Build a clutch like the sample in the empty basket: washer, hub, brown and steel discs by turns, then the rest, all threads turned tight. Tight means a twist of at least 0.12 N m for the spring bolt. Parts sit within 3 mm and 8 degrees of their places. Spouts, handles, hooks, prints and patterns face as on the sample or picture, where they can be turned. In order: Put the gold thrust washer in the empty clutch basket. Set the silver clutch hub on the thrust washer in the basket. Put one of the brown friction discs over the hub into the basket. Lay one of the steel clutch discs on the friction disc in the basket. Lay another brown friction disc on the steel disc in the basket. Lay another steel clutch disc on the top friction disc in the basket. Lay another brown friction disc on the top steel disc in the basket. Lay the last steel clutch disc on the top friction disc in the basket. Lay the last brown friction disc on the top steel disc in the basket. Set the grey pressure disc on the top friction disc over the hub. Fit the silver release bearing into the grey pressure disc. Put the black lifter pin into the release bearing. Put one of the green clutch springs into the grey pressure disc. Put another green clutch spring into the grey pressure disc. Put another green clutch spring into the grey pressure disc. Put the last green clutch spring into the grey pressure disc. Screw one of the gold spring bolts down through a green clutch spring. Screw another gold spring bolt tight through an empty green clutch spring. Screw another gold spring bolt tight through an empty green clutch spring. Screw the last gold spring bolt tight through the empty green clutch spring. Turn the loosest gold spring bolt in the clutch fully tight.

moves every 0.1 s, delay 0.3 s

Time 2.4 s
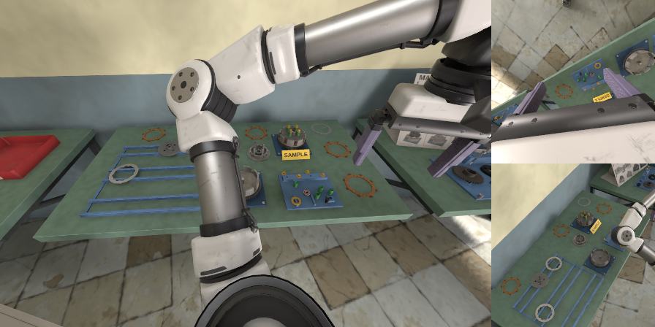C545 R562558308500600500403500523110e480534324 E513544

hold
R500498500
R499495501500500500460
R497499504500500500460
R495509508500500500460
R492524513
R489535518500500500460
R486542522500500500465
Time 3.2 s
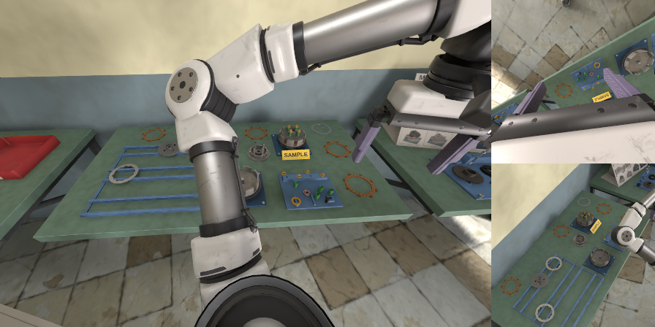C545 R561558309500600500403500523103e480534324 E513544

R485545523
R485546523e473520498
R485546524e471511492
R484546524e475516494
R485546524e479526499
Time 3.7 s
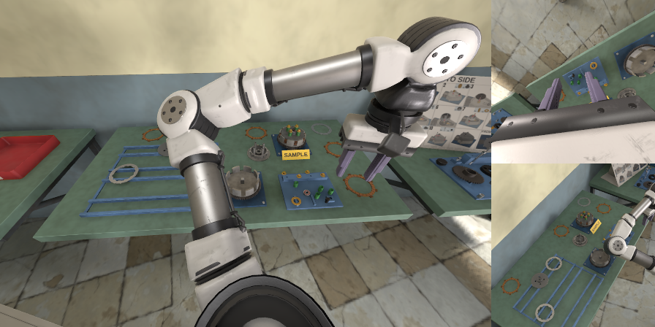C545 R555578319500600500403500523046e471547328 E513544

R485546524e480528499
R485545523e482528498
R485544522
R487541521
R490533516
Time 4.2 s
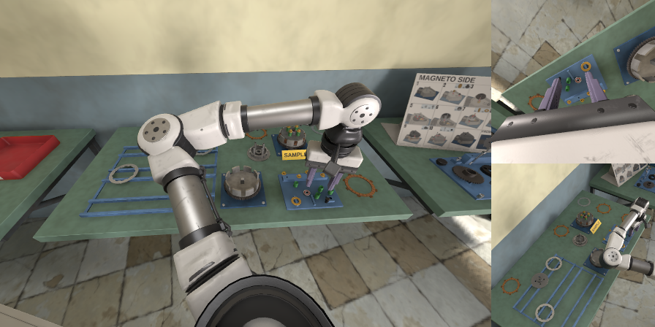C545 R547602332500600500403500523046e459558326 E513544

R494523509
R497512504
hold
R500500500
hold
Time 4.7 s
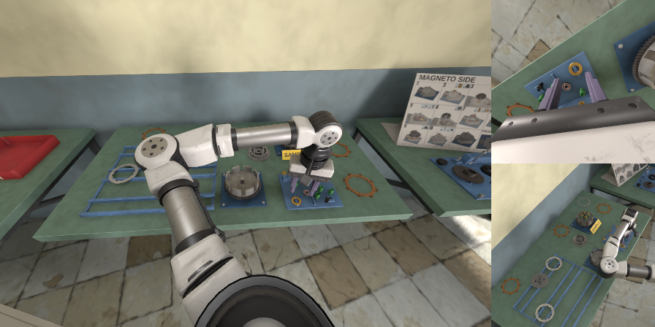C545 R541619339500600500403500523046e453569325 E513544

hold
hold
R500500500
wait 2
R499507500
R499514501
R498523501
R497527501
R498524501
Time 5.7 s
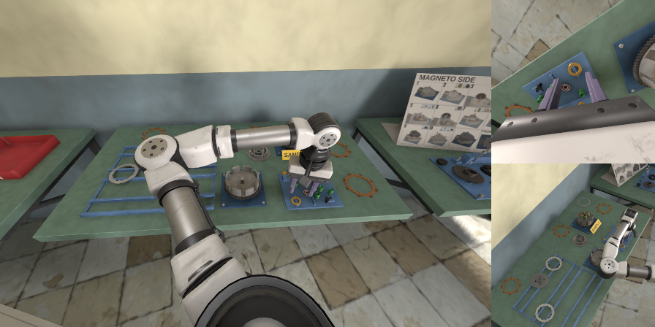C545 R541620340500600500403500523046e453570324 E513544

R499517500
R500509500
R500503500
hold
R500500500500500500460
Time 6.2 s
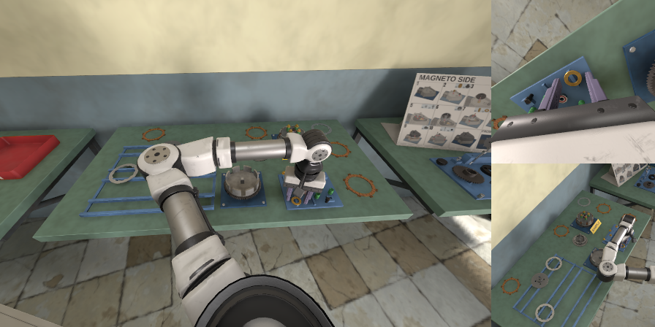C545 R540632340500600500403500523046e452575324 E513544

R500500500500500500460
R500500500500500500460
R500500500500500500460
R500500500500500500490
R500500500500500500490
R500500500500500500490
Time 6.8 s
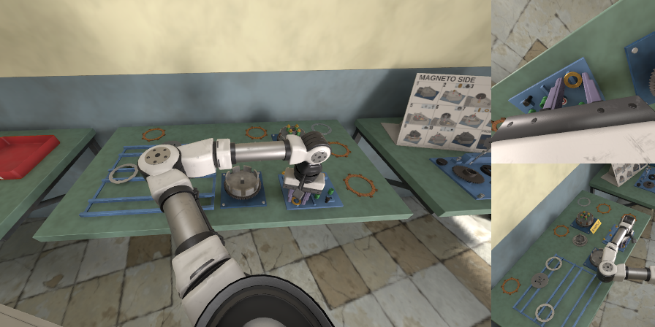C545 R540632340500600500403500523032e452576324 E513544

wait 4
R500494500
R498488500
R486482504
R473479509
R462478513
R457479515
R454481516
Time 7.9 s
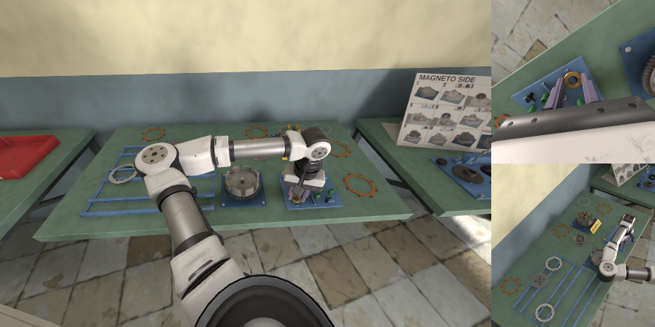C545 R538628341500600500403500523031e450574323 E513544

R453484516
R451489517
R452494517
R456497515
R463499512
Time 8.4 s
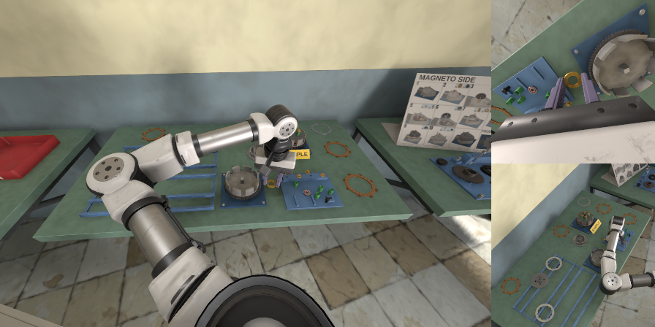C545 R516618348500600500403500523031e435570310 E513544

R476502508
R487505505
hold
R499502501
hold
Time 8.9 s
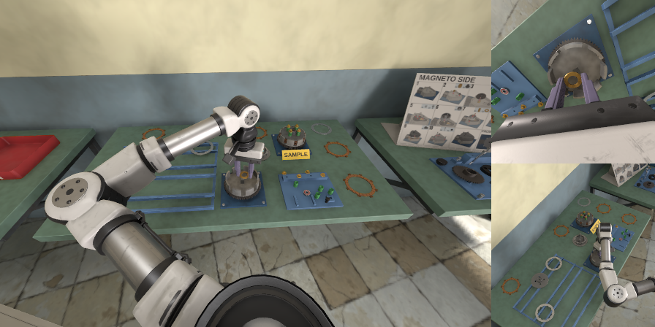C545 R496616355500600500403500523031e427572299 E513544

hold
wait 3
R500506499
R500512499499500500500
R500517500
R501519501
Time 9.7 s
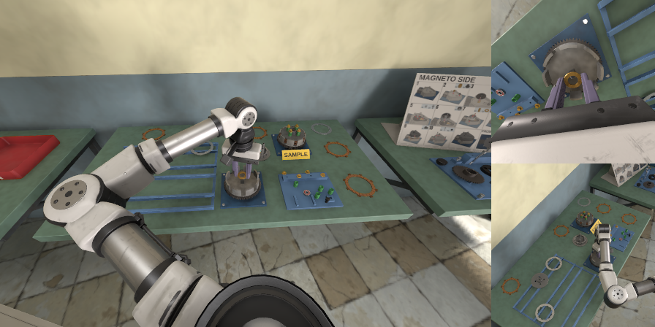C545 R495617356500600500403500523031e426572299 E513544

R500515500
R500510499500500500510
R500505500500500500509
hold
hold
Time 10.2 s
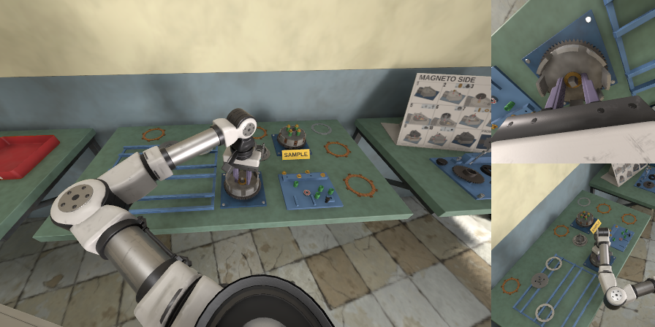C545 R495626355500600499403500523031e426576299 E513544

hold
hold
hold
hold
hold
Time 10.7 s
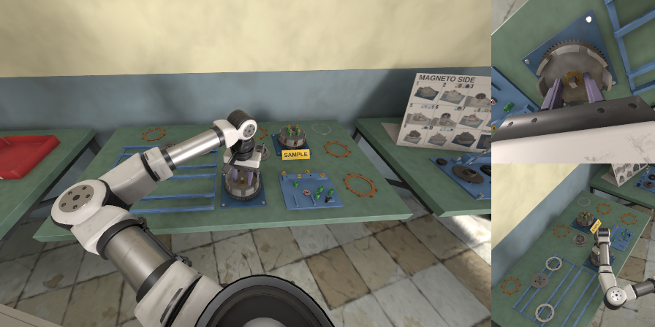C545 R495626356500600499403500523040e426576299 E513544

hold
R499496500
R499488500
R500477500
R502472503500498500539
R506479518500492500500
R512490534500484500500
R514498541500481500500
R514501540500480500500
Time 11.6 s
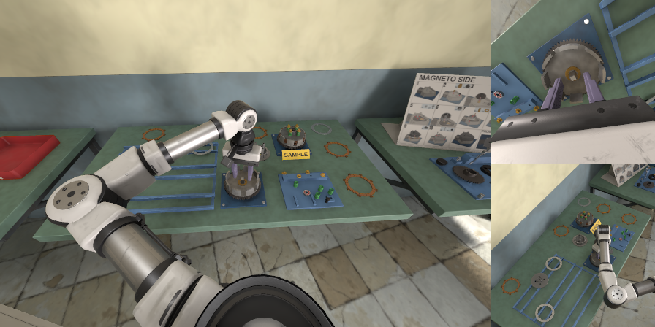C545 R495618356500600499403500522040e427572299 E513544

R513502538501481500500
R513502538501481501500
R513503538501481501500
R514504539501482500500
R513505539501482500500
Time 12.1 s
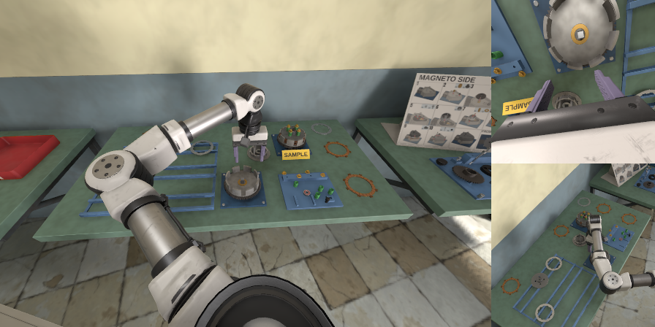C545 R501616375500600499400500491079e438569312 E513544

R513505538500482500500
R513504536500482500500
R512505533501484500500
R508506524501488500500
R504507513501494500500
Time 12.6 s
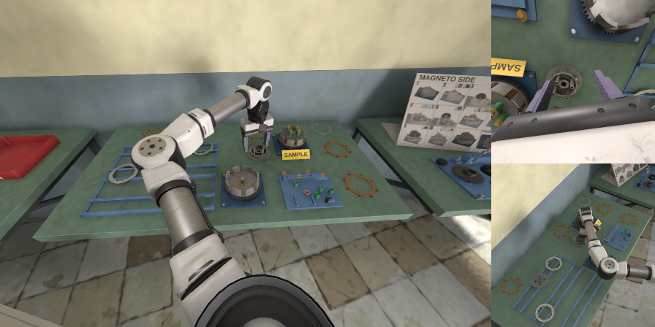C545 R508618395500600499409499459079e454568325 E513544

R501505505501498500500
hold
hold
hold
hold
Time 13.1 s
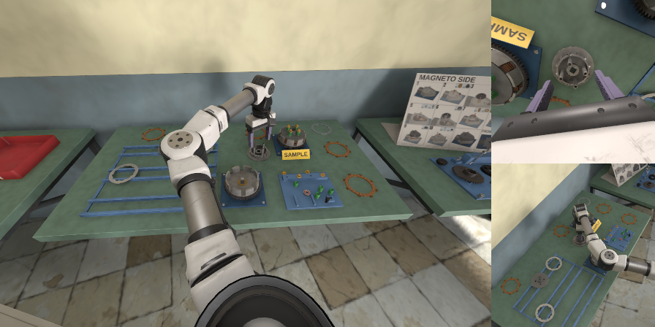C545 R512621405500600499418499443079e463570330 E513544

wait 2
R500506500
R500512500
R500516500
R500516501
R500515500
R500512500
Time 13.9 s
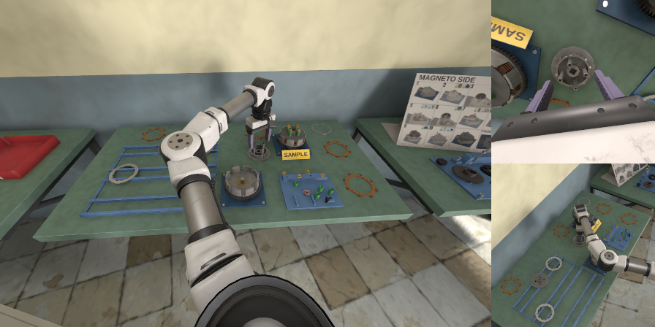C545 R512623405500600499418499443079e463571330 E513544

R500507500
hold
R500500500
R500500500500500500460
R500500500500500500460
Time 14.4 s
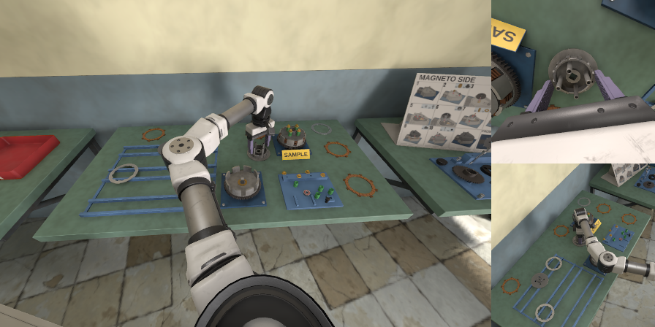C545 R512629405500600499418500443079e463574330 E513544

R500500500500500500460
hold
R500500500500500500460
R500500500500500500490
R500500500500500500490
R500500500500500500490
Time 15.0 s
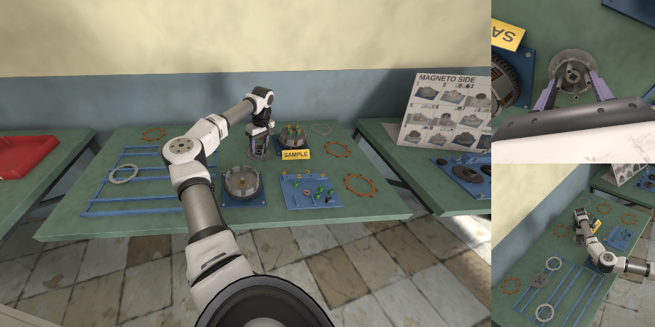C545 R512630405500600500418500443061e463574330 E513544

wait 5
R500493500
R500486500
R499478497
R497473493500499500500e494491496
R493474482500497500500
R490478471500496500500
R487479460500495500500
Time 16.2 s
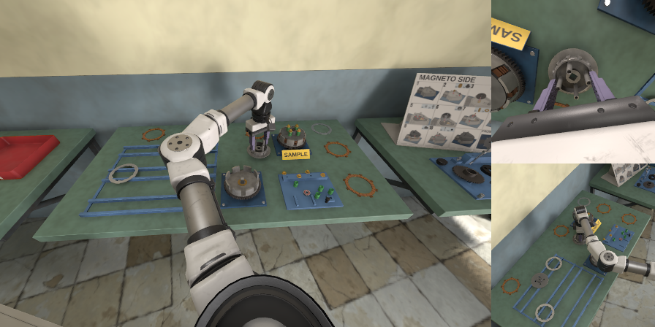C545 R512623405500600500418499443060e462572330 E513544

R485478454499494500500
R483481451499493500500
R482487449499493500500
R482493448499493500500
R482497448499492500500
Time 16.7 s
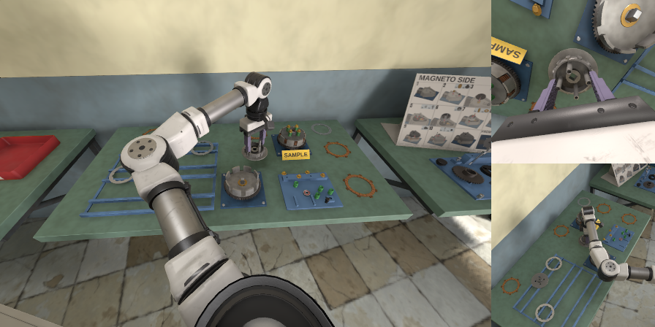C545 R505612387499600500423500436060e449567321 E513544

R484500452499493500500
R486501459499494500500
R491503473
R495505485499498500500
hold
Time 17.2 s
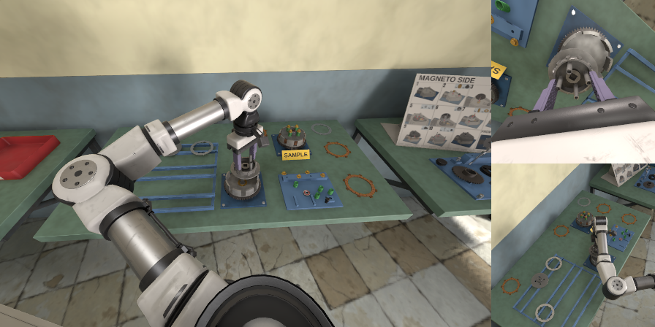C545 R497610361499600500432499427060e431565304 E513544

hold
hold
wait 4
R500505500
R501511500500500499500
R501515500
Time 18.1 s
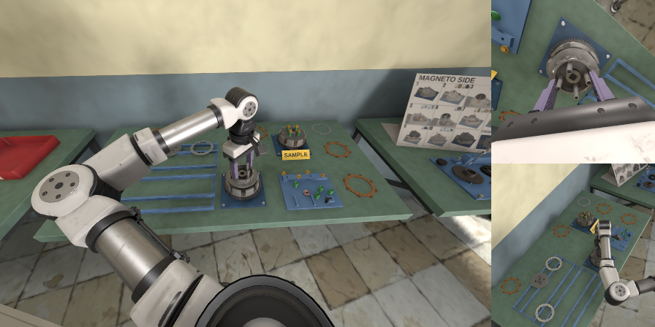C545 R495611355499600499434499425060e427566298 E513544

R500515500
R499513500
R500511500
hold
R500501500
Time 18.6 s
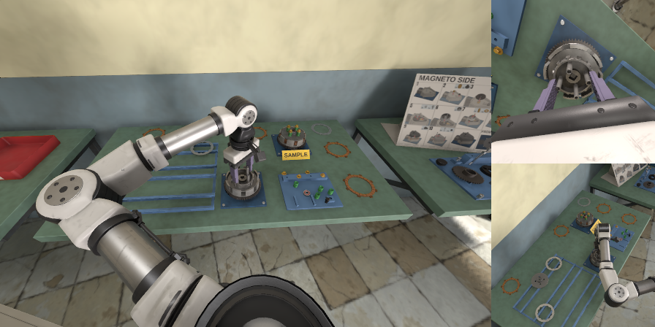C545 R495618355500600499434499425060e427569298 E513544

R500500500
hold
R500501500500500500511
hold
hold
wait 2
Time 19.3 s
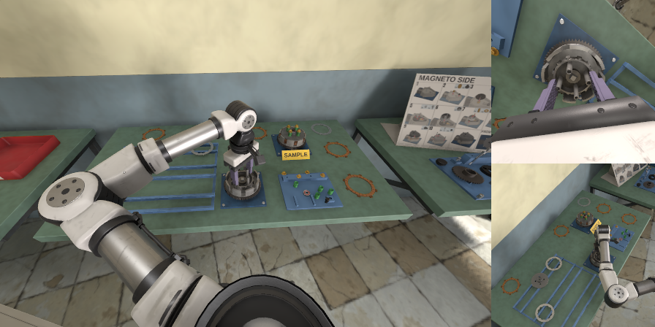C545 R495620355500600499434499425060e426570298 E513544

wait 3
R500492500
R500485500
R501479500
R505479500500499500479
R524487501500492500500
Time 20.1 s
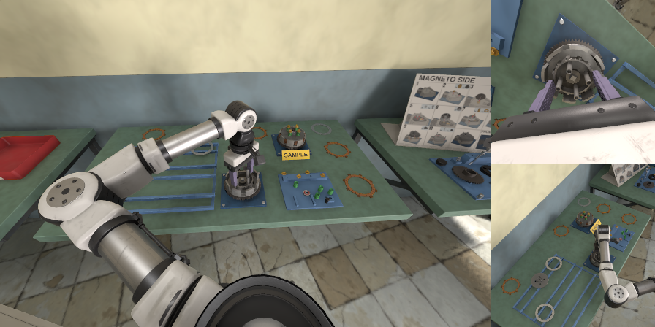C545 R495619355500600499434499425071e426570298 E513544

R545496502500484500500
R558503502500482501500
R560505502500483500500
R559507502500484500500
R558508503500485500500
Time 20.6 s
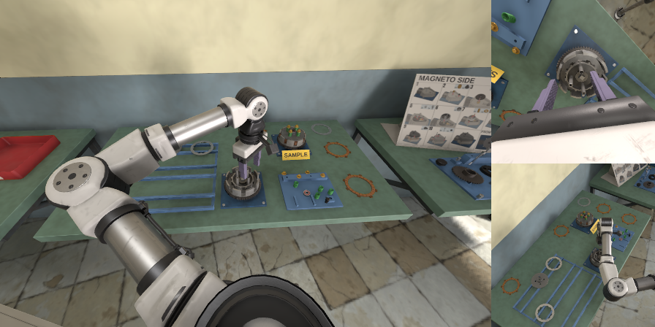C545 R504611356500600499443499418056e432564304 E513544

R558509503500485500500
R558509503501485499500
R558510502501485499500
R558510502500485500500
R559510502500484500500
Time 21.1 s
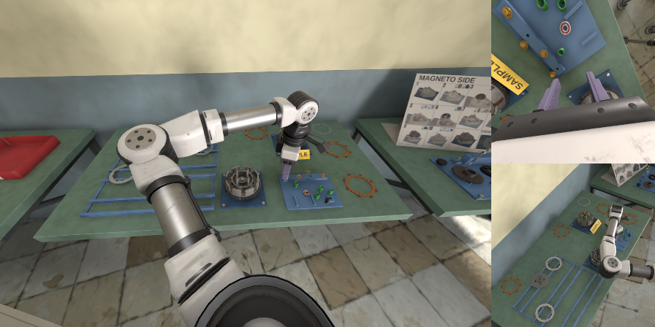C545 R535615357499600499469499405050e452560322 E513544

R558510502501484500500
R558509503501485499500
R558509503501485499500
R558510503500485500500
R558510502500485500500
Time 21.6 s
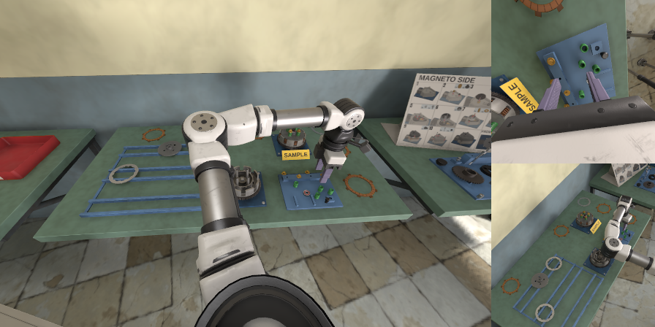C545 R565620358499600499497499400050e479560334 E513544

R555509502501486499500
R548508502501488499500
R533509502500492500500
R517509502500496500500
R506505501
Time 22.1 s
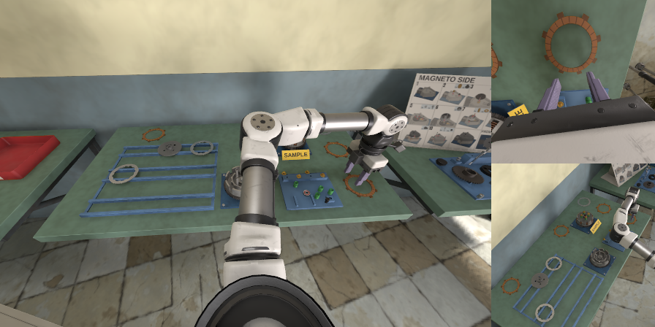C545 R595625360499600500523500403050e508563338 E513544

R501501501501499499500
hold
hold
hold
hold
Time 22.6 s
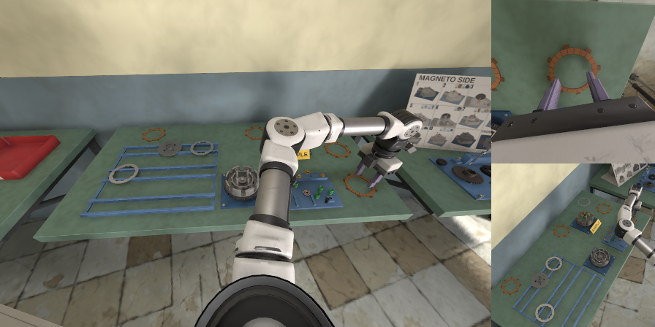C545 R605628360500600500531500405050e518566337 E513544

hold
R500508500
R500515500500501500500
R499520500
R500518500500500500513
R500511500
hold
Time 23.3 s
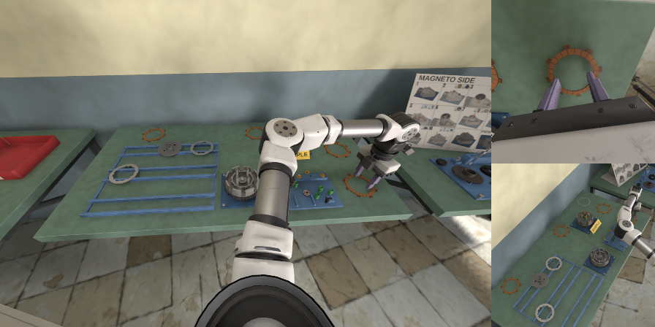C545 R605631360500600500531500405050e518567337 E513544

hold
hold
hold
R500494500
R499486500
R497480500
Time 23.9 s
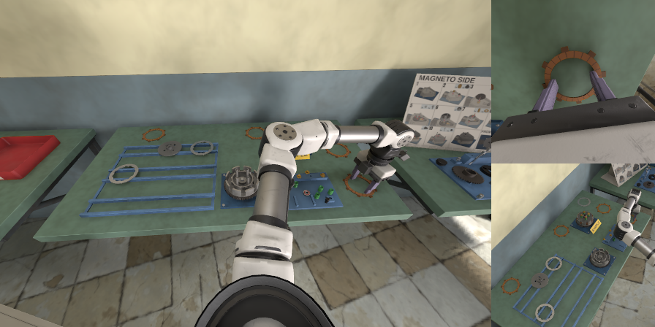C545 R605636360500600500531500405062e518569337 E513544

R493478500500498500500
R483483499500494500500e481492501
R470489498500490500500e469495503
R457491499500485500500e457492502
R450490499499482500500
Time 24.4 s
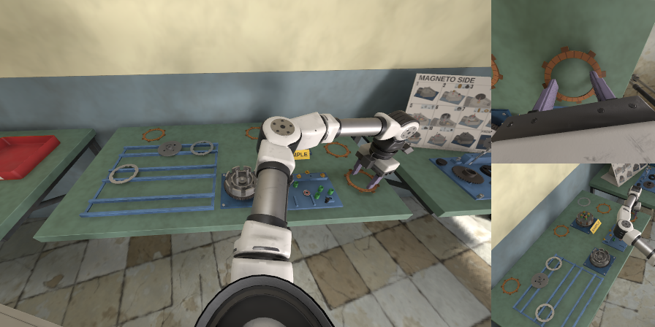C545 R603629360500600500532500405062e516566337 E513544

R446490498499481500500
R446489497499482500500
R445489497499482501500
R445490498499481501500
R446490498499481500500
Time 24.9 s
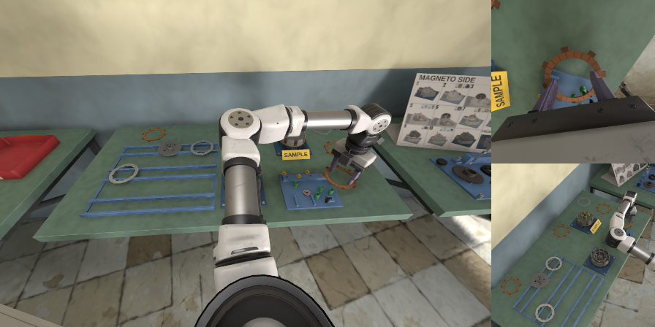C545 R579623359500600500559500419062e494561337 E513544

R446489498500481500500
R445489497500481501500
R446489497499482501500
R446490498499482500500
R446490498499481500500
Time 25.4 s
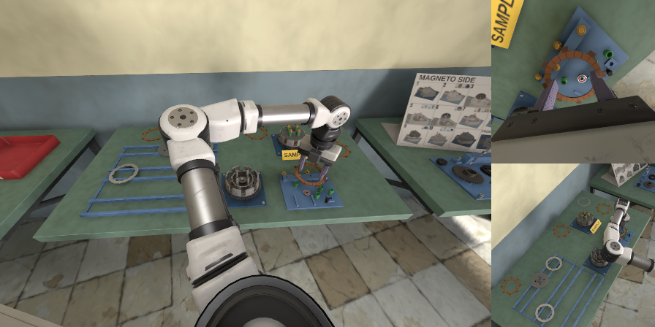C545 R550617358500600500582500443062e468554329 E513544

R445491498500481500500
R445493498500482501500
R445495498499482501500e466499466
R446497498499481500500
R450498498500483500500
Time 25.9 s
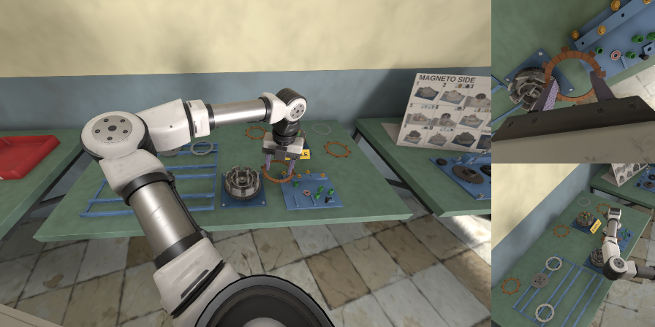C545 R522612357500600500597499474062e446550313 E513544

R458499498500486501500
R473502499500491501500
R486505500500495500500
R495505500500498500500
R498502500
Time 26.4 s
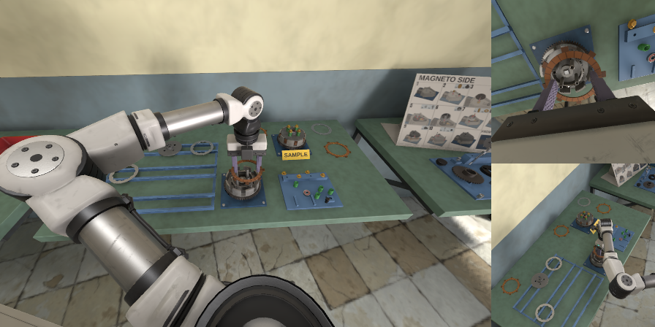C545 R497611355500600499600500504062e431549296 E513544

hold
hold
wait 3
R500505500
R500511500
R500516500
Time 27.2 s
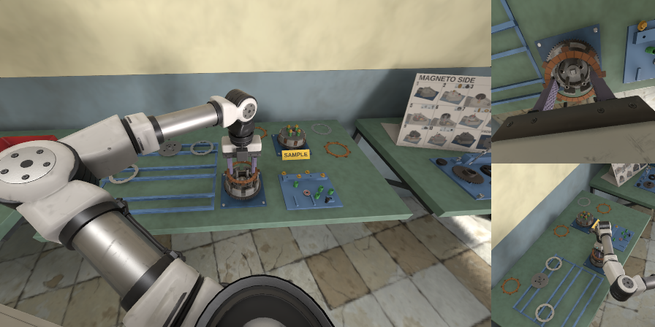C545 R494612355500600500600500506062e429550294 E513544

R501517500
R500515500
R500511500
hold
hold
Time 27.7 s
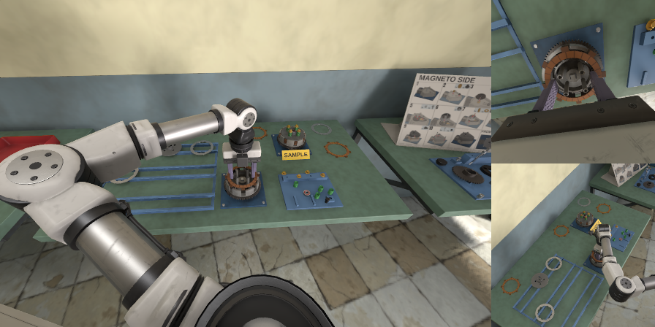C545 R495619355500600499600500506062e429552295 E513544

R500500500500500500490
R500500500500500500490
R500500500500500500490
hold
hold
hold
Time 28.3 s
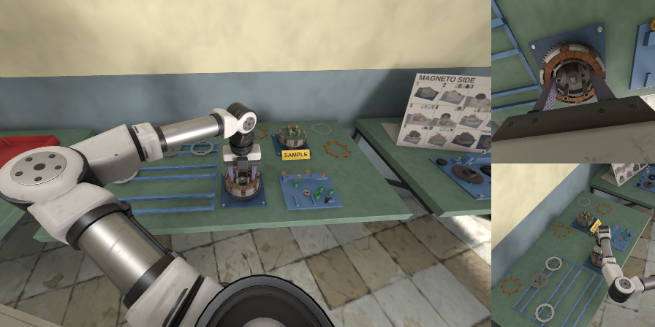C545 R495621356500600500600500506062e428553295 E513544

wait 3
R500500500500500500503
hold
hold
R500493500
R500485500
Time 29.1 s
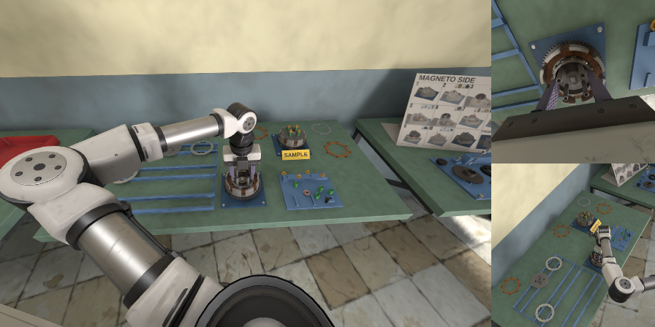C545 R495621355500600500600500506055e428553295 E513544

R500477500
R498475503500500500492
R485483519
R471495535
R462504544
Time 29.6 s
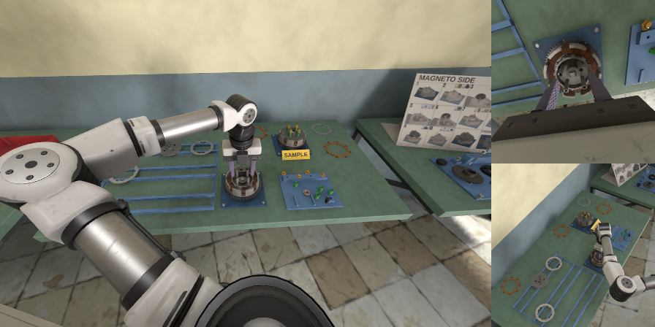C545 R495614356500600500600500506055e429551294 E513544

R462507546
R463510545
R463512545
R463513545
R463513545501500501500
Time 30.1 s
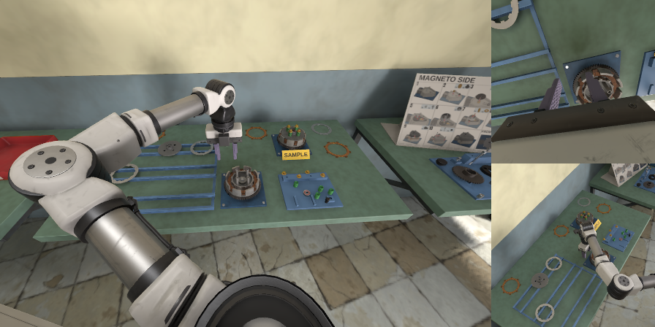C545 R479613375501600499600500506047e430553298 E513544

R463513545
R463513545
R466513542
R470512537
R479511526
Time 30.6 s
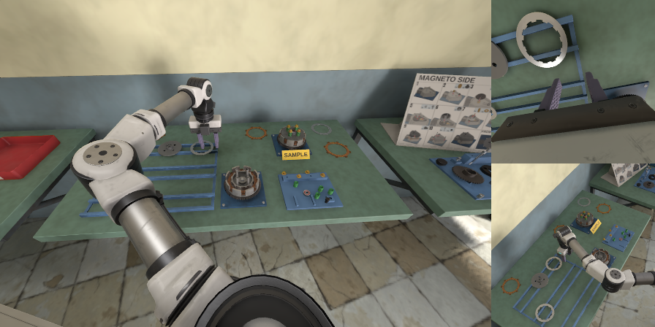C545 R459619398500600499600500506047e437561309 E513544

R489510515
R496506506
hold
hold
hold
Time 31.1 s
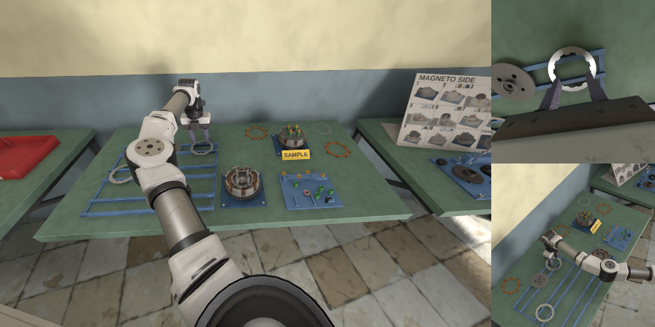C545 R448625411500600499600500506047e449568322 E513544

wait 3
R500507501501500500500
R500515501
R500519500
R500518500500500500514
R500511499
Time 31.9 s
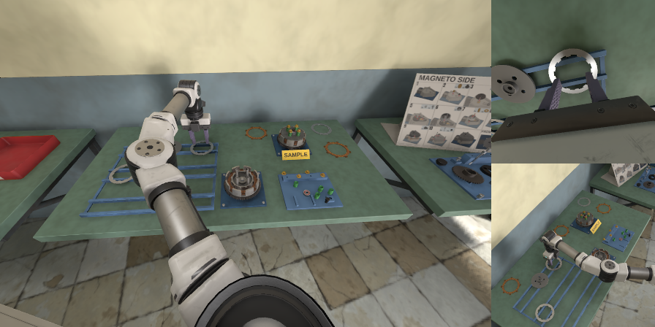C545 R448627412500600500600500506047e449568322 E513544

hold
hold
hold
hold
hold
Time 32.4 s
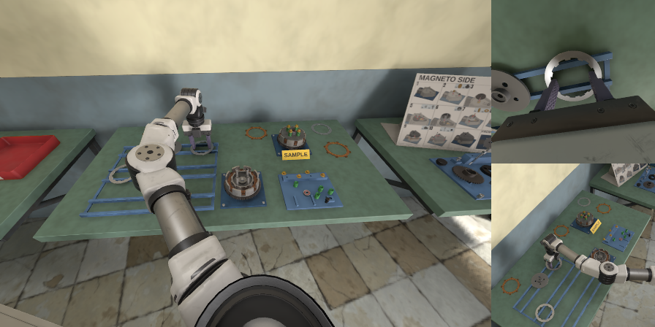C545 R448633412500600500600500506058e448572321 E513544

hold
R500494500
R500489500
R502486497
R506488493
R513488484
R521488475
R527485467
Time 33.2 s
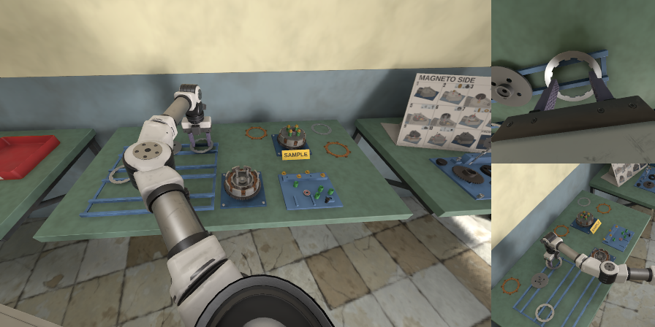C545 R449628411500600500600500506058e447570321 E513544

R531484463
R532483461
R532483461
R533482461
R533483461498500499500
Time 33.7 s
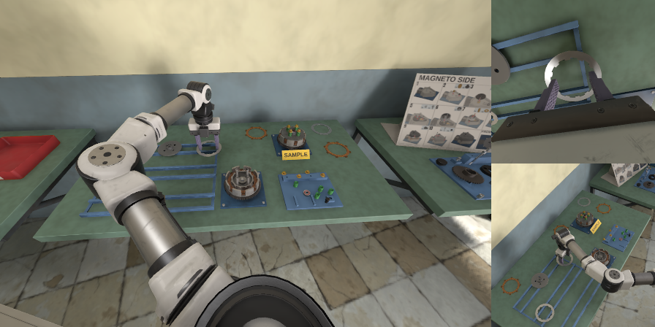C545 R461621396499600501600501506058e437563310 E513544

R533485460
R533488459e493490485
R534492459e494492487
R534495460
R531497464
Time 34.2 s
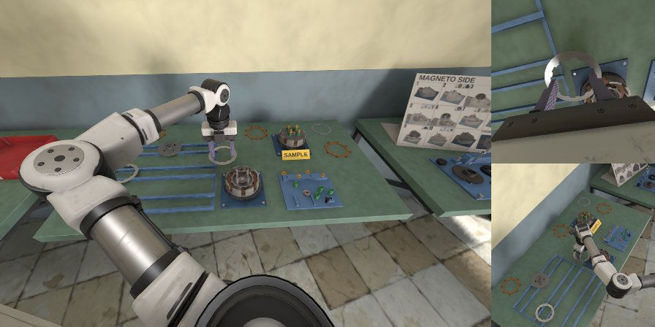C545 R478613375500600500600500506058e431554300 E513544

R526499469
R517502479
R509505489
hold
hold
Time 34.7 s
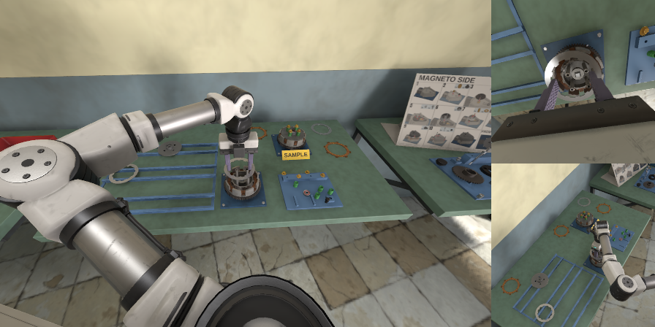C545 R493611357500600500600500506058e429550294 E513544

R500500500
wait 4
R500505500
R501510500
R501515500
R500517500
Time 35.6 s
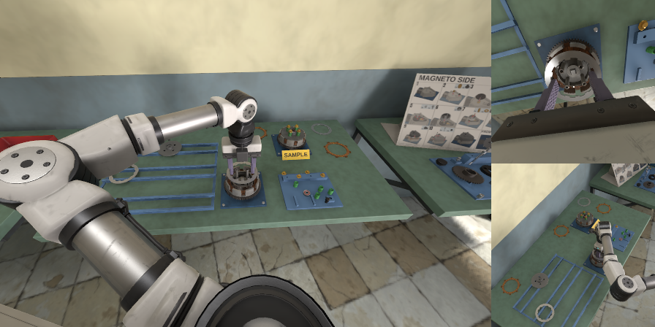C545 R494613355500600499600500506058e429550294 E513544

R499515500
R500510500
R500505500
hold
hold
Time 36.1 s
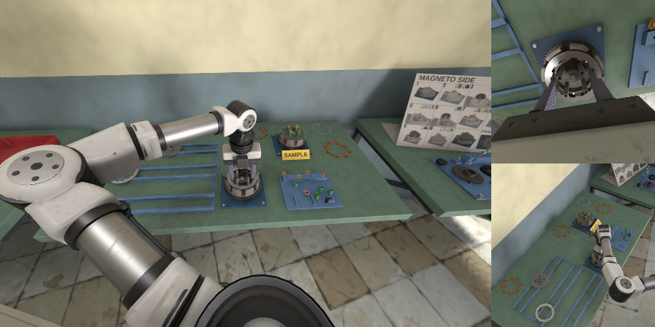C545 R495620355500600499600500506058e428553295 E513544

R500501499
hold
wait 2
R500501500499499500500
hold
hold
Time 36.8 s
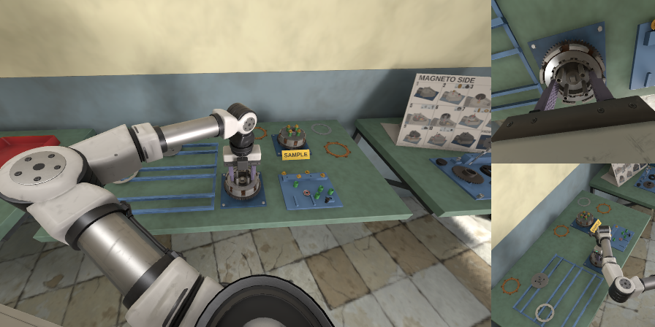C545 R495621355500600500600500506058e428553295 E513544

R500501500500500500490
R500501500500500500490
R500501500500500500490
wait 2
R500501500500500500503
hold
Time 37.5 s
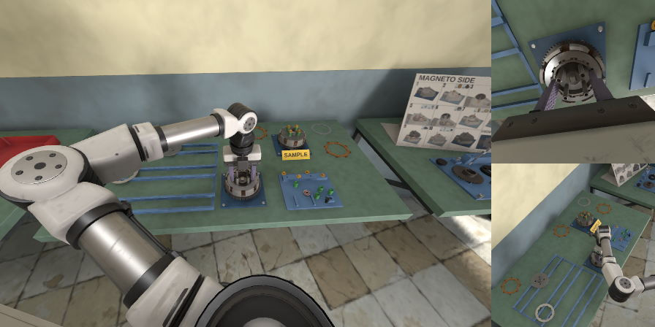C545 R495621355500600499600500507053e429553295 E513544

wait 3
R500495500
R500489500
R500479500
R500473500
R500475500
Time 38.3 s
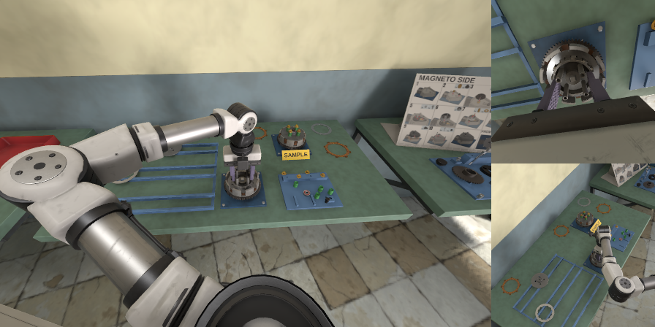C545 R495620355500600499600500507051e429553295 E513544

R500483500
R500492500
hold
hold
hold
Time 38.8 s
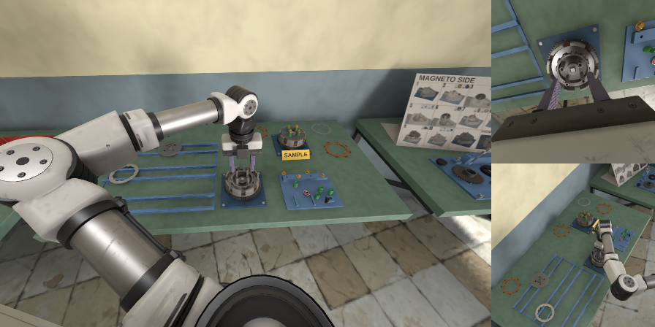C545 R495609355500600499600500507051e429548293 E513544

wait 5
R499500499 B501499501
B501498501
R499500499500501500500 B502497502
R499500499 B502496502
R498500499 B502495503
R498500499 B502495503
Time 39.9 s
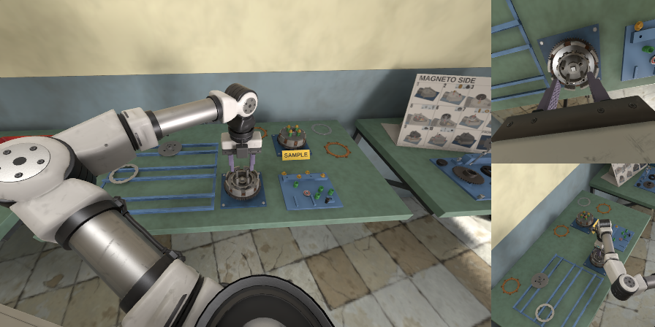C545 R494609355500600499600500507051e429548293 E513544

R497500498 B503495503
R497500498500501500500 B504494503
R497500498 B504493504
R497500498500501500500 B504492505
R496500498500501500500 B504492505
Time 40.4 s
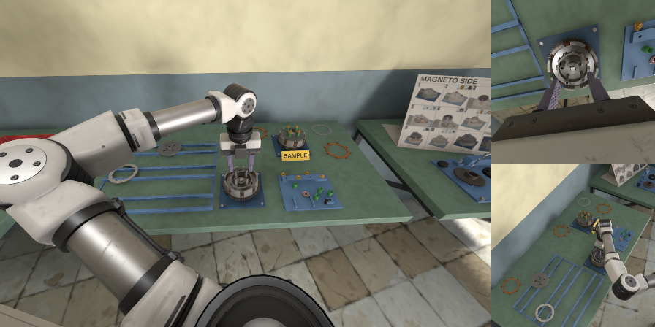C545 R493609354500600499600500506051e429548292 E513544

R496500498 B505491505
R496500497500501500500 B505491506
R496500497 B505490506
R495500497500502500500 B505489506
R494500497 B506489506
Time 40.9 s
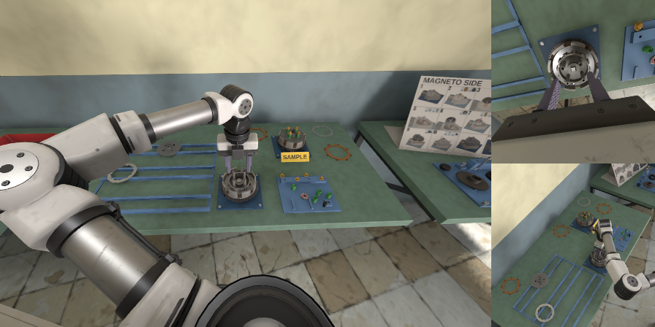C545 R492609353500600499600500504051e428548290 E513544

R495501497500501500500 B507488507
R495500497500501500500 B507488507
R494500497500502500500 B507487508
R494500496 B507487508
R494500496500501500500 B507487508
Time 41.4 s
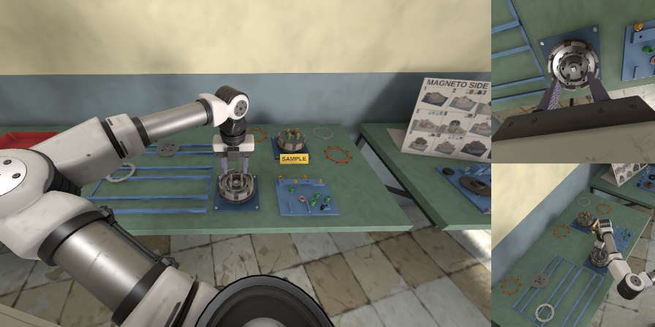C545 R489609352500600499600500502051e426549288 E513544

R494500497500502500500 B507487508
R493500497 B507486508
R493500496500502500500 B508485509
R493500496 B508485509
R493500496500502500500 B508485509
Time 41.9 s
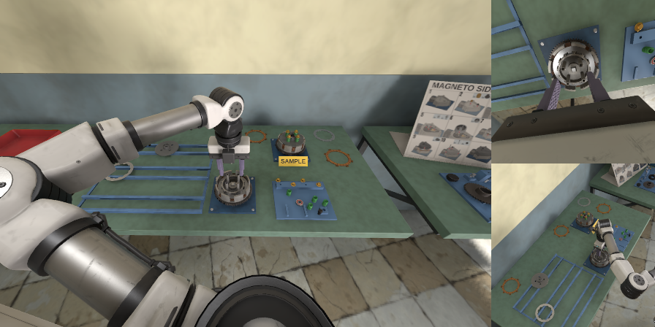C545 R486609350500600500600500499051e424549284 E513544

R492500496 B508485509
R493500496500502500500 B508485509
R493500497 B508484509
R492500497500502500500 B509484509
R492500496 B509484510
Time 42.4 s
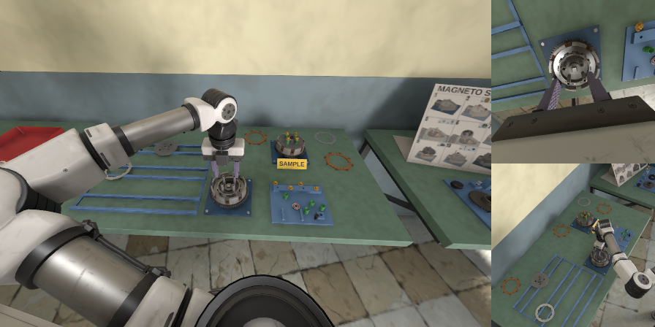C545 R482609348500600500600500496051e422550281 E513544

R493500496500502500500 B509484510
R492500496500502500500 B508484510
R493500496500502500500 B508484509
R493500497500502500500 B509484509
R492500497 B509484509
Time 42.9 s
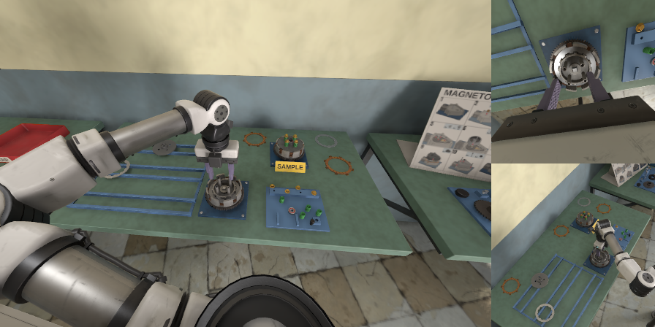C545 R478609346500600500600500493051e421551277 E513544

R492500497500502501500 B509484510
R492500496 B508484510
R492500497500502500500 B508485510
R492501497 B508485509
R492500497500502500500 B509485509
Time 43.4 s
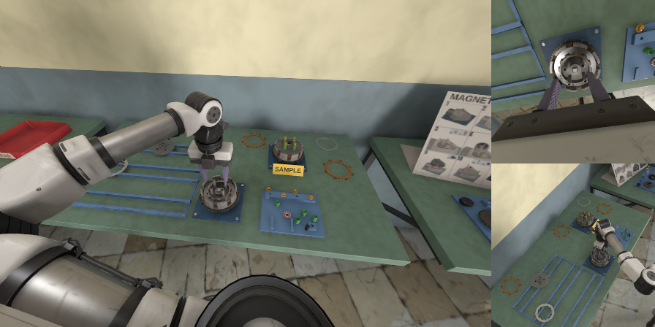C545 R474609344500600500599500489051e419552273 E513544

R493500497 B508485509
R493500497500502500500 B508485509
R493500497 B508485508
R493500497500501500500 B508486508
R494500498500502500500 B507486508
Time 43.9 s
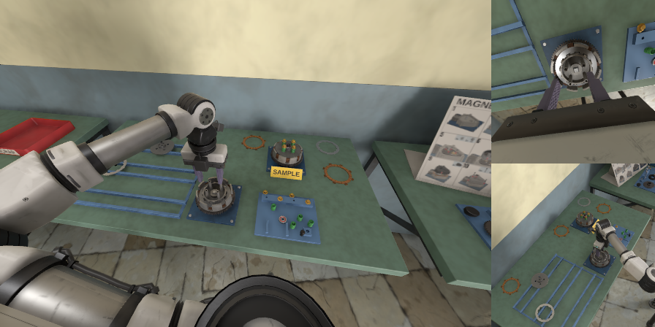C545 R470609342500600500599500486051e418553269 E513544

R493500498 B507487508
R493500498500501500500 B507487508
R494500498500501500500 B507488507
R494500498500502500500 B506488507
R494500498 B506488507
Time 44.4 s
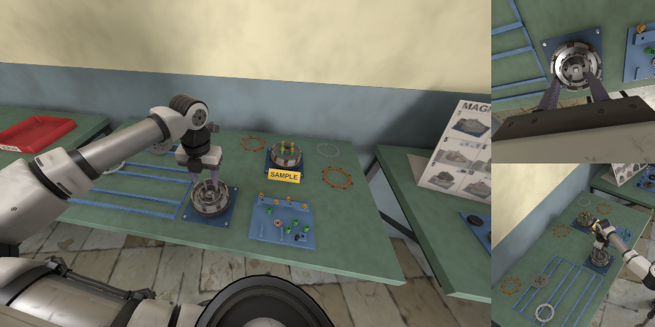C545 R467609341500600500599500483051e417554266 E513544

R494500498500501500500 B506489507
R495500498 B506490506
R495500498500501500500 B505490506
R495500498 B505490506
R496500499500501500500 B505491505
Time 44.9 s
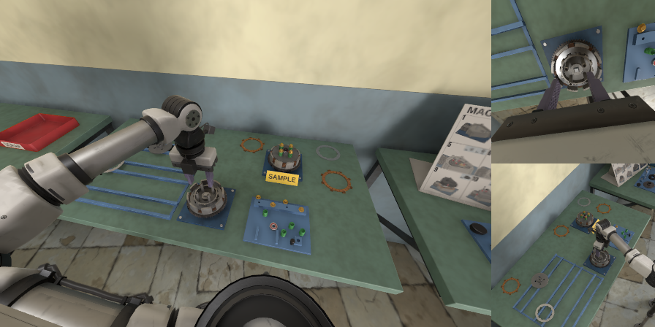C545 R463609340500600500598500481051e416555264 E513544

R496500499500501500500 B504492504
R496500499 B504493504
R496499498500501500500 B504493504
R497500499 B503494504
R498501500 B503494504
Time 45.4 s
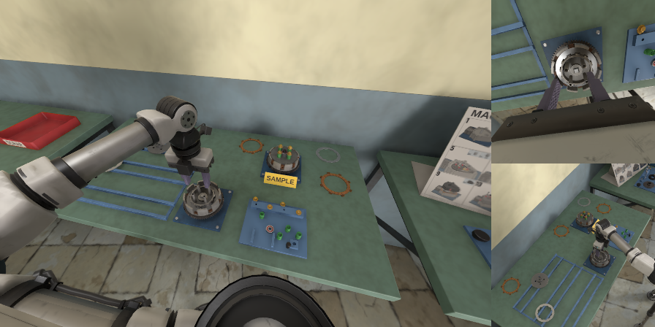C545 R461609339500600500598500479051e415555261 E513544

R498500499500501500500 B502495503
R498500499 B502496502
R498500500 B502497502
R498500500 B502497502
hold
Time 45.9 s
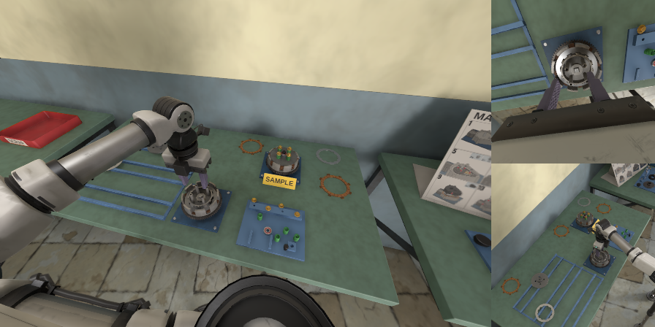C545 R460609339500600500598500478051e415555260 E513544

R500500499
hold
R499500500
hold
hold
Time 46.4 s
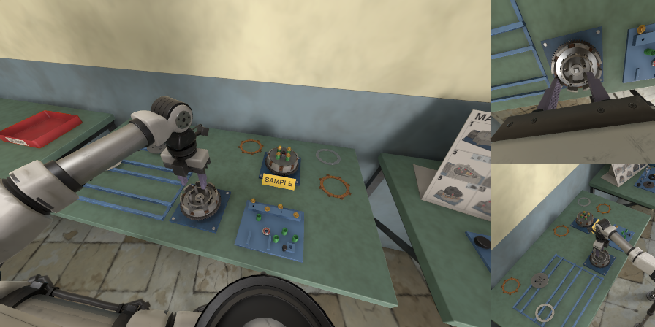C545 R459609338500600500597500478051e415556260 E513544

R501495502500501500500
R503492506500503500500
R509496516500507500500
R516503526500512500500
R521509535500516500500
R523510540500519500500
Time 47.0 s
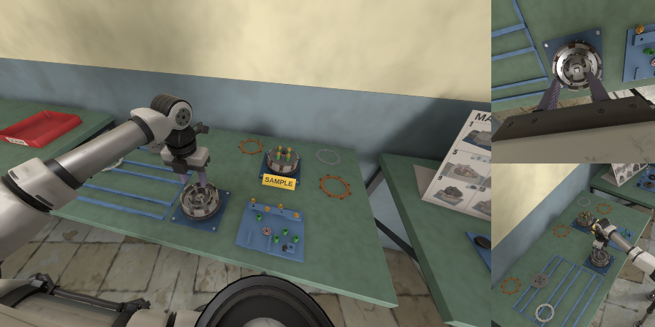C545 R459607340500600500597500476051e415555261 E513544

R524511542500520500500
R524511543500519500500
R524512543501519500500
R524511542501520500500
R524511542501520500500
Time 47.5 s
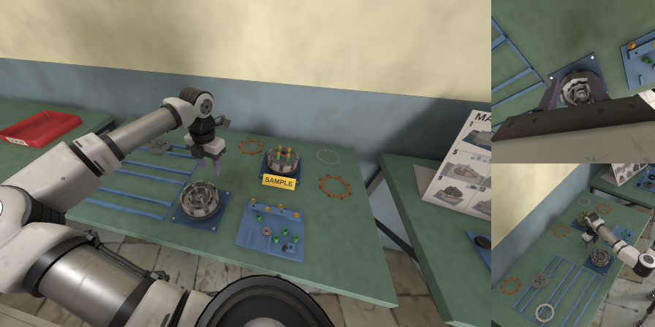C545 R470611357500600499586500449051e420558282 E513544

R524511542501519500500
R524511543501519500500
R524511542501520500500
R524511542501520501500
R524511542501520501500
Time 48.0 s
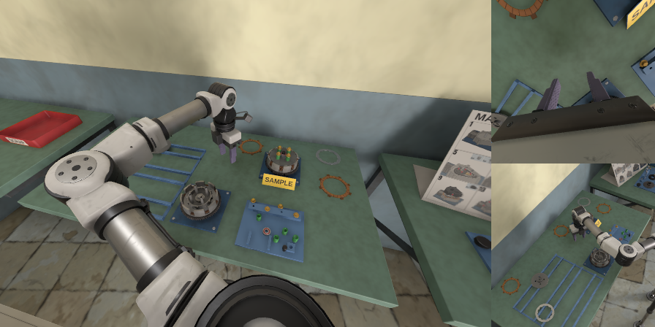C545 R482617379500600499563499422051e432563305 E513544

R524511543501519500500
R524511543501519500500
R522511540501519500500
R520510536501517500500
R514509526501511500500
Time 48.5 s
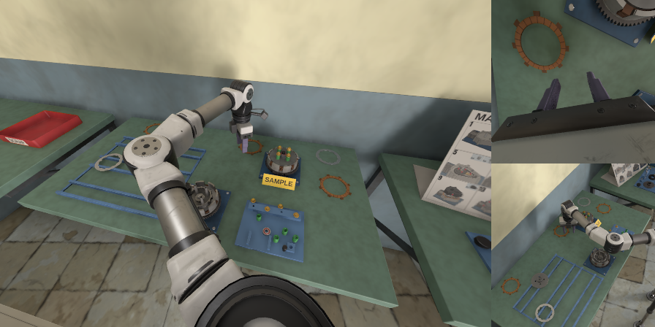C545 R495623402500600499532500405051e451568323 E513544

R507508515501506500500
R501505506
R500502502500501500500
R500500500
hold
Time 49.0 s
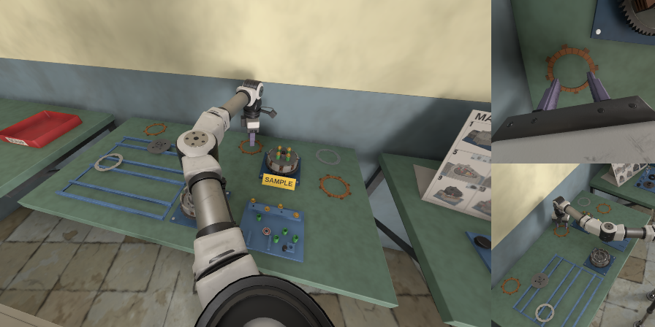C545 R504628417500600500508500400051e470572333 E513544

hold
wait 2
R499508500
R499515501
R499519501500499500500
R500517501501499500512
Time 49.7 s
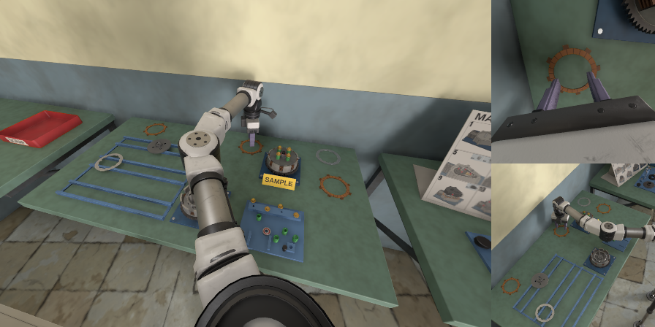C545 R504628417500600500507500400051e471572334 E513544

R500511500
R500504500500500500500
hold
hold
hold
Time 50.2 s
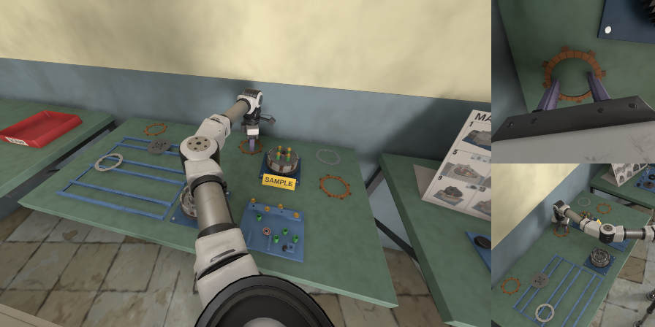C545 R504636418500600500507500400051e470576334 E513544

R500493500
R500486499
R498480497
R496479492500501500500
R490482482500502500500
R484486470500504500500
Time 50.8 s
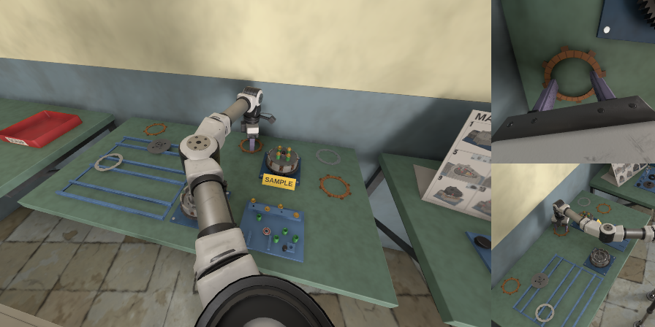C545 R504633418499600500507500400062e470574334 E513544

R478488460499505500500
R475486454499505500500
R474486451499505500500
R473486450499505500500
R474486450499506500500
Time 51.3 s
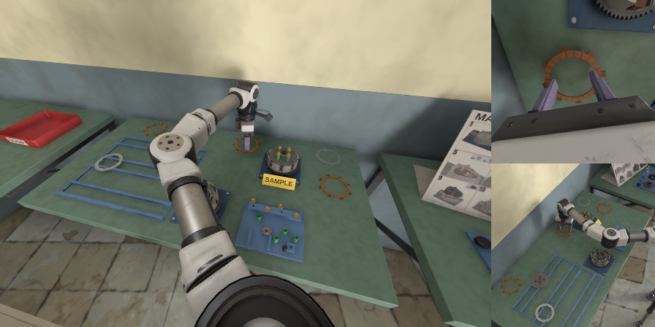C545 R499625408499600501503501400062e456569326 E513544

R474487450499506499500e463495459
R474486450499506499500e465497456
R473487451499506500500e469498456
R473488450499506500500e472496453
R473490450499505500500e474497450
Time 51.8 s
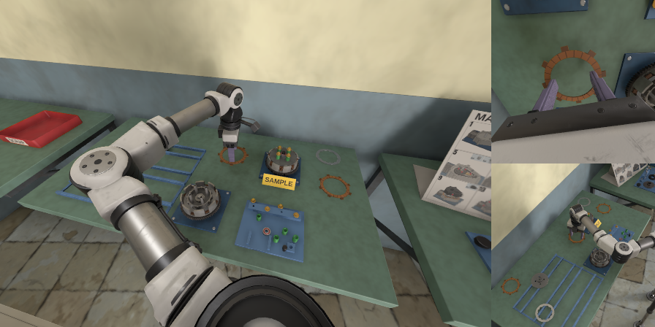C545 R484617380499600500493500400062e433564306 E513544

R473493450499505500500
R473496450499506500500
R475498454499506500500
R479499460499505500500
R486502473
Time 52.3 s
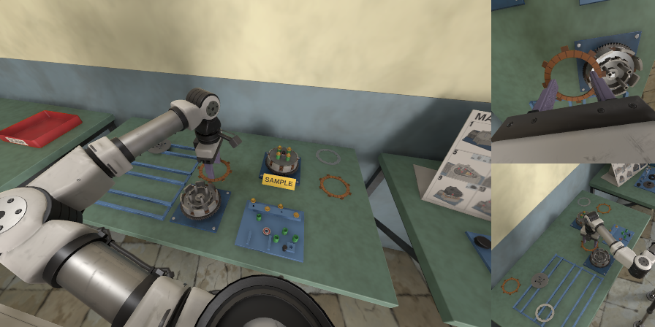C545 R470612355499600500483500401062e419563281 E513544

R492504485
R497504495500501500500
hold
R500500500
hold
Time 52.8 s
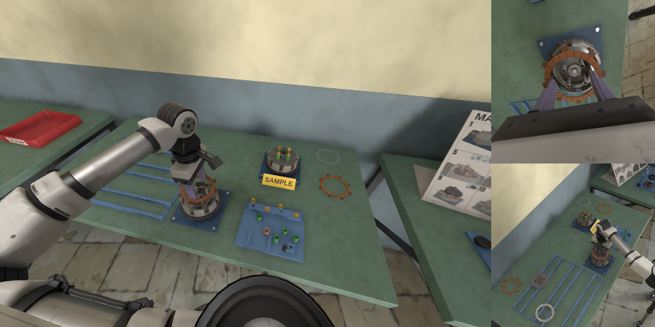C545 R461612337499600500476500403062e413565262 E513544

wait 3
R500505500
R499511500499500499500
R499516500
R500517500
R500514500
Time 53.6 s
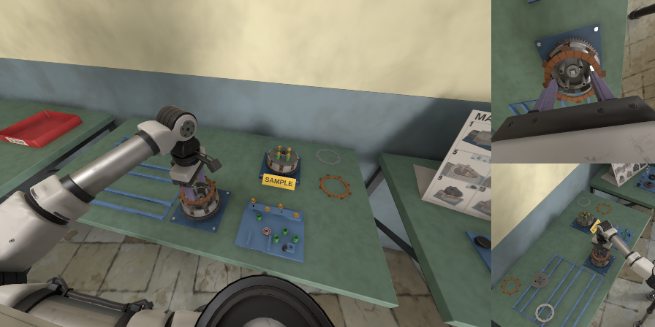C545 R461614337500600500476500403062e413566261 E513544

R500510500
R500505500
R500502500
hold
R500500500500500500490
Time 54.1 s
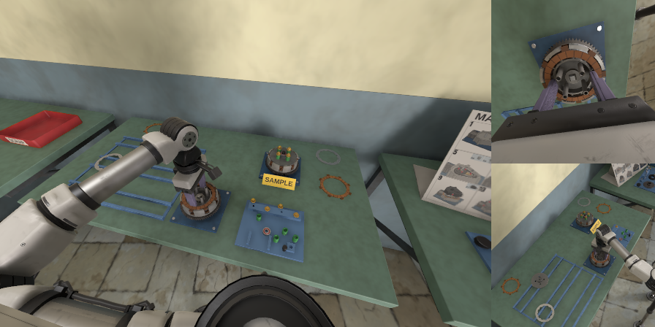C545 R460621337500600499476499403062e413570261 E513544

R500500500500500500490
R500500500500500500490
hold
hold
hold
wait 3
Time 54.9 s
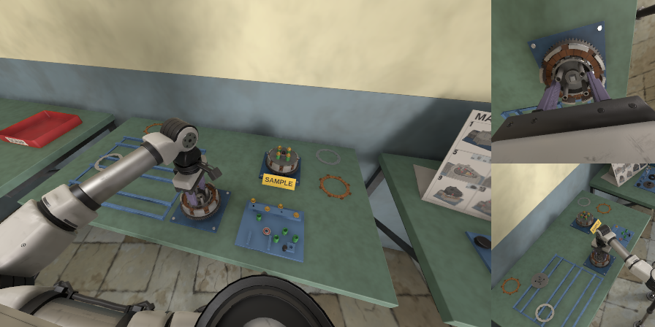C545 R460621337500600499476499403052e413570261 E513544

R500500500500500500503
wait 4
R500493500
R500485500
R500476500
R504473502500500500492
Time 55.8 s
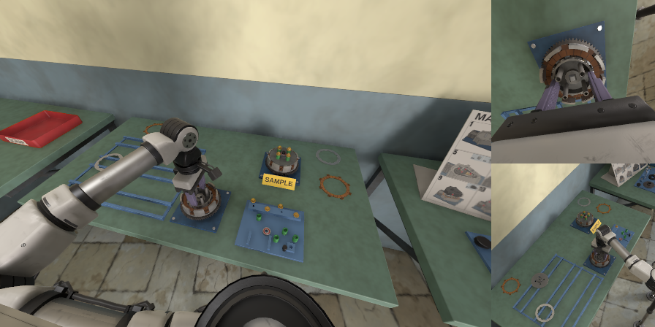C545 R460621337500600499476499403055e413570261 E513544

R522480511500499500500
R541490520500498500500
R552496525500498501500
R554497526
R553497526500498500500
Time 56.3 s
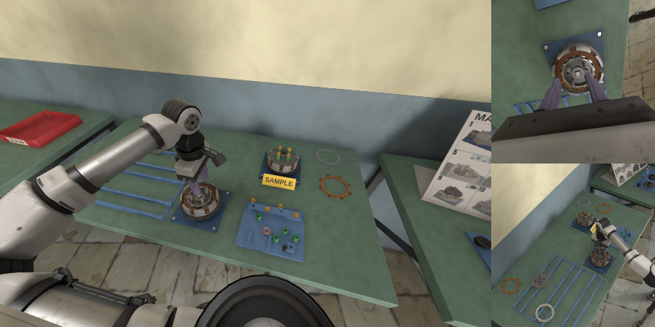C545 R466610340500600499477500403047e414564265 E513544

R553497526
R553497526501498499500
R553496526
R553496526501499500500
R553497526500499500500
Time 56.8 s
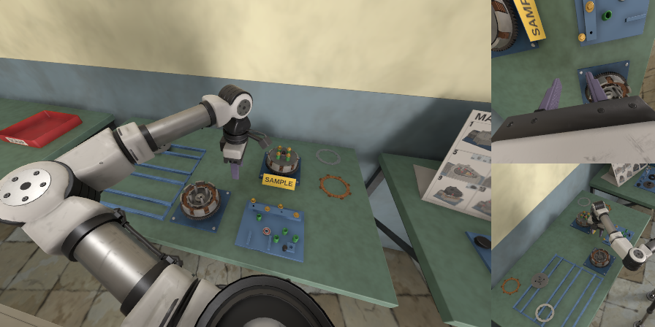C545 R494608353499600499480499402047e425558292 E513544

R553498526500498500500
R552498526
R553499526501498500500
R553500526
R553501526501499499500
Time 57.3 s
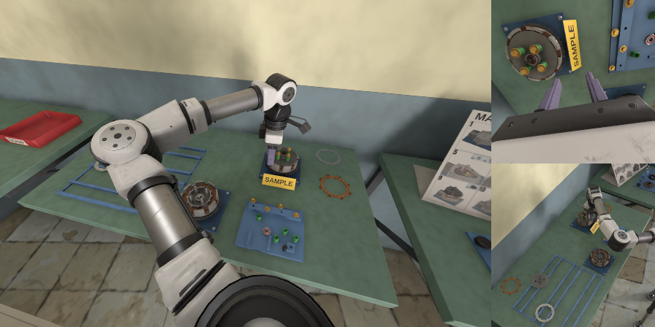C545 R522607367499600499483499402047e445555315 E513544

R551502526501498499500
R550507525
R549513525501499500500
R548520524501499500500
R546524524501498500500
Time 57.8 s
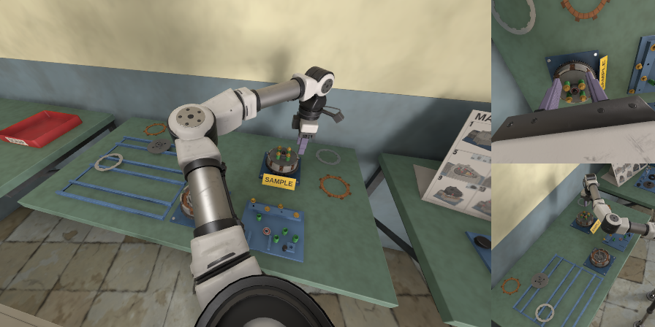C545 R549607381500600500486500401047e471555331 E513544

R545527523
R544527523501499500500
R542526522501499500500
R537524520
R526520514501499499500
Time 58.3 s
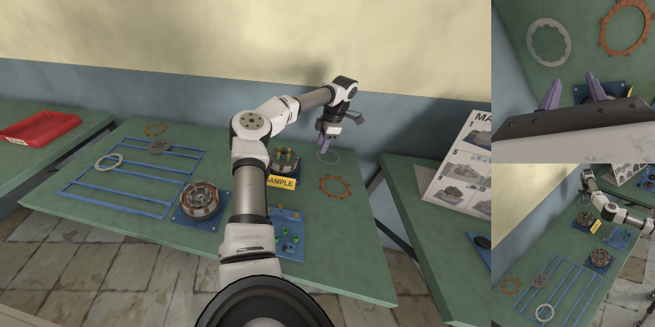C545 R574618393499600500488500401047e500562338 E513544

R513515509
R504508505
R501503502500500500500
hold
hold
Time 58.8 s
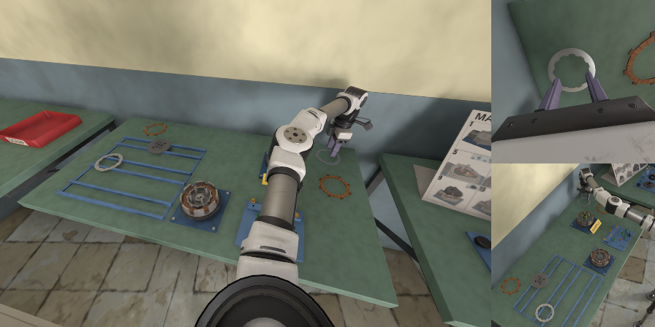C545 R588628400500600500490500401047e524571336 E513544

hold
hold
hold
R499507501
R499515501
R499520501
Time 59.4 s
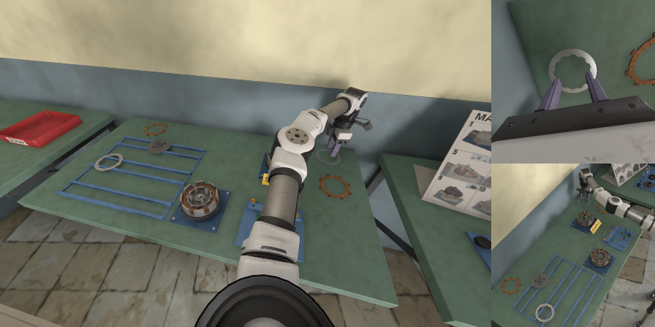C545 R589629400500600500490500401047e525571336 E513544

R500518501500499500513
R500511501
hold
hold
hold
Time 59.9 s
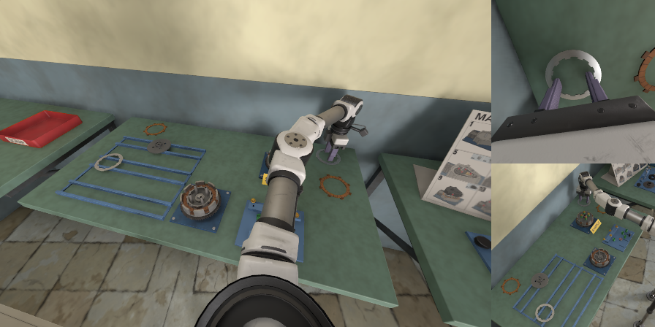C545 R588636401500600500490500400047e525575336 E513544

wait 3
R500494499
R499486499
R497477499
R494472497
R483472492500501500500
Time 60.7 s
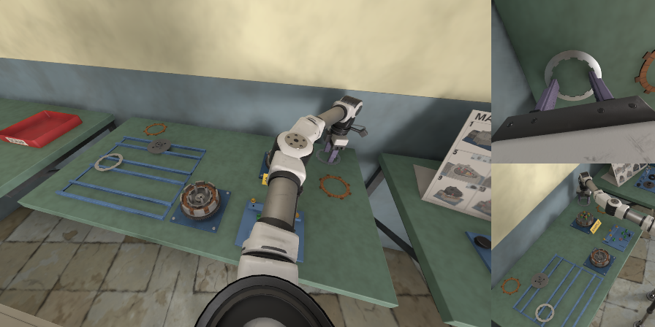C545 R588636400500600500490500400058e525575336 E513544

R471474486
R462474482500501500500
R459472479500502500500
R457471479
R456473478499501500500
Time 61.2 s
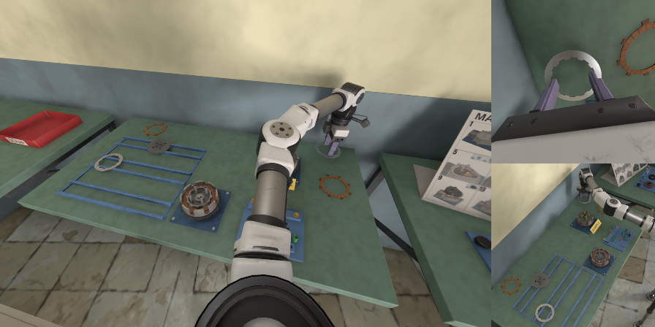C545 R581623397500600500490500401058e513567338 E513544

R453477477499501500500
R452483476499502500500
R450491475
R450497475499501500500
R449500475499501500500
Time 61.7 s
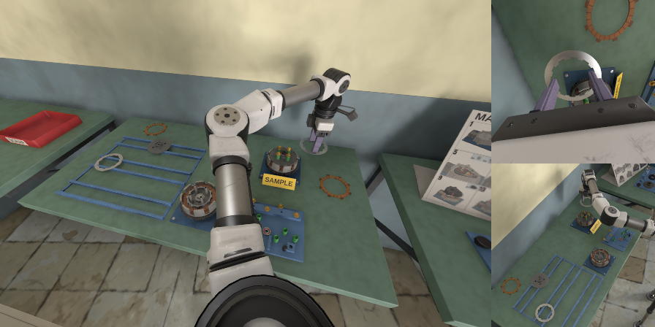C545 R559609386500600501487501401058e485557335 E513544

R449500475499502500500
R449500475
R449501475499502500500
R449501475
R449502475499502500500
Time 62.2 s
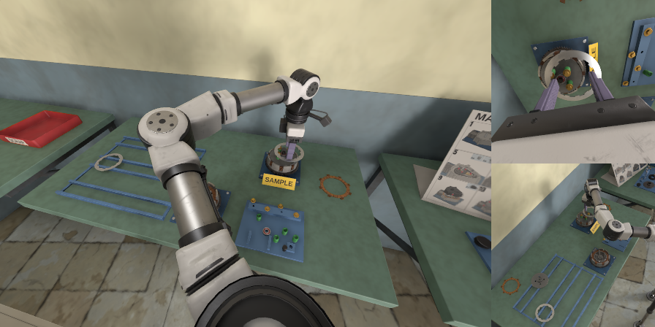C545 R533607373500600500484500401058e458554324 E513544

R450503475
R450504475
R450503475500501501500
R449503475500502501500
R449504475499502500500
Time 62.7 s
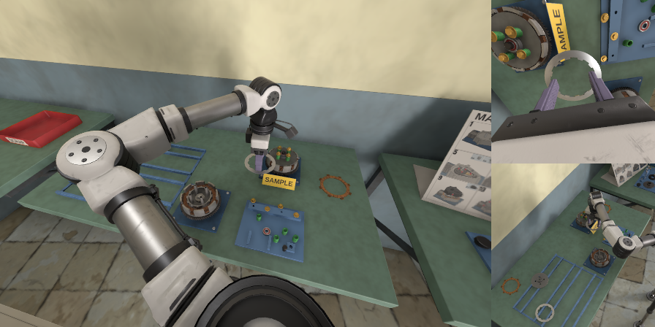C545 R507607360500600500482500402058e435555305 E513544

R450504476499502500500
R450504476
R451503476500501500500
R458503479500501500500
R467503484
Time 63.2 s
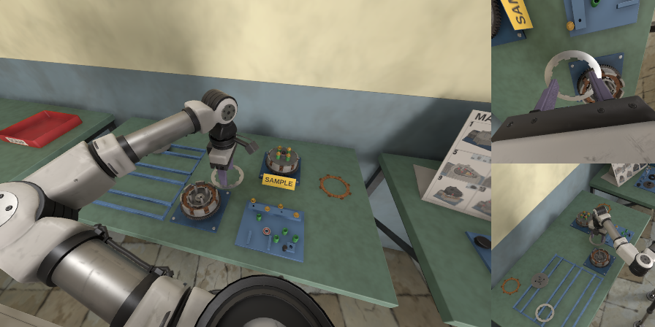C545 R480609347500600500479500402058e419560281 E513544

R481504490
R492506495
R498505499
R499502501500501500500
hold
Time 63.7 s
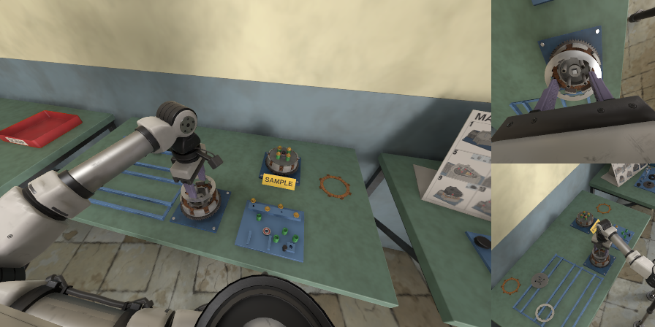C545 R461611337500600500477500403058e413564262 E513544

R500499500
hold
hold
hold
R500505500
R500511500
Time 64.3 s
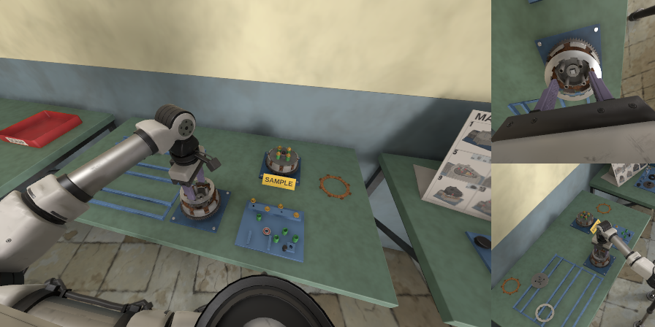C545 R460612337500600500476500403058e413565261 E513544

R500515500
R500516500
R500514500
R501511500
hold
hold
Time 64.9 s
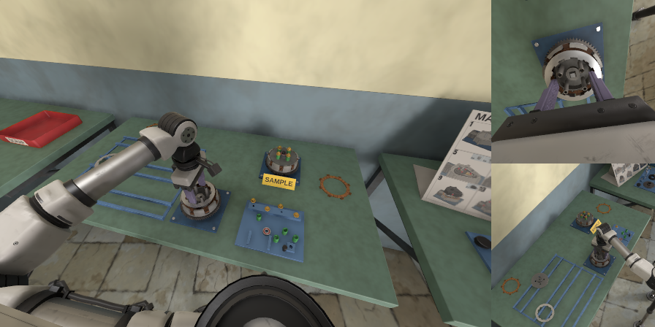C545 R460618337500600500477500403058e413568261 E513544

R500500500
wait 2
R500500500500500500490
R500500500500500500490
R500500500500500500490
R500500500500500500495
R500500500500500500503
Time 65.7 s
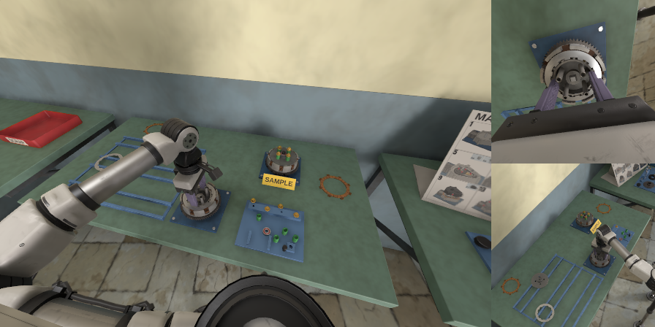C545 R461621337500600500477500403058e413569261 E513544

hold
hold
hold
hold
hold
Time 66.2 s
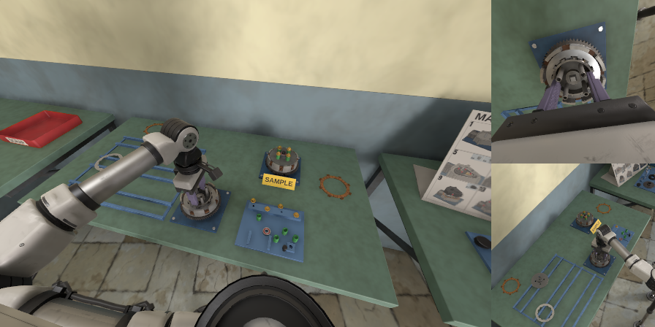C545 R461621337500600500477500403051e413569261 E513544

R500493500
R500485500
R500477500
R504475501
R523483504500498500500
R545494508500495500500
R557502511500495500500
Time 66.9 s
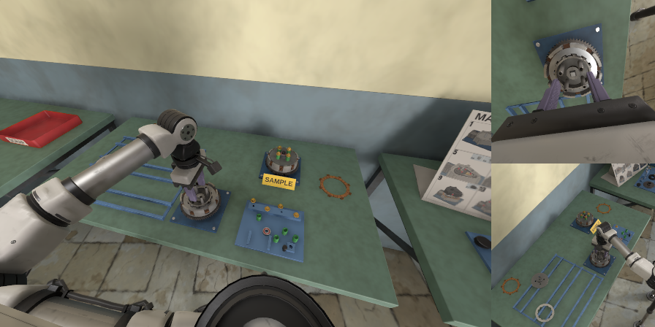C545 R461614337500600500477500403051e413566261 E513544

R559505511499495500500
R558507510500495500500
R558508510500495500500
R558509510500496500500
R558509511500496500500
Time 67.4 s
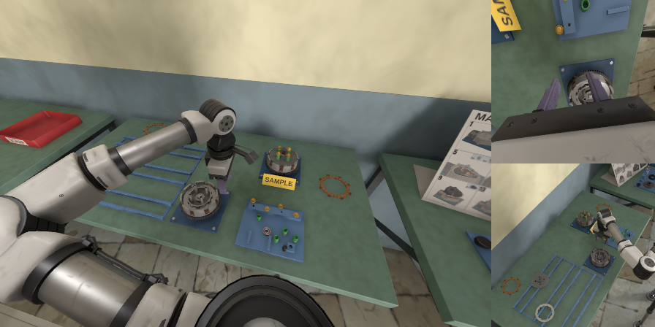C545 R485612342500600499484499401051e418560278 E513544

R557508511501495500500
R557508510501495499500
R557509510500496499500
R558509510500496499500
R558509510500495500500
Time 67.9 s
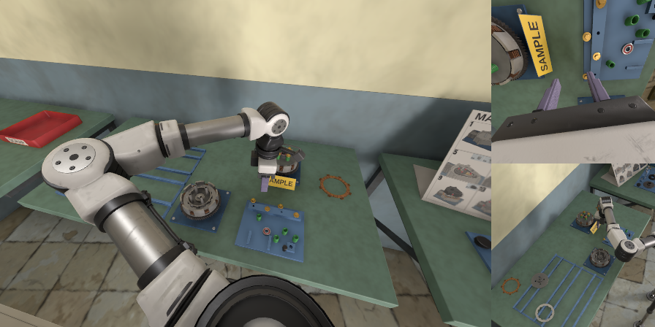C545 R515617347499600500493500400051e434556304 E513544

R557508510501495500500
R557508511501496500500
R557508511501496499500
R557509510500496499500
R556509510500495499500
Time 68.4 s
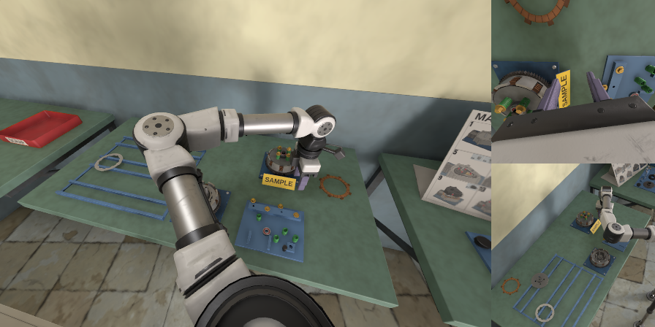C545 R545621352499600500501500400051e457556324 E513544

R553508509500496500500
R546507508501496500500
R531507506
R516507504
R505505502
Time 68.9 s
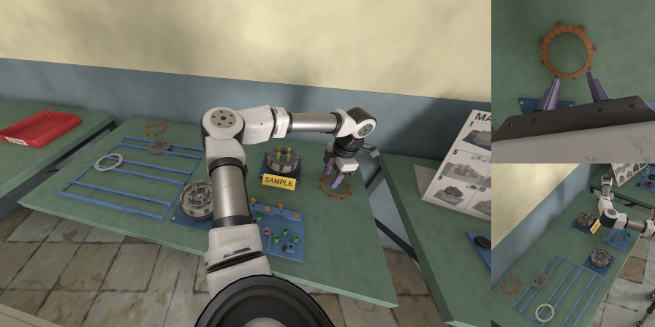C545 R574626357499600499509499400051e485559335 E513544

hold
hold
R500500500
hold
hold
hold
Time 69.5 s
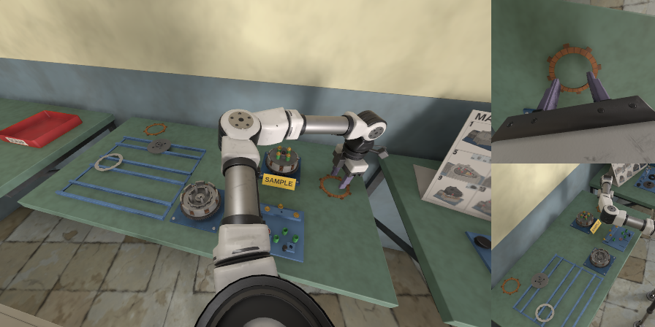C545 R581628359499600500510500401051e494561337 E513544

R500507500500499500500
R500515500
R501519500
R501517500500500500513
R500511500
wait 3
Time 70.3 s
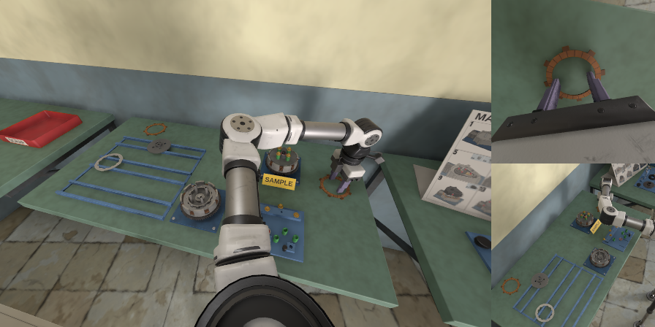C545 R581635359499600500511500401051e494564338 E513544

hold
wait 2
R500494500
R500487499
R497480499
R492477498
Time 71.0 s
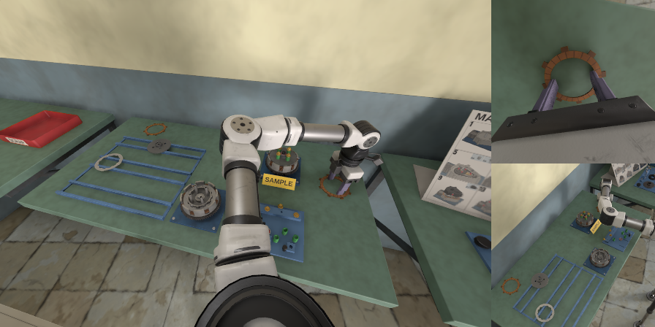C545 R581636359499600500511500401062e494565338 E513544

R481478497500502500500e480492496
R469482495500503500500
R458483493500504500500
R452481491499504500500
R449481491499504500500
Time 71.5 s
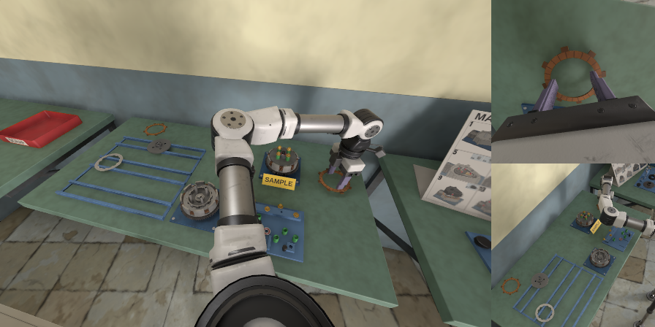C545 R575626358500600500509500400062e490561337 E513544

R449483491499504500500
R448486491500504500500
R447490490500505501500
R446494490500505501500
R446496490499505500500
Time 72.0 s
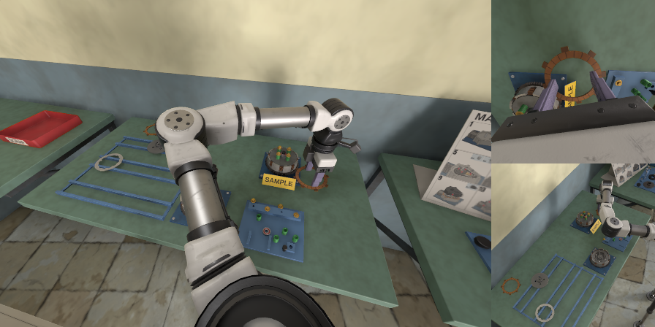C545 R550617353500600500502500400062e466556329 E513544

R445497490499504500500
R445497490499504501500
R446497491500505501500
R446497491500505500500
R446497490500504500500
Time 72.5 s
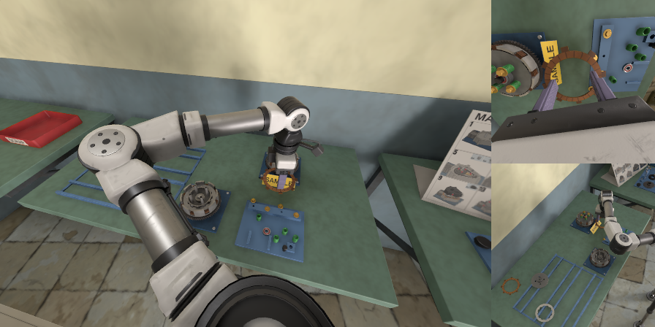C545 R522614348500600500494500400062e442555312 E513544

R446496490499504500500
R446497490499505500500
R446497490500505501500
R446498490500504501500
R447498491500504500500
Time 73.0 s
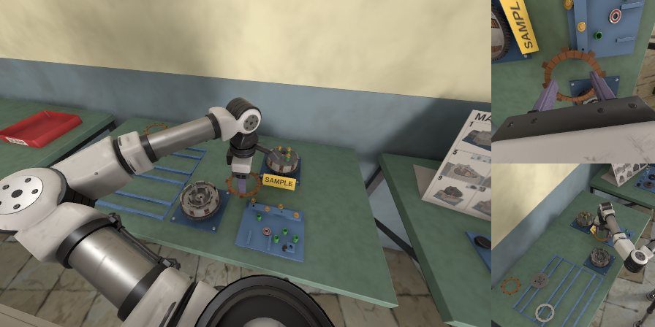C545 R493612343500600500485500401062e424559290 E513544

R451499492500504500500
R458500493500504501500
R472502495
R485504497
R495504499
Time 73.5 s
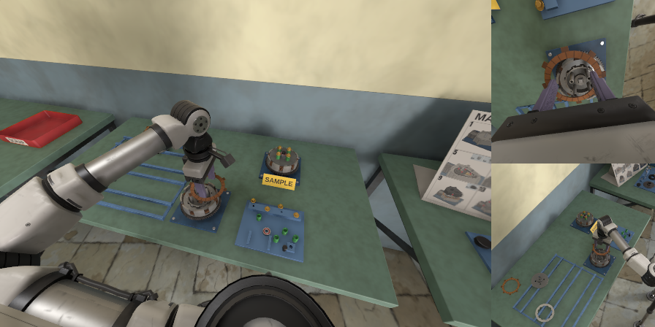C545 R466611338500600500477500403062e414564267 E513544

R499502500
hold
hold
hold
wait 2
R500505500
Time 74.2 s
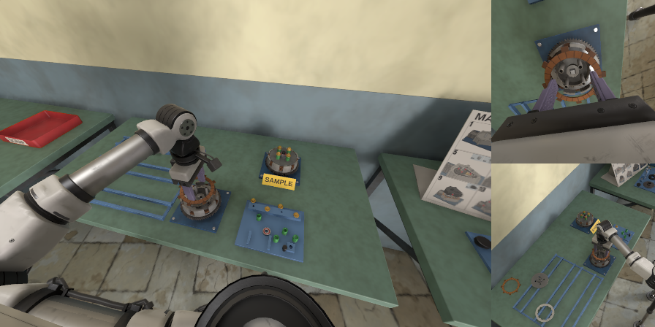C545 R461612337500600500476500403062e413566262 E513544

R500511500
R500516500
R500517501
R500515500
R500511500500501500500
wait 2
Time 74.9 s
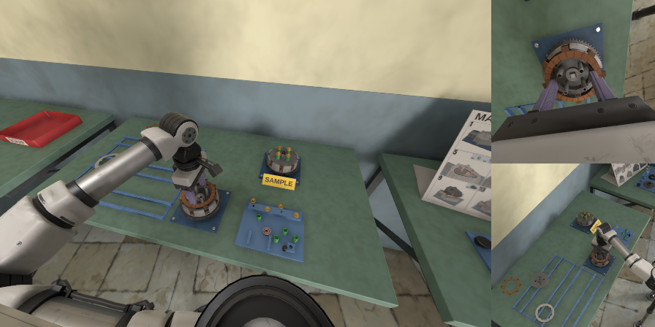C545 R461618337500600500476500403062e413569262 E513544

R500500500500500500490
R500500500500500500490
R500500500500500500490
hold
hold
hold
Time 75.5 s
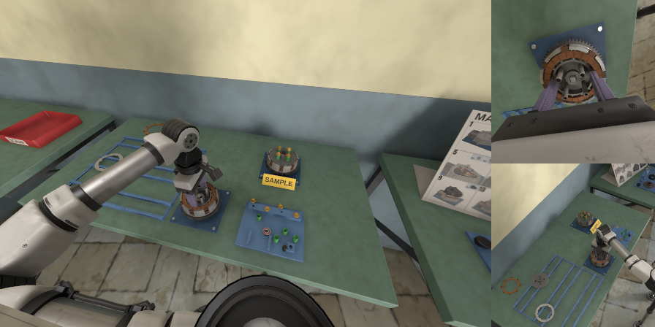C545 R461621337500600500475500403062e412570261 E513544

hold
hold
hold
R500500500500500500503
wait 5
R500495500
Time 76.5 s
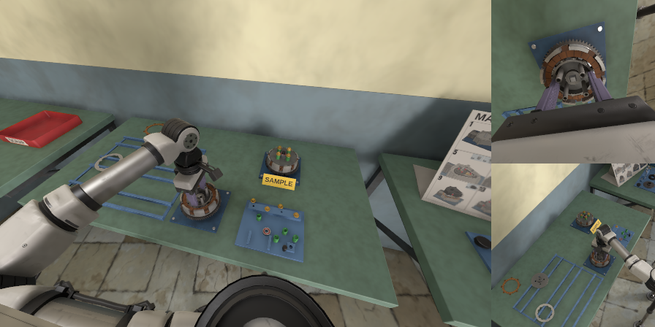C545 R461621337500600500475500403055e412570261 E513544

R500488500
R500479500
R500473500
R500476500
R500484500
R500492500
hold
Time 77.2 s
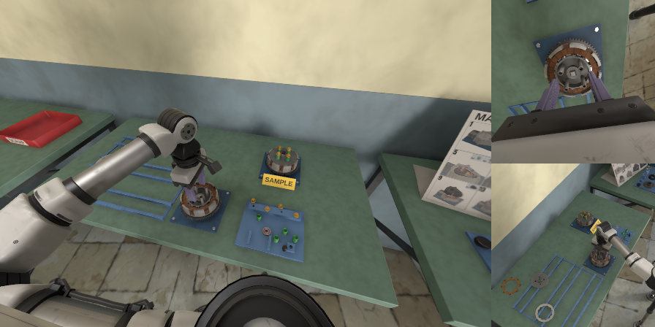C545 R461613337500600500475500403055e413566262 E513544

hold
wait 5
R501500500
B500501500
R502500500 B500502500
R502500499 B500503500
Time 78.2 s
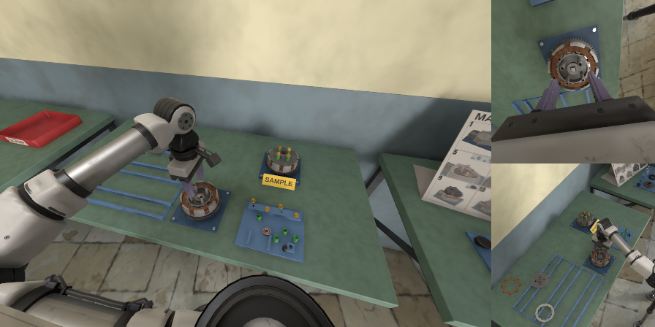C545 R461609337500600500475500403055e413564262 E513544

R503500499 B500503500
R503500499 B500503500
R504500499 B500503500
R504500499 B500504500
R504500499 B500505500
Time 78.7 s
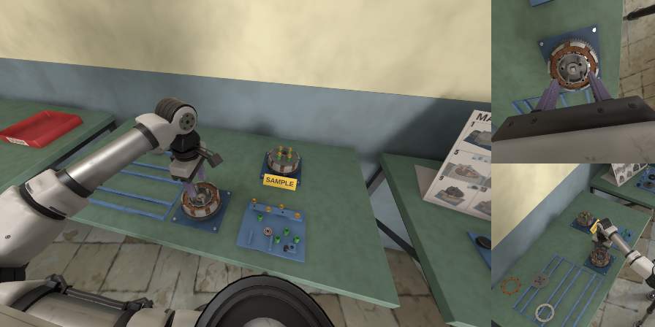C545 R462609337500600500475500403055e414564262 E513544

R505500499 B500506500
R506500499 B500506500
R507500499 B500507500
R507500499 B500507500
R507500498 B500507500
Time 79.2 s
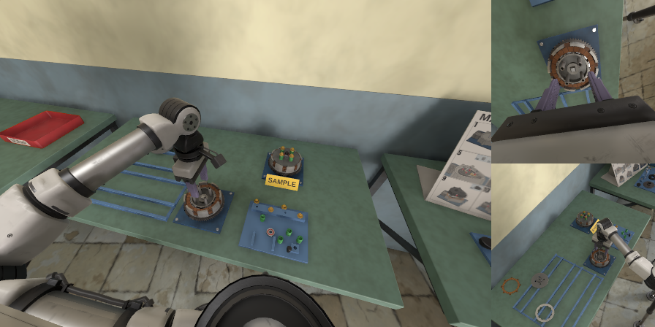C545 R464609336500600500475500403055e414564263 E513544

R507500498 B500508500
R508500498 B500509500
R508500498 B500509500
R509500498 B500509500
R510500497 B500510500
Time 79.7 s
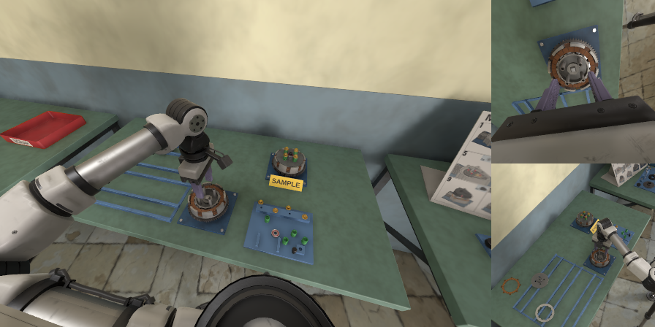C545 R467609335500600500475500403055e414563264 E513544

R510500497 B500511500
R510500498 B500511500
R511500498 B500511500
R512500497 B500512500
R512500497 B500512500
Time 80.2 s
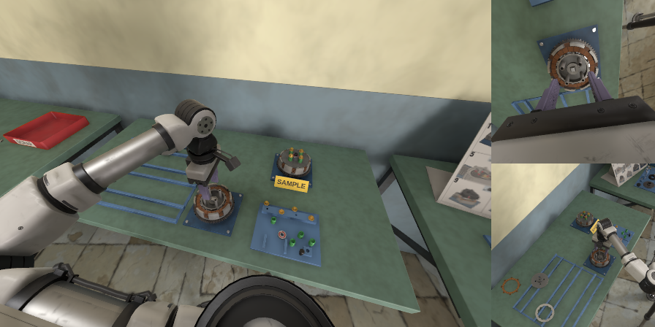C545 R472609334500600500475500403055e415562266 E513544

R512500497 B500513500
R513500497 B500513500
R513500497 B500514500
R513500497 B500514500
R514500497 B500514500
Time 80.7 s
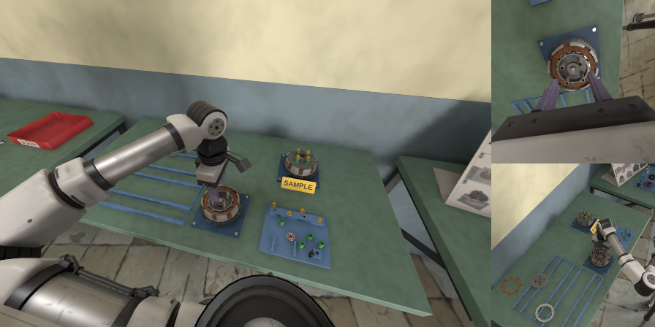C545 R479609333500600500475500403055e416561270 E513544

R514500497 B500514500
R514500497 B500515500
R514500497 B500515500
R515500496 B500515501
R515500496 B500516501
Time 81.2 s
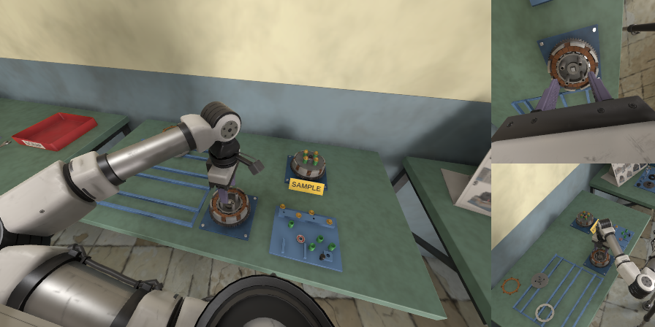C545 R486609331500600500475500403055e417559274 E513544

R516500496 B500516500
R515500496 B500517500
R516500496 B500517500
R516500496 B500517500
R516500497 B500517500
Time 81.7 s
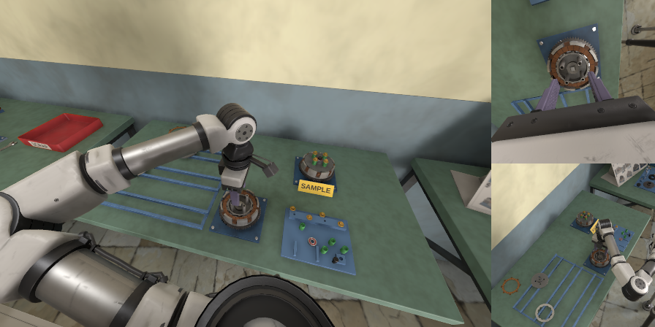C545 R493609329500600500475500403055e419557279 E513544

R517500496500499500500 B500517500
R517500496 B500517500
R517500496 B500517500
R517500496 B500518500
R517500496 B500518500
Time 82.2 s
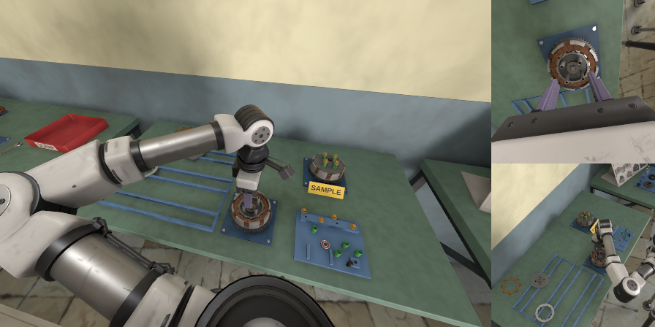C545 R502609327499600500476500403055e423555285 E513544

R517500496 B500518500
R517500496 B500518500
R518500496 B500519500
R518500496 B500519500
R517500496 B500518500
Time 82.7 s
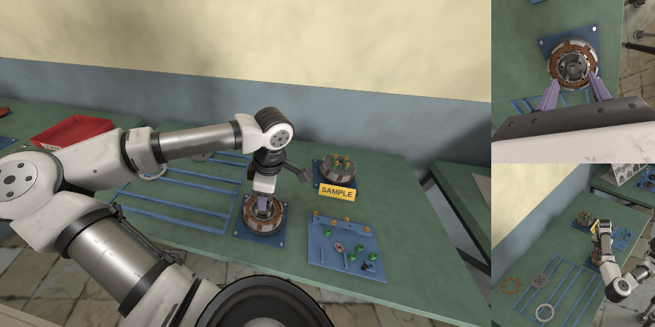C545 R511609325499600500476500403055e427552292 E513544

R517500495 B500518500
R518500495 B500518500
R518500496 B499519500
R518500496 B499519500
R518500496 B500519500
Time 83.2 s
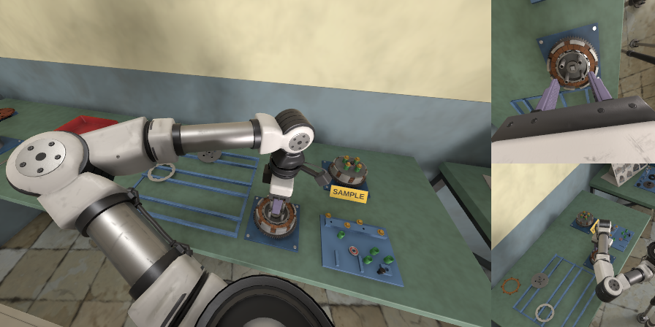C545 R520609323499600500476500403055e433549299 E513544

R517500496 B500518500
R517501496 B500518500
R518500496 B500518500
R518499496 B500518500
R517500496 B500518500
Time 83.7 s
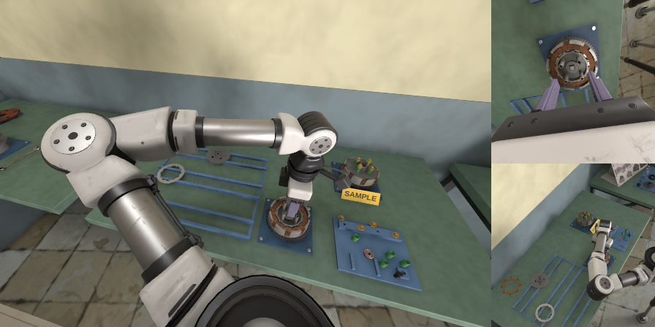C545 R529609321499600500476500403055e441546307 E513544

R517500496 B500518501
R517500496 B500518501
R517500496 B500518500
R517500496 B500518500
R516500496 B500517500
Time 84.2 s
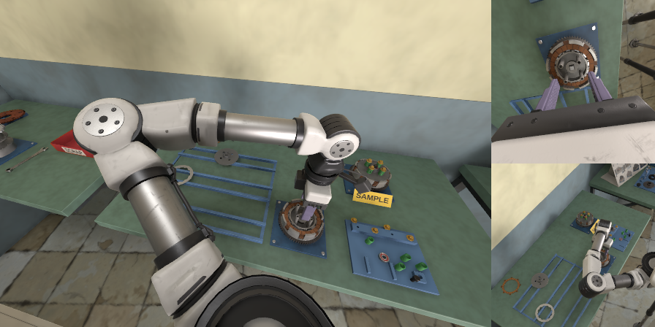C545 R538609319499600500476500403055e449543313 E513544

R516500496 B500517500
R516500496 B500517500
R516500496 B500517500
R515500496 B500516500
R516500496 B500516500
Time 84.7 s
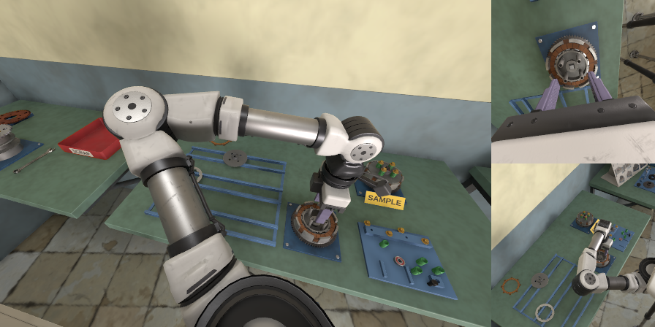C545 R547609317499600500476500403055e458541318 E513544

R516500497 B500516500
R515500497 B500516500
R514500497 B500515500
R514500497 B500514500
R514500496 B500514500
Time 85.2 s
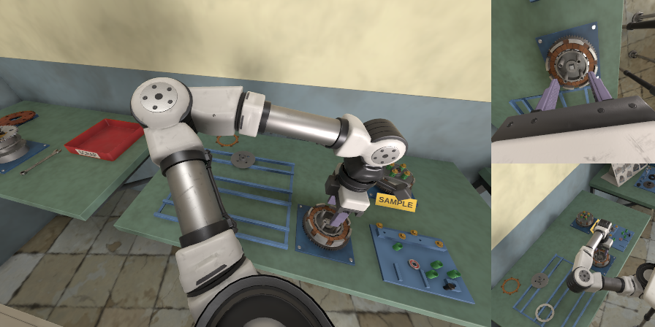C545 R555609315499600500476500403055e466539322 E513544

R514500496 B500514500
R513499497 B500514500
R512500497 B500514500
R512500497 B500513500
R512500497 B500513500
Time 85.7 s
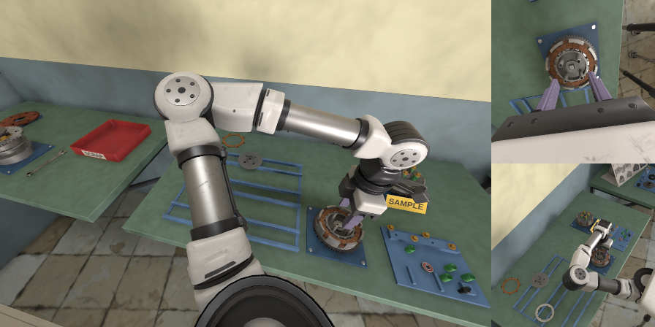C545 R563609313499600500476500403055e474538325 E513544

R512500497 B500512500
R511500498 B500512500
R511500498 B500511500
R511500498 B500511500
R510500497 B500511500
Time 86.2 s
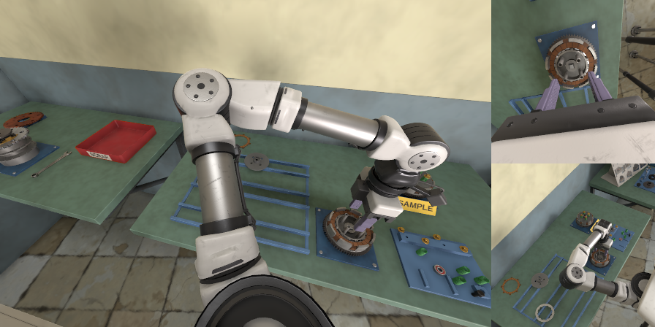C545 R569609311499600500476500403055e481538326 E513544

R509500497 B500510500
R509500498 B500509500
R509500499 B500509500
R509500498 B500509500
R507500498 B500508500
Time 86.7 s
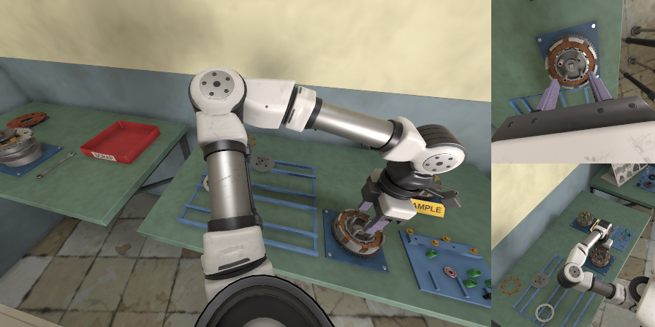C545 R574609310500600500476500403055e487537327 E513544

R507500498 B500507500
R507500498 B500507500
R506500499 B500507500
R505500499 B500506500
R505500499 B500505500
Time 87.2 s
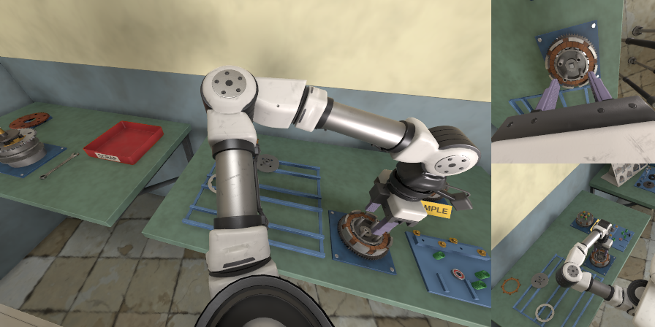C545 R579609309500600500476500403055e492537328 E513544

R505500499499500500500 B500505500
R504500499 B500505500
R503500499 B500504500
R504500499 B500503500
R504500499 B500502500
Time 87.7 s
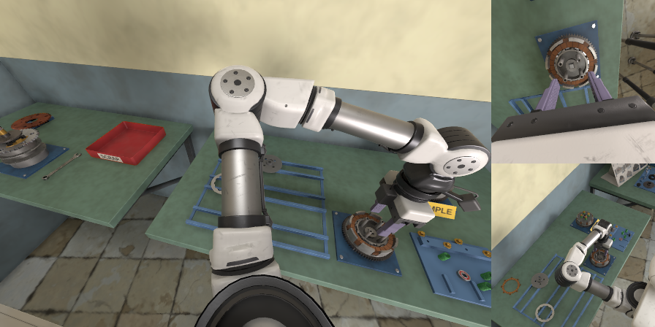C545 R581609309500600500476500403055e494537329 E513544

B500502500
R501500500
B500501500
R501500500
hold
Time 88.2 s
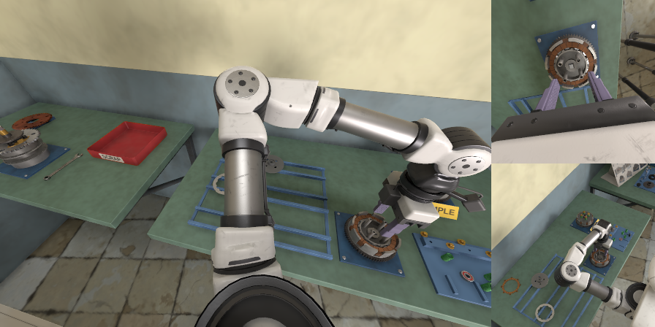C545 R583609308500600499476499403055e496538329 E513544

hold
E494501
E473507
E441514
E411522
E396525
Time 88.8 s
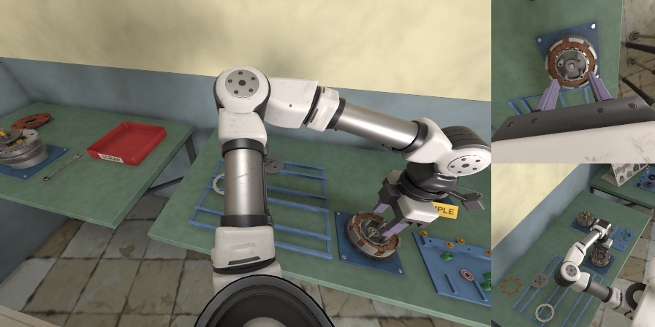C545 R582609309500600499477499403055e495537329 E513545

E403524
E430517
hold
hold
hold
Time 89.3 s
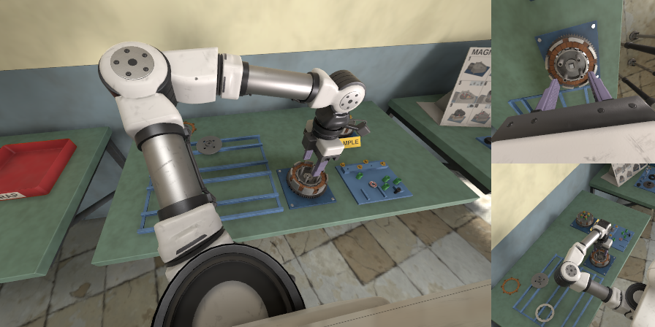C551 R541607339500600499521499402055e454536320 E487551

hold
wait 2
R498495500500499500500e498501499
R493491499501497501492e493505498
R481495499501493501500e481516496
R469502498500489500500e469528492
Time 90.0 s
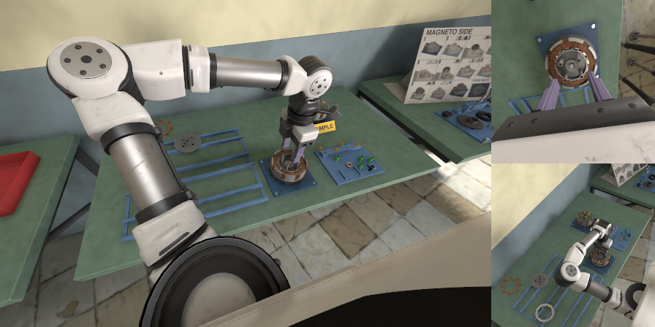C552 R531606343500600499530499405055e446535316 E482552

R458506497499484500500e462529484
R452507496500481500500e462518473
R450507496500481500500
R449508496500481500500
R449508497500481501500
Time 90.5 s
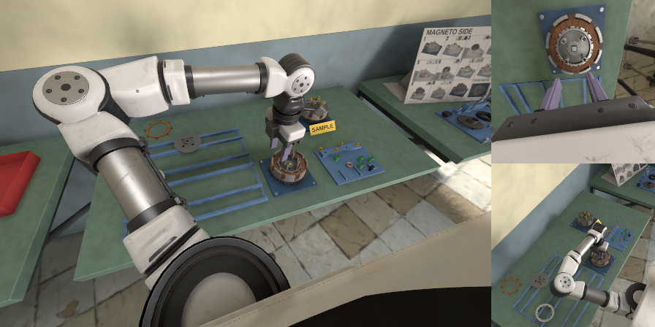C552 R519605342500600500545500411047e435544312 E482552

R449508496500480501500
R450508496499480500500
R450508496499481500500
R449508497500481501500
R449507496500481501500
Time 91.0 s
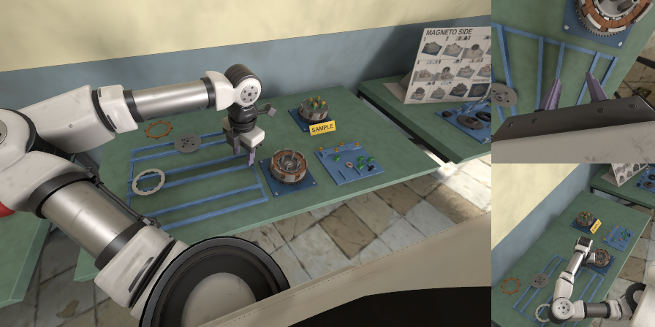C552 R493609340500600500573500432047e417548291 E482552

R449507496500480500500
R450508496500480500500
R450508497500481501500
R449508497500481501500
R449508496500481500500
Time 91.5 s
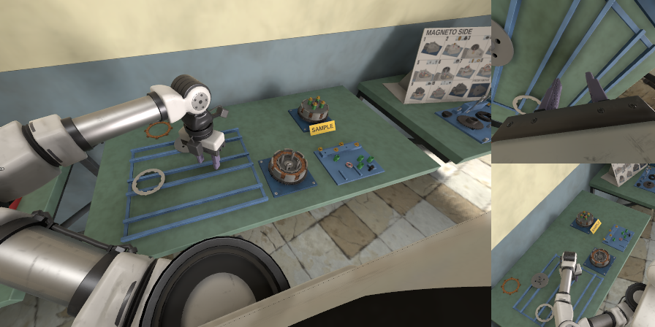C552 R466614338500600499592500462047e408550270 E482552

R449507496500481500500
R450507496500481501500
R450507496500481501500
R453507497500482501500
R458507497500484500500e498509487
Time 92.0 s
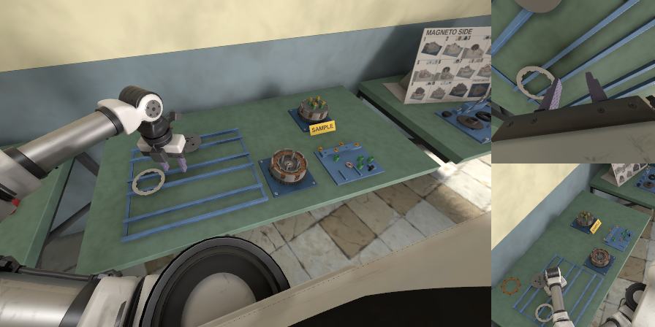C552 R440618336501600499600499496047e405553253 E482552

R471508498500489500500
R484508499500494501500
R494505500500497501500
hold
hold
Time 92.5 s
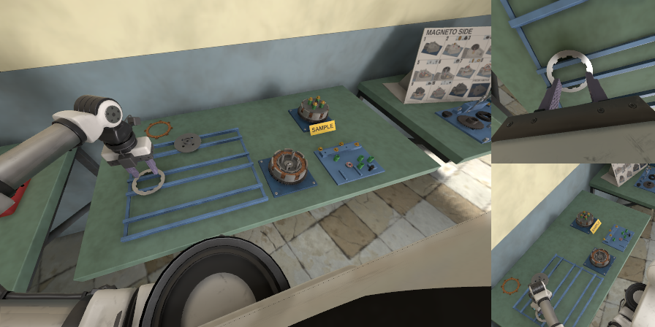C552 R418621334501600499597500525047e404556246 E482552

hold
hold
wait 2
R501507498
R502514497
R501518497
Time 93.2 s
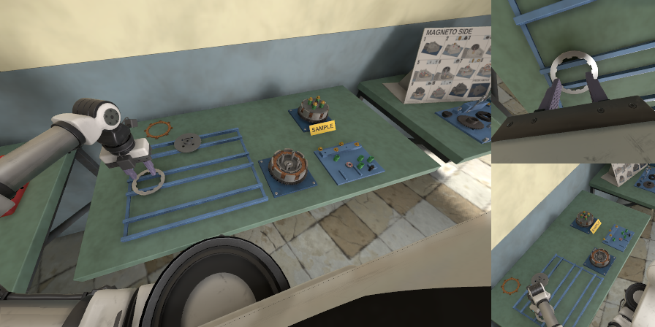C552 R416623334500600499596500528047e404556246 E482552

R501516498500500500513
R501511499
hold
hold
hold
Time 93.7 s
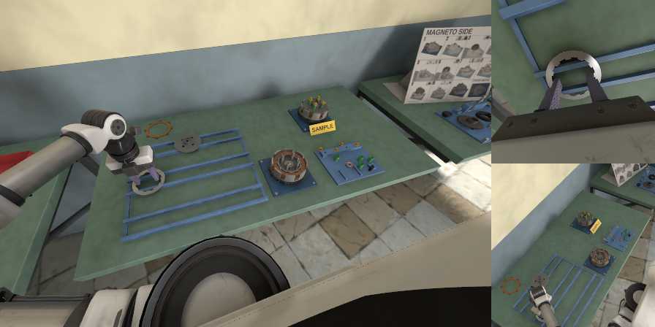C552 R417630333500600499596500527047e404559245 E482552

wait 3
R500493500
R503486500500501500500
R517484501500506500500
R534487503500513500500
R545489505500517500500
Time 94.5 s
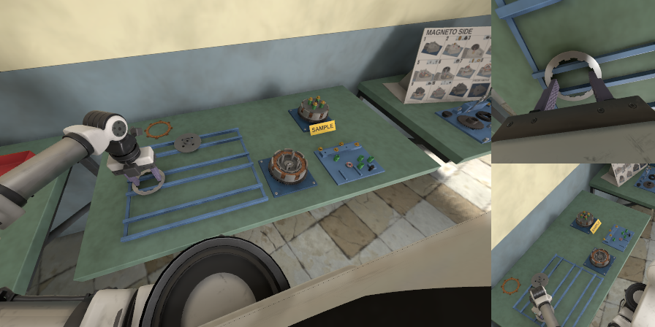C552 R417629333500600499596500527058e404559245 E482552

R550490505500519500500
R551491504500520499500
R552491505500520499500
R552491505500520500500
R552491505500520500500
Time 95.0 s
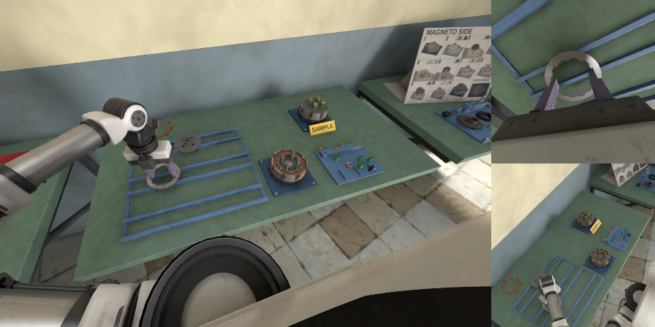C552 R434623335499600499600501505058e405555251 E482552

R551491505500520500500
R551491505500519499500
R551491504500519499500
R552491504500520500500
R552490505500520500500
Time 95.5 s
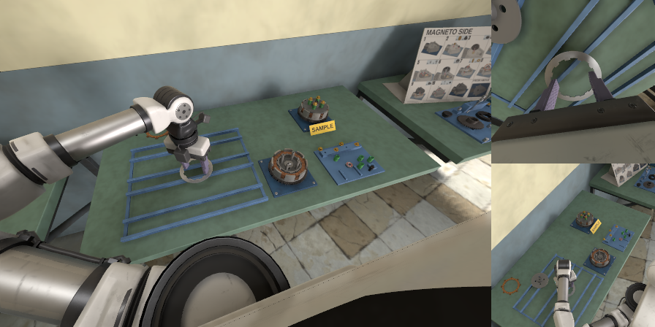C552 R461618338499600500595501469058e407552266 E482552

R551490505500519499500
R551491505500519499500
R551491505500520500500
R552492505500520500500
R551493505500519500500
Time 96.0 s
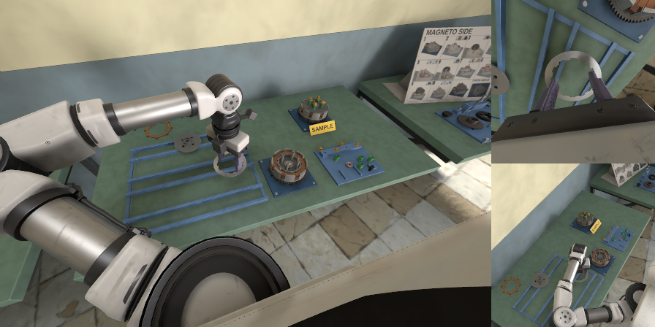C552 R488613340499600500578500438058e415549287 E482552

R551495504500519499500e534503540
R550497504500520499500
R548498504500519500500
R542499504500516500500
R529502503500511499500
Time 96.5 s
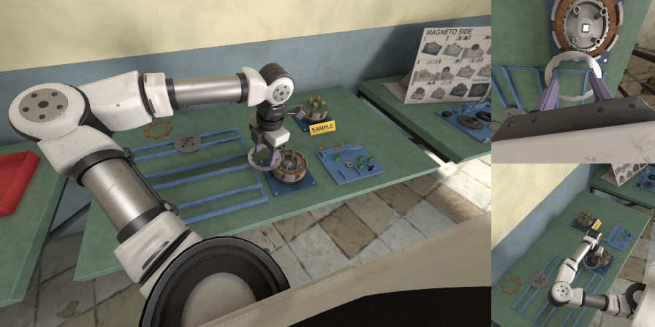C552 R515609342499600500552500414058e431547310 E482552

R515505502500506499500
R506504501
hold
hold
hold
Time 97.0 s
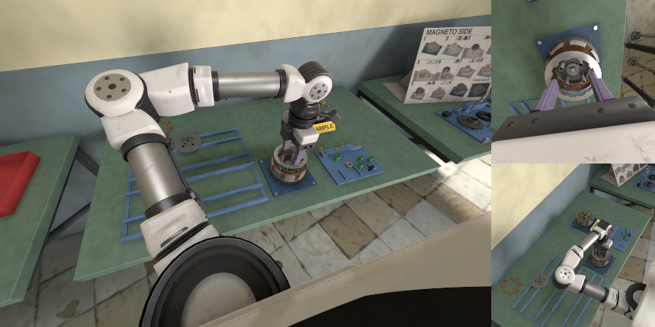C552 R533610344499600499529500404058e446549322 E482552

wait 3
R500505500
R500511500
R500515500
R499516500
R499514500
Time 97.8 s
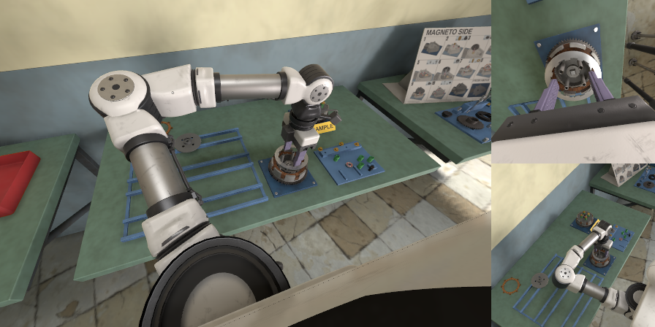C552 R533612344500600499529500404058e446549323 E482552

R500510500
R500505500
R500502500
hold
hold
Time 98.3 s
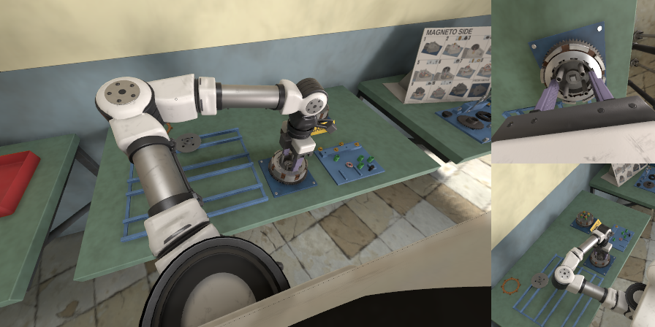C552 R533618344500600499529500404058e446552324 E482552

R500500500500500500490
R500500500500500500490
R500500500500500500490
R500500500500500500503
hold
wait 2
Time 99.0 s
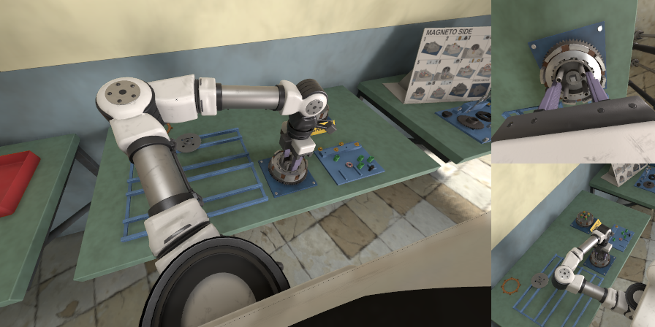C552 R533619344500600500529500404048e446553324 E482552

hold
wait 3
R500493500
R500485500
R500477500
R496475502
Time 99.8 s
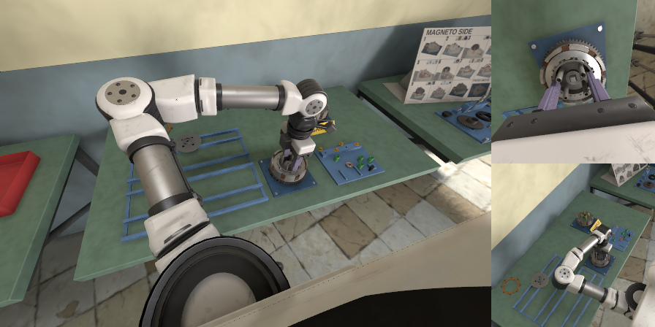C552 R533618344500600500529500404051e446553324 E482552

R478483510500501500500
R458494518500502500500
R447502523
R446504524500501500500
R446506525500502500500
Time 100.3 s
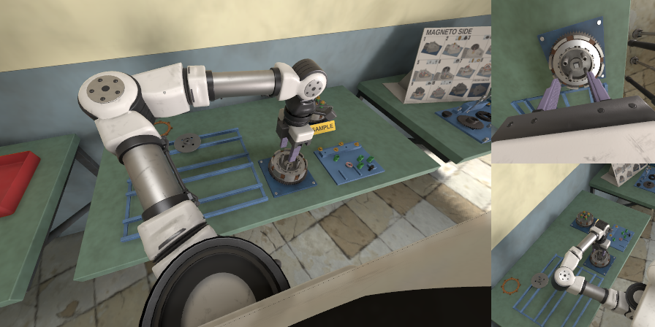C552 R527609347500600500528500404051e443549321 E482552

R446507524
R447507524500502501500
R448507523
R449507523
R449507523501502500500
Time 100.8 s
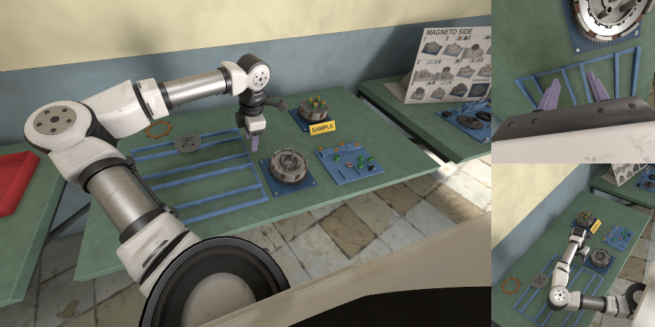C552 R499611359500600499525499403051e427554308 E482552

R449507523
R449507523500502500500
R449506523
R449507523500501501500
R449507523501502501500
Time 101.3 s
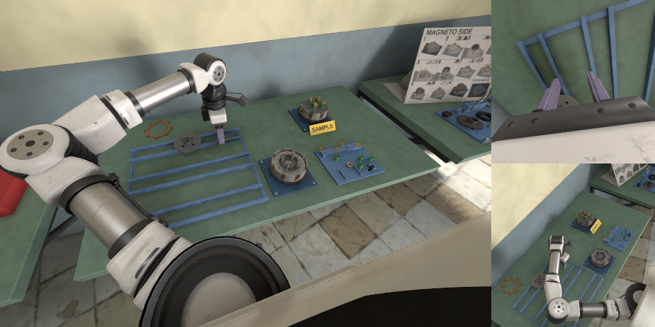C552 R472615371500600500522500403051e419559300 E482552

R449507523
R449506523
R449507523500501501500
R450507523500502501500
R450507523
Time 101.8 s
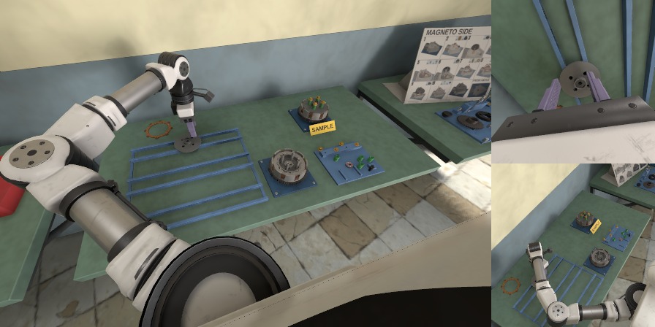C552 R445618383500600500520500402051e417563298 E482552

R450506523501502500500
R450507523501502501500
R454506522501502501500
R460506519
R473506513
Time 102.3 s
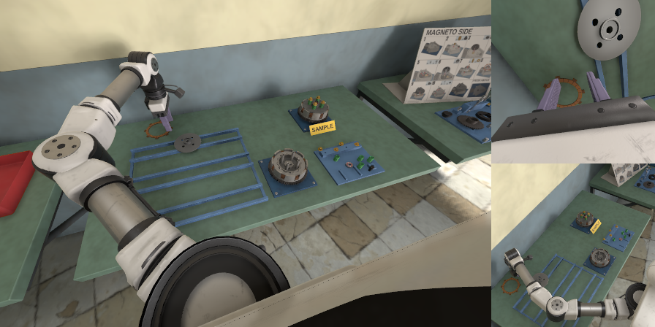C552 R419622395500600499517499401051e421567304 E482552

R486507507
R495505504
hold
hold
hold
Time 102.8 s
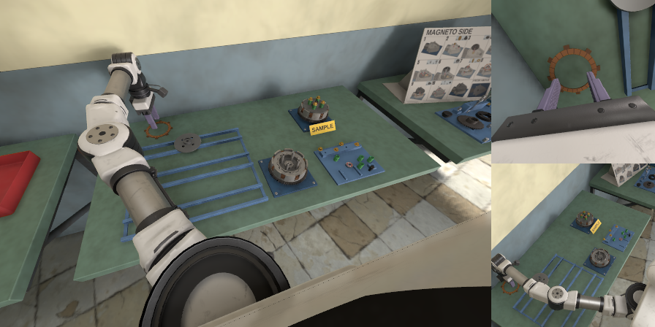C552 R403626402500600500515500401051e430570315 E482552

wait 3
R500507500
R500515499
R500520499
R500518500500500500512
R500512500
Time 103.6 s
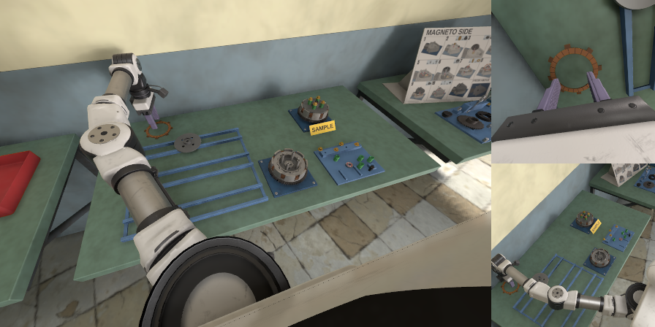C552 R404627402499600500515500401051e430571316 E482552

hold
hold
hold
hold
hold
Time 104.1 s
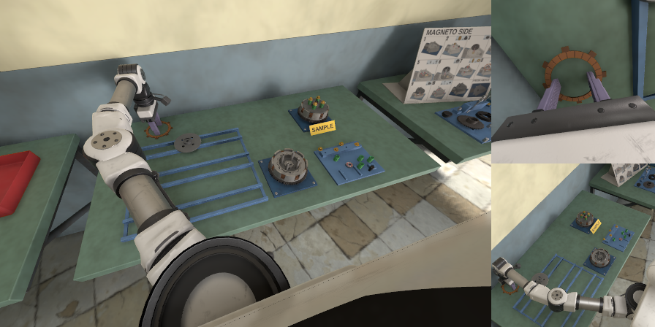C552 R403634402499600500515500401051e430575315 E482552

hold
R500493500
R501485500
R503479499
R508479496
R519484491
R531489486500499500500
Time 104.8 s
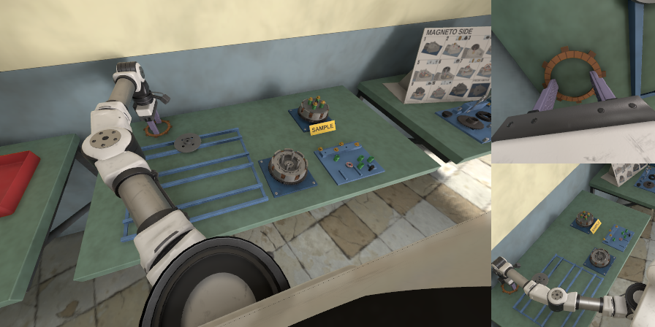C552 R404631402499600500515500401062e430573315 E482552

R543492481
R550493478499498499500
R553492476499498499500
R553492476499498499500
R553492476500498499500
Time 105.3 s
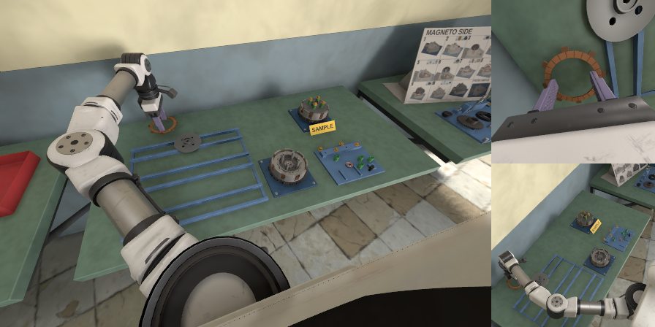C552 R416623396499600500516501401062e422568306 E482552

R553492477
R553492477500498500500e498496496
R554492477499498500500e500495498
R554493477499498499500
R553492477
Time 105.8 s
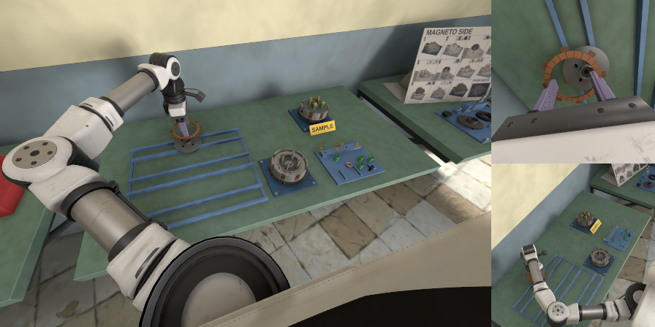C552 R443619384499600500519501402062e417563298 E482552

R553492477499498499500
R553492476
R553492477500498500500
R553492477
R553492477500498499500
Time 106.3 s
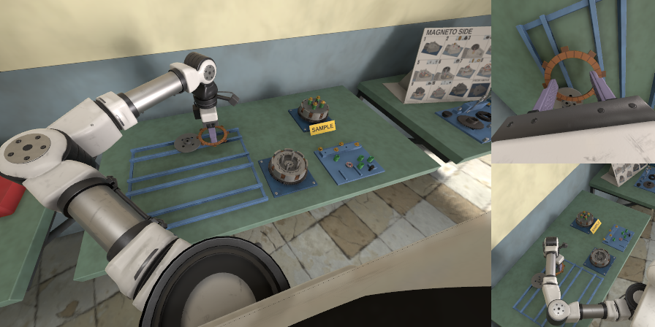C552 R470615372499600500523500403062e418560299 E482552

R553492476
R552493477500498500500
R552494477
R553496477499499500500
R552497477499498499500
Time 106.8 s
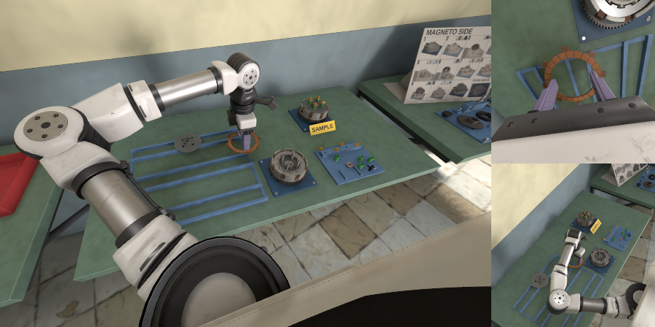C552 R498611360500600500526500403062e425554307 E482552

R548498478
R542499481500499499500
R529502487
R515505493500499500500
R505504498
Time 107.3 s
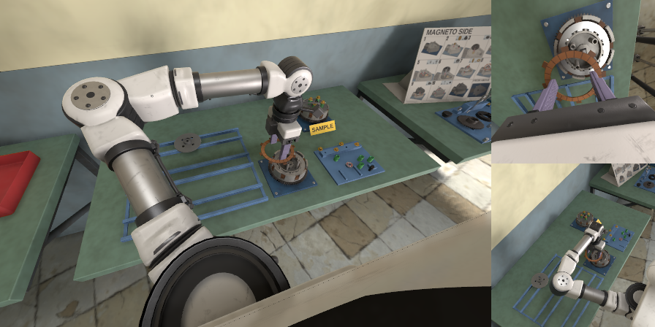C552 R525609348499600500529500404062e440549318 E482552

hold
hold
R500500500
hold
hold
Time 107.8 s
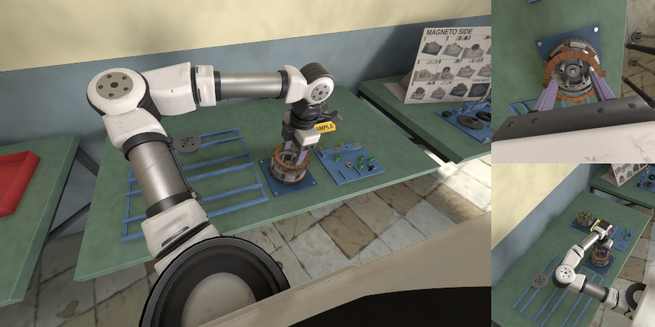C552 R533610344499600500530500405062e446548322 E482552

hold
R500505500
R500511500
R500516500
R500517500
R500514500
R500510500
R500505500
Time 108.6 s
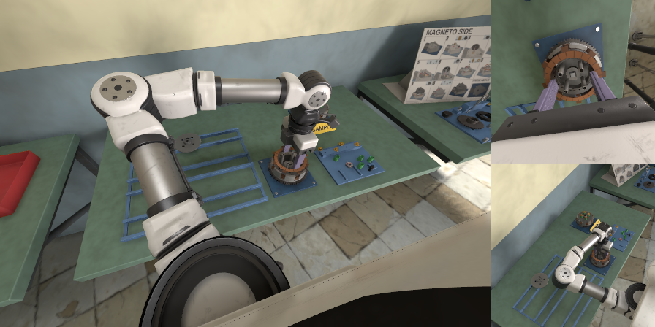C552 R533615344499600500530500405062e446550323 E482552

hold
hold
R500500500500500500490
R500500500500500500490
R500500500500500500490
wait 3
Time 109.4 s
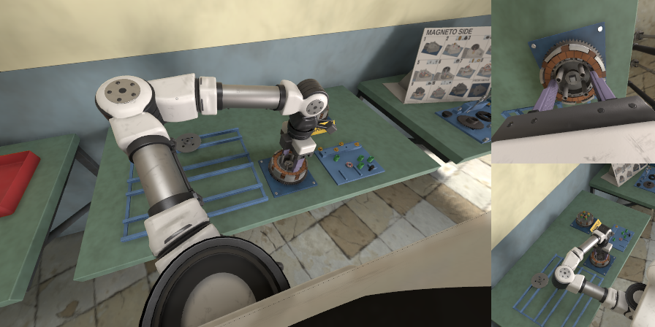C552 R533618344499600500530500405062e446552324 E482552

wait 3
R500500500500500500503
hold
hold
R500493500
R500485500
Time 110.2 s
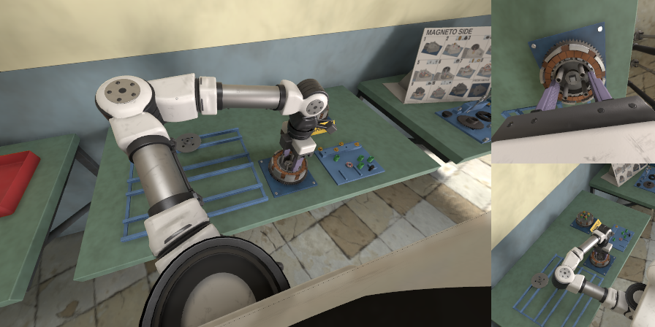C552 R533618344499600500530500405055e446552324 E482552

R500477500
R496475502500500500489
R478483509
R457495516
R445503520
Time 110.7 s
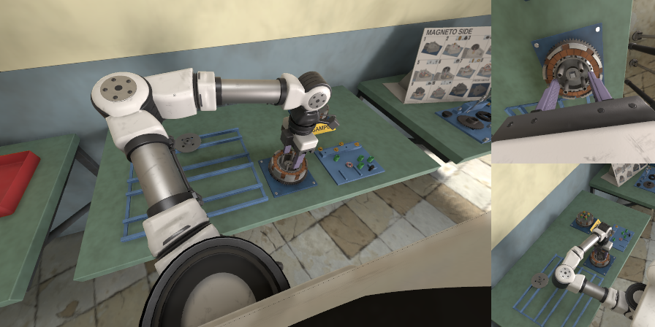C552 R533613344499600500530500405055e446549323 E482552

R444505520e464514474
R445507520
R445508520
R444508520
R445508520
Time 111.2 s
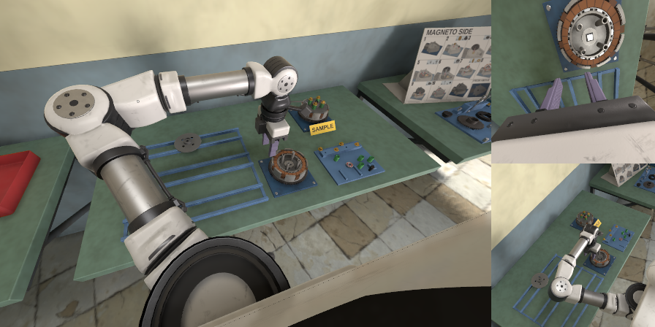C552 R513610352500600500530500405044e432551312 E482552

R445509520
R445509521
R445508521
R445508520
R445509520
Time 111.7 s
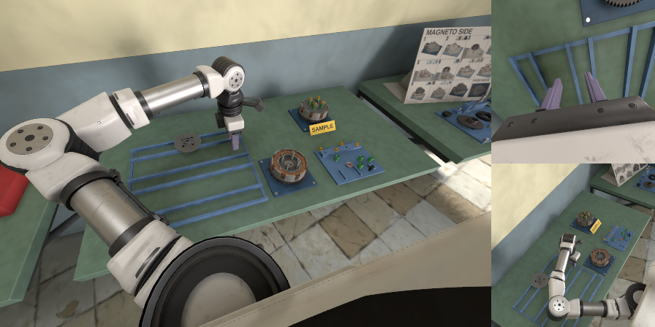C552 R484614362500600499530500405044e419558300 E482552

R446509520
R448508519
R453507517
R468507512
R483508507
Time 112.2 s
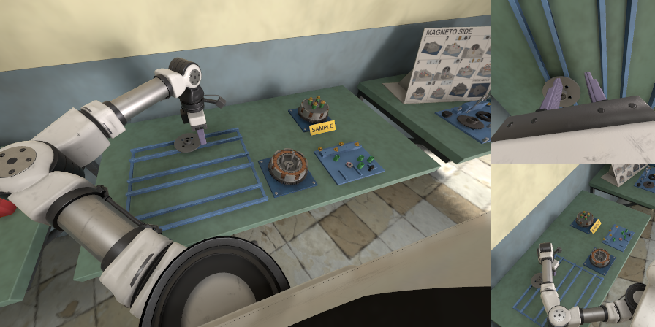C552 R455618373500600499530499405044e414562293 E482552

R494505503
hold
hold
hold
hold
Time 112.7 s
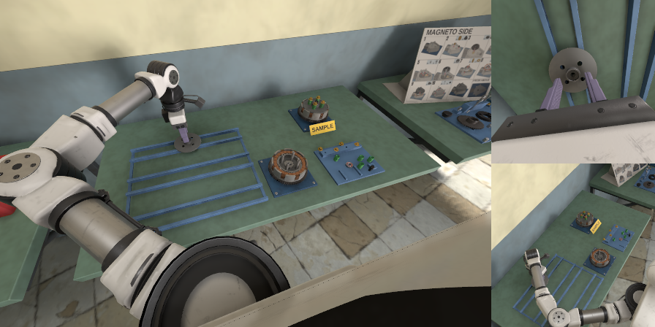C552 R440622378500600499530499405044e413565293 E482552

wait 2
R501507500
R501514500
R500516500
R500513500
R500508500
hold
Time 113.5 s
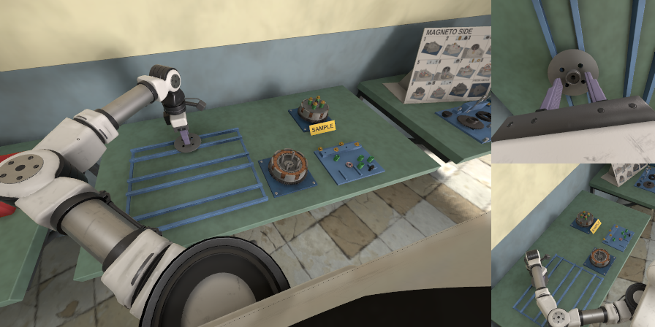C552 R441626378500600499530500405044e413566293 E482552

hold
R500500500500500500460
R500500500500500500460
R500500500500500500460
R500500500500500500462
hold
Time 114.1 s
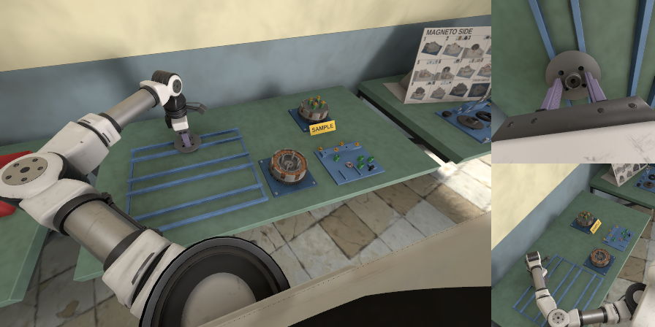C552 R441628378500600499530500405044e413568293 E482552

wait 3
R500493500
R502487499
R515484494
R531484488
R543485484
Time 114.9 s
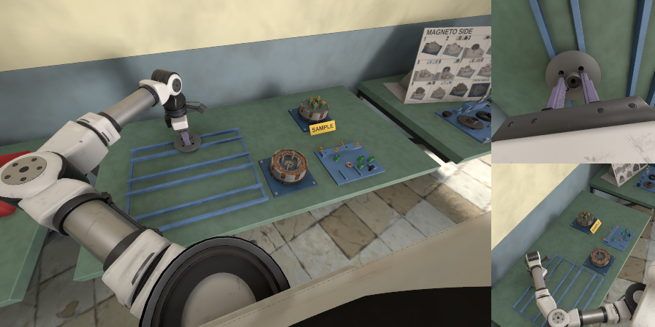C552 R441627378500600499530500405030e413568293 E482552

R549486483
R551488482
R551488481
R551488481
R551488481
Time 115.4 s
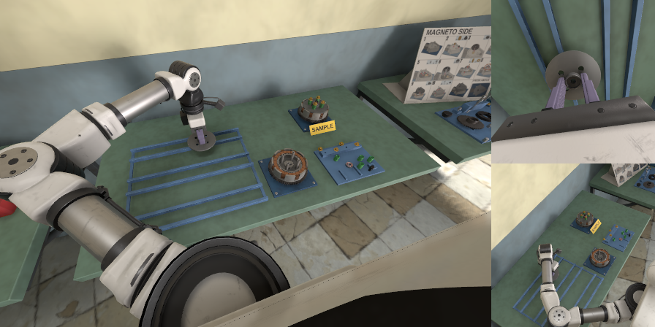C552 R460619371499600500530500405030e414562293 E482552

R551487481
R551487481
R551488481
R550488482e519494522
R551489482e522493523
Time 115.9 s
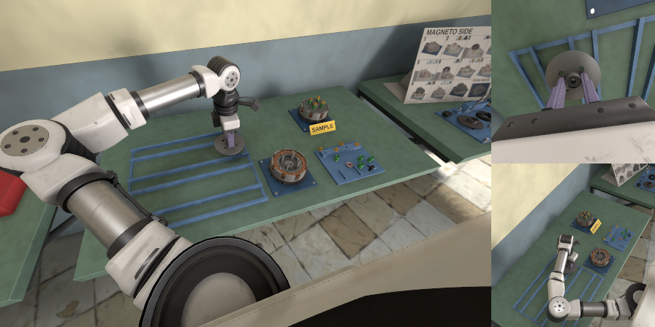C552 R486613361499600500530500405030e419557300 E482552

R552491481
R552494481
R551497481
R546499483
R540499485
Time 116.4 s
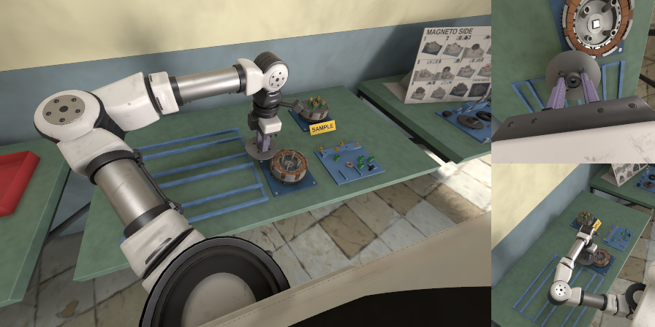C552 R513608352499600500530500405030e431551311 E482552

R527502490
R514505495
R505504498
hold
R500499500
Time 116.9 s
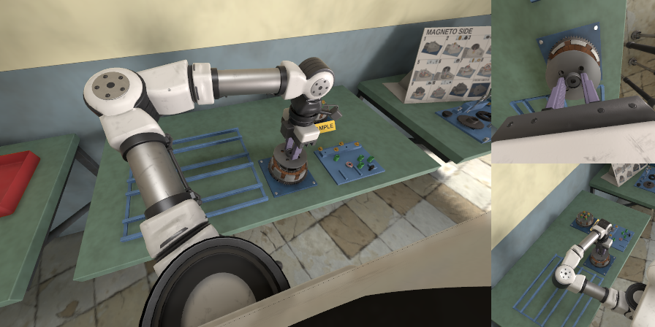C552 R532608345499600500530500405030e445548322 E482552

hold
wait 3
R500502500
R500505500
R500506500
R500505500
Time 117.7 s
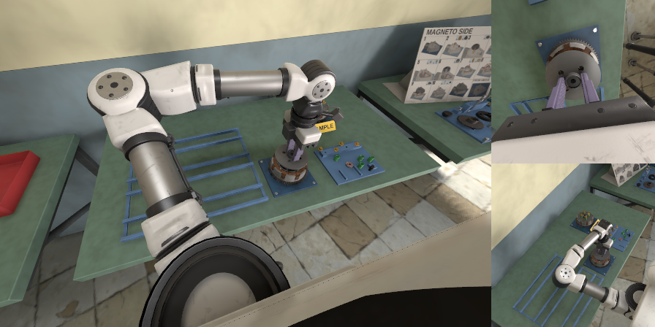C552 R533609344499600500530500405030e446548322 E482552

hold
hold
hold
R500506500
R500512500
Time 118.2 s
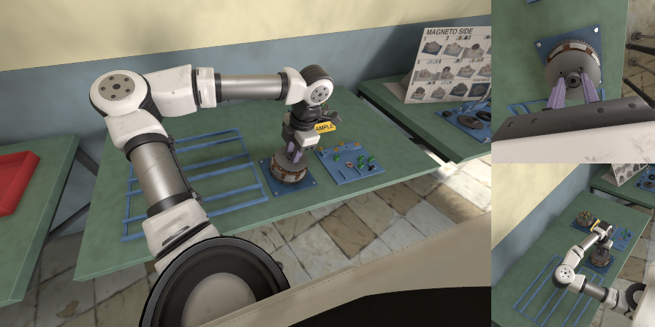C552 R533611344499600500530500405030e446549323 E482552

R500514500
R500511500
R500506500
hold
hold
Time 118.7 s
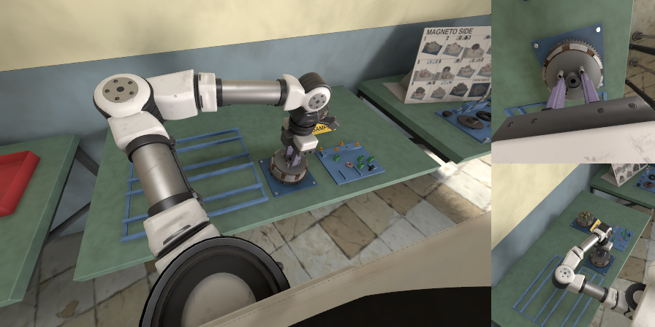C552 R533616344499600500530500405030e446551323 E482552

R500501500500500500510
R500501500500500500509
hold
hold
hold
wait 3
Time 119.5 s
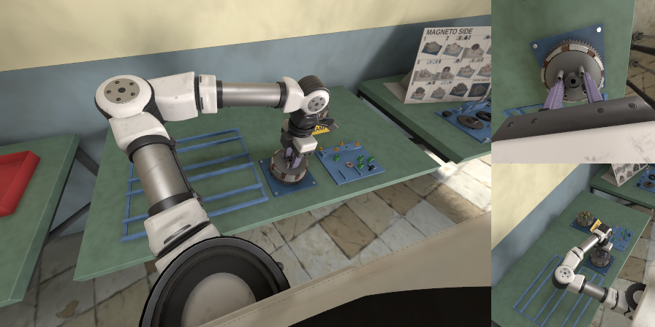C552 R533617344499600500530500405039e446552324 E482552

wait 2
R500494500
R500487500
R500481500
R504479501500501500497
R523487503500504500500
R546497505500507500500
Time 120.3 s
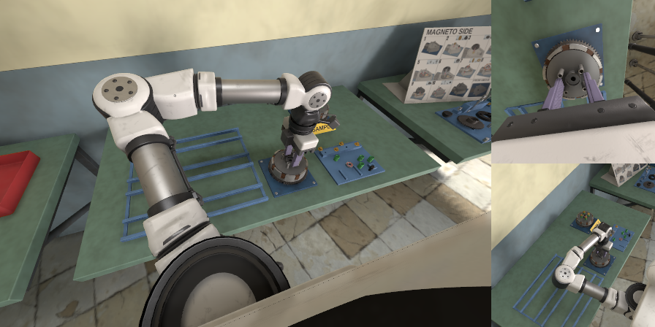C552 R533613344500600500530500405039e446551323 E482552

R558507507500509500500
R558511507500508500500
R556515507500507500500
R556518507501507499500
R555520507501507499500
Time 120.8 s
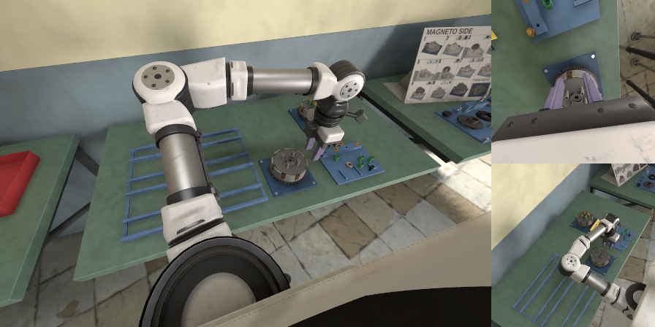C552 R552610346499600499520500402036e461549330 E482552

R552519507501507499500
R547517506501507500500
R540516505501506500500
R528514504500504499500
R515511503500502499500
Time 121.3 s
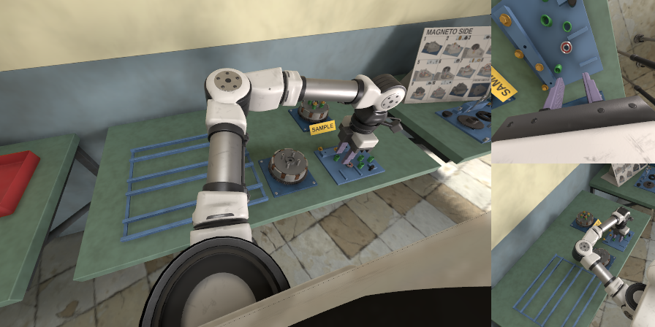C552 R580619350499600500508500400036e489555338 E482552

R505506501
R501502500
hold
hold
hold
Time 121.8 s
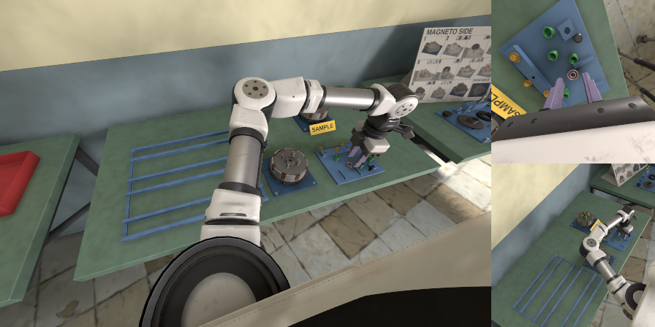C552 R590625351500600500502500400036e501560338 E482552

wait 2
R500506500
R501512500
R501515500
R500513500
R500508500
R500503500
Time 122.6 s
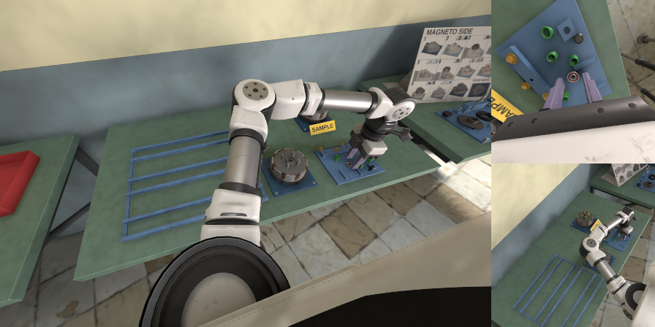C552 R590628351500600500502500400036e501561338 E482552

hold
R500500500500500500464
hold
hold
hold
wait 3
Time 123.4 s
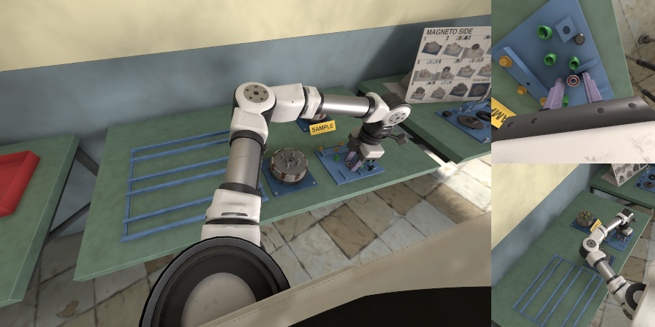C552 R590631351500600500502500400035e502563339 E482552

hold
R500493500
R499485500
R492480499500499500500
R483480498500498500500
R469480496500496500500
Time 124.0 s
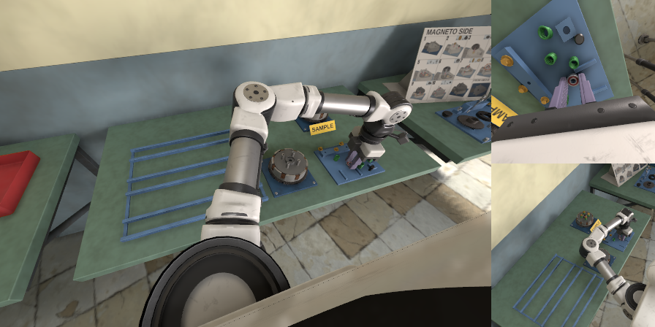C552 R590629351500600500502500400022e502562339 E482552

R457480494500494500500
R449480494500493501500
R447479493499492501500
R446479493499492500500
R445480493499493500500
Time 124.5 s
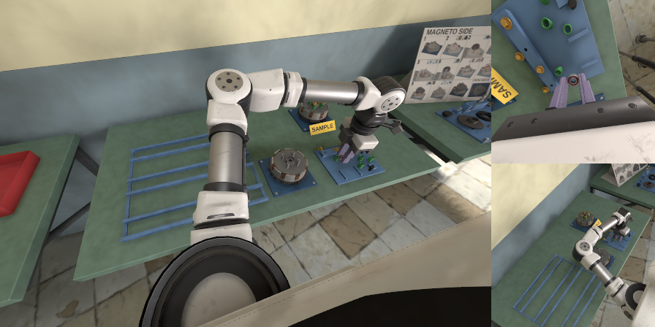C552 R576619349500600501509501400022e489555338 E482552

R444484493499493501500
R445489493499492501500e449496479
R452495494500493500500
R461499496500495500500
R477503497499497501500
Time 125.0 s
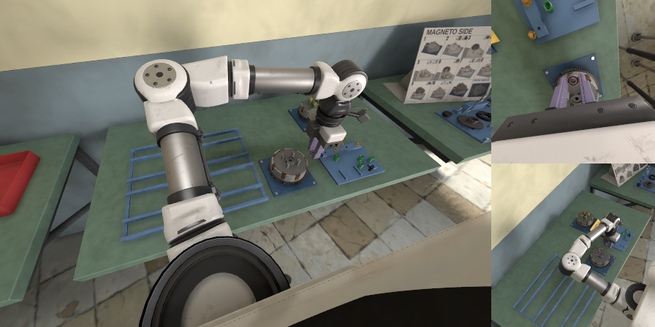C552 R547609346500600500523500403022e462548330 E482552

R490506499
hold
R499502500
hold
hold
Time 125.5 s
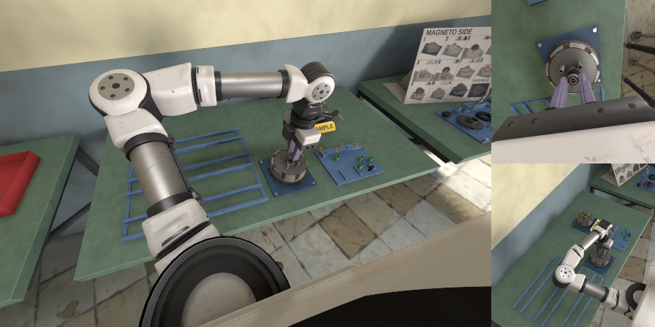C552 R533610344499600500529500404022e446549323 E482552

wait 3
R501505500
R501510500
R500512500
R500509500
R500505500
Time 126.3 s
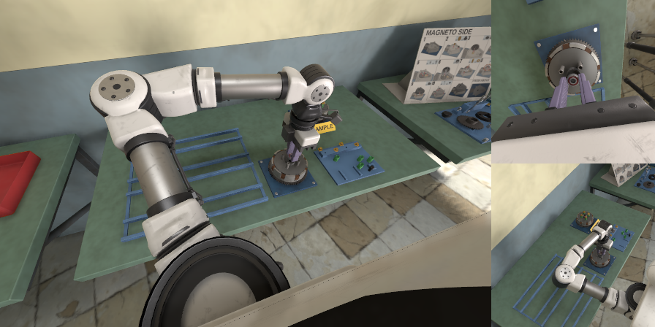C552 R533611344499600500529500404022e446549323 E482552

hold
hold
R500502500
R499501501
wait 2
R499501500
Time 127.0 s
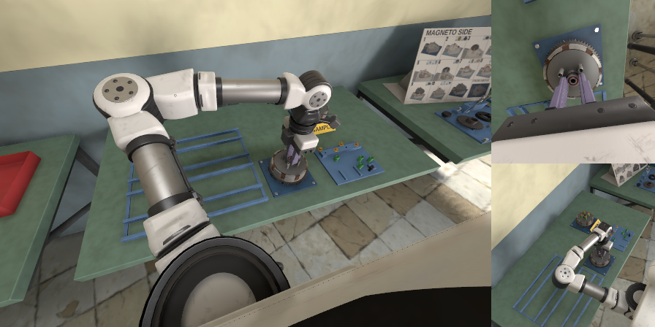C552 R534614344500600500529500404022e446551323 E482552

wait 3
R499502500
R500504500
hold
R500504500500499500500
hold
hold
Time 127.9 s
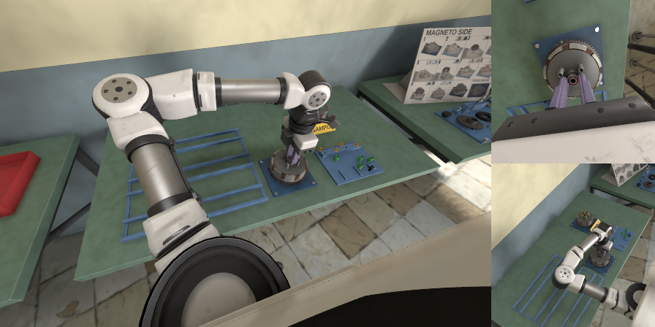C552 R533614344500600500529500404022e446551323 E482552

R499503501
R498502501
R499502500
hold
hold
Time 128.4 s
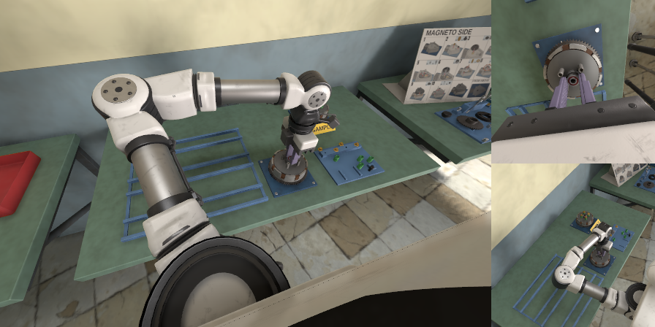C552 R533614344500600500529500404022e446551323 E482552

R501501499
R501501500
R501501501
hold
R499501501
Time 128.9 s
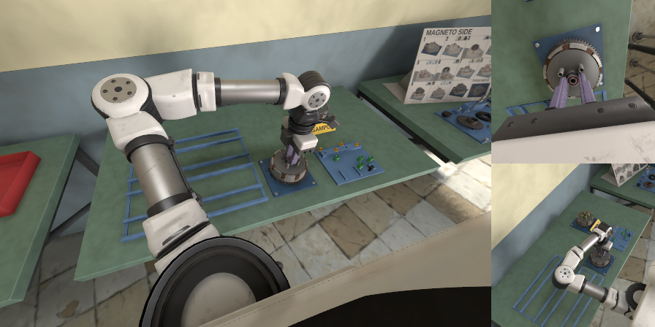C552 R533614344500600500530500404022e446551323 E482552

hold
R498501500
R499501499
hold
R501501499
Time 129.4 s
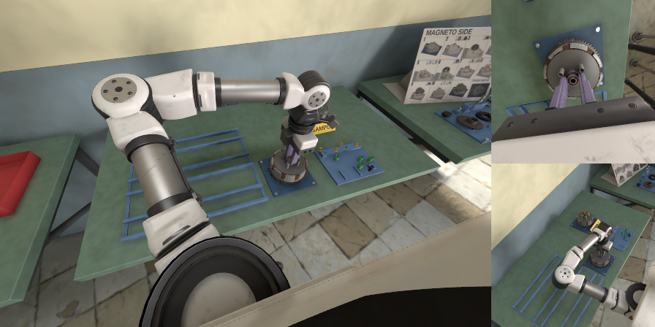C552 R533614344500600500530500404022e446551323 E482552

R502501499
R502501500
R501501501
R500502501
R499503501
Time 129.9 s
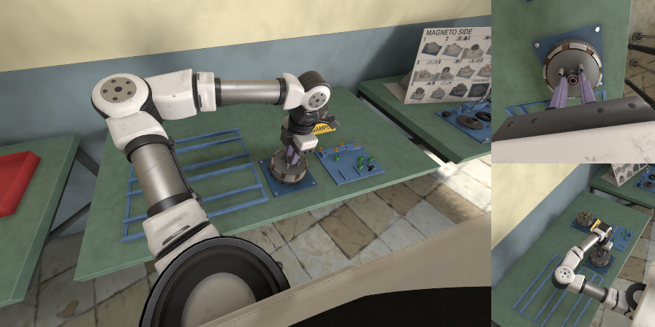C552 R533614344500600500530500404022e446551323 E482552

hold
hold
hold
hold
hold
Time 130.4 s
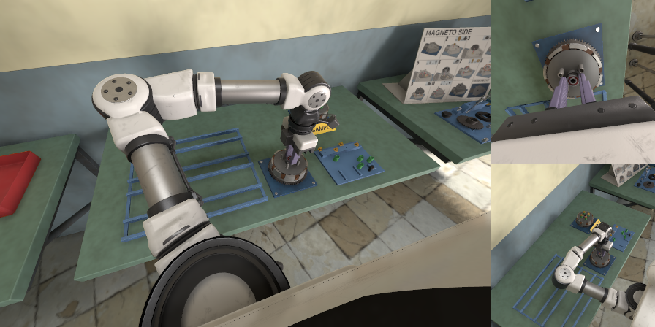C552 R533614344500600500530500404022e446551323 E482552

R500502500500500500510
hold
hold
hold
hold
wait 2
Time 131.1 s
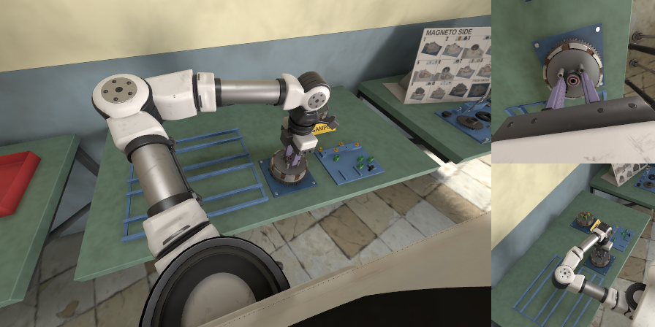C552 R533615344500600500530500404032e446551323 E482552

hold
R500497500
R500494500
R500493500
R500494499
R500496500
hold
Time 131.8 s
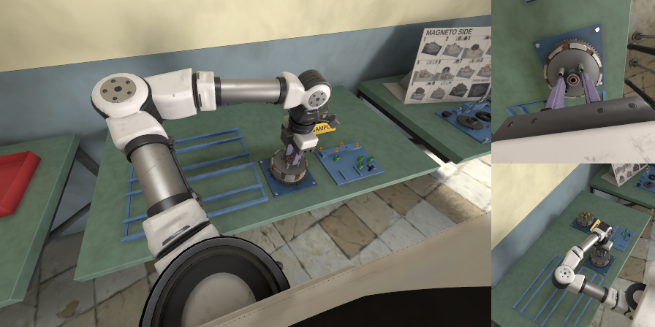C552 R533613344500600500530500404032e446550323 E482552

R500500500
R500500499500500500468
R500500500
hold
hold
hold
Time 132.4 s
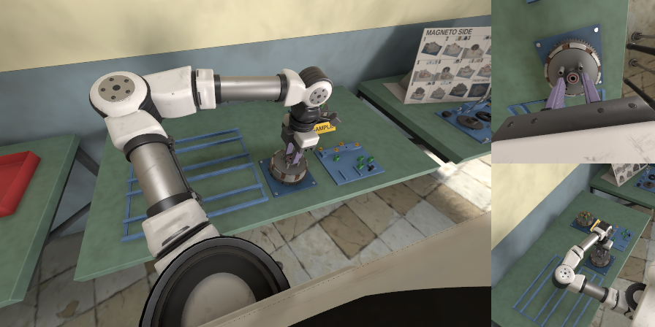C552 R533612344500600500530500404032e446550323 E482552

hold
R500501500
R500503500
R500506500
R500509500
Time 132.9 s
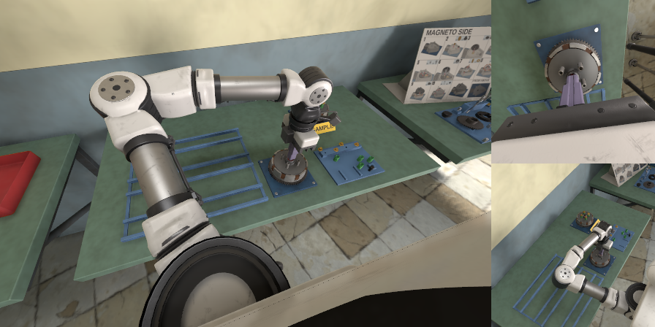C552 R533612344500600500530500404000e446550323 E482552

R500510500
R500511500
R500513500
hold
hold
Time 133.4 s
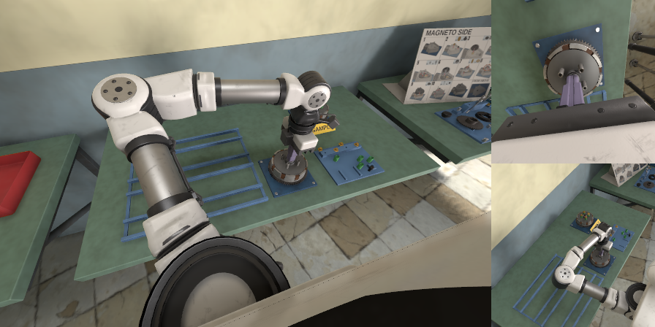C552 R533614345500600500530500404000e446551323 E482552

hold
R500506500
R500498500
R500488500
R504479500500500500525
R524485500
R546498500
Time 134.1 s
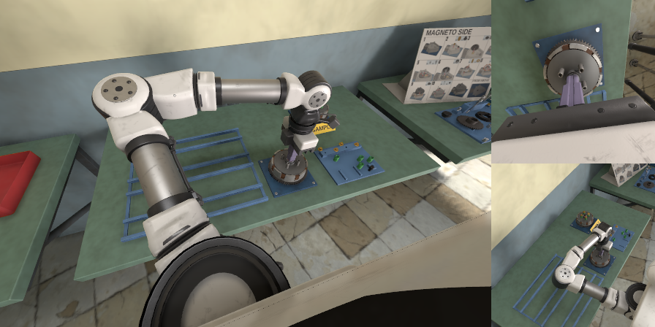C552 R533614344500600500530500404000e446550323 E482552

R558507502
R559509502
R558511501
R558512501
R558513501
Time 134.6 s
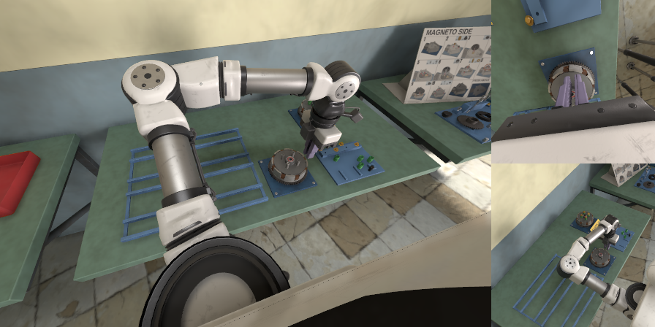C552 R549610345499600500530500404015e460548329 E482552

R558513501
R558513501
R557512502
R554512502
R548511502
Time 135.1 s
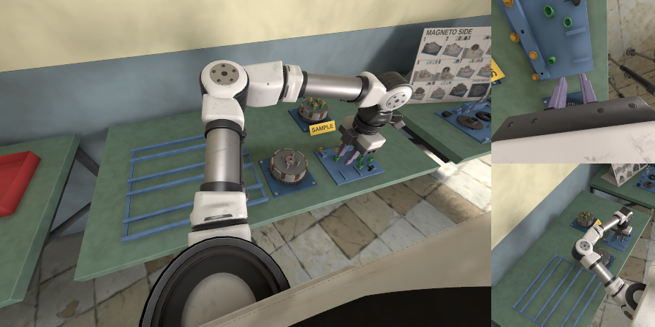C552 R576615345499600500530500404025e490551337 E482552

R533510501
R518509501
R506506501501500499500
hold
R500500501
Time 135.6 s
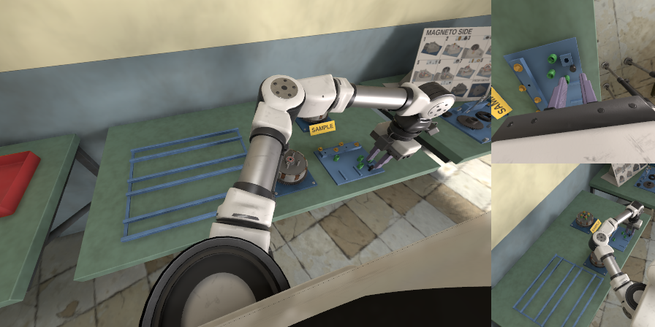C552 R605622346499600500530500404025e516558335 E482552

hold
R500500500
hold
hold
R500506500
R500511500
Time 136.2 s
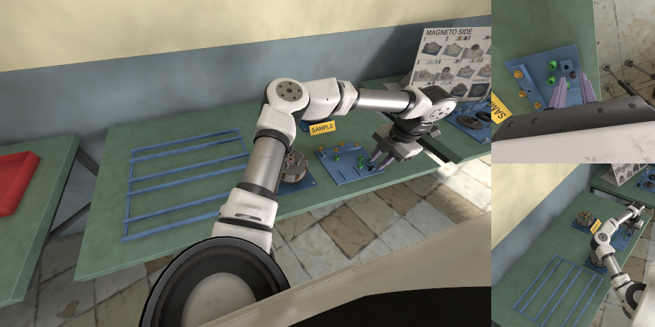C552 R606623346500600500529501404025e517559335 E482552

R500513500
R500511500
hold
R501502500
hold
R500500500500500500475
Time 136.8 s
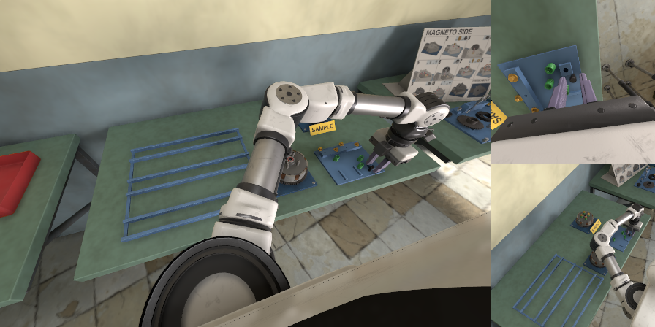C552 R606628346500600500530500404025e517561335 E482552

hold
hold
R500500500
hold
hold
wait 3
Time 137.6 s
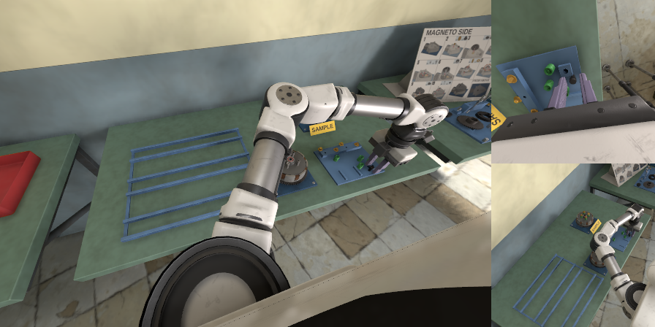C552 R607628346500600500530500404025e518561335 E482552

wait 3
R500494500
R500486500
R500480500
R497478500
R482482499
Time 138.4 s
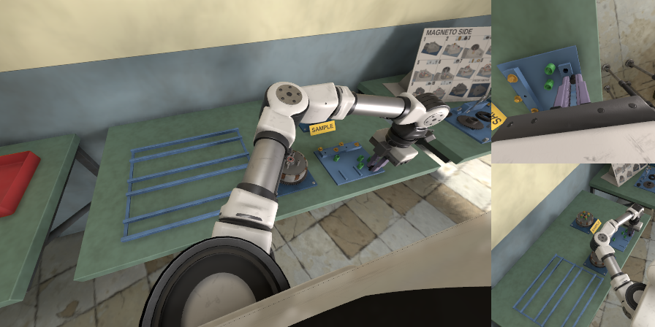C552 R607627346500600500529500404011e517561335 E482552

R466487499
R454489499
R449488499
R447486499
R446486499
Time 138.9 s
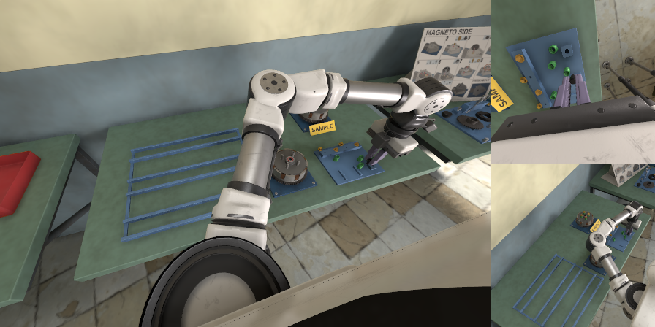C552 R597618346500600501530501404011e510555336 E482552

R446486499
R446487499
R446487499
R446487499
R445490499
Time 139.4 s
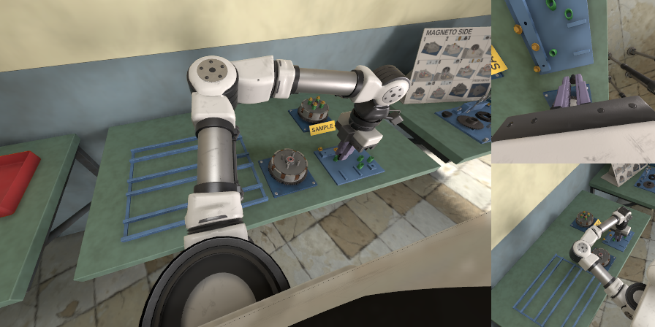C552 R569611345500600501530501404011e483549335 E482552

R446494499e450502480
R453497499
R464500499
R478503499
R490506500
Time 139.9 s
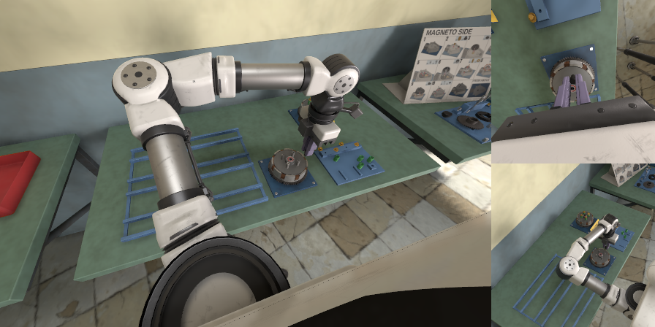C552 R541606344500600501530501404011e455546326 E482552

R497505501
hold
hold
hold
hold
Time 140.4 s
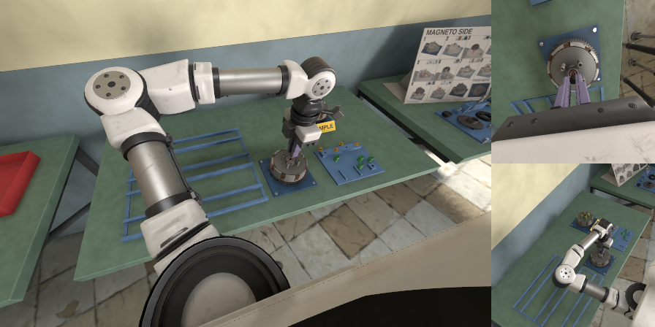C552 R533607344500600500530500404011e446547322 E482552

hold
hold
R501505500
R501509500
R500510500
R500508500
R500505500
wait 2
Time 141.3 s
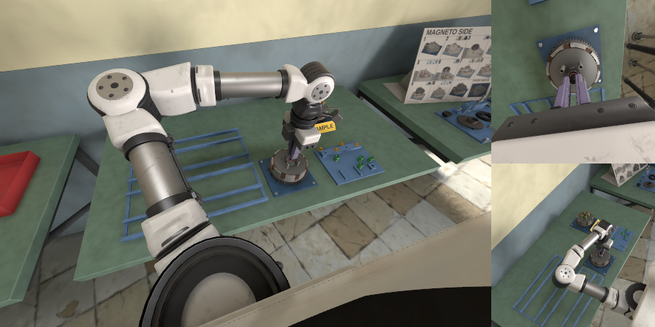C552 R533610344500600500529500404011e446549322 E482552

hold
R500502500
R500504500
R500506500
R500505500500500500510
R500503500
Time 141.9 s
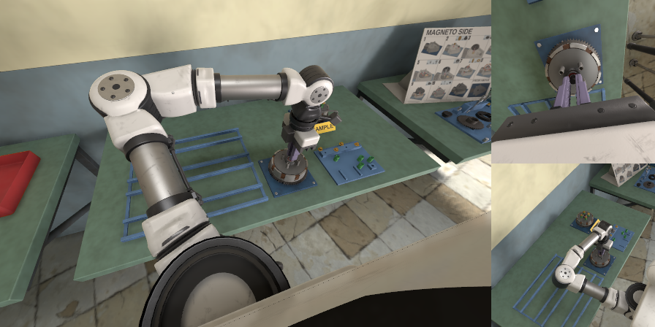C552 R533611344500600500530500404011e446549323 E482552

hold
hold
hold
hold
hold
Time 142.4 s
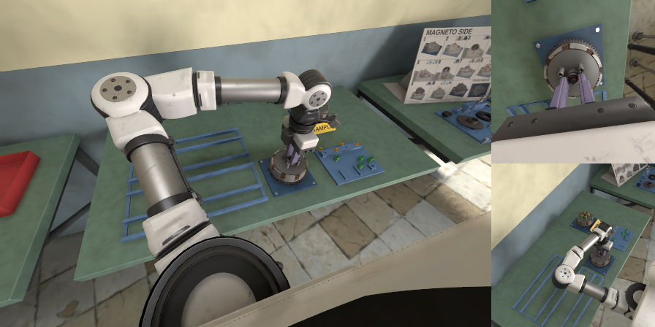C552 R533613344500600500530500404021e446550323 E482552

hold
R500493500
R502487500500502500505
R510486503500508500500
R520489506500515500500
R526495508499519500500
R528500507500520500500
R527503507500519500500
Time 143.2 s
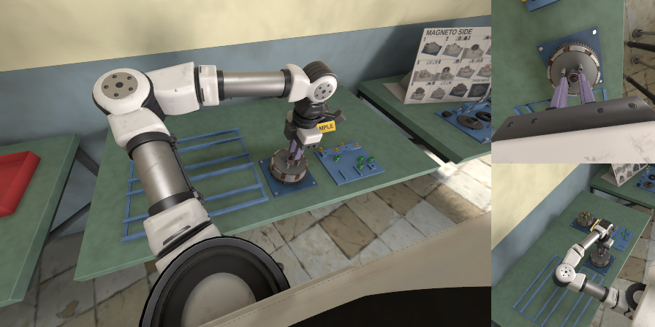C552 R536609345500600500522500402025e448549323 E482552

R527505508500519500500
R527507508500520500500
R527508508501520500500
R527510508501519500500
R527511508500519500500
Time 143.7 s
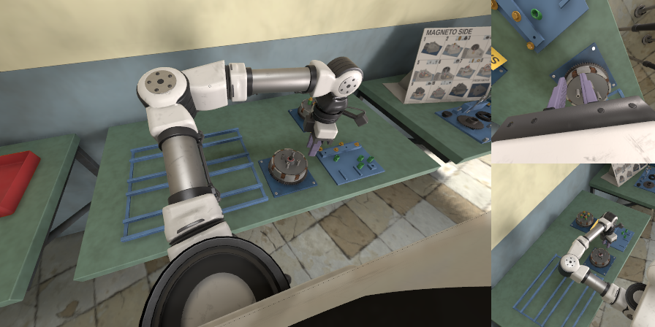C552 R550609349499600499487499401026e461552331 E482552

R527512508500520500500
R527511508500520499500
R527511508500519499500
R527512508501519500500
R527512508501519500500
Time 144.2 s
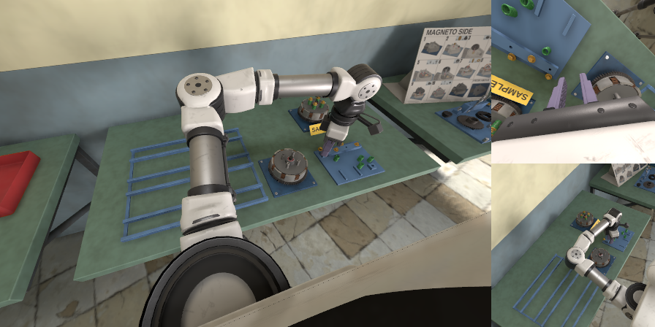C552 R564615353499600500453499412026e475557336 E482552

R525511507500519500500
R519511506500514500500
R512510503500509500500
R505506501
hold
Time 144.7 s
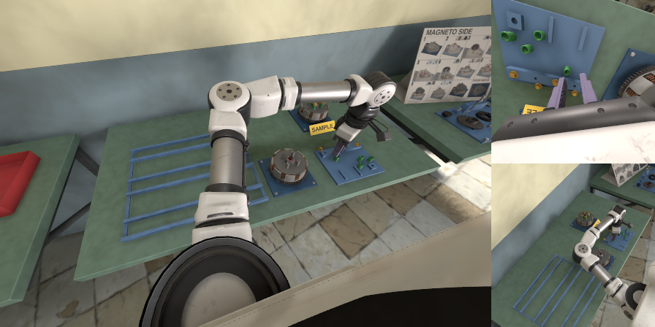C552 R578621357499600500426499433026e489562339 E482552

R500500501
hold
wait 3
R500506500
R500511500
R500513500
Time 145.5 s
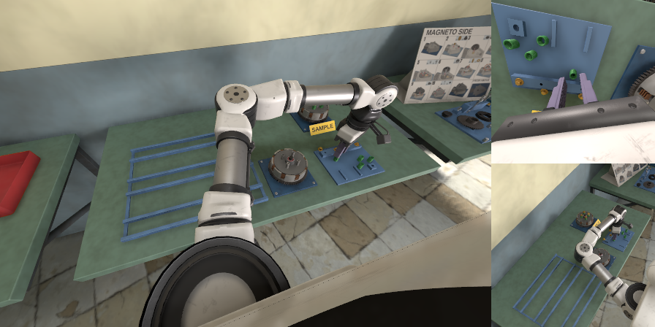C552 R580623358499600500422499437026e492564340 E482552

R500511500
R500507499
hold
R500500500
R500500500500500500474
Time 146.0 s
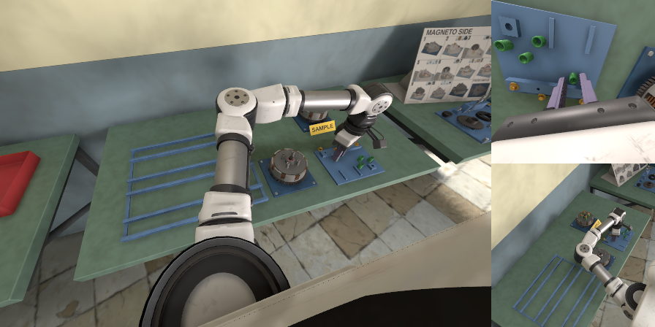C552 R580628358499600500422499437026e492566340 E482552

hold
hold
hold
hold
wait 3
R500494500
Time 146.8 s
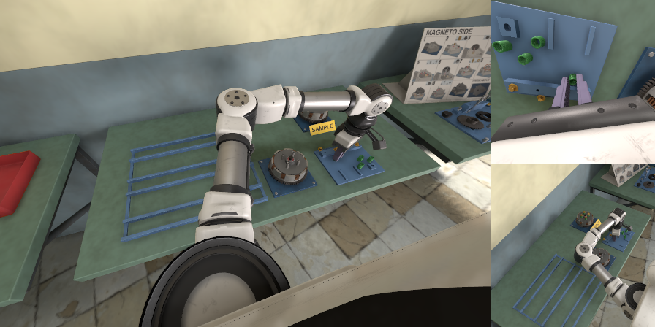C552 R580629358499600500422499437014e492566340 E482552

R499487500500501500500
R495482500500504500500
R489481498500508500500
R483483497500513500500
R478486496500516500500
R476487495500518500500
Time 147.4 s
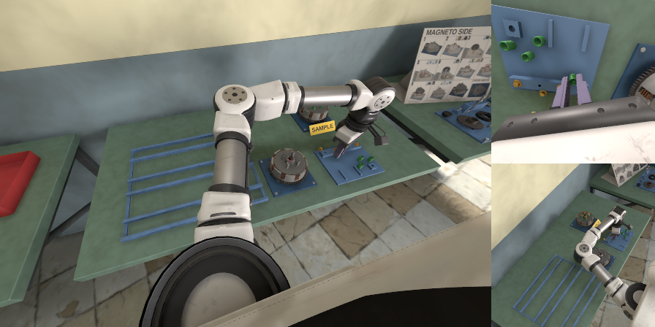C552 R579623358499600500420499440014e492564340 E482552

R475487495500519500500
R475487496500519500500
R476487496500519500500
R476487496499518500500
R476487495499518501500
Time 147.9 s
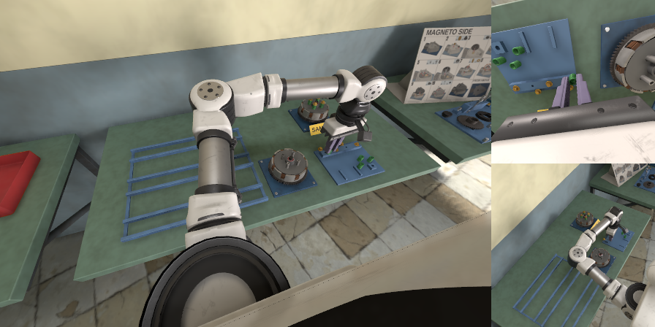C552 R567616355500600501406500467014e480561338 E482552

R475488495500519501500
R475488495500519500500
R475489496500518500500
R476490496500518500500
R476493496500519500500
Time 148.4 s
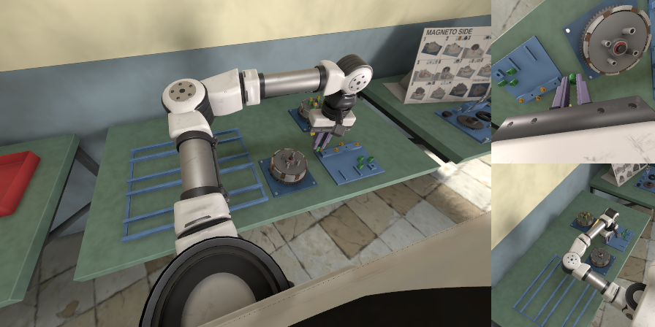C552 R554609353499600500400499501014e468559335 E482552

R476496496499519500500
R476499496499518501500
R478501496500516501500
R485504497500511500500
R493506498500506500500
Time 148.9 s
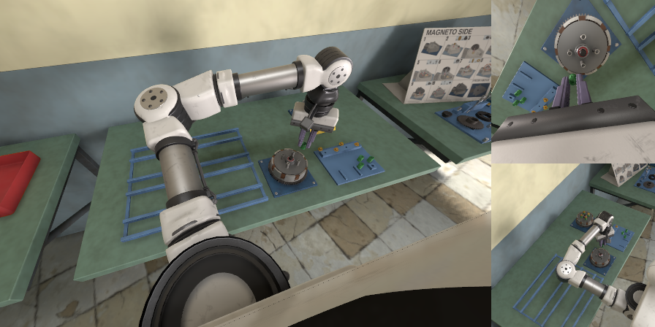C552 R542605351500600500406500534014e456560331 E482552

R498505500
hold
R500500500
hold
hold
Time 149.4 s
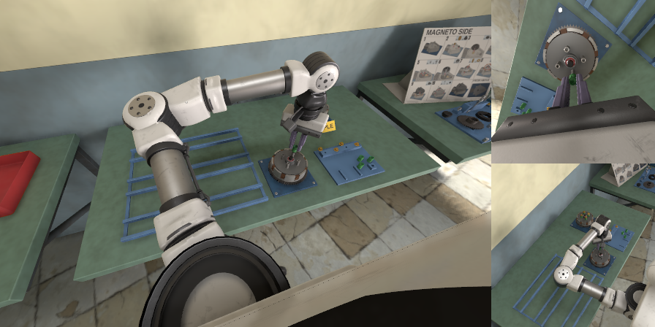C552 R536607350499600500412500547014e450562329 E482552

hold
hold
R500503500
R500506500
R500507500
R500506500
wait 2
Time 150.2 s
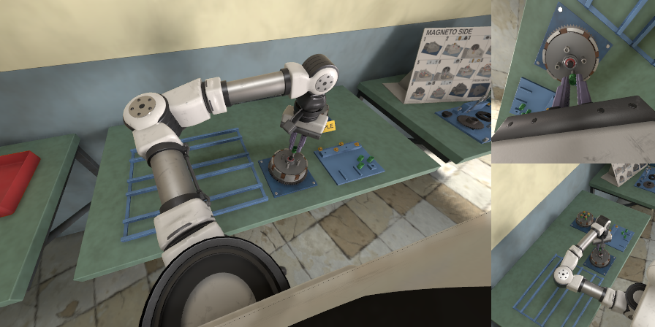C552 R536608350500600500412500547014e450563329 E482552

R499503500
R499501500
hold
hold
R499501500
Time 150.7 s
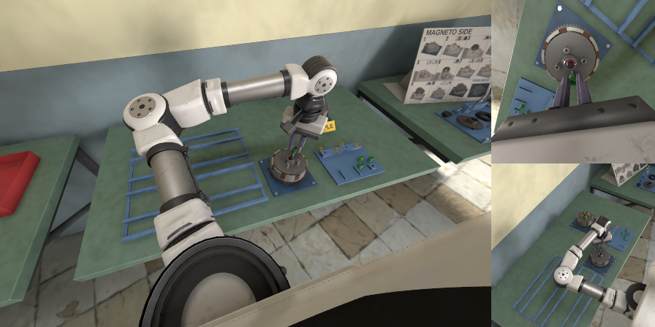C552 R536609350500600500412499547014e450563329 E482552

hold
R499501500
hold
R500501500
R500502500
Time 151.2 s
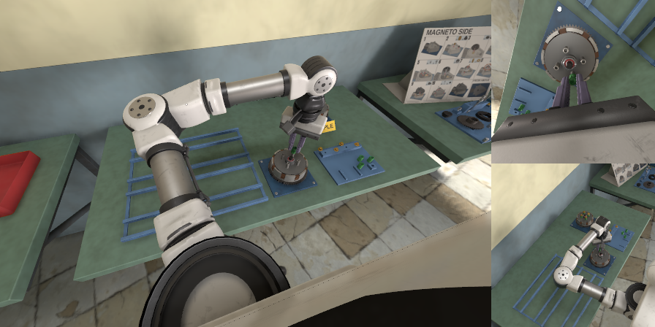C552 R536609350500600500412500547014e450563329 E482552

R500502500
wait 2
R500505500
R500510500
R500511500
R500509500500500500510
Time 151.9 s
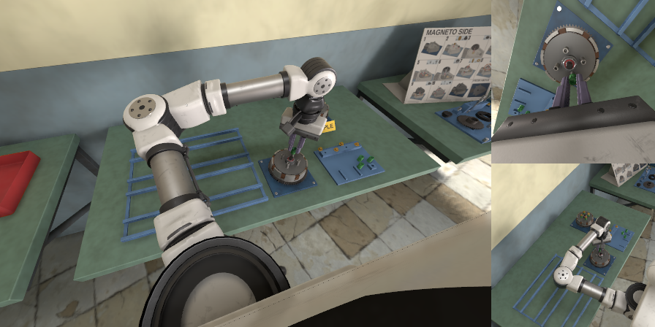C552 R536610350500600500412500547014e449564329 E482552

R500506500500500500509
hold
hold
hold
hold
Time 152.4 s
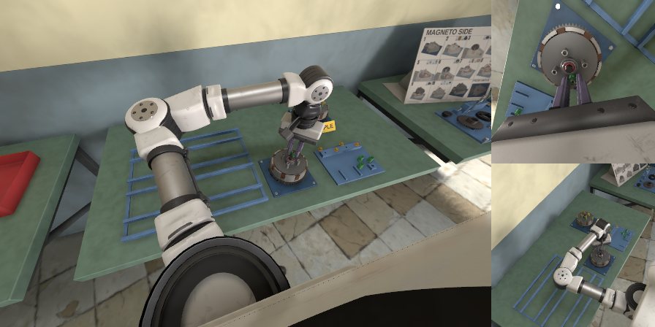C552 R536614350500600500412500547014e449566329 E482552

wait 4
R500493500
R503487500500499500503
R514485500500495500500
R528489500500491500500
R542496499500486500500
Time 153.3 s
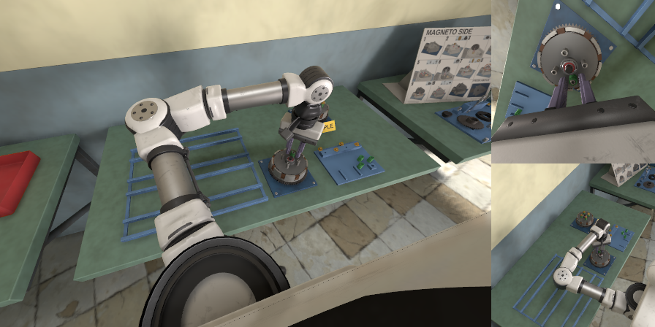C552 R536613350500600500412500547023e449565329 E482552

R550504499500483500500
R553510499500481500500
R554513500500481500500
R554514500501481500500
R554515499501481499500
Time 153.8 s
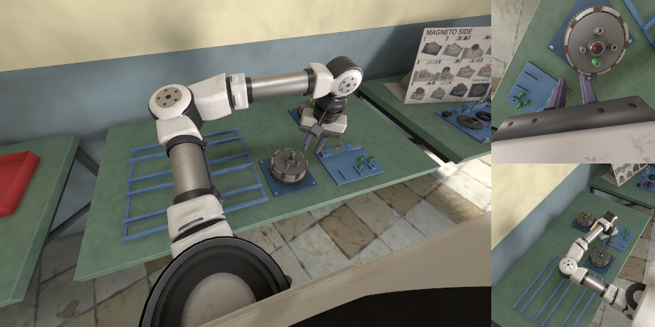C552 R552610350499600500404499529026e464561334 E482552

R553514499501481499500
R553514500500482499500e551511502
R549513500500483500500e548510499
R542513500500485500500
R528511500501490499500
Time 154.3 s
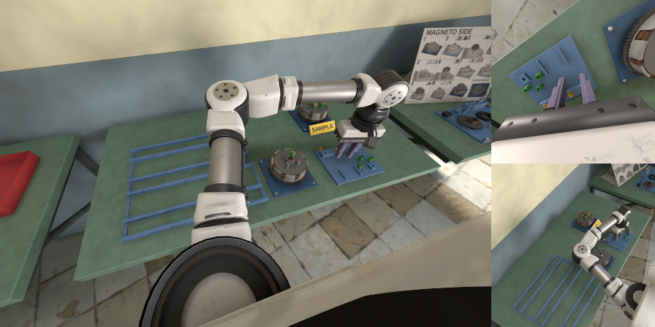C552 R577616349499600500400499498026e491562339 E482552

R515509500501495499500
R506505500
R502502500500499500500
hold
hold
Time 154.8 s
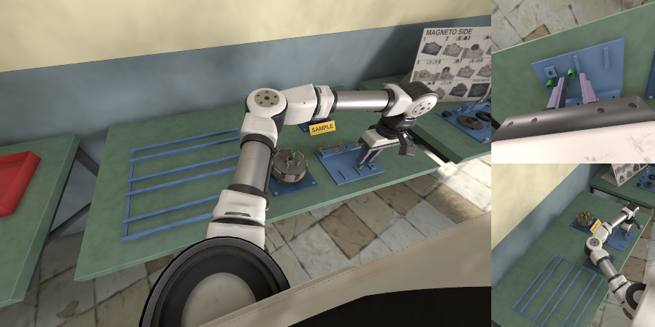C552 R598623349499600500404499474026e509566338 E482552

hold
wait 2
R500506500
R500511500
R499513500
R499511500
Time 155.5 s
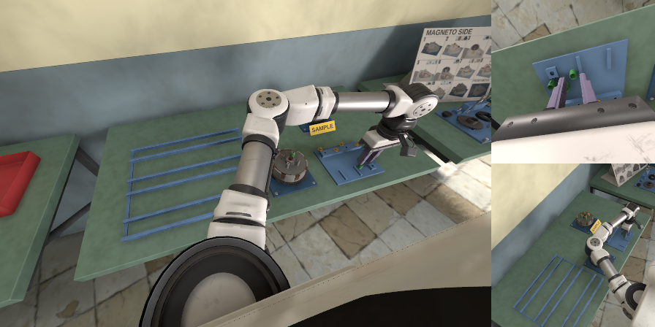C552 R599623349499600500404499472026e510566338 E482552

R500507500
hold
hold
R500499500500500500474
hold
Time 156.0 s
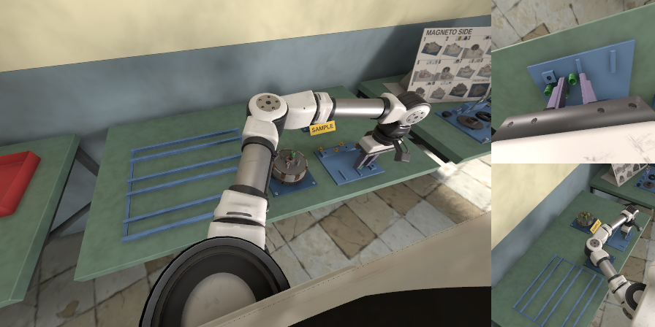C552 R599629349499600500404499472026e509569338 E482552

hold
hold
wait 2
R500494500
R499488500
R495483500500499500500
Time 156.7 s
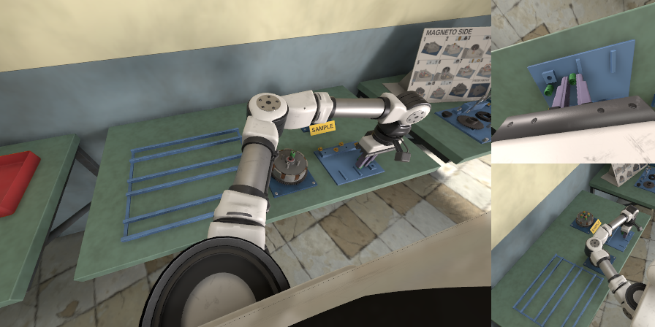C552 R599629349499600500404499472014e510569338 E482552

R489482499500497500500
R478484499500493500500
R466486499500489500500
R457485499500486500500
R452483499499484500500
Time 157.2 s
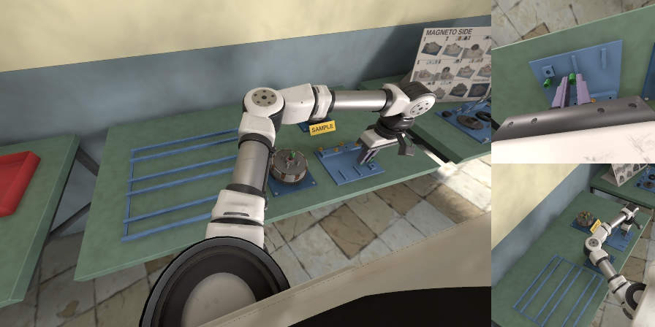C552 R596622349499600500405500469014e507565338 E482552

R450483499499483500500
R449482499499483500500
R449483498500484501500
R450483498500484501500
R450485499499484500500
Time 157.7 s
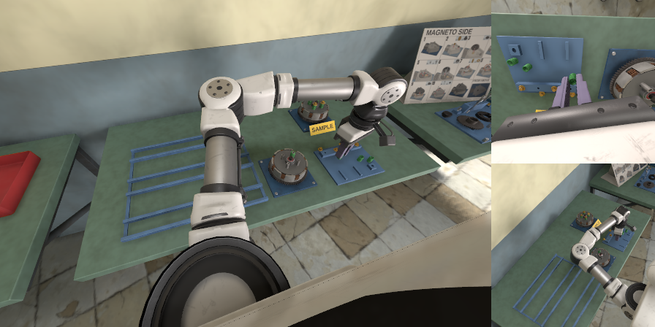C552 R572613349500600500417500445014e485560338 E482552

R448488499499483500500
R448492499499483500500
R449496498500484501500
R457499499500486501500
R466501499500489501500
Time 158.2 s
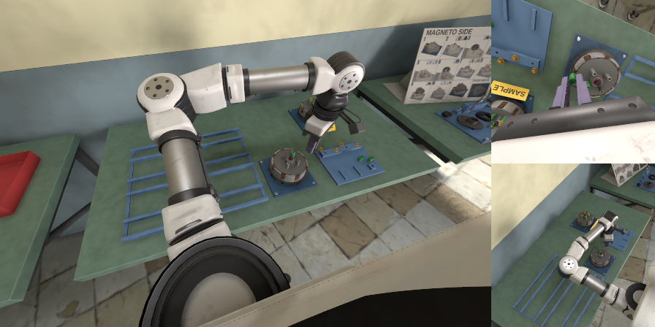C552 R545606348500600500437500423014e460554331 E482552

R480504500499493500500
R491506500
R498505500
hold
hold
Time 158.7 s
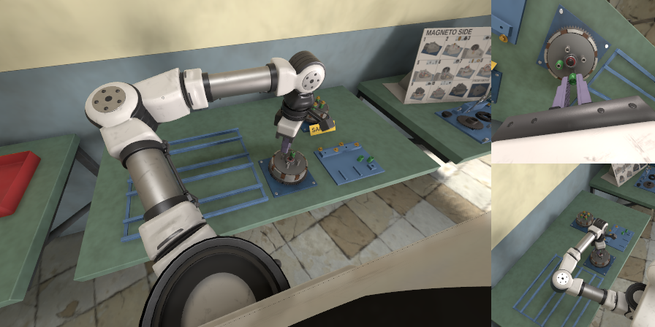C552 R528606347500600500453500412014e442554322 E482552

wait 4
R500503500
R500506500
R500507500
R499506500
R499504500
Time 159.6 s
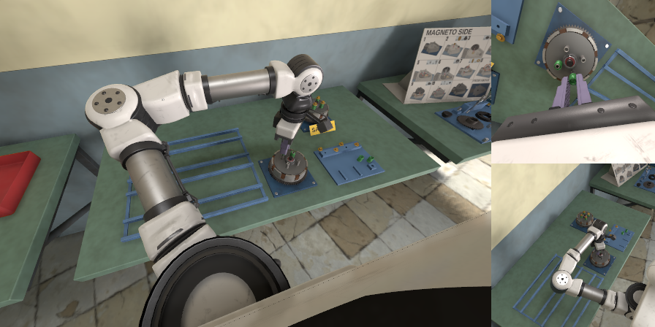C552 R528608347500600500453500412014e442555321 E482552

hold
hold
R500502500
hold
hold
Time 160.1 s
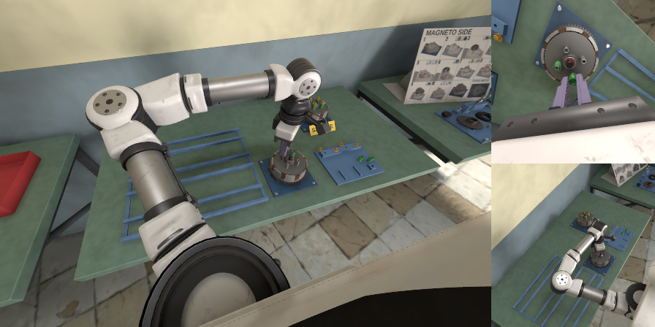C552 R527609347500600500453500412014e441555322 E482552

R499501500
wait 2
R499501501
hold
R500501500
R501501500
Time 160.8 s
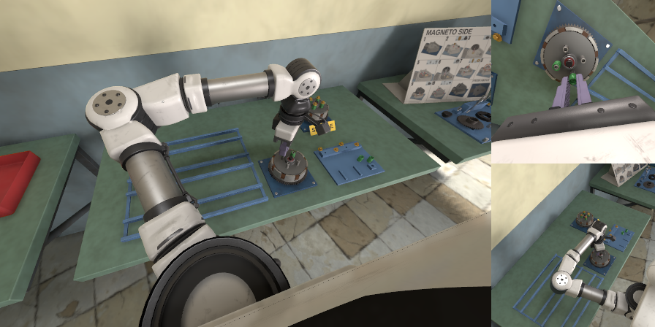C552 R527609347500600500453500412014e441555321 E482552

hold
hold
hold
R500505500
R500510500
R500512500
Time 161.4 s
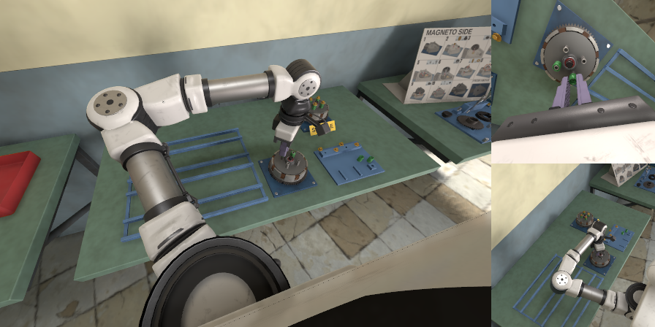C552 R527610347500600500453500412014e441556322 E482552

R500510500500500500510
R500505500500500500509
hold
R500501500
hold
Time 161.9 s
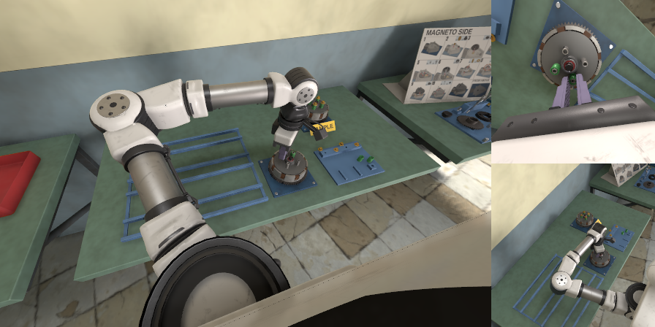C552 R527614347500600500453500412014e441558322 E482552

hold
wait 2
R500493500
R502487500500499500503
R514485502501496500500
R528488503500492500500
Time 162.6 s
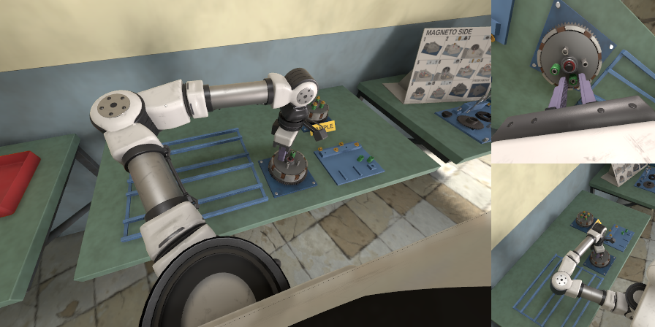C552 R527614347500600499453499412023e441558322 E482552

R543494506500487500500
R551501507500485500500
R555506507500484500500
R555508507500484500500
R554510507501484500500
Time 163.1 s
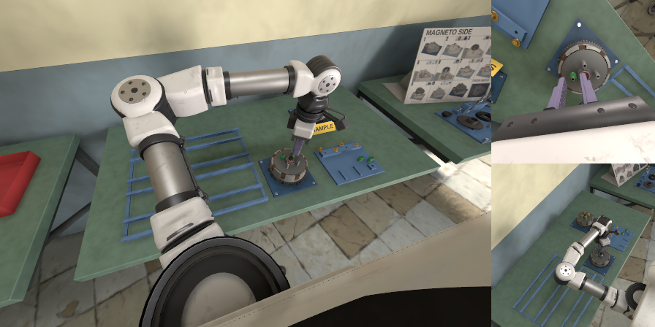C552 R540609349500600500466500406026e451553327 E482552

R554512508501484499500
R554513508501484499500
R554514507500484500500
R554514507500484500500
R553513507501484499500
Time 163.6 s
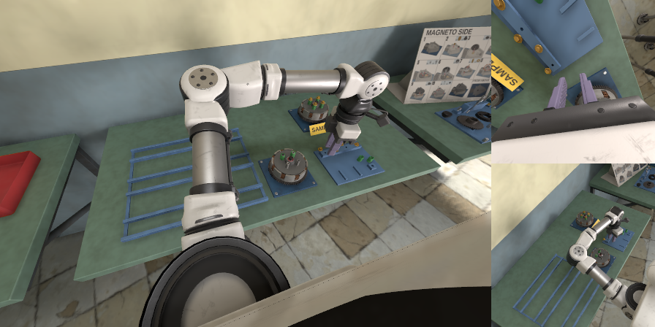C552 R569614353499600500494500400026e478553336 E482552

R549512507501486499500
R543512506501488499500
R529511505500491499500
R515510503500495500500
R505506502
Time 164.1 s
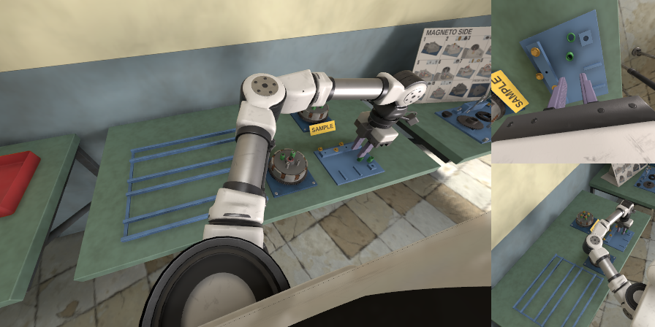C552 R596620356499600500522500402026e506557337 E482552

hold
hold
hold
hold
hold
hold
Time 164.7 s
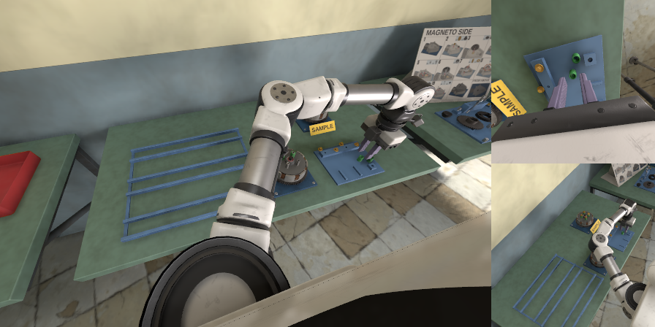C552 R602623358499600500528500404026e515560336 E482552

R500505500
R500511500
R500514500
R500512501
R500507500
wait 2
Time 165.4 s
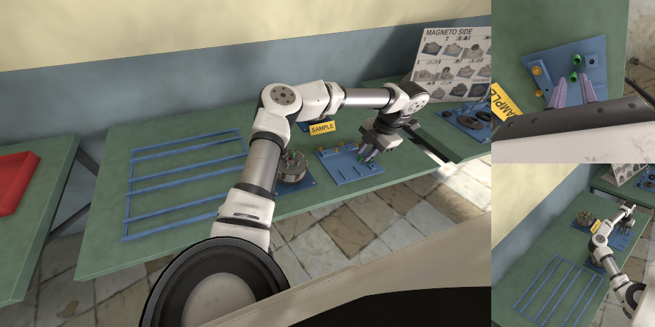C552 R602628358499600500528500404026e515562336 E482552

R500500500500500500474
hold
hold
hold
hold
hold
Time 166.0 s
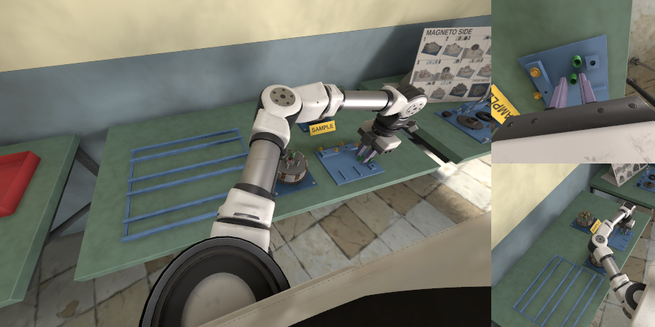C552 R602629358499600500528500404016e515563336 E482552

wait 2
R500493500
R500486500
R497480500500499499500
R492479498500497500500
R481482495500494500500
R469486491500490500500
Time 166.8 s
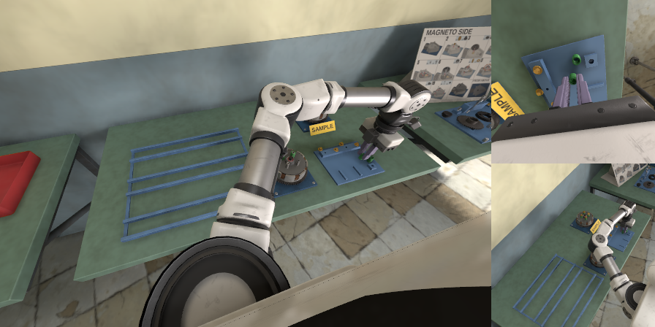C552 R602625358499600500528500404014e515562336 E482552

R457487489500486500500
R451486487499484500500e450487501
R449485486499484500500
R448485486499483501500
R447485486499483501500
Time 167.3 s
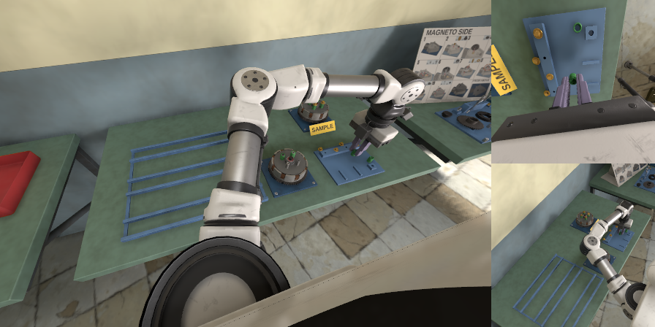C552 R587616354500600501544501410014e501554337 E482552

R447485486499483501500e448499491
R447486486500483500500e448504489
R447488486499483500500
R447492486499483501500
R448495486499483501500
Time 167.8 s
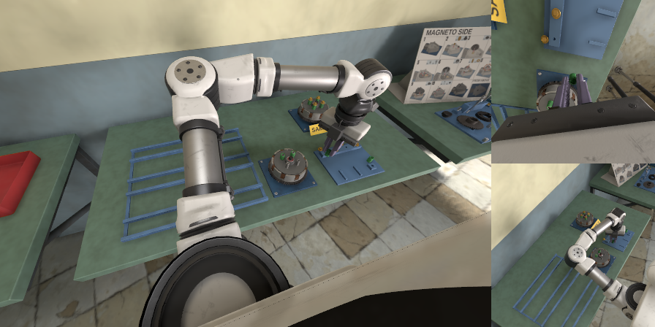C552 R560608346500600500568500427014e473548334 E482552

R454498488500485500500
R463500490500488500500
R477504494499493500500
R490507498499497501500
R497506500
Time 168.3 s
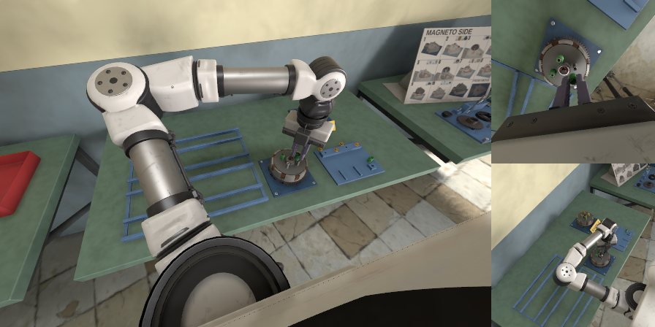C552 R534605339500600501586500450014e448546322 E482552

hold
hold
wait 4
R500503500
R500506501
R500507501
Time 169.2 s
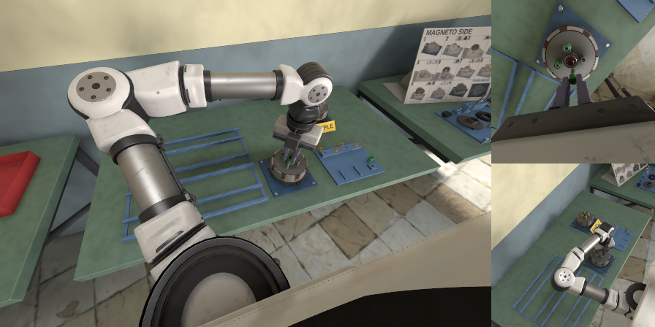C552 R530607338499600500588501453014e442546319 E482552

R500505500
R500505500
hold
hold
R500503501
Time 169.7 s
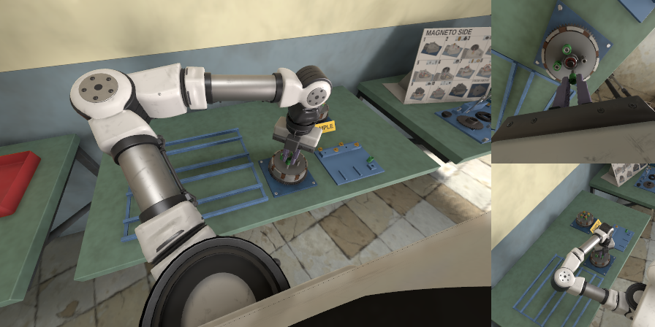C552 R530609339499600500588500453014e442547319 E482552

R500502500
hold
hold
R500501499
hold
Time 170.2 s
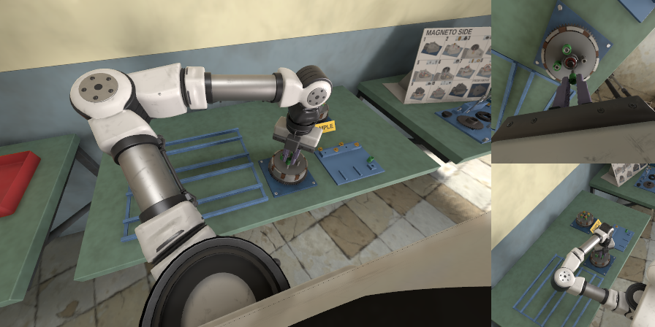C552 R530609338499600500588500453014e442547319 E482552

hold
R500501500
R500502500
R500502500
R500502501
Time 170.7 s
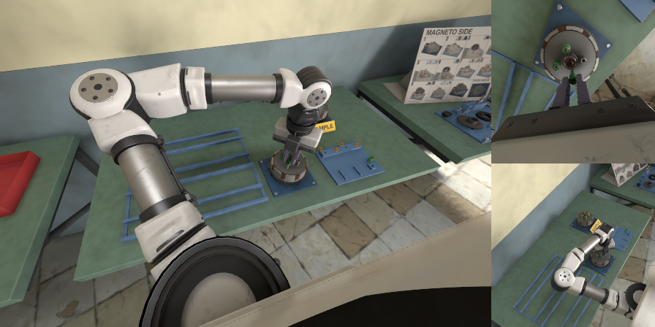C552 R530609338499600500588501453014e442547319 E482552

hold
R500500500
hold
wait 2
R500505500
R500510500
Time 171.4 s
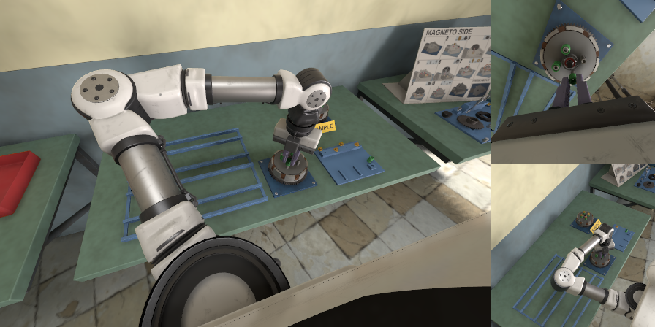C552 R530610338499600500588501453014e442547319 E482552

R500511500
R500509500500499499510
R500505500500499499509
R500502500500500500500
hold
hold
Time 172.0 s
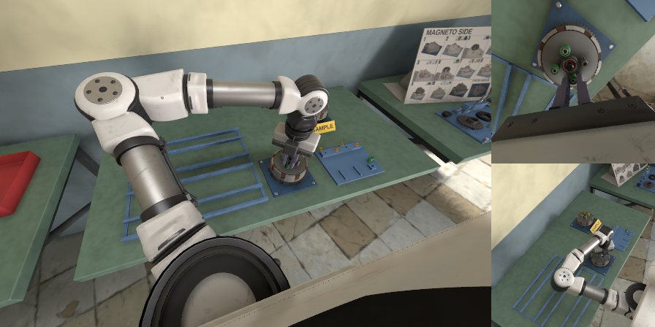C552 R530614338500600500589500454014e442549320 E482552

hold
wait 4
R500494500
R502488501500499500503
R512485503500497500500
R525487505500494500500e523496513
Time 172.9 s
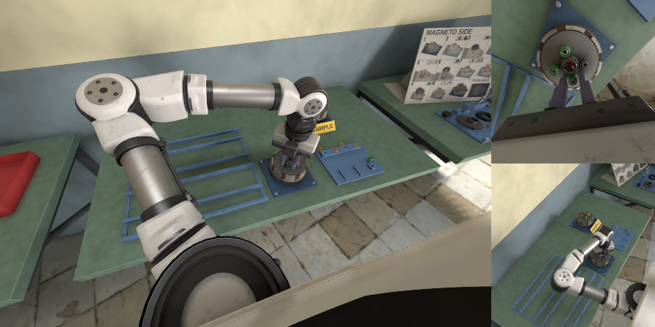C552 R530614338500600500589500454023e442549320 E482552

R539493509500490500500e535508524
R547499511500487500500e544512528
R551504511500486500500e550507525
R552507511501486500500
R552509511501486500500
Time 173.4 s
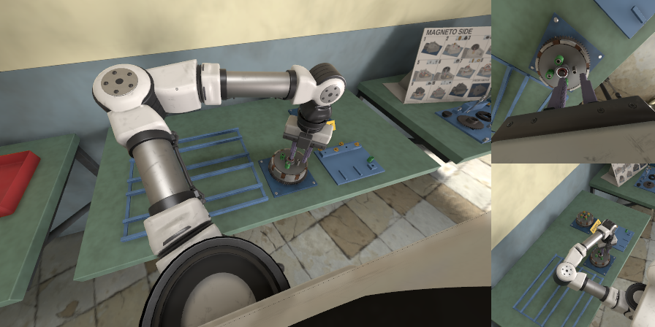C552 R539608341500600500592500462026e451548325 E482552

R551510512501485500500
R551511512500486499500
R551511512500486499500
R551511512501486499500
R552511512501486500500
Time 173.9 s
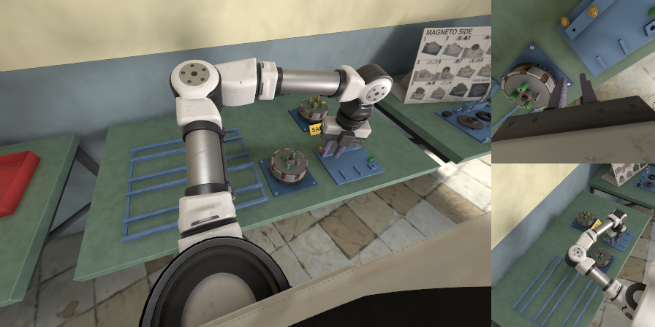C552 R566612346499600500599501487026e477550335 E482552

R552511511501486500500
R550512511501486499500
R545510511501487499500
R539509510500489499500
R526509507500493500500
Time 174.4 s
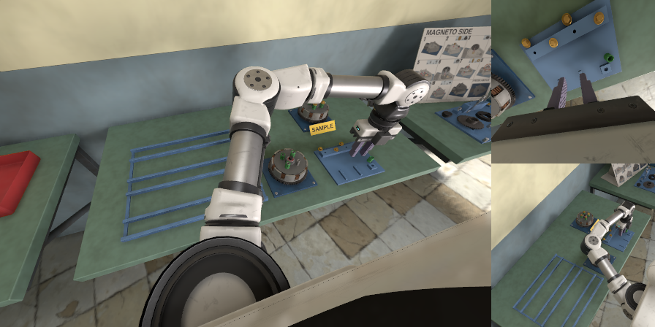C552 R593618352499600500599501512026e505554337 E482552

R514508504
R505505502501499499500
hold
hold
R499500500500500500500
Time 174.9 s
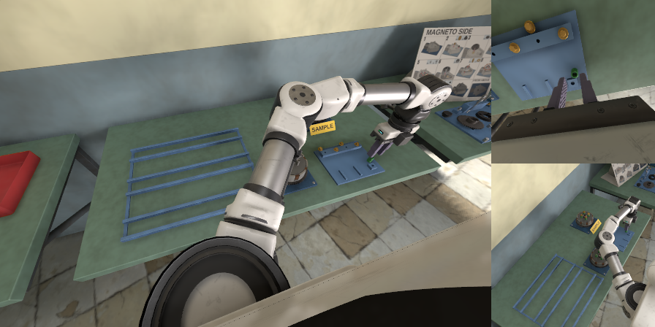C552 R610622356499600500596501528026e524560333 E482552

hold
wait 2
R500506500
R500511500
R500514500
R500511500
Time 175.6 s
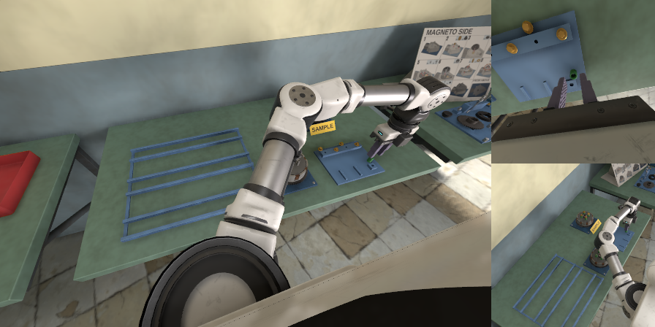C552 R610623357500600500596500528026e523560333 E482552

R500507500
hold
hold
R500500500500500500474
hold
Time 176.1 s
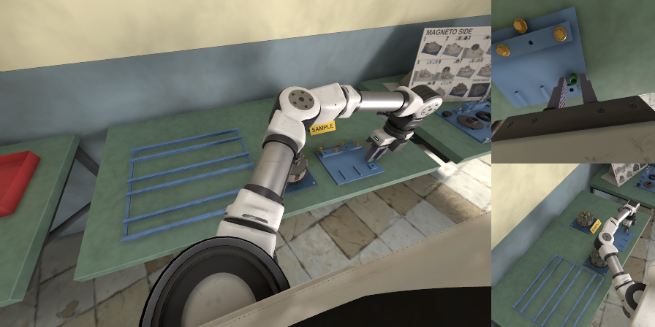C552 R610628356500600501596500528026e523562334 E482552

hold
hold
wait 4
R500493500
R500487500
R496483499500498500500
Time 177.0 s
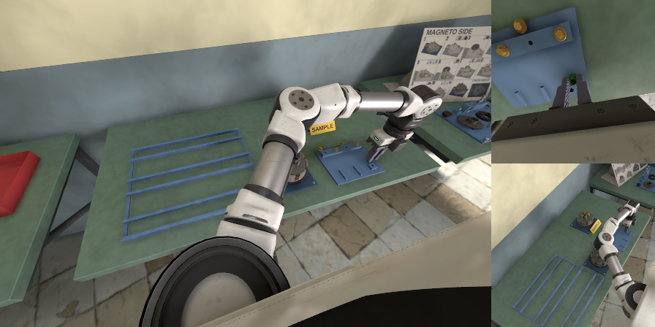C552 R610629357500600501596500528014e523563334 E482552

R489484498500496500500
R476485495500493500500
R465487492499489500500
R456487490499486500500
R451487489499484500500
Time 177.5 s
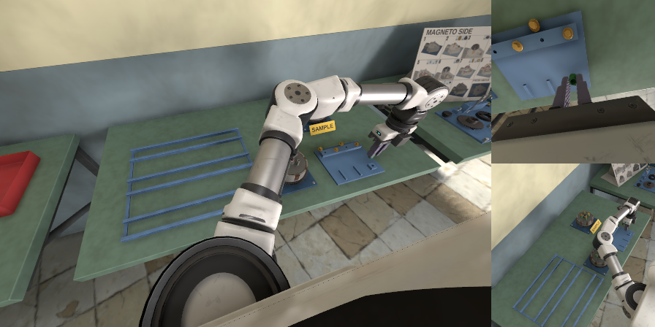C552 R607622356500600501595500532014e521559334 E482552

R449486489500484501500
R449486489499484501500e449484497
R449486489499484501500e449494497
R448486489499483500500e447500496
R448486489499483500500e448496491
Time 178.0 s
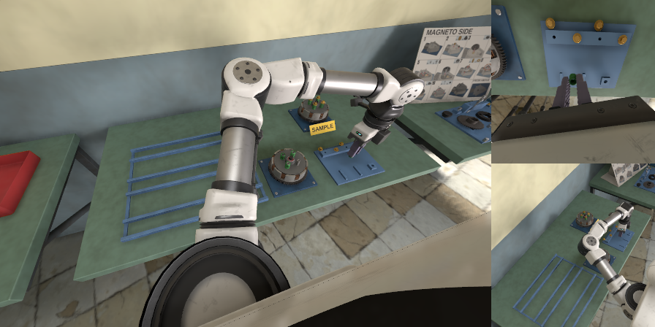C552 R584615351500600501583500555014e497550336 E482552

R449486489499483501500e449499489
R449487488499484501500e451505488
R450489489500484500500e452505485
R456494491500486500500e458499482
R465498493499489501500e468497484
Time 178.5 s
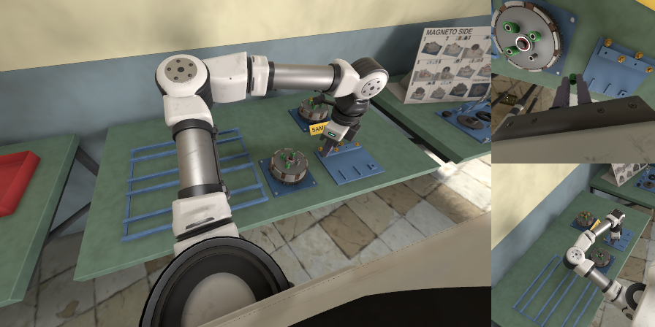C552 R557607345500600500563500578014e470547332 E482552

R479504496499493501500
R490507498
hold
hold
hold
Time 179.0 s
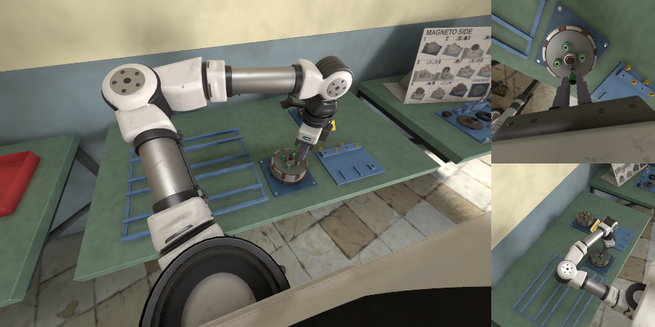C552 R539606341500600500547500588014e451548325 E482552

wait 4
R500503501
R500506502
R500507501
R500506500
R500504500
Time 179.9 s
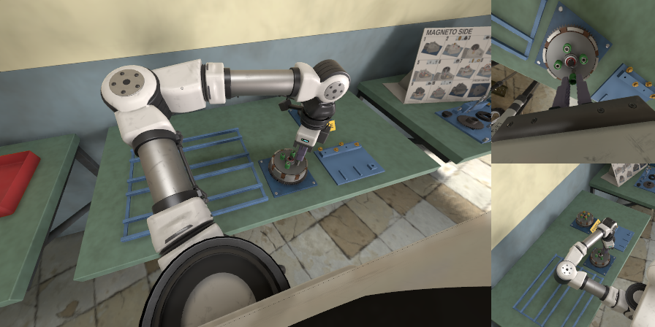C552 R539607341499600500547500588014e450548325 E482552

hold
R500500500
hold
R500501500
R500505500
R500509500
R500511500
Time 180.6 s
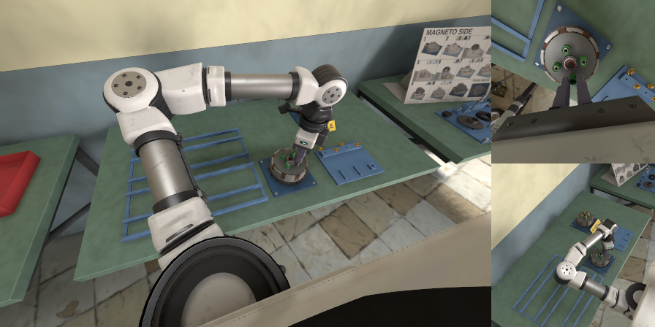C552 R539610341499600500547500588014e450549325 E482552

R500509500500500500510
R500505500500500500509
hold
hold
hold
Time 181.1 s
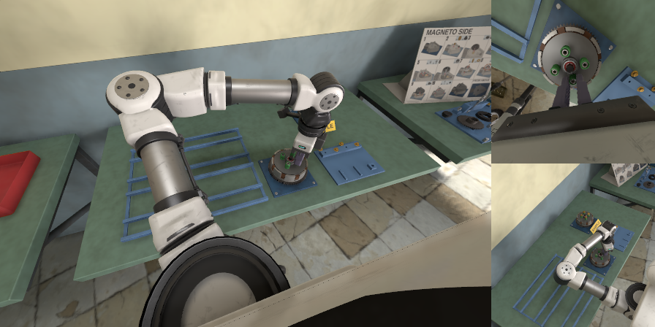C552 R539614341499600500547500588014e450551326 E482552

hold
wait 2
R500493500
R502486502500501500491
R511485510500508500500
R522490521500516500500
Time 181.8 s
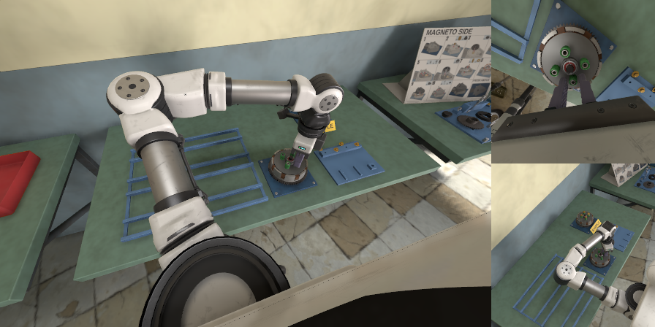C552 R539614341499600500547500588023e450551326 E482552

R531502531500523500500
R536512536501527500500
R538520537501528500500
R538524537501528500500
R535525534500527500500
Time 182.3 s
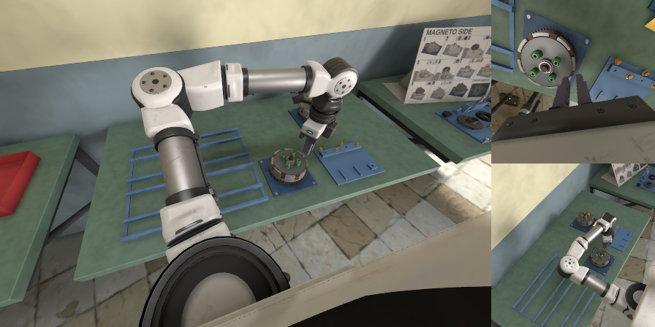C552 R548610351499600500567501574014e459551330 E482552

R531523530500523499500
R522518521501516499500
R512514512501509499500
R504508505501504500500
R501503502
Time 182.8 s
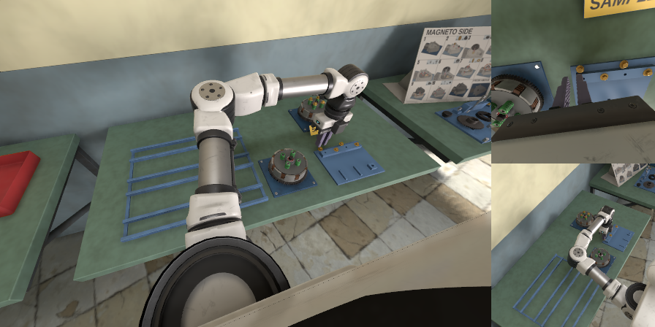C552 R566622368499600499593501537014e480561338 E482552

hold
hold
hold
hold
hold
R500506499
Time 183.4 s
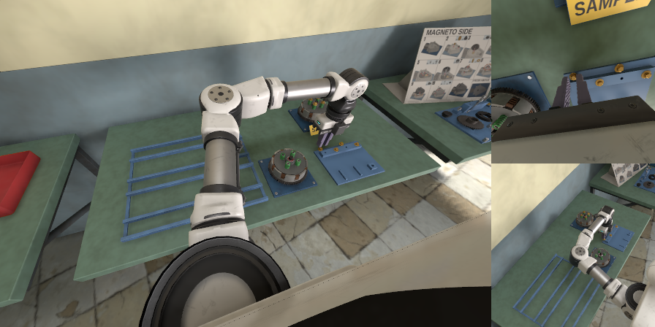C552 R568624370499600500595501531014e484564339 E482552

R500512498
R500514499
R500511500
R500507500
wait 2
R500502500500500500486
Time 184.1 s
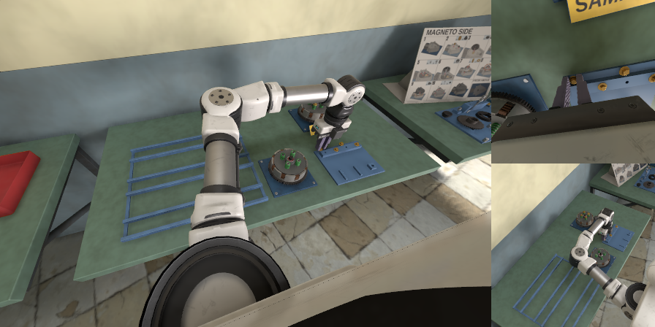C552 R568629370499600500595501531014e484566339 E482552

hold
hold
hold
hold
hold
hold
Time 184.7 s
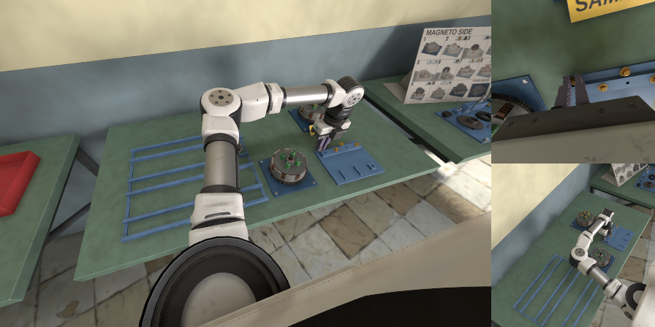C552 R568630370500600500595500531009e484566340 E482552

hold
R500495500
R500488500500499500500e500499500
R496481498500496500500e496495499
R491480494500491500500e489489497
R481478488500480500500
R471475483499470500500
R464473479499463500500
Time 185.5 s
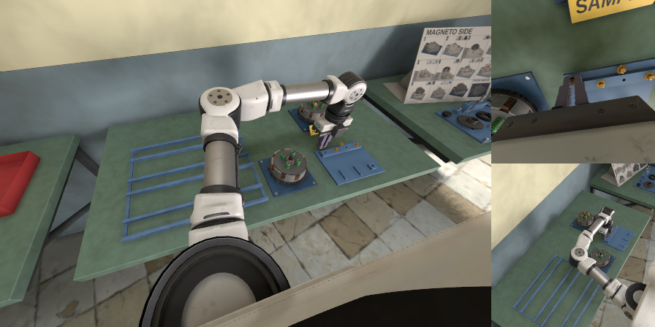C552 R568625370499600500594500534008e483565339 E482552

R460472476499459500500
R459473475500457500500
R459477475499457500500
R463487478499462500500e464483478
R470496482499469500500e471490482
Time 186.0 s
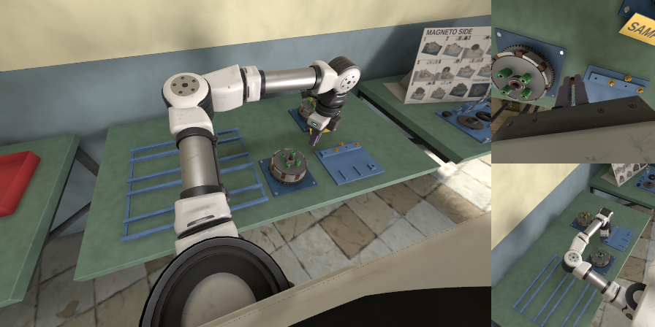C552 R553612361500600500564500577008e467554334 E482552

R481503489499480501500e483496489
R491506495499490501500
R498506499500497500500
hold
hold
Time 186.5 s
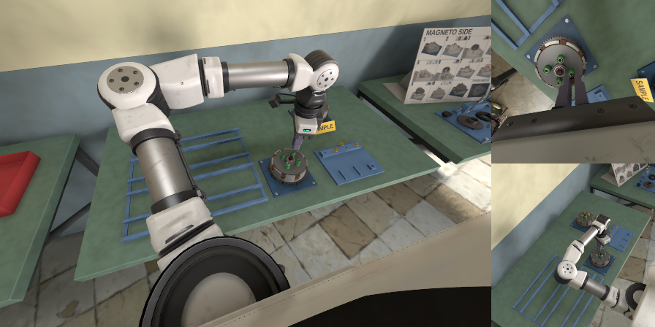C552 R536607351500600500508500600008e450546324 E482552

hold
R500500500
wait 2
R500503500
R500507500
R500508500
R500506500
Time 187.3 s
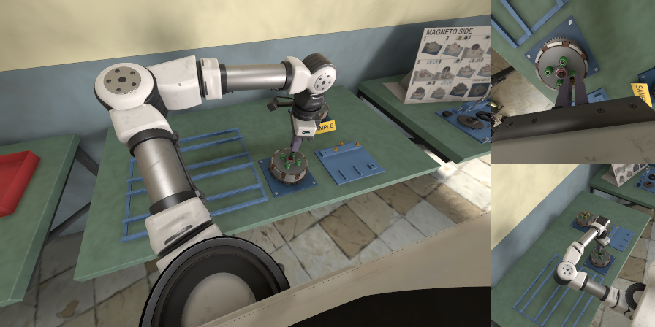C552 R535608350500600500506500600008e449547324 E482552

R500504500
R500502500
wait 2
R500502500500521500500
R500502501500543500500
R500502501500553500500
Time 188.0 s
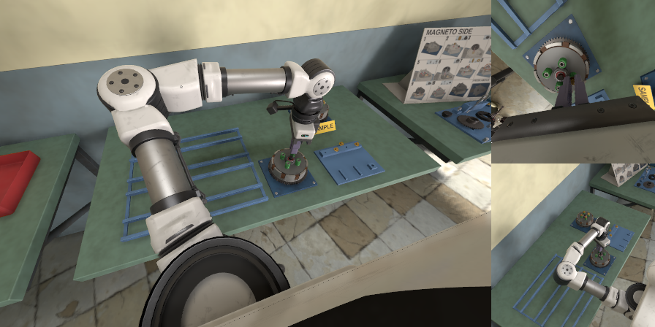C552 R535610350500600500506500600008e449548324 E482552

R501502501500554500500
R501502501500554500500e500518506
R501502501500555500500
R501502501500555500500
R501502500500554500500
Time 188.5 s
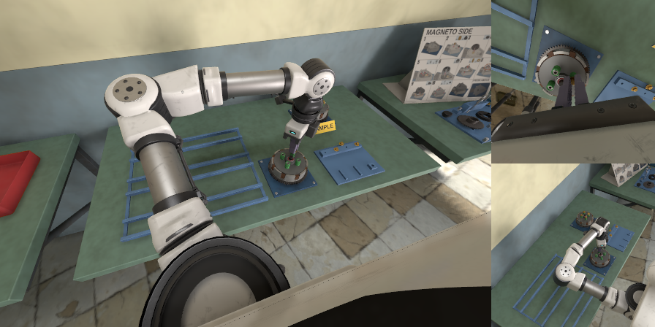C552 R536610351499600500566500575008e449553326 E482552

R501502500500554500500
R501502500500554500500
R501502499500554500500e502516504
R501502499500555500500
R501502499500555500500
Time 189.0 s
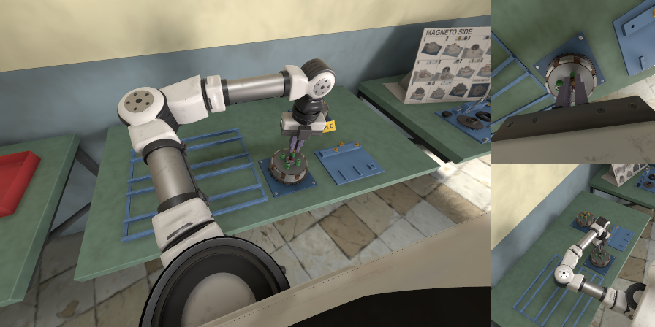C552 R536611351500600500599500488008e450560328 E482552

R501502499500554500500
R501502499500554500500
R500501499500555500500e500495499
R500501498500555500500
R500501498500554500500
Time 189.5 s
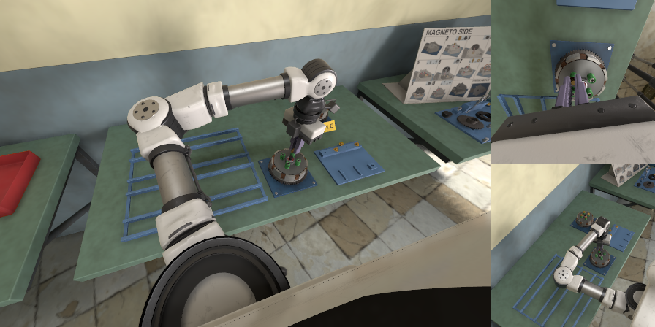C552 R537611350500600500546500411008e450566330 E482552

R500501499500554500500
R499501499500554500500e499498499
R499501499500554500500e499491498
R499501499500553500500
R499501499500553500500
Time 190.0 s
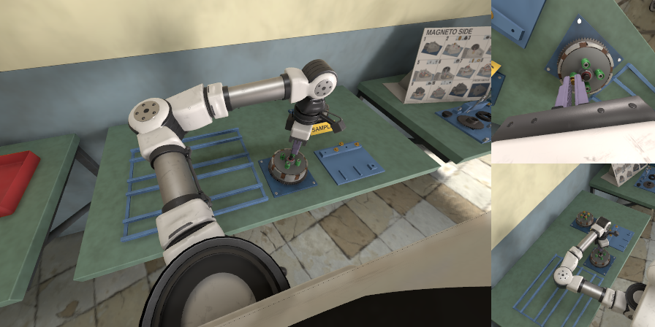C552 R537611350500600500453500412008e450567330 E482552

R499501499500554500500e499505500
R499501500500554500500e498494498
R498501500500554500500
R498501500500553500500
R498500501500553500500
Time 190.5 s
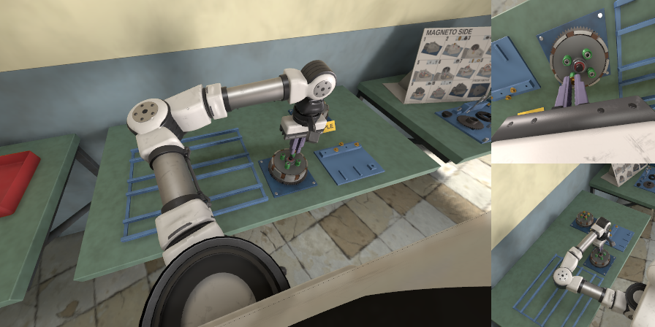C552 R536611349500600500401500489008e450566329 E482552

R499500501500554500500
R499500501500550500514
R499500501500532500500
R500500500500513500500
hold
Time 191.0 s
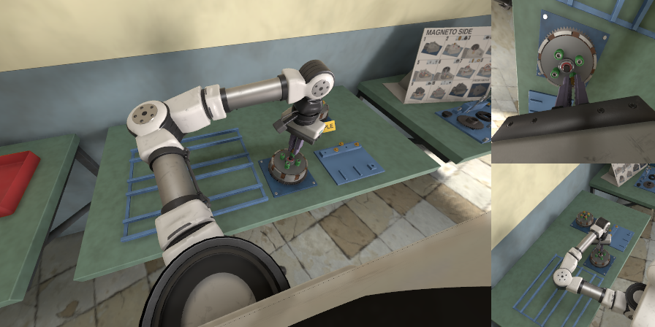C552 R536611350500600500434500575008e449568329 E482552

hold
hold
hold
hold
R500500500500478500500
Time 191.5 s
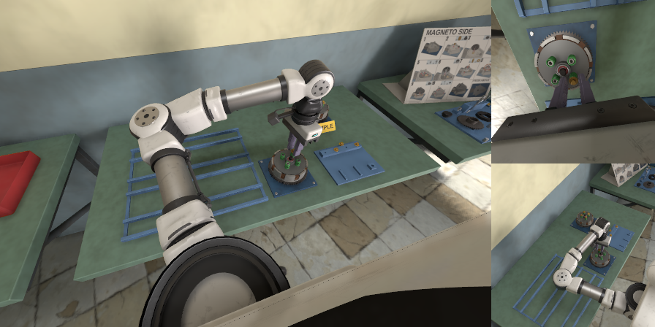C552 R535611350500600500459500591022e449569329 E482552

R500500500500457500500
R501500501500447500500
R501499501500447500500
R501500500500447500500
R501500500500447500500
R501499500500446500500
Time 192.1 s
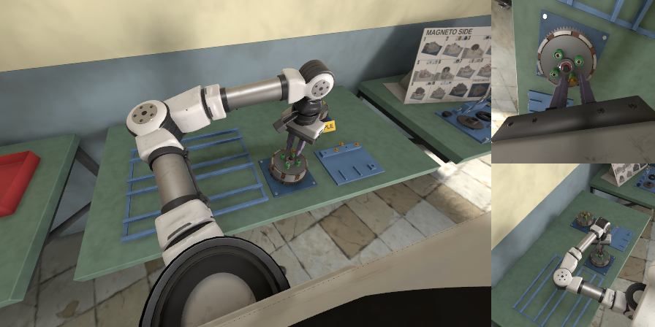C552 R536611350500600500421500561022e449567329 E482552

R500499501500446500500
R500500500500447500500
R501500500500447500500
R501499500500447500500
R500499500500446499500
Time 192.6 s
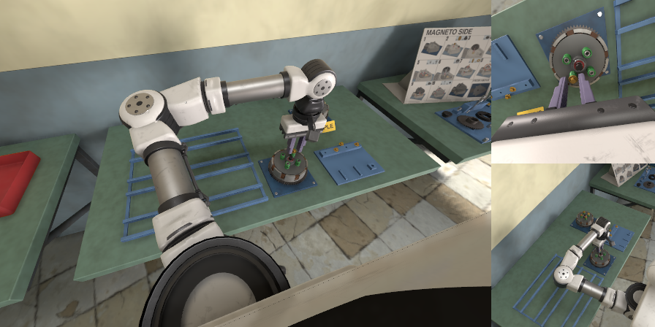C552 R536611350499600500405500470022e449560328 E482552

R500500500500446499500
R500500500500447500500
R500500500500447500500
R500500500500447500500
R500500500500447500500e501491497
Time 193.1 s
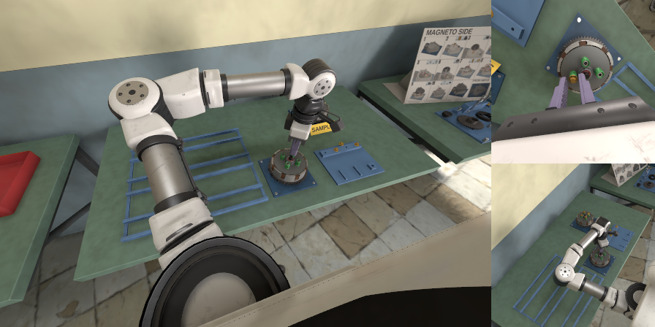C552 R536610350500600500471500404022e449553326 E482552

R500500500500446500500e499503501
R500500500500446499500
R500500500500447500500e499502500
R500500500500447500500e500504501
R501500500500447500500
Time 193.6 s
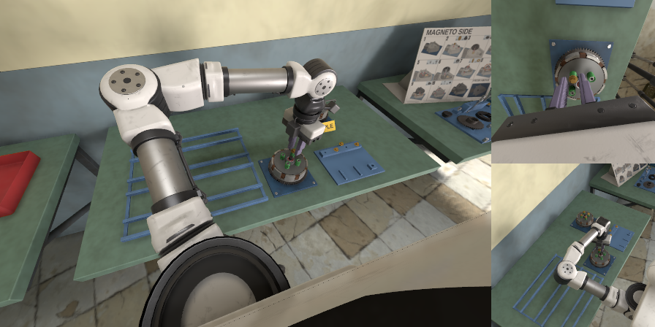C552 R536610350499600500562500421022e450548325 E482552

R500500500500446500500e500499500
R500500500500446500500e500502501
R500500500500447500500
R499500500500447500500e500501500
R500499500500447500500e499504501
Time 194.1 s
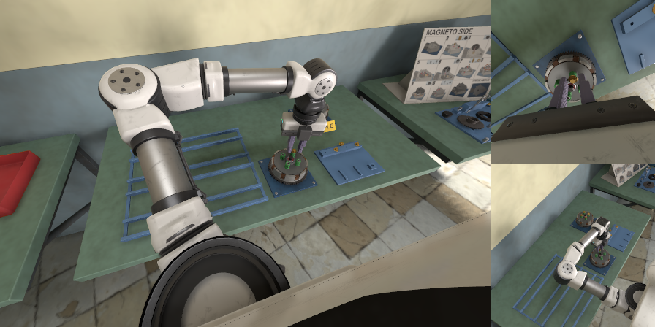C552 R536610350500600500600500506022e450548325 E482552

R500500500500446500500
R500500500500446500500
R500500500500450500500
R500500500500468500500
R500500500
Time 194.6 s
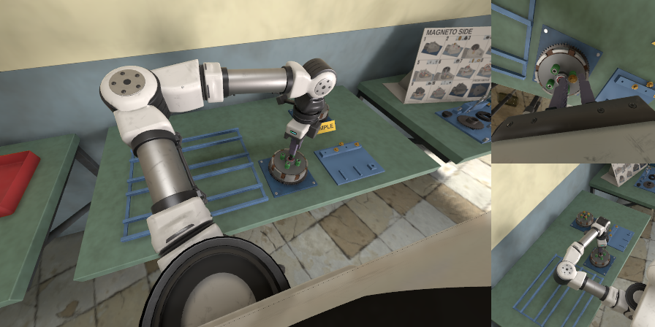C552 R536610350500600500552500585022e450547324 E482552

hold
R500500500500500500478
hold
hold
hold
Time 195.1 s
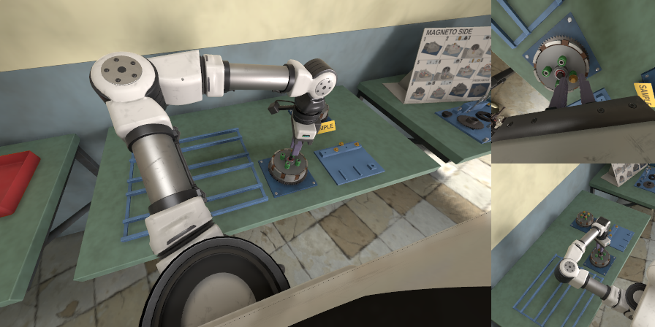C552 R536610350500600500507500600022e451542322 E482552

hold
hold
R500500500500504500500
R500500500500522500500
R500500500500541500500e497517506
R500500500500552500500
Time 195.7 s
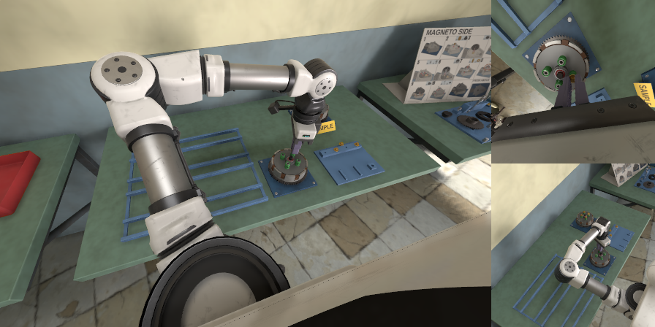C552 R536610350500600500508500600009e451542323 E482552

R500500500500554500500
R500500500500554500500
R500500500500554500500
R500500500500554500500
R500500500500554500500
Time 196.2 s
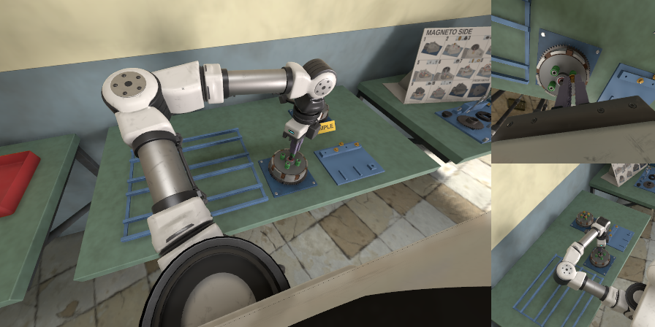C552 R536610350500600500576500565009e450549325 E482552

R500500500500554500500e499516504
R500500500500554500500
R500500500500554500500
R500500500500554500500
R500500500500554500500
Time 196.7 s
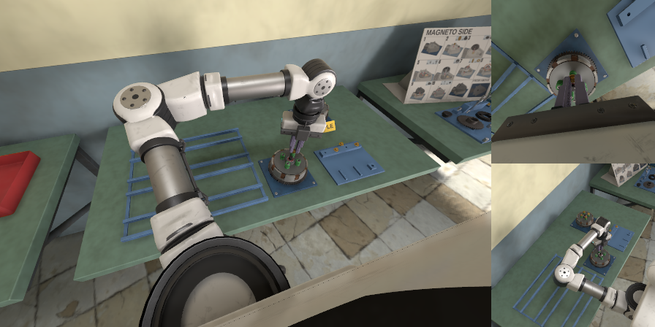C552 R536610350499600500599501484009e449557327 E482552

R500501500500554500500
R500501500500554500500e501514503
R501501500500554500500
R501501500500554500500e499502500
R500501500500554500500e500495499
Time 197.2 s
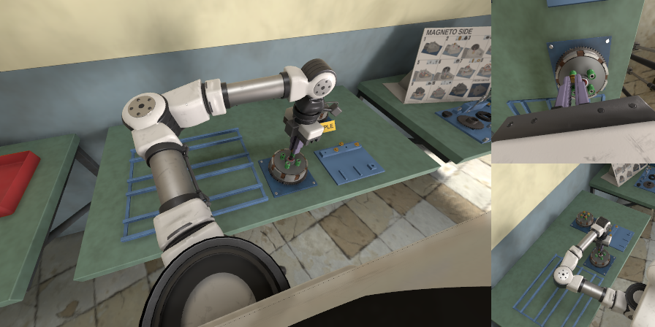C552 R536610350499600500533501406009e450563329 E482552

R500501500500554500500
R500501500500554500500
R500501500499554500500
R500501500499554500500e500494499
R500501500500554500500
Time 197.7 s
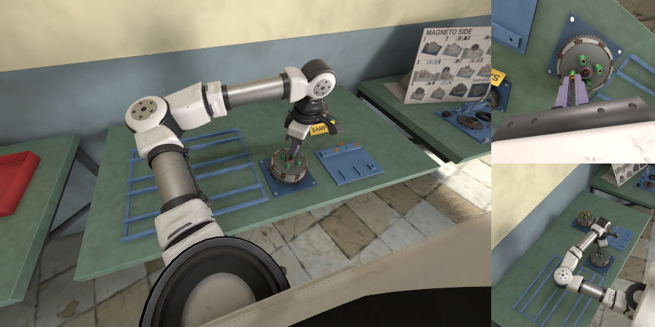C552 R536610350499600501441500420009e450565329 E482552

R500501499500554500500
R500501500500554500500
R500501500500554500500e499497499
R499501499500554500500e497490497
R499501499500554500500
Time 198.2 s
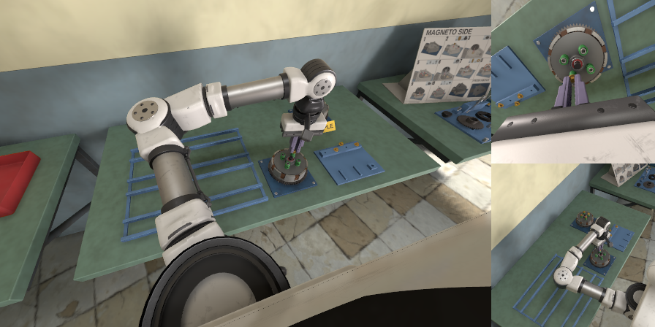C552 R536610350500600500400500504009e450566329 E482552

R499501500500554500500
R500501500500551500513
R500501500500533500500
hold
hold
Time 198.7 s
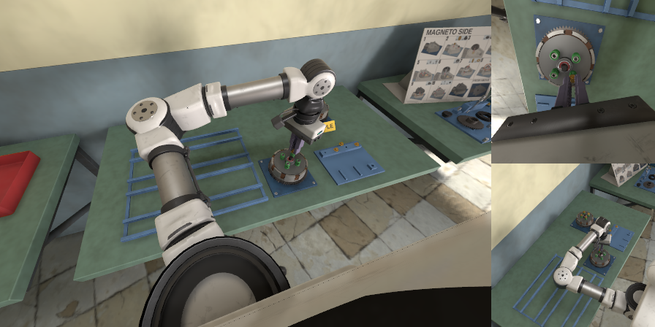C552 R536610350500600500447500585009e450566329 E482552

R500500500500500500500
hold
hold
hold
R500500500500477500500
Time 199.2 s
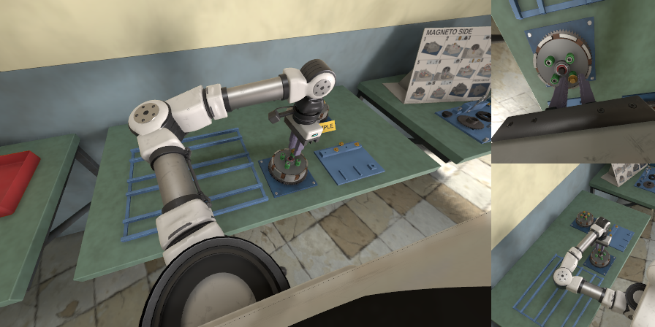C552 R536611350500600500465500594022e450567329 E482552

R500500500500454500500
R500500500500444500500
R500500500500444500500
R500500500500443500500
R500500500500443500500
R500500500499443500500
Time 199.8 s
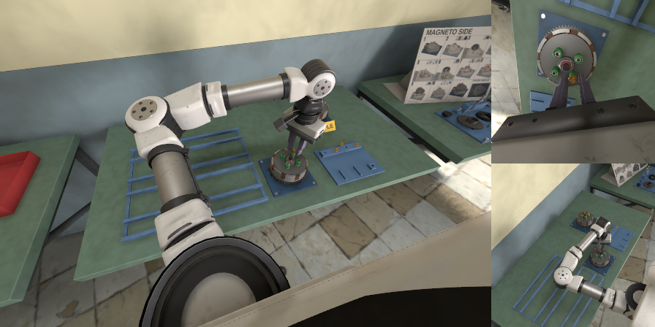C552 R536611350500600500423500564022e450564329 E482552

R500500500500443500500
R500500500500443500500
R500500500500443500500
R500500500500443500500
R500500500500444500500
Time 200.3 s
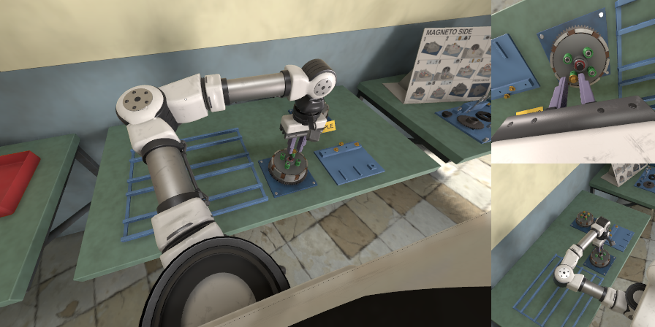C552 R536611350499600500405499467022e450557327 E482552

R500500500500444500500
R500499500500443499500
R500500500500443500500e499498499
R500500500500443500500e498502500
R500500500500443500500e500500500
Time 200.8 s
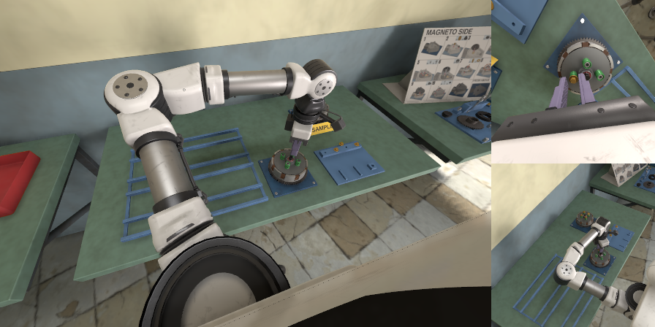C552 R536611350499600500478500402022e450549325 E482552

R500500500500443500500e499502500
R500500500500444500500
R500500500500444500500e500500500
R500499500500443500500e500502501
R500500500500443500500
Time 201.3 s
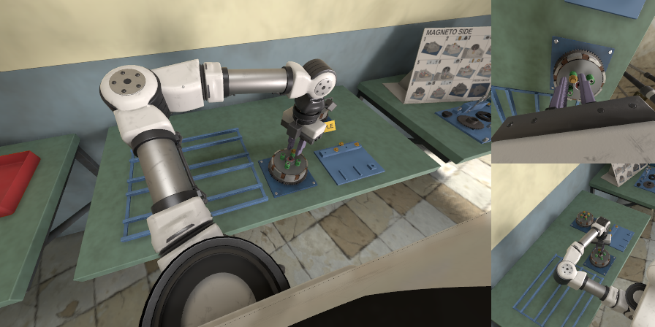C552 R536611350500600500572500431022e450548325 E482552

R500500500500443500500e500503501
R500500500500443500500
R500501500500443500500e501499500
R500500500500443500500e500502501
R501500499500444500500
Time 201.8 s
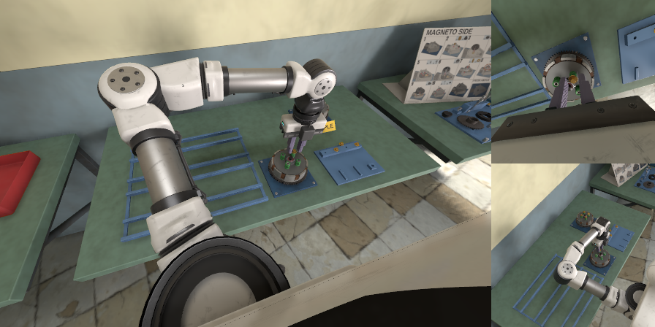C552 R536610350500600500597500526022e450548324 E482552

R500500500500447500500e502491497
R500500500500466500500
R499500500500487500500
hold
R500500500500500500478
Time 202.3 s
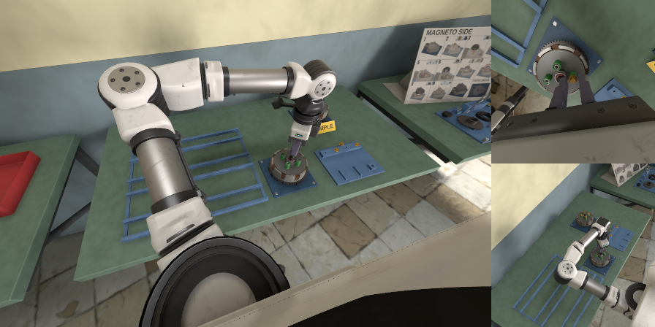C552 R536611350500600500530500595022e450546324 E482552

hold
hold
hold
hold
hold
R500500500500504500500
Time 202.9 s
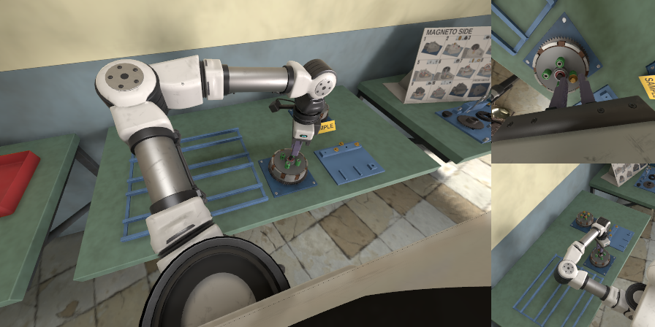C552 R536610350500600500519500598019e450545324 E482552

R500500500500523500500
R500500500500543500500
R500500500500554500500
R500500500500556500500
R500500500500557500500
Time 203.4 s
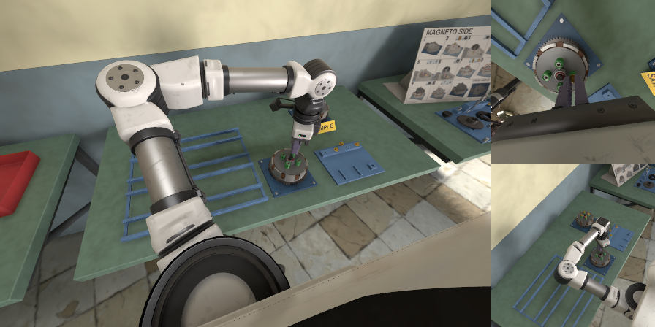C552 R536610350500600500531500595008e450546324 E482552

R500500501500557500500e498518505
R500500501500557500500
R500500500500557500500
R500500500501557500500
R500500500500557500500
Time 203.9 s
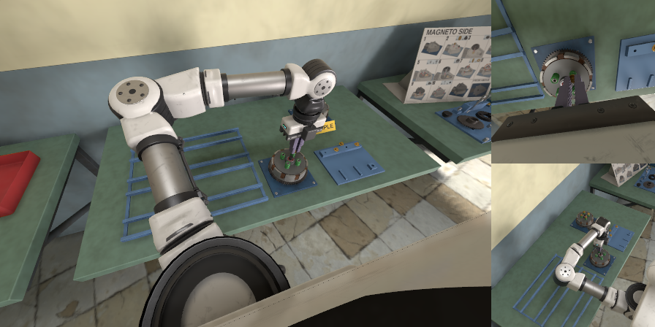C552 R536611350500600500597500525008e449555326 E482552

R500500500500556500500
R501500500500556500500e502515504
R501500500500557500500
R500500500500557499500
R500500500500557499500
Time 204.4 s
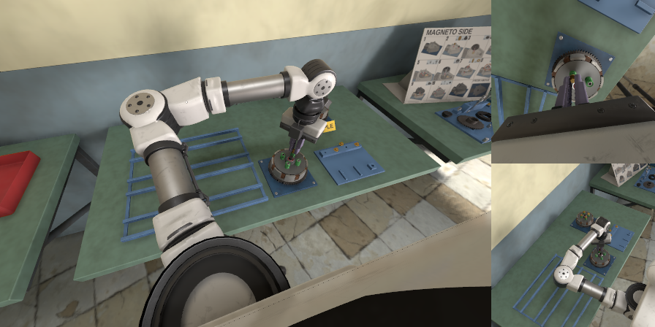C552 R536611350499600500572500431008e450561328 E482552

R501500500500557500500e499495499
R501500500500557500500
R501500500500557500500
R500500500500557500500
R500500500499556500500e499496499
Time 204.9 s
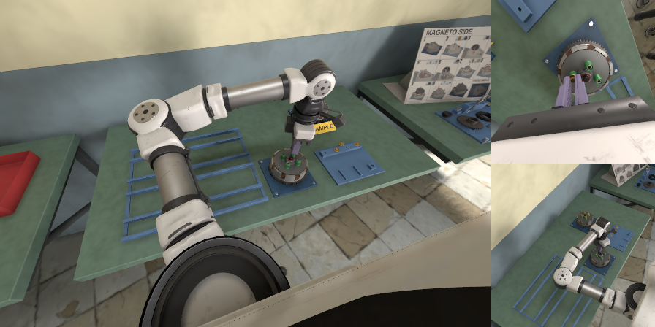C552 R536611350499600500478500402008e450566329 E482552

R500500499499556499500e499492498
R500500499500557500500
R500500499500557500500
R500500499499557500500e500501500
R500500499499557500500e500494499
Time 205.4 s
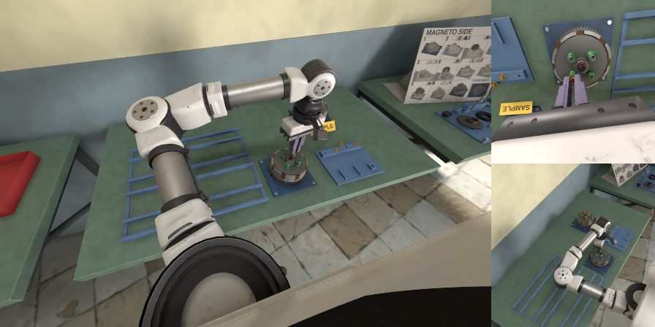C552 R536611350499600500409499458008e450565329 E482552

R500500499500557500500
R500500499500557500500
R500500499499553500514
R499500500499534500500
R499500500500513500500
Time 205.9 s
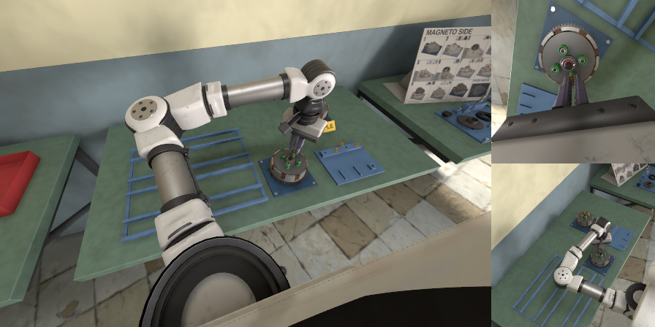C552 R536611350500600501423500564008e450565329 E482552

hold
R500500500500500500500
hold
hold
hold
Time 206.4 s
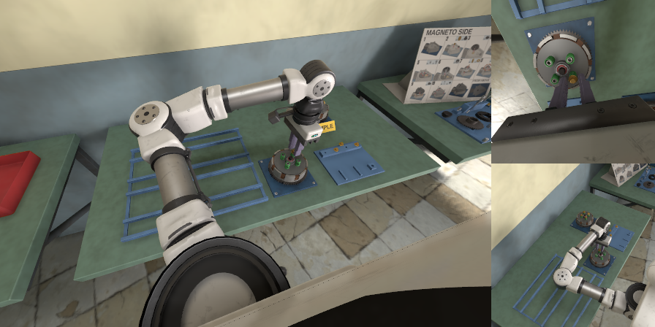C552 R536611350500600500464500593022e450568329 E482552

R500500500500478500500
R500500500500455500500
R500500500500444500500
R500500500500444500500
R500500500500444500500
R500500500499444500500
R500500500499444500500
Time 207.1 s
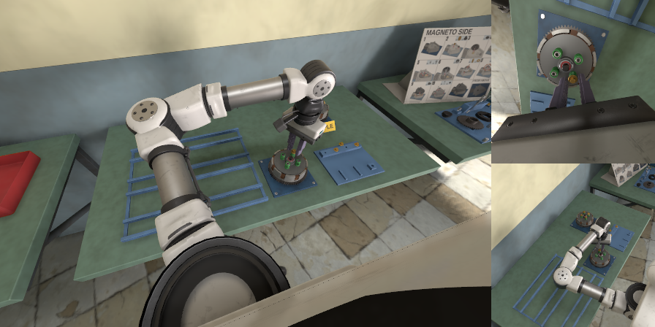C552 R536611350500600500423500564022e450565329 E482552

R500500500500444500500
R500500500500444500500
R500500499500444500500
R500499500500444500500
R500499500500444500500
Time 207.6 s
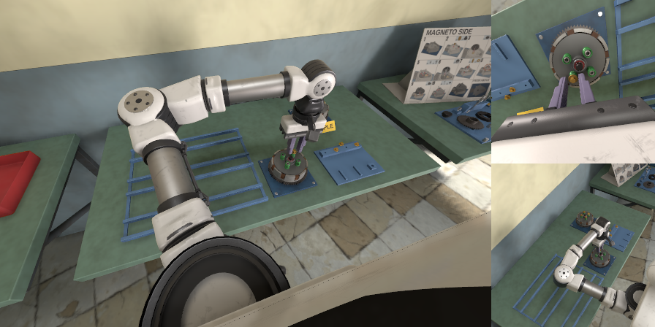C552 R536611350500600500405500469022e449559328 E482552

R500500500500444500500
R501500500500444500500
R500500500500444500500e501489496
R500500500500444500500e499501500
R500500500500445500500
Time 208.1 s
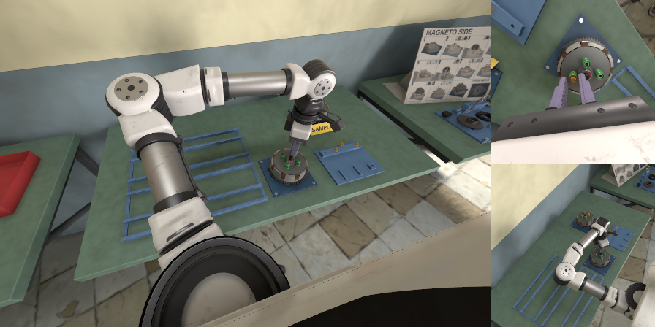C552 R536611350499600500476500403022e450551325 E482552

R500500500500445500500e500500500
R500500500500444500500e499503500
R500500500500444500500
R500500500500444500500e500502501
R500500500500444500500e499503501
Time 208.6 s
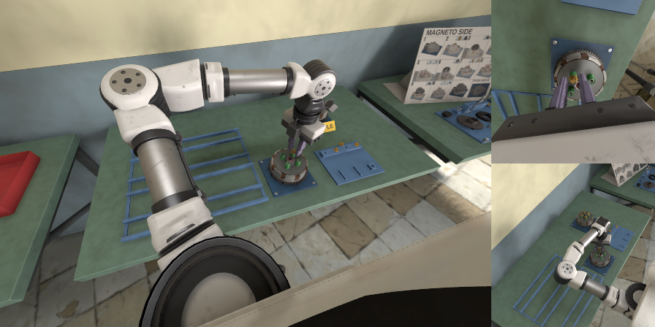C552 R536611350499600500569500427022e450548325 E482552

R500500500500444500500e500500500
R500500500500444501500e500502501
R500500500500444500500
R500500500500448500500e500498499
R500500500500466500500
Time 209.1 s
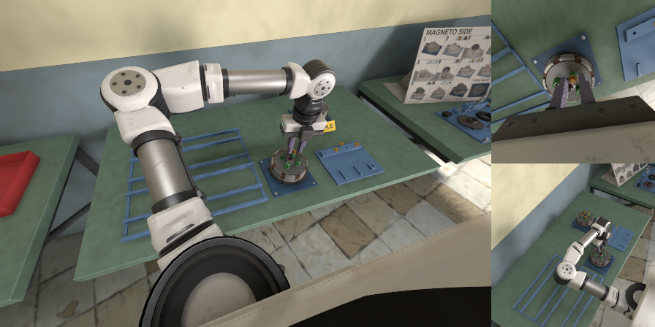C552 R536611350500600500598500519022e450548324 E482552

hold
hold
R500500500500500500478
hold
hold
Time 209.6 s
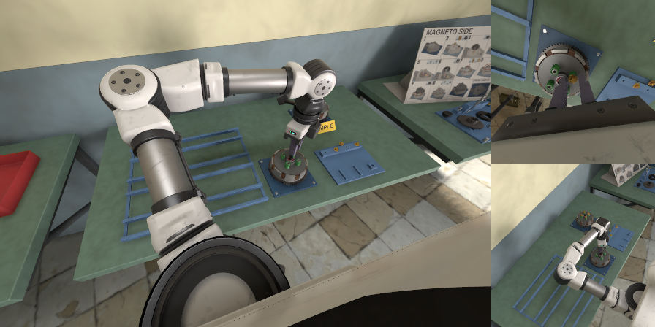C552 R536611350500600500562500578022e450548324 E482552

hold
hold
hold
R500500500500504500500
R500500500500522500500e498510503
R500500500500543500500
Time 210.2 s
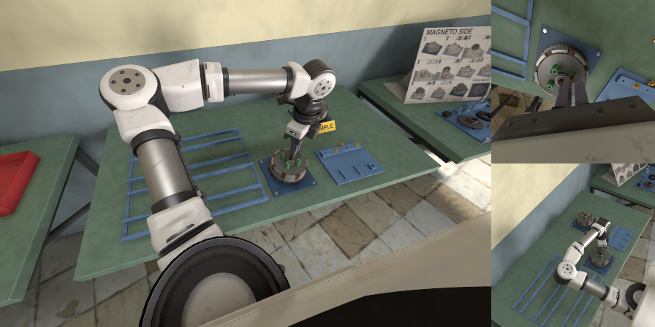C552 R536611350500600500562500578008e450548324 E482552

R500500500500554500500
R500500500500556500500
R500500500500556500500
R500500500500556500500
R500500500500556500500
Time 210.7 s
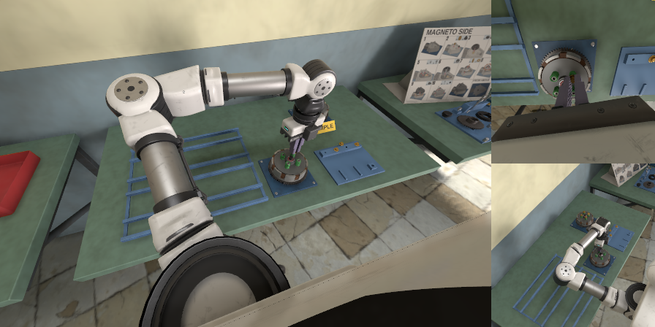C552 R536611350500600500588500547008e450553326 E482552

R500500500500556500500e500516504
R500500500500556500500
R500500500500556500500
R500500500500556500500
R500500500500556500500
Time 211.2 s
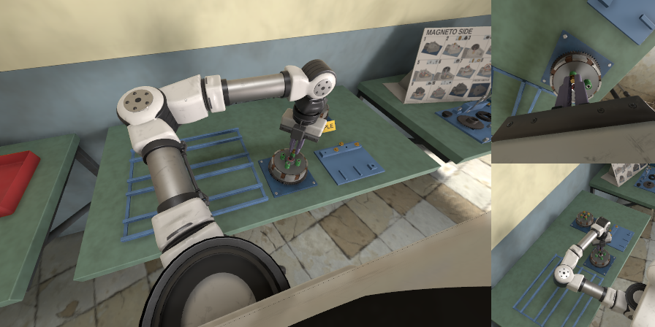C552 R536611350499600500581500442008e450560328 E482552

R500500500500556499500
R500500500500556499500e500502500
R500500500500556500500e500495499
R500500500500556500500
R500500500500556500500
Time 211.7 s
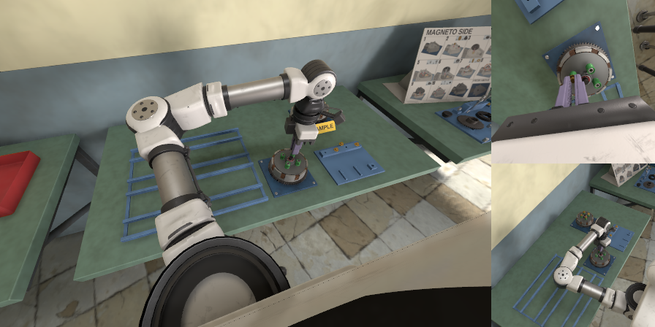C552 R536611350500600500494500400008e450566329 E482552

R500500500500556500500e500505501
R500500500500556500500e500493499
R500500500500556500500
R500500500500556500500
R500500500500556500500
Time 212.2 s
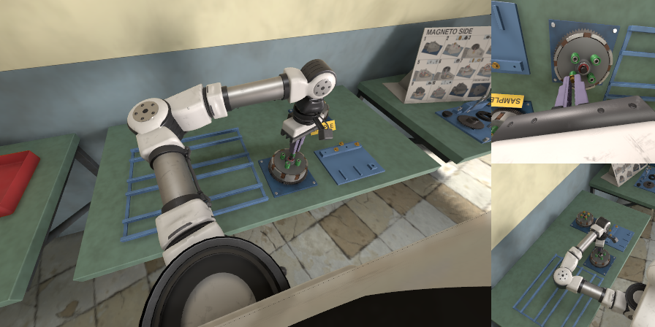C552 R536611350499600500418500443008e450566329 E482552

R500500500500556500500e500495499
R500500499500556500500e499491498
R500500499500556500500
R500500500500552500514
R500500500499534500500
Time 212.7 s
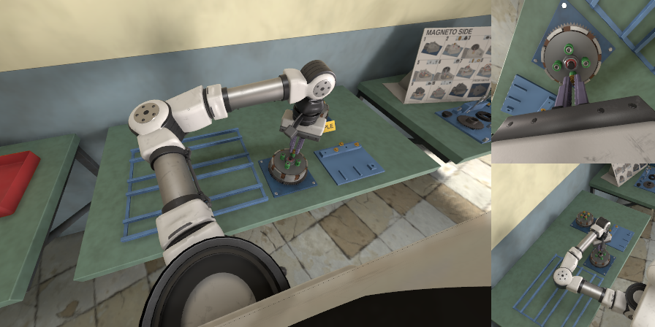C552 R536611350500600500412500548008e450566329 E482552

hold
hold
R500500500500500500500
hold
hold
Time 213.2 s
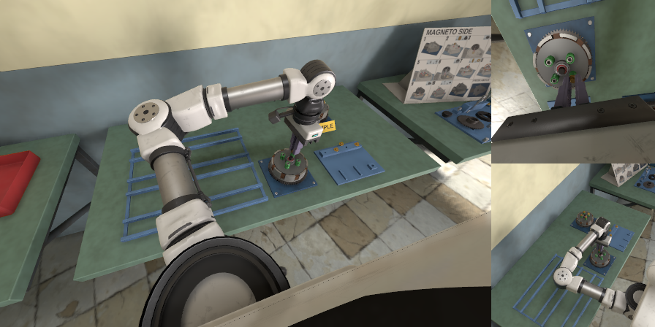C552 R536611350500600500464500593016e450567329 E482552

hold
R500500500500478500500
R500500500500455500500
R500500500500445500500
R500500500500444500500
R500500500500444500500
R500500500500444500500
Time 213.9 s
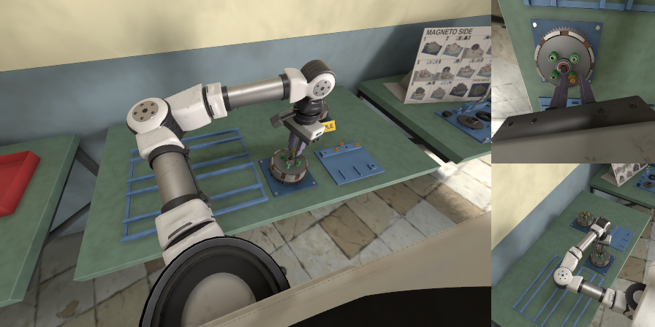C552 R536611350500600500438500578022e450565329 E482552

R500500500500444500500
R500499500500444500500
R500500500500444500500
R500500500500444500500
R500500500500444500500
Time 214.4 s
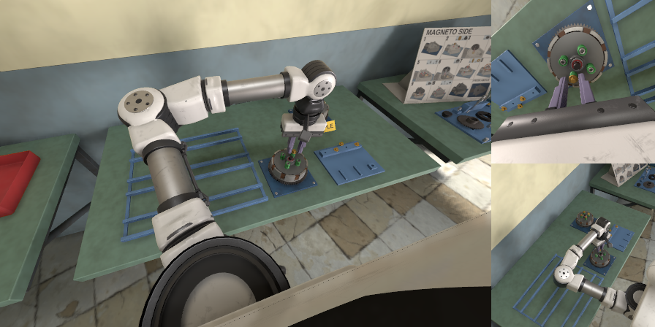C552 R536611350500600500401500489022e449559328 E482552

R500499500500444499500
R500499500500445499500
R500500500500445500500
R500500500500444500500e501498500
R500500500500444500500
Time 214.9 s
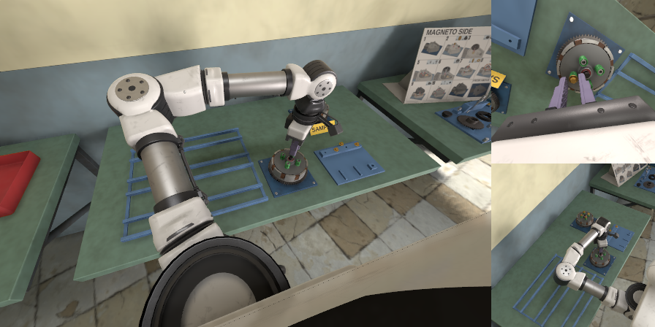C552 R536611350499600500456500410022e450551326 E482552

R500501500500444500500e500500500
R500500500500444500500e499504501
R500500500500444499500
R500500500500444500500e499501500
R500500500500444500500e500503501
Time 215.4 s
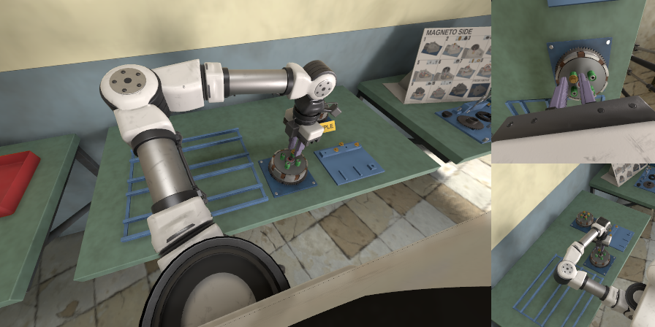C552 R536611350499600500552500415022e450548325 E482552

R501500500500444500500
R500500500500444500500e500501500
R500499500500445500500e500503501
R500500500500445500500e500500500
R499500500500448500500e500502501
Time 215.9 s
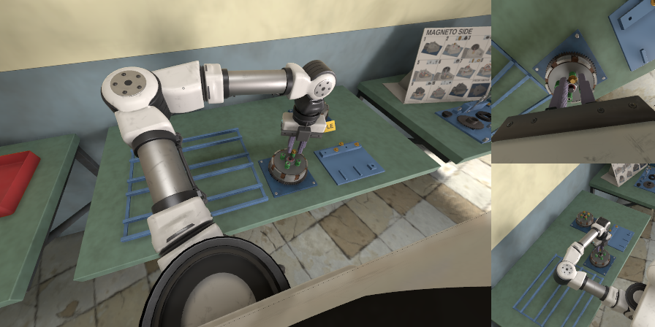C552 R536611350500600500600500499022e450548324 E482552

R500500500500466500500
hold
R500500500500498500500
R500500499500500500478
R500500500
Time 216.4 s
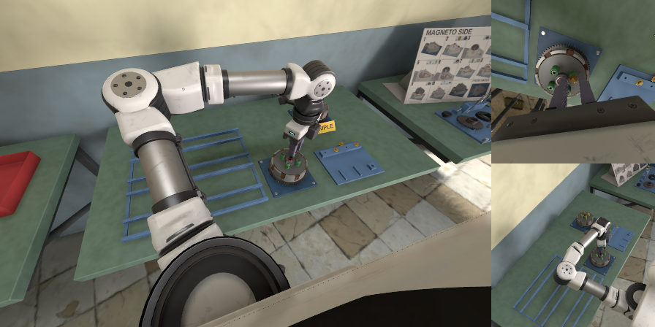C552 R536611350500600500565500576022e450549325 E482552

hold
hold
hold
hold
R500500500500503500500
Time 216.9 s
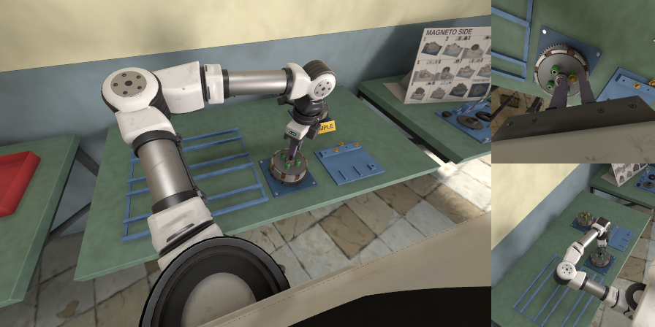C552 R536611350500600500563500578019e450549325 E482552

R500500500500521500500
R500500500500540500500e498515504
R500500500500550500500
R500500500500552500500
R500500500500553500500
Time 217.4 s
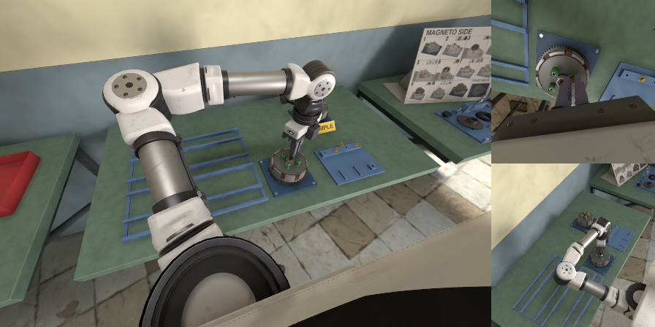C552 R536611350500600500577500564008e450550325 E482552

R500500500500553500500
R500500500500553500500
R500500500500549500500
R500500500500531500500
R500500500500512500500
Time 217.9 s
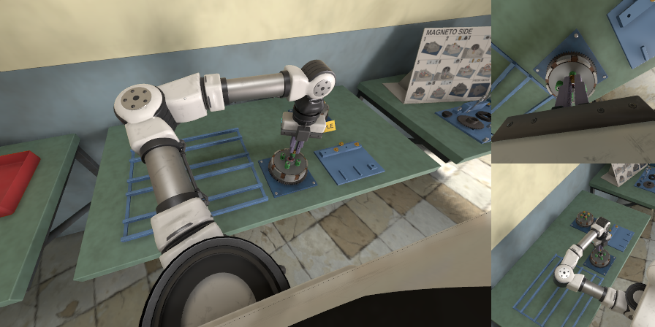C552 R536611350500600500597500476008e449557327 E482552

hold
hold
R500500500501519500500e501508502
R500500500501538500500
R500500500500546500500
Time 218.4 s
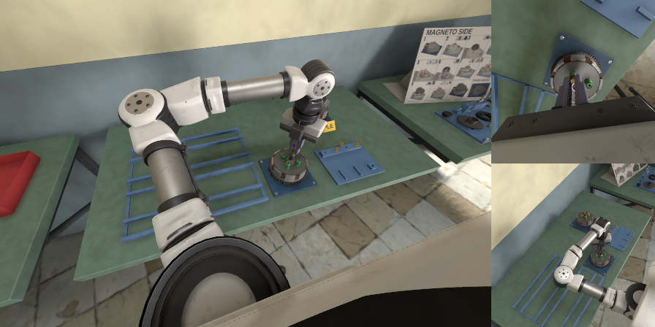C552 R536611350500600500582500442008e449560328 E482552

R500501500500543500500
R500500500500528500500
R500500500500512500500
hold
hold
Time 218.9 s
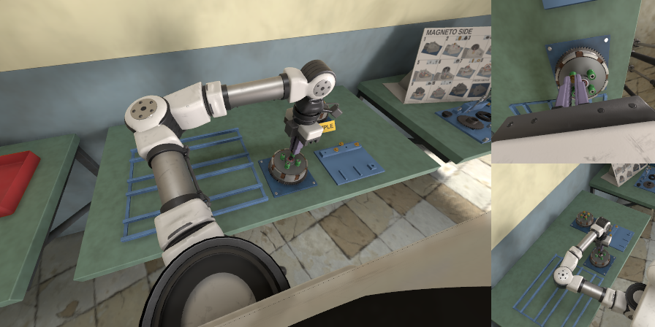C552 R536611350500600500532500405008e450565329 E482552

R500500500501519500500
R500500500501537500500
R500501500500546500500e501504501
R500501501500544500500e498492498
R500501500500529500500
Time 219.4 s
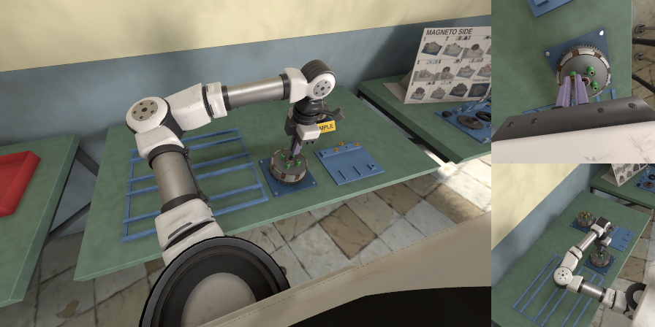C552 R536611350500600500511500401008e450565329 E482552

hold
hold
hold
R500500500501517500500
R500500500500533500500
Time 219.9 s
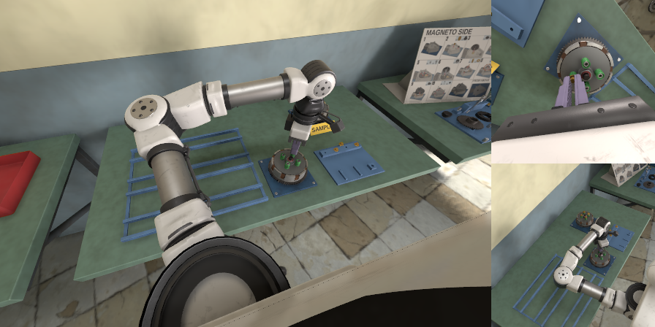C552 R536611350499600500462499407008e450564329 E482552

R500501500500541500500
R500501500500539500500
R500500500500525499500
R500500500500510499500
hold
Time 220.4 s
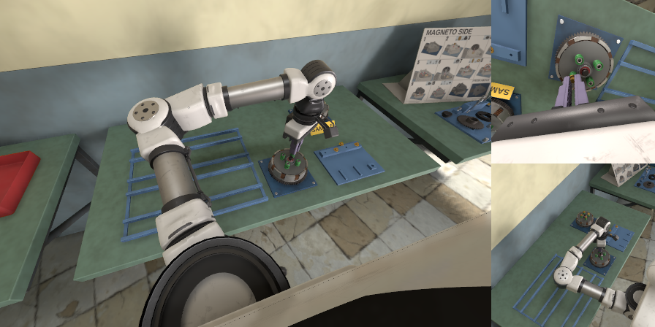C552 R536611350499600500426499433008e450566329 E482552

hold
R500501500500517500500e499496499
R500501500500533500500e499490498
R500500500500540500500
R500500500500538500500
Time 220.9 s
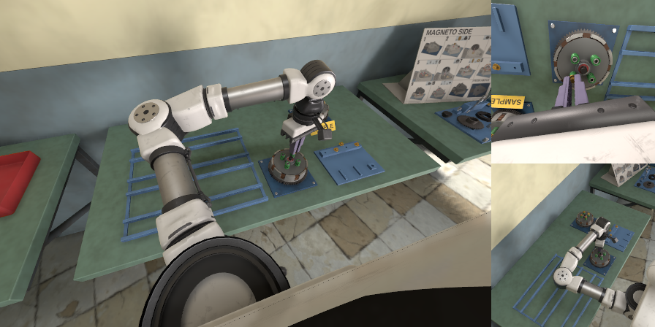C552 R536611350500600500416500446008e450567329 E482552

R500500500500525500500
hold
hold
hold
R500500500500502500515
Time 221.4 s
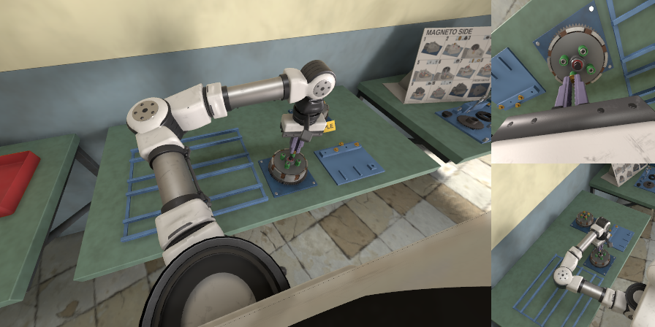C552 R536611350500600500400500497008e450566329 E482552

hold
hold
hold
hold
hold
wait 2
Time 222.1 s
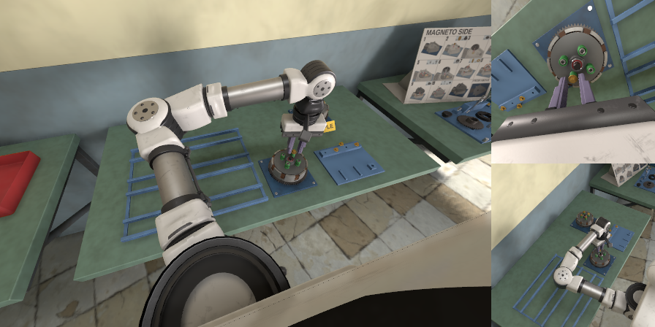C552 R536611350500600500400500499022e450566329 E482552

R500494500
R502488500500498500492
R509487503500487500500
R518491507500473500500
R526497510500461500500
R531503512500454500500
R534509512500451500500
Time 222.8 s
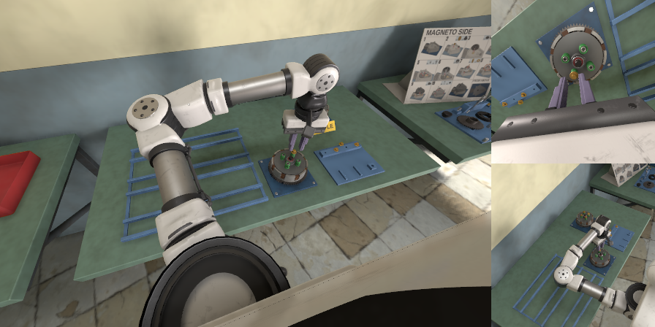C552 R538607351500600500400500492022e452564330 E482552

R534512513500450500500
R533514513501449500500
R533514513501449500500
R533514513501450499500
R534514513501450499500
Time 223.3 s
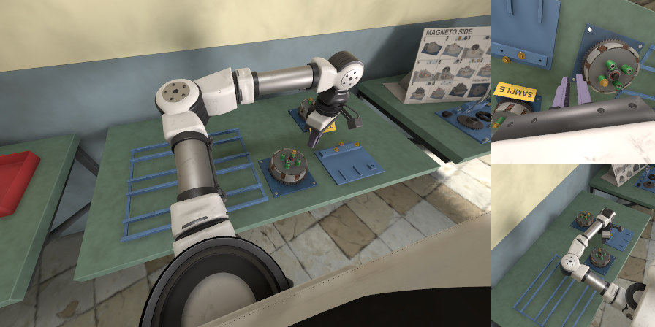C552 R553610356499600499437499423014e467559335 E482552

R533514513501449499500
R533514512500450500500
R530513512500454500500
R526512510500460500500
R518510507501473499500
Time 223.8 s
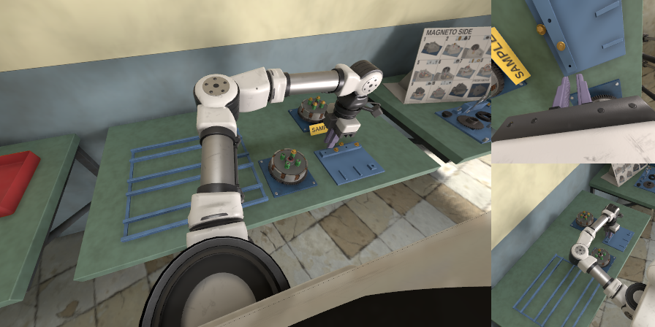C552 R571617363499600500523500403014e485558338 E482552

R510509503501485499500
R503505502
hold
R500500500500500500500
hold
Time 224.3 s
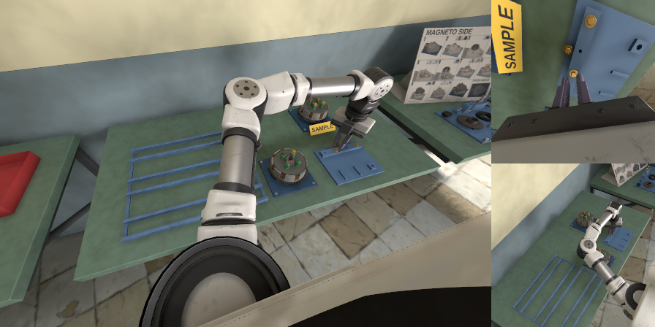C552 R582623368500600500574500433014e497560339 E482552

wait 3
R500506500500501500500
R501511499500502500500
R501513499500502500500
R500511499
R500507500
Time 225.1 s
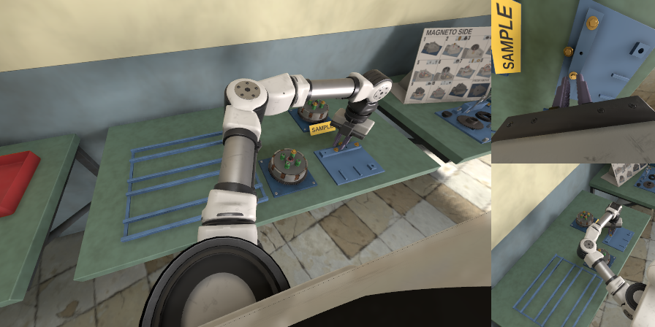C552 R583625368500600500574500433014e497561339 E482552

hold
R500501500500500500486
hold
hold
hold
hold
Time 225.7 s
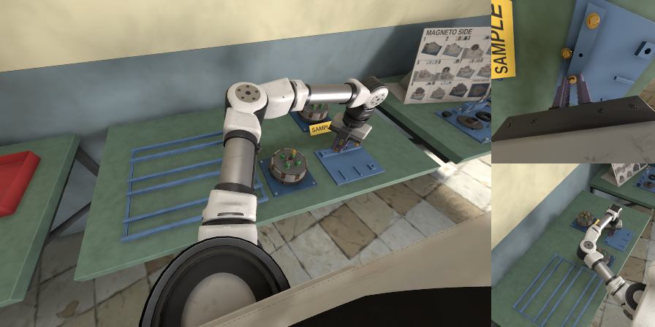C552 R583629367500600500573500432014e497563339 E482552

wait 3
R500495500
R500488500
R498483499500497500500
R494484497500493500500
R484485494500482500500
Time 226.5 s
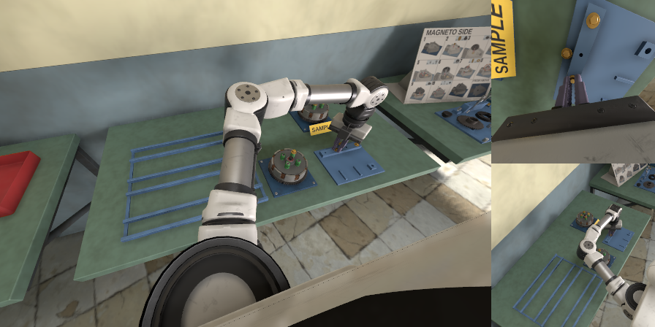C552 R583628367500600500573500432008e497563339 E482552

R474484491500470500500
R465480488499460500500
R459477485499453500500
R456477484499449500500e457476487
R456477484499448501500e456487487
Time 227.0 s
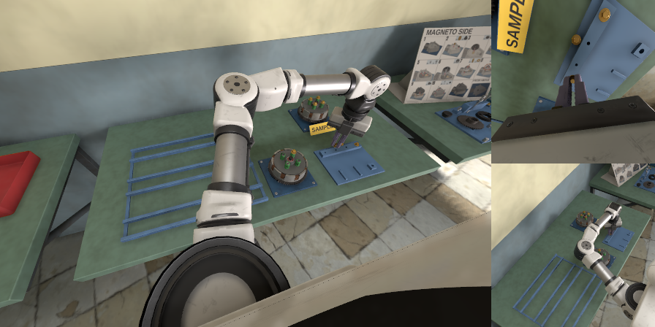C552 R576620365500600501588500452008e490556338 E482552

R456478484499448501500e456494487
R456480484499448500500e456499486
R456484483499448500500e457498483
R456490484499449501500e458503483
R458495485499452501500e461499480
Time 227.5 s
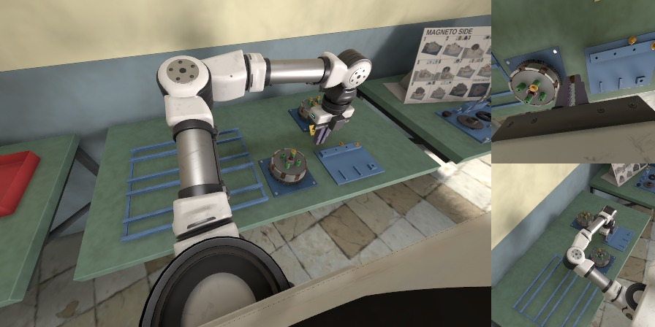C552 R554608357500600500592500539008e468547332 E482552

R462499487500456500500e466494478
R472503490500466500500
R482507493499478500500
R491512497499489500500
R496514499
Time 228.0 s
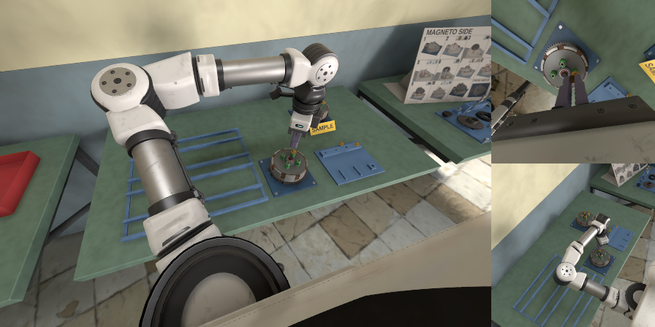C552 R533603349500600500529500596008e447546322 E482552

R500510500
hold
R500500500
hold
hold
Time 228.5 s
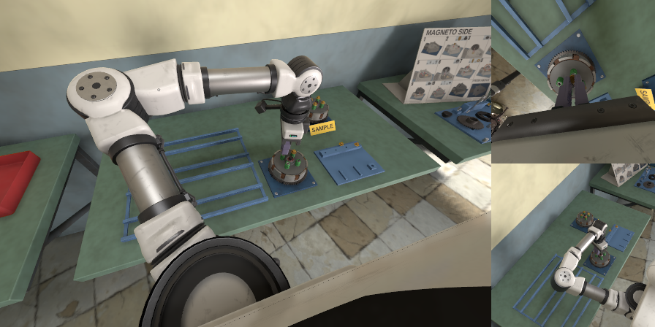C552 R528608347500600500508500600008e442546319 E482552

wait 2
R500503500
R499506500
R500507500
R500506500
hold
R501505500500500500500
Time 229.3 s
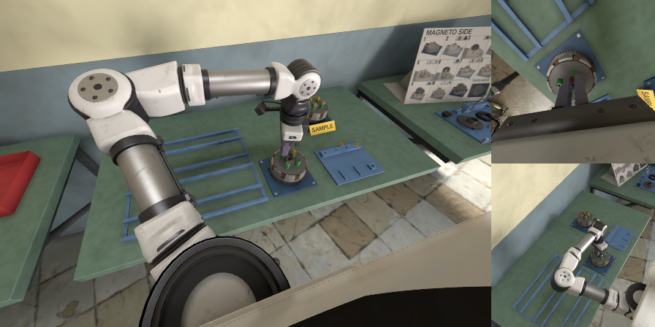C552 R527610347500600500508500600008e442547319 E482552

hold
hold
R501503500
R501502500
hold
R502502500
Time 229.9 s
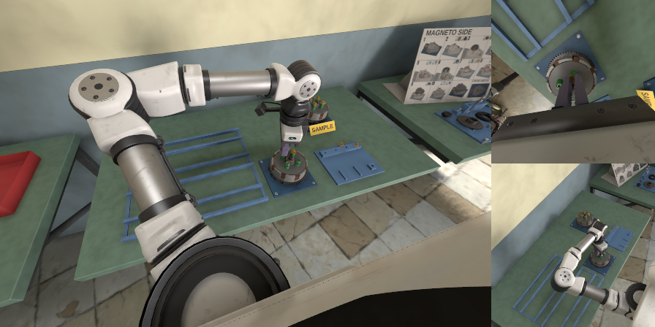C552 R527610347499600500508500600008e442547319 E482552

hold
hold
R501501500
hold
R500501500
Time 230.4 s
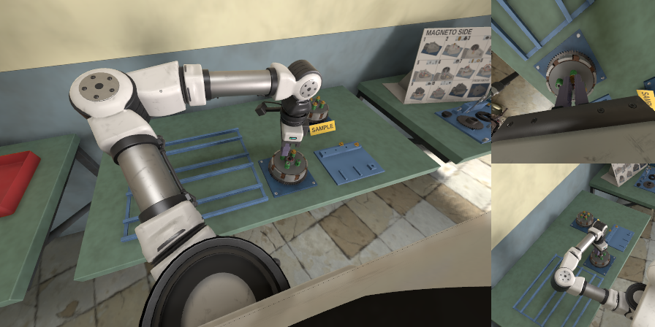C552 R528610347500600500508500600008e442547319 E482552

R500503500
hold
hold
R500502499500522500500
R499502499500545500500
R499502499500556500500e496521505
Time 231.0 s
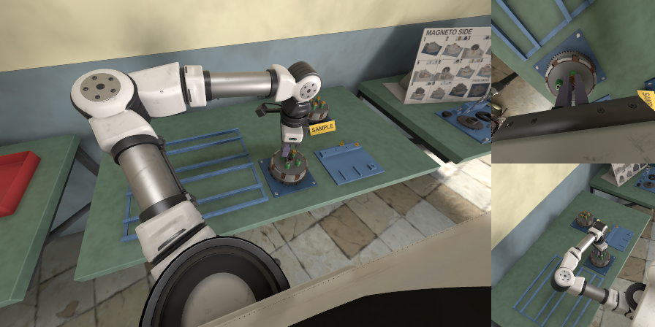C552 R528611347500600500508500600008e442547319 E482552

R499502499500558500500
R499502500500558500500
R500502500500558500500
R500502500500557500500
R499502500500557500500e501519505
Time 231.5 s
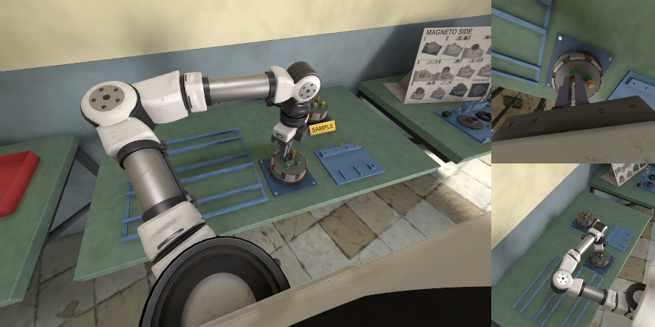C552 R528610347500600500571500570008e441554321 E482552

R499502500500558500500
R499502500500558500500
R500502500500558500500
R500502500500558501500
R500502500500558501500e500503501
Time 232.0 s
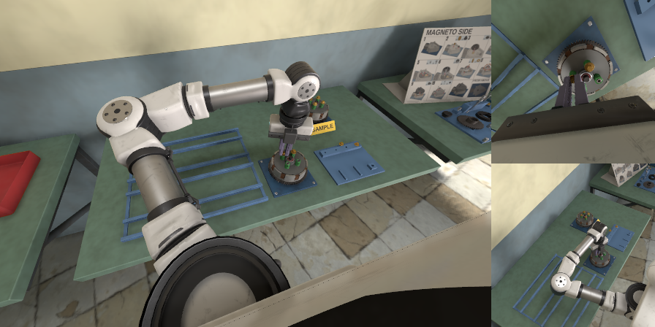C552 R527611347500600500597500475008e441562323 E482552

R500502500500557500500e499497499
R499502500500557500500
R500501500500558500500
R500501500500558500500e500496499
R500501500500558500500
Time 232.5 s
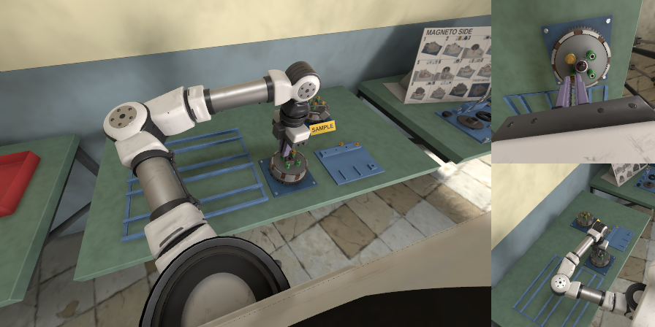C552 R527611347500600500529500404008e441565324 E482552

R500501500500557500500
R500501500500557501500
R500501500500557500500e500494499
R500501500500557500500
R500501499500557500500
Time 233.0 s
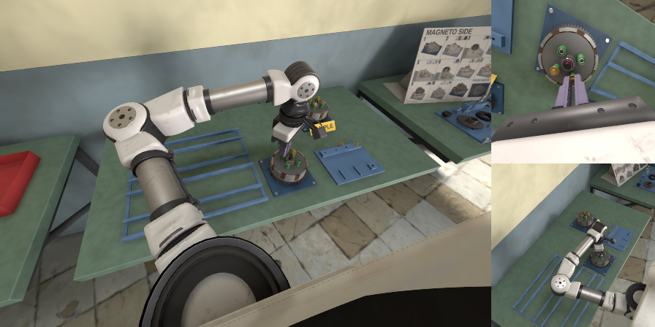C552 R527611348500600500433500426008e441566324 E482552

R500501499500557500500
R500501500500557500500e500495499
R500500500500557500500e500489498
R500500499500557500500
R500500499500553500514
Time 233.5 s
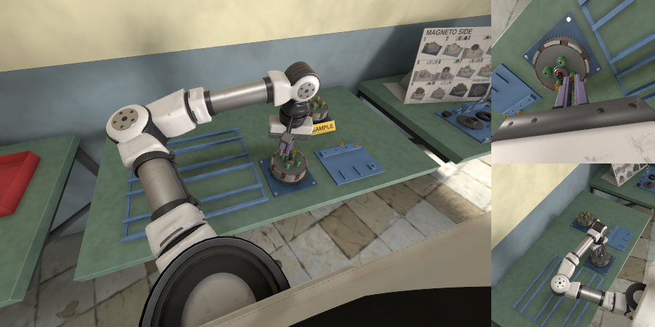C552 R527611347500600500402500519008e442567324 E482552

R500500499500535500500
hold
R500500500
hold
hold
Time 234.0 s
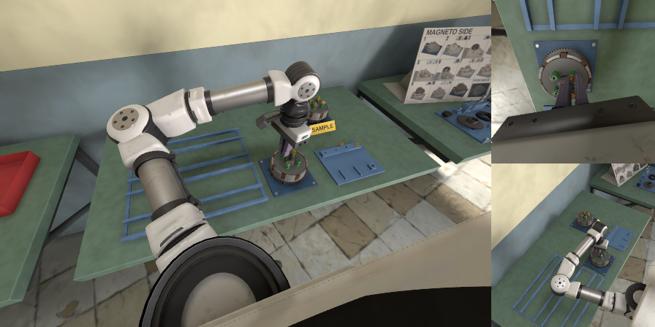C552 R528611347500600500454500589008e442567324 E482552

hold
hold
R500500500500479500500
R500500500500457500500
R500499500500447500500
R500499500500447500500
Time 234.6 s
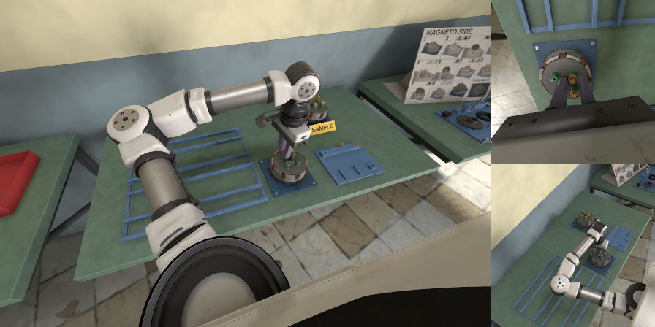C552 R528611347500600500456500590022e442567324 E482552

R500499500500447500500
R500499500500447500500
R500500500500446500500
R500500500500446500500
R499500500500447500500
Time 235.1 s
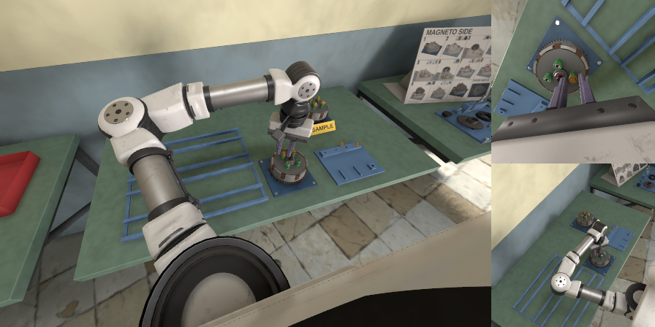C552 R527611347500600500406500533022e441561323 E482552

R500500500500447500500
R500500500500447500500
R500500500500447500500
R500499500500446499500
R500500500500446499500e500496498
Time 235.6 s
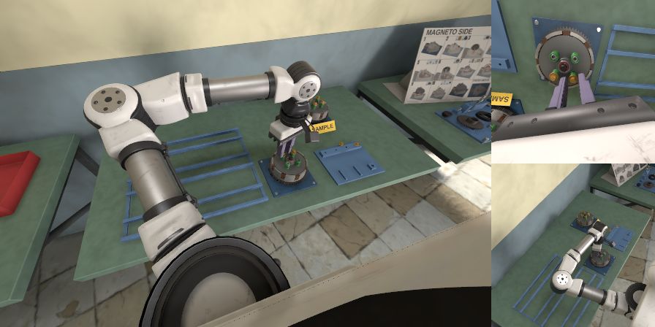C552 R527610347499600500419500442022e441553321 E482552

R500500500500447500500e499503501
R500500500500447500500
R500500500500447500500e500502501
R500500499500446500500e500503501
R500500500500446500500
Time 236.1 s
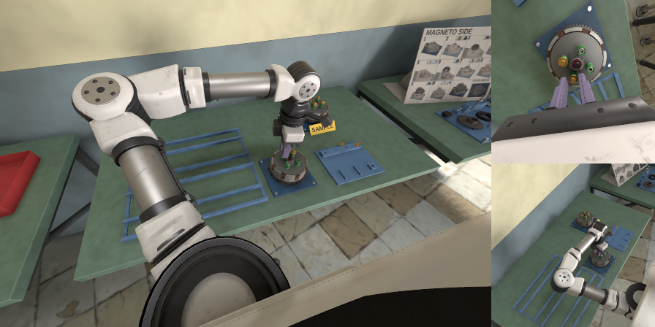C552 R527610347500600500511500401022e442549320 E482552

R500500500500447500500e500498499
R500499500500447500500e499502500
R500500500500447500500e500500500
R500500500500446500500e500502501
R500500500500446500500
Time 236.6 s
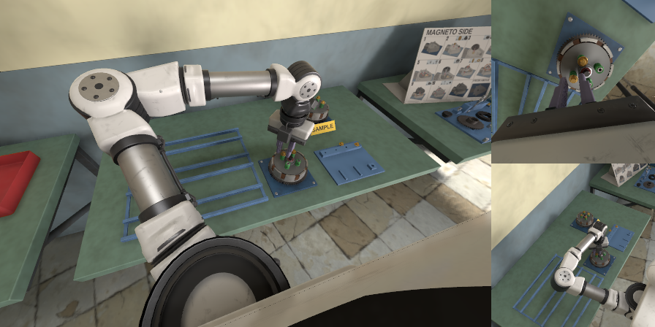C552 R527610347499600500588501452022e442547319 E482552

R500500500500447500500e500501500
R500500500500447500500e500503501
R500501500500447500500
R500500500500447500500e501501501
R500500500500446500500e500503501
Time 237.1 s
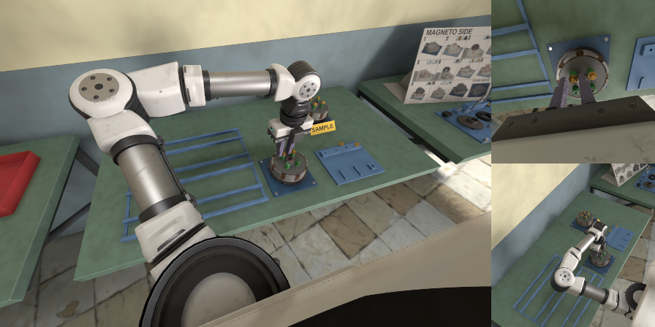C552 R527610347499600500589501545022e442547319 E482552

R500500500500450500500
R500500500500468500500
R500499500500488500500
R500500500500498500500
R500500500500500500478
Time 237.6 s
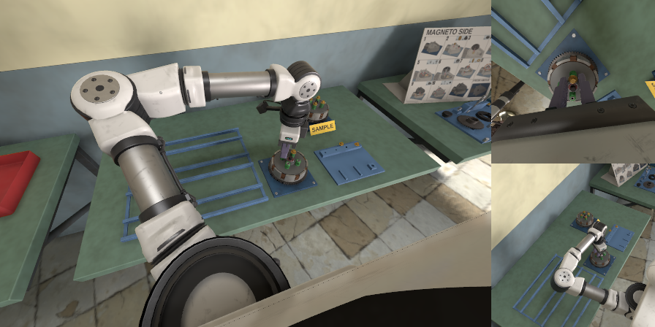C552 R527610347500600500516500599022e442547319 E482552

R500500500
hold
hold
hold
hold
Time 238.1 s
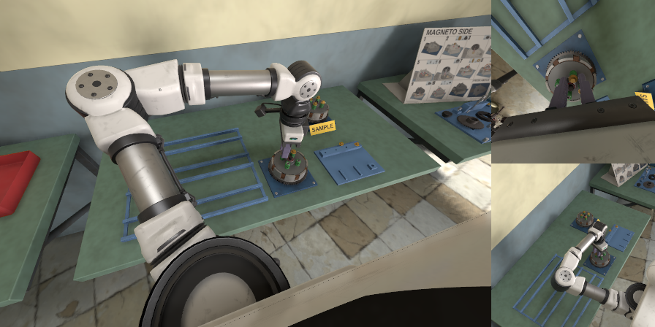C552 R527610347500600500504500600022e442545318 E482552

R500501500500504500500
R500501500500522500500
R500501500500541500500
R500501500500551500500e498519506
R499501500500554500500
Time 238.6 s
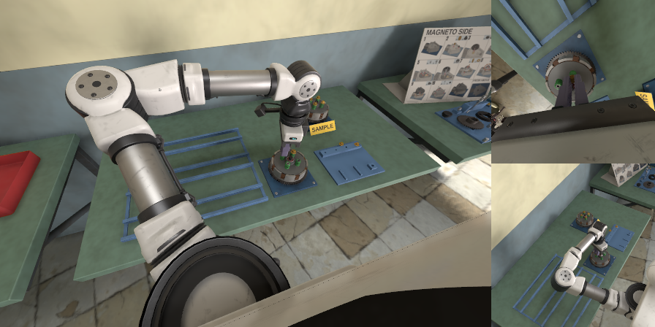C552 R527610347500600500507500600008e442546319 E482552

R499501500500554500500
R500501500500554500500
R500501500500554500500
R500501500500554500500e500517505
R500501500500554500500
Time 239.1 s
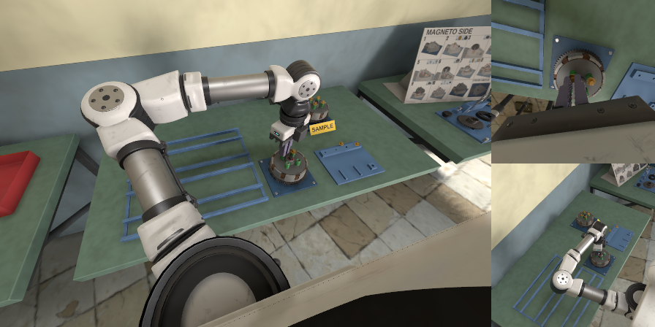C552 R527610347500600500580500560007e441554321 E482552

R500501500500554500500
R500501500500554500500
R500501500500554500500
R500501500500555500500
R500501500500555500500e500501500
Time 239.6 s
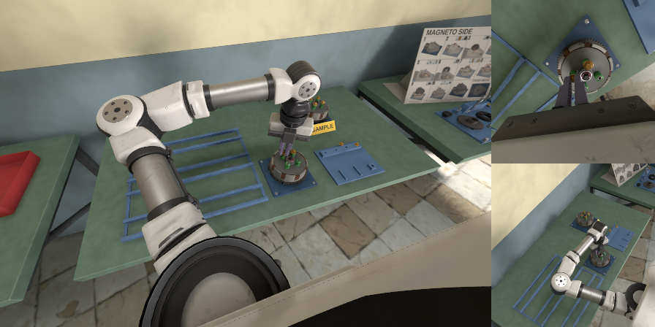C552 R527610347499600500595501468007e441561323 E482552

R500501500500554500500e499497499
R500501500500554500500
R500501500500554500500
R500501500500554500500e500496499
R500501500500554500500
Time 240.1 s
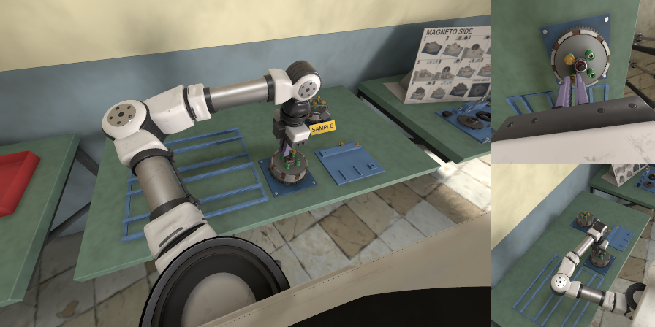C552 R527610347500600500526500403008e441564324 E482552

R500501500500554500500
R500501500500554500500
R500501500499554500500e500494499
R500501500500554500500
R500501500500554500500
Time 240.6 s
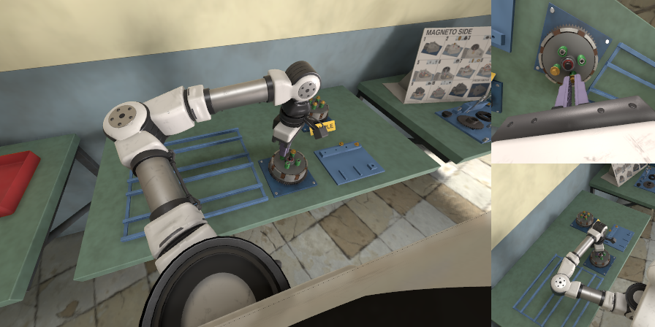C552 R527610347500600500435500424008e441565324 E482552

R500501500500554500500
R500501500500554500500e501493499
R500501500500554500500
R500501500500554500500
R500501500500554501500
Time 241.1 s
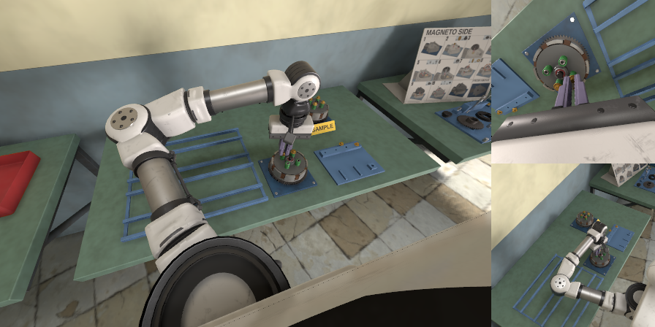C552 R527610347500600500401500511008e441567324 E482552

R500501500500551501514
R500501500500533500500
hold
hold
R500501500500500501500
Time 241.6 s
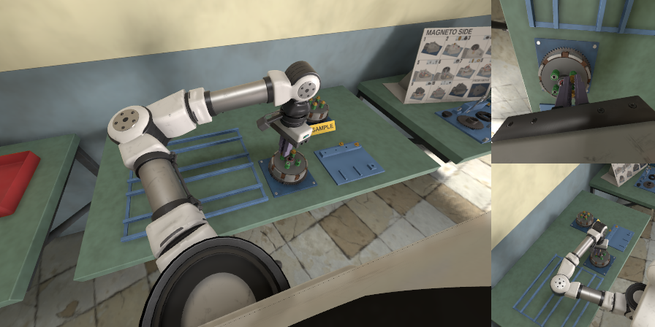C552 R527610347500600500452500588008e442568325 E482552

hold
R500499500
hold
hold
hold
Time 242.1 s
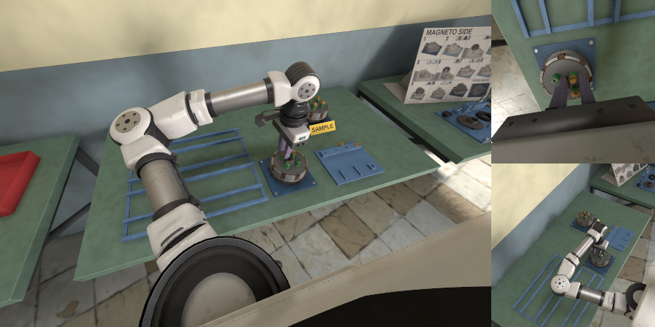C552 R527611347500600500462500593022e442569325 E482552

R500500500500478500500
R500500500500456500500
R500500500500447500500
R500500500500447500500
R500500500500446500500
R500500500500446500500
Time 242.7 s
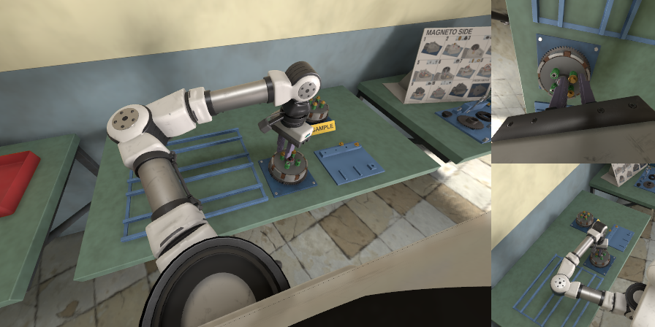C552 R527611347499600500429500571022e442567324 E482552

R501500500500446500500
R501500500500446500500
R500500500500446500500
R499500500500446500500
R500500500500446499500
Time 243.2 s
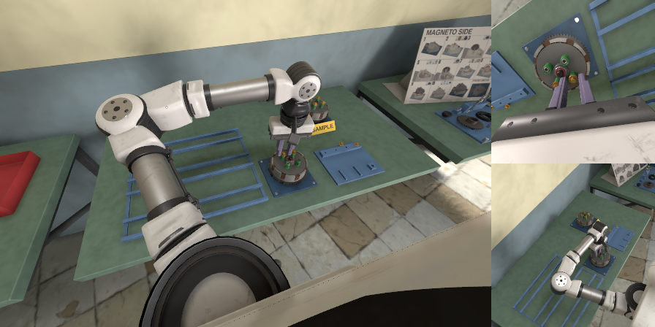C552 R528611347499600500402499482022e441560323 E482552

R500500500500446500500
R500500500500446500500
R500499500500446500500
R500500500500446500500e500494498
R500500500500446500500e500498499
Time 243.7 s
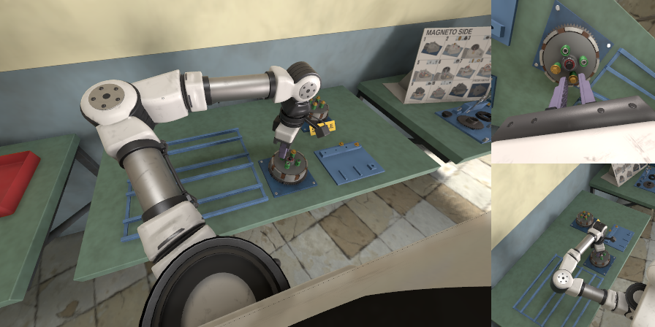C552 R527611347499600500460500408022e442552321 E482552

R500500500500446500500e500498499
R500500500500446500500e499502500
R500500500500446500500
R500500500500446500500e500501500
R500499500500446500500e499503501
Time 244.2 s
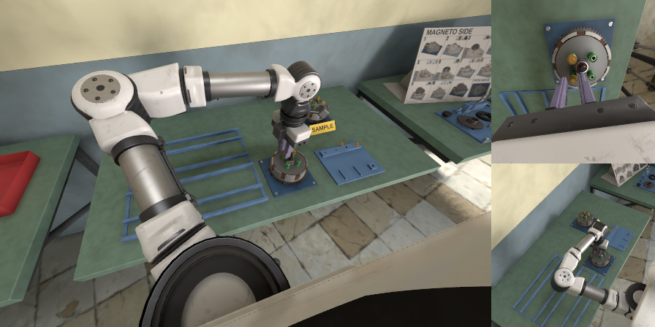C552 R527610347499600500553500415022e442548319 E482552

R501500500500446500500
R500500500500446500500e500500500
R500500500500446500500e500503501
R500501500500446500500e500500500
R500500500500446500500e501502501
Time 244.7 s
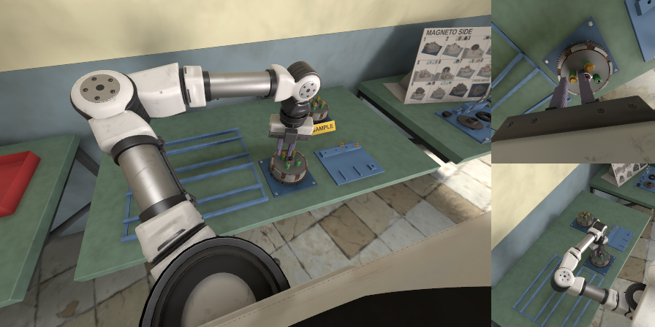C552 R528611347500600500600500497022e442548319 E482552

R500500500500446500500
R500500500500446500500e502490497
R500500500500446500500e503487496
R500500500500450500500e500500500
R500500500500468500500
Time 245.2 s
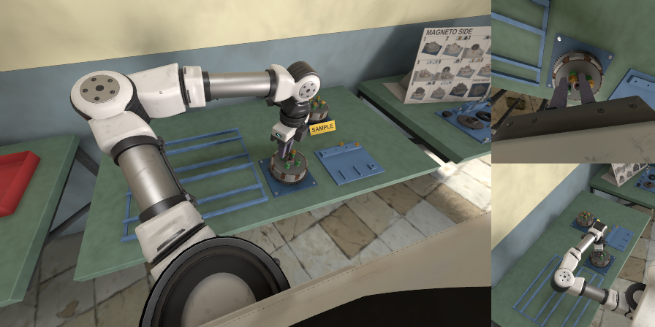C552 R527611347500600500559500581022e442548319 E482552

R500500500500487500500
hold
R500500500500500500478
hold
hold
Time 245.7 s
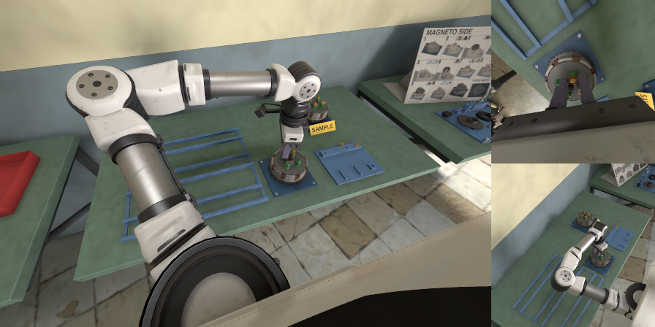C552 R528611347500600500504500600022e442546318 E482552

hold
hold
hold
R500500500500504500500
R500500500500522500500e499511504
R500500500500541500500
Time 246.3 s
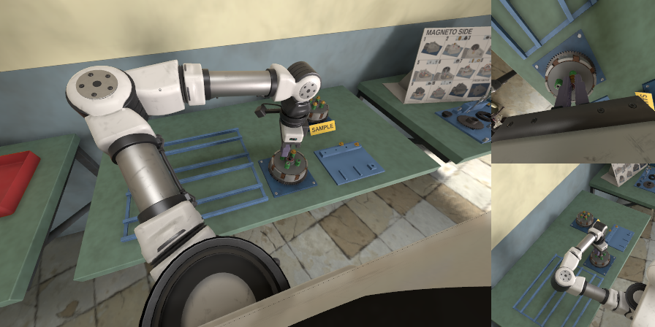C552 R528611347500600500505500600009e442546318 E482552

R500500500500552500500
R500500500500554500500
R500500500500554500500
R500500500500554500500e499518505
R500500500500554500500
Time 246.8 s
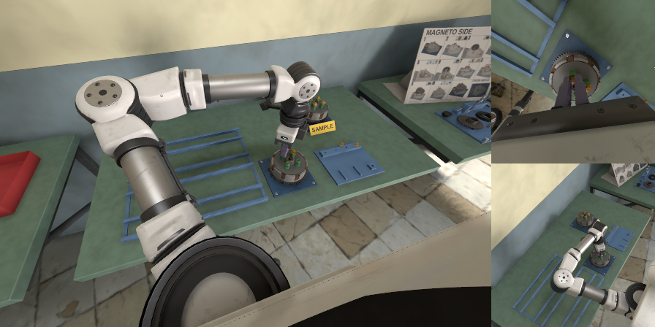C552 R528611347500600500551500586009e441551320 E482552

R500500500500554500500
R500500500500554500500
R500500500500554500500
R500500500500554500500e501516504
R500500500500554500500
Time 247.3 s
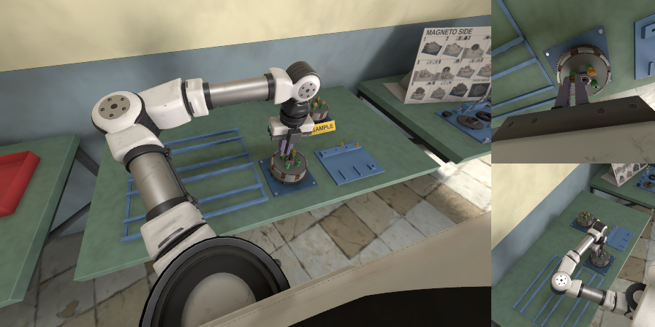C552 R527611347500600500600500506009e441559322 E482552

R500500500500554500500
R500500500500554500500e499497499
R500500500500554500500e499492498
R500500500500554500500
R500500500500554500500
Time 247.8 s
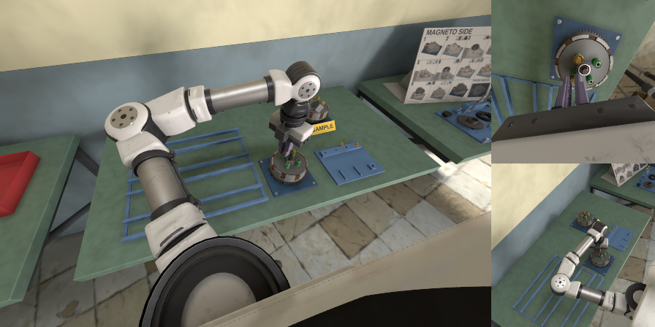C552 R527611347499600500561500421009e442566324 E482552

R500500500500554500500e499502500
R500500500500554499500e499494498
R500500499500554500500
R500500499500554500500
R501500500500554500500e499501500
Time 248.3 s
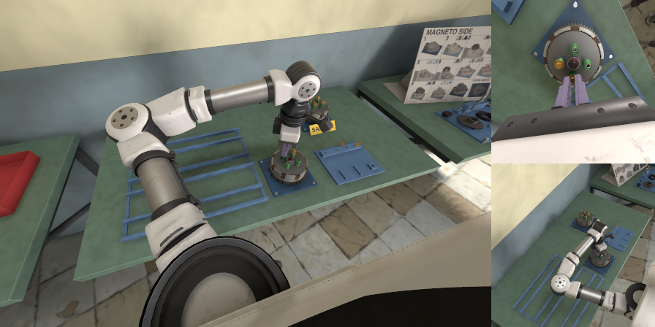C552 R527610347499600500469500405009e442565324 E482552

R501500500499554500500e500493499
R501500500500554500500
R500500499500554499500
R500500499499554499500e500502500
R500500500499554500500e500494499
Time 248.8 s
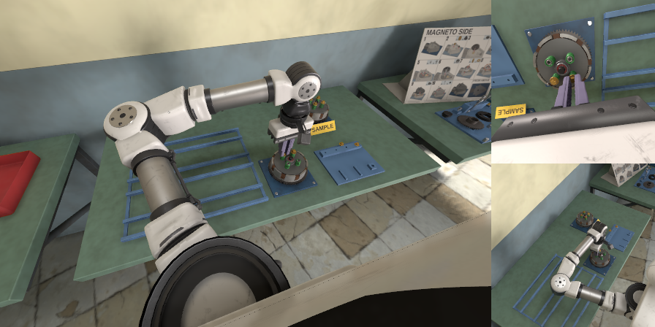C552 R527611347499600500404499473009e442564324 E482552

R500500499500554500500
R500500499500554500500
R500500500499551500514
R500500500499533500500
hold
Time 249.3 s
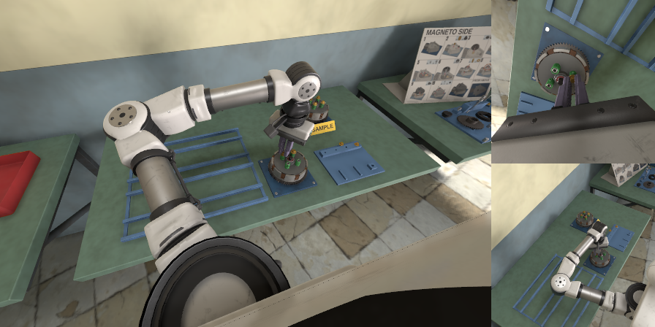C552 R527611347500600500423499564009e441565324 E482552

R500500500500502500500
R500500500
hold
hold
R500500500500477500500
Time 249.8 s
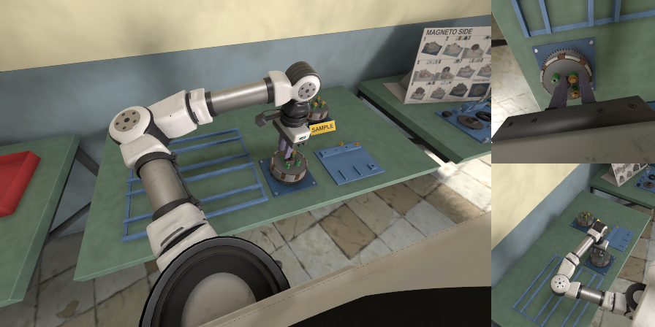C552 R528611347500600500463500593023e442568325 E482552

R500500500500454500500
R500500500500444500500
R500500500500444500500
R500500500500443500500
R500500500500443500500
R500500500500443500500
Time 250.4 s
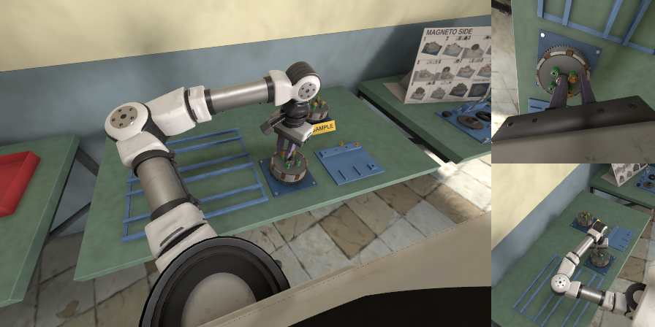C552 R528611347500600500422500562023e442565324 E482552

R500500500500443500500
R500500500500443500500
R500499500500444500500
R500500500500444500500
R500500500500443500500
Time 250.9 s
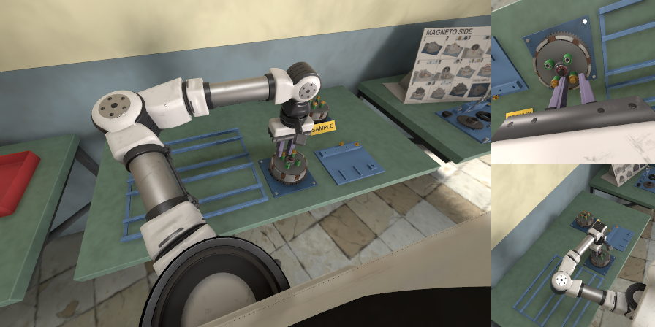C552 R527611347499600500406499465023e441557322 E482552

R500500500500443499500
R500500500500443500500e498497498
R500499500500443500500e500500500
R500500500500443500500e500497499
R500500500500443500500e499501500
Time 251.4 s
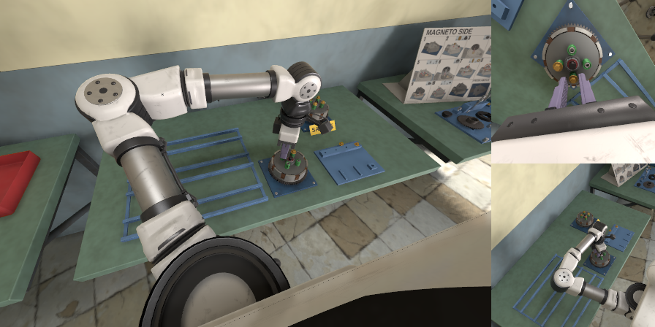C552 R527611347500600500481500402023e442548320 E482552

R500500500500444500500
R500500500500444500500e500500500
R500500500500443500500e501502501
R500500500500443500500e500501500
R500500500500443500500e500503501
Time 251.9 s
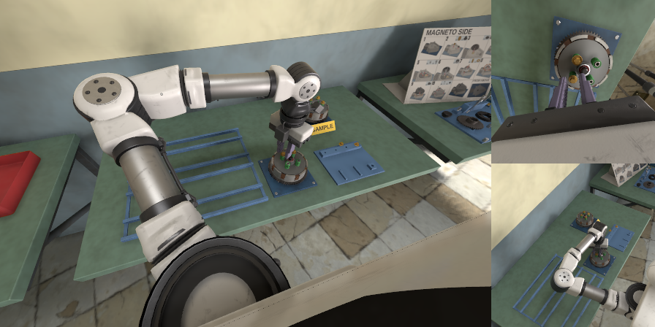C552 R528611347500600500574500433023e442548319 E482552

R500500500500443500500
R500500500500444500500e500500500
R500500500500444500500e501502501
R500500500500443500500
R500500500500443500500e503486496
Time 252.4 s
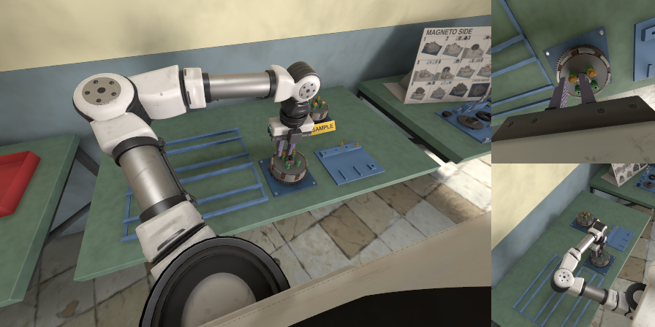C552 R528611347500600500596500528023e442548319 E482552

R500499500500447500500
R500500500500466500500
hold
R500500500500498500500
R500500500500500500478
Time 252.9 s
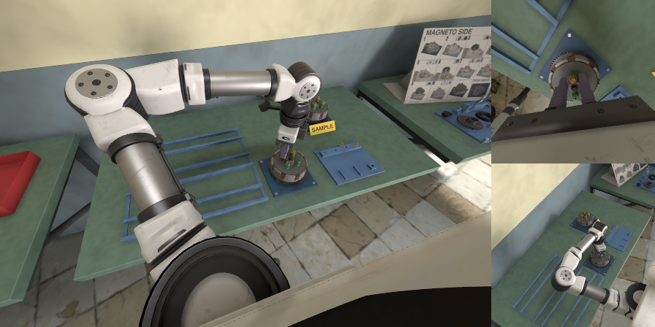C552 R527611347500600500528500596023e443544318 E482552

hold
hold
hold
hold
hold
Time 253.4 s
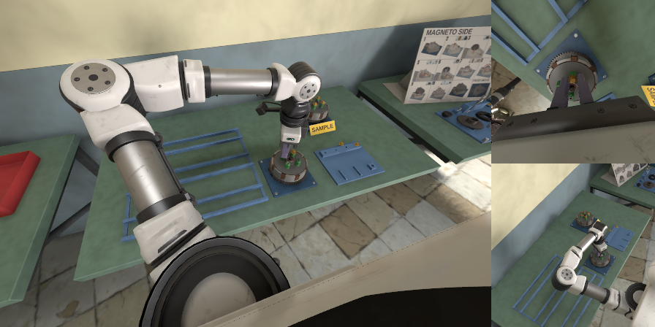C552 R527611347500600500516500599011e443543318 E482552

R500500500500504500500
R500500500500523500500
R500500500499543500500
R500500500499554500500
R500500500500556500500
R500500500500557500500e497521506
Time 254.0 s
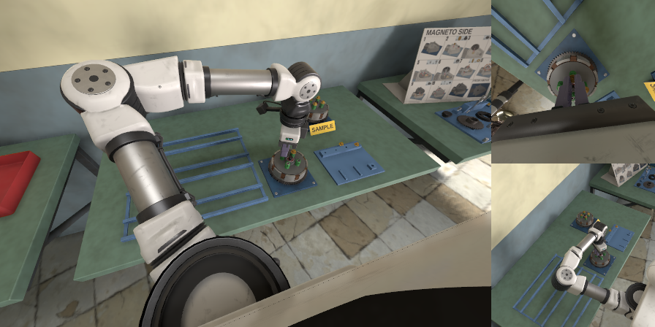C552 R527611347500600501529500596008e443544318 E482552

R500501500500557500500
R500501500500557500500
R500501500500556500500
R500501500500556500500
R500501500500557500500
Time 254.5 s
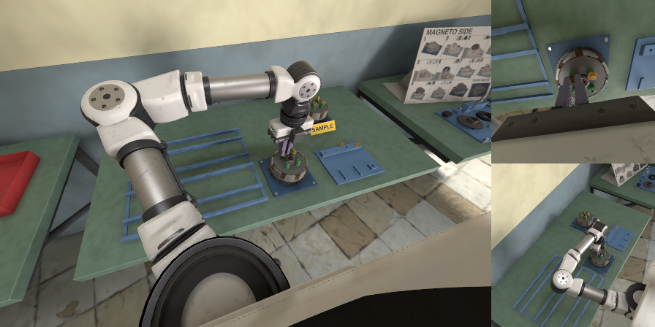C552 R528610347500600500596500527008e441553321 E482552

R500501500500557500500
R500501500500557500500e500517504
R500501500500557500500
R500501500500557500500
R500501500500557500500e501502501
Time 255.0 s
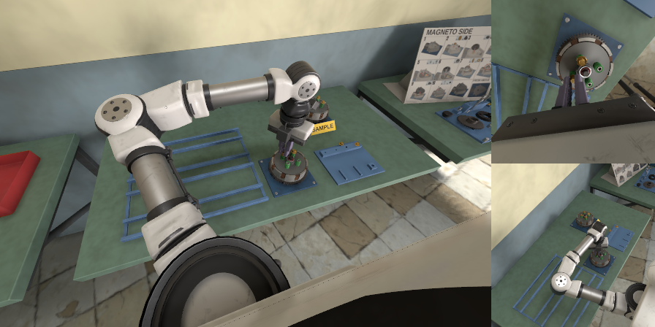C552 R527611347500600500573500432008e441561323 E482552

R500501500500556500500e499496499
R500501500500556500500
R501500500500557500500
R501500499500557500500e500499500
R500501499500557499500e497493497
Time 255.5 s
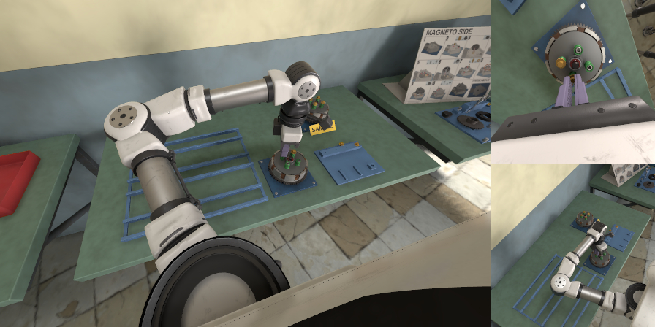C552 R527611347500600500480500402008e442565324 E482552

R500500499500557499500
R500500499500557500500
R501500500500557500500e502500501
R501500500499557500500e499495499
R500500500500556500500
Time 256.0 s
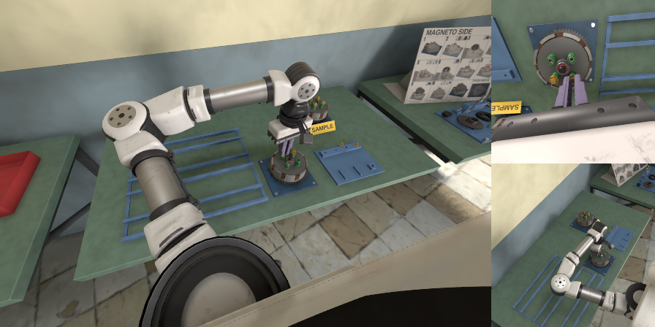C552 R527611347500600500406500466008e441565324 E482552

R500500499500556499500
R500500500499557499500
R500500500499553500514
R500500499500534500500
R500500499500514500500
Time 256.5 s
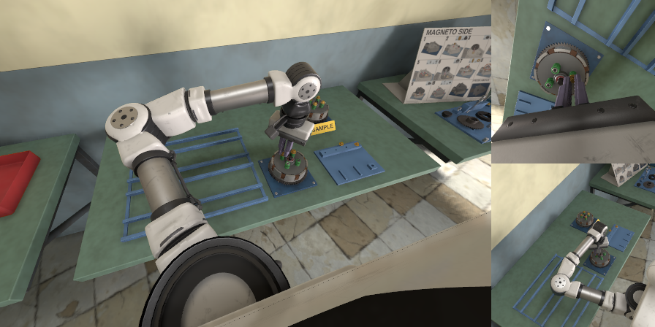C552 R527611347499600501421499562008e442567324 E482552

hold
hold
hold
hold
hold
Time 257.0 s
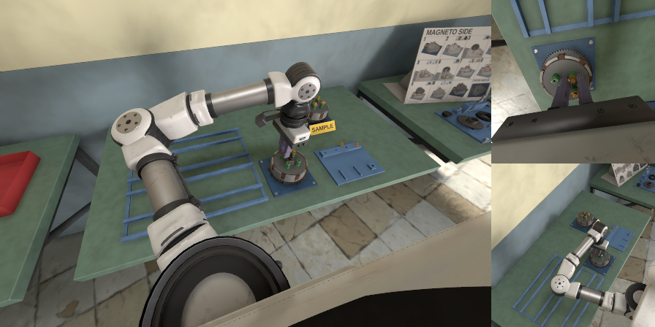C552 R527611347499600500463499593022e442569325 E482552

R500500500500477500500
R500500500500455500500
R500500500500445500500
R500500500500444500500
R500500500500444500500
R500500500500444500500
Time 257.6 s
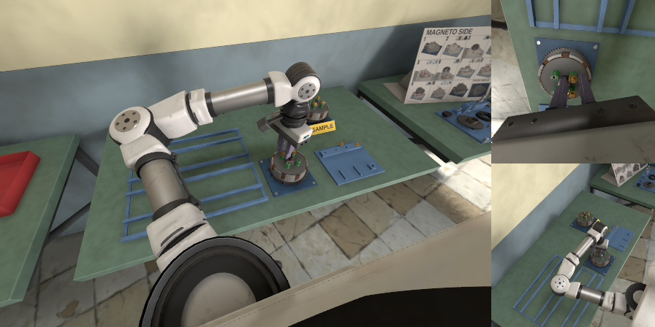C552 R527611347499600500436500577022e442568325 E482552

R500500500500444500500
R500500501500444500500
R500500500500444500500
R500500500500444500500
R500499500500444500500
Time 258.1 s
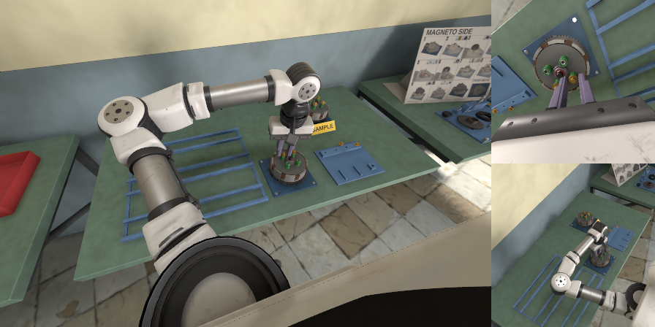C552 R527611347499600500401499487022e441561323 E482552

R500500500500444500500
R500500500500444500500
R500500500500445500500
R500500500500445500500e500489496
R500500500501444500500e499501500
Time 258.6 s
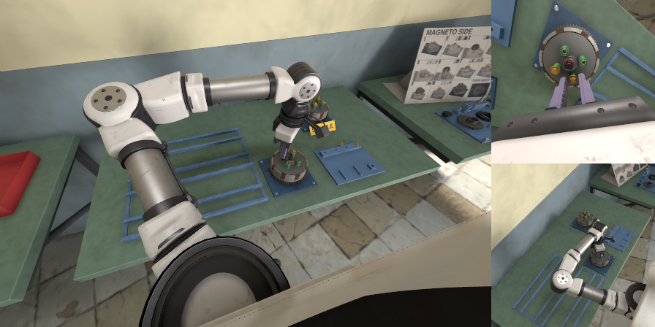C552 R527611347499600500459499409022e442553321 E482552

R500500500500444500500
R500500500500444500500e500501500
R500499500500444500500e499502500
R500500500500444500500
R500500500500444500500e499501500
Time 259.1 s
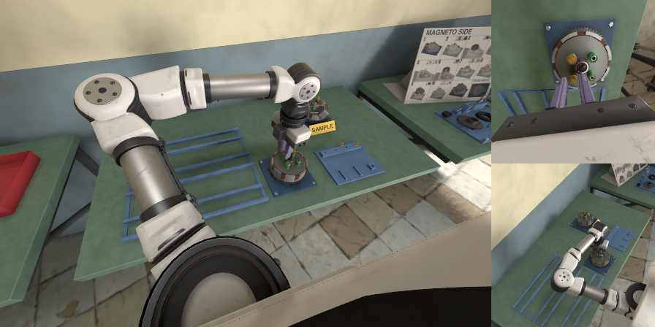C552 R527611347499600500546500411022e442548320 E482552

R500500500500444500500e501502501
R500500500500444500500e501499500
R500500500500444500500e500501500
R500500500500444500500
R500500500500448500500e502498500
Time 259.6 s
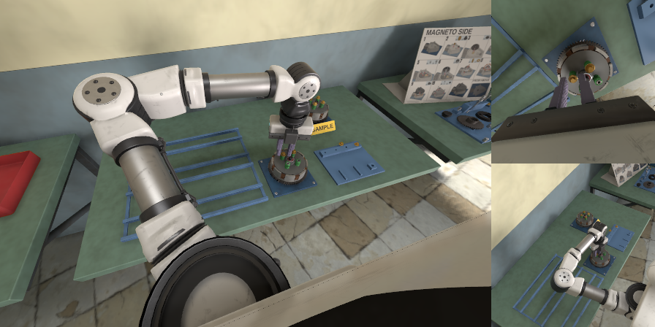C552 R527611347500600500600500502022e442549320 E482552

R500500500500467500500
R501500500500487500500
R500500500
R500500500500500500478
hold
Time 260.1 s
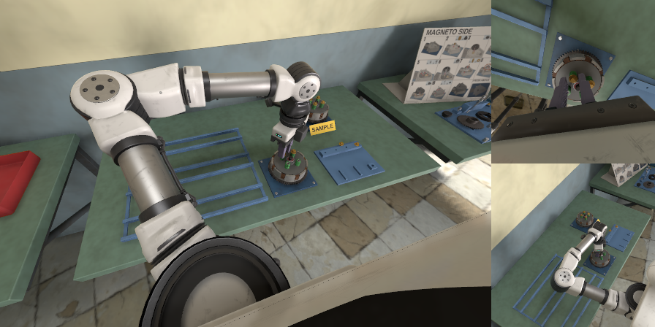C552 R527611347500600500562500578022e442548319 E482552

hold
hold
hold
hold
R500500500500504500500
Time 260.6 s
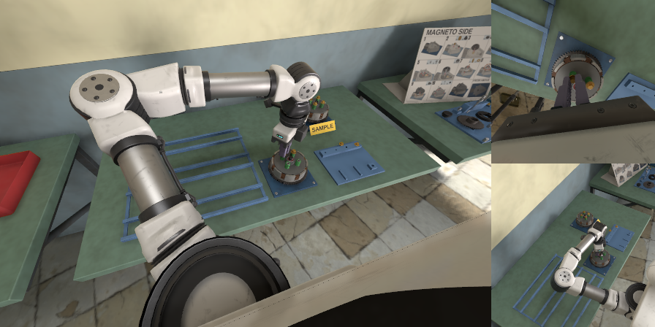C552 R527611347500600500560500580008e442547319 E482552

R500500500500521500500
R500500500500539500500e499515505
R500500500500548500500
R500500500500550500500
R500500500500551500500
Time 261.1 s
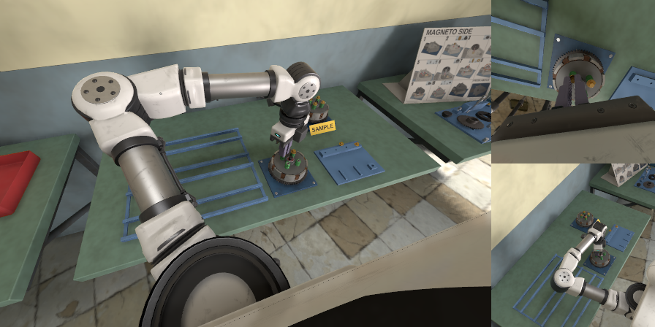C552 R527611347500600500575500566008e442548319 E482552

R500500500500551500500
R500500500500551500500
R500500500500551500500e499516504
R500500499500551500500
R500500499500551500500
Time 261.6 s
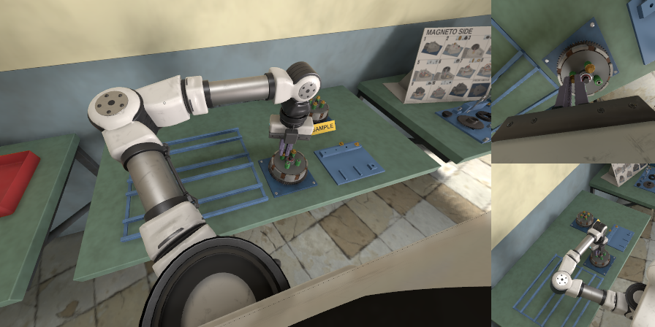C552 R527611347500600500598500482008e441556322 E482552

R500500499500551500500
R500500500500551500500
R500500500500551500500
R500500500500548500500
R500500500500531500500
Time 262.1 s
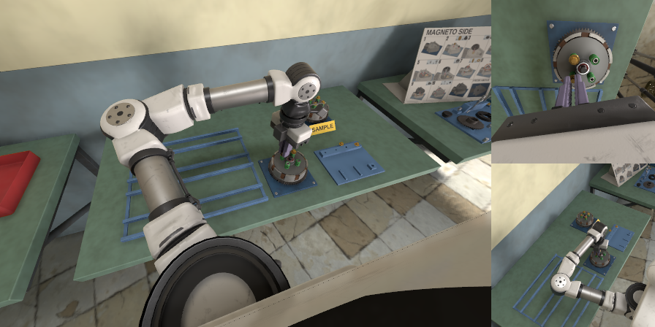C552 R527611347500600500545501411008e441563323 E482552

hold
R500500500500502500500
hold
R500500499500504500500
R500500500500522500500e499491498
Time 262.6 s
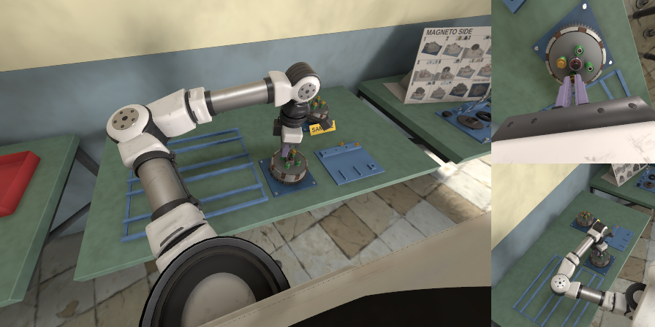C552 R527611347500600500492500400008e442567324 E482552

R500500500500542500500
R500500499500553500500
R500500499500552500500
R500500499499534500500
hold
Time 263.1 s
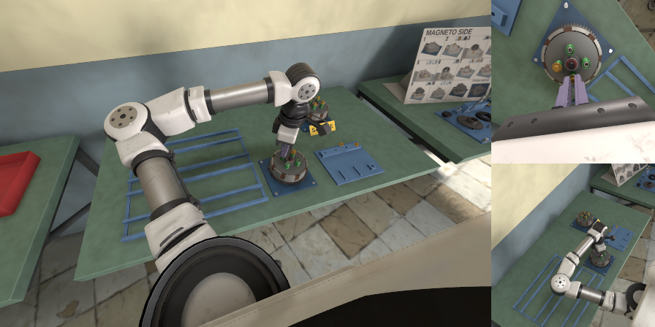C552 R527611347500600500454500411008e441565324 E482552

hold
hold
R500500499500522500500e499487497
R500500499500544500500
R500500499500554500500
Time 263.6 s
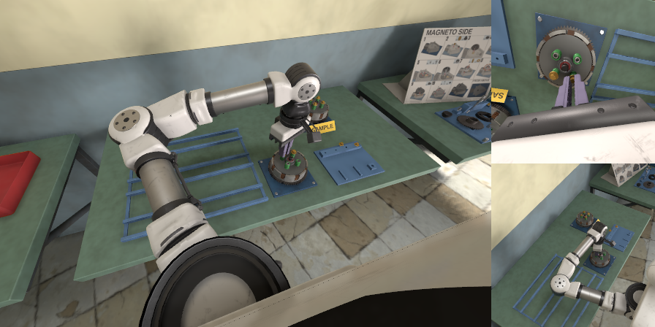C552 R528611347500600500424500435008e442568325 E482552

R500500499499551500500
R500500499499533500500
hold
R500500499500503500500
hold
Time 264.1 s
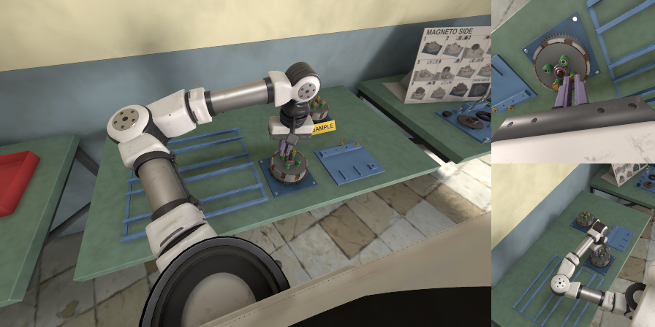C552 R528611347500600500400500503008e442567324 E482552

R500500499499505500500e499495499
R500500499499522500500e499486497
R500500499500542500500
R500500499500552500500
R500500499499551500500
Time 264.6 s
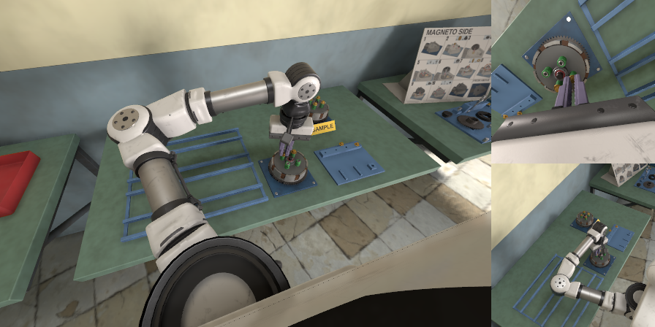C552 R528611347500600500401500512008e442567324 E482552

R500500499499534500500
R500500499500515500500
R500500499500505500500
hold
R500500499500505500500
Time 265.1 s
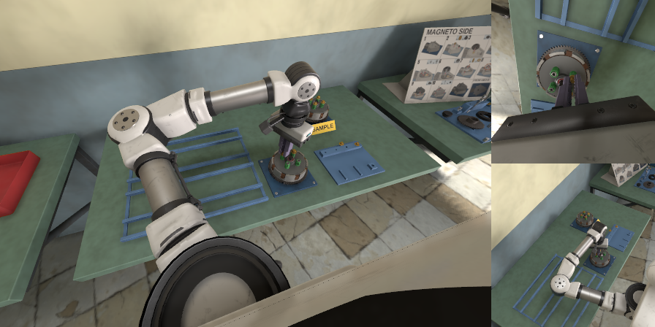C552 R528611347500600500432500574008e442567324 E482552

R500500499500518500500
R500500499500530500500
R500500499500525500500
hold
hold
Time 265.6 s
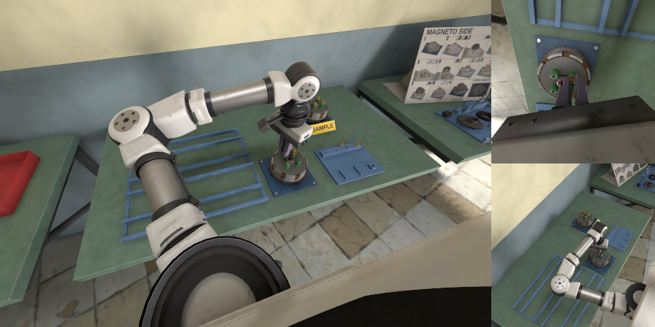C552 R527611347500600500440500580008e442568325 E482552

hold
R500500500499502500515
hold
hold
R500500499500502500500
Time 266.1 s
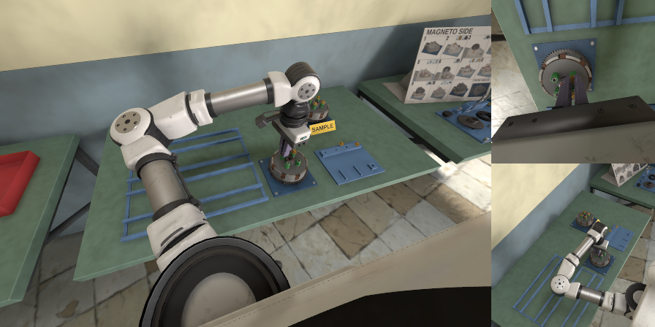C552 R527611347500600500457499590007e442569325 E482552

hold
hold
hold
hold
R500494500
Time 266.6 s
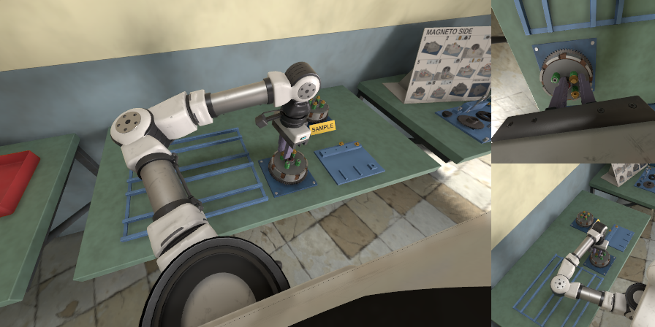C552 R527611347500600500459500591022e442569325 E482552

R502488501500499500492
R511487506500492500500
R523490511500484500500
R536496516500477500500
R543501520500472500500
R547507522500469500500
R547511522501468500500
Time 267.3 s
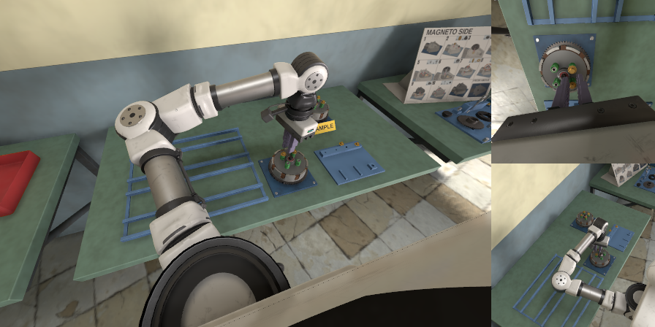C552 R532606349500600500449500586014e447566327 E482552

R547514522501468500500
R547516522501469500500
R547518522501469500500
R546518522501469499500
R546517523501469499500
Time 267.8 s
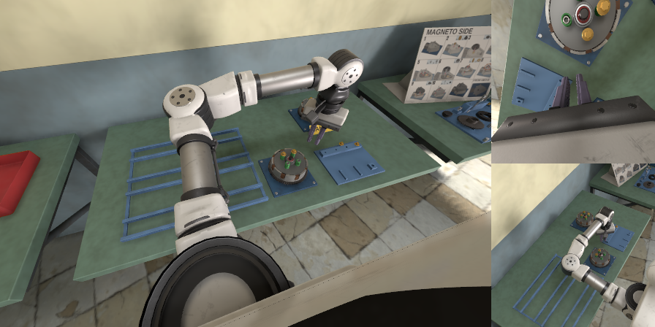C552 R556610360499600500412499547014e470562336 E482552

R545517522500470499500
R541516519500472500500
R535514517501477500500
R523512511501485499500
R512510506501492499500
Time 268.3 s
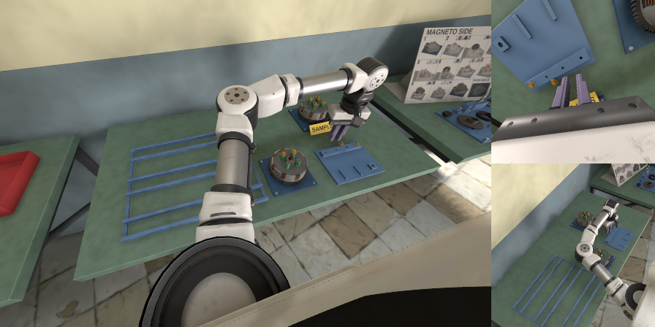C552 R580619372499600500400499493014e496565340 E482552

R504506503
R502502501500499500500
hold
hold
R499500500
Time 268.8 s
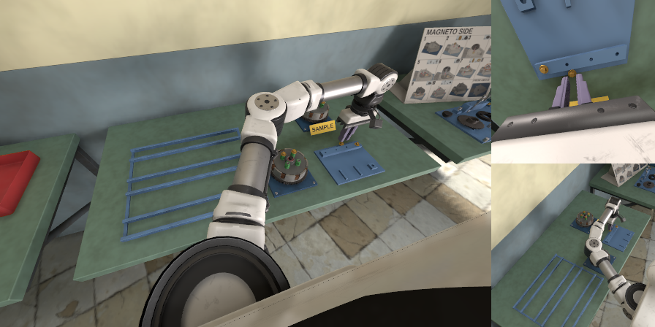C552 R590624377500600500405500469014e509568338 E482552

hold
hold
hold
R500506500
R500511501
R500514501
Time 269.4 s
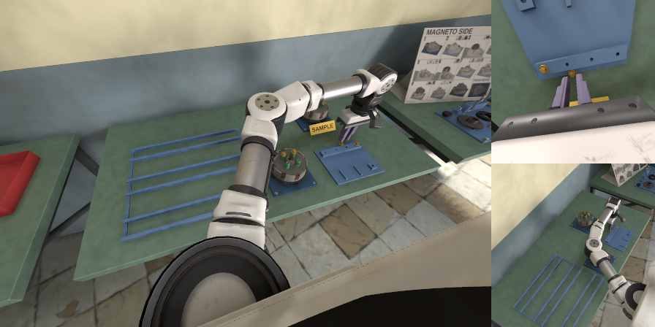C552 R590624377500600500405500469014e509568338 E482552

R500512500
hold
R499502500
R500501500500500500486
hold
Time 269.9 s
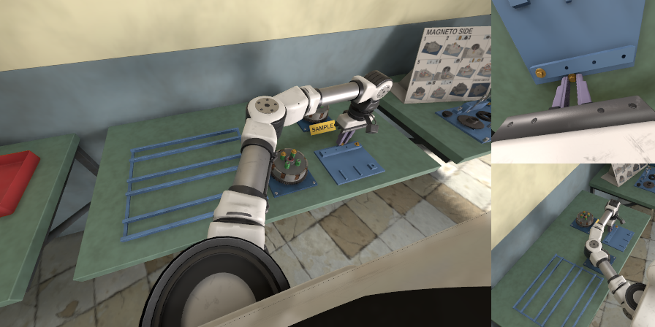C552 R590629377500600500405500469014e509571339 E482552

hold
hold
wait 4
R500495500
R499488500500499500500
R497482499500493500500
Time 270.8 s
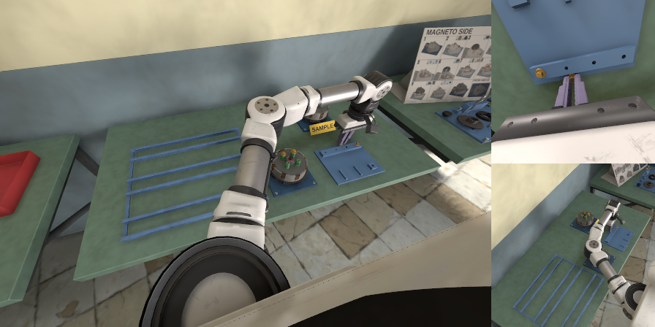C552 R590629377500600500405500469008e509571339 E482552

R494482496500485500500
R488485491500471500500
R482488487500458500500
R478490485500450500500
R477490484500447500500
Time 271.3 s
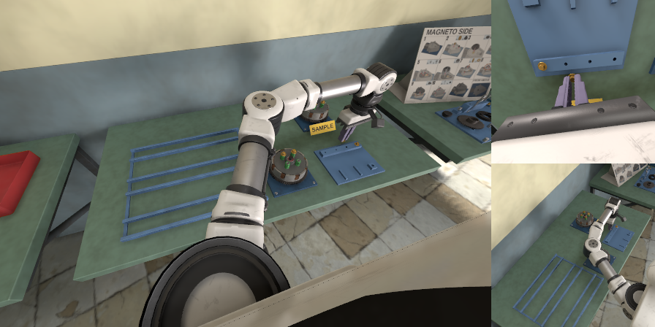C552 R589623376500600500411500455008e507568339 E482552

R478489484499446500500
R478489484499447500500
R478489484499447500500e475491498
R478490484500447500500
R478490484500446500500
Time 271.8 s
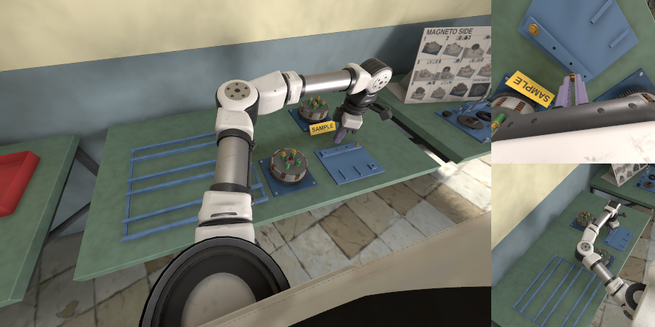C552 R577617368500600500481500402008e493562339 E482552

R478489484500446500500
R478489484499447500500
R478489484499447500500
R478490485499447500500
R478490484500447500500e476488490
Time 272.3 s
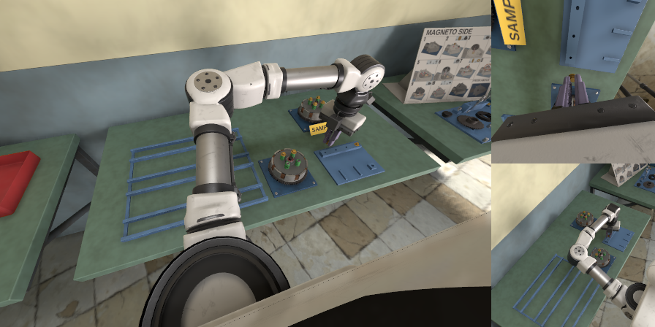C552 R566612359500600501570501428008e480555337 E482552

R477490484500446500500e476494491
R478490484499446500500e476501493
R478491485499447500500e477500492
R478493484499447500500e478497490
R478496484500447501500e478500491
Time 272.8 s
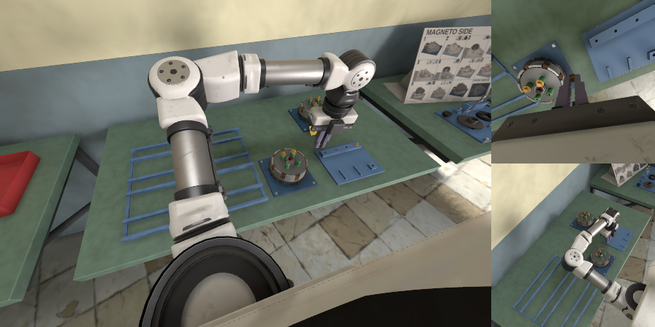C552 R554606351500600501599500516008e467547332 E482552

R478498485500448501500e479498490
R482502487499456500500
R486505490499466500500
R492510494500480500500
R497512498500492500500
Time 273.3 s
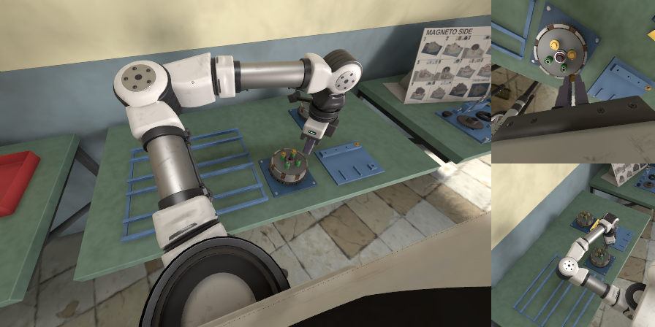C552 R542604343500600501545500589008e455547327 E482552

R500509500500498500500
hold
hold
hold
hold
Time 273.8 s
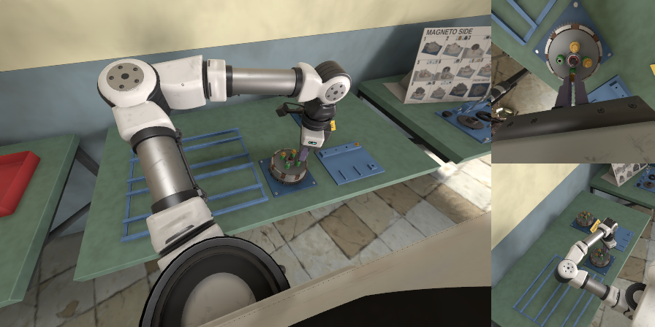C552 R540608341500600500521500598008e451545324 E482552

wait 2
R500503500
R500506500
R500507500
R500506500
R500504500
hold
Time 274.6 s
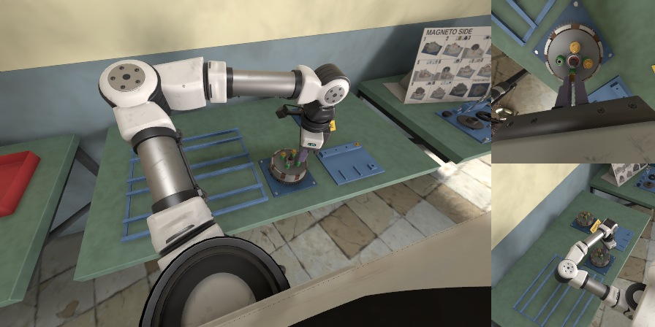C552 R540609341500600500522500598008e451546324 E482552

hold
R500501500500523500500
R499501499500546500500
R499501499500556500500e498520506
R499501499500557500500
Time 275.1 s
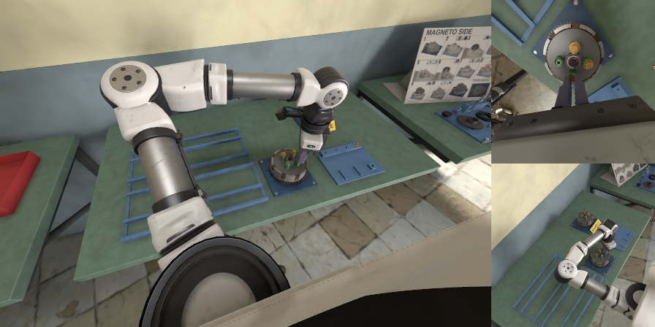C552 R540611341500600500524500597008e451546325 E482552

R499501500500557500500
R498501500500557500500
R498501500500557499500
R498502500500558499500e499521504
R499502501500558500500
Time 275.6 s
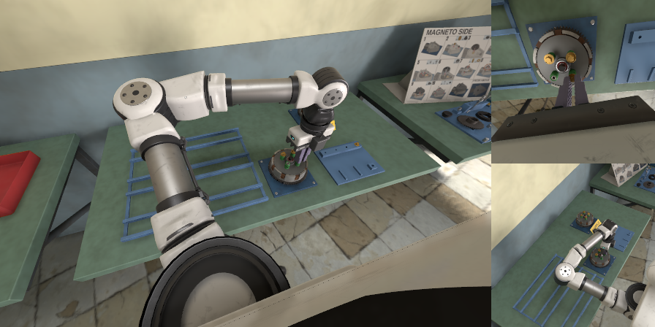C552 R539611340499600499595501532008e450555327 E482552

R499502501500558500500
R499502501500557499500
R499502502500557499500
R499502502499557499500e498501499
R500502502499558499500
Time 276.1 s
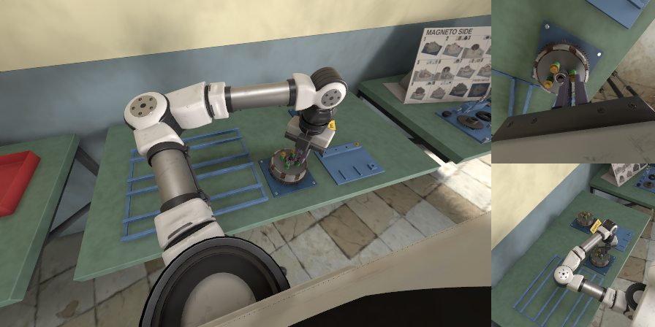C552 R538611341499600500576501435008e450563329 E482552

R500502502500558499500
R501501501500557499500
R501501501499557499500e499497499
R501501501499558500500e500493499
R501501501499558500500
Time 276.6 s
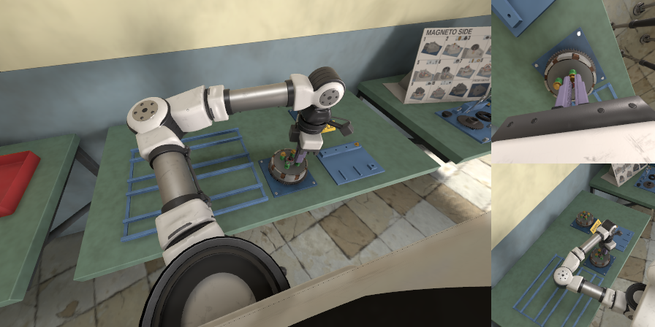C552 R538611341499600500495500400008e450566329 E482552

R502501501499557500500e502505502
R502501500499557500500e499494499
R502501500500557500500
R502501500500557500500
R501501499499557500500e502506502
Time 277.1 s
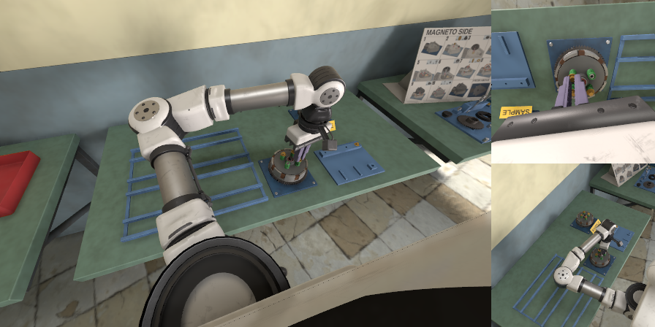C552 R539611342499600500407499462008e451566330 E482552

R501500499499557500500e499494499
R501500499500557500500
R501500499500557501500
R501500499500553501514
R500500499500534500500
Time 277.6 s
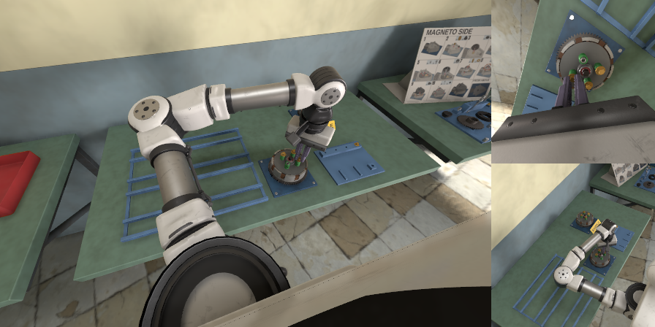C552 R539611342500600500420500560008e451565330 E482552

R500500499500513500500
R500500500
hold
hold
R500500500500500500500
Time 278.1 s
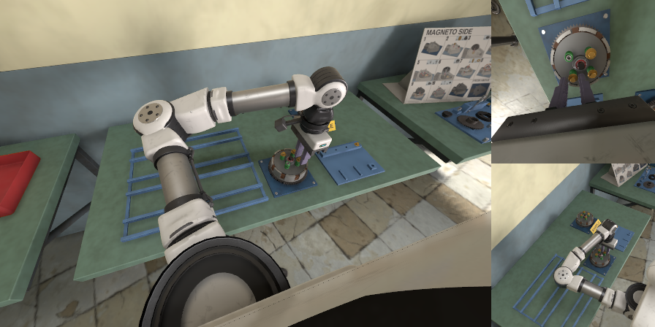C552 R540611341500600500469500595022e452568330 E482552

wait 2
R499500500500478500500
R499500500500455500500
R499499500500445500500
R500499499500445500500
R499500499500444500500
R499500500500444500500
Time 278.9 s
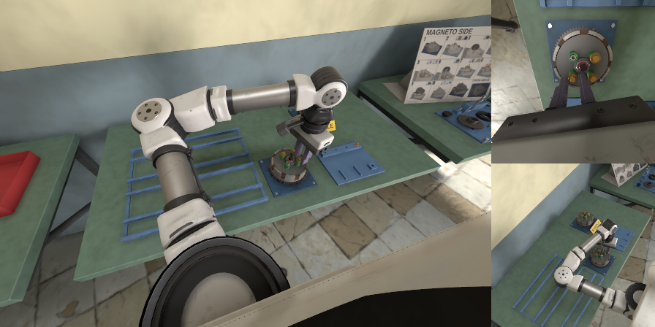C552 R539611341500600500442500581022e451566330 E482552

R499499500500444500500
R500499500500444500500
R499500500500444500500
R499500500500444499500
R499500500500445499500
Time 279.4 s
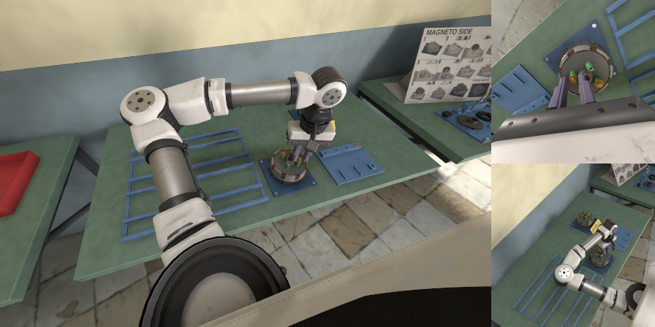C552 R539610341499600500400499494022e450558328 E482552

R500500500500445500500
R501499500500444500500
R500499500500444500500e501496499
R500500500500444500500
R500501500500444500500e500497499
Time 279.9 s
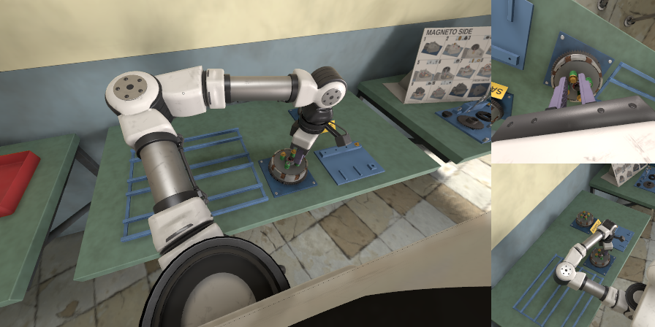C552 R539610341500600500451500413022e450550325 E482552

R500500500500444500500e499503501
R500500500500445499500
R500500500500445500500e499504501
R500500500500444500500e500503501
R501500500500444500500e500499500
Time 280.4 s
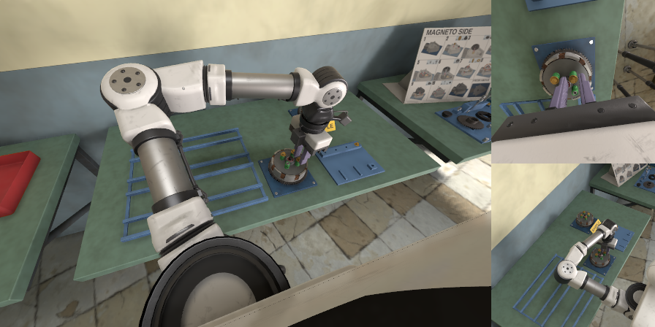C552 R539610341499600500548500412022e450548325 E482552

R500500500500444500500e500500500
R500500499500444500500
R500500500500444500500e500501500
R500500500500444500500e500503501
R500500500500448500500
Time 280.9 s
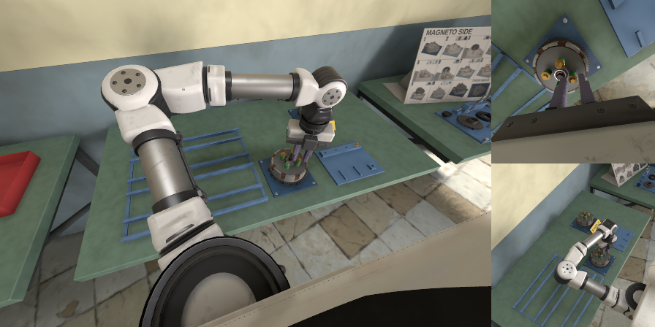C552 R539610341500600500600500493022e450548325 E482552

R499500500500467500500
R500499500500487500500
hold
R500500501500500500478
hold
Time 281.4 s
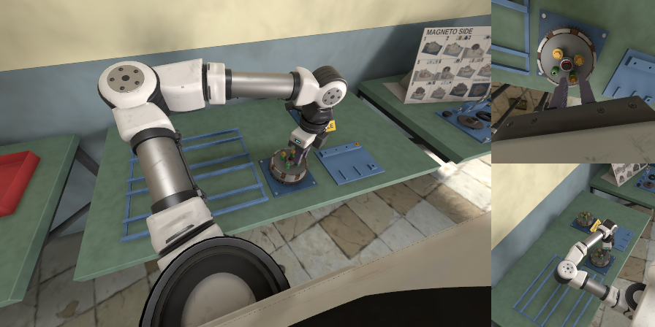C552 R539610341500600500569500573022e451546324 E482552

hold
hold
hold
hold
R500500500500504500500
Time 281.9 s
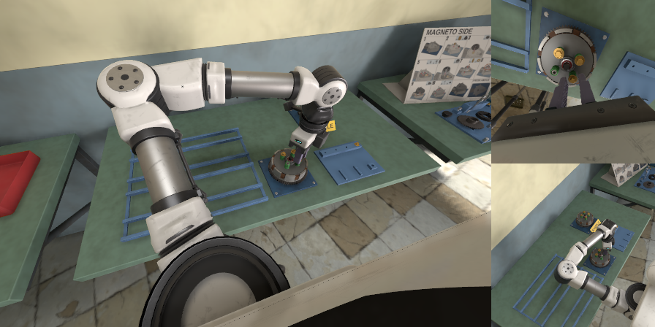C552 R539610341500600500567500574019e451546324 E482552

R500500500500523500500
R500500500500543500500
R500500500500554500500e499521507
R500500500500556500500
R500500500500557500500
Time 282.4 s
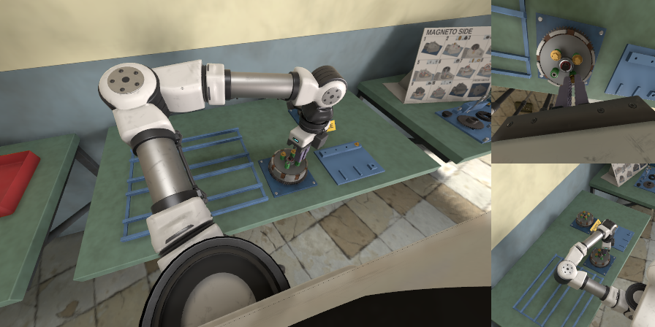C552 R539610341500600500581500558008e450547324 E482552

R500500500500557501500
R500500500500556500500
R500500500500556500500
R500500500500556500500
R500501500501557500500e502515504
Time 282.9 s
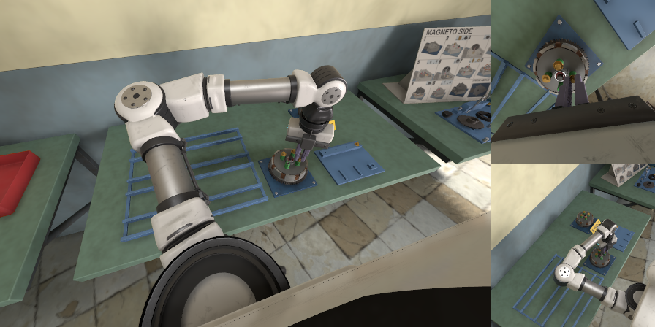C552 R539610341500600500592500462008e450556327 E482552

R500500500500557500500
R500501500500556500500
R500501500500556500500e500500500
R500500500500557500500
R500501500500557500500
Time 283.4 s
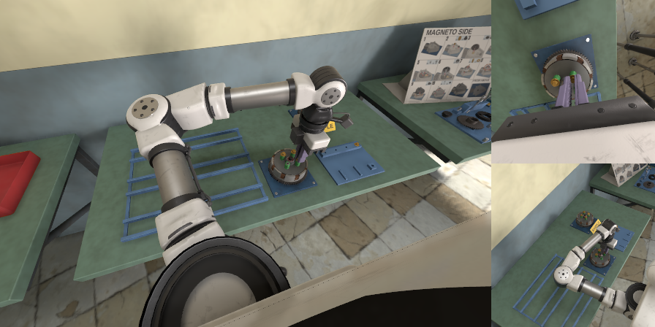C552 R539610341500600500516500401008e451564329 E482552

R500501500500556500500e499507501
R500501500500556499500e498494498
R500501500500557499500
R500501500500557500500
R500501500500556500500e501504501
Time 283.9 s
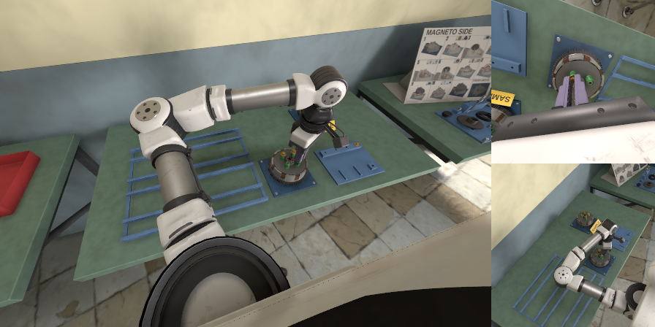C552 R539610341499600500425499434008e451566330 E482552

R500501500500556500500e498493498
R500501500500557499500
R500501500500557500500
R500501500499556500500
R500501500499556500500
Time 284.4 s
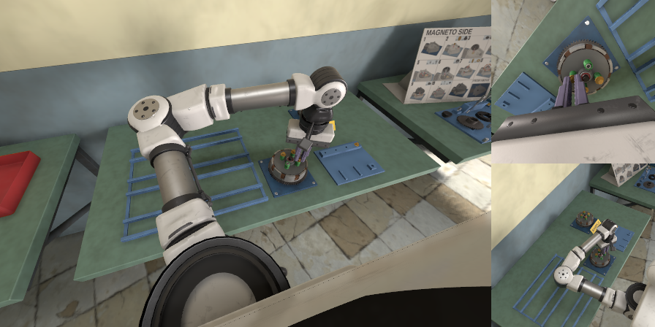C552 R539610341499600500404499530008e451565330 E482552

R500501500499553499514
R500501499500534500500
R500501499500513500500
hold
hold
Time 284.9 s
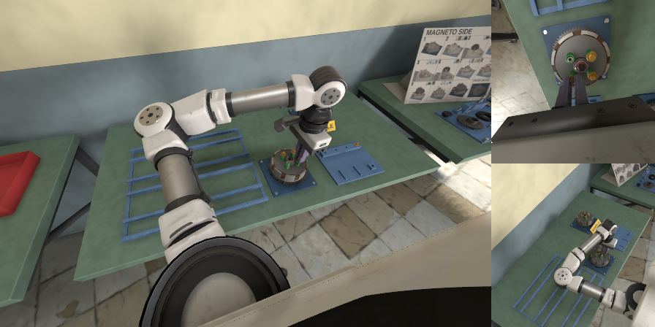C552 R539610341500600500470500595008e451570330 E482552

hold
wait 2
R500500501500478500500
R501500501500455500500
R500500500500445500500
R500500500500444500500
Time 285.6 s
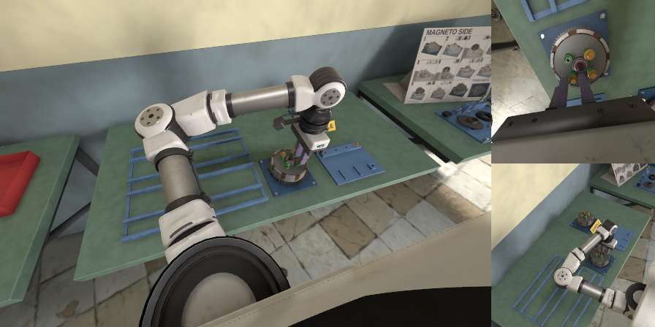C552 R539611341500600500475500597022e451570331 E482552

R500500500500444500500
R500499500500444500500
R500500500500444500500
R500500500500444500500
R500500500500444500500
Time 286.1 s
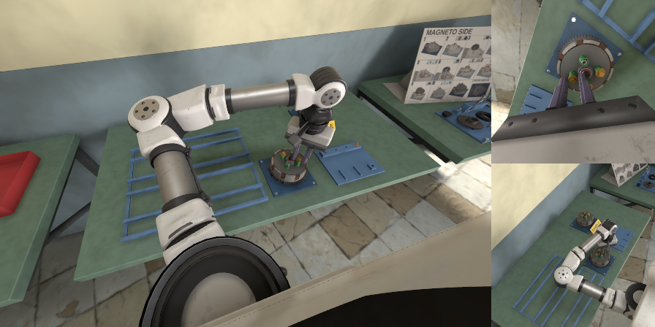C552 R539611341500600500408500539022e451564329 E482552

R500500500500444500500
R500500500500444500500
R500499500500444499500
R500500500500444500500
R500500500500444500500
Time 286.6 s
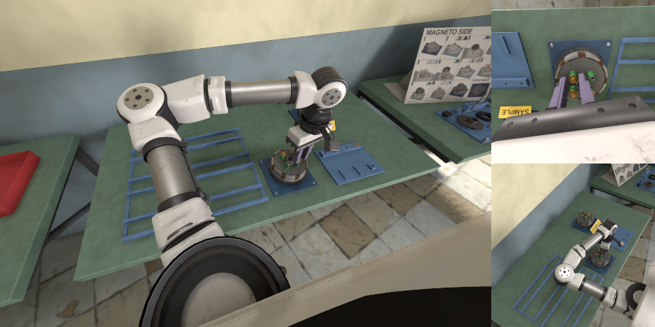C552 R539611341499600500418499443022e450557328 E482552

R501500500500444500500
R500500500500443500500e499498499
R500500500500444500500
R500500500500444500500e499504501
R500499500500444500500e499504501
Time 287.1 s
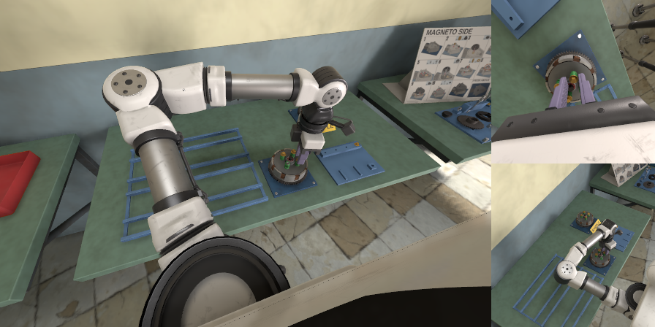C552 R539611341499600500505500400022e451548325 E482552

R500500500500444500500
R500500500500444500500e500501500
R500500500500444500500e500501500
R500500500500444500500e500498499
R499500500500443501500e500499500
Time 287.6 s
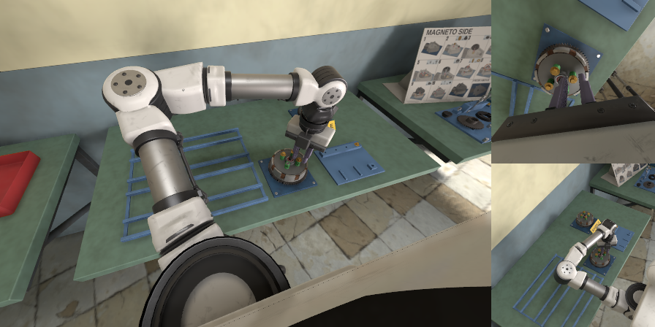C552 R539611341500600500587500451022e451548325 E482552

R500500499500444500500e500499500
R500500500500448500500e499506502
R500500500500466500500e499509503
hold
hold
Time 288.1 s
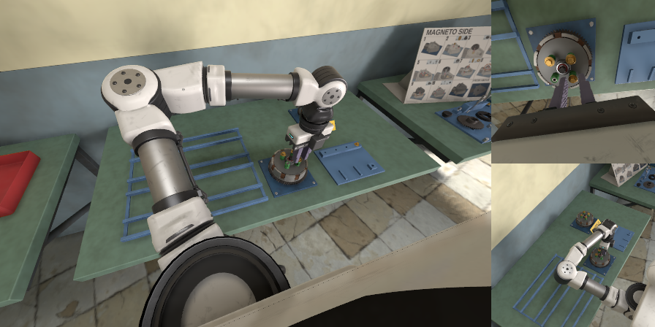C552 R539610341500600500588500548022e450548325 E482552

R500500500500500500478
hold
hold
hold
hold
hold
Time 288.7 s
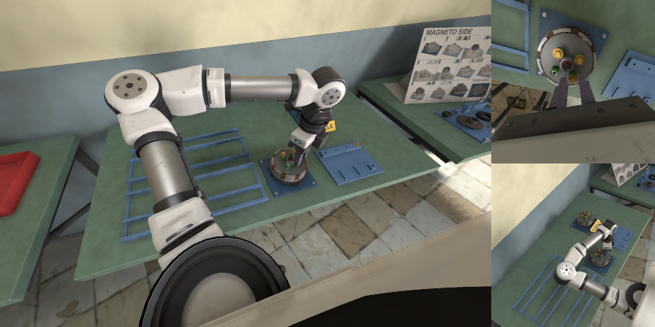C552 R539611341500600500569500572022e450550325 E482552

R500500500500504500500
R500500500500523500500
R500500500500543500500
R500500500500554500500
R500500500500556500500
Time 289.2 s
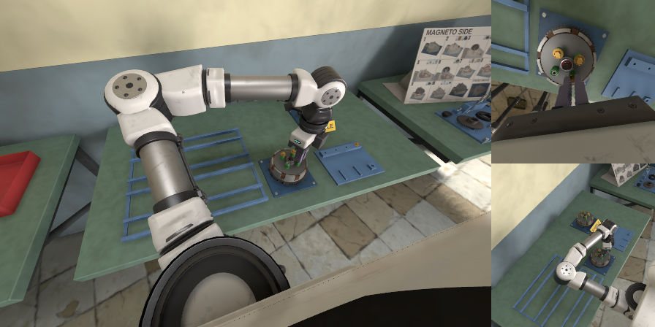C552 R539611341500600500571500571008e450550325 E482552

R500500500500556500500e500518505
R500500500500556500500
R500500500500556500500
R500500500500556500500
R500500500500556500500
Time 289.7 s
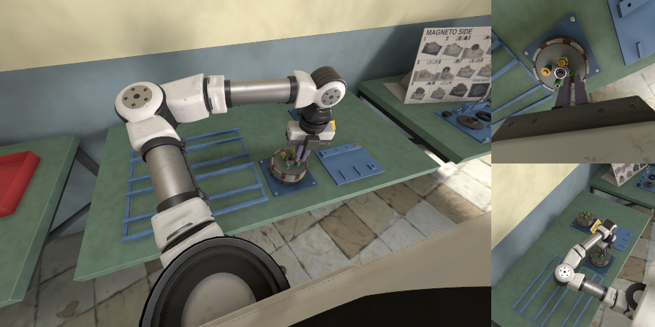C552 R539611341500600500599500489008e450558328 E482552

R500500500500556500500
R500500500500556499500e501506501
R500500500500557499500e499498499
R501500500500557500500
R501500500500556500500
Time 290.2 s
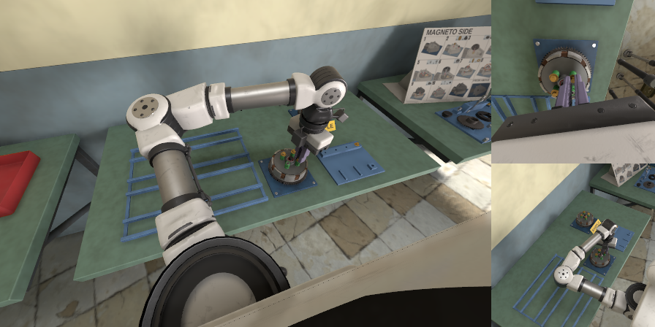C552 R539610341499600500544500410008e451564329 E482552

R501500500500556499500e500502500
R500500500500556499500e498495498
R500500500500556499500
R500500500500556500500
R500500500500557500500e499496499
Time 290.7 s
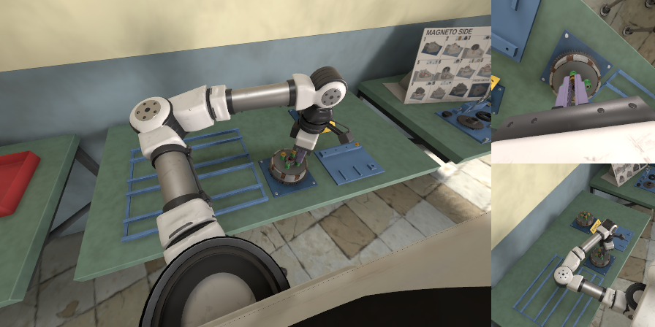C552 R539611341499600500446499416008e451565330 E482552

R500500500500557500500
R500500500500556500500
R500500500500556500500
R500500500499556500500e500494499
R500500500500556500500e499491498
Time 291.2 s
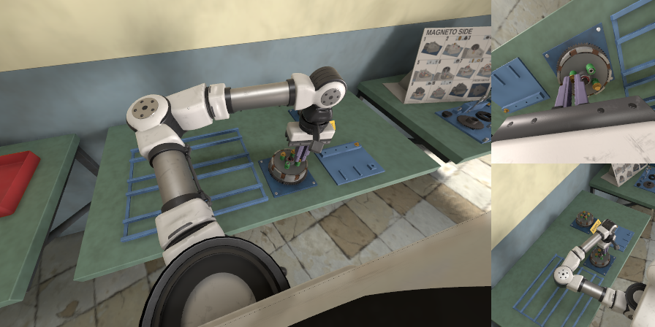C552 R539611341500600500400500501008e450565329 E482552

R500501499500556500500
R500501500500553500514
R500500500499534500500
R500500500500513500500
R500500500500502500500
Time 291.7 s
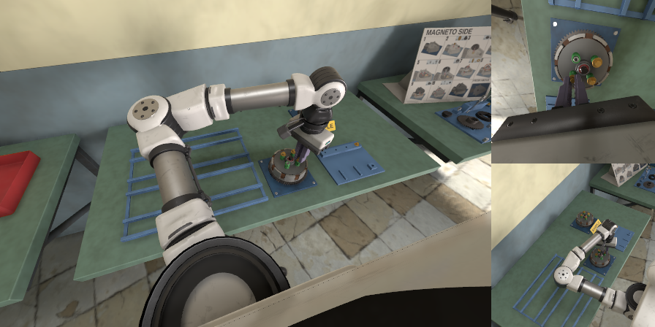C552 R539611341500600500448499585008e451565330 E482552

hold
hold
hold
hold
R500500500500478500500
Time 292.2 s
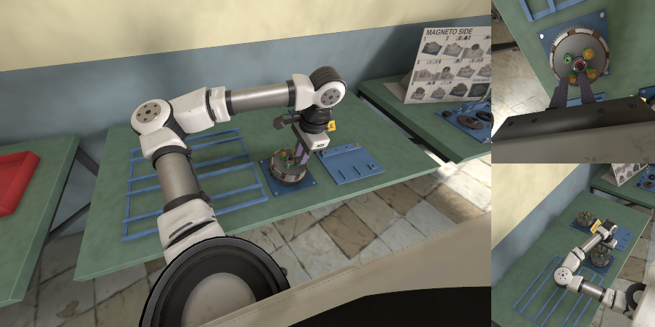C552 R539610341500600500476500597022e451567330 E482552

R500500500500455500500
R500500500500445500500
R500500500500445500500
R500500500500444500500
R500500500500444500500
R500500500500444500500
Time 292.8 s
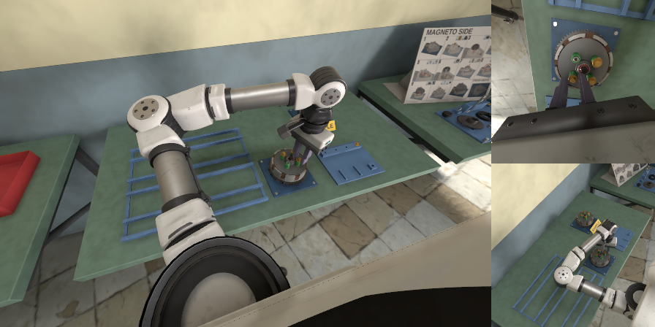C552 R539611341500600500432500573022e451564329 E482552

R500500500500444500500
R500500500500444500500
R500500500500444500500
R500500500500444500500
R500500500500445499500
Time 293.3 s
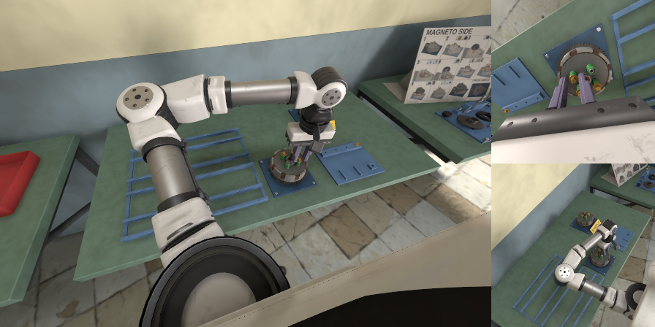C552 R539611341499600500402499481022e450556327 E482552

R500500500500445499500e500487495
R500500500500444500500e500499500
R500499500500444500500
R500500500500444500500e500501500
R500500500500444500500e499501500
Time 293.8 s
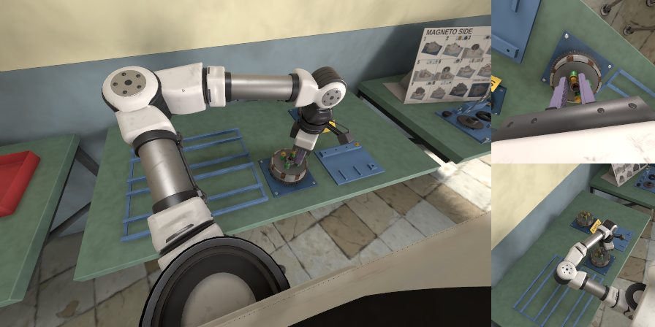C552 R539611341500600500463500407022e450548325 E482552

R500500500500444500500
R500500500500444500500e500502501
R500500500500445500500
R500500500500445500500e499506502
R500499500500444500500e499504501
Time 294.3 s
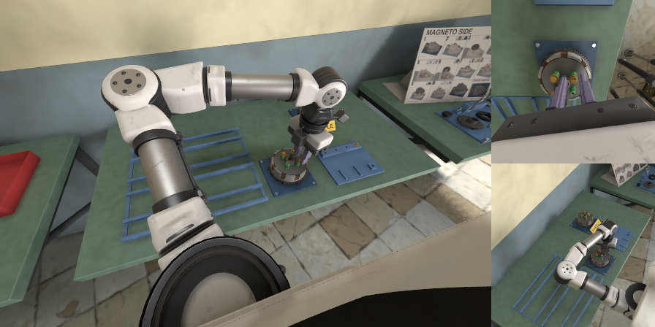C552 R539611341499600500559500419022e451547324 E482552

R501500500500444500500
R500501500500444500500e500500500
R500500500500444500500e499501500
R500500500500448500500
R500500500500467500500
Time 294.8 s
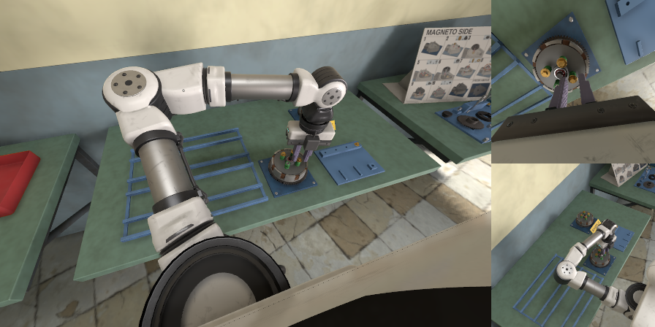C552 R539611341500600500600500506022e451548325 E482552

R500500500500487500500
hold
R499500500500500500478
hold
hold
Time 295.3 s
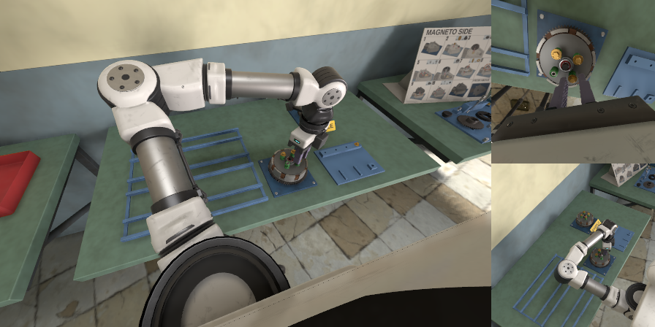C552 R539611341500600500572500569022e451546324 E482552

hold
hold
hold
R500500500500504500500
R500500500500522500500
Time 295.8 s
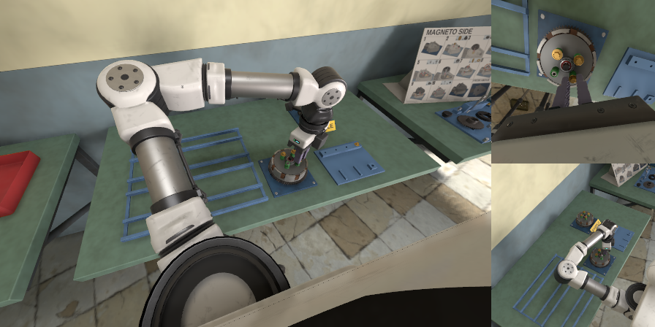C552 R539611341500600500572500569009e451546324 E482552

R500500500500542500500
R500500500500553500500e499520507
R500500500500556500500
R500500500500556500500
R500500500500555500500
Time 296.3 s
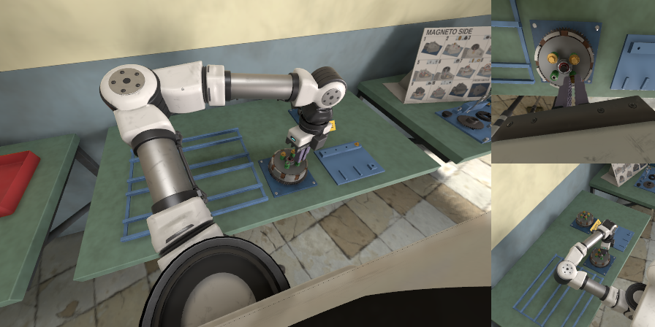C552 R539611341500600500590500545008e450548325 E482552

R500500500500555500500
R500500500500556500500
R500500500500556500500e500517504
R500500500500556500500
R500500500500556500500
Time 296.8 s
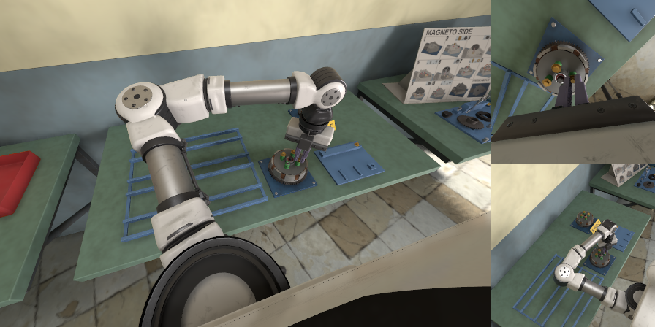C552 R539611341500600500586500449008e450558328 E482552

R500500500500556500500
R500500500500555500500
R500500500500555500500e499496499
R500500500500556500500
R500500500500556500500
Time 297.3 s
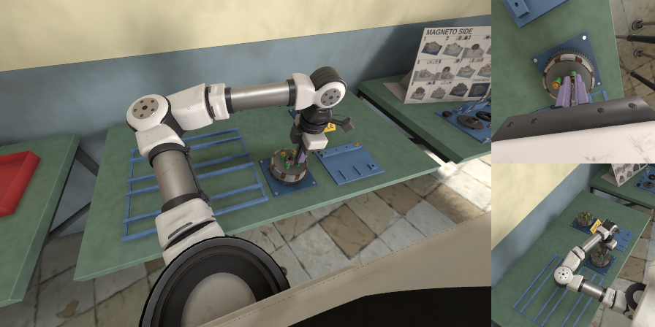C552 R539611341499600500502500400008e451565329 E482552

R500500500500556500500e502507502
R500500500500556500500e500494499
R500500500500556500500
R500500500500555500500
R500500500500555500500e501505501
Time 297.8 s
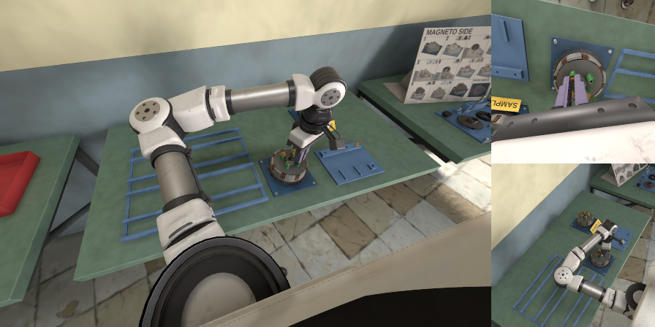C552 R539611341499600500417500444008e451566330 E482552

R500500500500556500500e498492498
R500500500500556500500
R500500500500556500500
R500500500500556500500
R500500500500552500514
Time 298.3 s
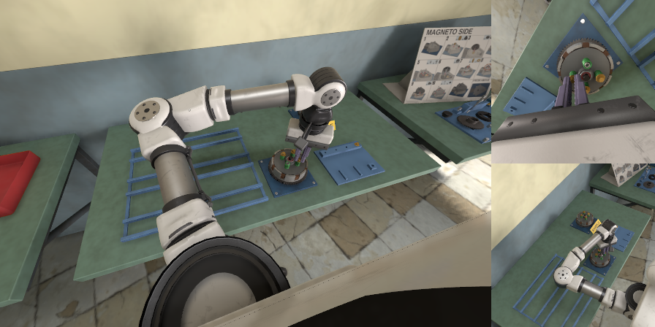C552 R539611341500600500408500540008e451565329 E482552

R500500500500533500500
R500500500500513500500
hold
hold
hold
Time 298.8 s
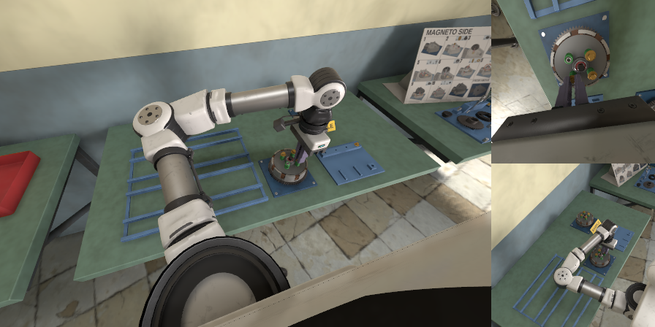C552 R539611341500600500473500596008e451569330 E482552

hold
hold
R500500500500478500500
R500500500500455500500
R500500500500445500500
R500500500500444500500
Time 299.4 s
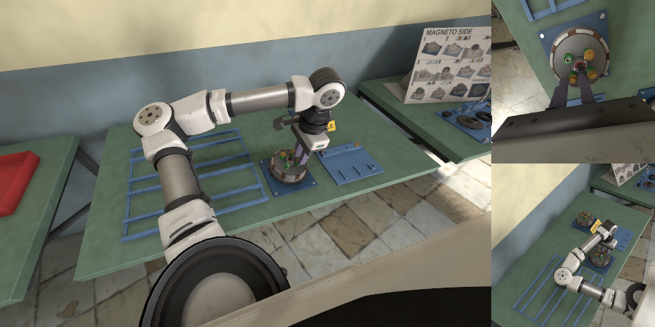C552 R539611341500600500472500596022e451569330 E482552

R501500500500444500500
R500500500500444500500
R500500500500444500500
R500500500500444500500
R500500500500444499500
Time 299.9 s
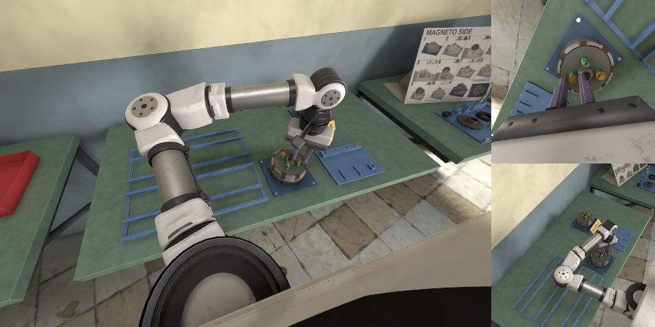C552 R539611341499600500405499530022e451563329 E482552

R500500500500444499500
R500499500500444500500
R500500500500445500500
R500500500500445500500
R500500500500444500500
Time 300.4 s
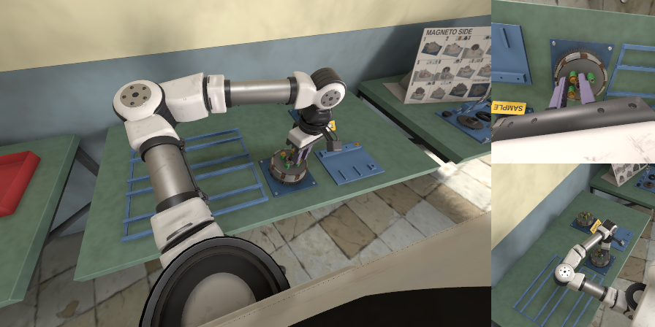C552 R539611341500600500424500435022e450556327 E482552

R500500500500444500500e500494498
R500500500500444500500e499501500
R500500500500444499500e499500499
R500499500500444500500e499503501
R500499500500444500500
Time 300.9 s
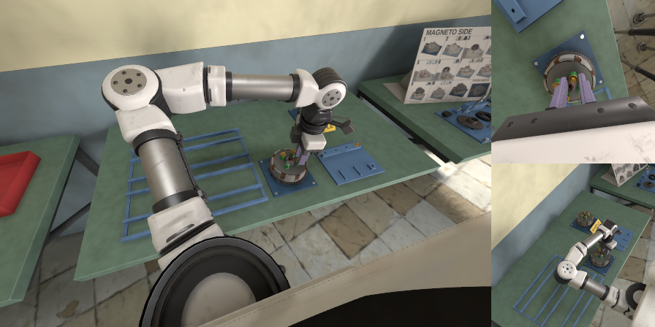C552 R539611341499600500514500401022e451548325 E482552

R500500500500444500500e500501500
R500500500500444500500e501503501
R500500500500445500500
R500500500500445500500e500500500
R500500500500444500500e500501500
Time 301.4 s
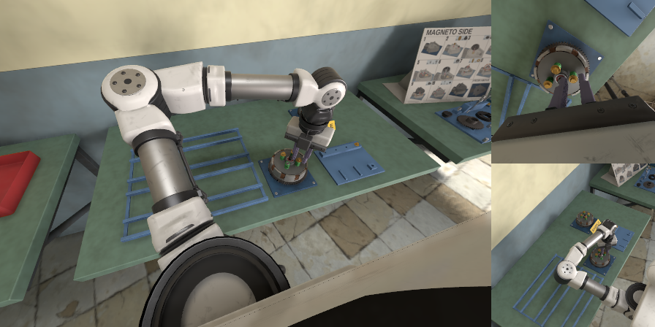C552 R539611341500600500591500459022e450548325 E482552

R500501500500444500500e500497499
R500500500500448500500e500502501
R500500500500466500500
R500500500
R500500500
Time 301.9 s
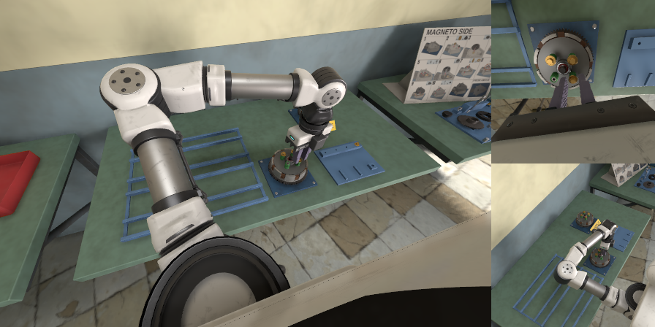C552 R539611341500600500584500555022e450547324 E482552

R500500500500500500478
R500500500
hold
hold
hold
hold
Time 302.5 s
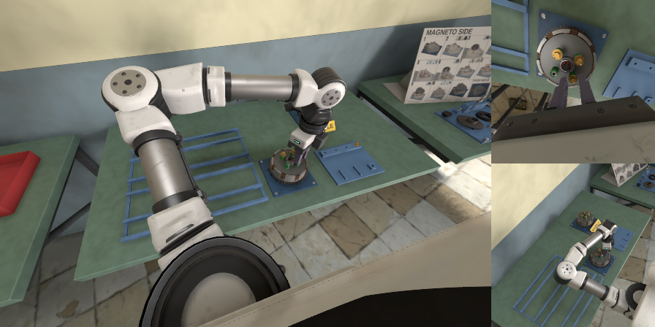C552 R539611341500600500570500571022e450548325 E482552

R500500500500504500500
R500500500500523500500e500511504
R500500500500543500500
R500500500500553500500
R500500500500555500500
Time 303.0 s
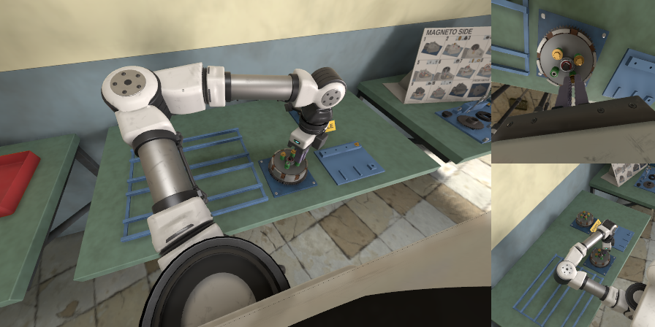C552 R539611341500600500572500569008e450549325 E482552

R500500500500556500500
R500500500500556500500
R500500500500556500500e500517504
R500500500500556500500
R500500500500556500500
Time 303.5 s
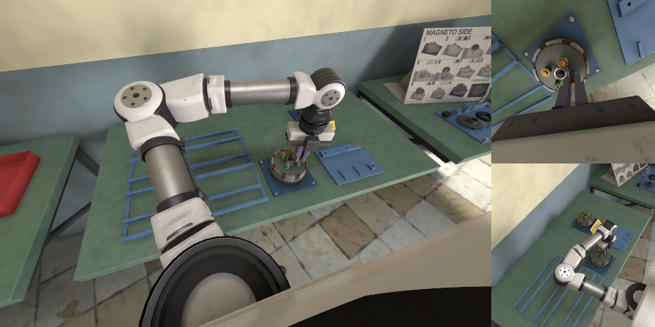C552 R539611341500600500599500488008e450557327 E482552

R500500500500556500500
R500500500500556500500
R500500500500556500500e501504501
R500500500500556500500e499496499
R500500500500556500500
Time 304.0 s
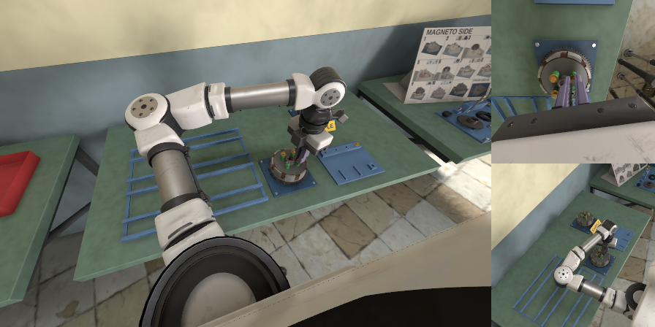C552 R539611341500600500551500414008e450564329 E482552

R500500500500556500500
R500500500500556500500e499501500
R500500500500556500500e500494499
R500500500500556500500
R500500500500556500500
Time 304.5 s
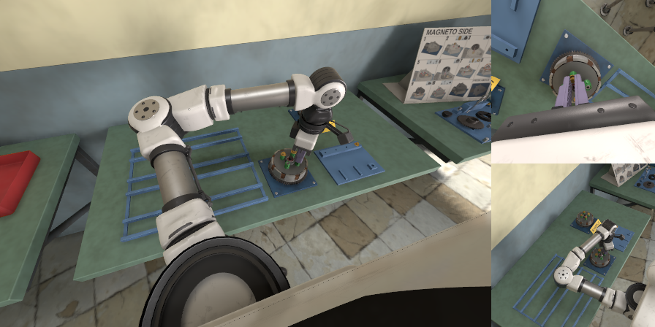C552 R539611341499600500446500416008e451566330 E482552

R500500500500556500500e500500500
R500500500500556500500e498492498
R500500500500556500500
R500500500500556500500
R500500500500556500500
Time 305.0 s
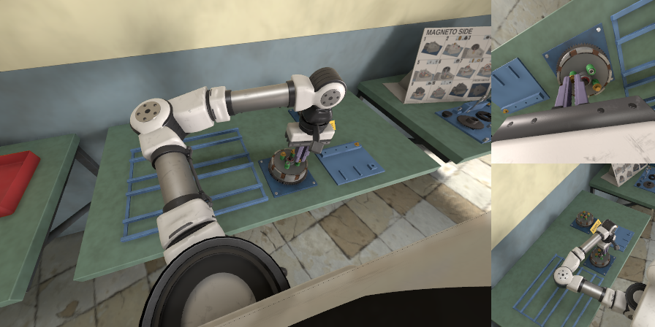C552 R539611341499600500400499501008e451566330 E482552

R500500500500556500500
R500500500500552500514
R500500500500534500500
hold
hold
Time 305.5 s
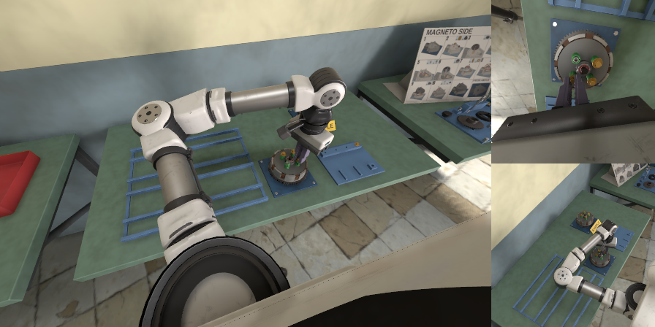C552 R539611341500600500448499585008e451569330 E482552

hold
hold
hold
hold
hold
hold
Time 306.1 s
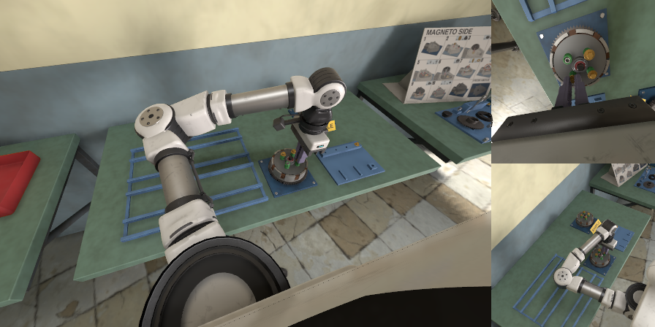C552 R539611341500600500475500597008e451570330 E482552

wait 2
R500500500500479500500
R500500500500457500500
R500500500499446500500
R500500500500445500500
R500500500500446500500
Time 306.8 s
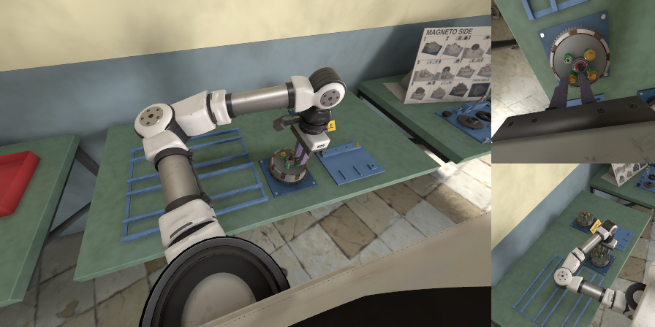C552 R539611341500600500465499594022e451570330 E482552

R500500500500446500500
R500500500500446500500
R500500500500445500500
R500500500500445500500
R500500500500446500500
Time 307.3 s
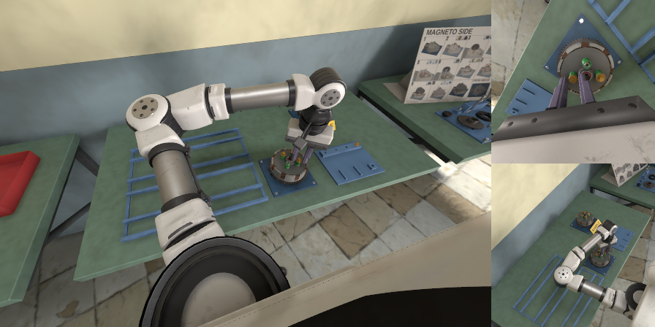C552 R539611341499600500403499524022e450563329 E482552

R500500500500446500500e499489497
R500500500500446499500
R500500500500445500500
R500500500500445500500
R501499500500446500500
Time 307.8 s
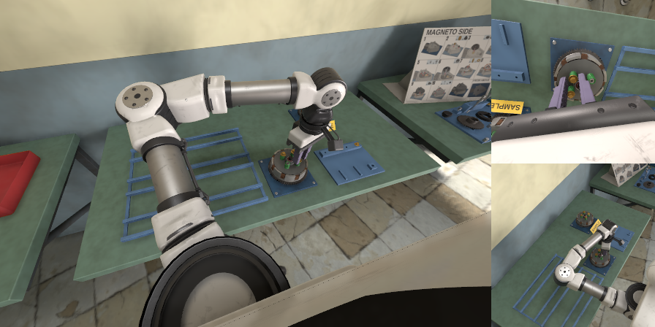C552 R539611341499600500426499432022e450556327 E482552

R500500500500450500500
R500500500500467500500
hold
hold
R500500500500500500478
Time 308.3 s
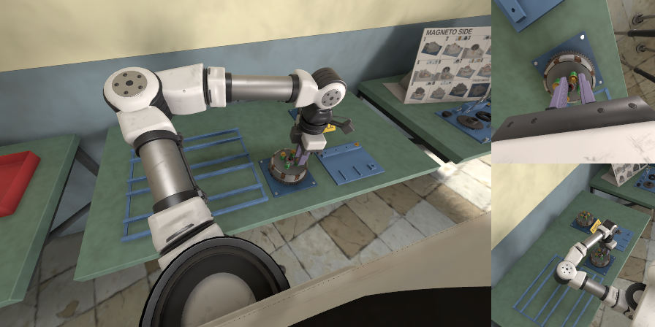C552 R539611341499600500514500401022e451548325 E482552

hold
hold
hold
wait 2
R500500500500504500500
R500500500500520500500
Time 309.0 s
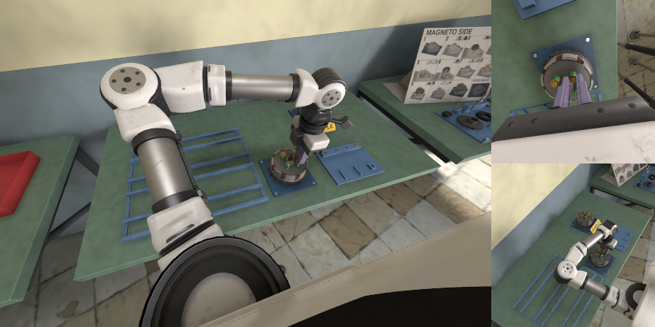C552 R539611341499600500525500403009e451547325 E482552

R500500500500538500500
R500500500500547500500
R500500500500549500500
R500500500500549500500
R500500500500549499500
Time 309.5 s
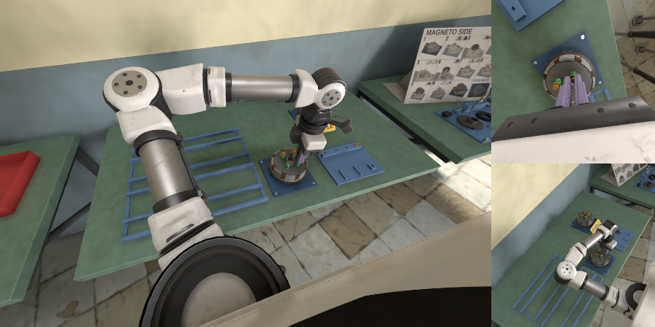C552 R539611341499600500498500400008e450550325 E482552

R500500501500549499500
R500500501500549500500
R500500500500550500500
R500500500500547500500
R500500500500531500500
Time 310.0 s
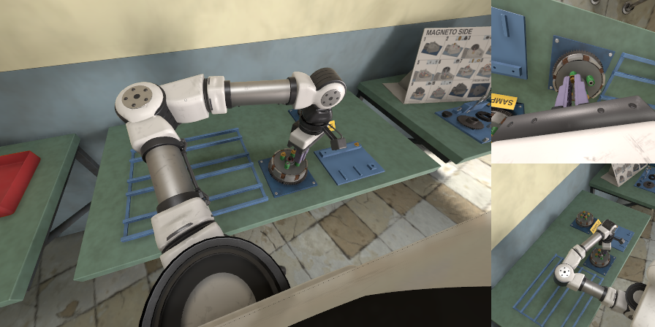C552 R539611341500600500422499437008e450557328 E482552

hold
R500500500500504500500
hold
hold
R500500500500514500500
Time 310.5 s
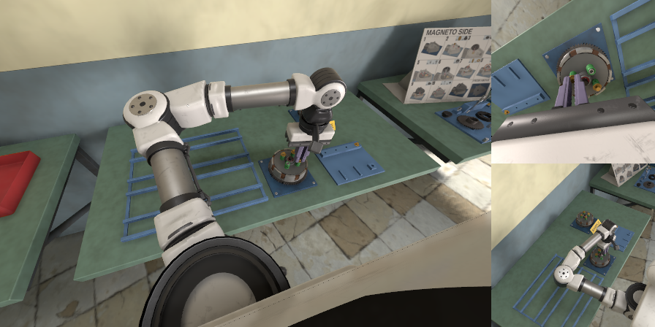C552 R539611341499600500400499493008e450562329 E482552

R500500500500523500500
R500500500500519500500
hold
hold
hold
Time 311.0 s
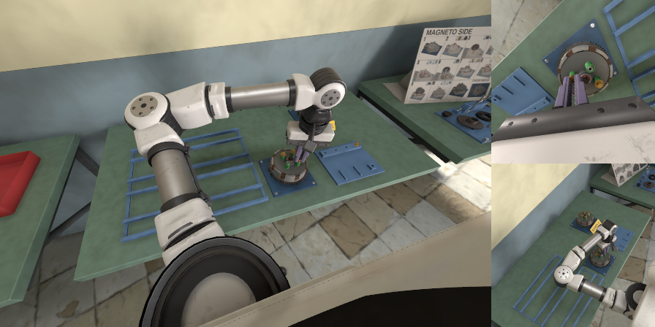C552 R539611341499600500400499508008e450563329 E482552

R500500500500503500514
hold
hold
hold
hold
hold
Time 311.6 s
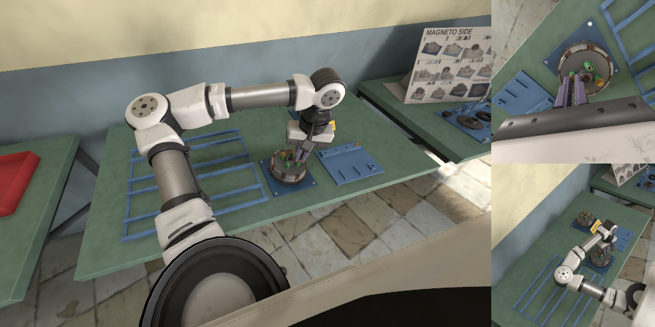C552 R539611341499600500401499514011e450563329 E482552

hold
hold
R500493500
R502487501500497500492
R512487506500487500500
R524492512500474500500
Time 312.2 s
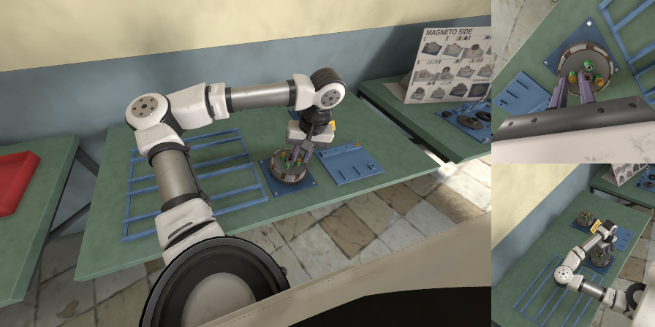C552 R539611341499600500401499516022e451563329 E482552

R537499519500461500500
R544506522500452500500
R548510524501448500500
R549513525501447500500
R549514525501447499500
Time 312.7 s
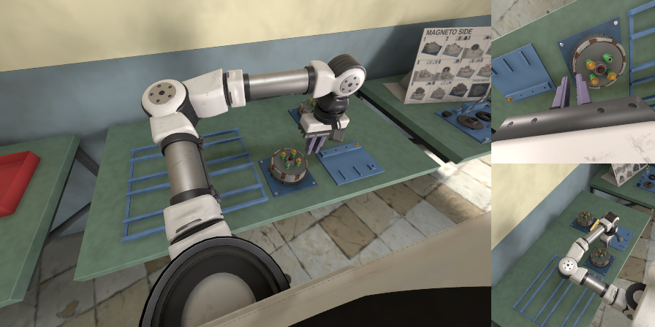C552 R550607347499600499404499473014e460558332 E482552

R549514525501446499500
R549514525501446499500
R550514525501446500500
R549514526501446500500
R548514525501448499500
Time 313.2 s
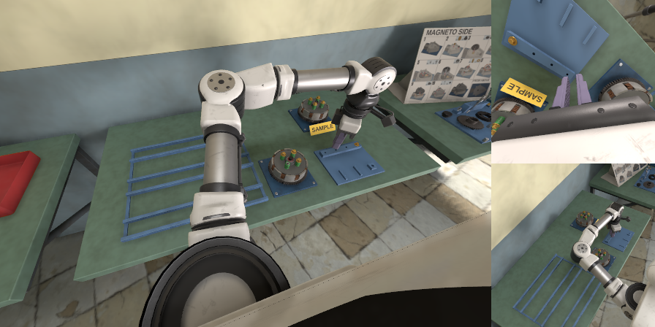C552 R576614360499600500467499406014e486556338 E482552

R543513522501453499500
R536511518501461499500
R524510512501474500500
R512509507501486500500
R504507503
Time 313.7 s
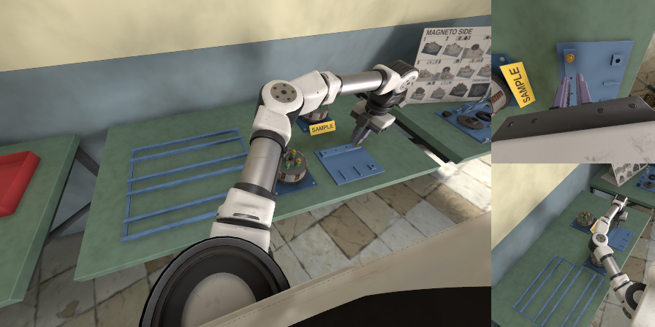C552 R600620372499600500554500416014e515560336 E482552

hold
R501501500500500500500
R500500500
hold
hold
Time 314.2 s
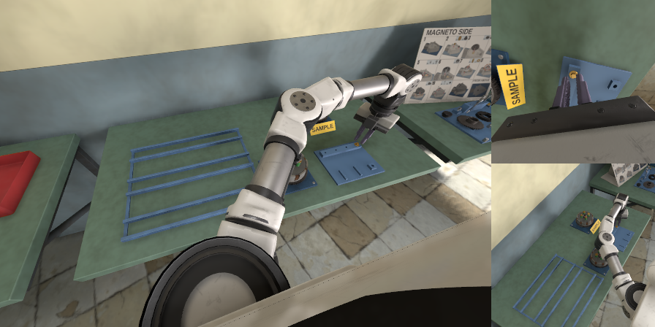C552 R604624374499600500569501427014e524563333 E482552

hold
R500505500500497500500
R500510500500494500500
R500513500500495500500
R500512500
R500508500
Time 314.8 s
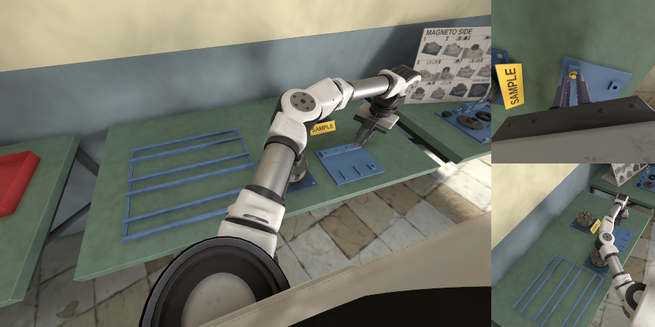C552 R604625375499600500571501429014e524564333 E482552

R500503500
R500501500500500500486
hold
hold
hold
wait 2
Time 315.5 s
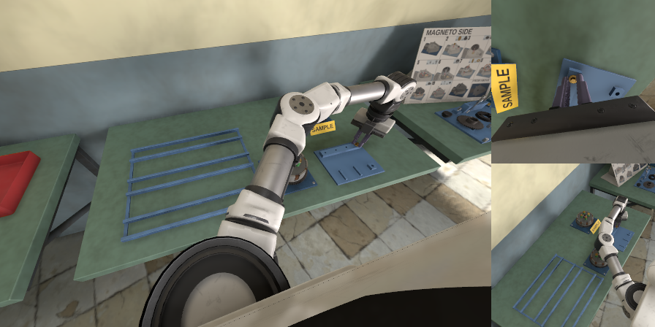C552 R604629375499600500573501432014e524566334 E482552

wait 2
R500494500
R498486499500498500500
R487480494500488499500
R472479487500477500500
R459479481500467500500
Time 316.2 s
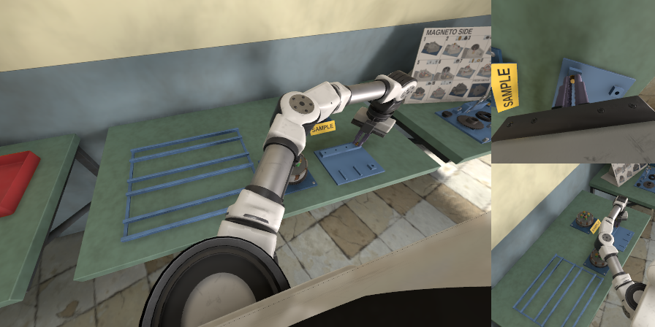C552 R604627374499600500573501432008e524565334 E482552

R453481477499461500500e443478506
R450482476499458500500
R449482476499458500500
R449483475499458500500e445483494
R449483475499458500500e445491493
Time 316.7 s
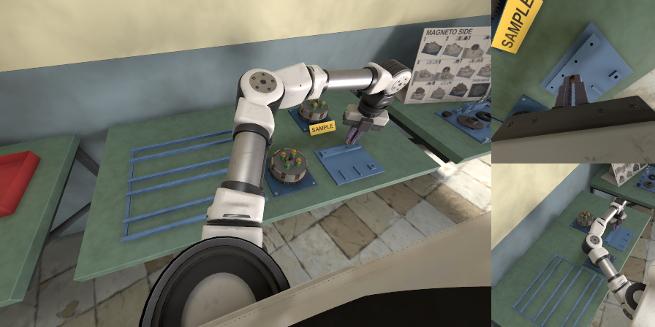C552 R587617366500600501597500476008e504555337 E482552

R448483475498457500500e446499492
R448483475498457500500e447502489
R448486475499457501500e448503486
R448488475499457501500e450493479
R450493476499458500500e452486473
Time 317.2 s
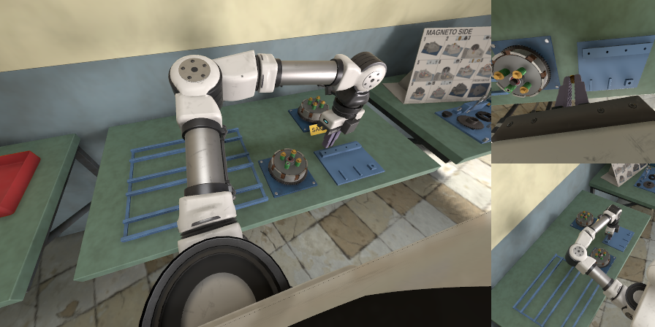C552 R560608353500600500587499550008e475548334 E482552

R453497478499461500500e455485470
R463501483499469501500e465489475
R474504488499478501500e479494483
R487510494500488500500
R495513498
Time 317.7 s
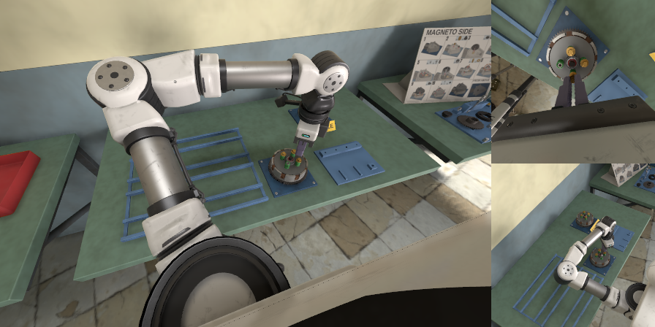C552 R535604341500600500532500595008e449544322 E482552

R499510499
hold
hold
hold
hold
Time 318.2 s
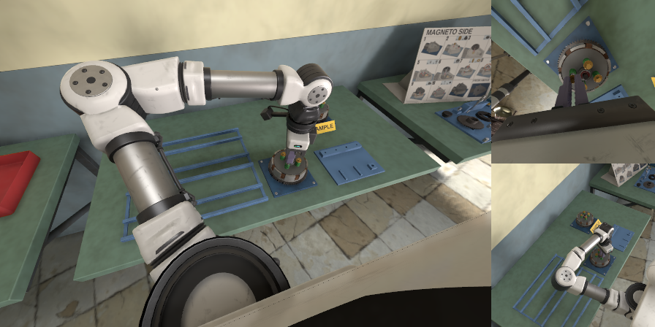C552 R530608338500600500517500598008e443543318 E482552

hold
hold
R500503500
R500506501
R500507500
R500506500
R500504500
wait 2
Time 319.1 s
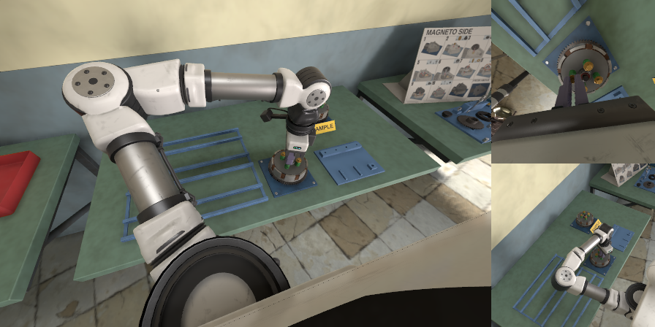C552 R530610339500600500517500598008e443544318 E482552

R500501500500522500500
R500501500500545500500
R500502500500556500500
R500502500500557500500e497522507
R499502500500558500500
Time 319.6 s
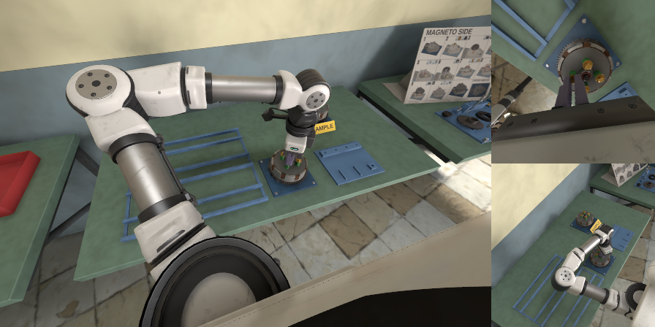C552 R530611339500600500537500593008e442545319 E482552

R499502500500558500500
R499502500500557500500e500522506
R499502500500557500500
R499502500499558500500
R499502500500558500500
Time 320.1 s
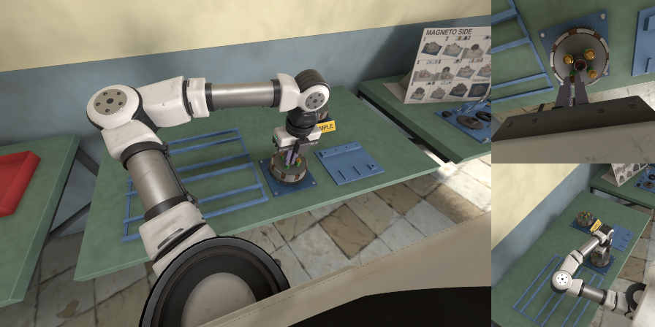C552 R530611339500600500599500517008e442555322 E482552

R499502500500558500500
R499502500500557500500
R500502500499557501500e500502501
R500502500500557501500
R500502500500558500500
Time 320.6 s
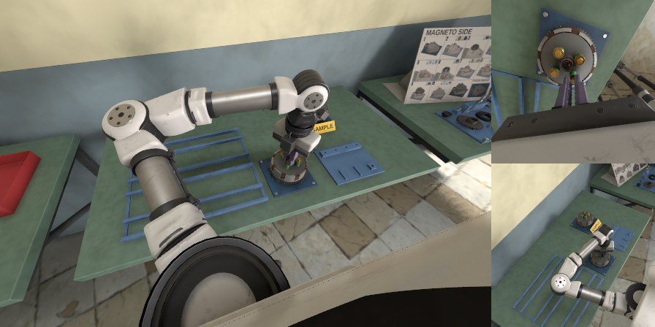C552 R530611339500600501565500424008e441564324 E482552

R500501501499558500500e500499500
R500501501499558500500e501493499
R500501500500557500500
R500501500500557500500
R500501500500557500500e501498500
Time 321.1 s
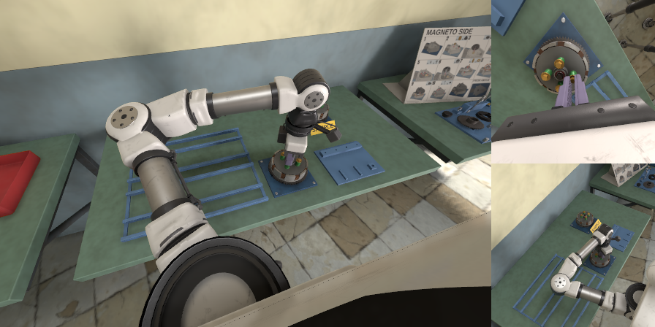C552 R530611339500600500469500405008e442566324 E482552

R500501500500557500500e500495499
R500501500500557500500
R500501500500557500500e500500500
R500501500500557500500e500495499
R500501500500557500500
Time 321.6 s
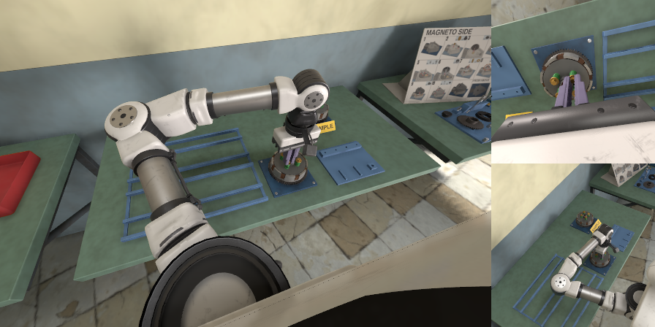C552 R530611339500600500403500477008e442565324 E482552

R500500500500557500500
R500500500500557500500
R500500500500553500514
R500500500500534500500
R500500500500513500500
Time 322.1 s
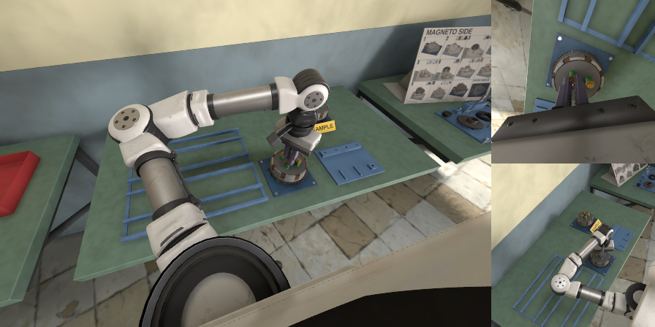C552 R530611339500600500430500572008e442567325 E482552

hold
hold
hold
R500500500500478500500
R500500500500455500500
R500499500500445500500
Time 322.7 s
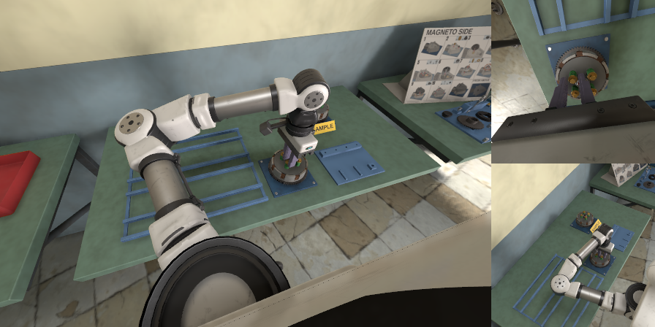C552 R530611339500600500464500593022e443570326 E482552

R500499500500444500500
R499499500500444500500
R499499500500444500500
R500500500500444500500
R500500500500444500500
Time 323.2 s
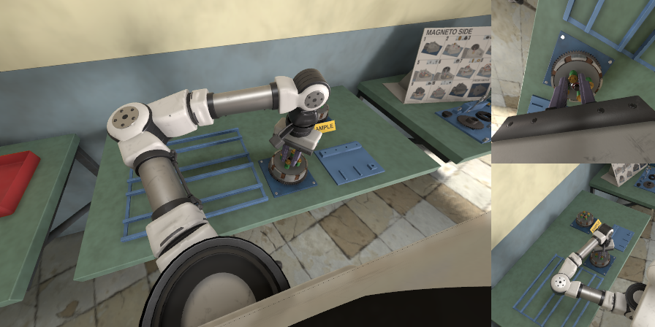C552 R530610339500600500412500548022e442565324 E482552

R500500500500444500500
R500500499500444500500
R500500500500444500500
R500500500500444500500
R500499500500444500500
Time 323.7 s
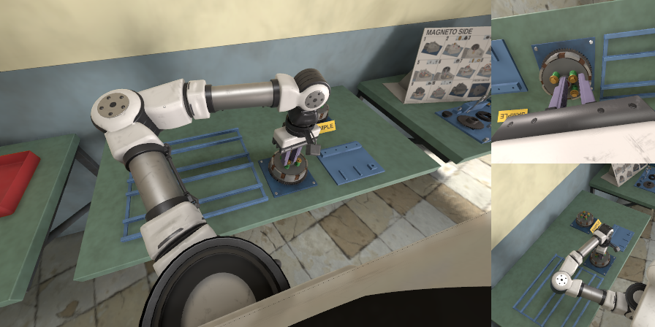C552 R530610339500600500413500451022e442556322 E482552

R500500500500445499500e500493497
R500500500500445499500e499501499
R500500500500444500500e500500500
R500500500500444500500e500502501
R500500500500444500500
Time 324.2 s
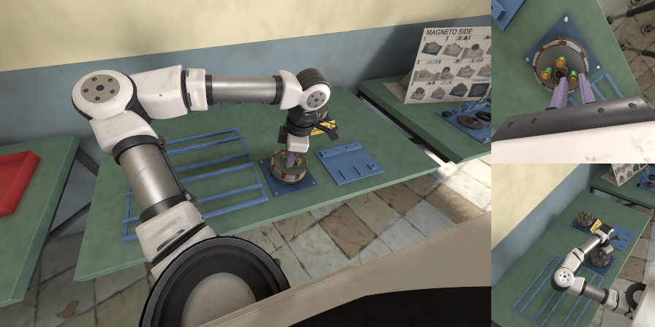C552 R530610339499600500485500401022e442548320 E482552

R500500500500444500500e500500500
R500500500500444500500e500501500
R501500500500444500500e500500500
R500500500500444500500e500502501
R500500500500444500500
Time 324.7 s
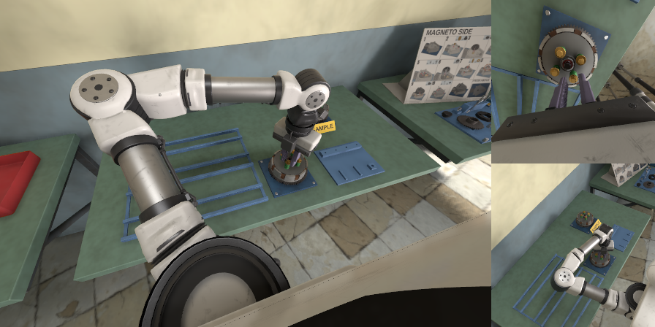C552 R530610339499600500582500443022e442548319 E482552

R500500500500444500500e499504501
R500500500500444500500e500503501
R500500500500448500500
R499500500500467500500
R500500500500487500500
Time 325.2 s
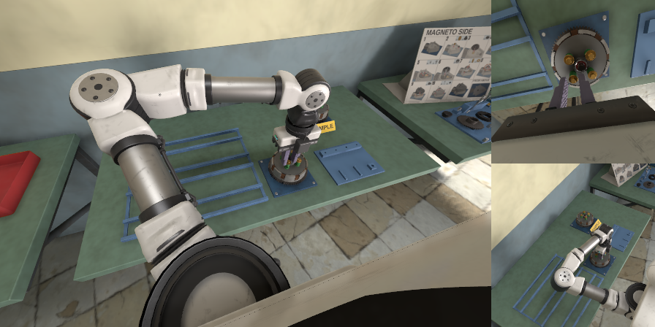C552 R530610339500600500592500539022e442548319 E482552

hold
R500500500500500500478
hold
hold
hold
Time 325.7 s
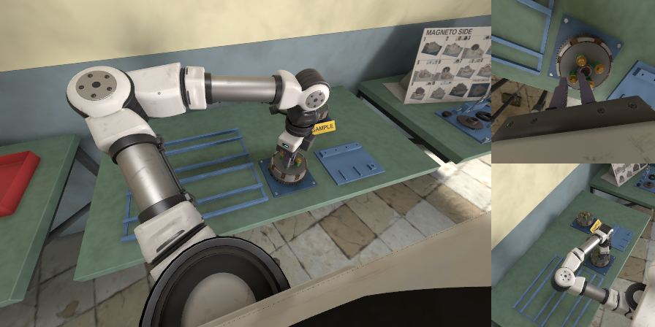C552 R530610339500600500562500578022e442546319 E482552

hold
hold
R500500500500504500500
R500500500500523500500
R500500500500544500500
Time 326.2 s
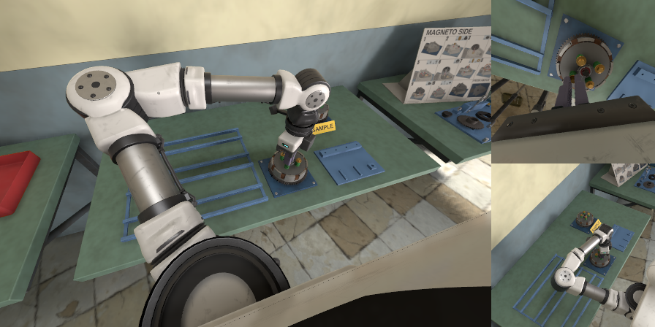C552 R530610339500600500562500578008e442546319 E482552

R500500500500554500500
R500500500500556500500e499522507
R500500500500557500500
R500500500500557500500
R500500500500557500500
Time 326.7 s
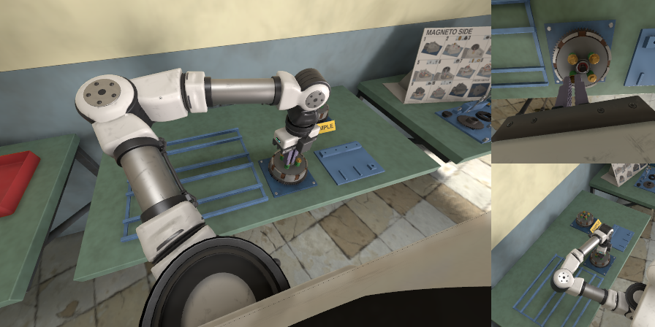C552 R530610339500600500593500537008e442551320 E482552

R500500500500557500500
R500500500500557500500
R500500500500556500500e502518505
R500500500500556500500
R500500500500557500500e499501500
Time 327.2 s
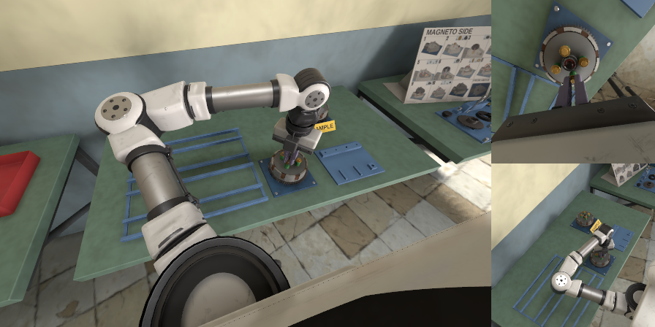C552 R530610339500600500580500440008e442560323 E482552

R500500500500557500500e500495499
R500500500500557500500
R500500500500557500500e500500500
R500500500500557500500e500495499
R500500500500557500500
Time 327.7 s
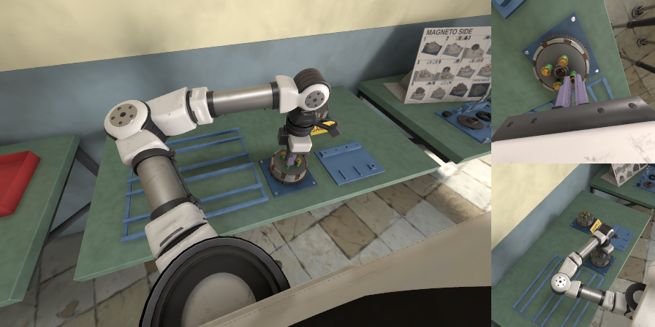C552 R530610339500600500490500400008e442564324 E482552

R500500500500557500500e500505501
R500500500500557500500e499496499
R500500500500557500500
R500500500500557500500
R500500500500556500500e499497499
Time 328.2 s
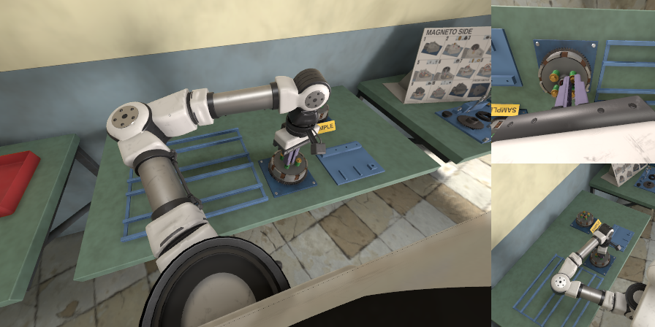C552 R530610339499600500410500457008e442566325 E482552

R500500500500556500500e499493498
R500500500500557500500
R500500500500557500500
R500500500500553500514
R500500500500534500500
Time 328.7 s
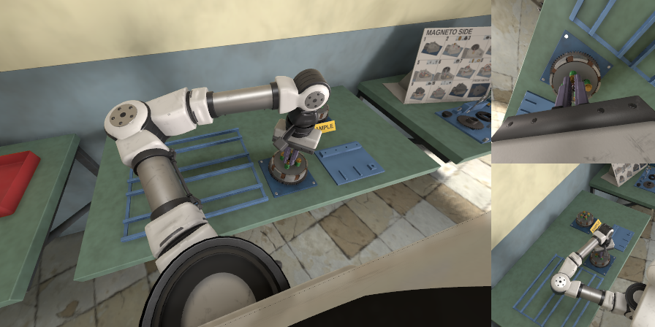C552 R530611339500600500411500545008e442564324 E482552

R500500500500514500500
hold
hold
hold
hold
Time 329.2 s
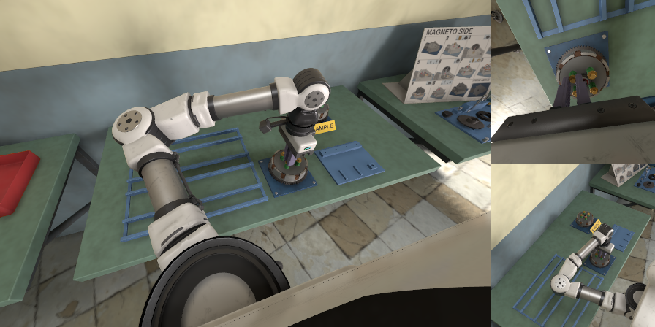C552 R530610339500600500472500596019e443569325 E482552

hold
R500500500500477500500
R500500500500455500500
R500500500500445500500
R500500500500444500500
R500500500500444500500
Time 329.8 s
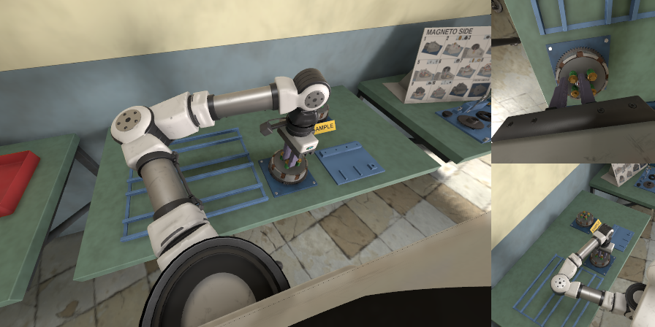C552 R530610339500600500453500588022e443568325 E482552

R500500500500444500500
R500500501500444500500
R500500500500444500500
R500500500500444499500
R500500500500444499500
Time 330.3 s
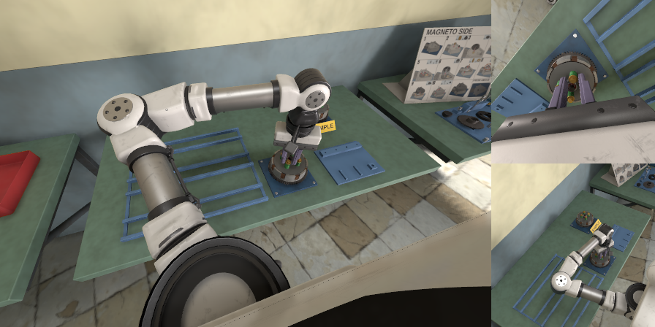C552 R530610339499600500400499507022e442560323 E482552

R500500500500444500500
R500500500500444500500
R500500500500444500500e502484495
R500500500500444500500e500497499
R500499500500444500500
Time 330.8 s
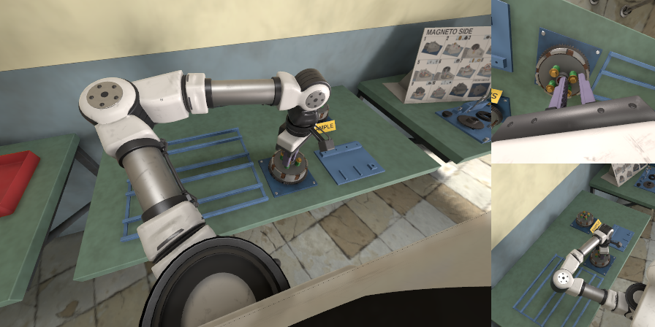C552 R530610339499600500441500420022e442551320 E482552

R500500500500444500500e499505502
R500500500500444500500
R501501500500444500500e499505502
R500500500500443500500e499503500
R500499500500444500500
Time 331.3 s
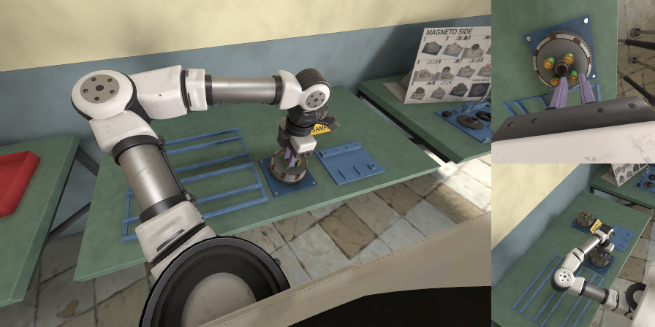C552 R530611339499600500537500407022e442548320 E482552

R500499500500444500500e500499500
R500500500500444500500e500501501
R500501500500444500500e499504501
R500500500500444500500e500501500
R500500500500444500500e501500500
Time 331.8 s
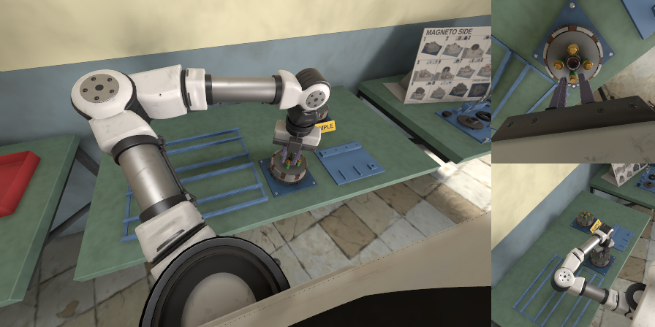C552 R530610339500600500598500482022e442548319 E482552

R500500500500447500500e500503501
R500500500500466500500
R500500500500487500500
hold
R500500500500500500478
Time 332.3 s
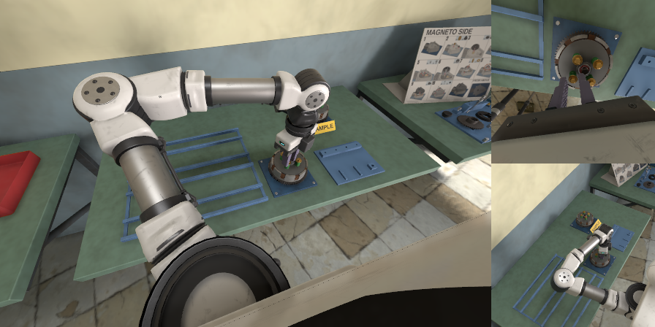C552 R530610339500600500571500571022e442549320 E482552

hold
hold
hold
hold
hold
R500500500500504500500
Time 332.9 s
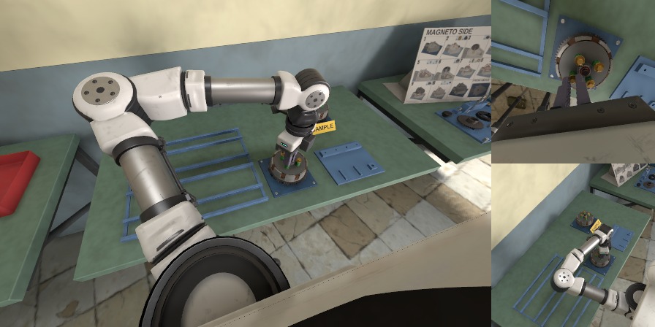C552 R530610339500600500567500574009e442549320 E482552

R500500500500523500500e500511504
R500500500500543500500
R500500500500554500500
R500500500500556500500
R500500500500556500500
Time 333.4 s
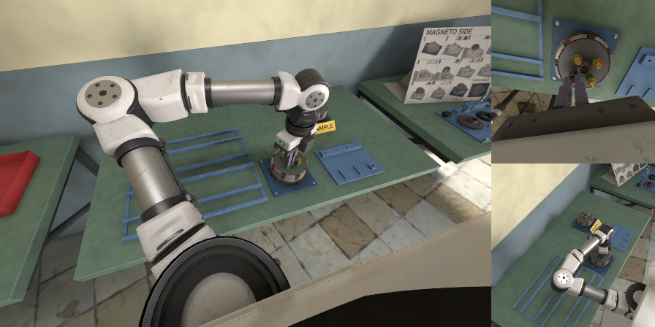C552 R530610339500600500582500558008e442550320 E482552

R500500500500556500500e502519506
R500500500500556500500
R500500500500556500500
R500500500500556500500
R500500500500556500500
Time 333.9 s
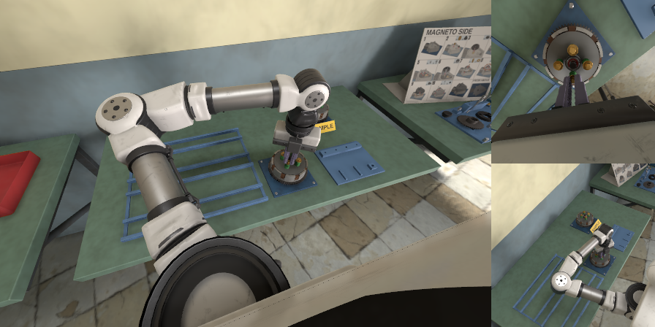C552 R530611339500600500592500462008e442560323 E482552

R500500500500556500500e498498499
R500500500500556500500
R500500500500556500500
R500500500500556500500e498498499
R500500500500556499500e499494498
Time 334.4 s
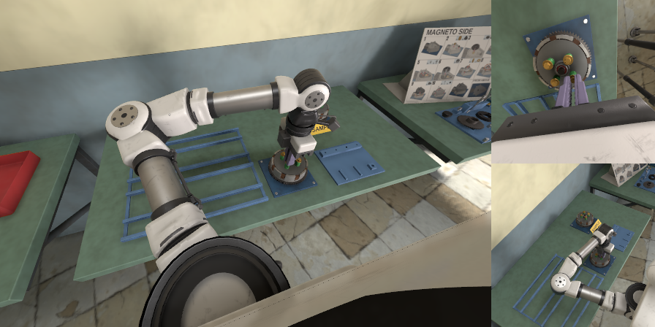C552 R530611339499600500517500401008e442565324 E482552

R500500500500556500500
R500500500500556500500e501508502
R500500500500556500500e499497499
R500500500500556499500
R500500500500556500500
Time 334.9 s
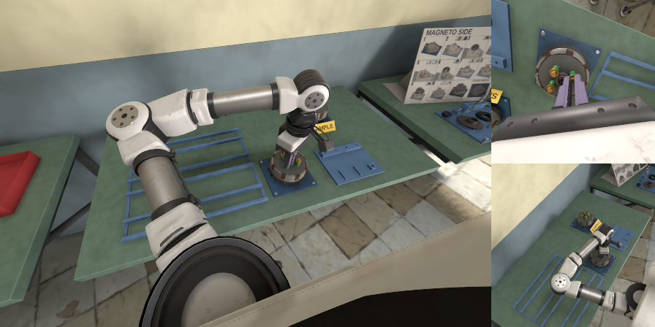C552 R530611339499600500426499433008e442565325 E482552

R500500500500556500500e500496499
R500500500500556500500e499492498
R500500500500556500500
R500500500500556500500
R500500500500556500500
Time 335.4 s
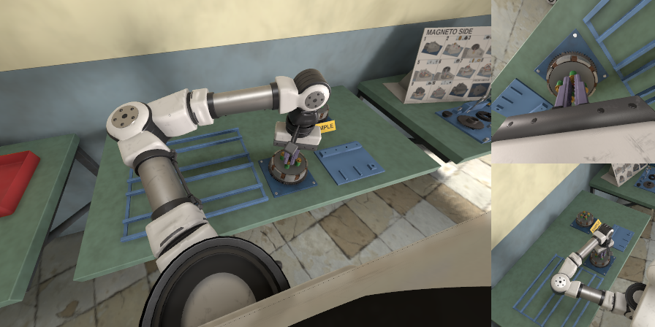C552 R530610339500600500404500527008e442565325 E482552

R500500500500553500514
R500500500500534500500
R500500500500513500500
hold
hold
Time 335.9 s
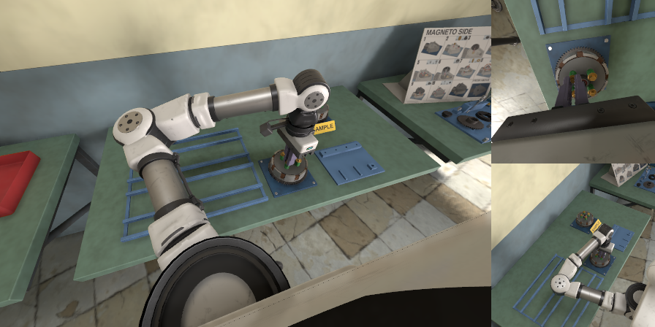C552 R530611339500600500468500595008e443570325 E482552

hold
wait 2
R500500500500478500500
R500500500500455500500
R500500500500445500500
R500500500500444500500
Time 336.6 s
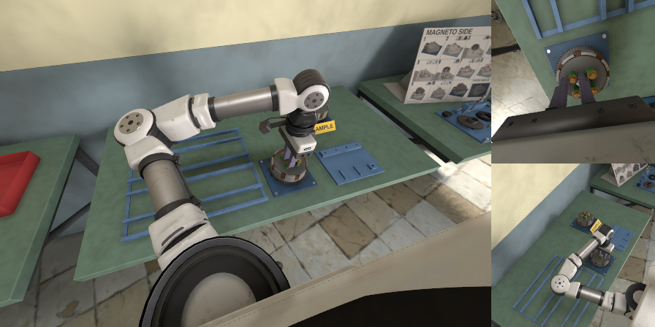C552 R530611339500600500470500595022e443570326 E482552

R500500500499444500500
R500500500500444500500
R500500500500444500500
R500500500500444500500
R500500500500444499500
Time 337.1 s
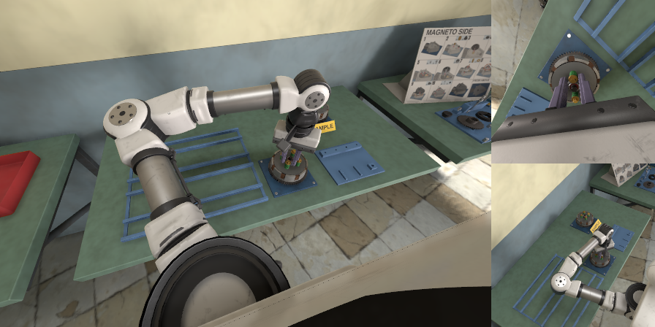C552 R530611339499600500404499527022e442564324 E482552

R500500500500444500500
R500500500500444500500
R500500500500444500500
R500499500500444500500
R500500500500444500500e501488496
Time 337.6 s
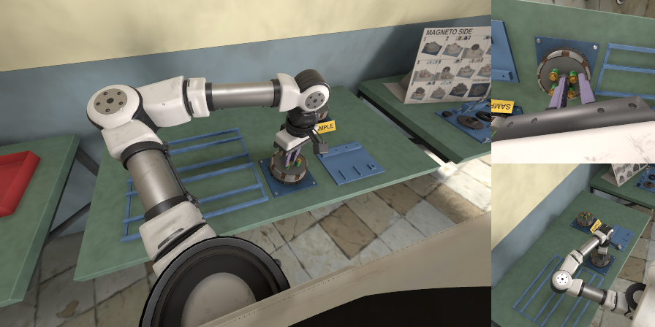C552 R530611339500600500419500441022e442555322 E482552

R500500500500444500500e499501500
R500500500500444500500
R500500500500444500500e500500500
R500500500500444500500e499501500
R500500500500444500500e500500500
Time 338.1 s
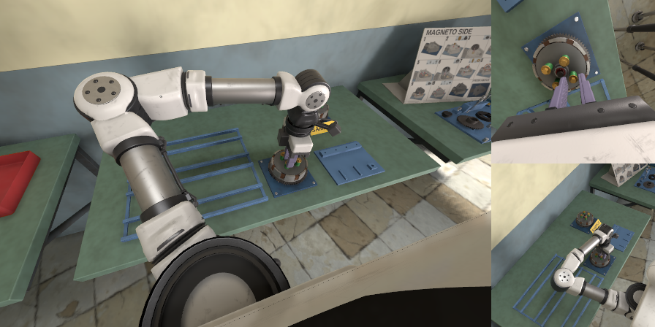C552 R530611339499600500517500402022e442549320 E482552

R500500500500444500500e500501500
R500500500500444500500e500498499
R500500500500444500500e500504501
R500500500500444500500e500501500
R500500500500444500500e501497499
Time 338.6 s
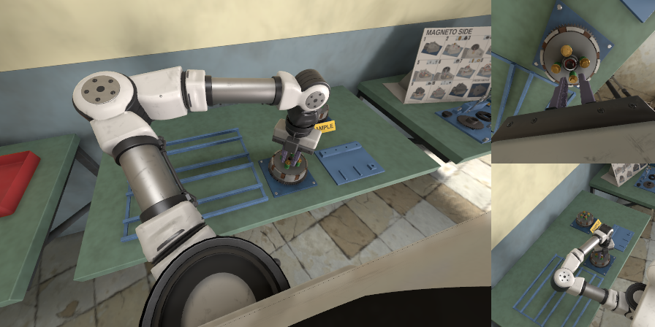C552 R530611339500600500593500462022e442548320 E482552

R500500500500444501500e501499501
R500500500500448500500
R500500500500467500500
R500499500500487500500e500498499
hold
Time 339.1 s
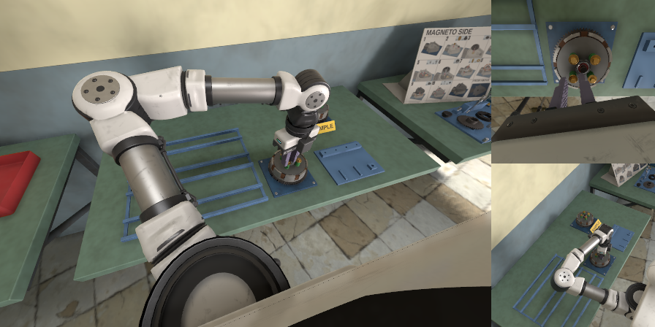C552 R530611339500600500581500558022e442548320 E482552

R500501501500500500478
hold
R500500500
hold
hold
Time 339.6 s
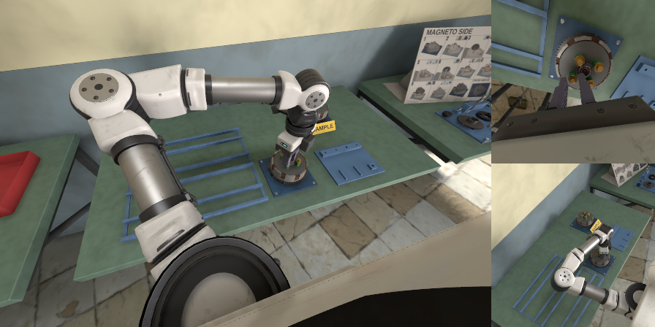C552 R530611339500600500568500573022e442547319 E482552

hold
R500500500500504500500
R500500500500522500500
R500500500500543500500
R500500500500554500500
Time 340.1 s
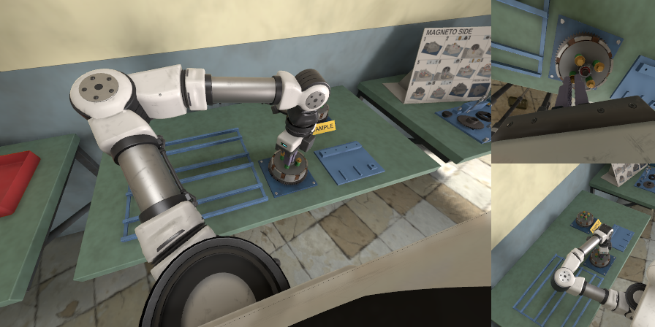C552 R530611339500600500568500573008e442547319 E482552

R500500500500556500500
R500500500500556500500
R500500500500556500500e500520506
R500500500500556500500
R500500500500556500500
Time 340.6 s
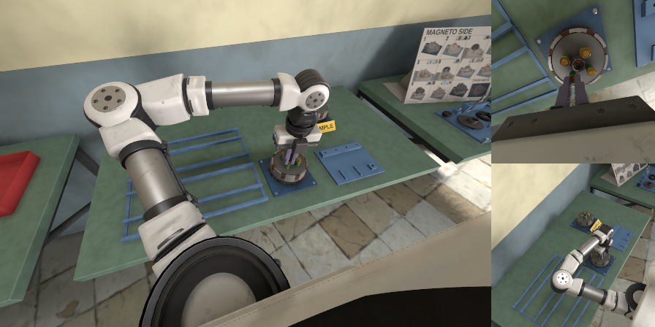C552 R530611339500600500600500501008e442553321 E482552

R500500500500556500500
R500500500500556500500
R500500500500556500500
R500500500500556500500e499501500
R500500500500556500500
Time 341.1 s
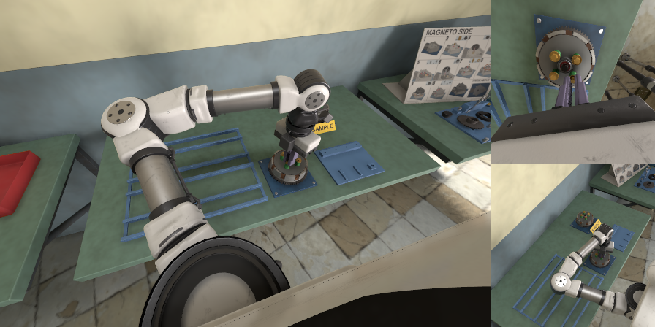C552 R530611339499600500554500416008e442562324 E482552

R500500500500556500500
R500500500500556500500e500505501
R500500500500556500500e499492498
R500500500500556500500
R500500500500556500500
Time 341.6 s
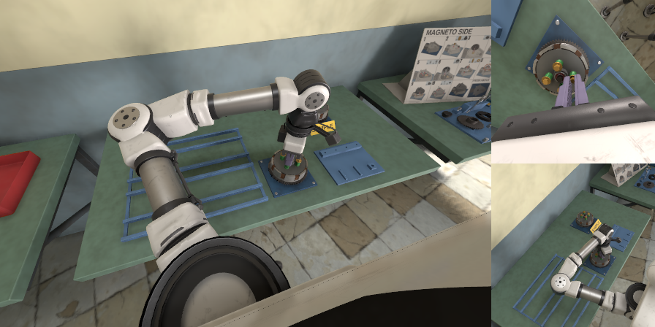C552 R530611339499600500457500410008e442566325 E482552

R500500500500556500500e498498499
R500500500500556500500e498493498
R500500500500556500500
R500500500500556500500e502507502
R500500500500556500500e499497499
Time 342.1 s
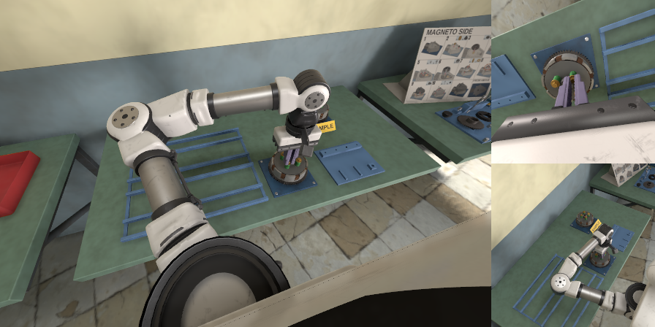C552 R530611339500600500401500488008e442566325 E482552

R500500500500556500500
R500500500500556500500
R500500500500553500514
R500500500500534500500
R500500500500513500500
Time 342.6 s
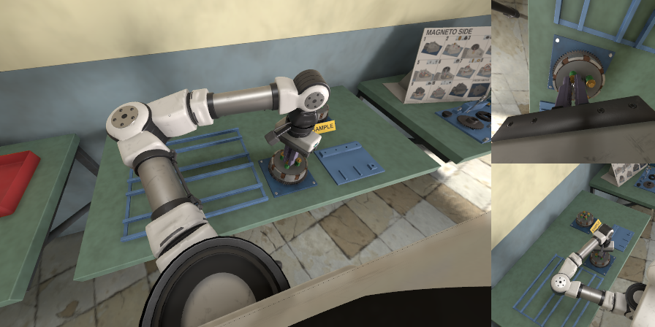C552 R530611339499600500437499578008e442565325 E482552

hold
hold
hold
R500500500500478500500
R500500500500455500500
R500500500500445500500
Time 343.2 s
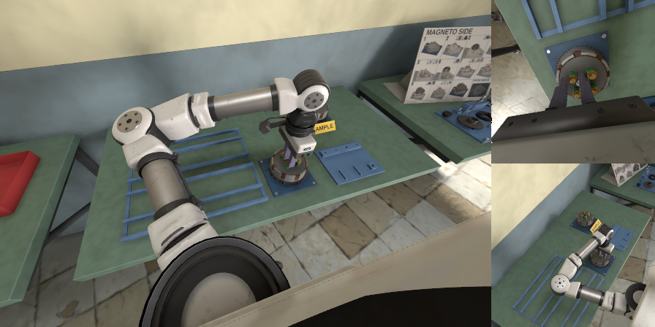C552 R530611339500600500473500596022e443569325 E482552

R500500500500444500500
R500500500500444500500
R500500500500444500500
R500500500500444500500
R500500500500444500500
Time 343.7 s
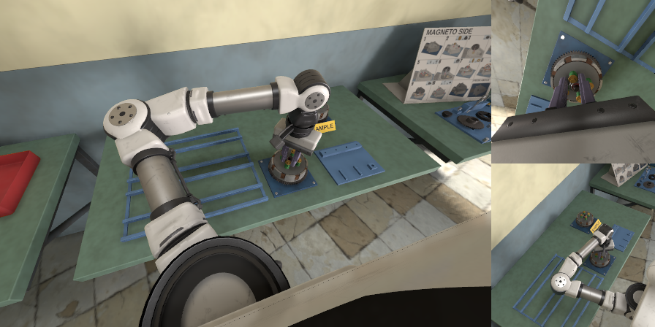C552 R530611339499600500411499546022e442564324 E482552

R500500500500444500500
R500500500500444499500
R500500500500444499500
R500499500500444500500
R500499500500444500500e502489497
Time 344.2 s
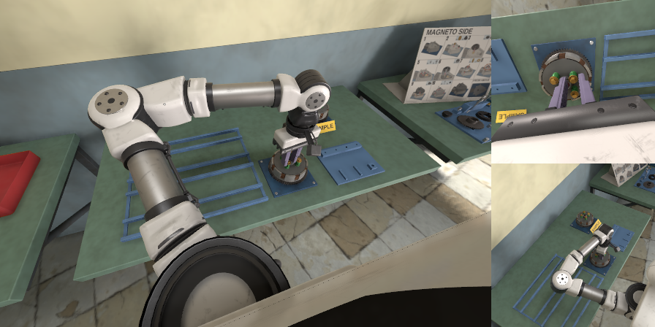C552 R530611339499600500414499450022e442555322 E482552

R500500500500444500500e500496499
R500501500500444500500
R500500500500444500500e500500500
R500499500500444500500e499502500
R500500500500444500500e499504501
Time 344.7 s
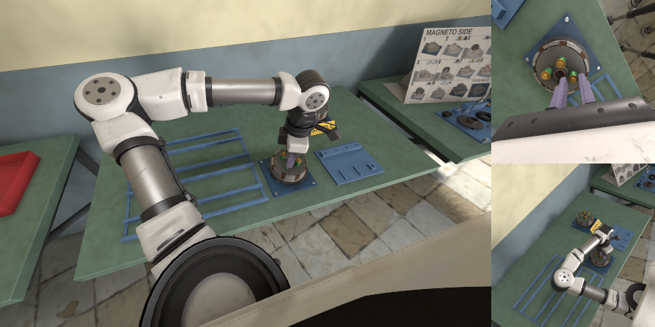C552 R530611339499600500497500400022e442549320 E482552

R500500500500444500500e500501500
R501500500500444500500e500499500
R500500500500444500500e499503501
R500500500500444500500
R500500500500444500500e500499499
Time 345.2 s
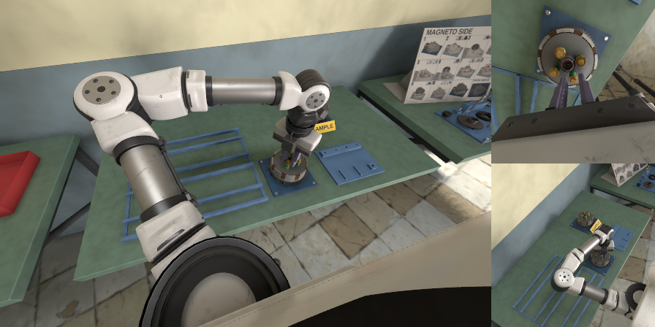C552 R530611339500600500583500444022e442548320 E482552

R500500500500444500500e500501500
R500500500500444500500e500500500
R500500500500448500500e500503501
R500500500500467500500
R500500500500487500500
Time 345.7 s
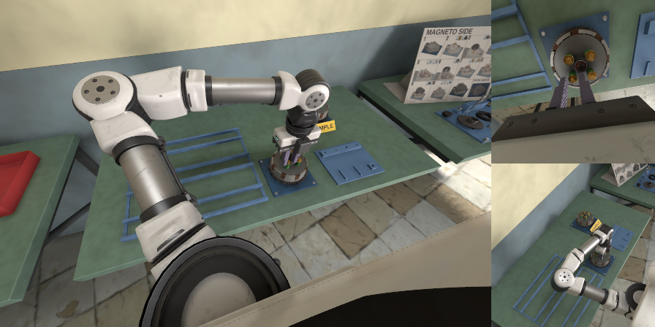C552 R530611339500600500592500540022e442548320 E482552

hold
R500500500500500500478
hold
hold
hold
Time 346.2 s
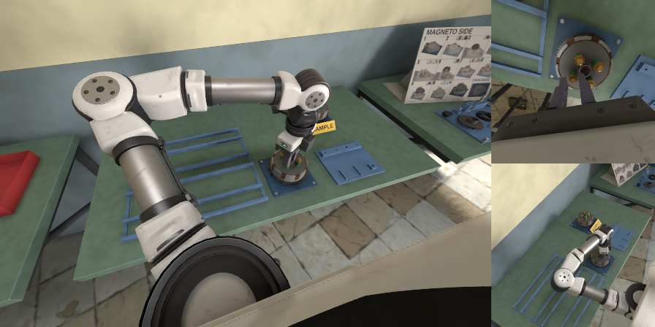C552 R530611339500600500568500573022e442548320 E482552

hold
hold
R500500500500504500500
R500500500500522500500e500511504
R500500500500543500500
R500500500500554500500
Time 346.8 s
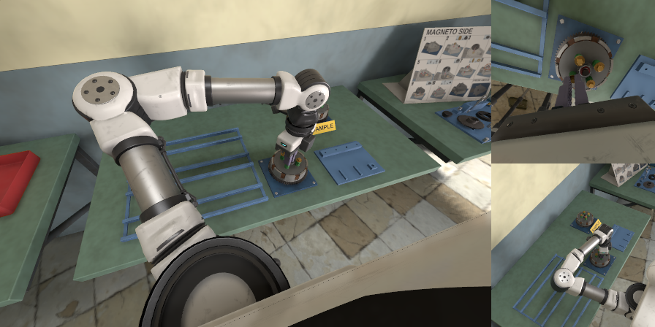C552 R530611339500600500569500573008e442548320 E482552

R500500500500556500500
R500500500500556500500
R500500500500556500500
R500500500500555500500e500518505
R500500500500555500500
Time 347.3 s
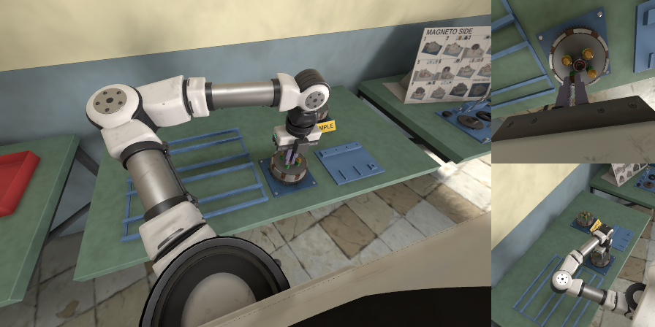C552 R530611339500600500599500510008e442556322 E482552

R500500500500556500500
R500500500500556500500
R500500500500556500500e499501500
R500500500500556500500e499497499
R500500500500556500500
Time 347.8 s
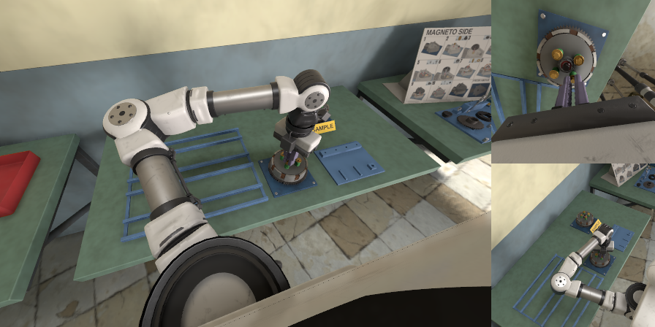C552 R530611339499600500562500422008e442564324 E482552

R500500500500556500500e499506501
R500500500500556500500e499496499
R500500500500556500500
R500500500500556500500
R500500500500556500500e500501500
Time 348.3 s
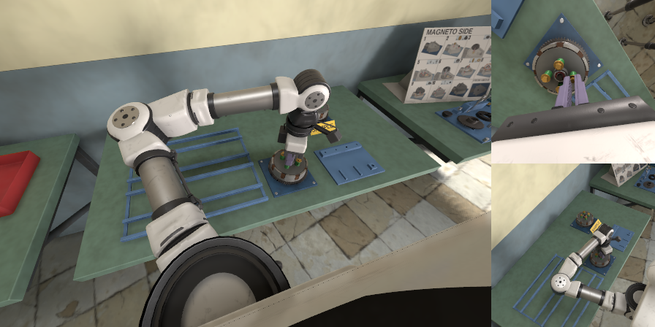C552 R530611339499600500467500406008e442566325 E482552

R500500500500556500500e498493498
R500500500500556500500
R500500500500556500500e500505501
R500500500500556500500e499497499
R500500500500556500500e500496499
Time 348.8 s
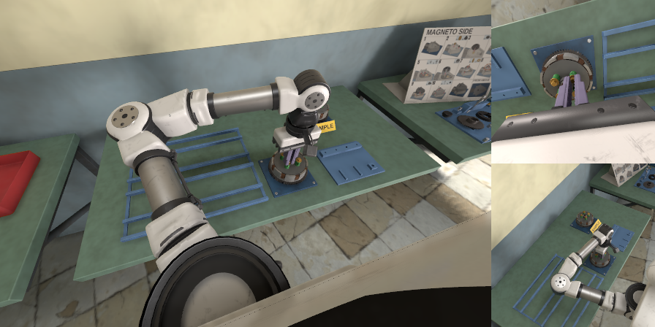C552 R530611339499600500402500478008e442565324 E482552

R500500500500556500500
R500500500499556500500
R500500500499552500514
R500501500500533500500
R500501500500513500500
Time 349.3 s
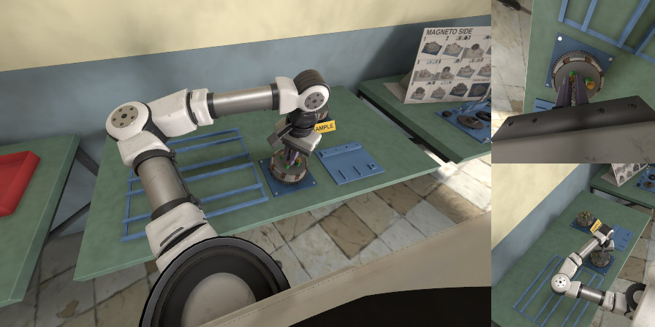C552 R530611339500600500429499571008e442566325 E482552

hold
hold
R500500500500500500500
hold
hold
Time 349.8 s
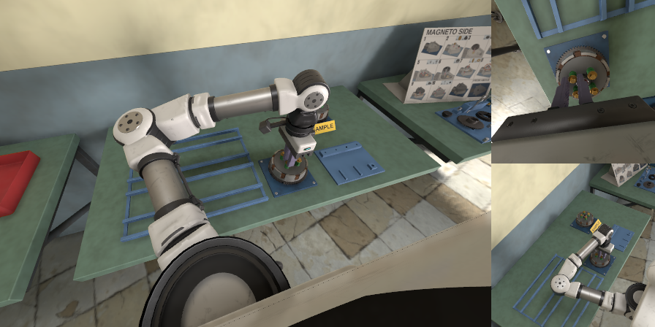C552 R530611339500600500472500596022e443570325 E482552

R501500500500478500500
R501500500500456500500
R500499500500446500500
R499500500500446500500
R500500500500445500500
R500500500500445500500
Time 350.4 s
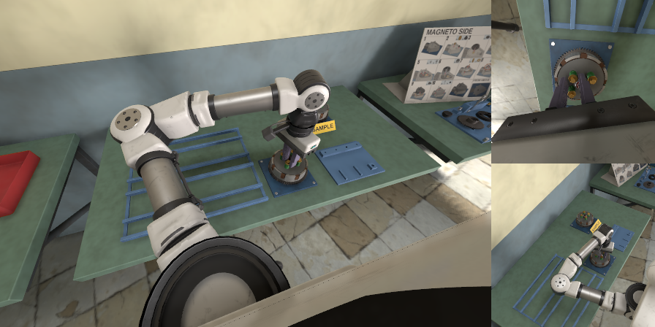C552 R530611339500600500437500578022e443568325 E482552

R500500500500445500500
R500500500500445500500
R500500500500446500500
R500500500500446500500
R500500500500445500500
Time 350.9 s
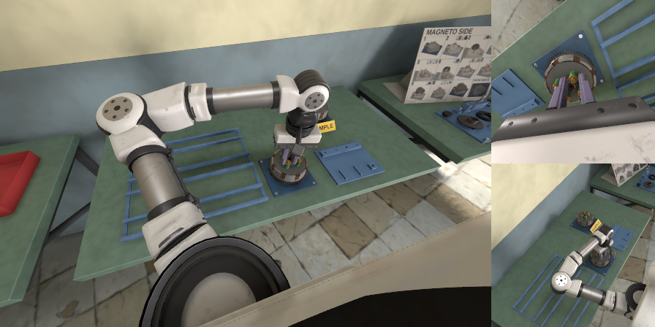C552 R530611339499600500400499490022e442560323 E482552

R500499500500445500500
R500499500500445500500
R500500500500446500500e500488496
R500500500500446499500e499502500
R500500500500449500500
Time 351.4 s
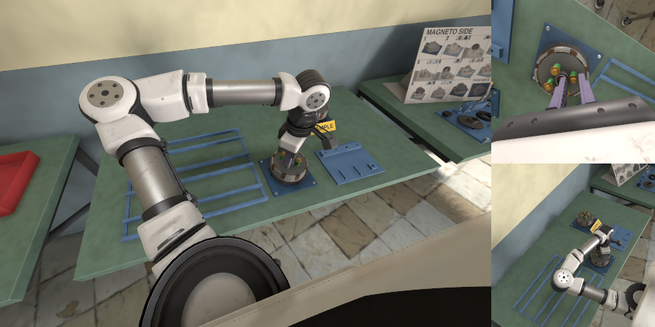C552 R530611339499600500453499412022e442551321 E482552

R500500500500467500500
R500500500500487500500
hold
R500500500500500500478
hold
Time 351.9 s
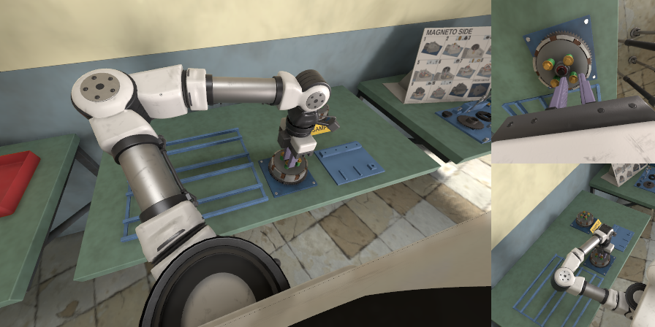C552 R530611339500600500529500404022e442547319 E482552

R500500500
hold
hold
hold
R500500500500504500500
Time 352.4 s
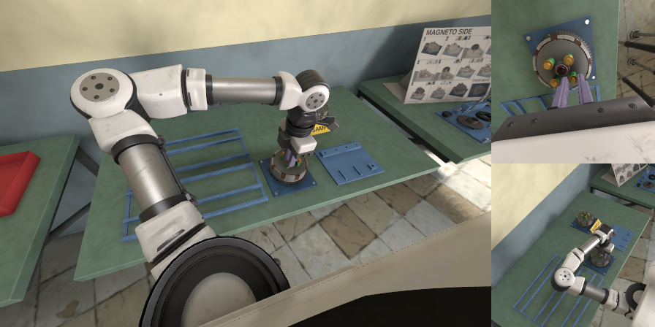C552 R530611339500600500529500404010e442547319 E482552

R500500500500520500500
R500500500500538500500
R500500500500547500500
R500500500500549500500
R500500500500550500500
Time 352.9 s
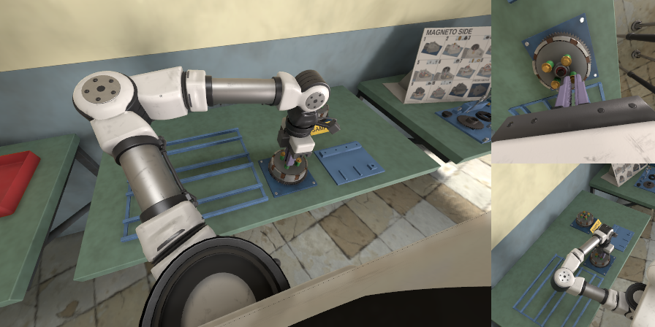C552 R530611339500600500511500401008e442548320 E482552

R500500500500550500500
R500500500500550500500
R500500501500550500500
R500500501500550500500
R500500501500547499500
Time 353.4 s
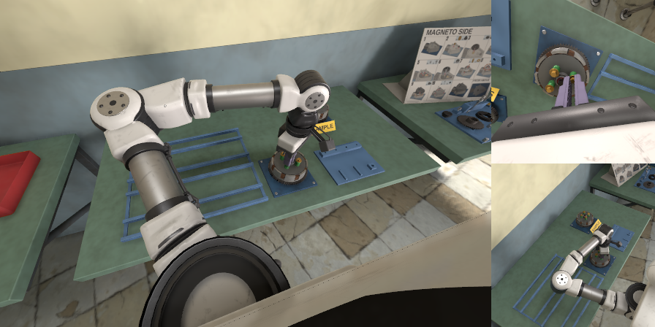C552 R530611339499600500430499429008e442556322 E482552

R500500501500531500500
R500500500501513500500
R500500500501504500500
hold
R500500501500504500500
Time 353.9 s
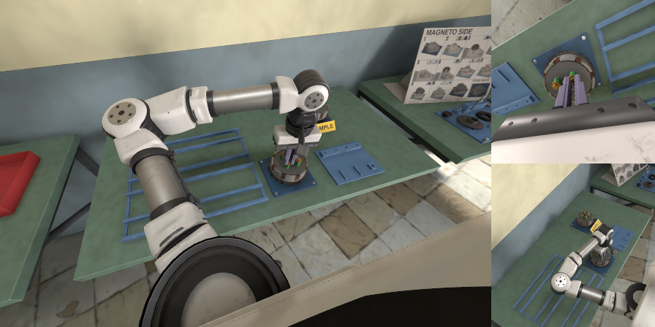C552 R530611339500600499401500489008e442563324 E482552

R500500501500513500500
R500500501500524500500
R500500500500530500500
R500500500500530500500
R500500500500520500500
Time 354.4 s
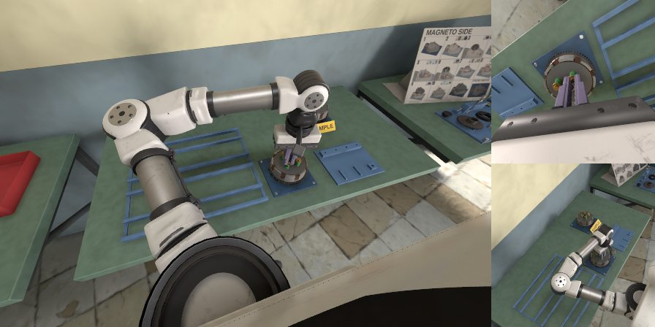C552 R530611339500600500400500502008e442564324 E482552

R500500500500509500500
hold
hold
R500500500500502500515
hold
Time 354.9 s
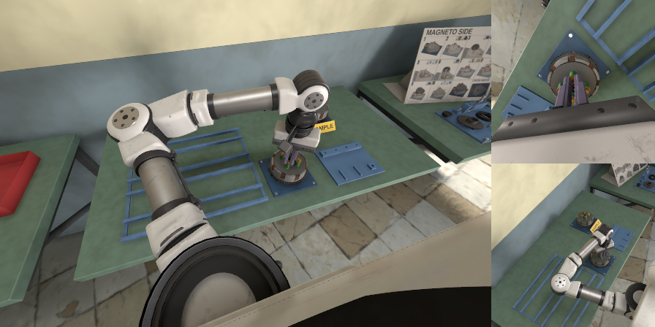C552 R530611339500600500405500532007e442566325 E482552

hold
hold
hold
hold
hold
hold
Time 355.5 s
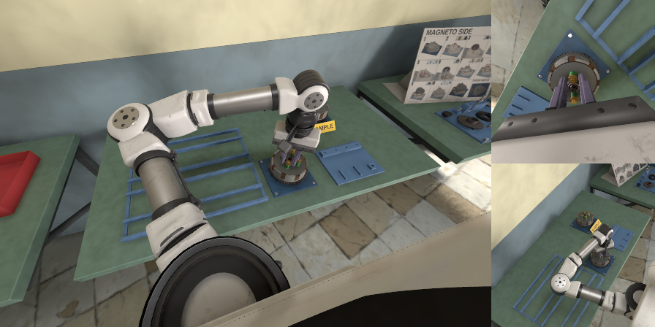C552 R530611339500600500406500534022e442566325 E482552

R500495500
R501491501500501500500
R504492506500507500500e504490501
R507496512500515500500e507486502
R511499519500524500500e512491506
R513500524500528500500e516501510
R512502521500525500500e514508510
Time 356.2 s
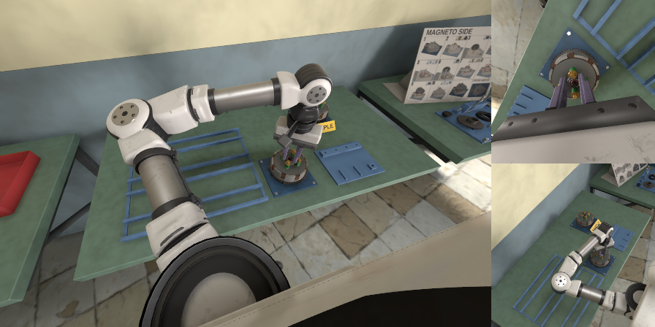C552 R531608340500600500408500540022e443564325 E482552

R508503515500518500500
R504506507501510500500
R501508502501503500478
R500506500
hold
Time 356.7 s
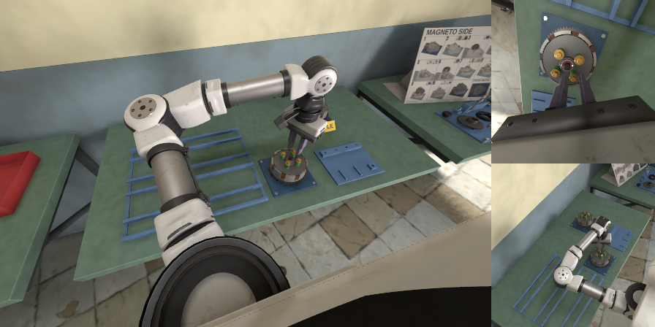C552 R536609350499600499431500573022e450564329 E482552

hold
hold
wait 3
R500500500500479500500
R500500500500457500500
R500500500500447500500
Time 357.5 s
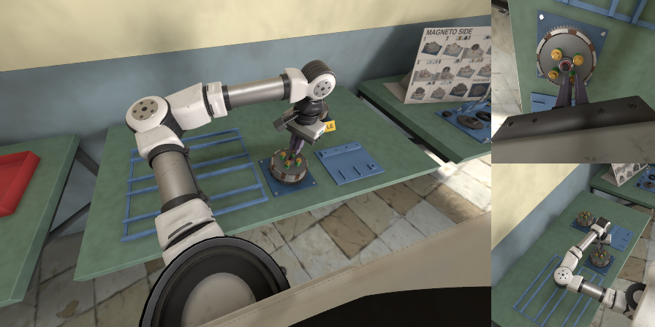C552 R536611350499600500432500573008e450565329 E482552

R500500500500446500500
R500500500500446500500
R500500500500446500500
R500500500500446500500
R500500500500446500500
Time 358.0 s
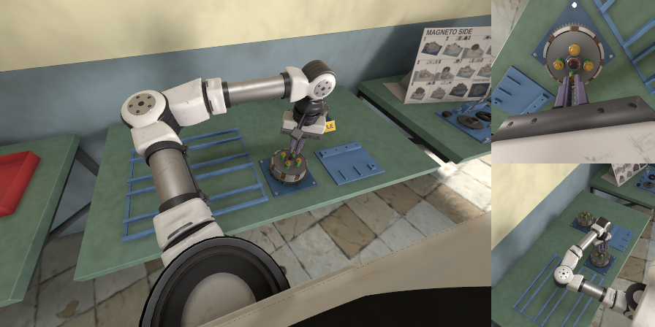C552 R536611350499600500401499514008e450561328 E482552

R500500500501446500500
R501500500501446500500
R501500500500446500500
R500500501500446500500
R500500500501446500500e500489496
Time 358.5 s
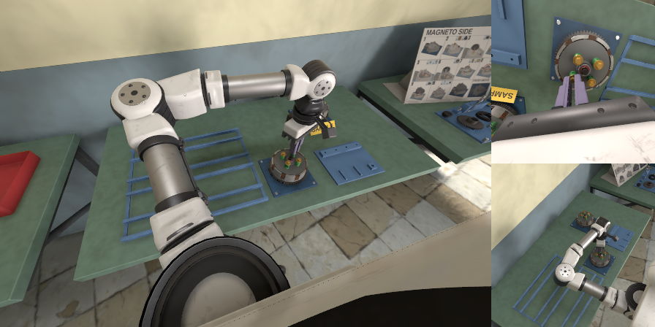C552 R536611350499600500433499426008e450554326 E482552

R500500500501447500500e499501500
R501500500500447500500
R501500501500446500500e501496499
R500500500500446500500e499502500
R500499500501446500500
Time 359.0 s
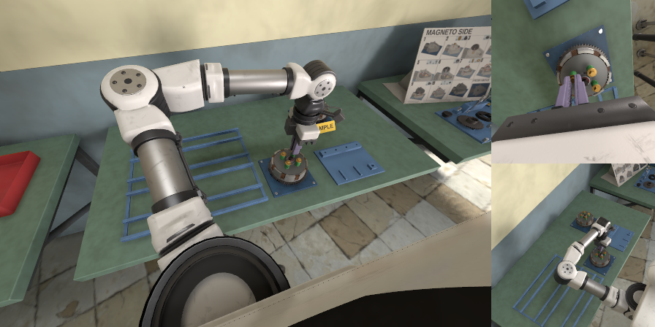C552 R536611350499600500523500403008e450549325 E482552

R500499500500446500500e499501500
R500500500500446500500e499506502
R501500500500446500500
R501500500500446500500e500502501
R500500500500446500500e500503501
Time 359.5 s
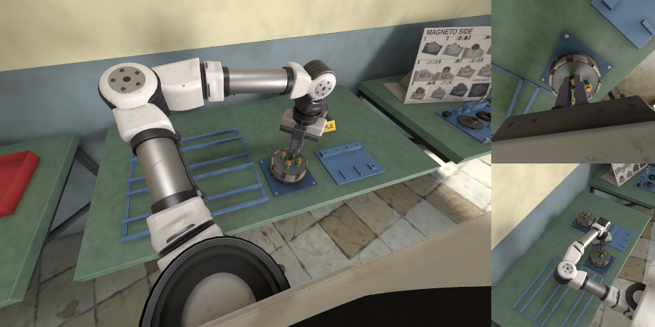C552 R536611350500600500593500464008e450548324 E482552

R500500500500446500500
R500500500500446500500e500500500
R500500500500446500500e500503501
R500500500500446500500
R500500500500453500500
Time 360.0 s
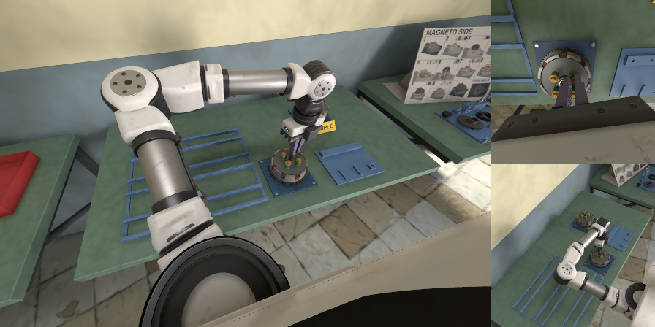C552 R536611350500600500582500557008e450548324 E482552

R500500500500489500500
R500500500500529500500
R500500500500550500500
R500500500500554500500e498520506
R500500500500554500500
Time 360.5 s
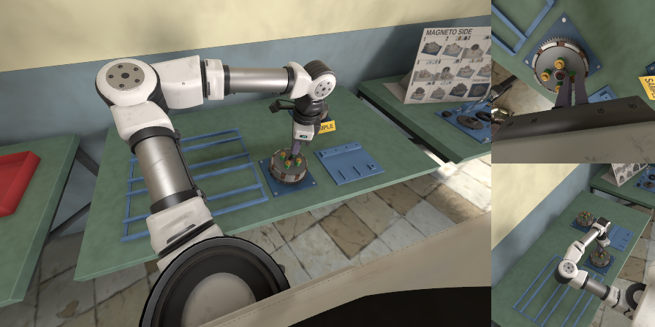C552 R536611350500600500523500597008e450545324 E482552

R500500500500553500500
R500500500500553500500e501508503
R500500500500554500500
R500500500500554500500
R500500500500554500500
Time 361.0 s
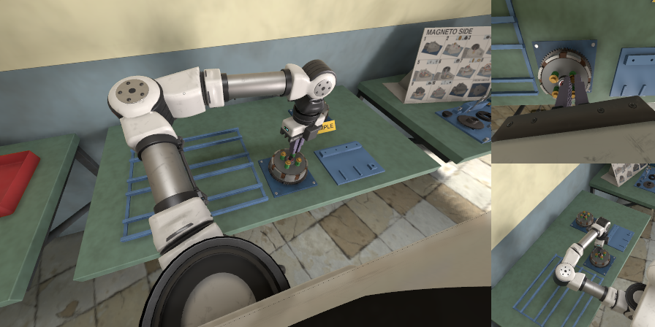C552 R536611350500600500592500540008e449554326 E482552

R500500500500554500500
R500500500500554500500
R500500500500554500500
R500500500500554500500
R501500500500554500500
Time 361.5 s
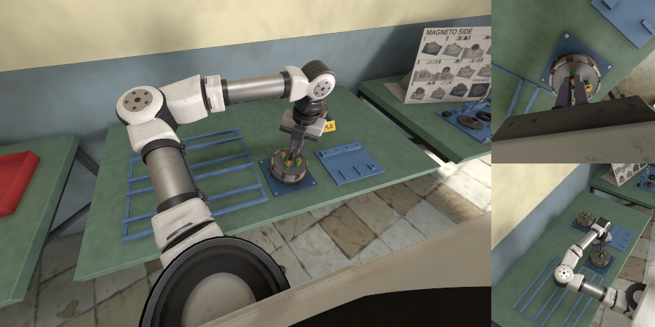C552 R536611350500600500585500447008e449559328 E482552

R500500500500554500500
R500500500500554500500
R500500500500554500500
R501500500500554500500e499496499
R501500500500554500500
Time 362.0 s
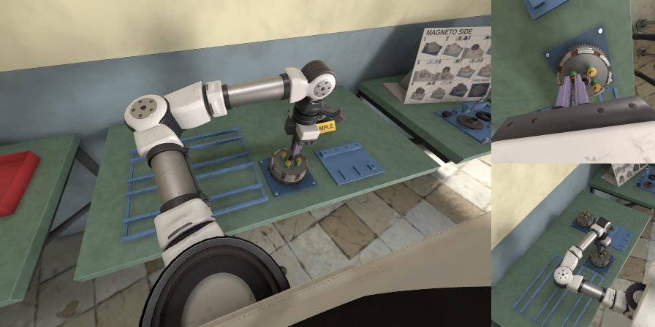C552 R536611350499600500503500400008e450564329 E482552

R500500500500554500500
R500500500500554500500
R500500500500553500500e498498499
R500500500500553500500e499490498
R500500500500554500500
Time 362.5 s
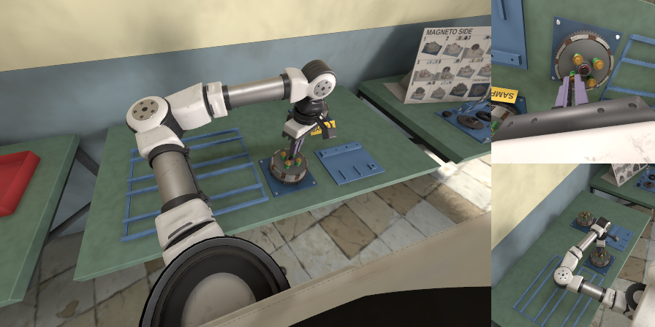C552 R536611350499600500419499441008e450566329 E482552

R500500500500554500500
R500500500500554500500
R500500500500554500500
R500500500500554500500
R500500500500550500514
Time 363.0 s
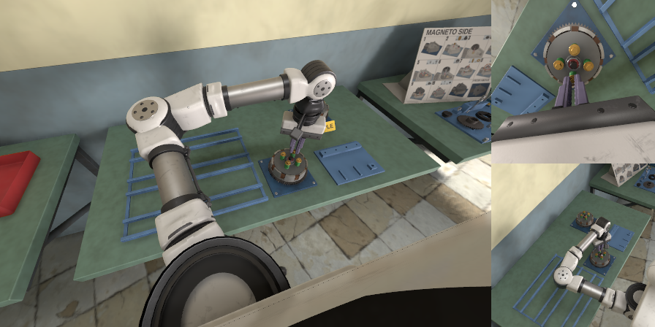C552 R536611350499600500406499533008e450566329 E482552

R500500500500532500500
R500500500500513500500
hold
hold
hold
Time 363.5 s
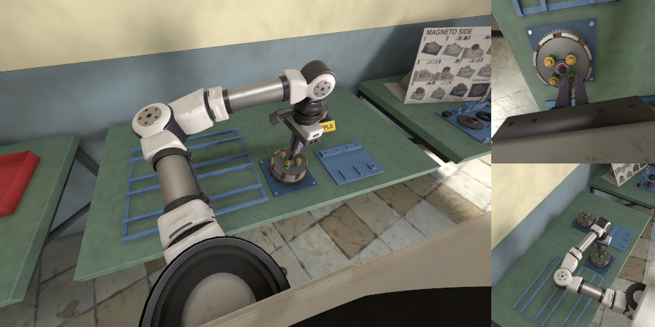C552 R536611350500600500462500593008e450570330 E482552

hold
hold
R500500500500478500500
R500500500500456500500
R500500500500446500500
R500500500500446500500
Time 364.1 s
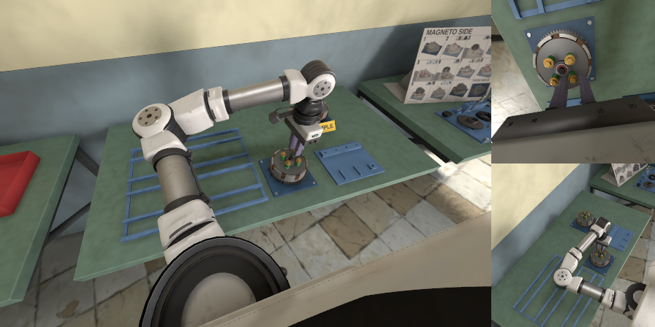C552 R536611350500600500462500593022e450570330 E482552

R500500500500446500500
R500500500500446500500
R500499500500445500500e498493498
R500500500500445500500
R500500500500445499500
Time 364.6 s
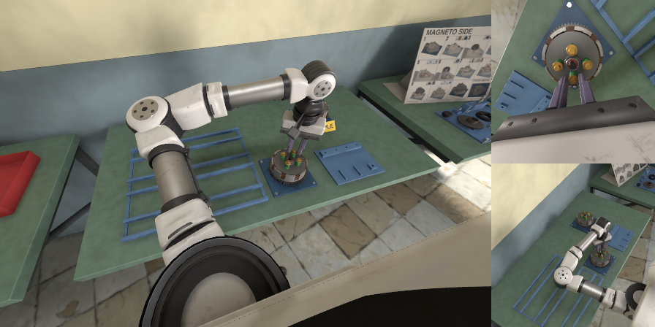C552 R536611350499600500403499522022e450565329 E482552

R500500500500446500500
R500500500500446500500
R500500500500446500500
R500500500500445500500
R500499500500445500500
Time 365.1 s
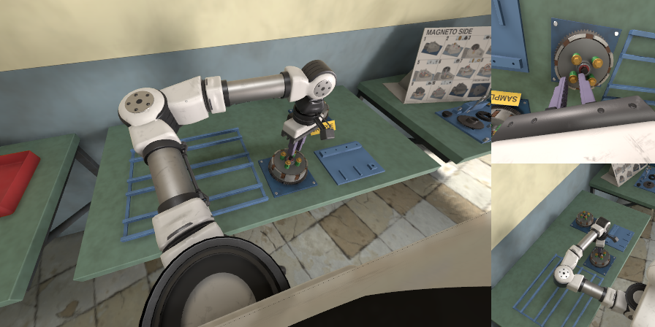C552 R536611350499600500427500431022e450560328 E482552

R500500500500446500500
R500500500500449500500
R500500500500467499500
R500500500
R500500500500498500500
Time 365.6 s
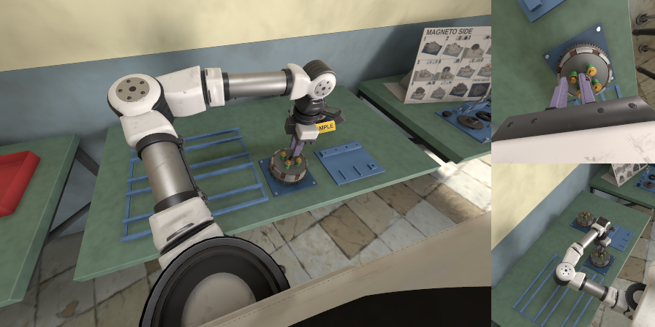C552 R536611350499600500517500401022e450552326 E482552

R500500500500500500478
R500500500
hold
hold
hold
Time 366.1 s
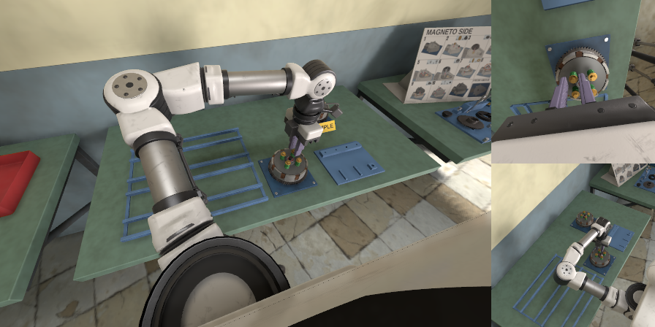C552 R536611350500600500536500407022e450550325 E482552

hold
R500500500500504500500
R500500500500521500500
R500500500500540500500
R500500500500550500500
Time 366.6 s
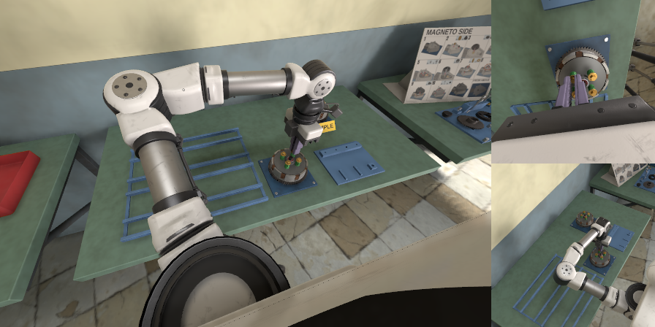C552 R536611350500600500536500407008e450550325 E482552

R500500500500552500500
R500500500501552500500
R500500500500552500500
R500500500500552500500
R500500500500552500500
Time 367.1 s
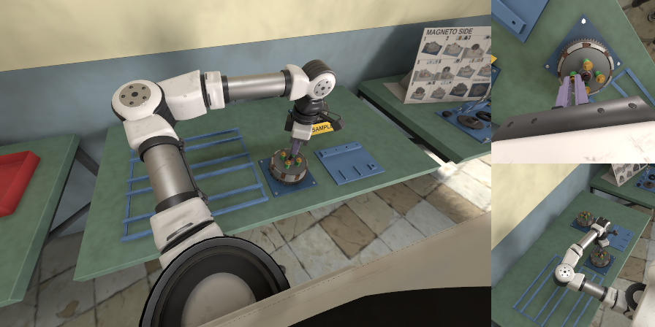C552 R536611350500600500462500408008e449555327 E482552

R500500500500553500500
R500500501500550500500
R500500501500532500500
R500500501501514500500
hold
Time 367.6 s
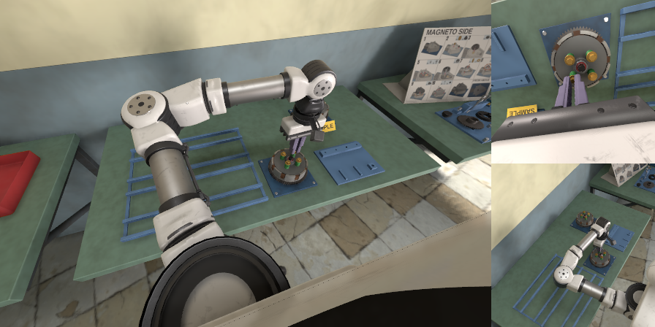C552 R536611350499600499403499475008e450562328 E482552

hold
R500500501500513500500
R500500501500524500500
R500500501500530500500
R500500500501529500500
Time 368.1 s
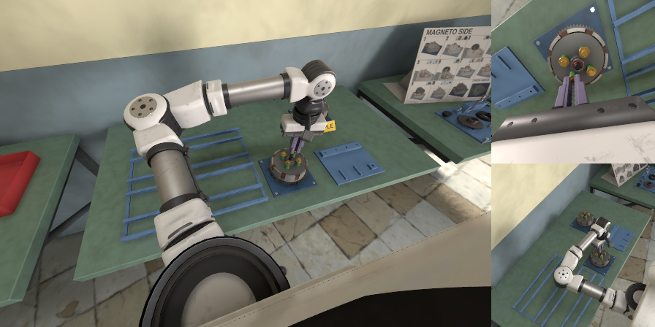C552 R536611350499600500400499495008e450563329 E482552

R500500500501520499500
hold
hold
hold
R500500500500502500515
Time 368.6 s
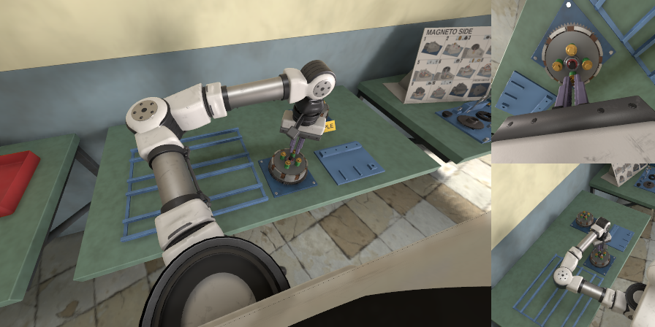C552 R536611350500600500406500534008e450566329 E482552

hold
hold
hold
hold
hold
hold
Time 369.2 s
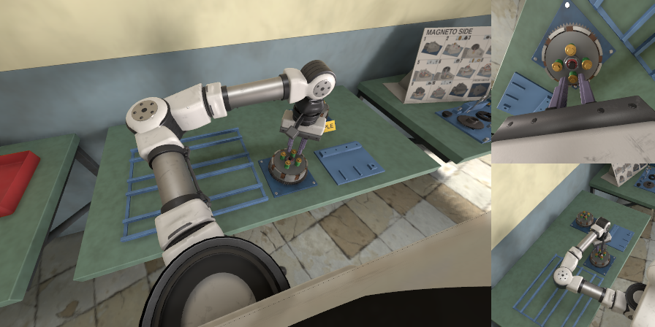C552 R536611350500600500406500535022e450566329 E482552

hold
R500494500
R500485500
R500470500e504471496
R500458500499500500540e504464494
R500451500500500500540e505467494
R500453500500500500540
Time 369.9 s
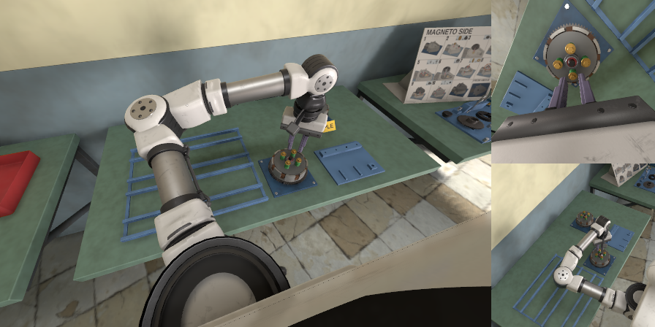C552 R536607350500600500407500536022e450564329 E482552

R500464500500500500540
R500478500500500500538
R500490500
R500497500
hold
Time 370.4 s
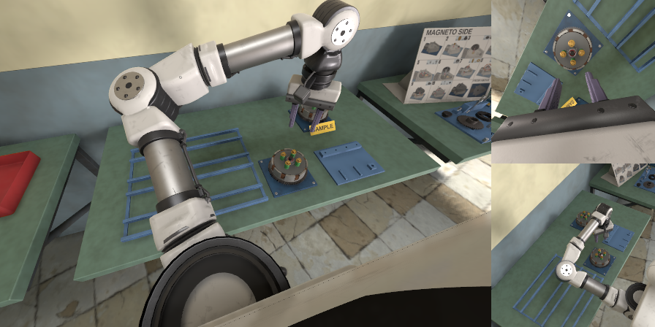C552 R536585350500600500407500536054e452550326 E482552

hold
hold
hold
hold
hold
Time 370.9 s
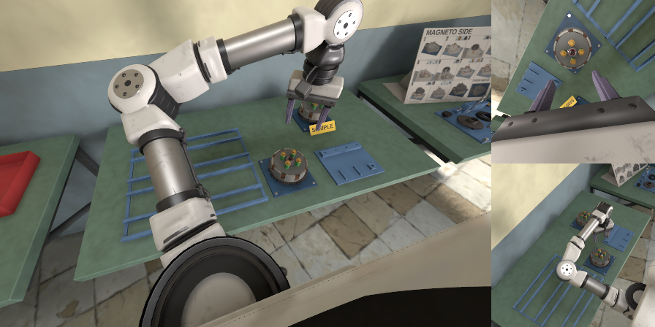C552 R536584350500600500407500536070e453548326 E482552

hold
hold
hold
hold
hold
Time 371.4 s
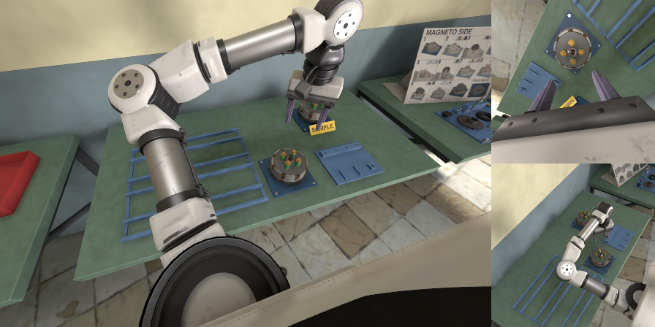C552 R536584350500600500407500536070e453548326 E482552

done
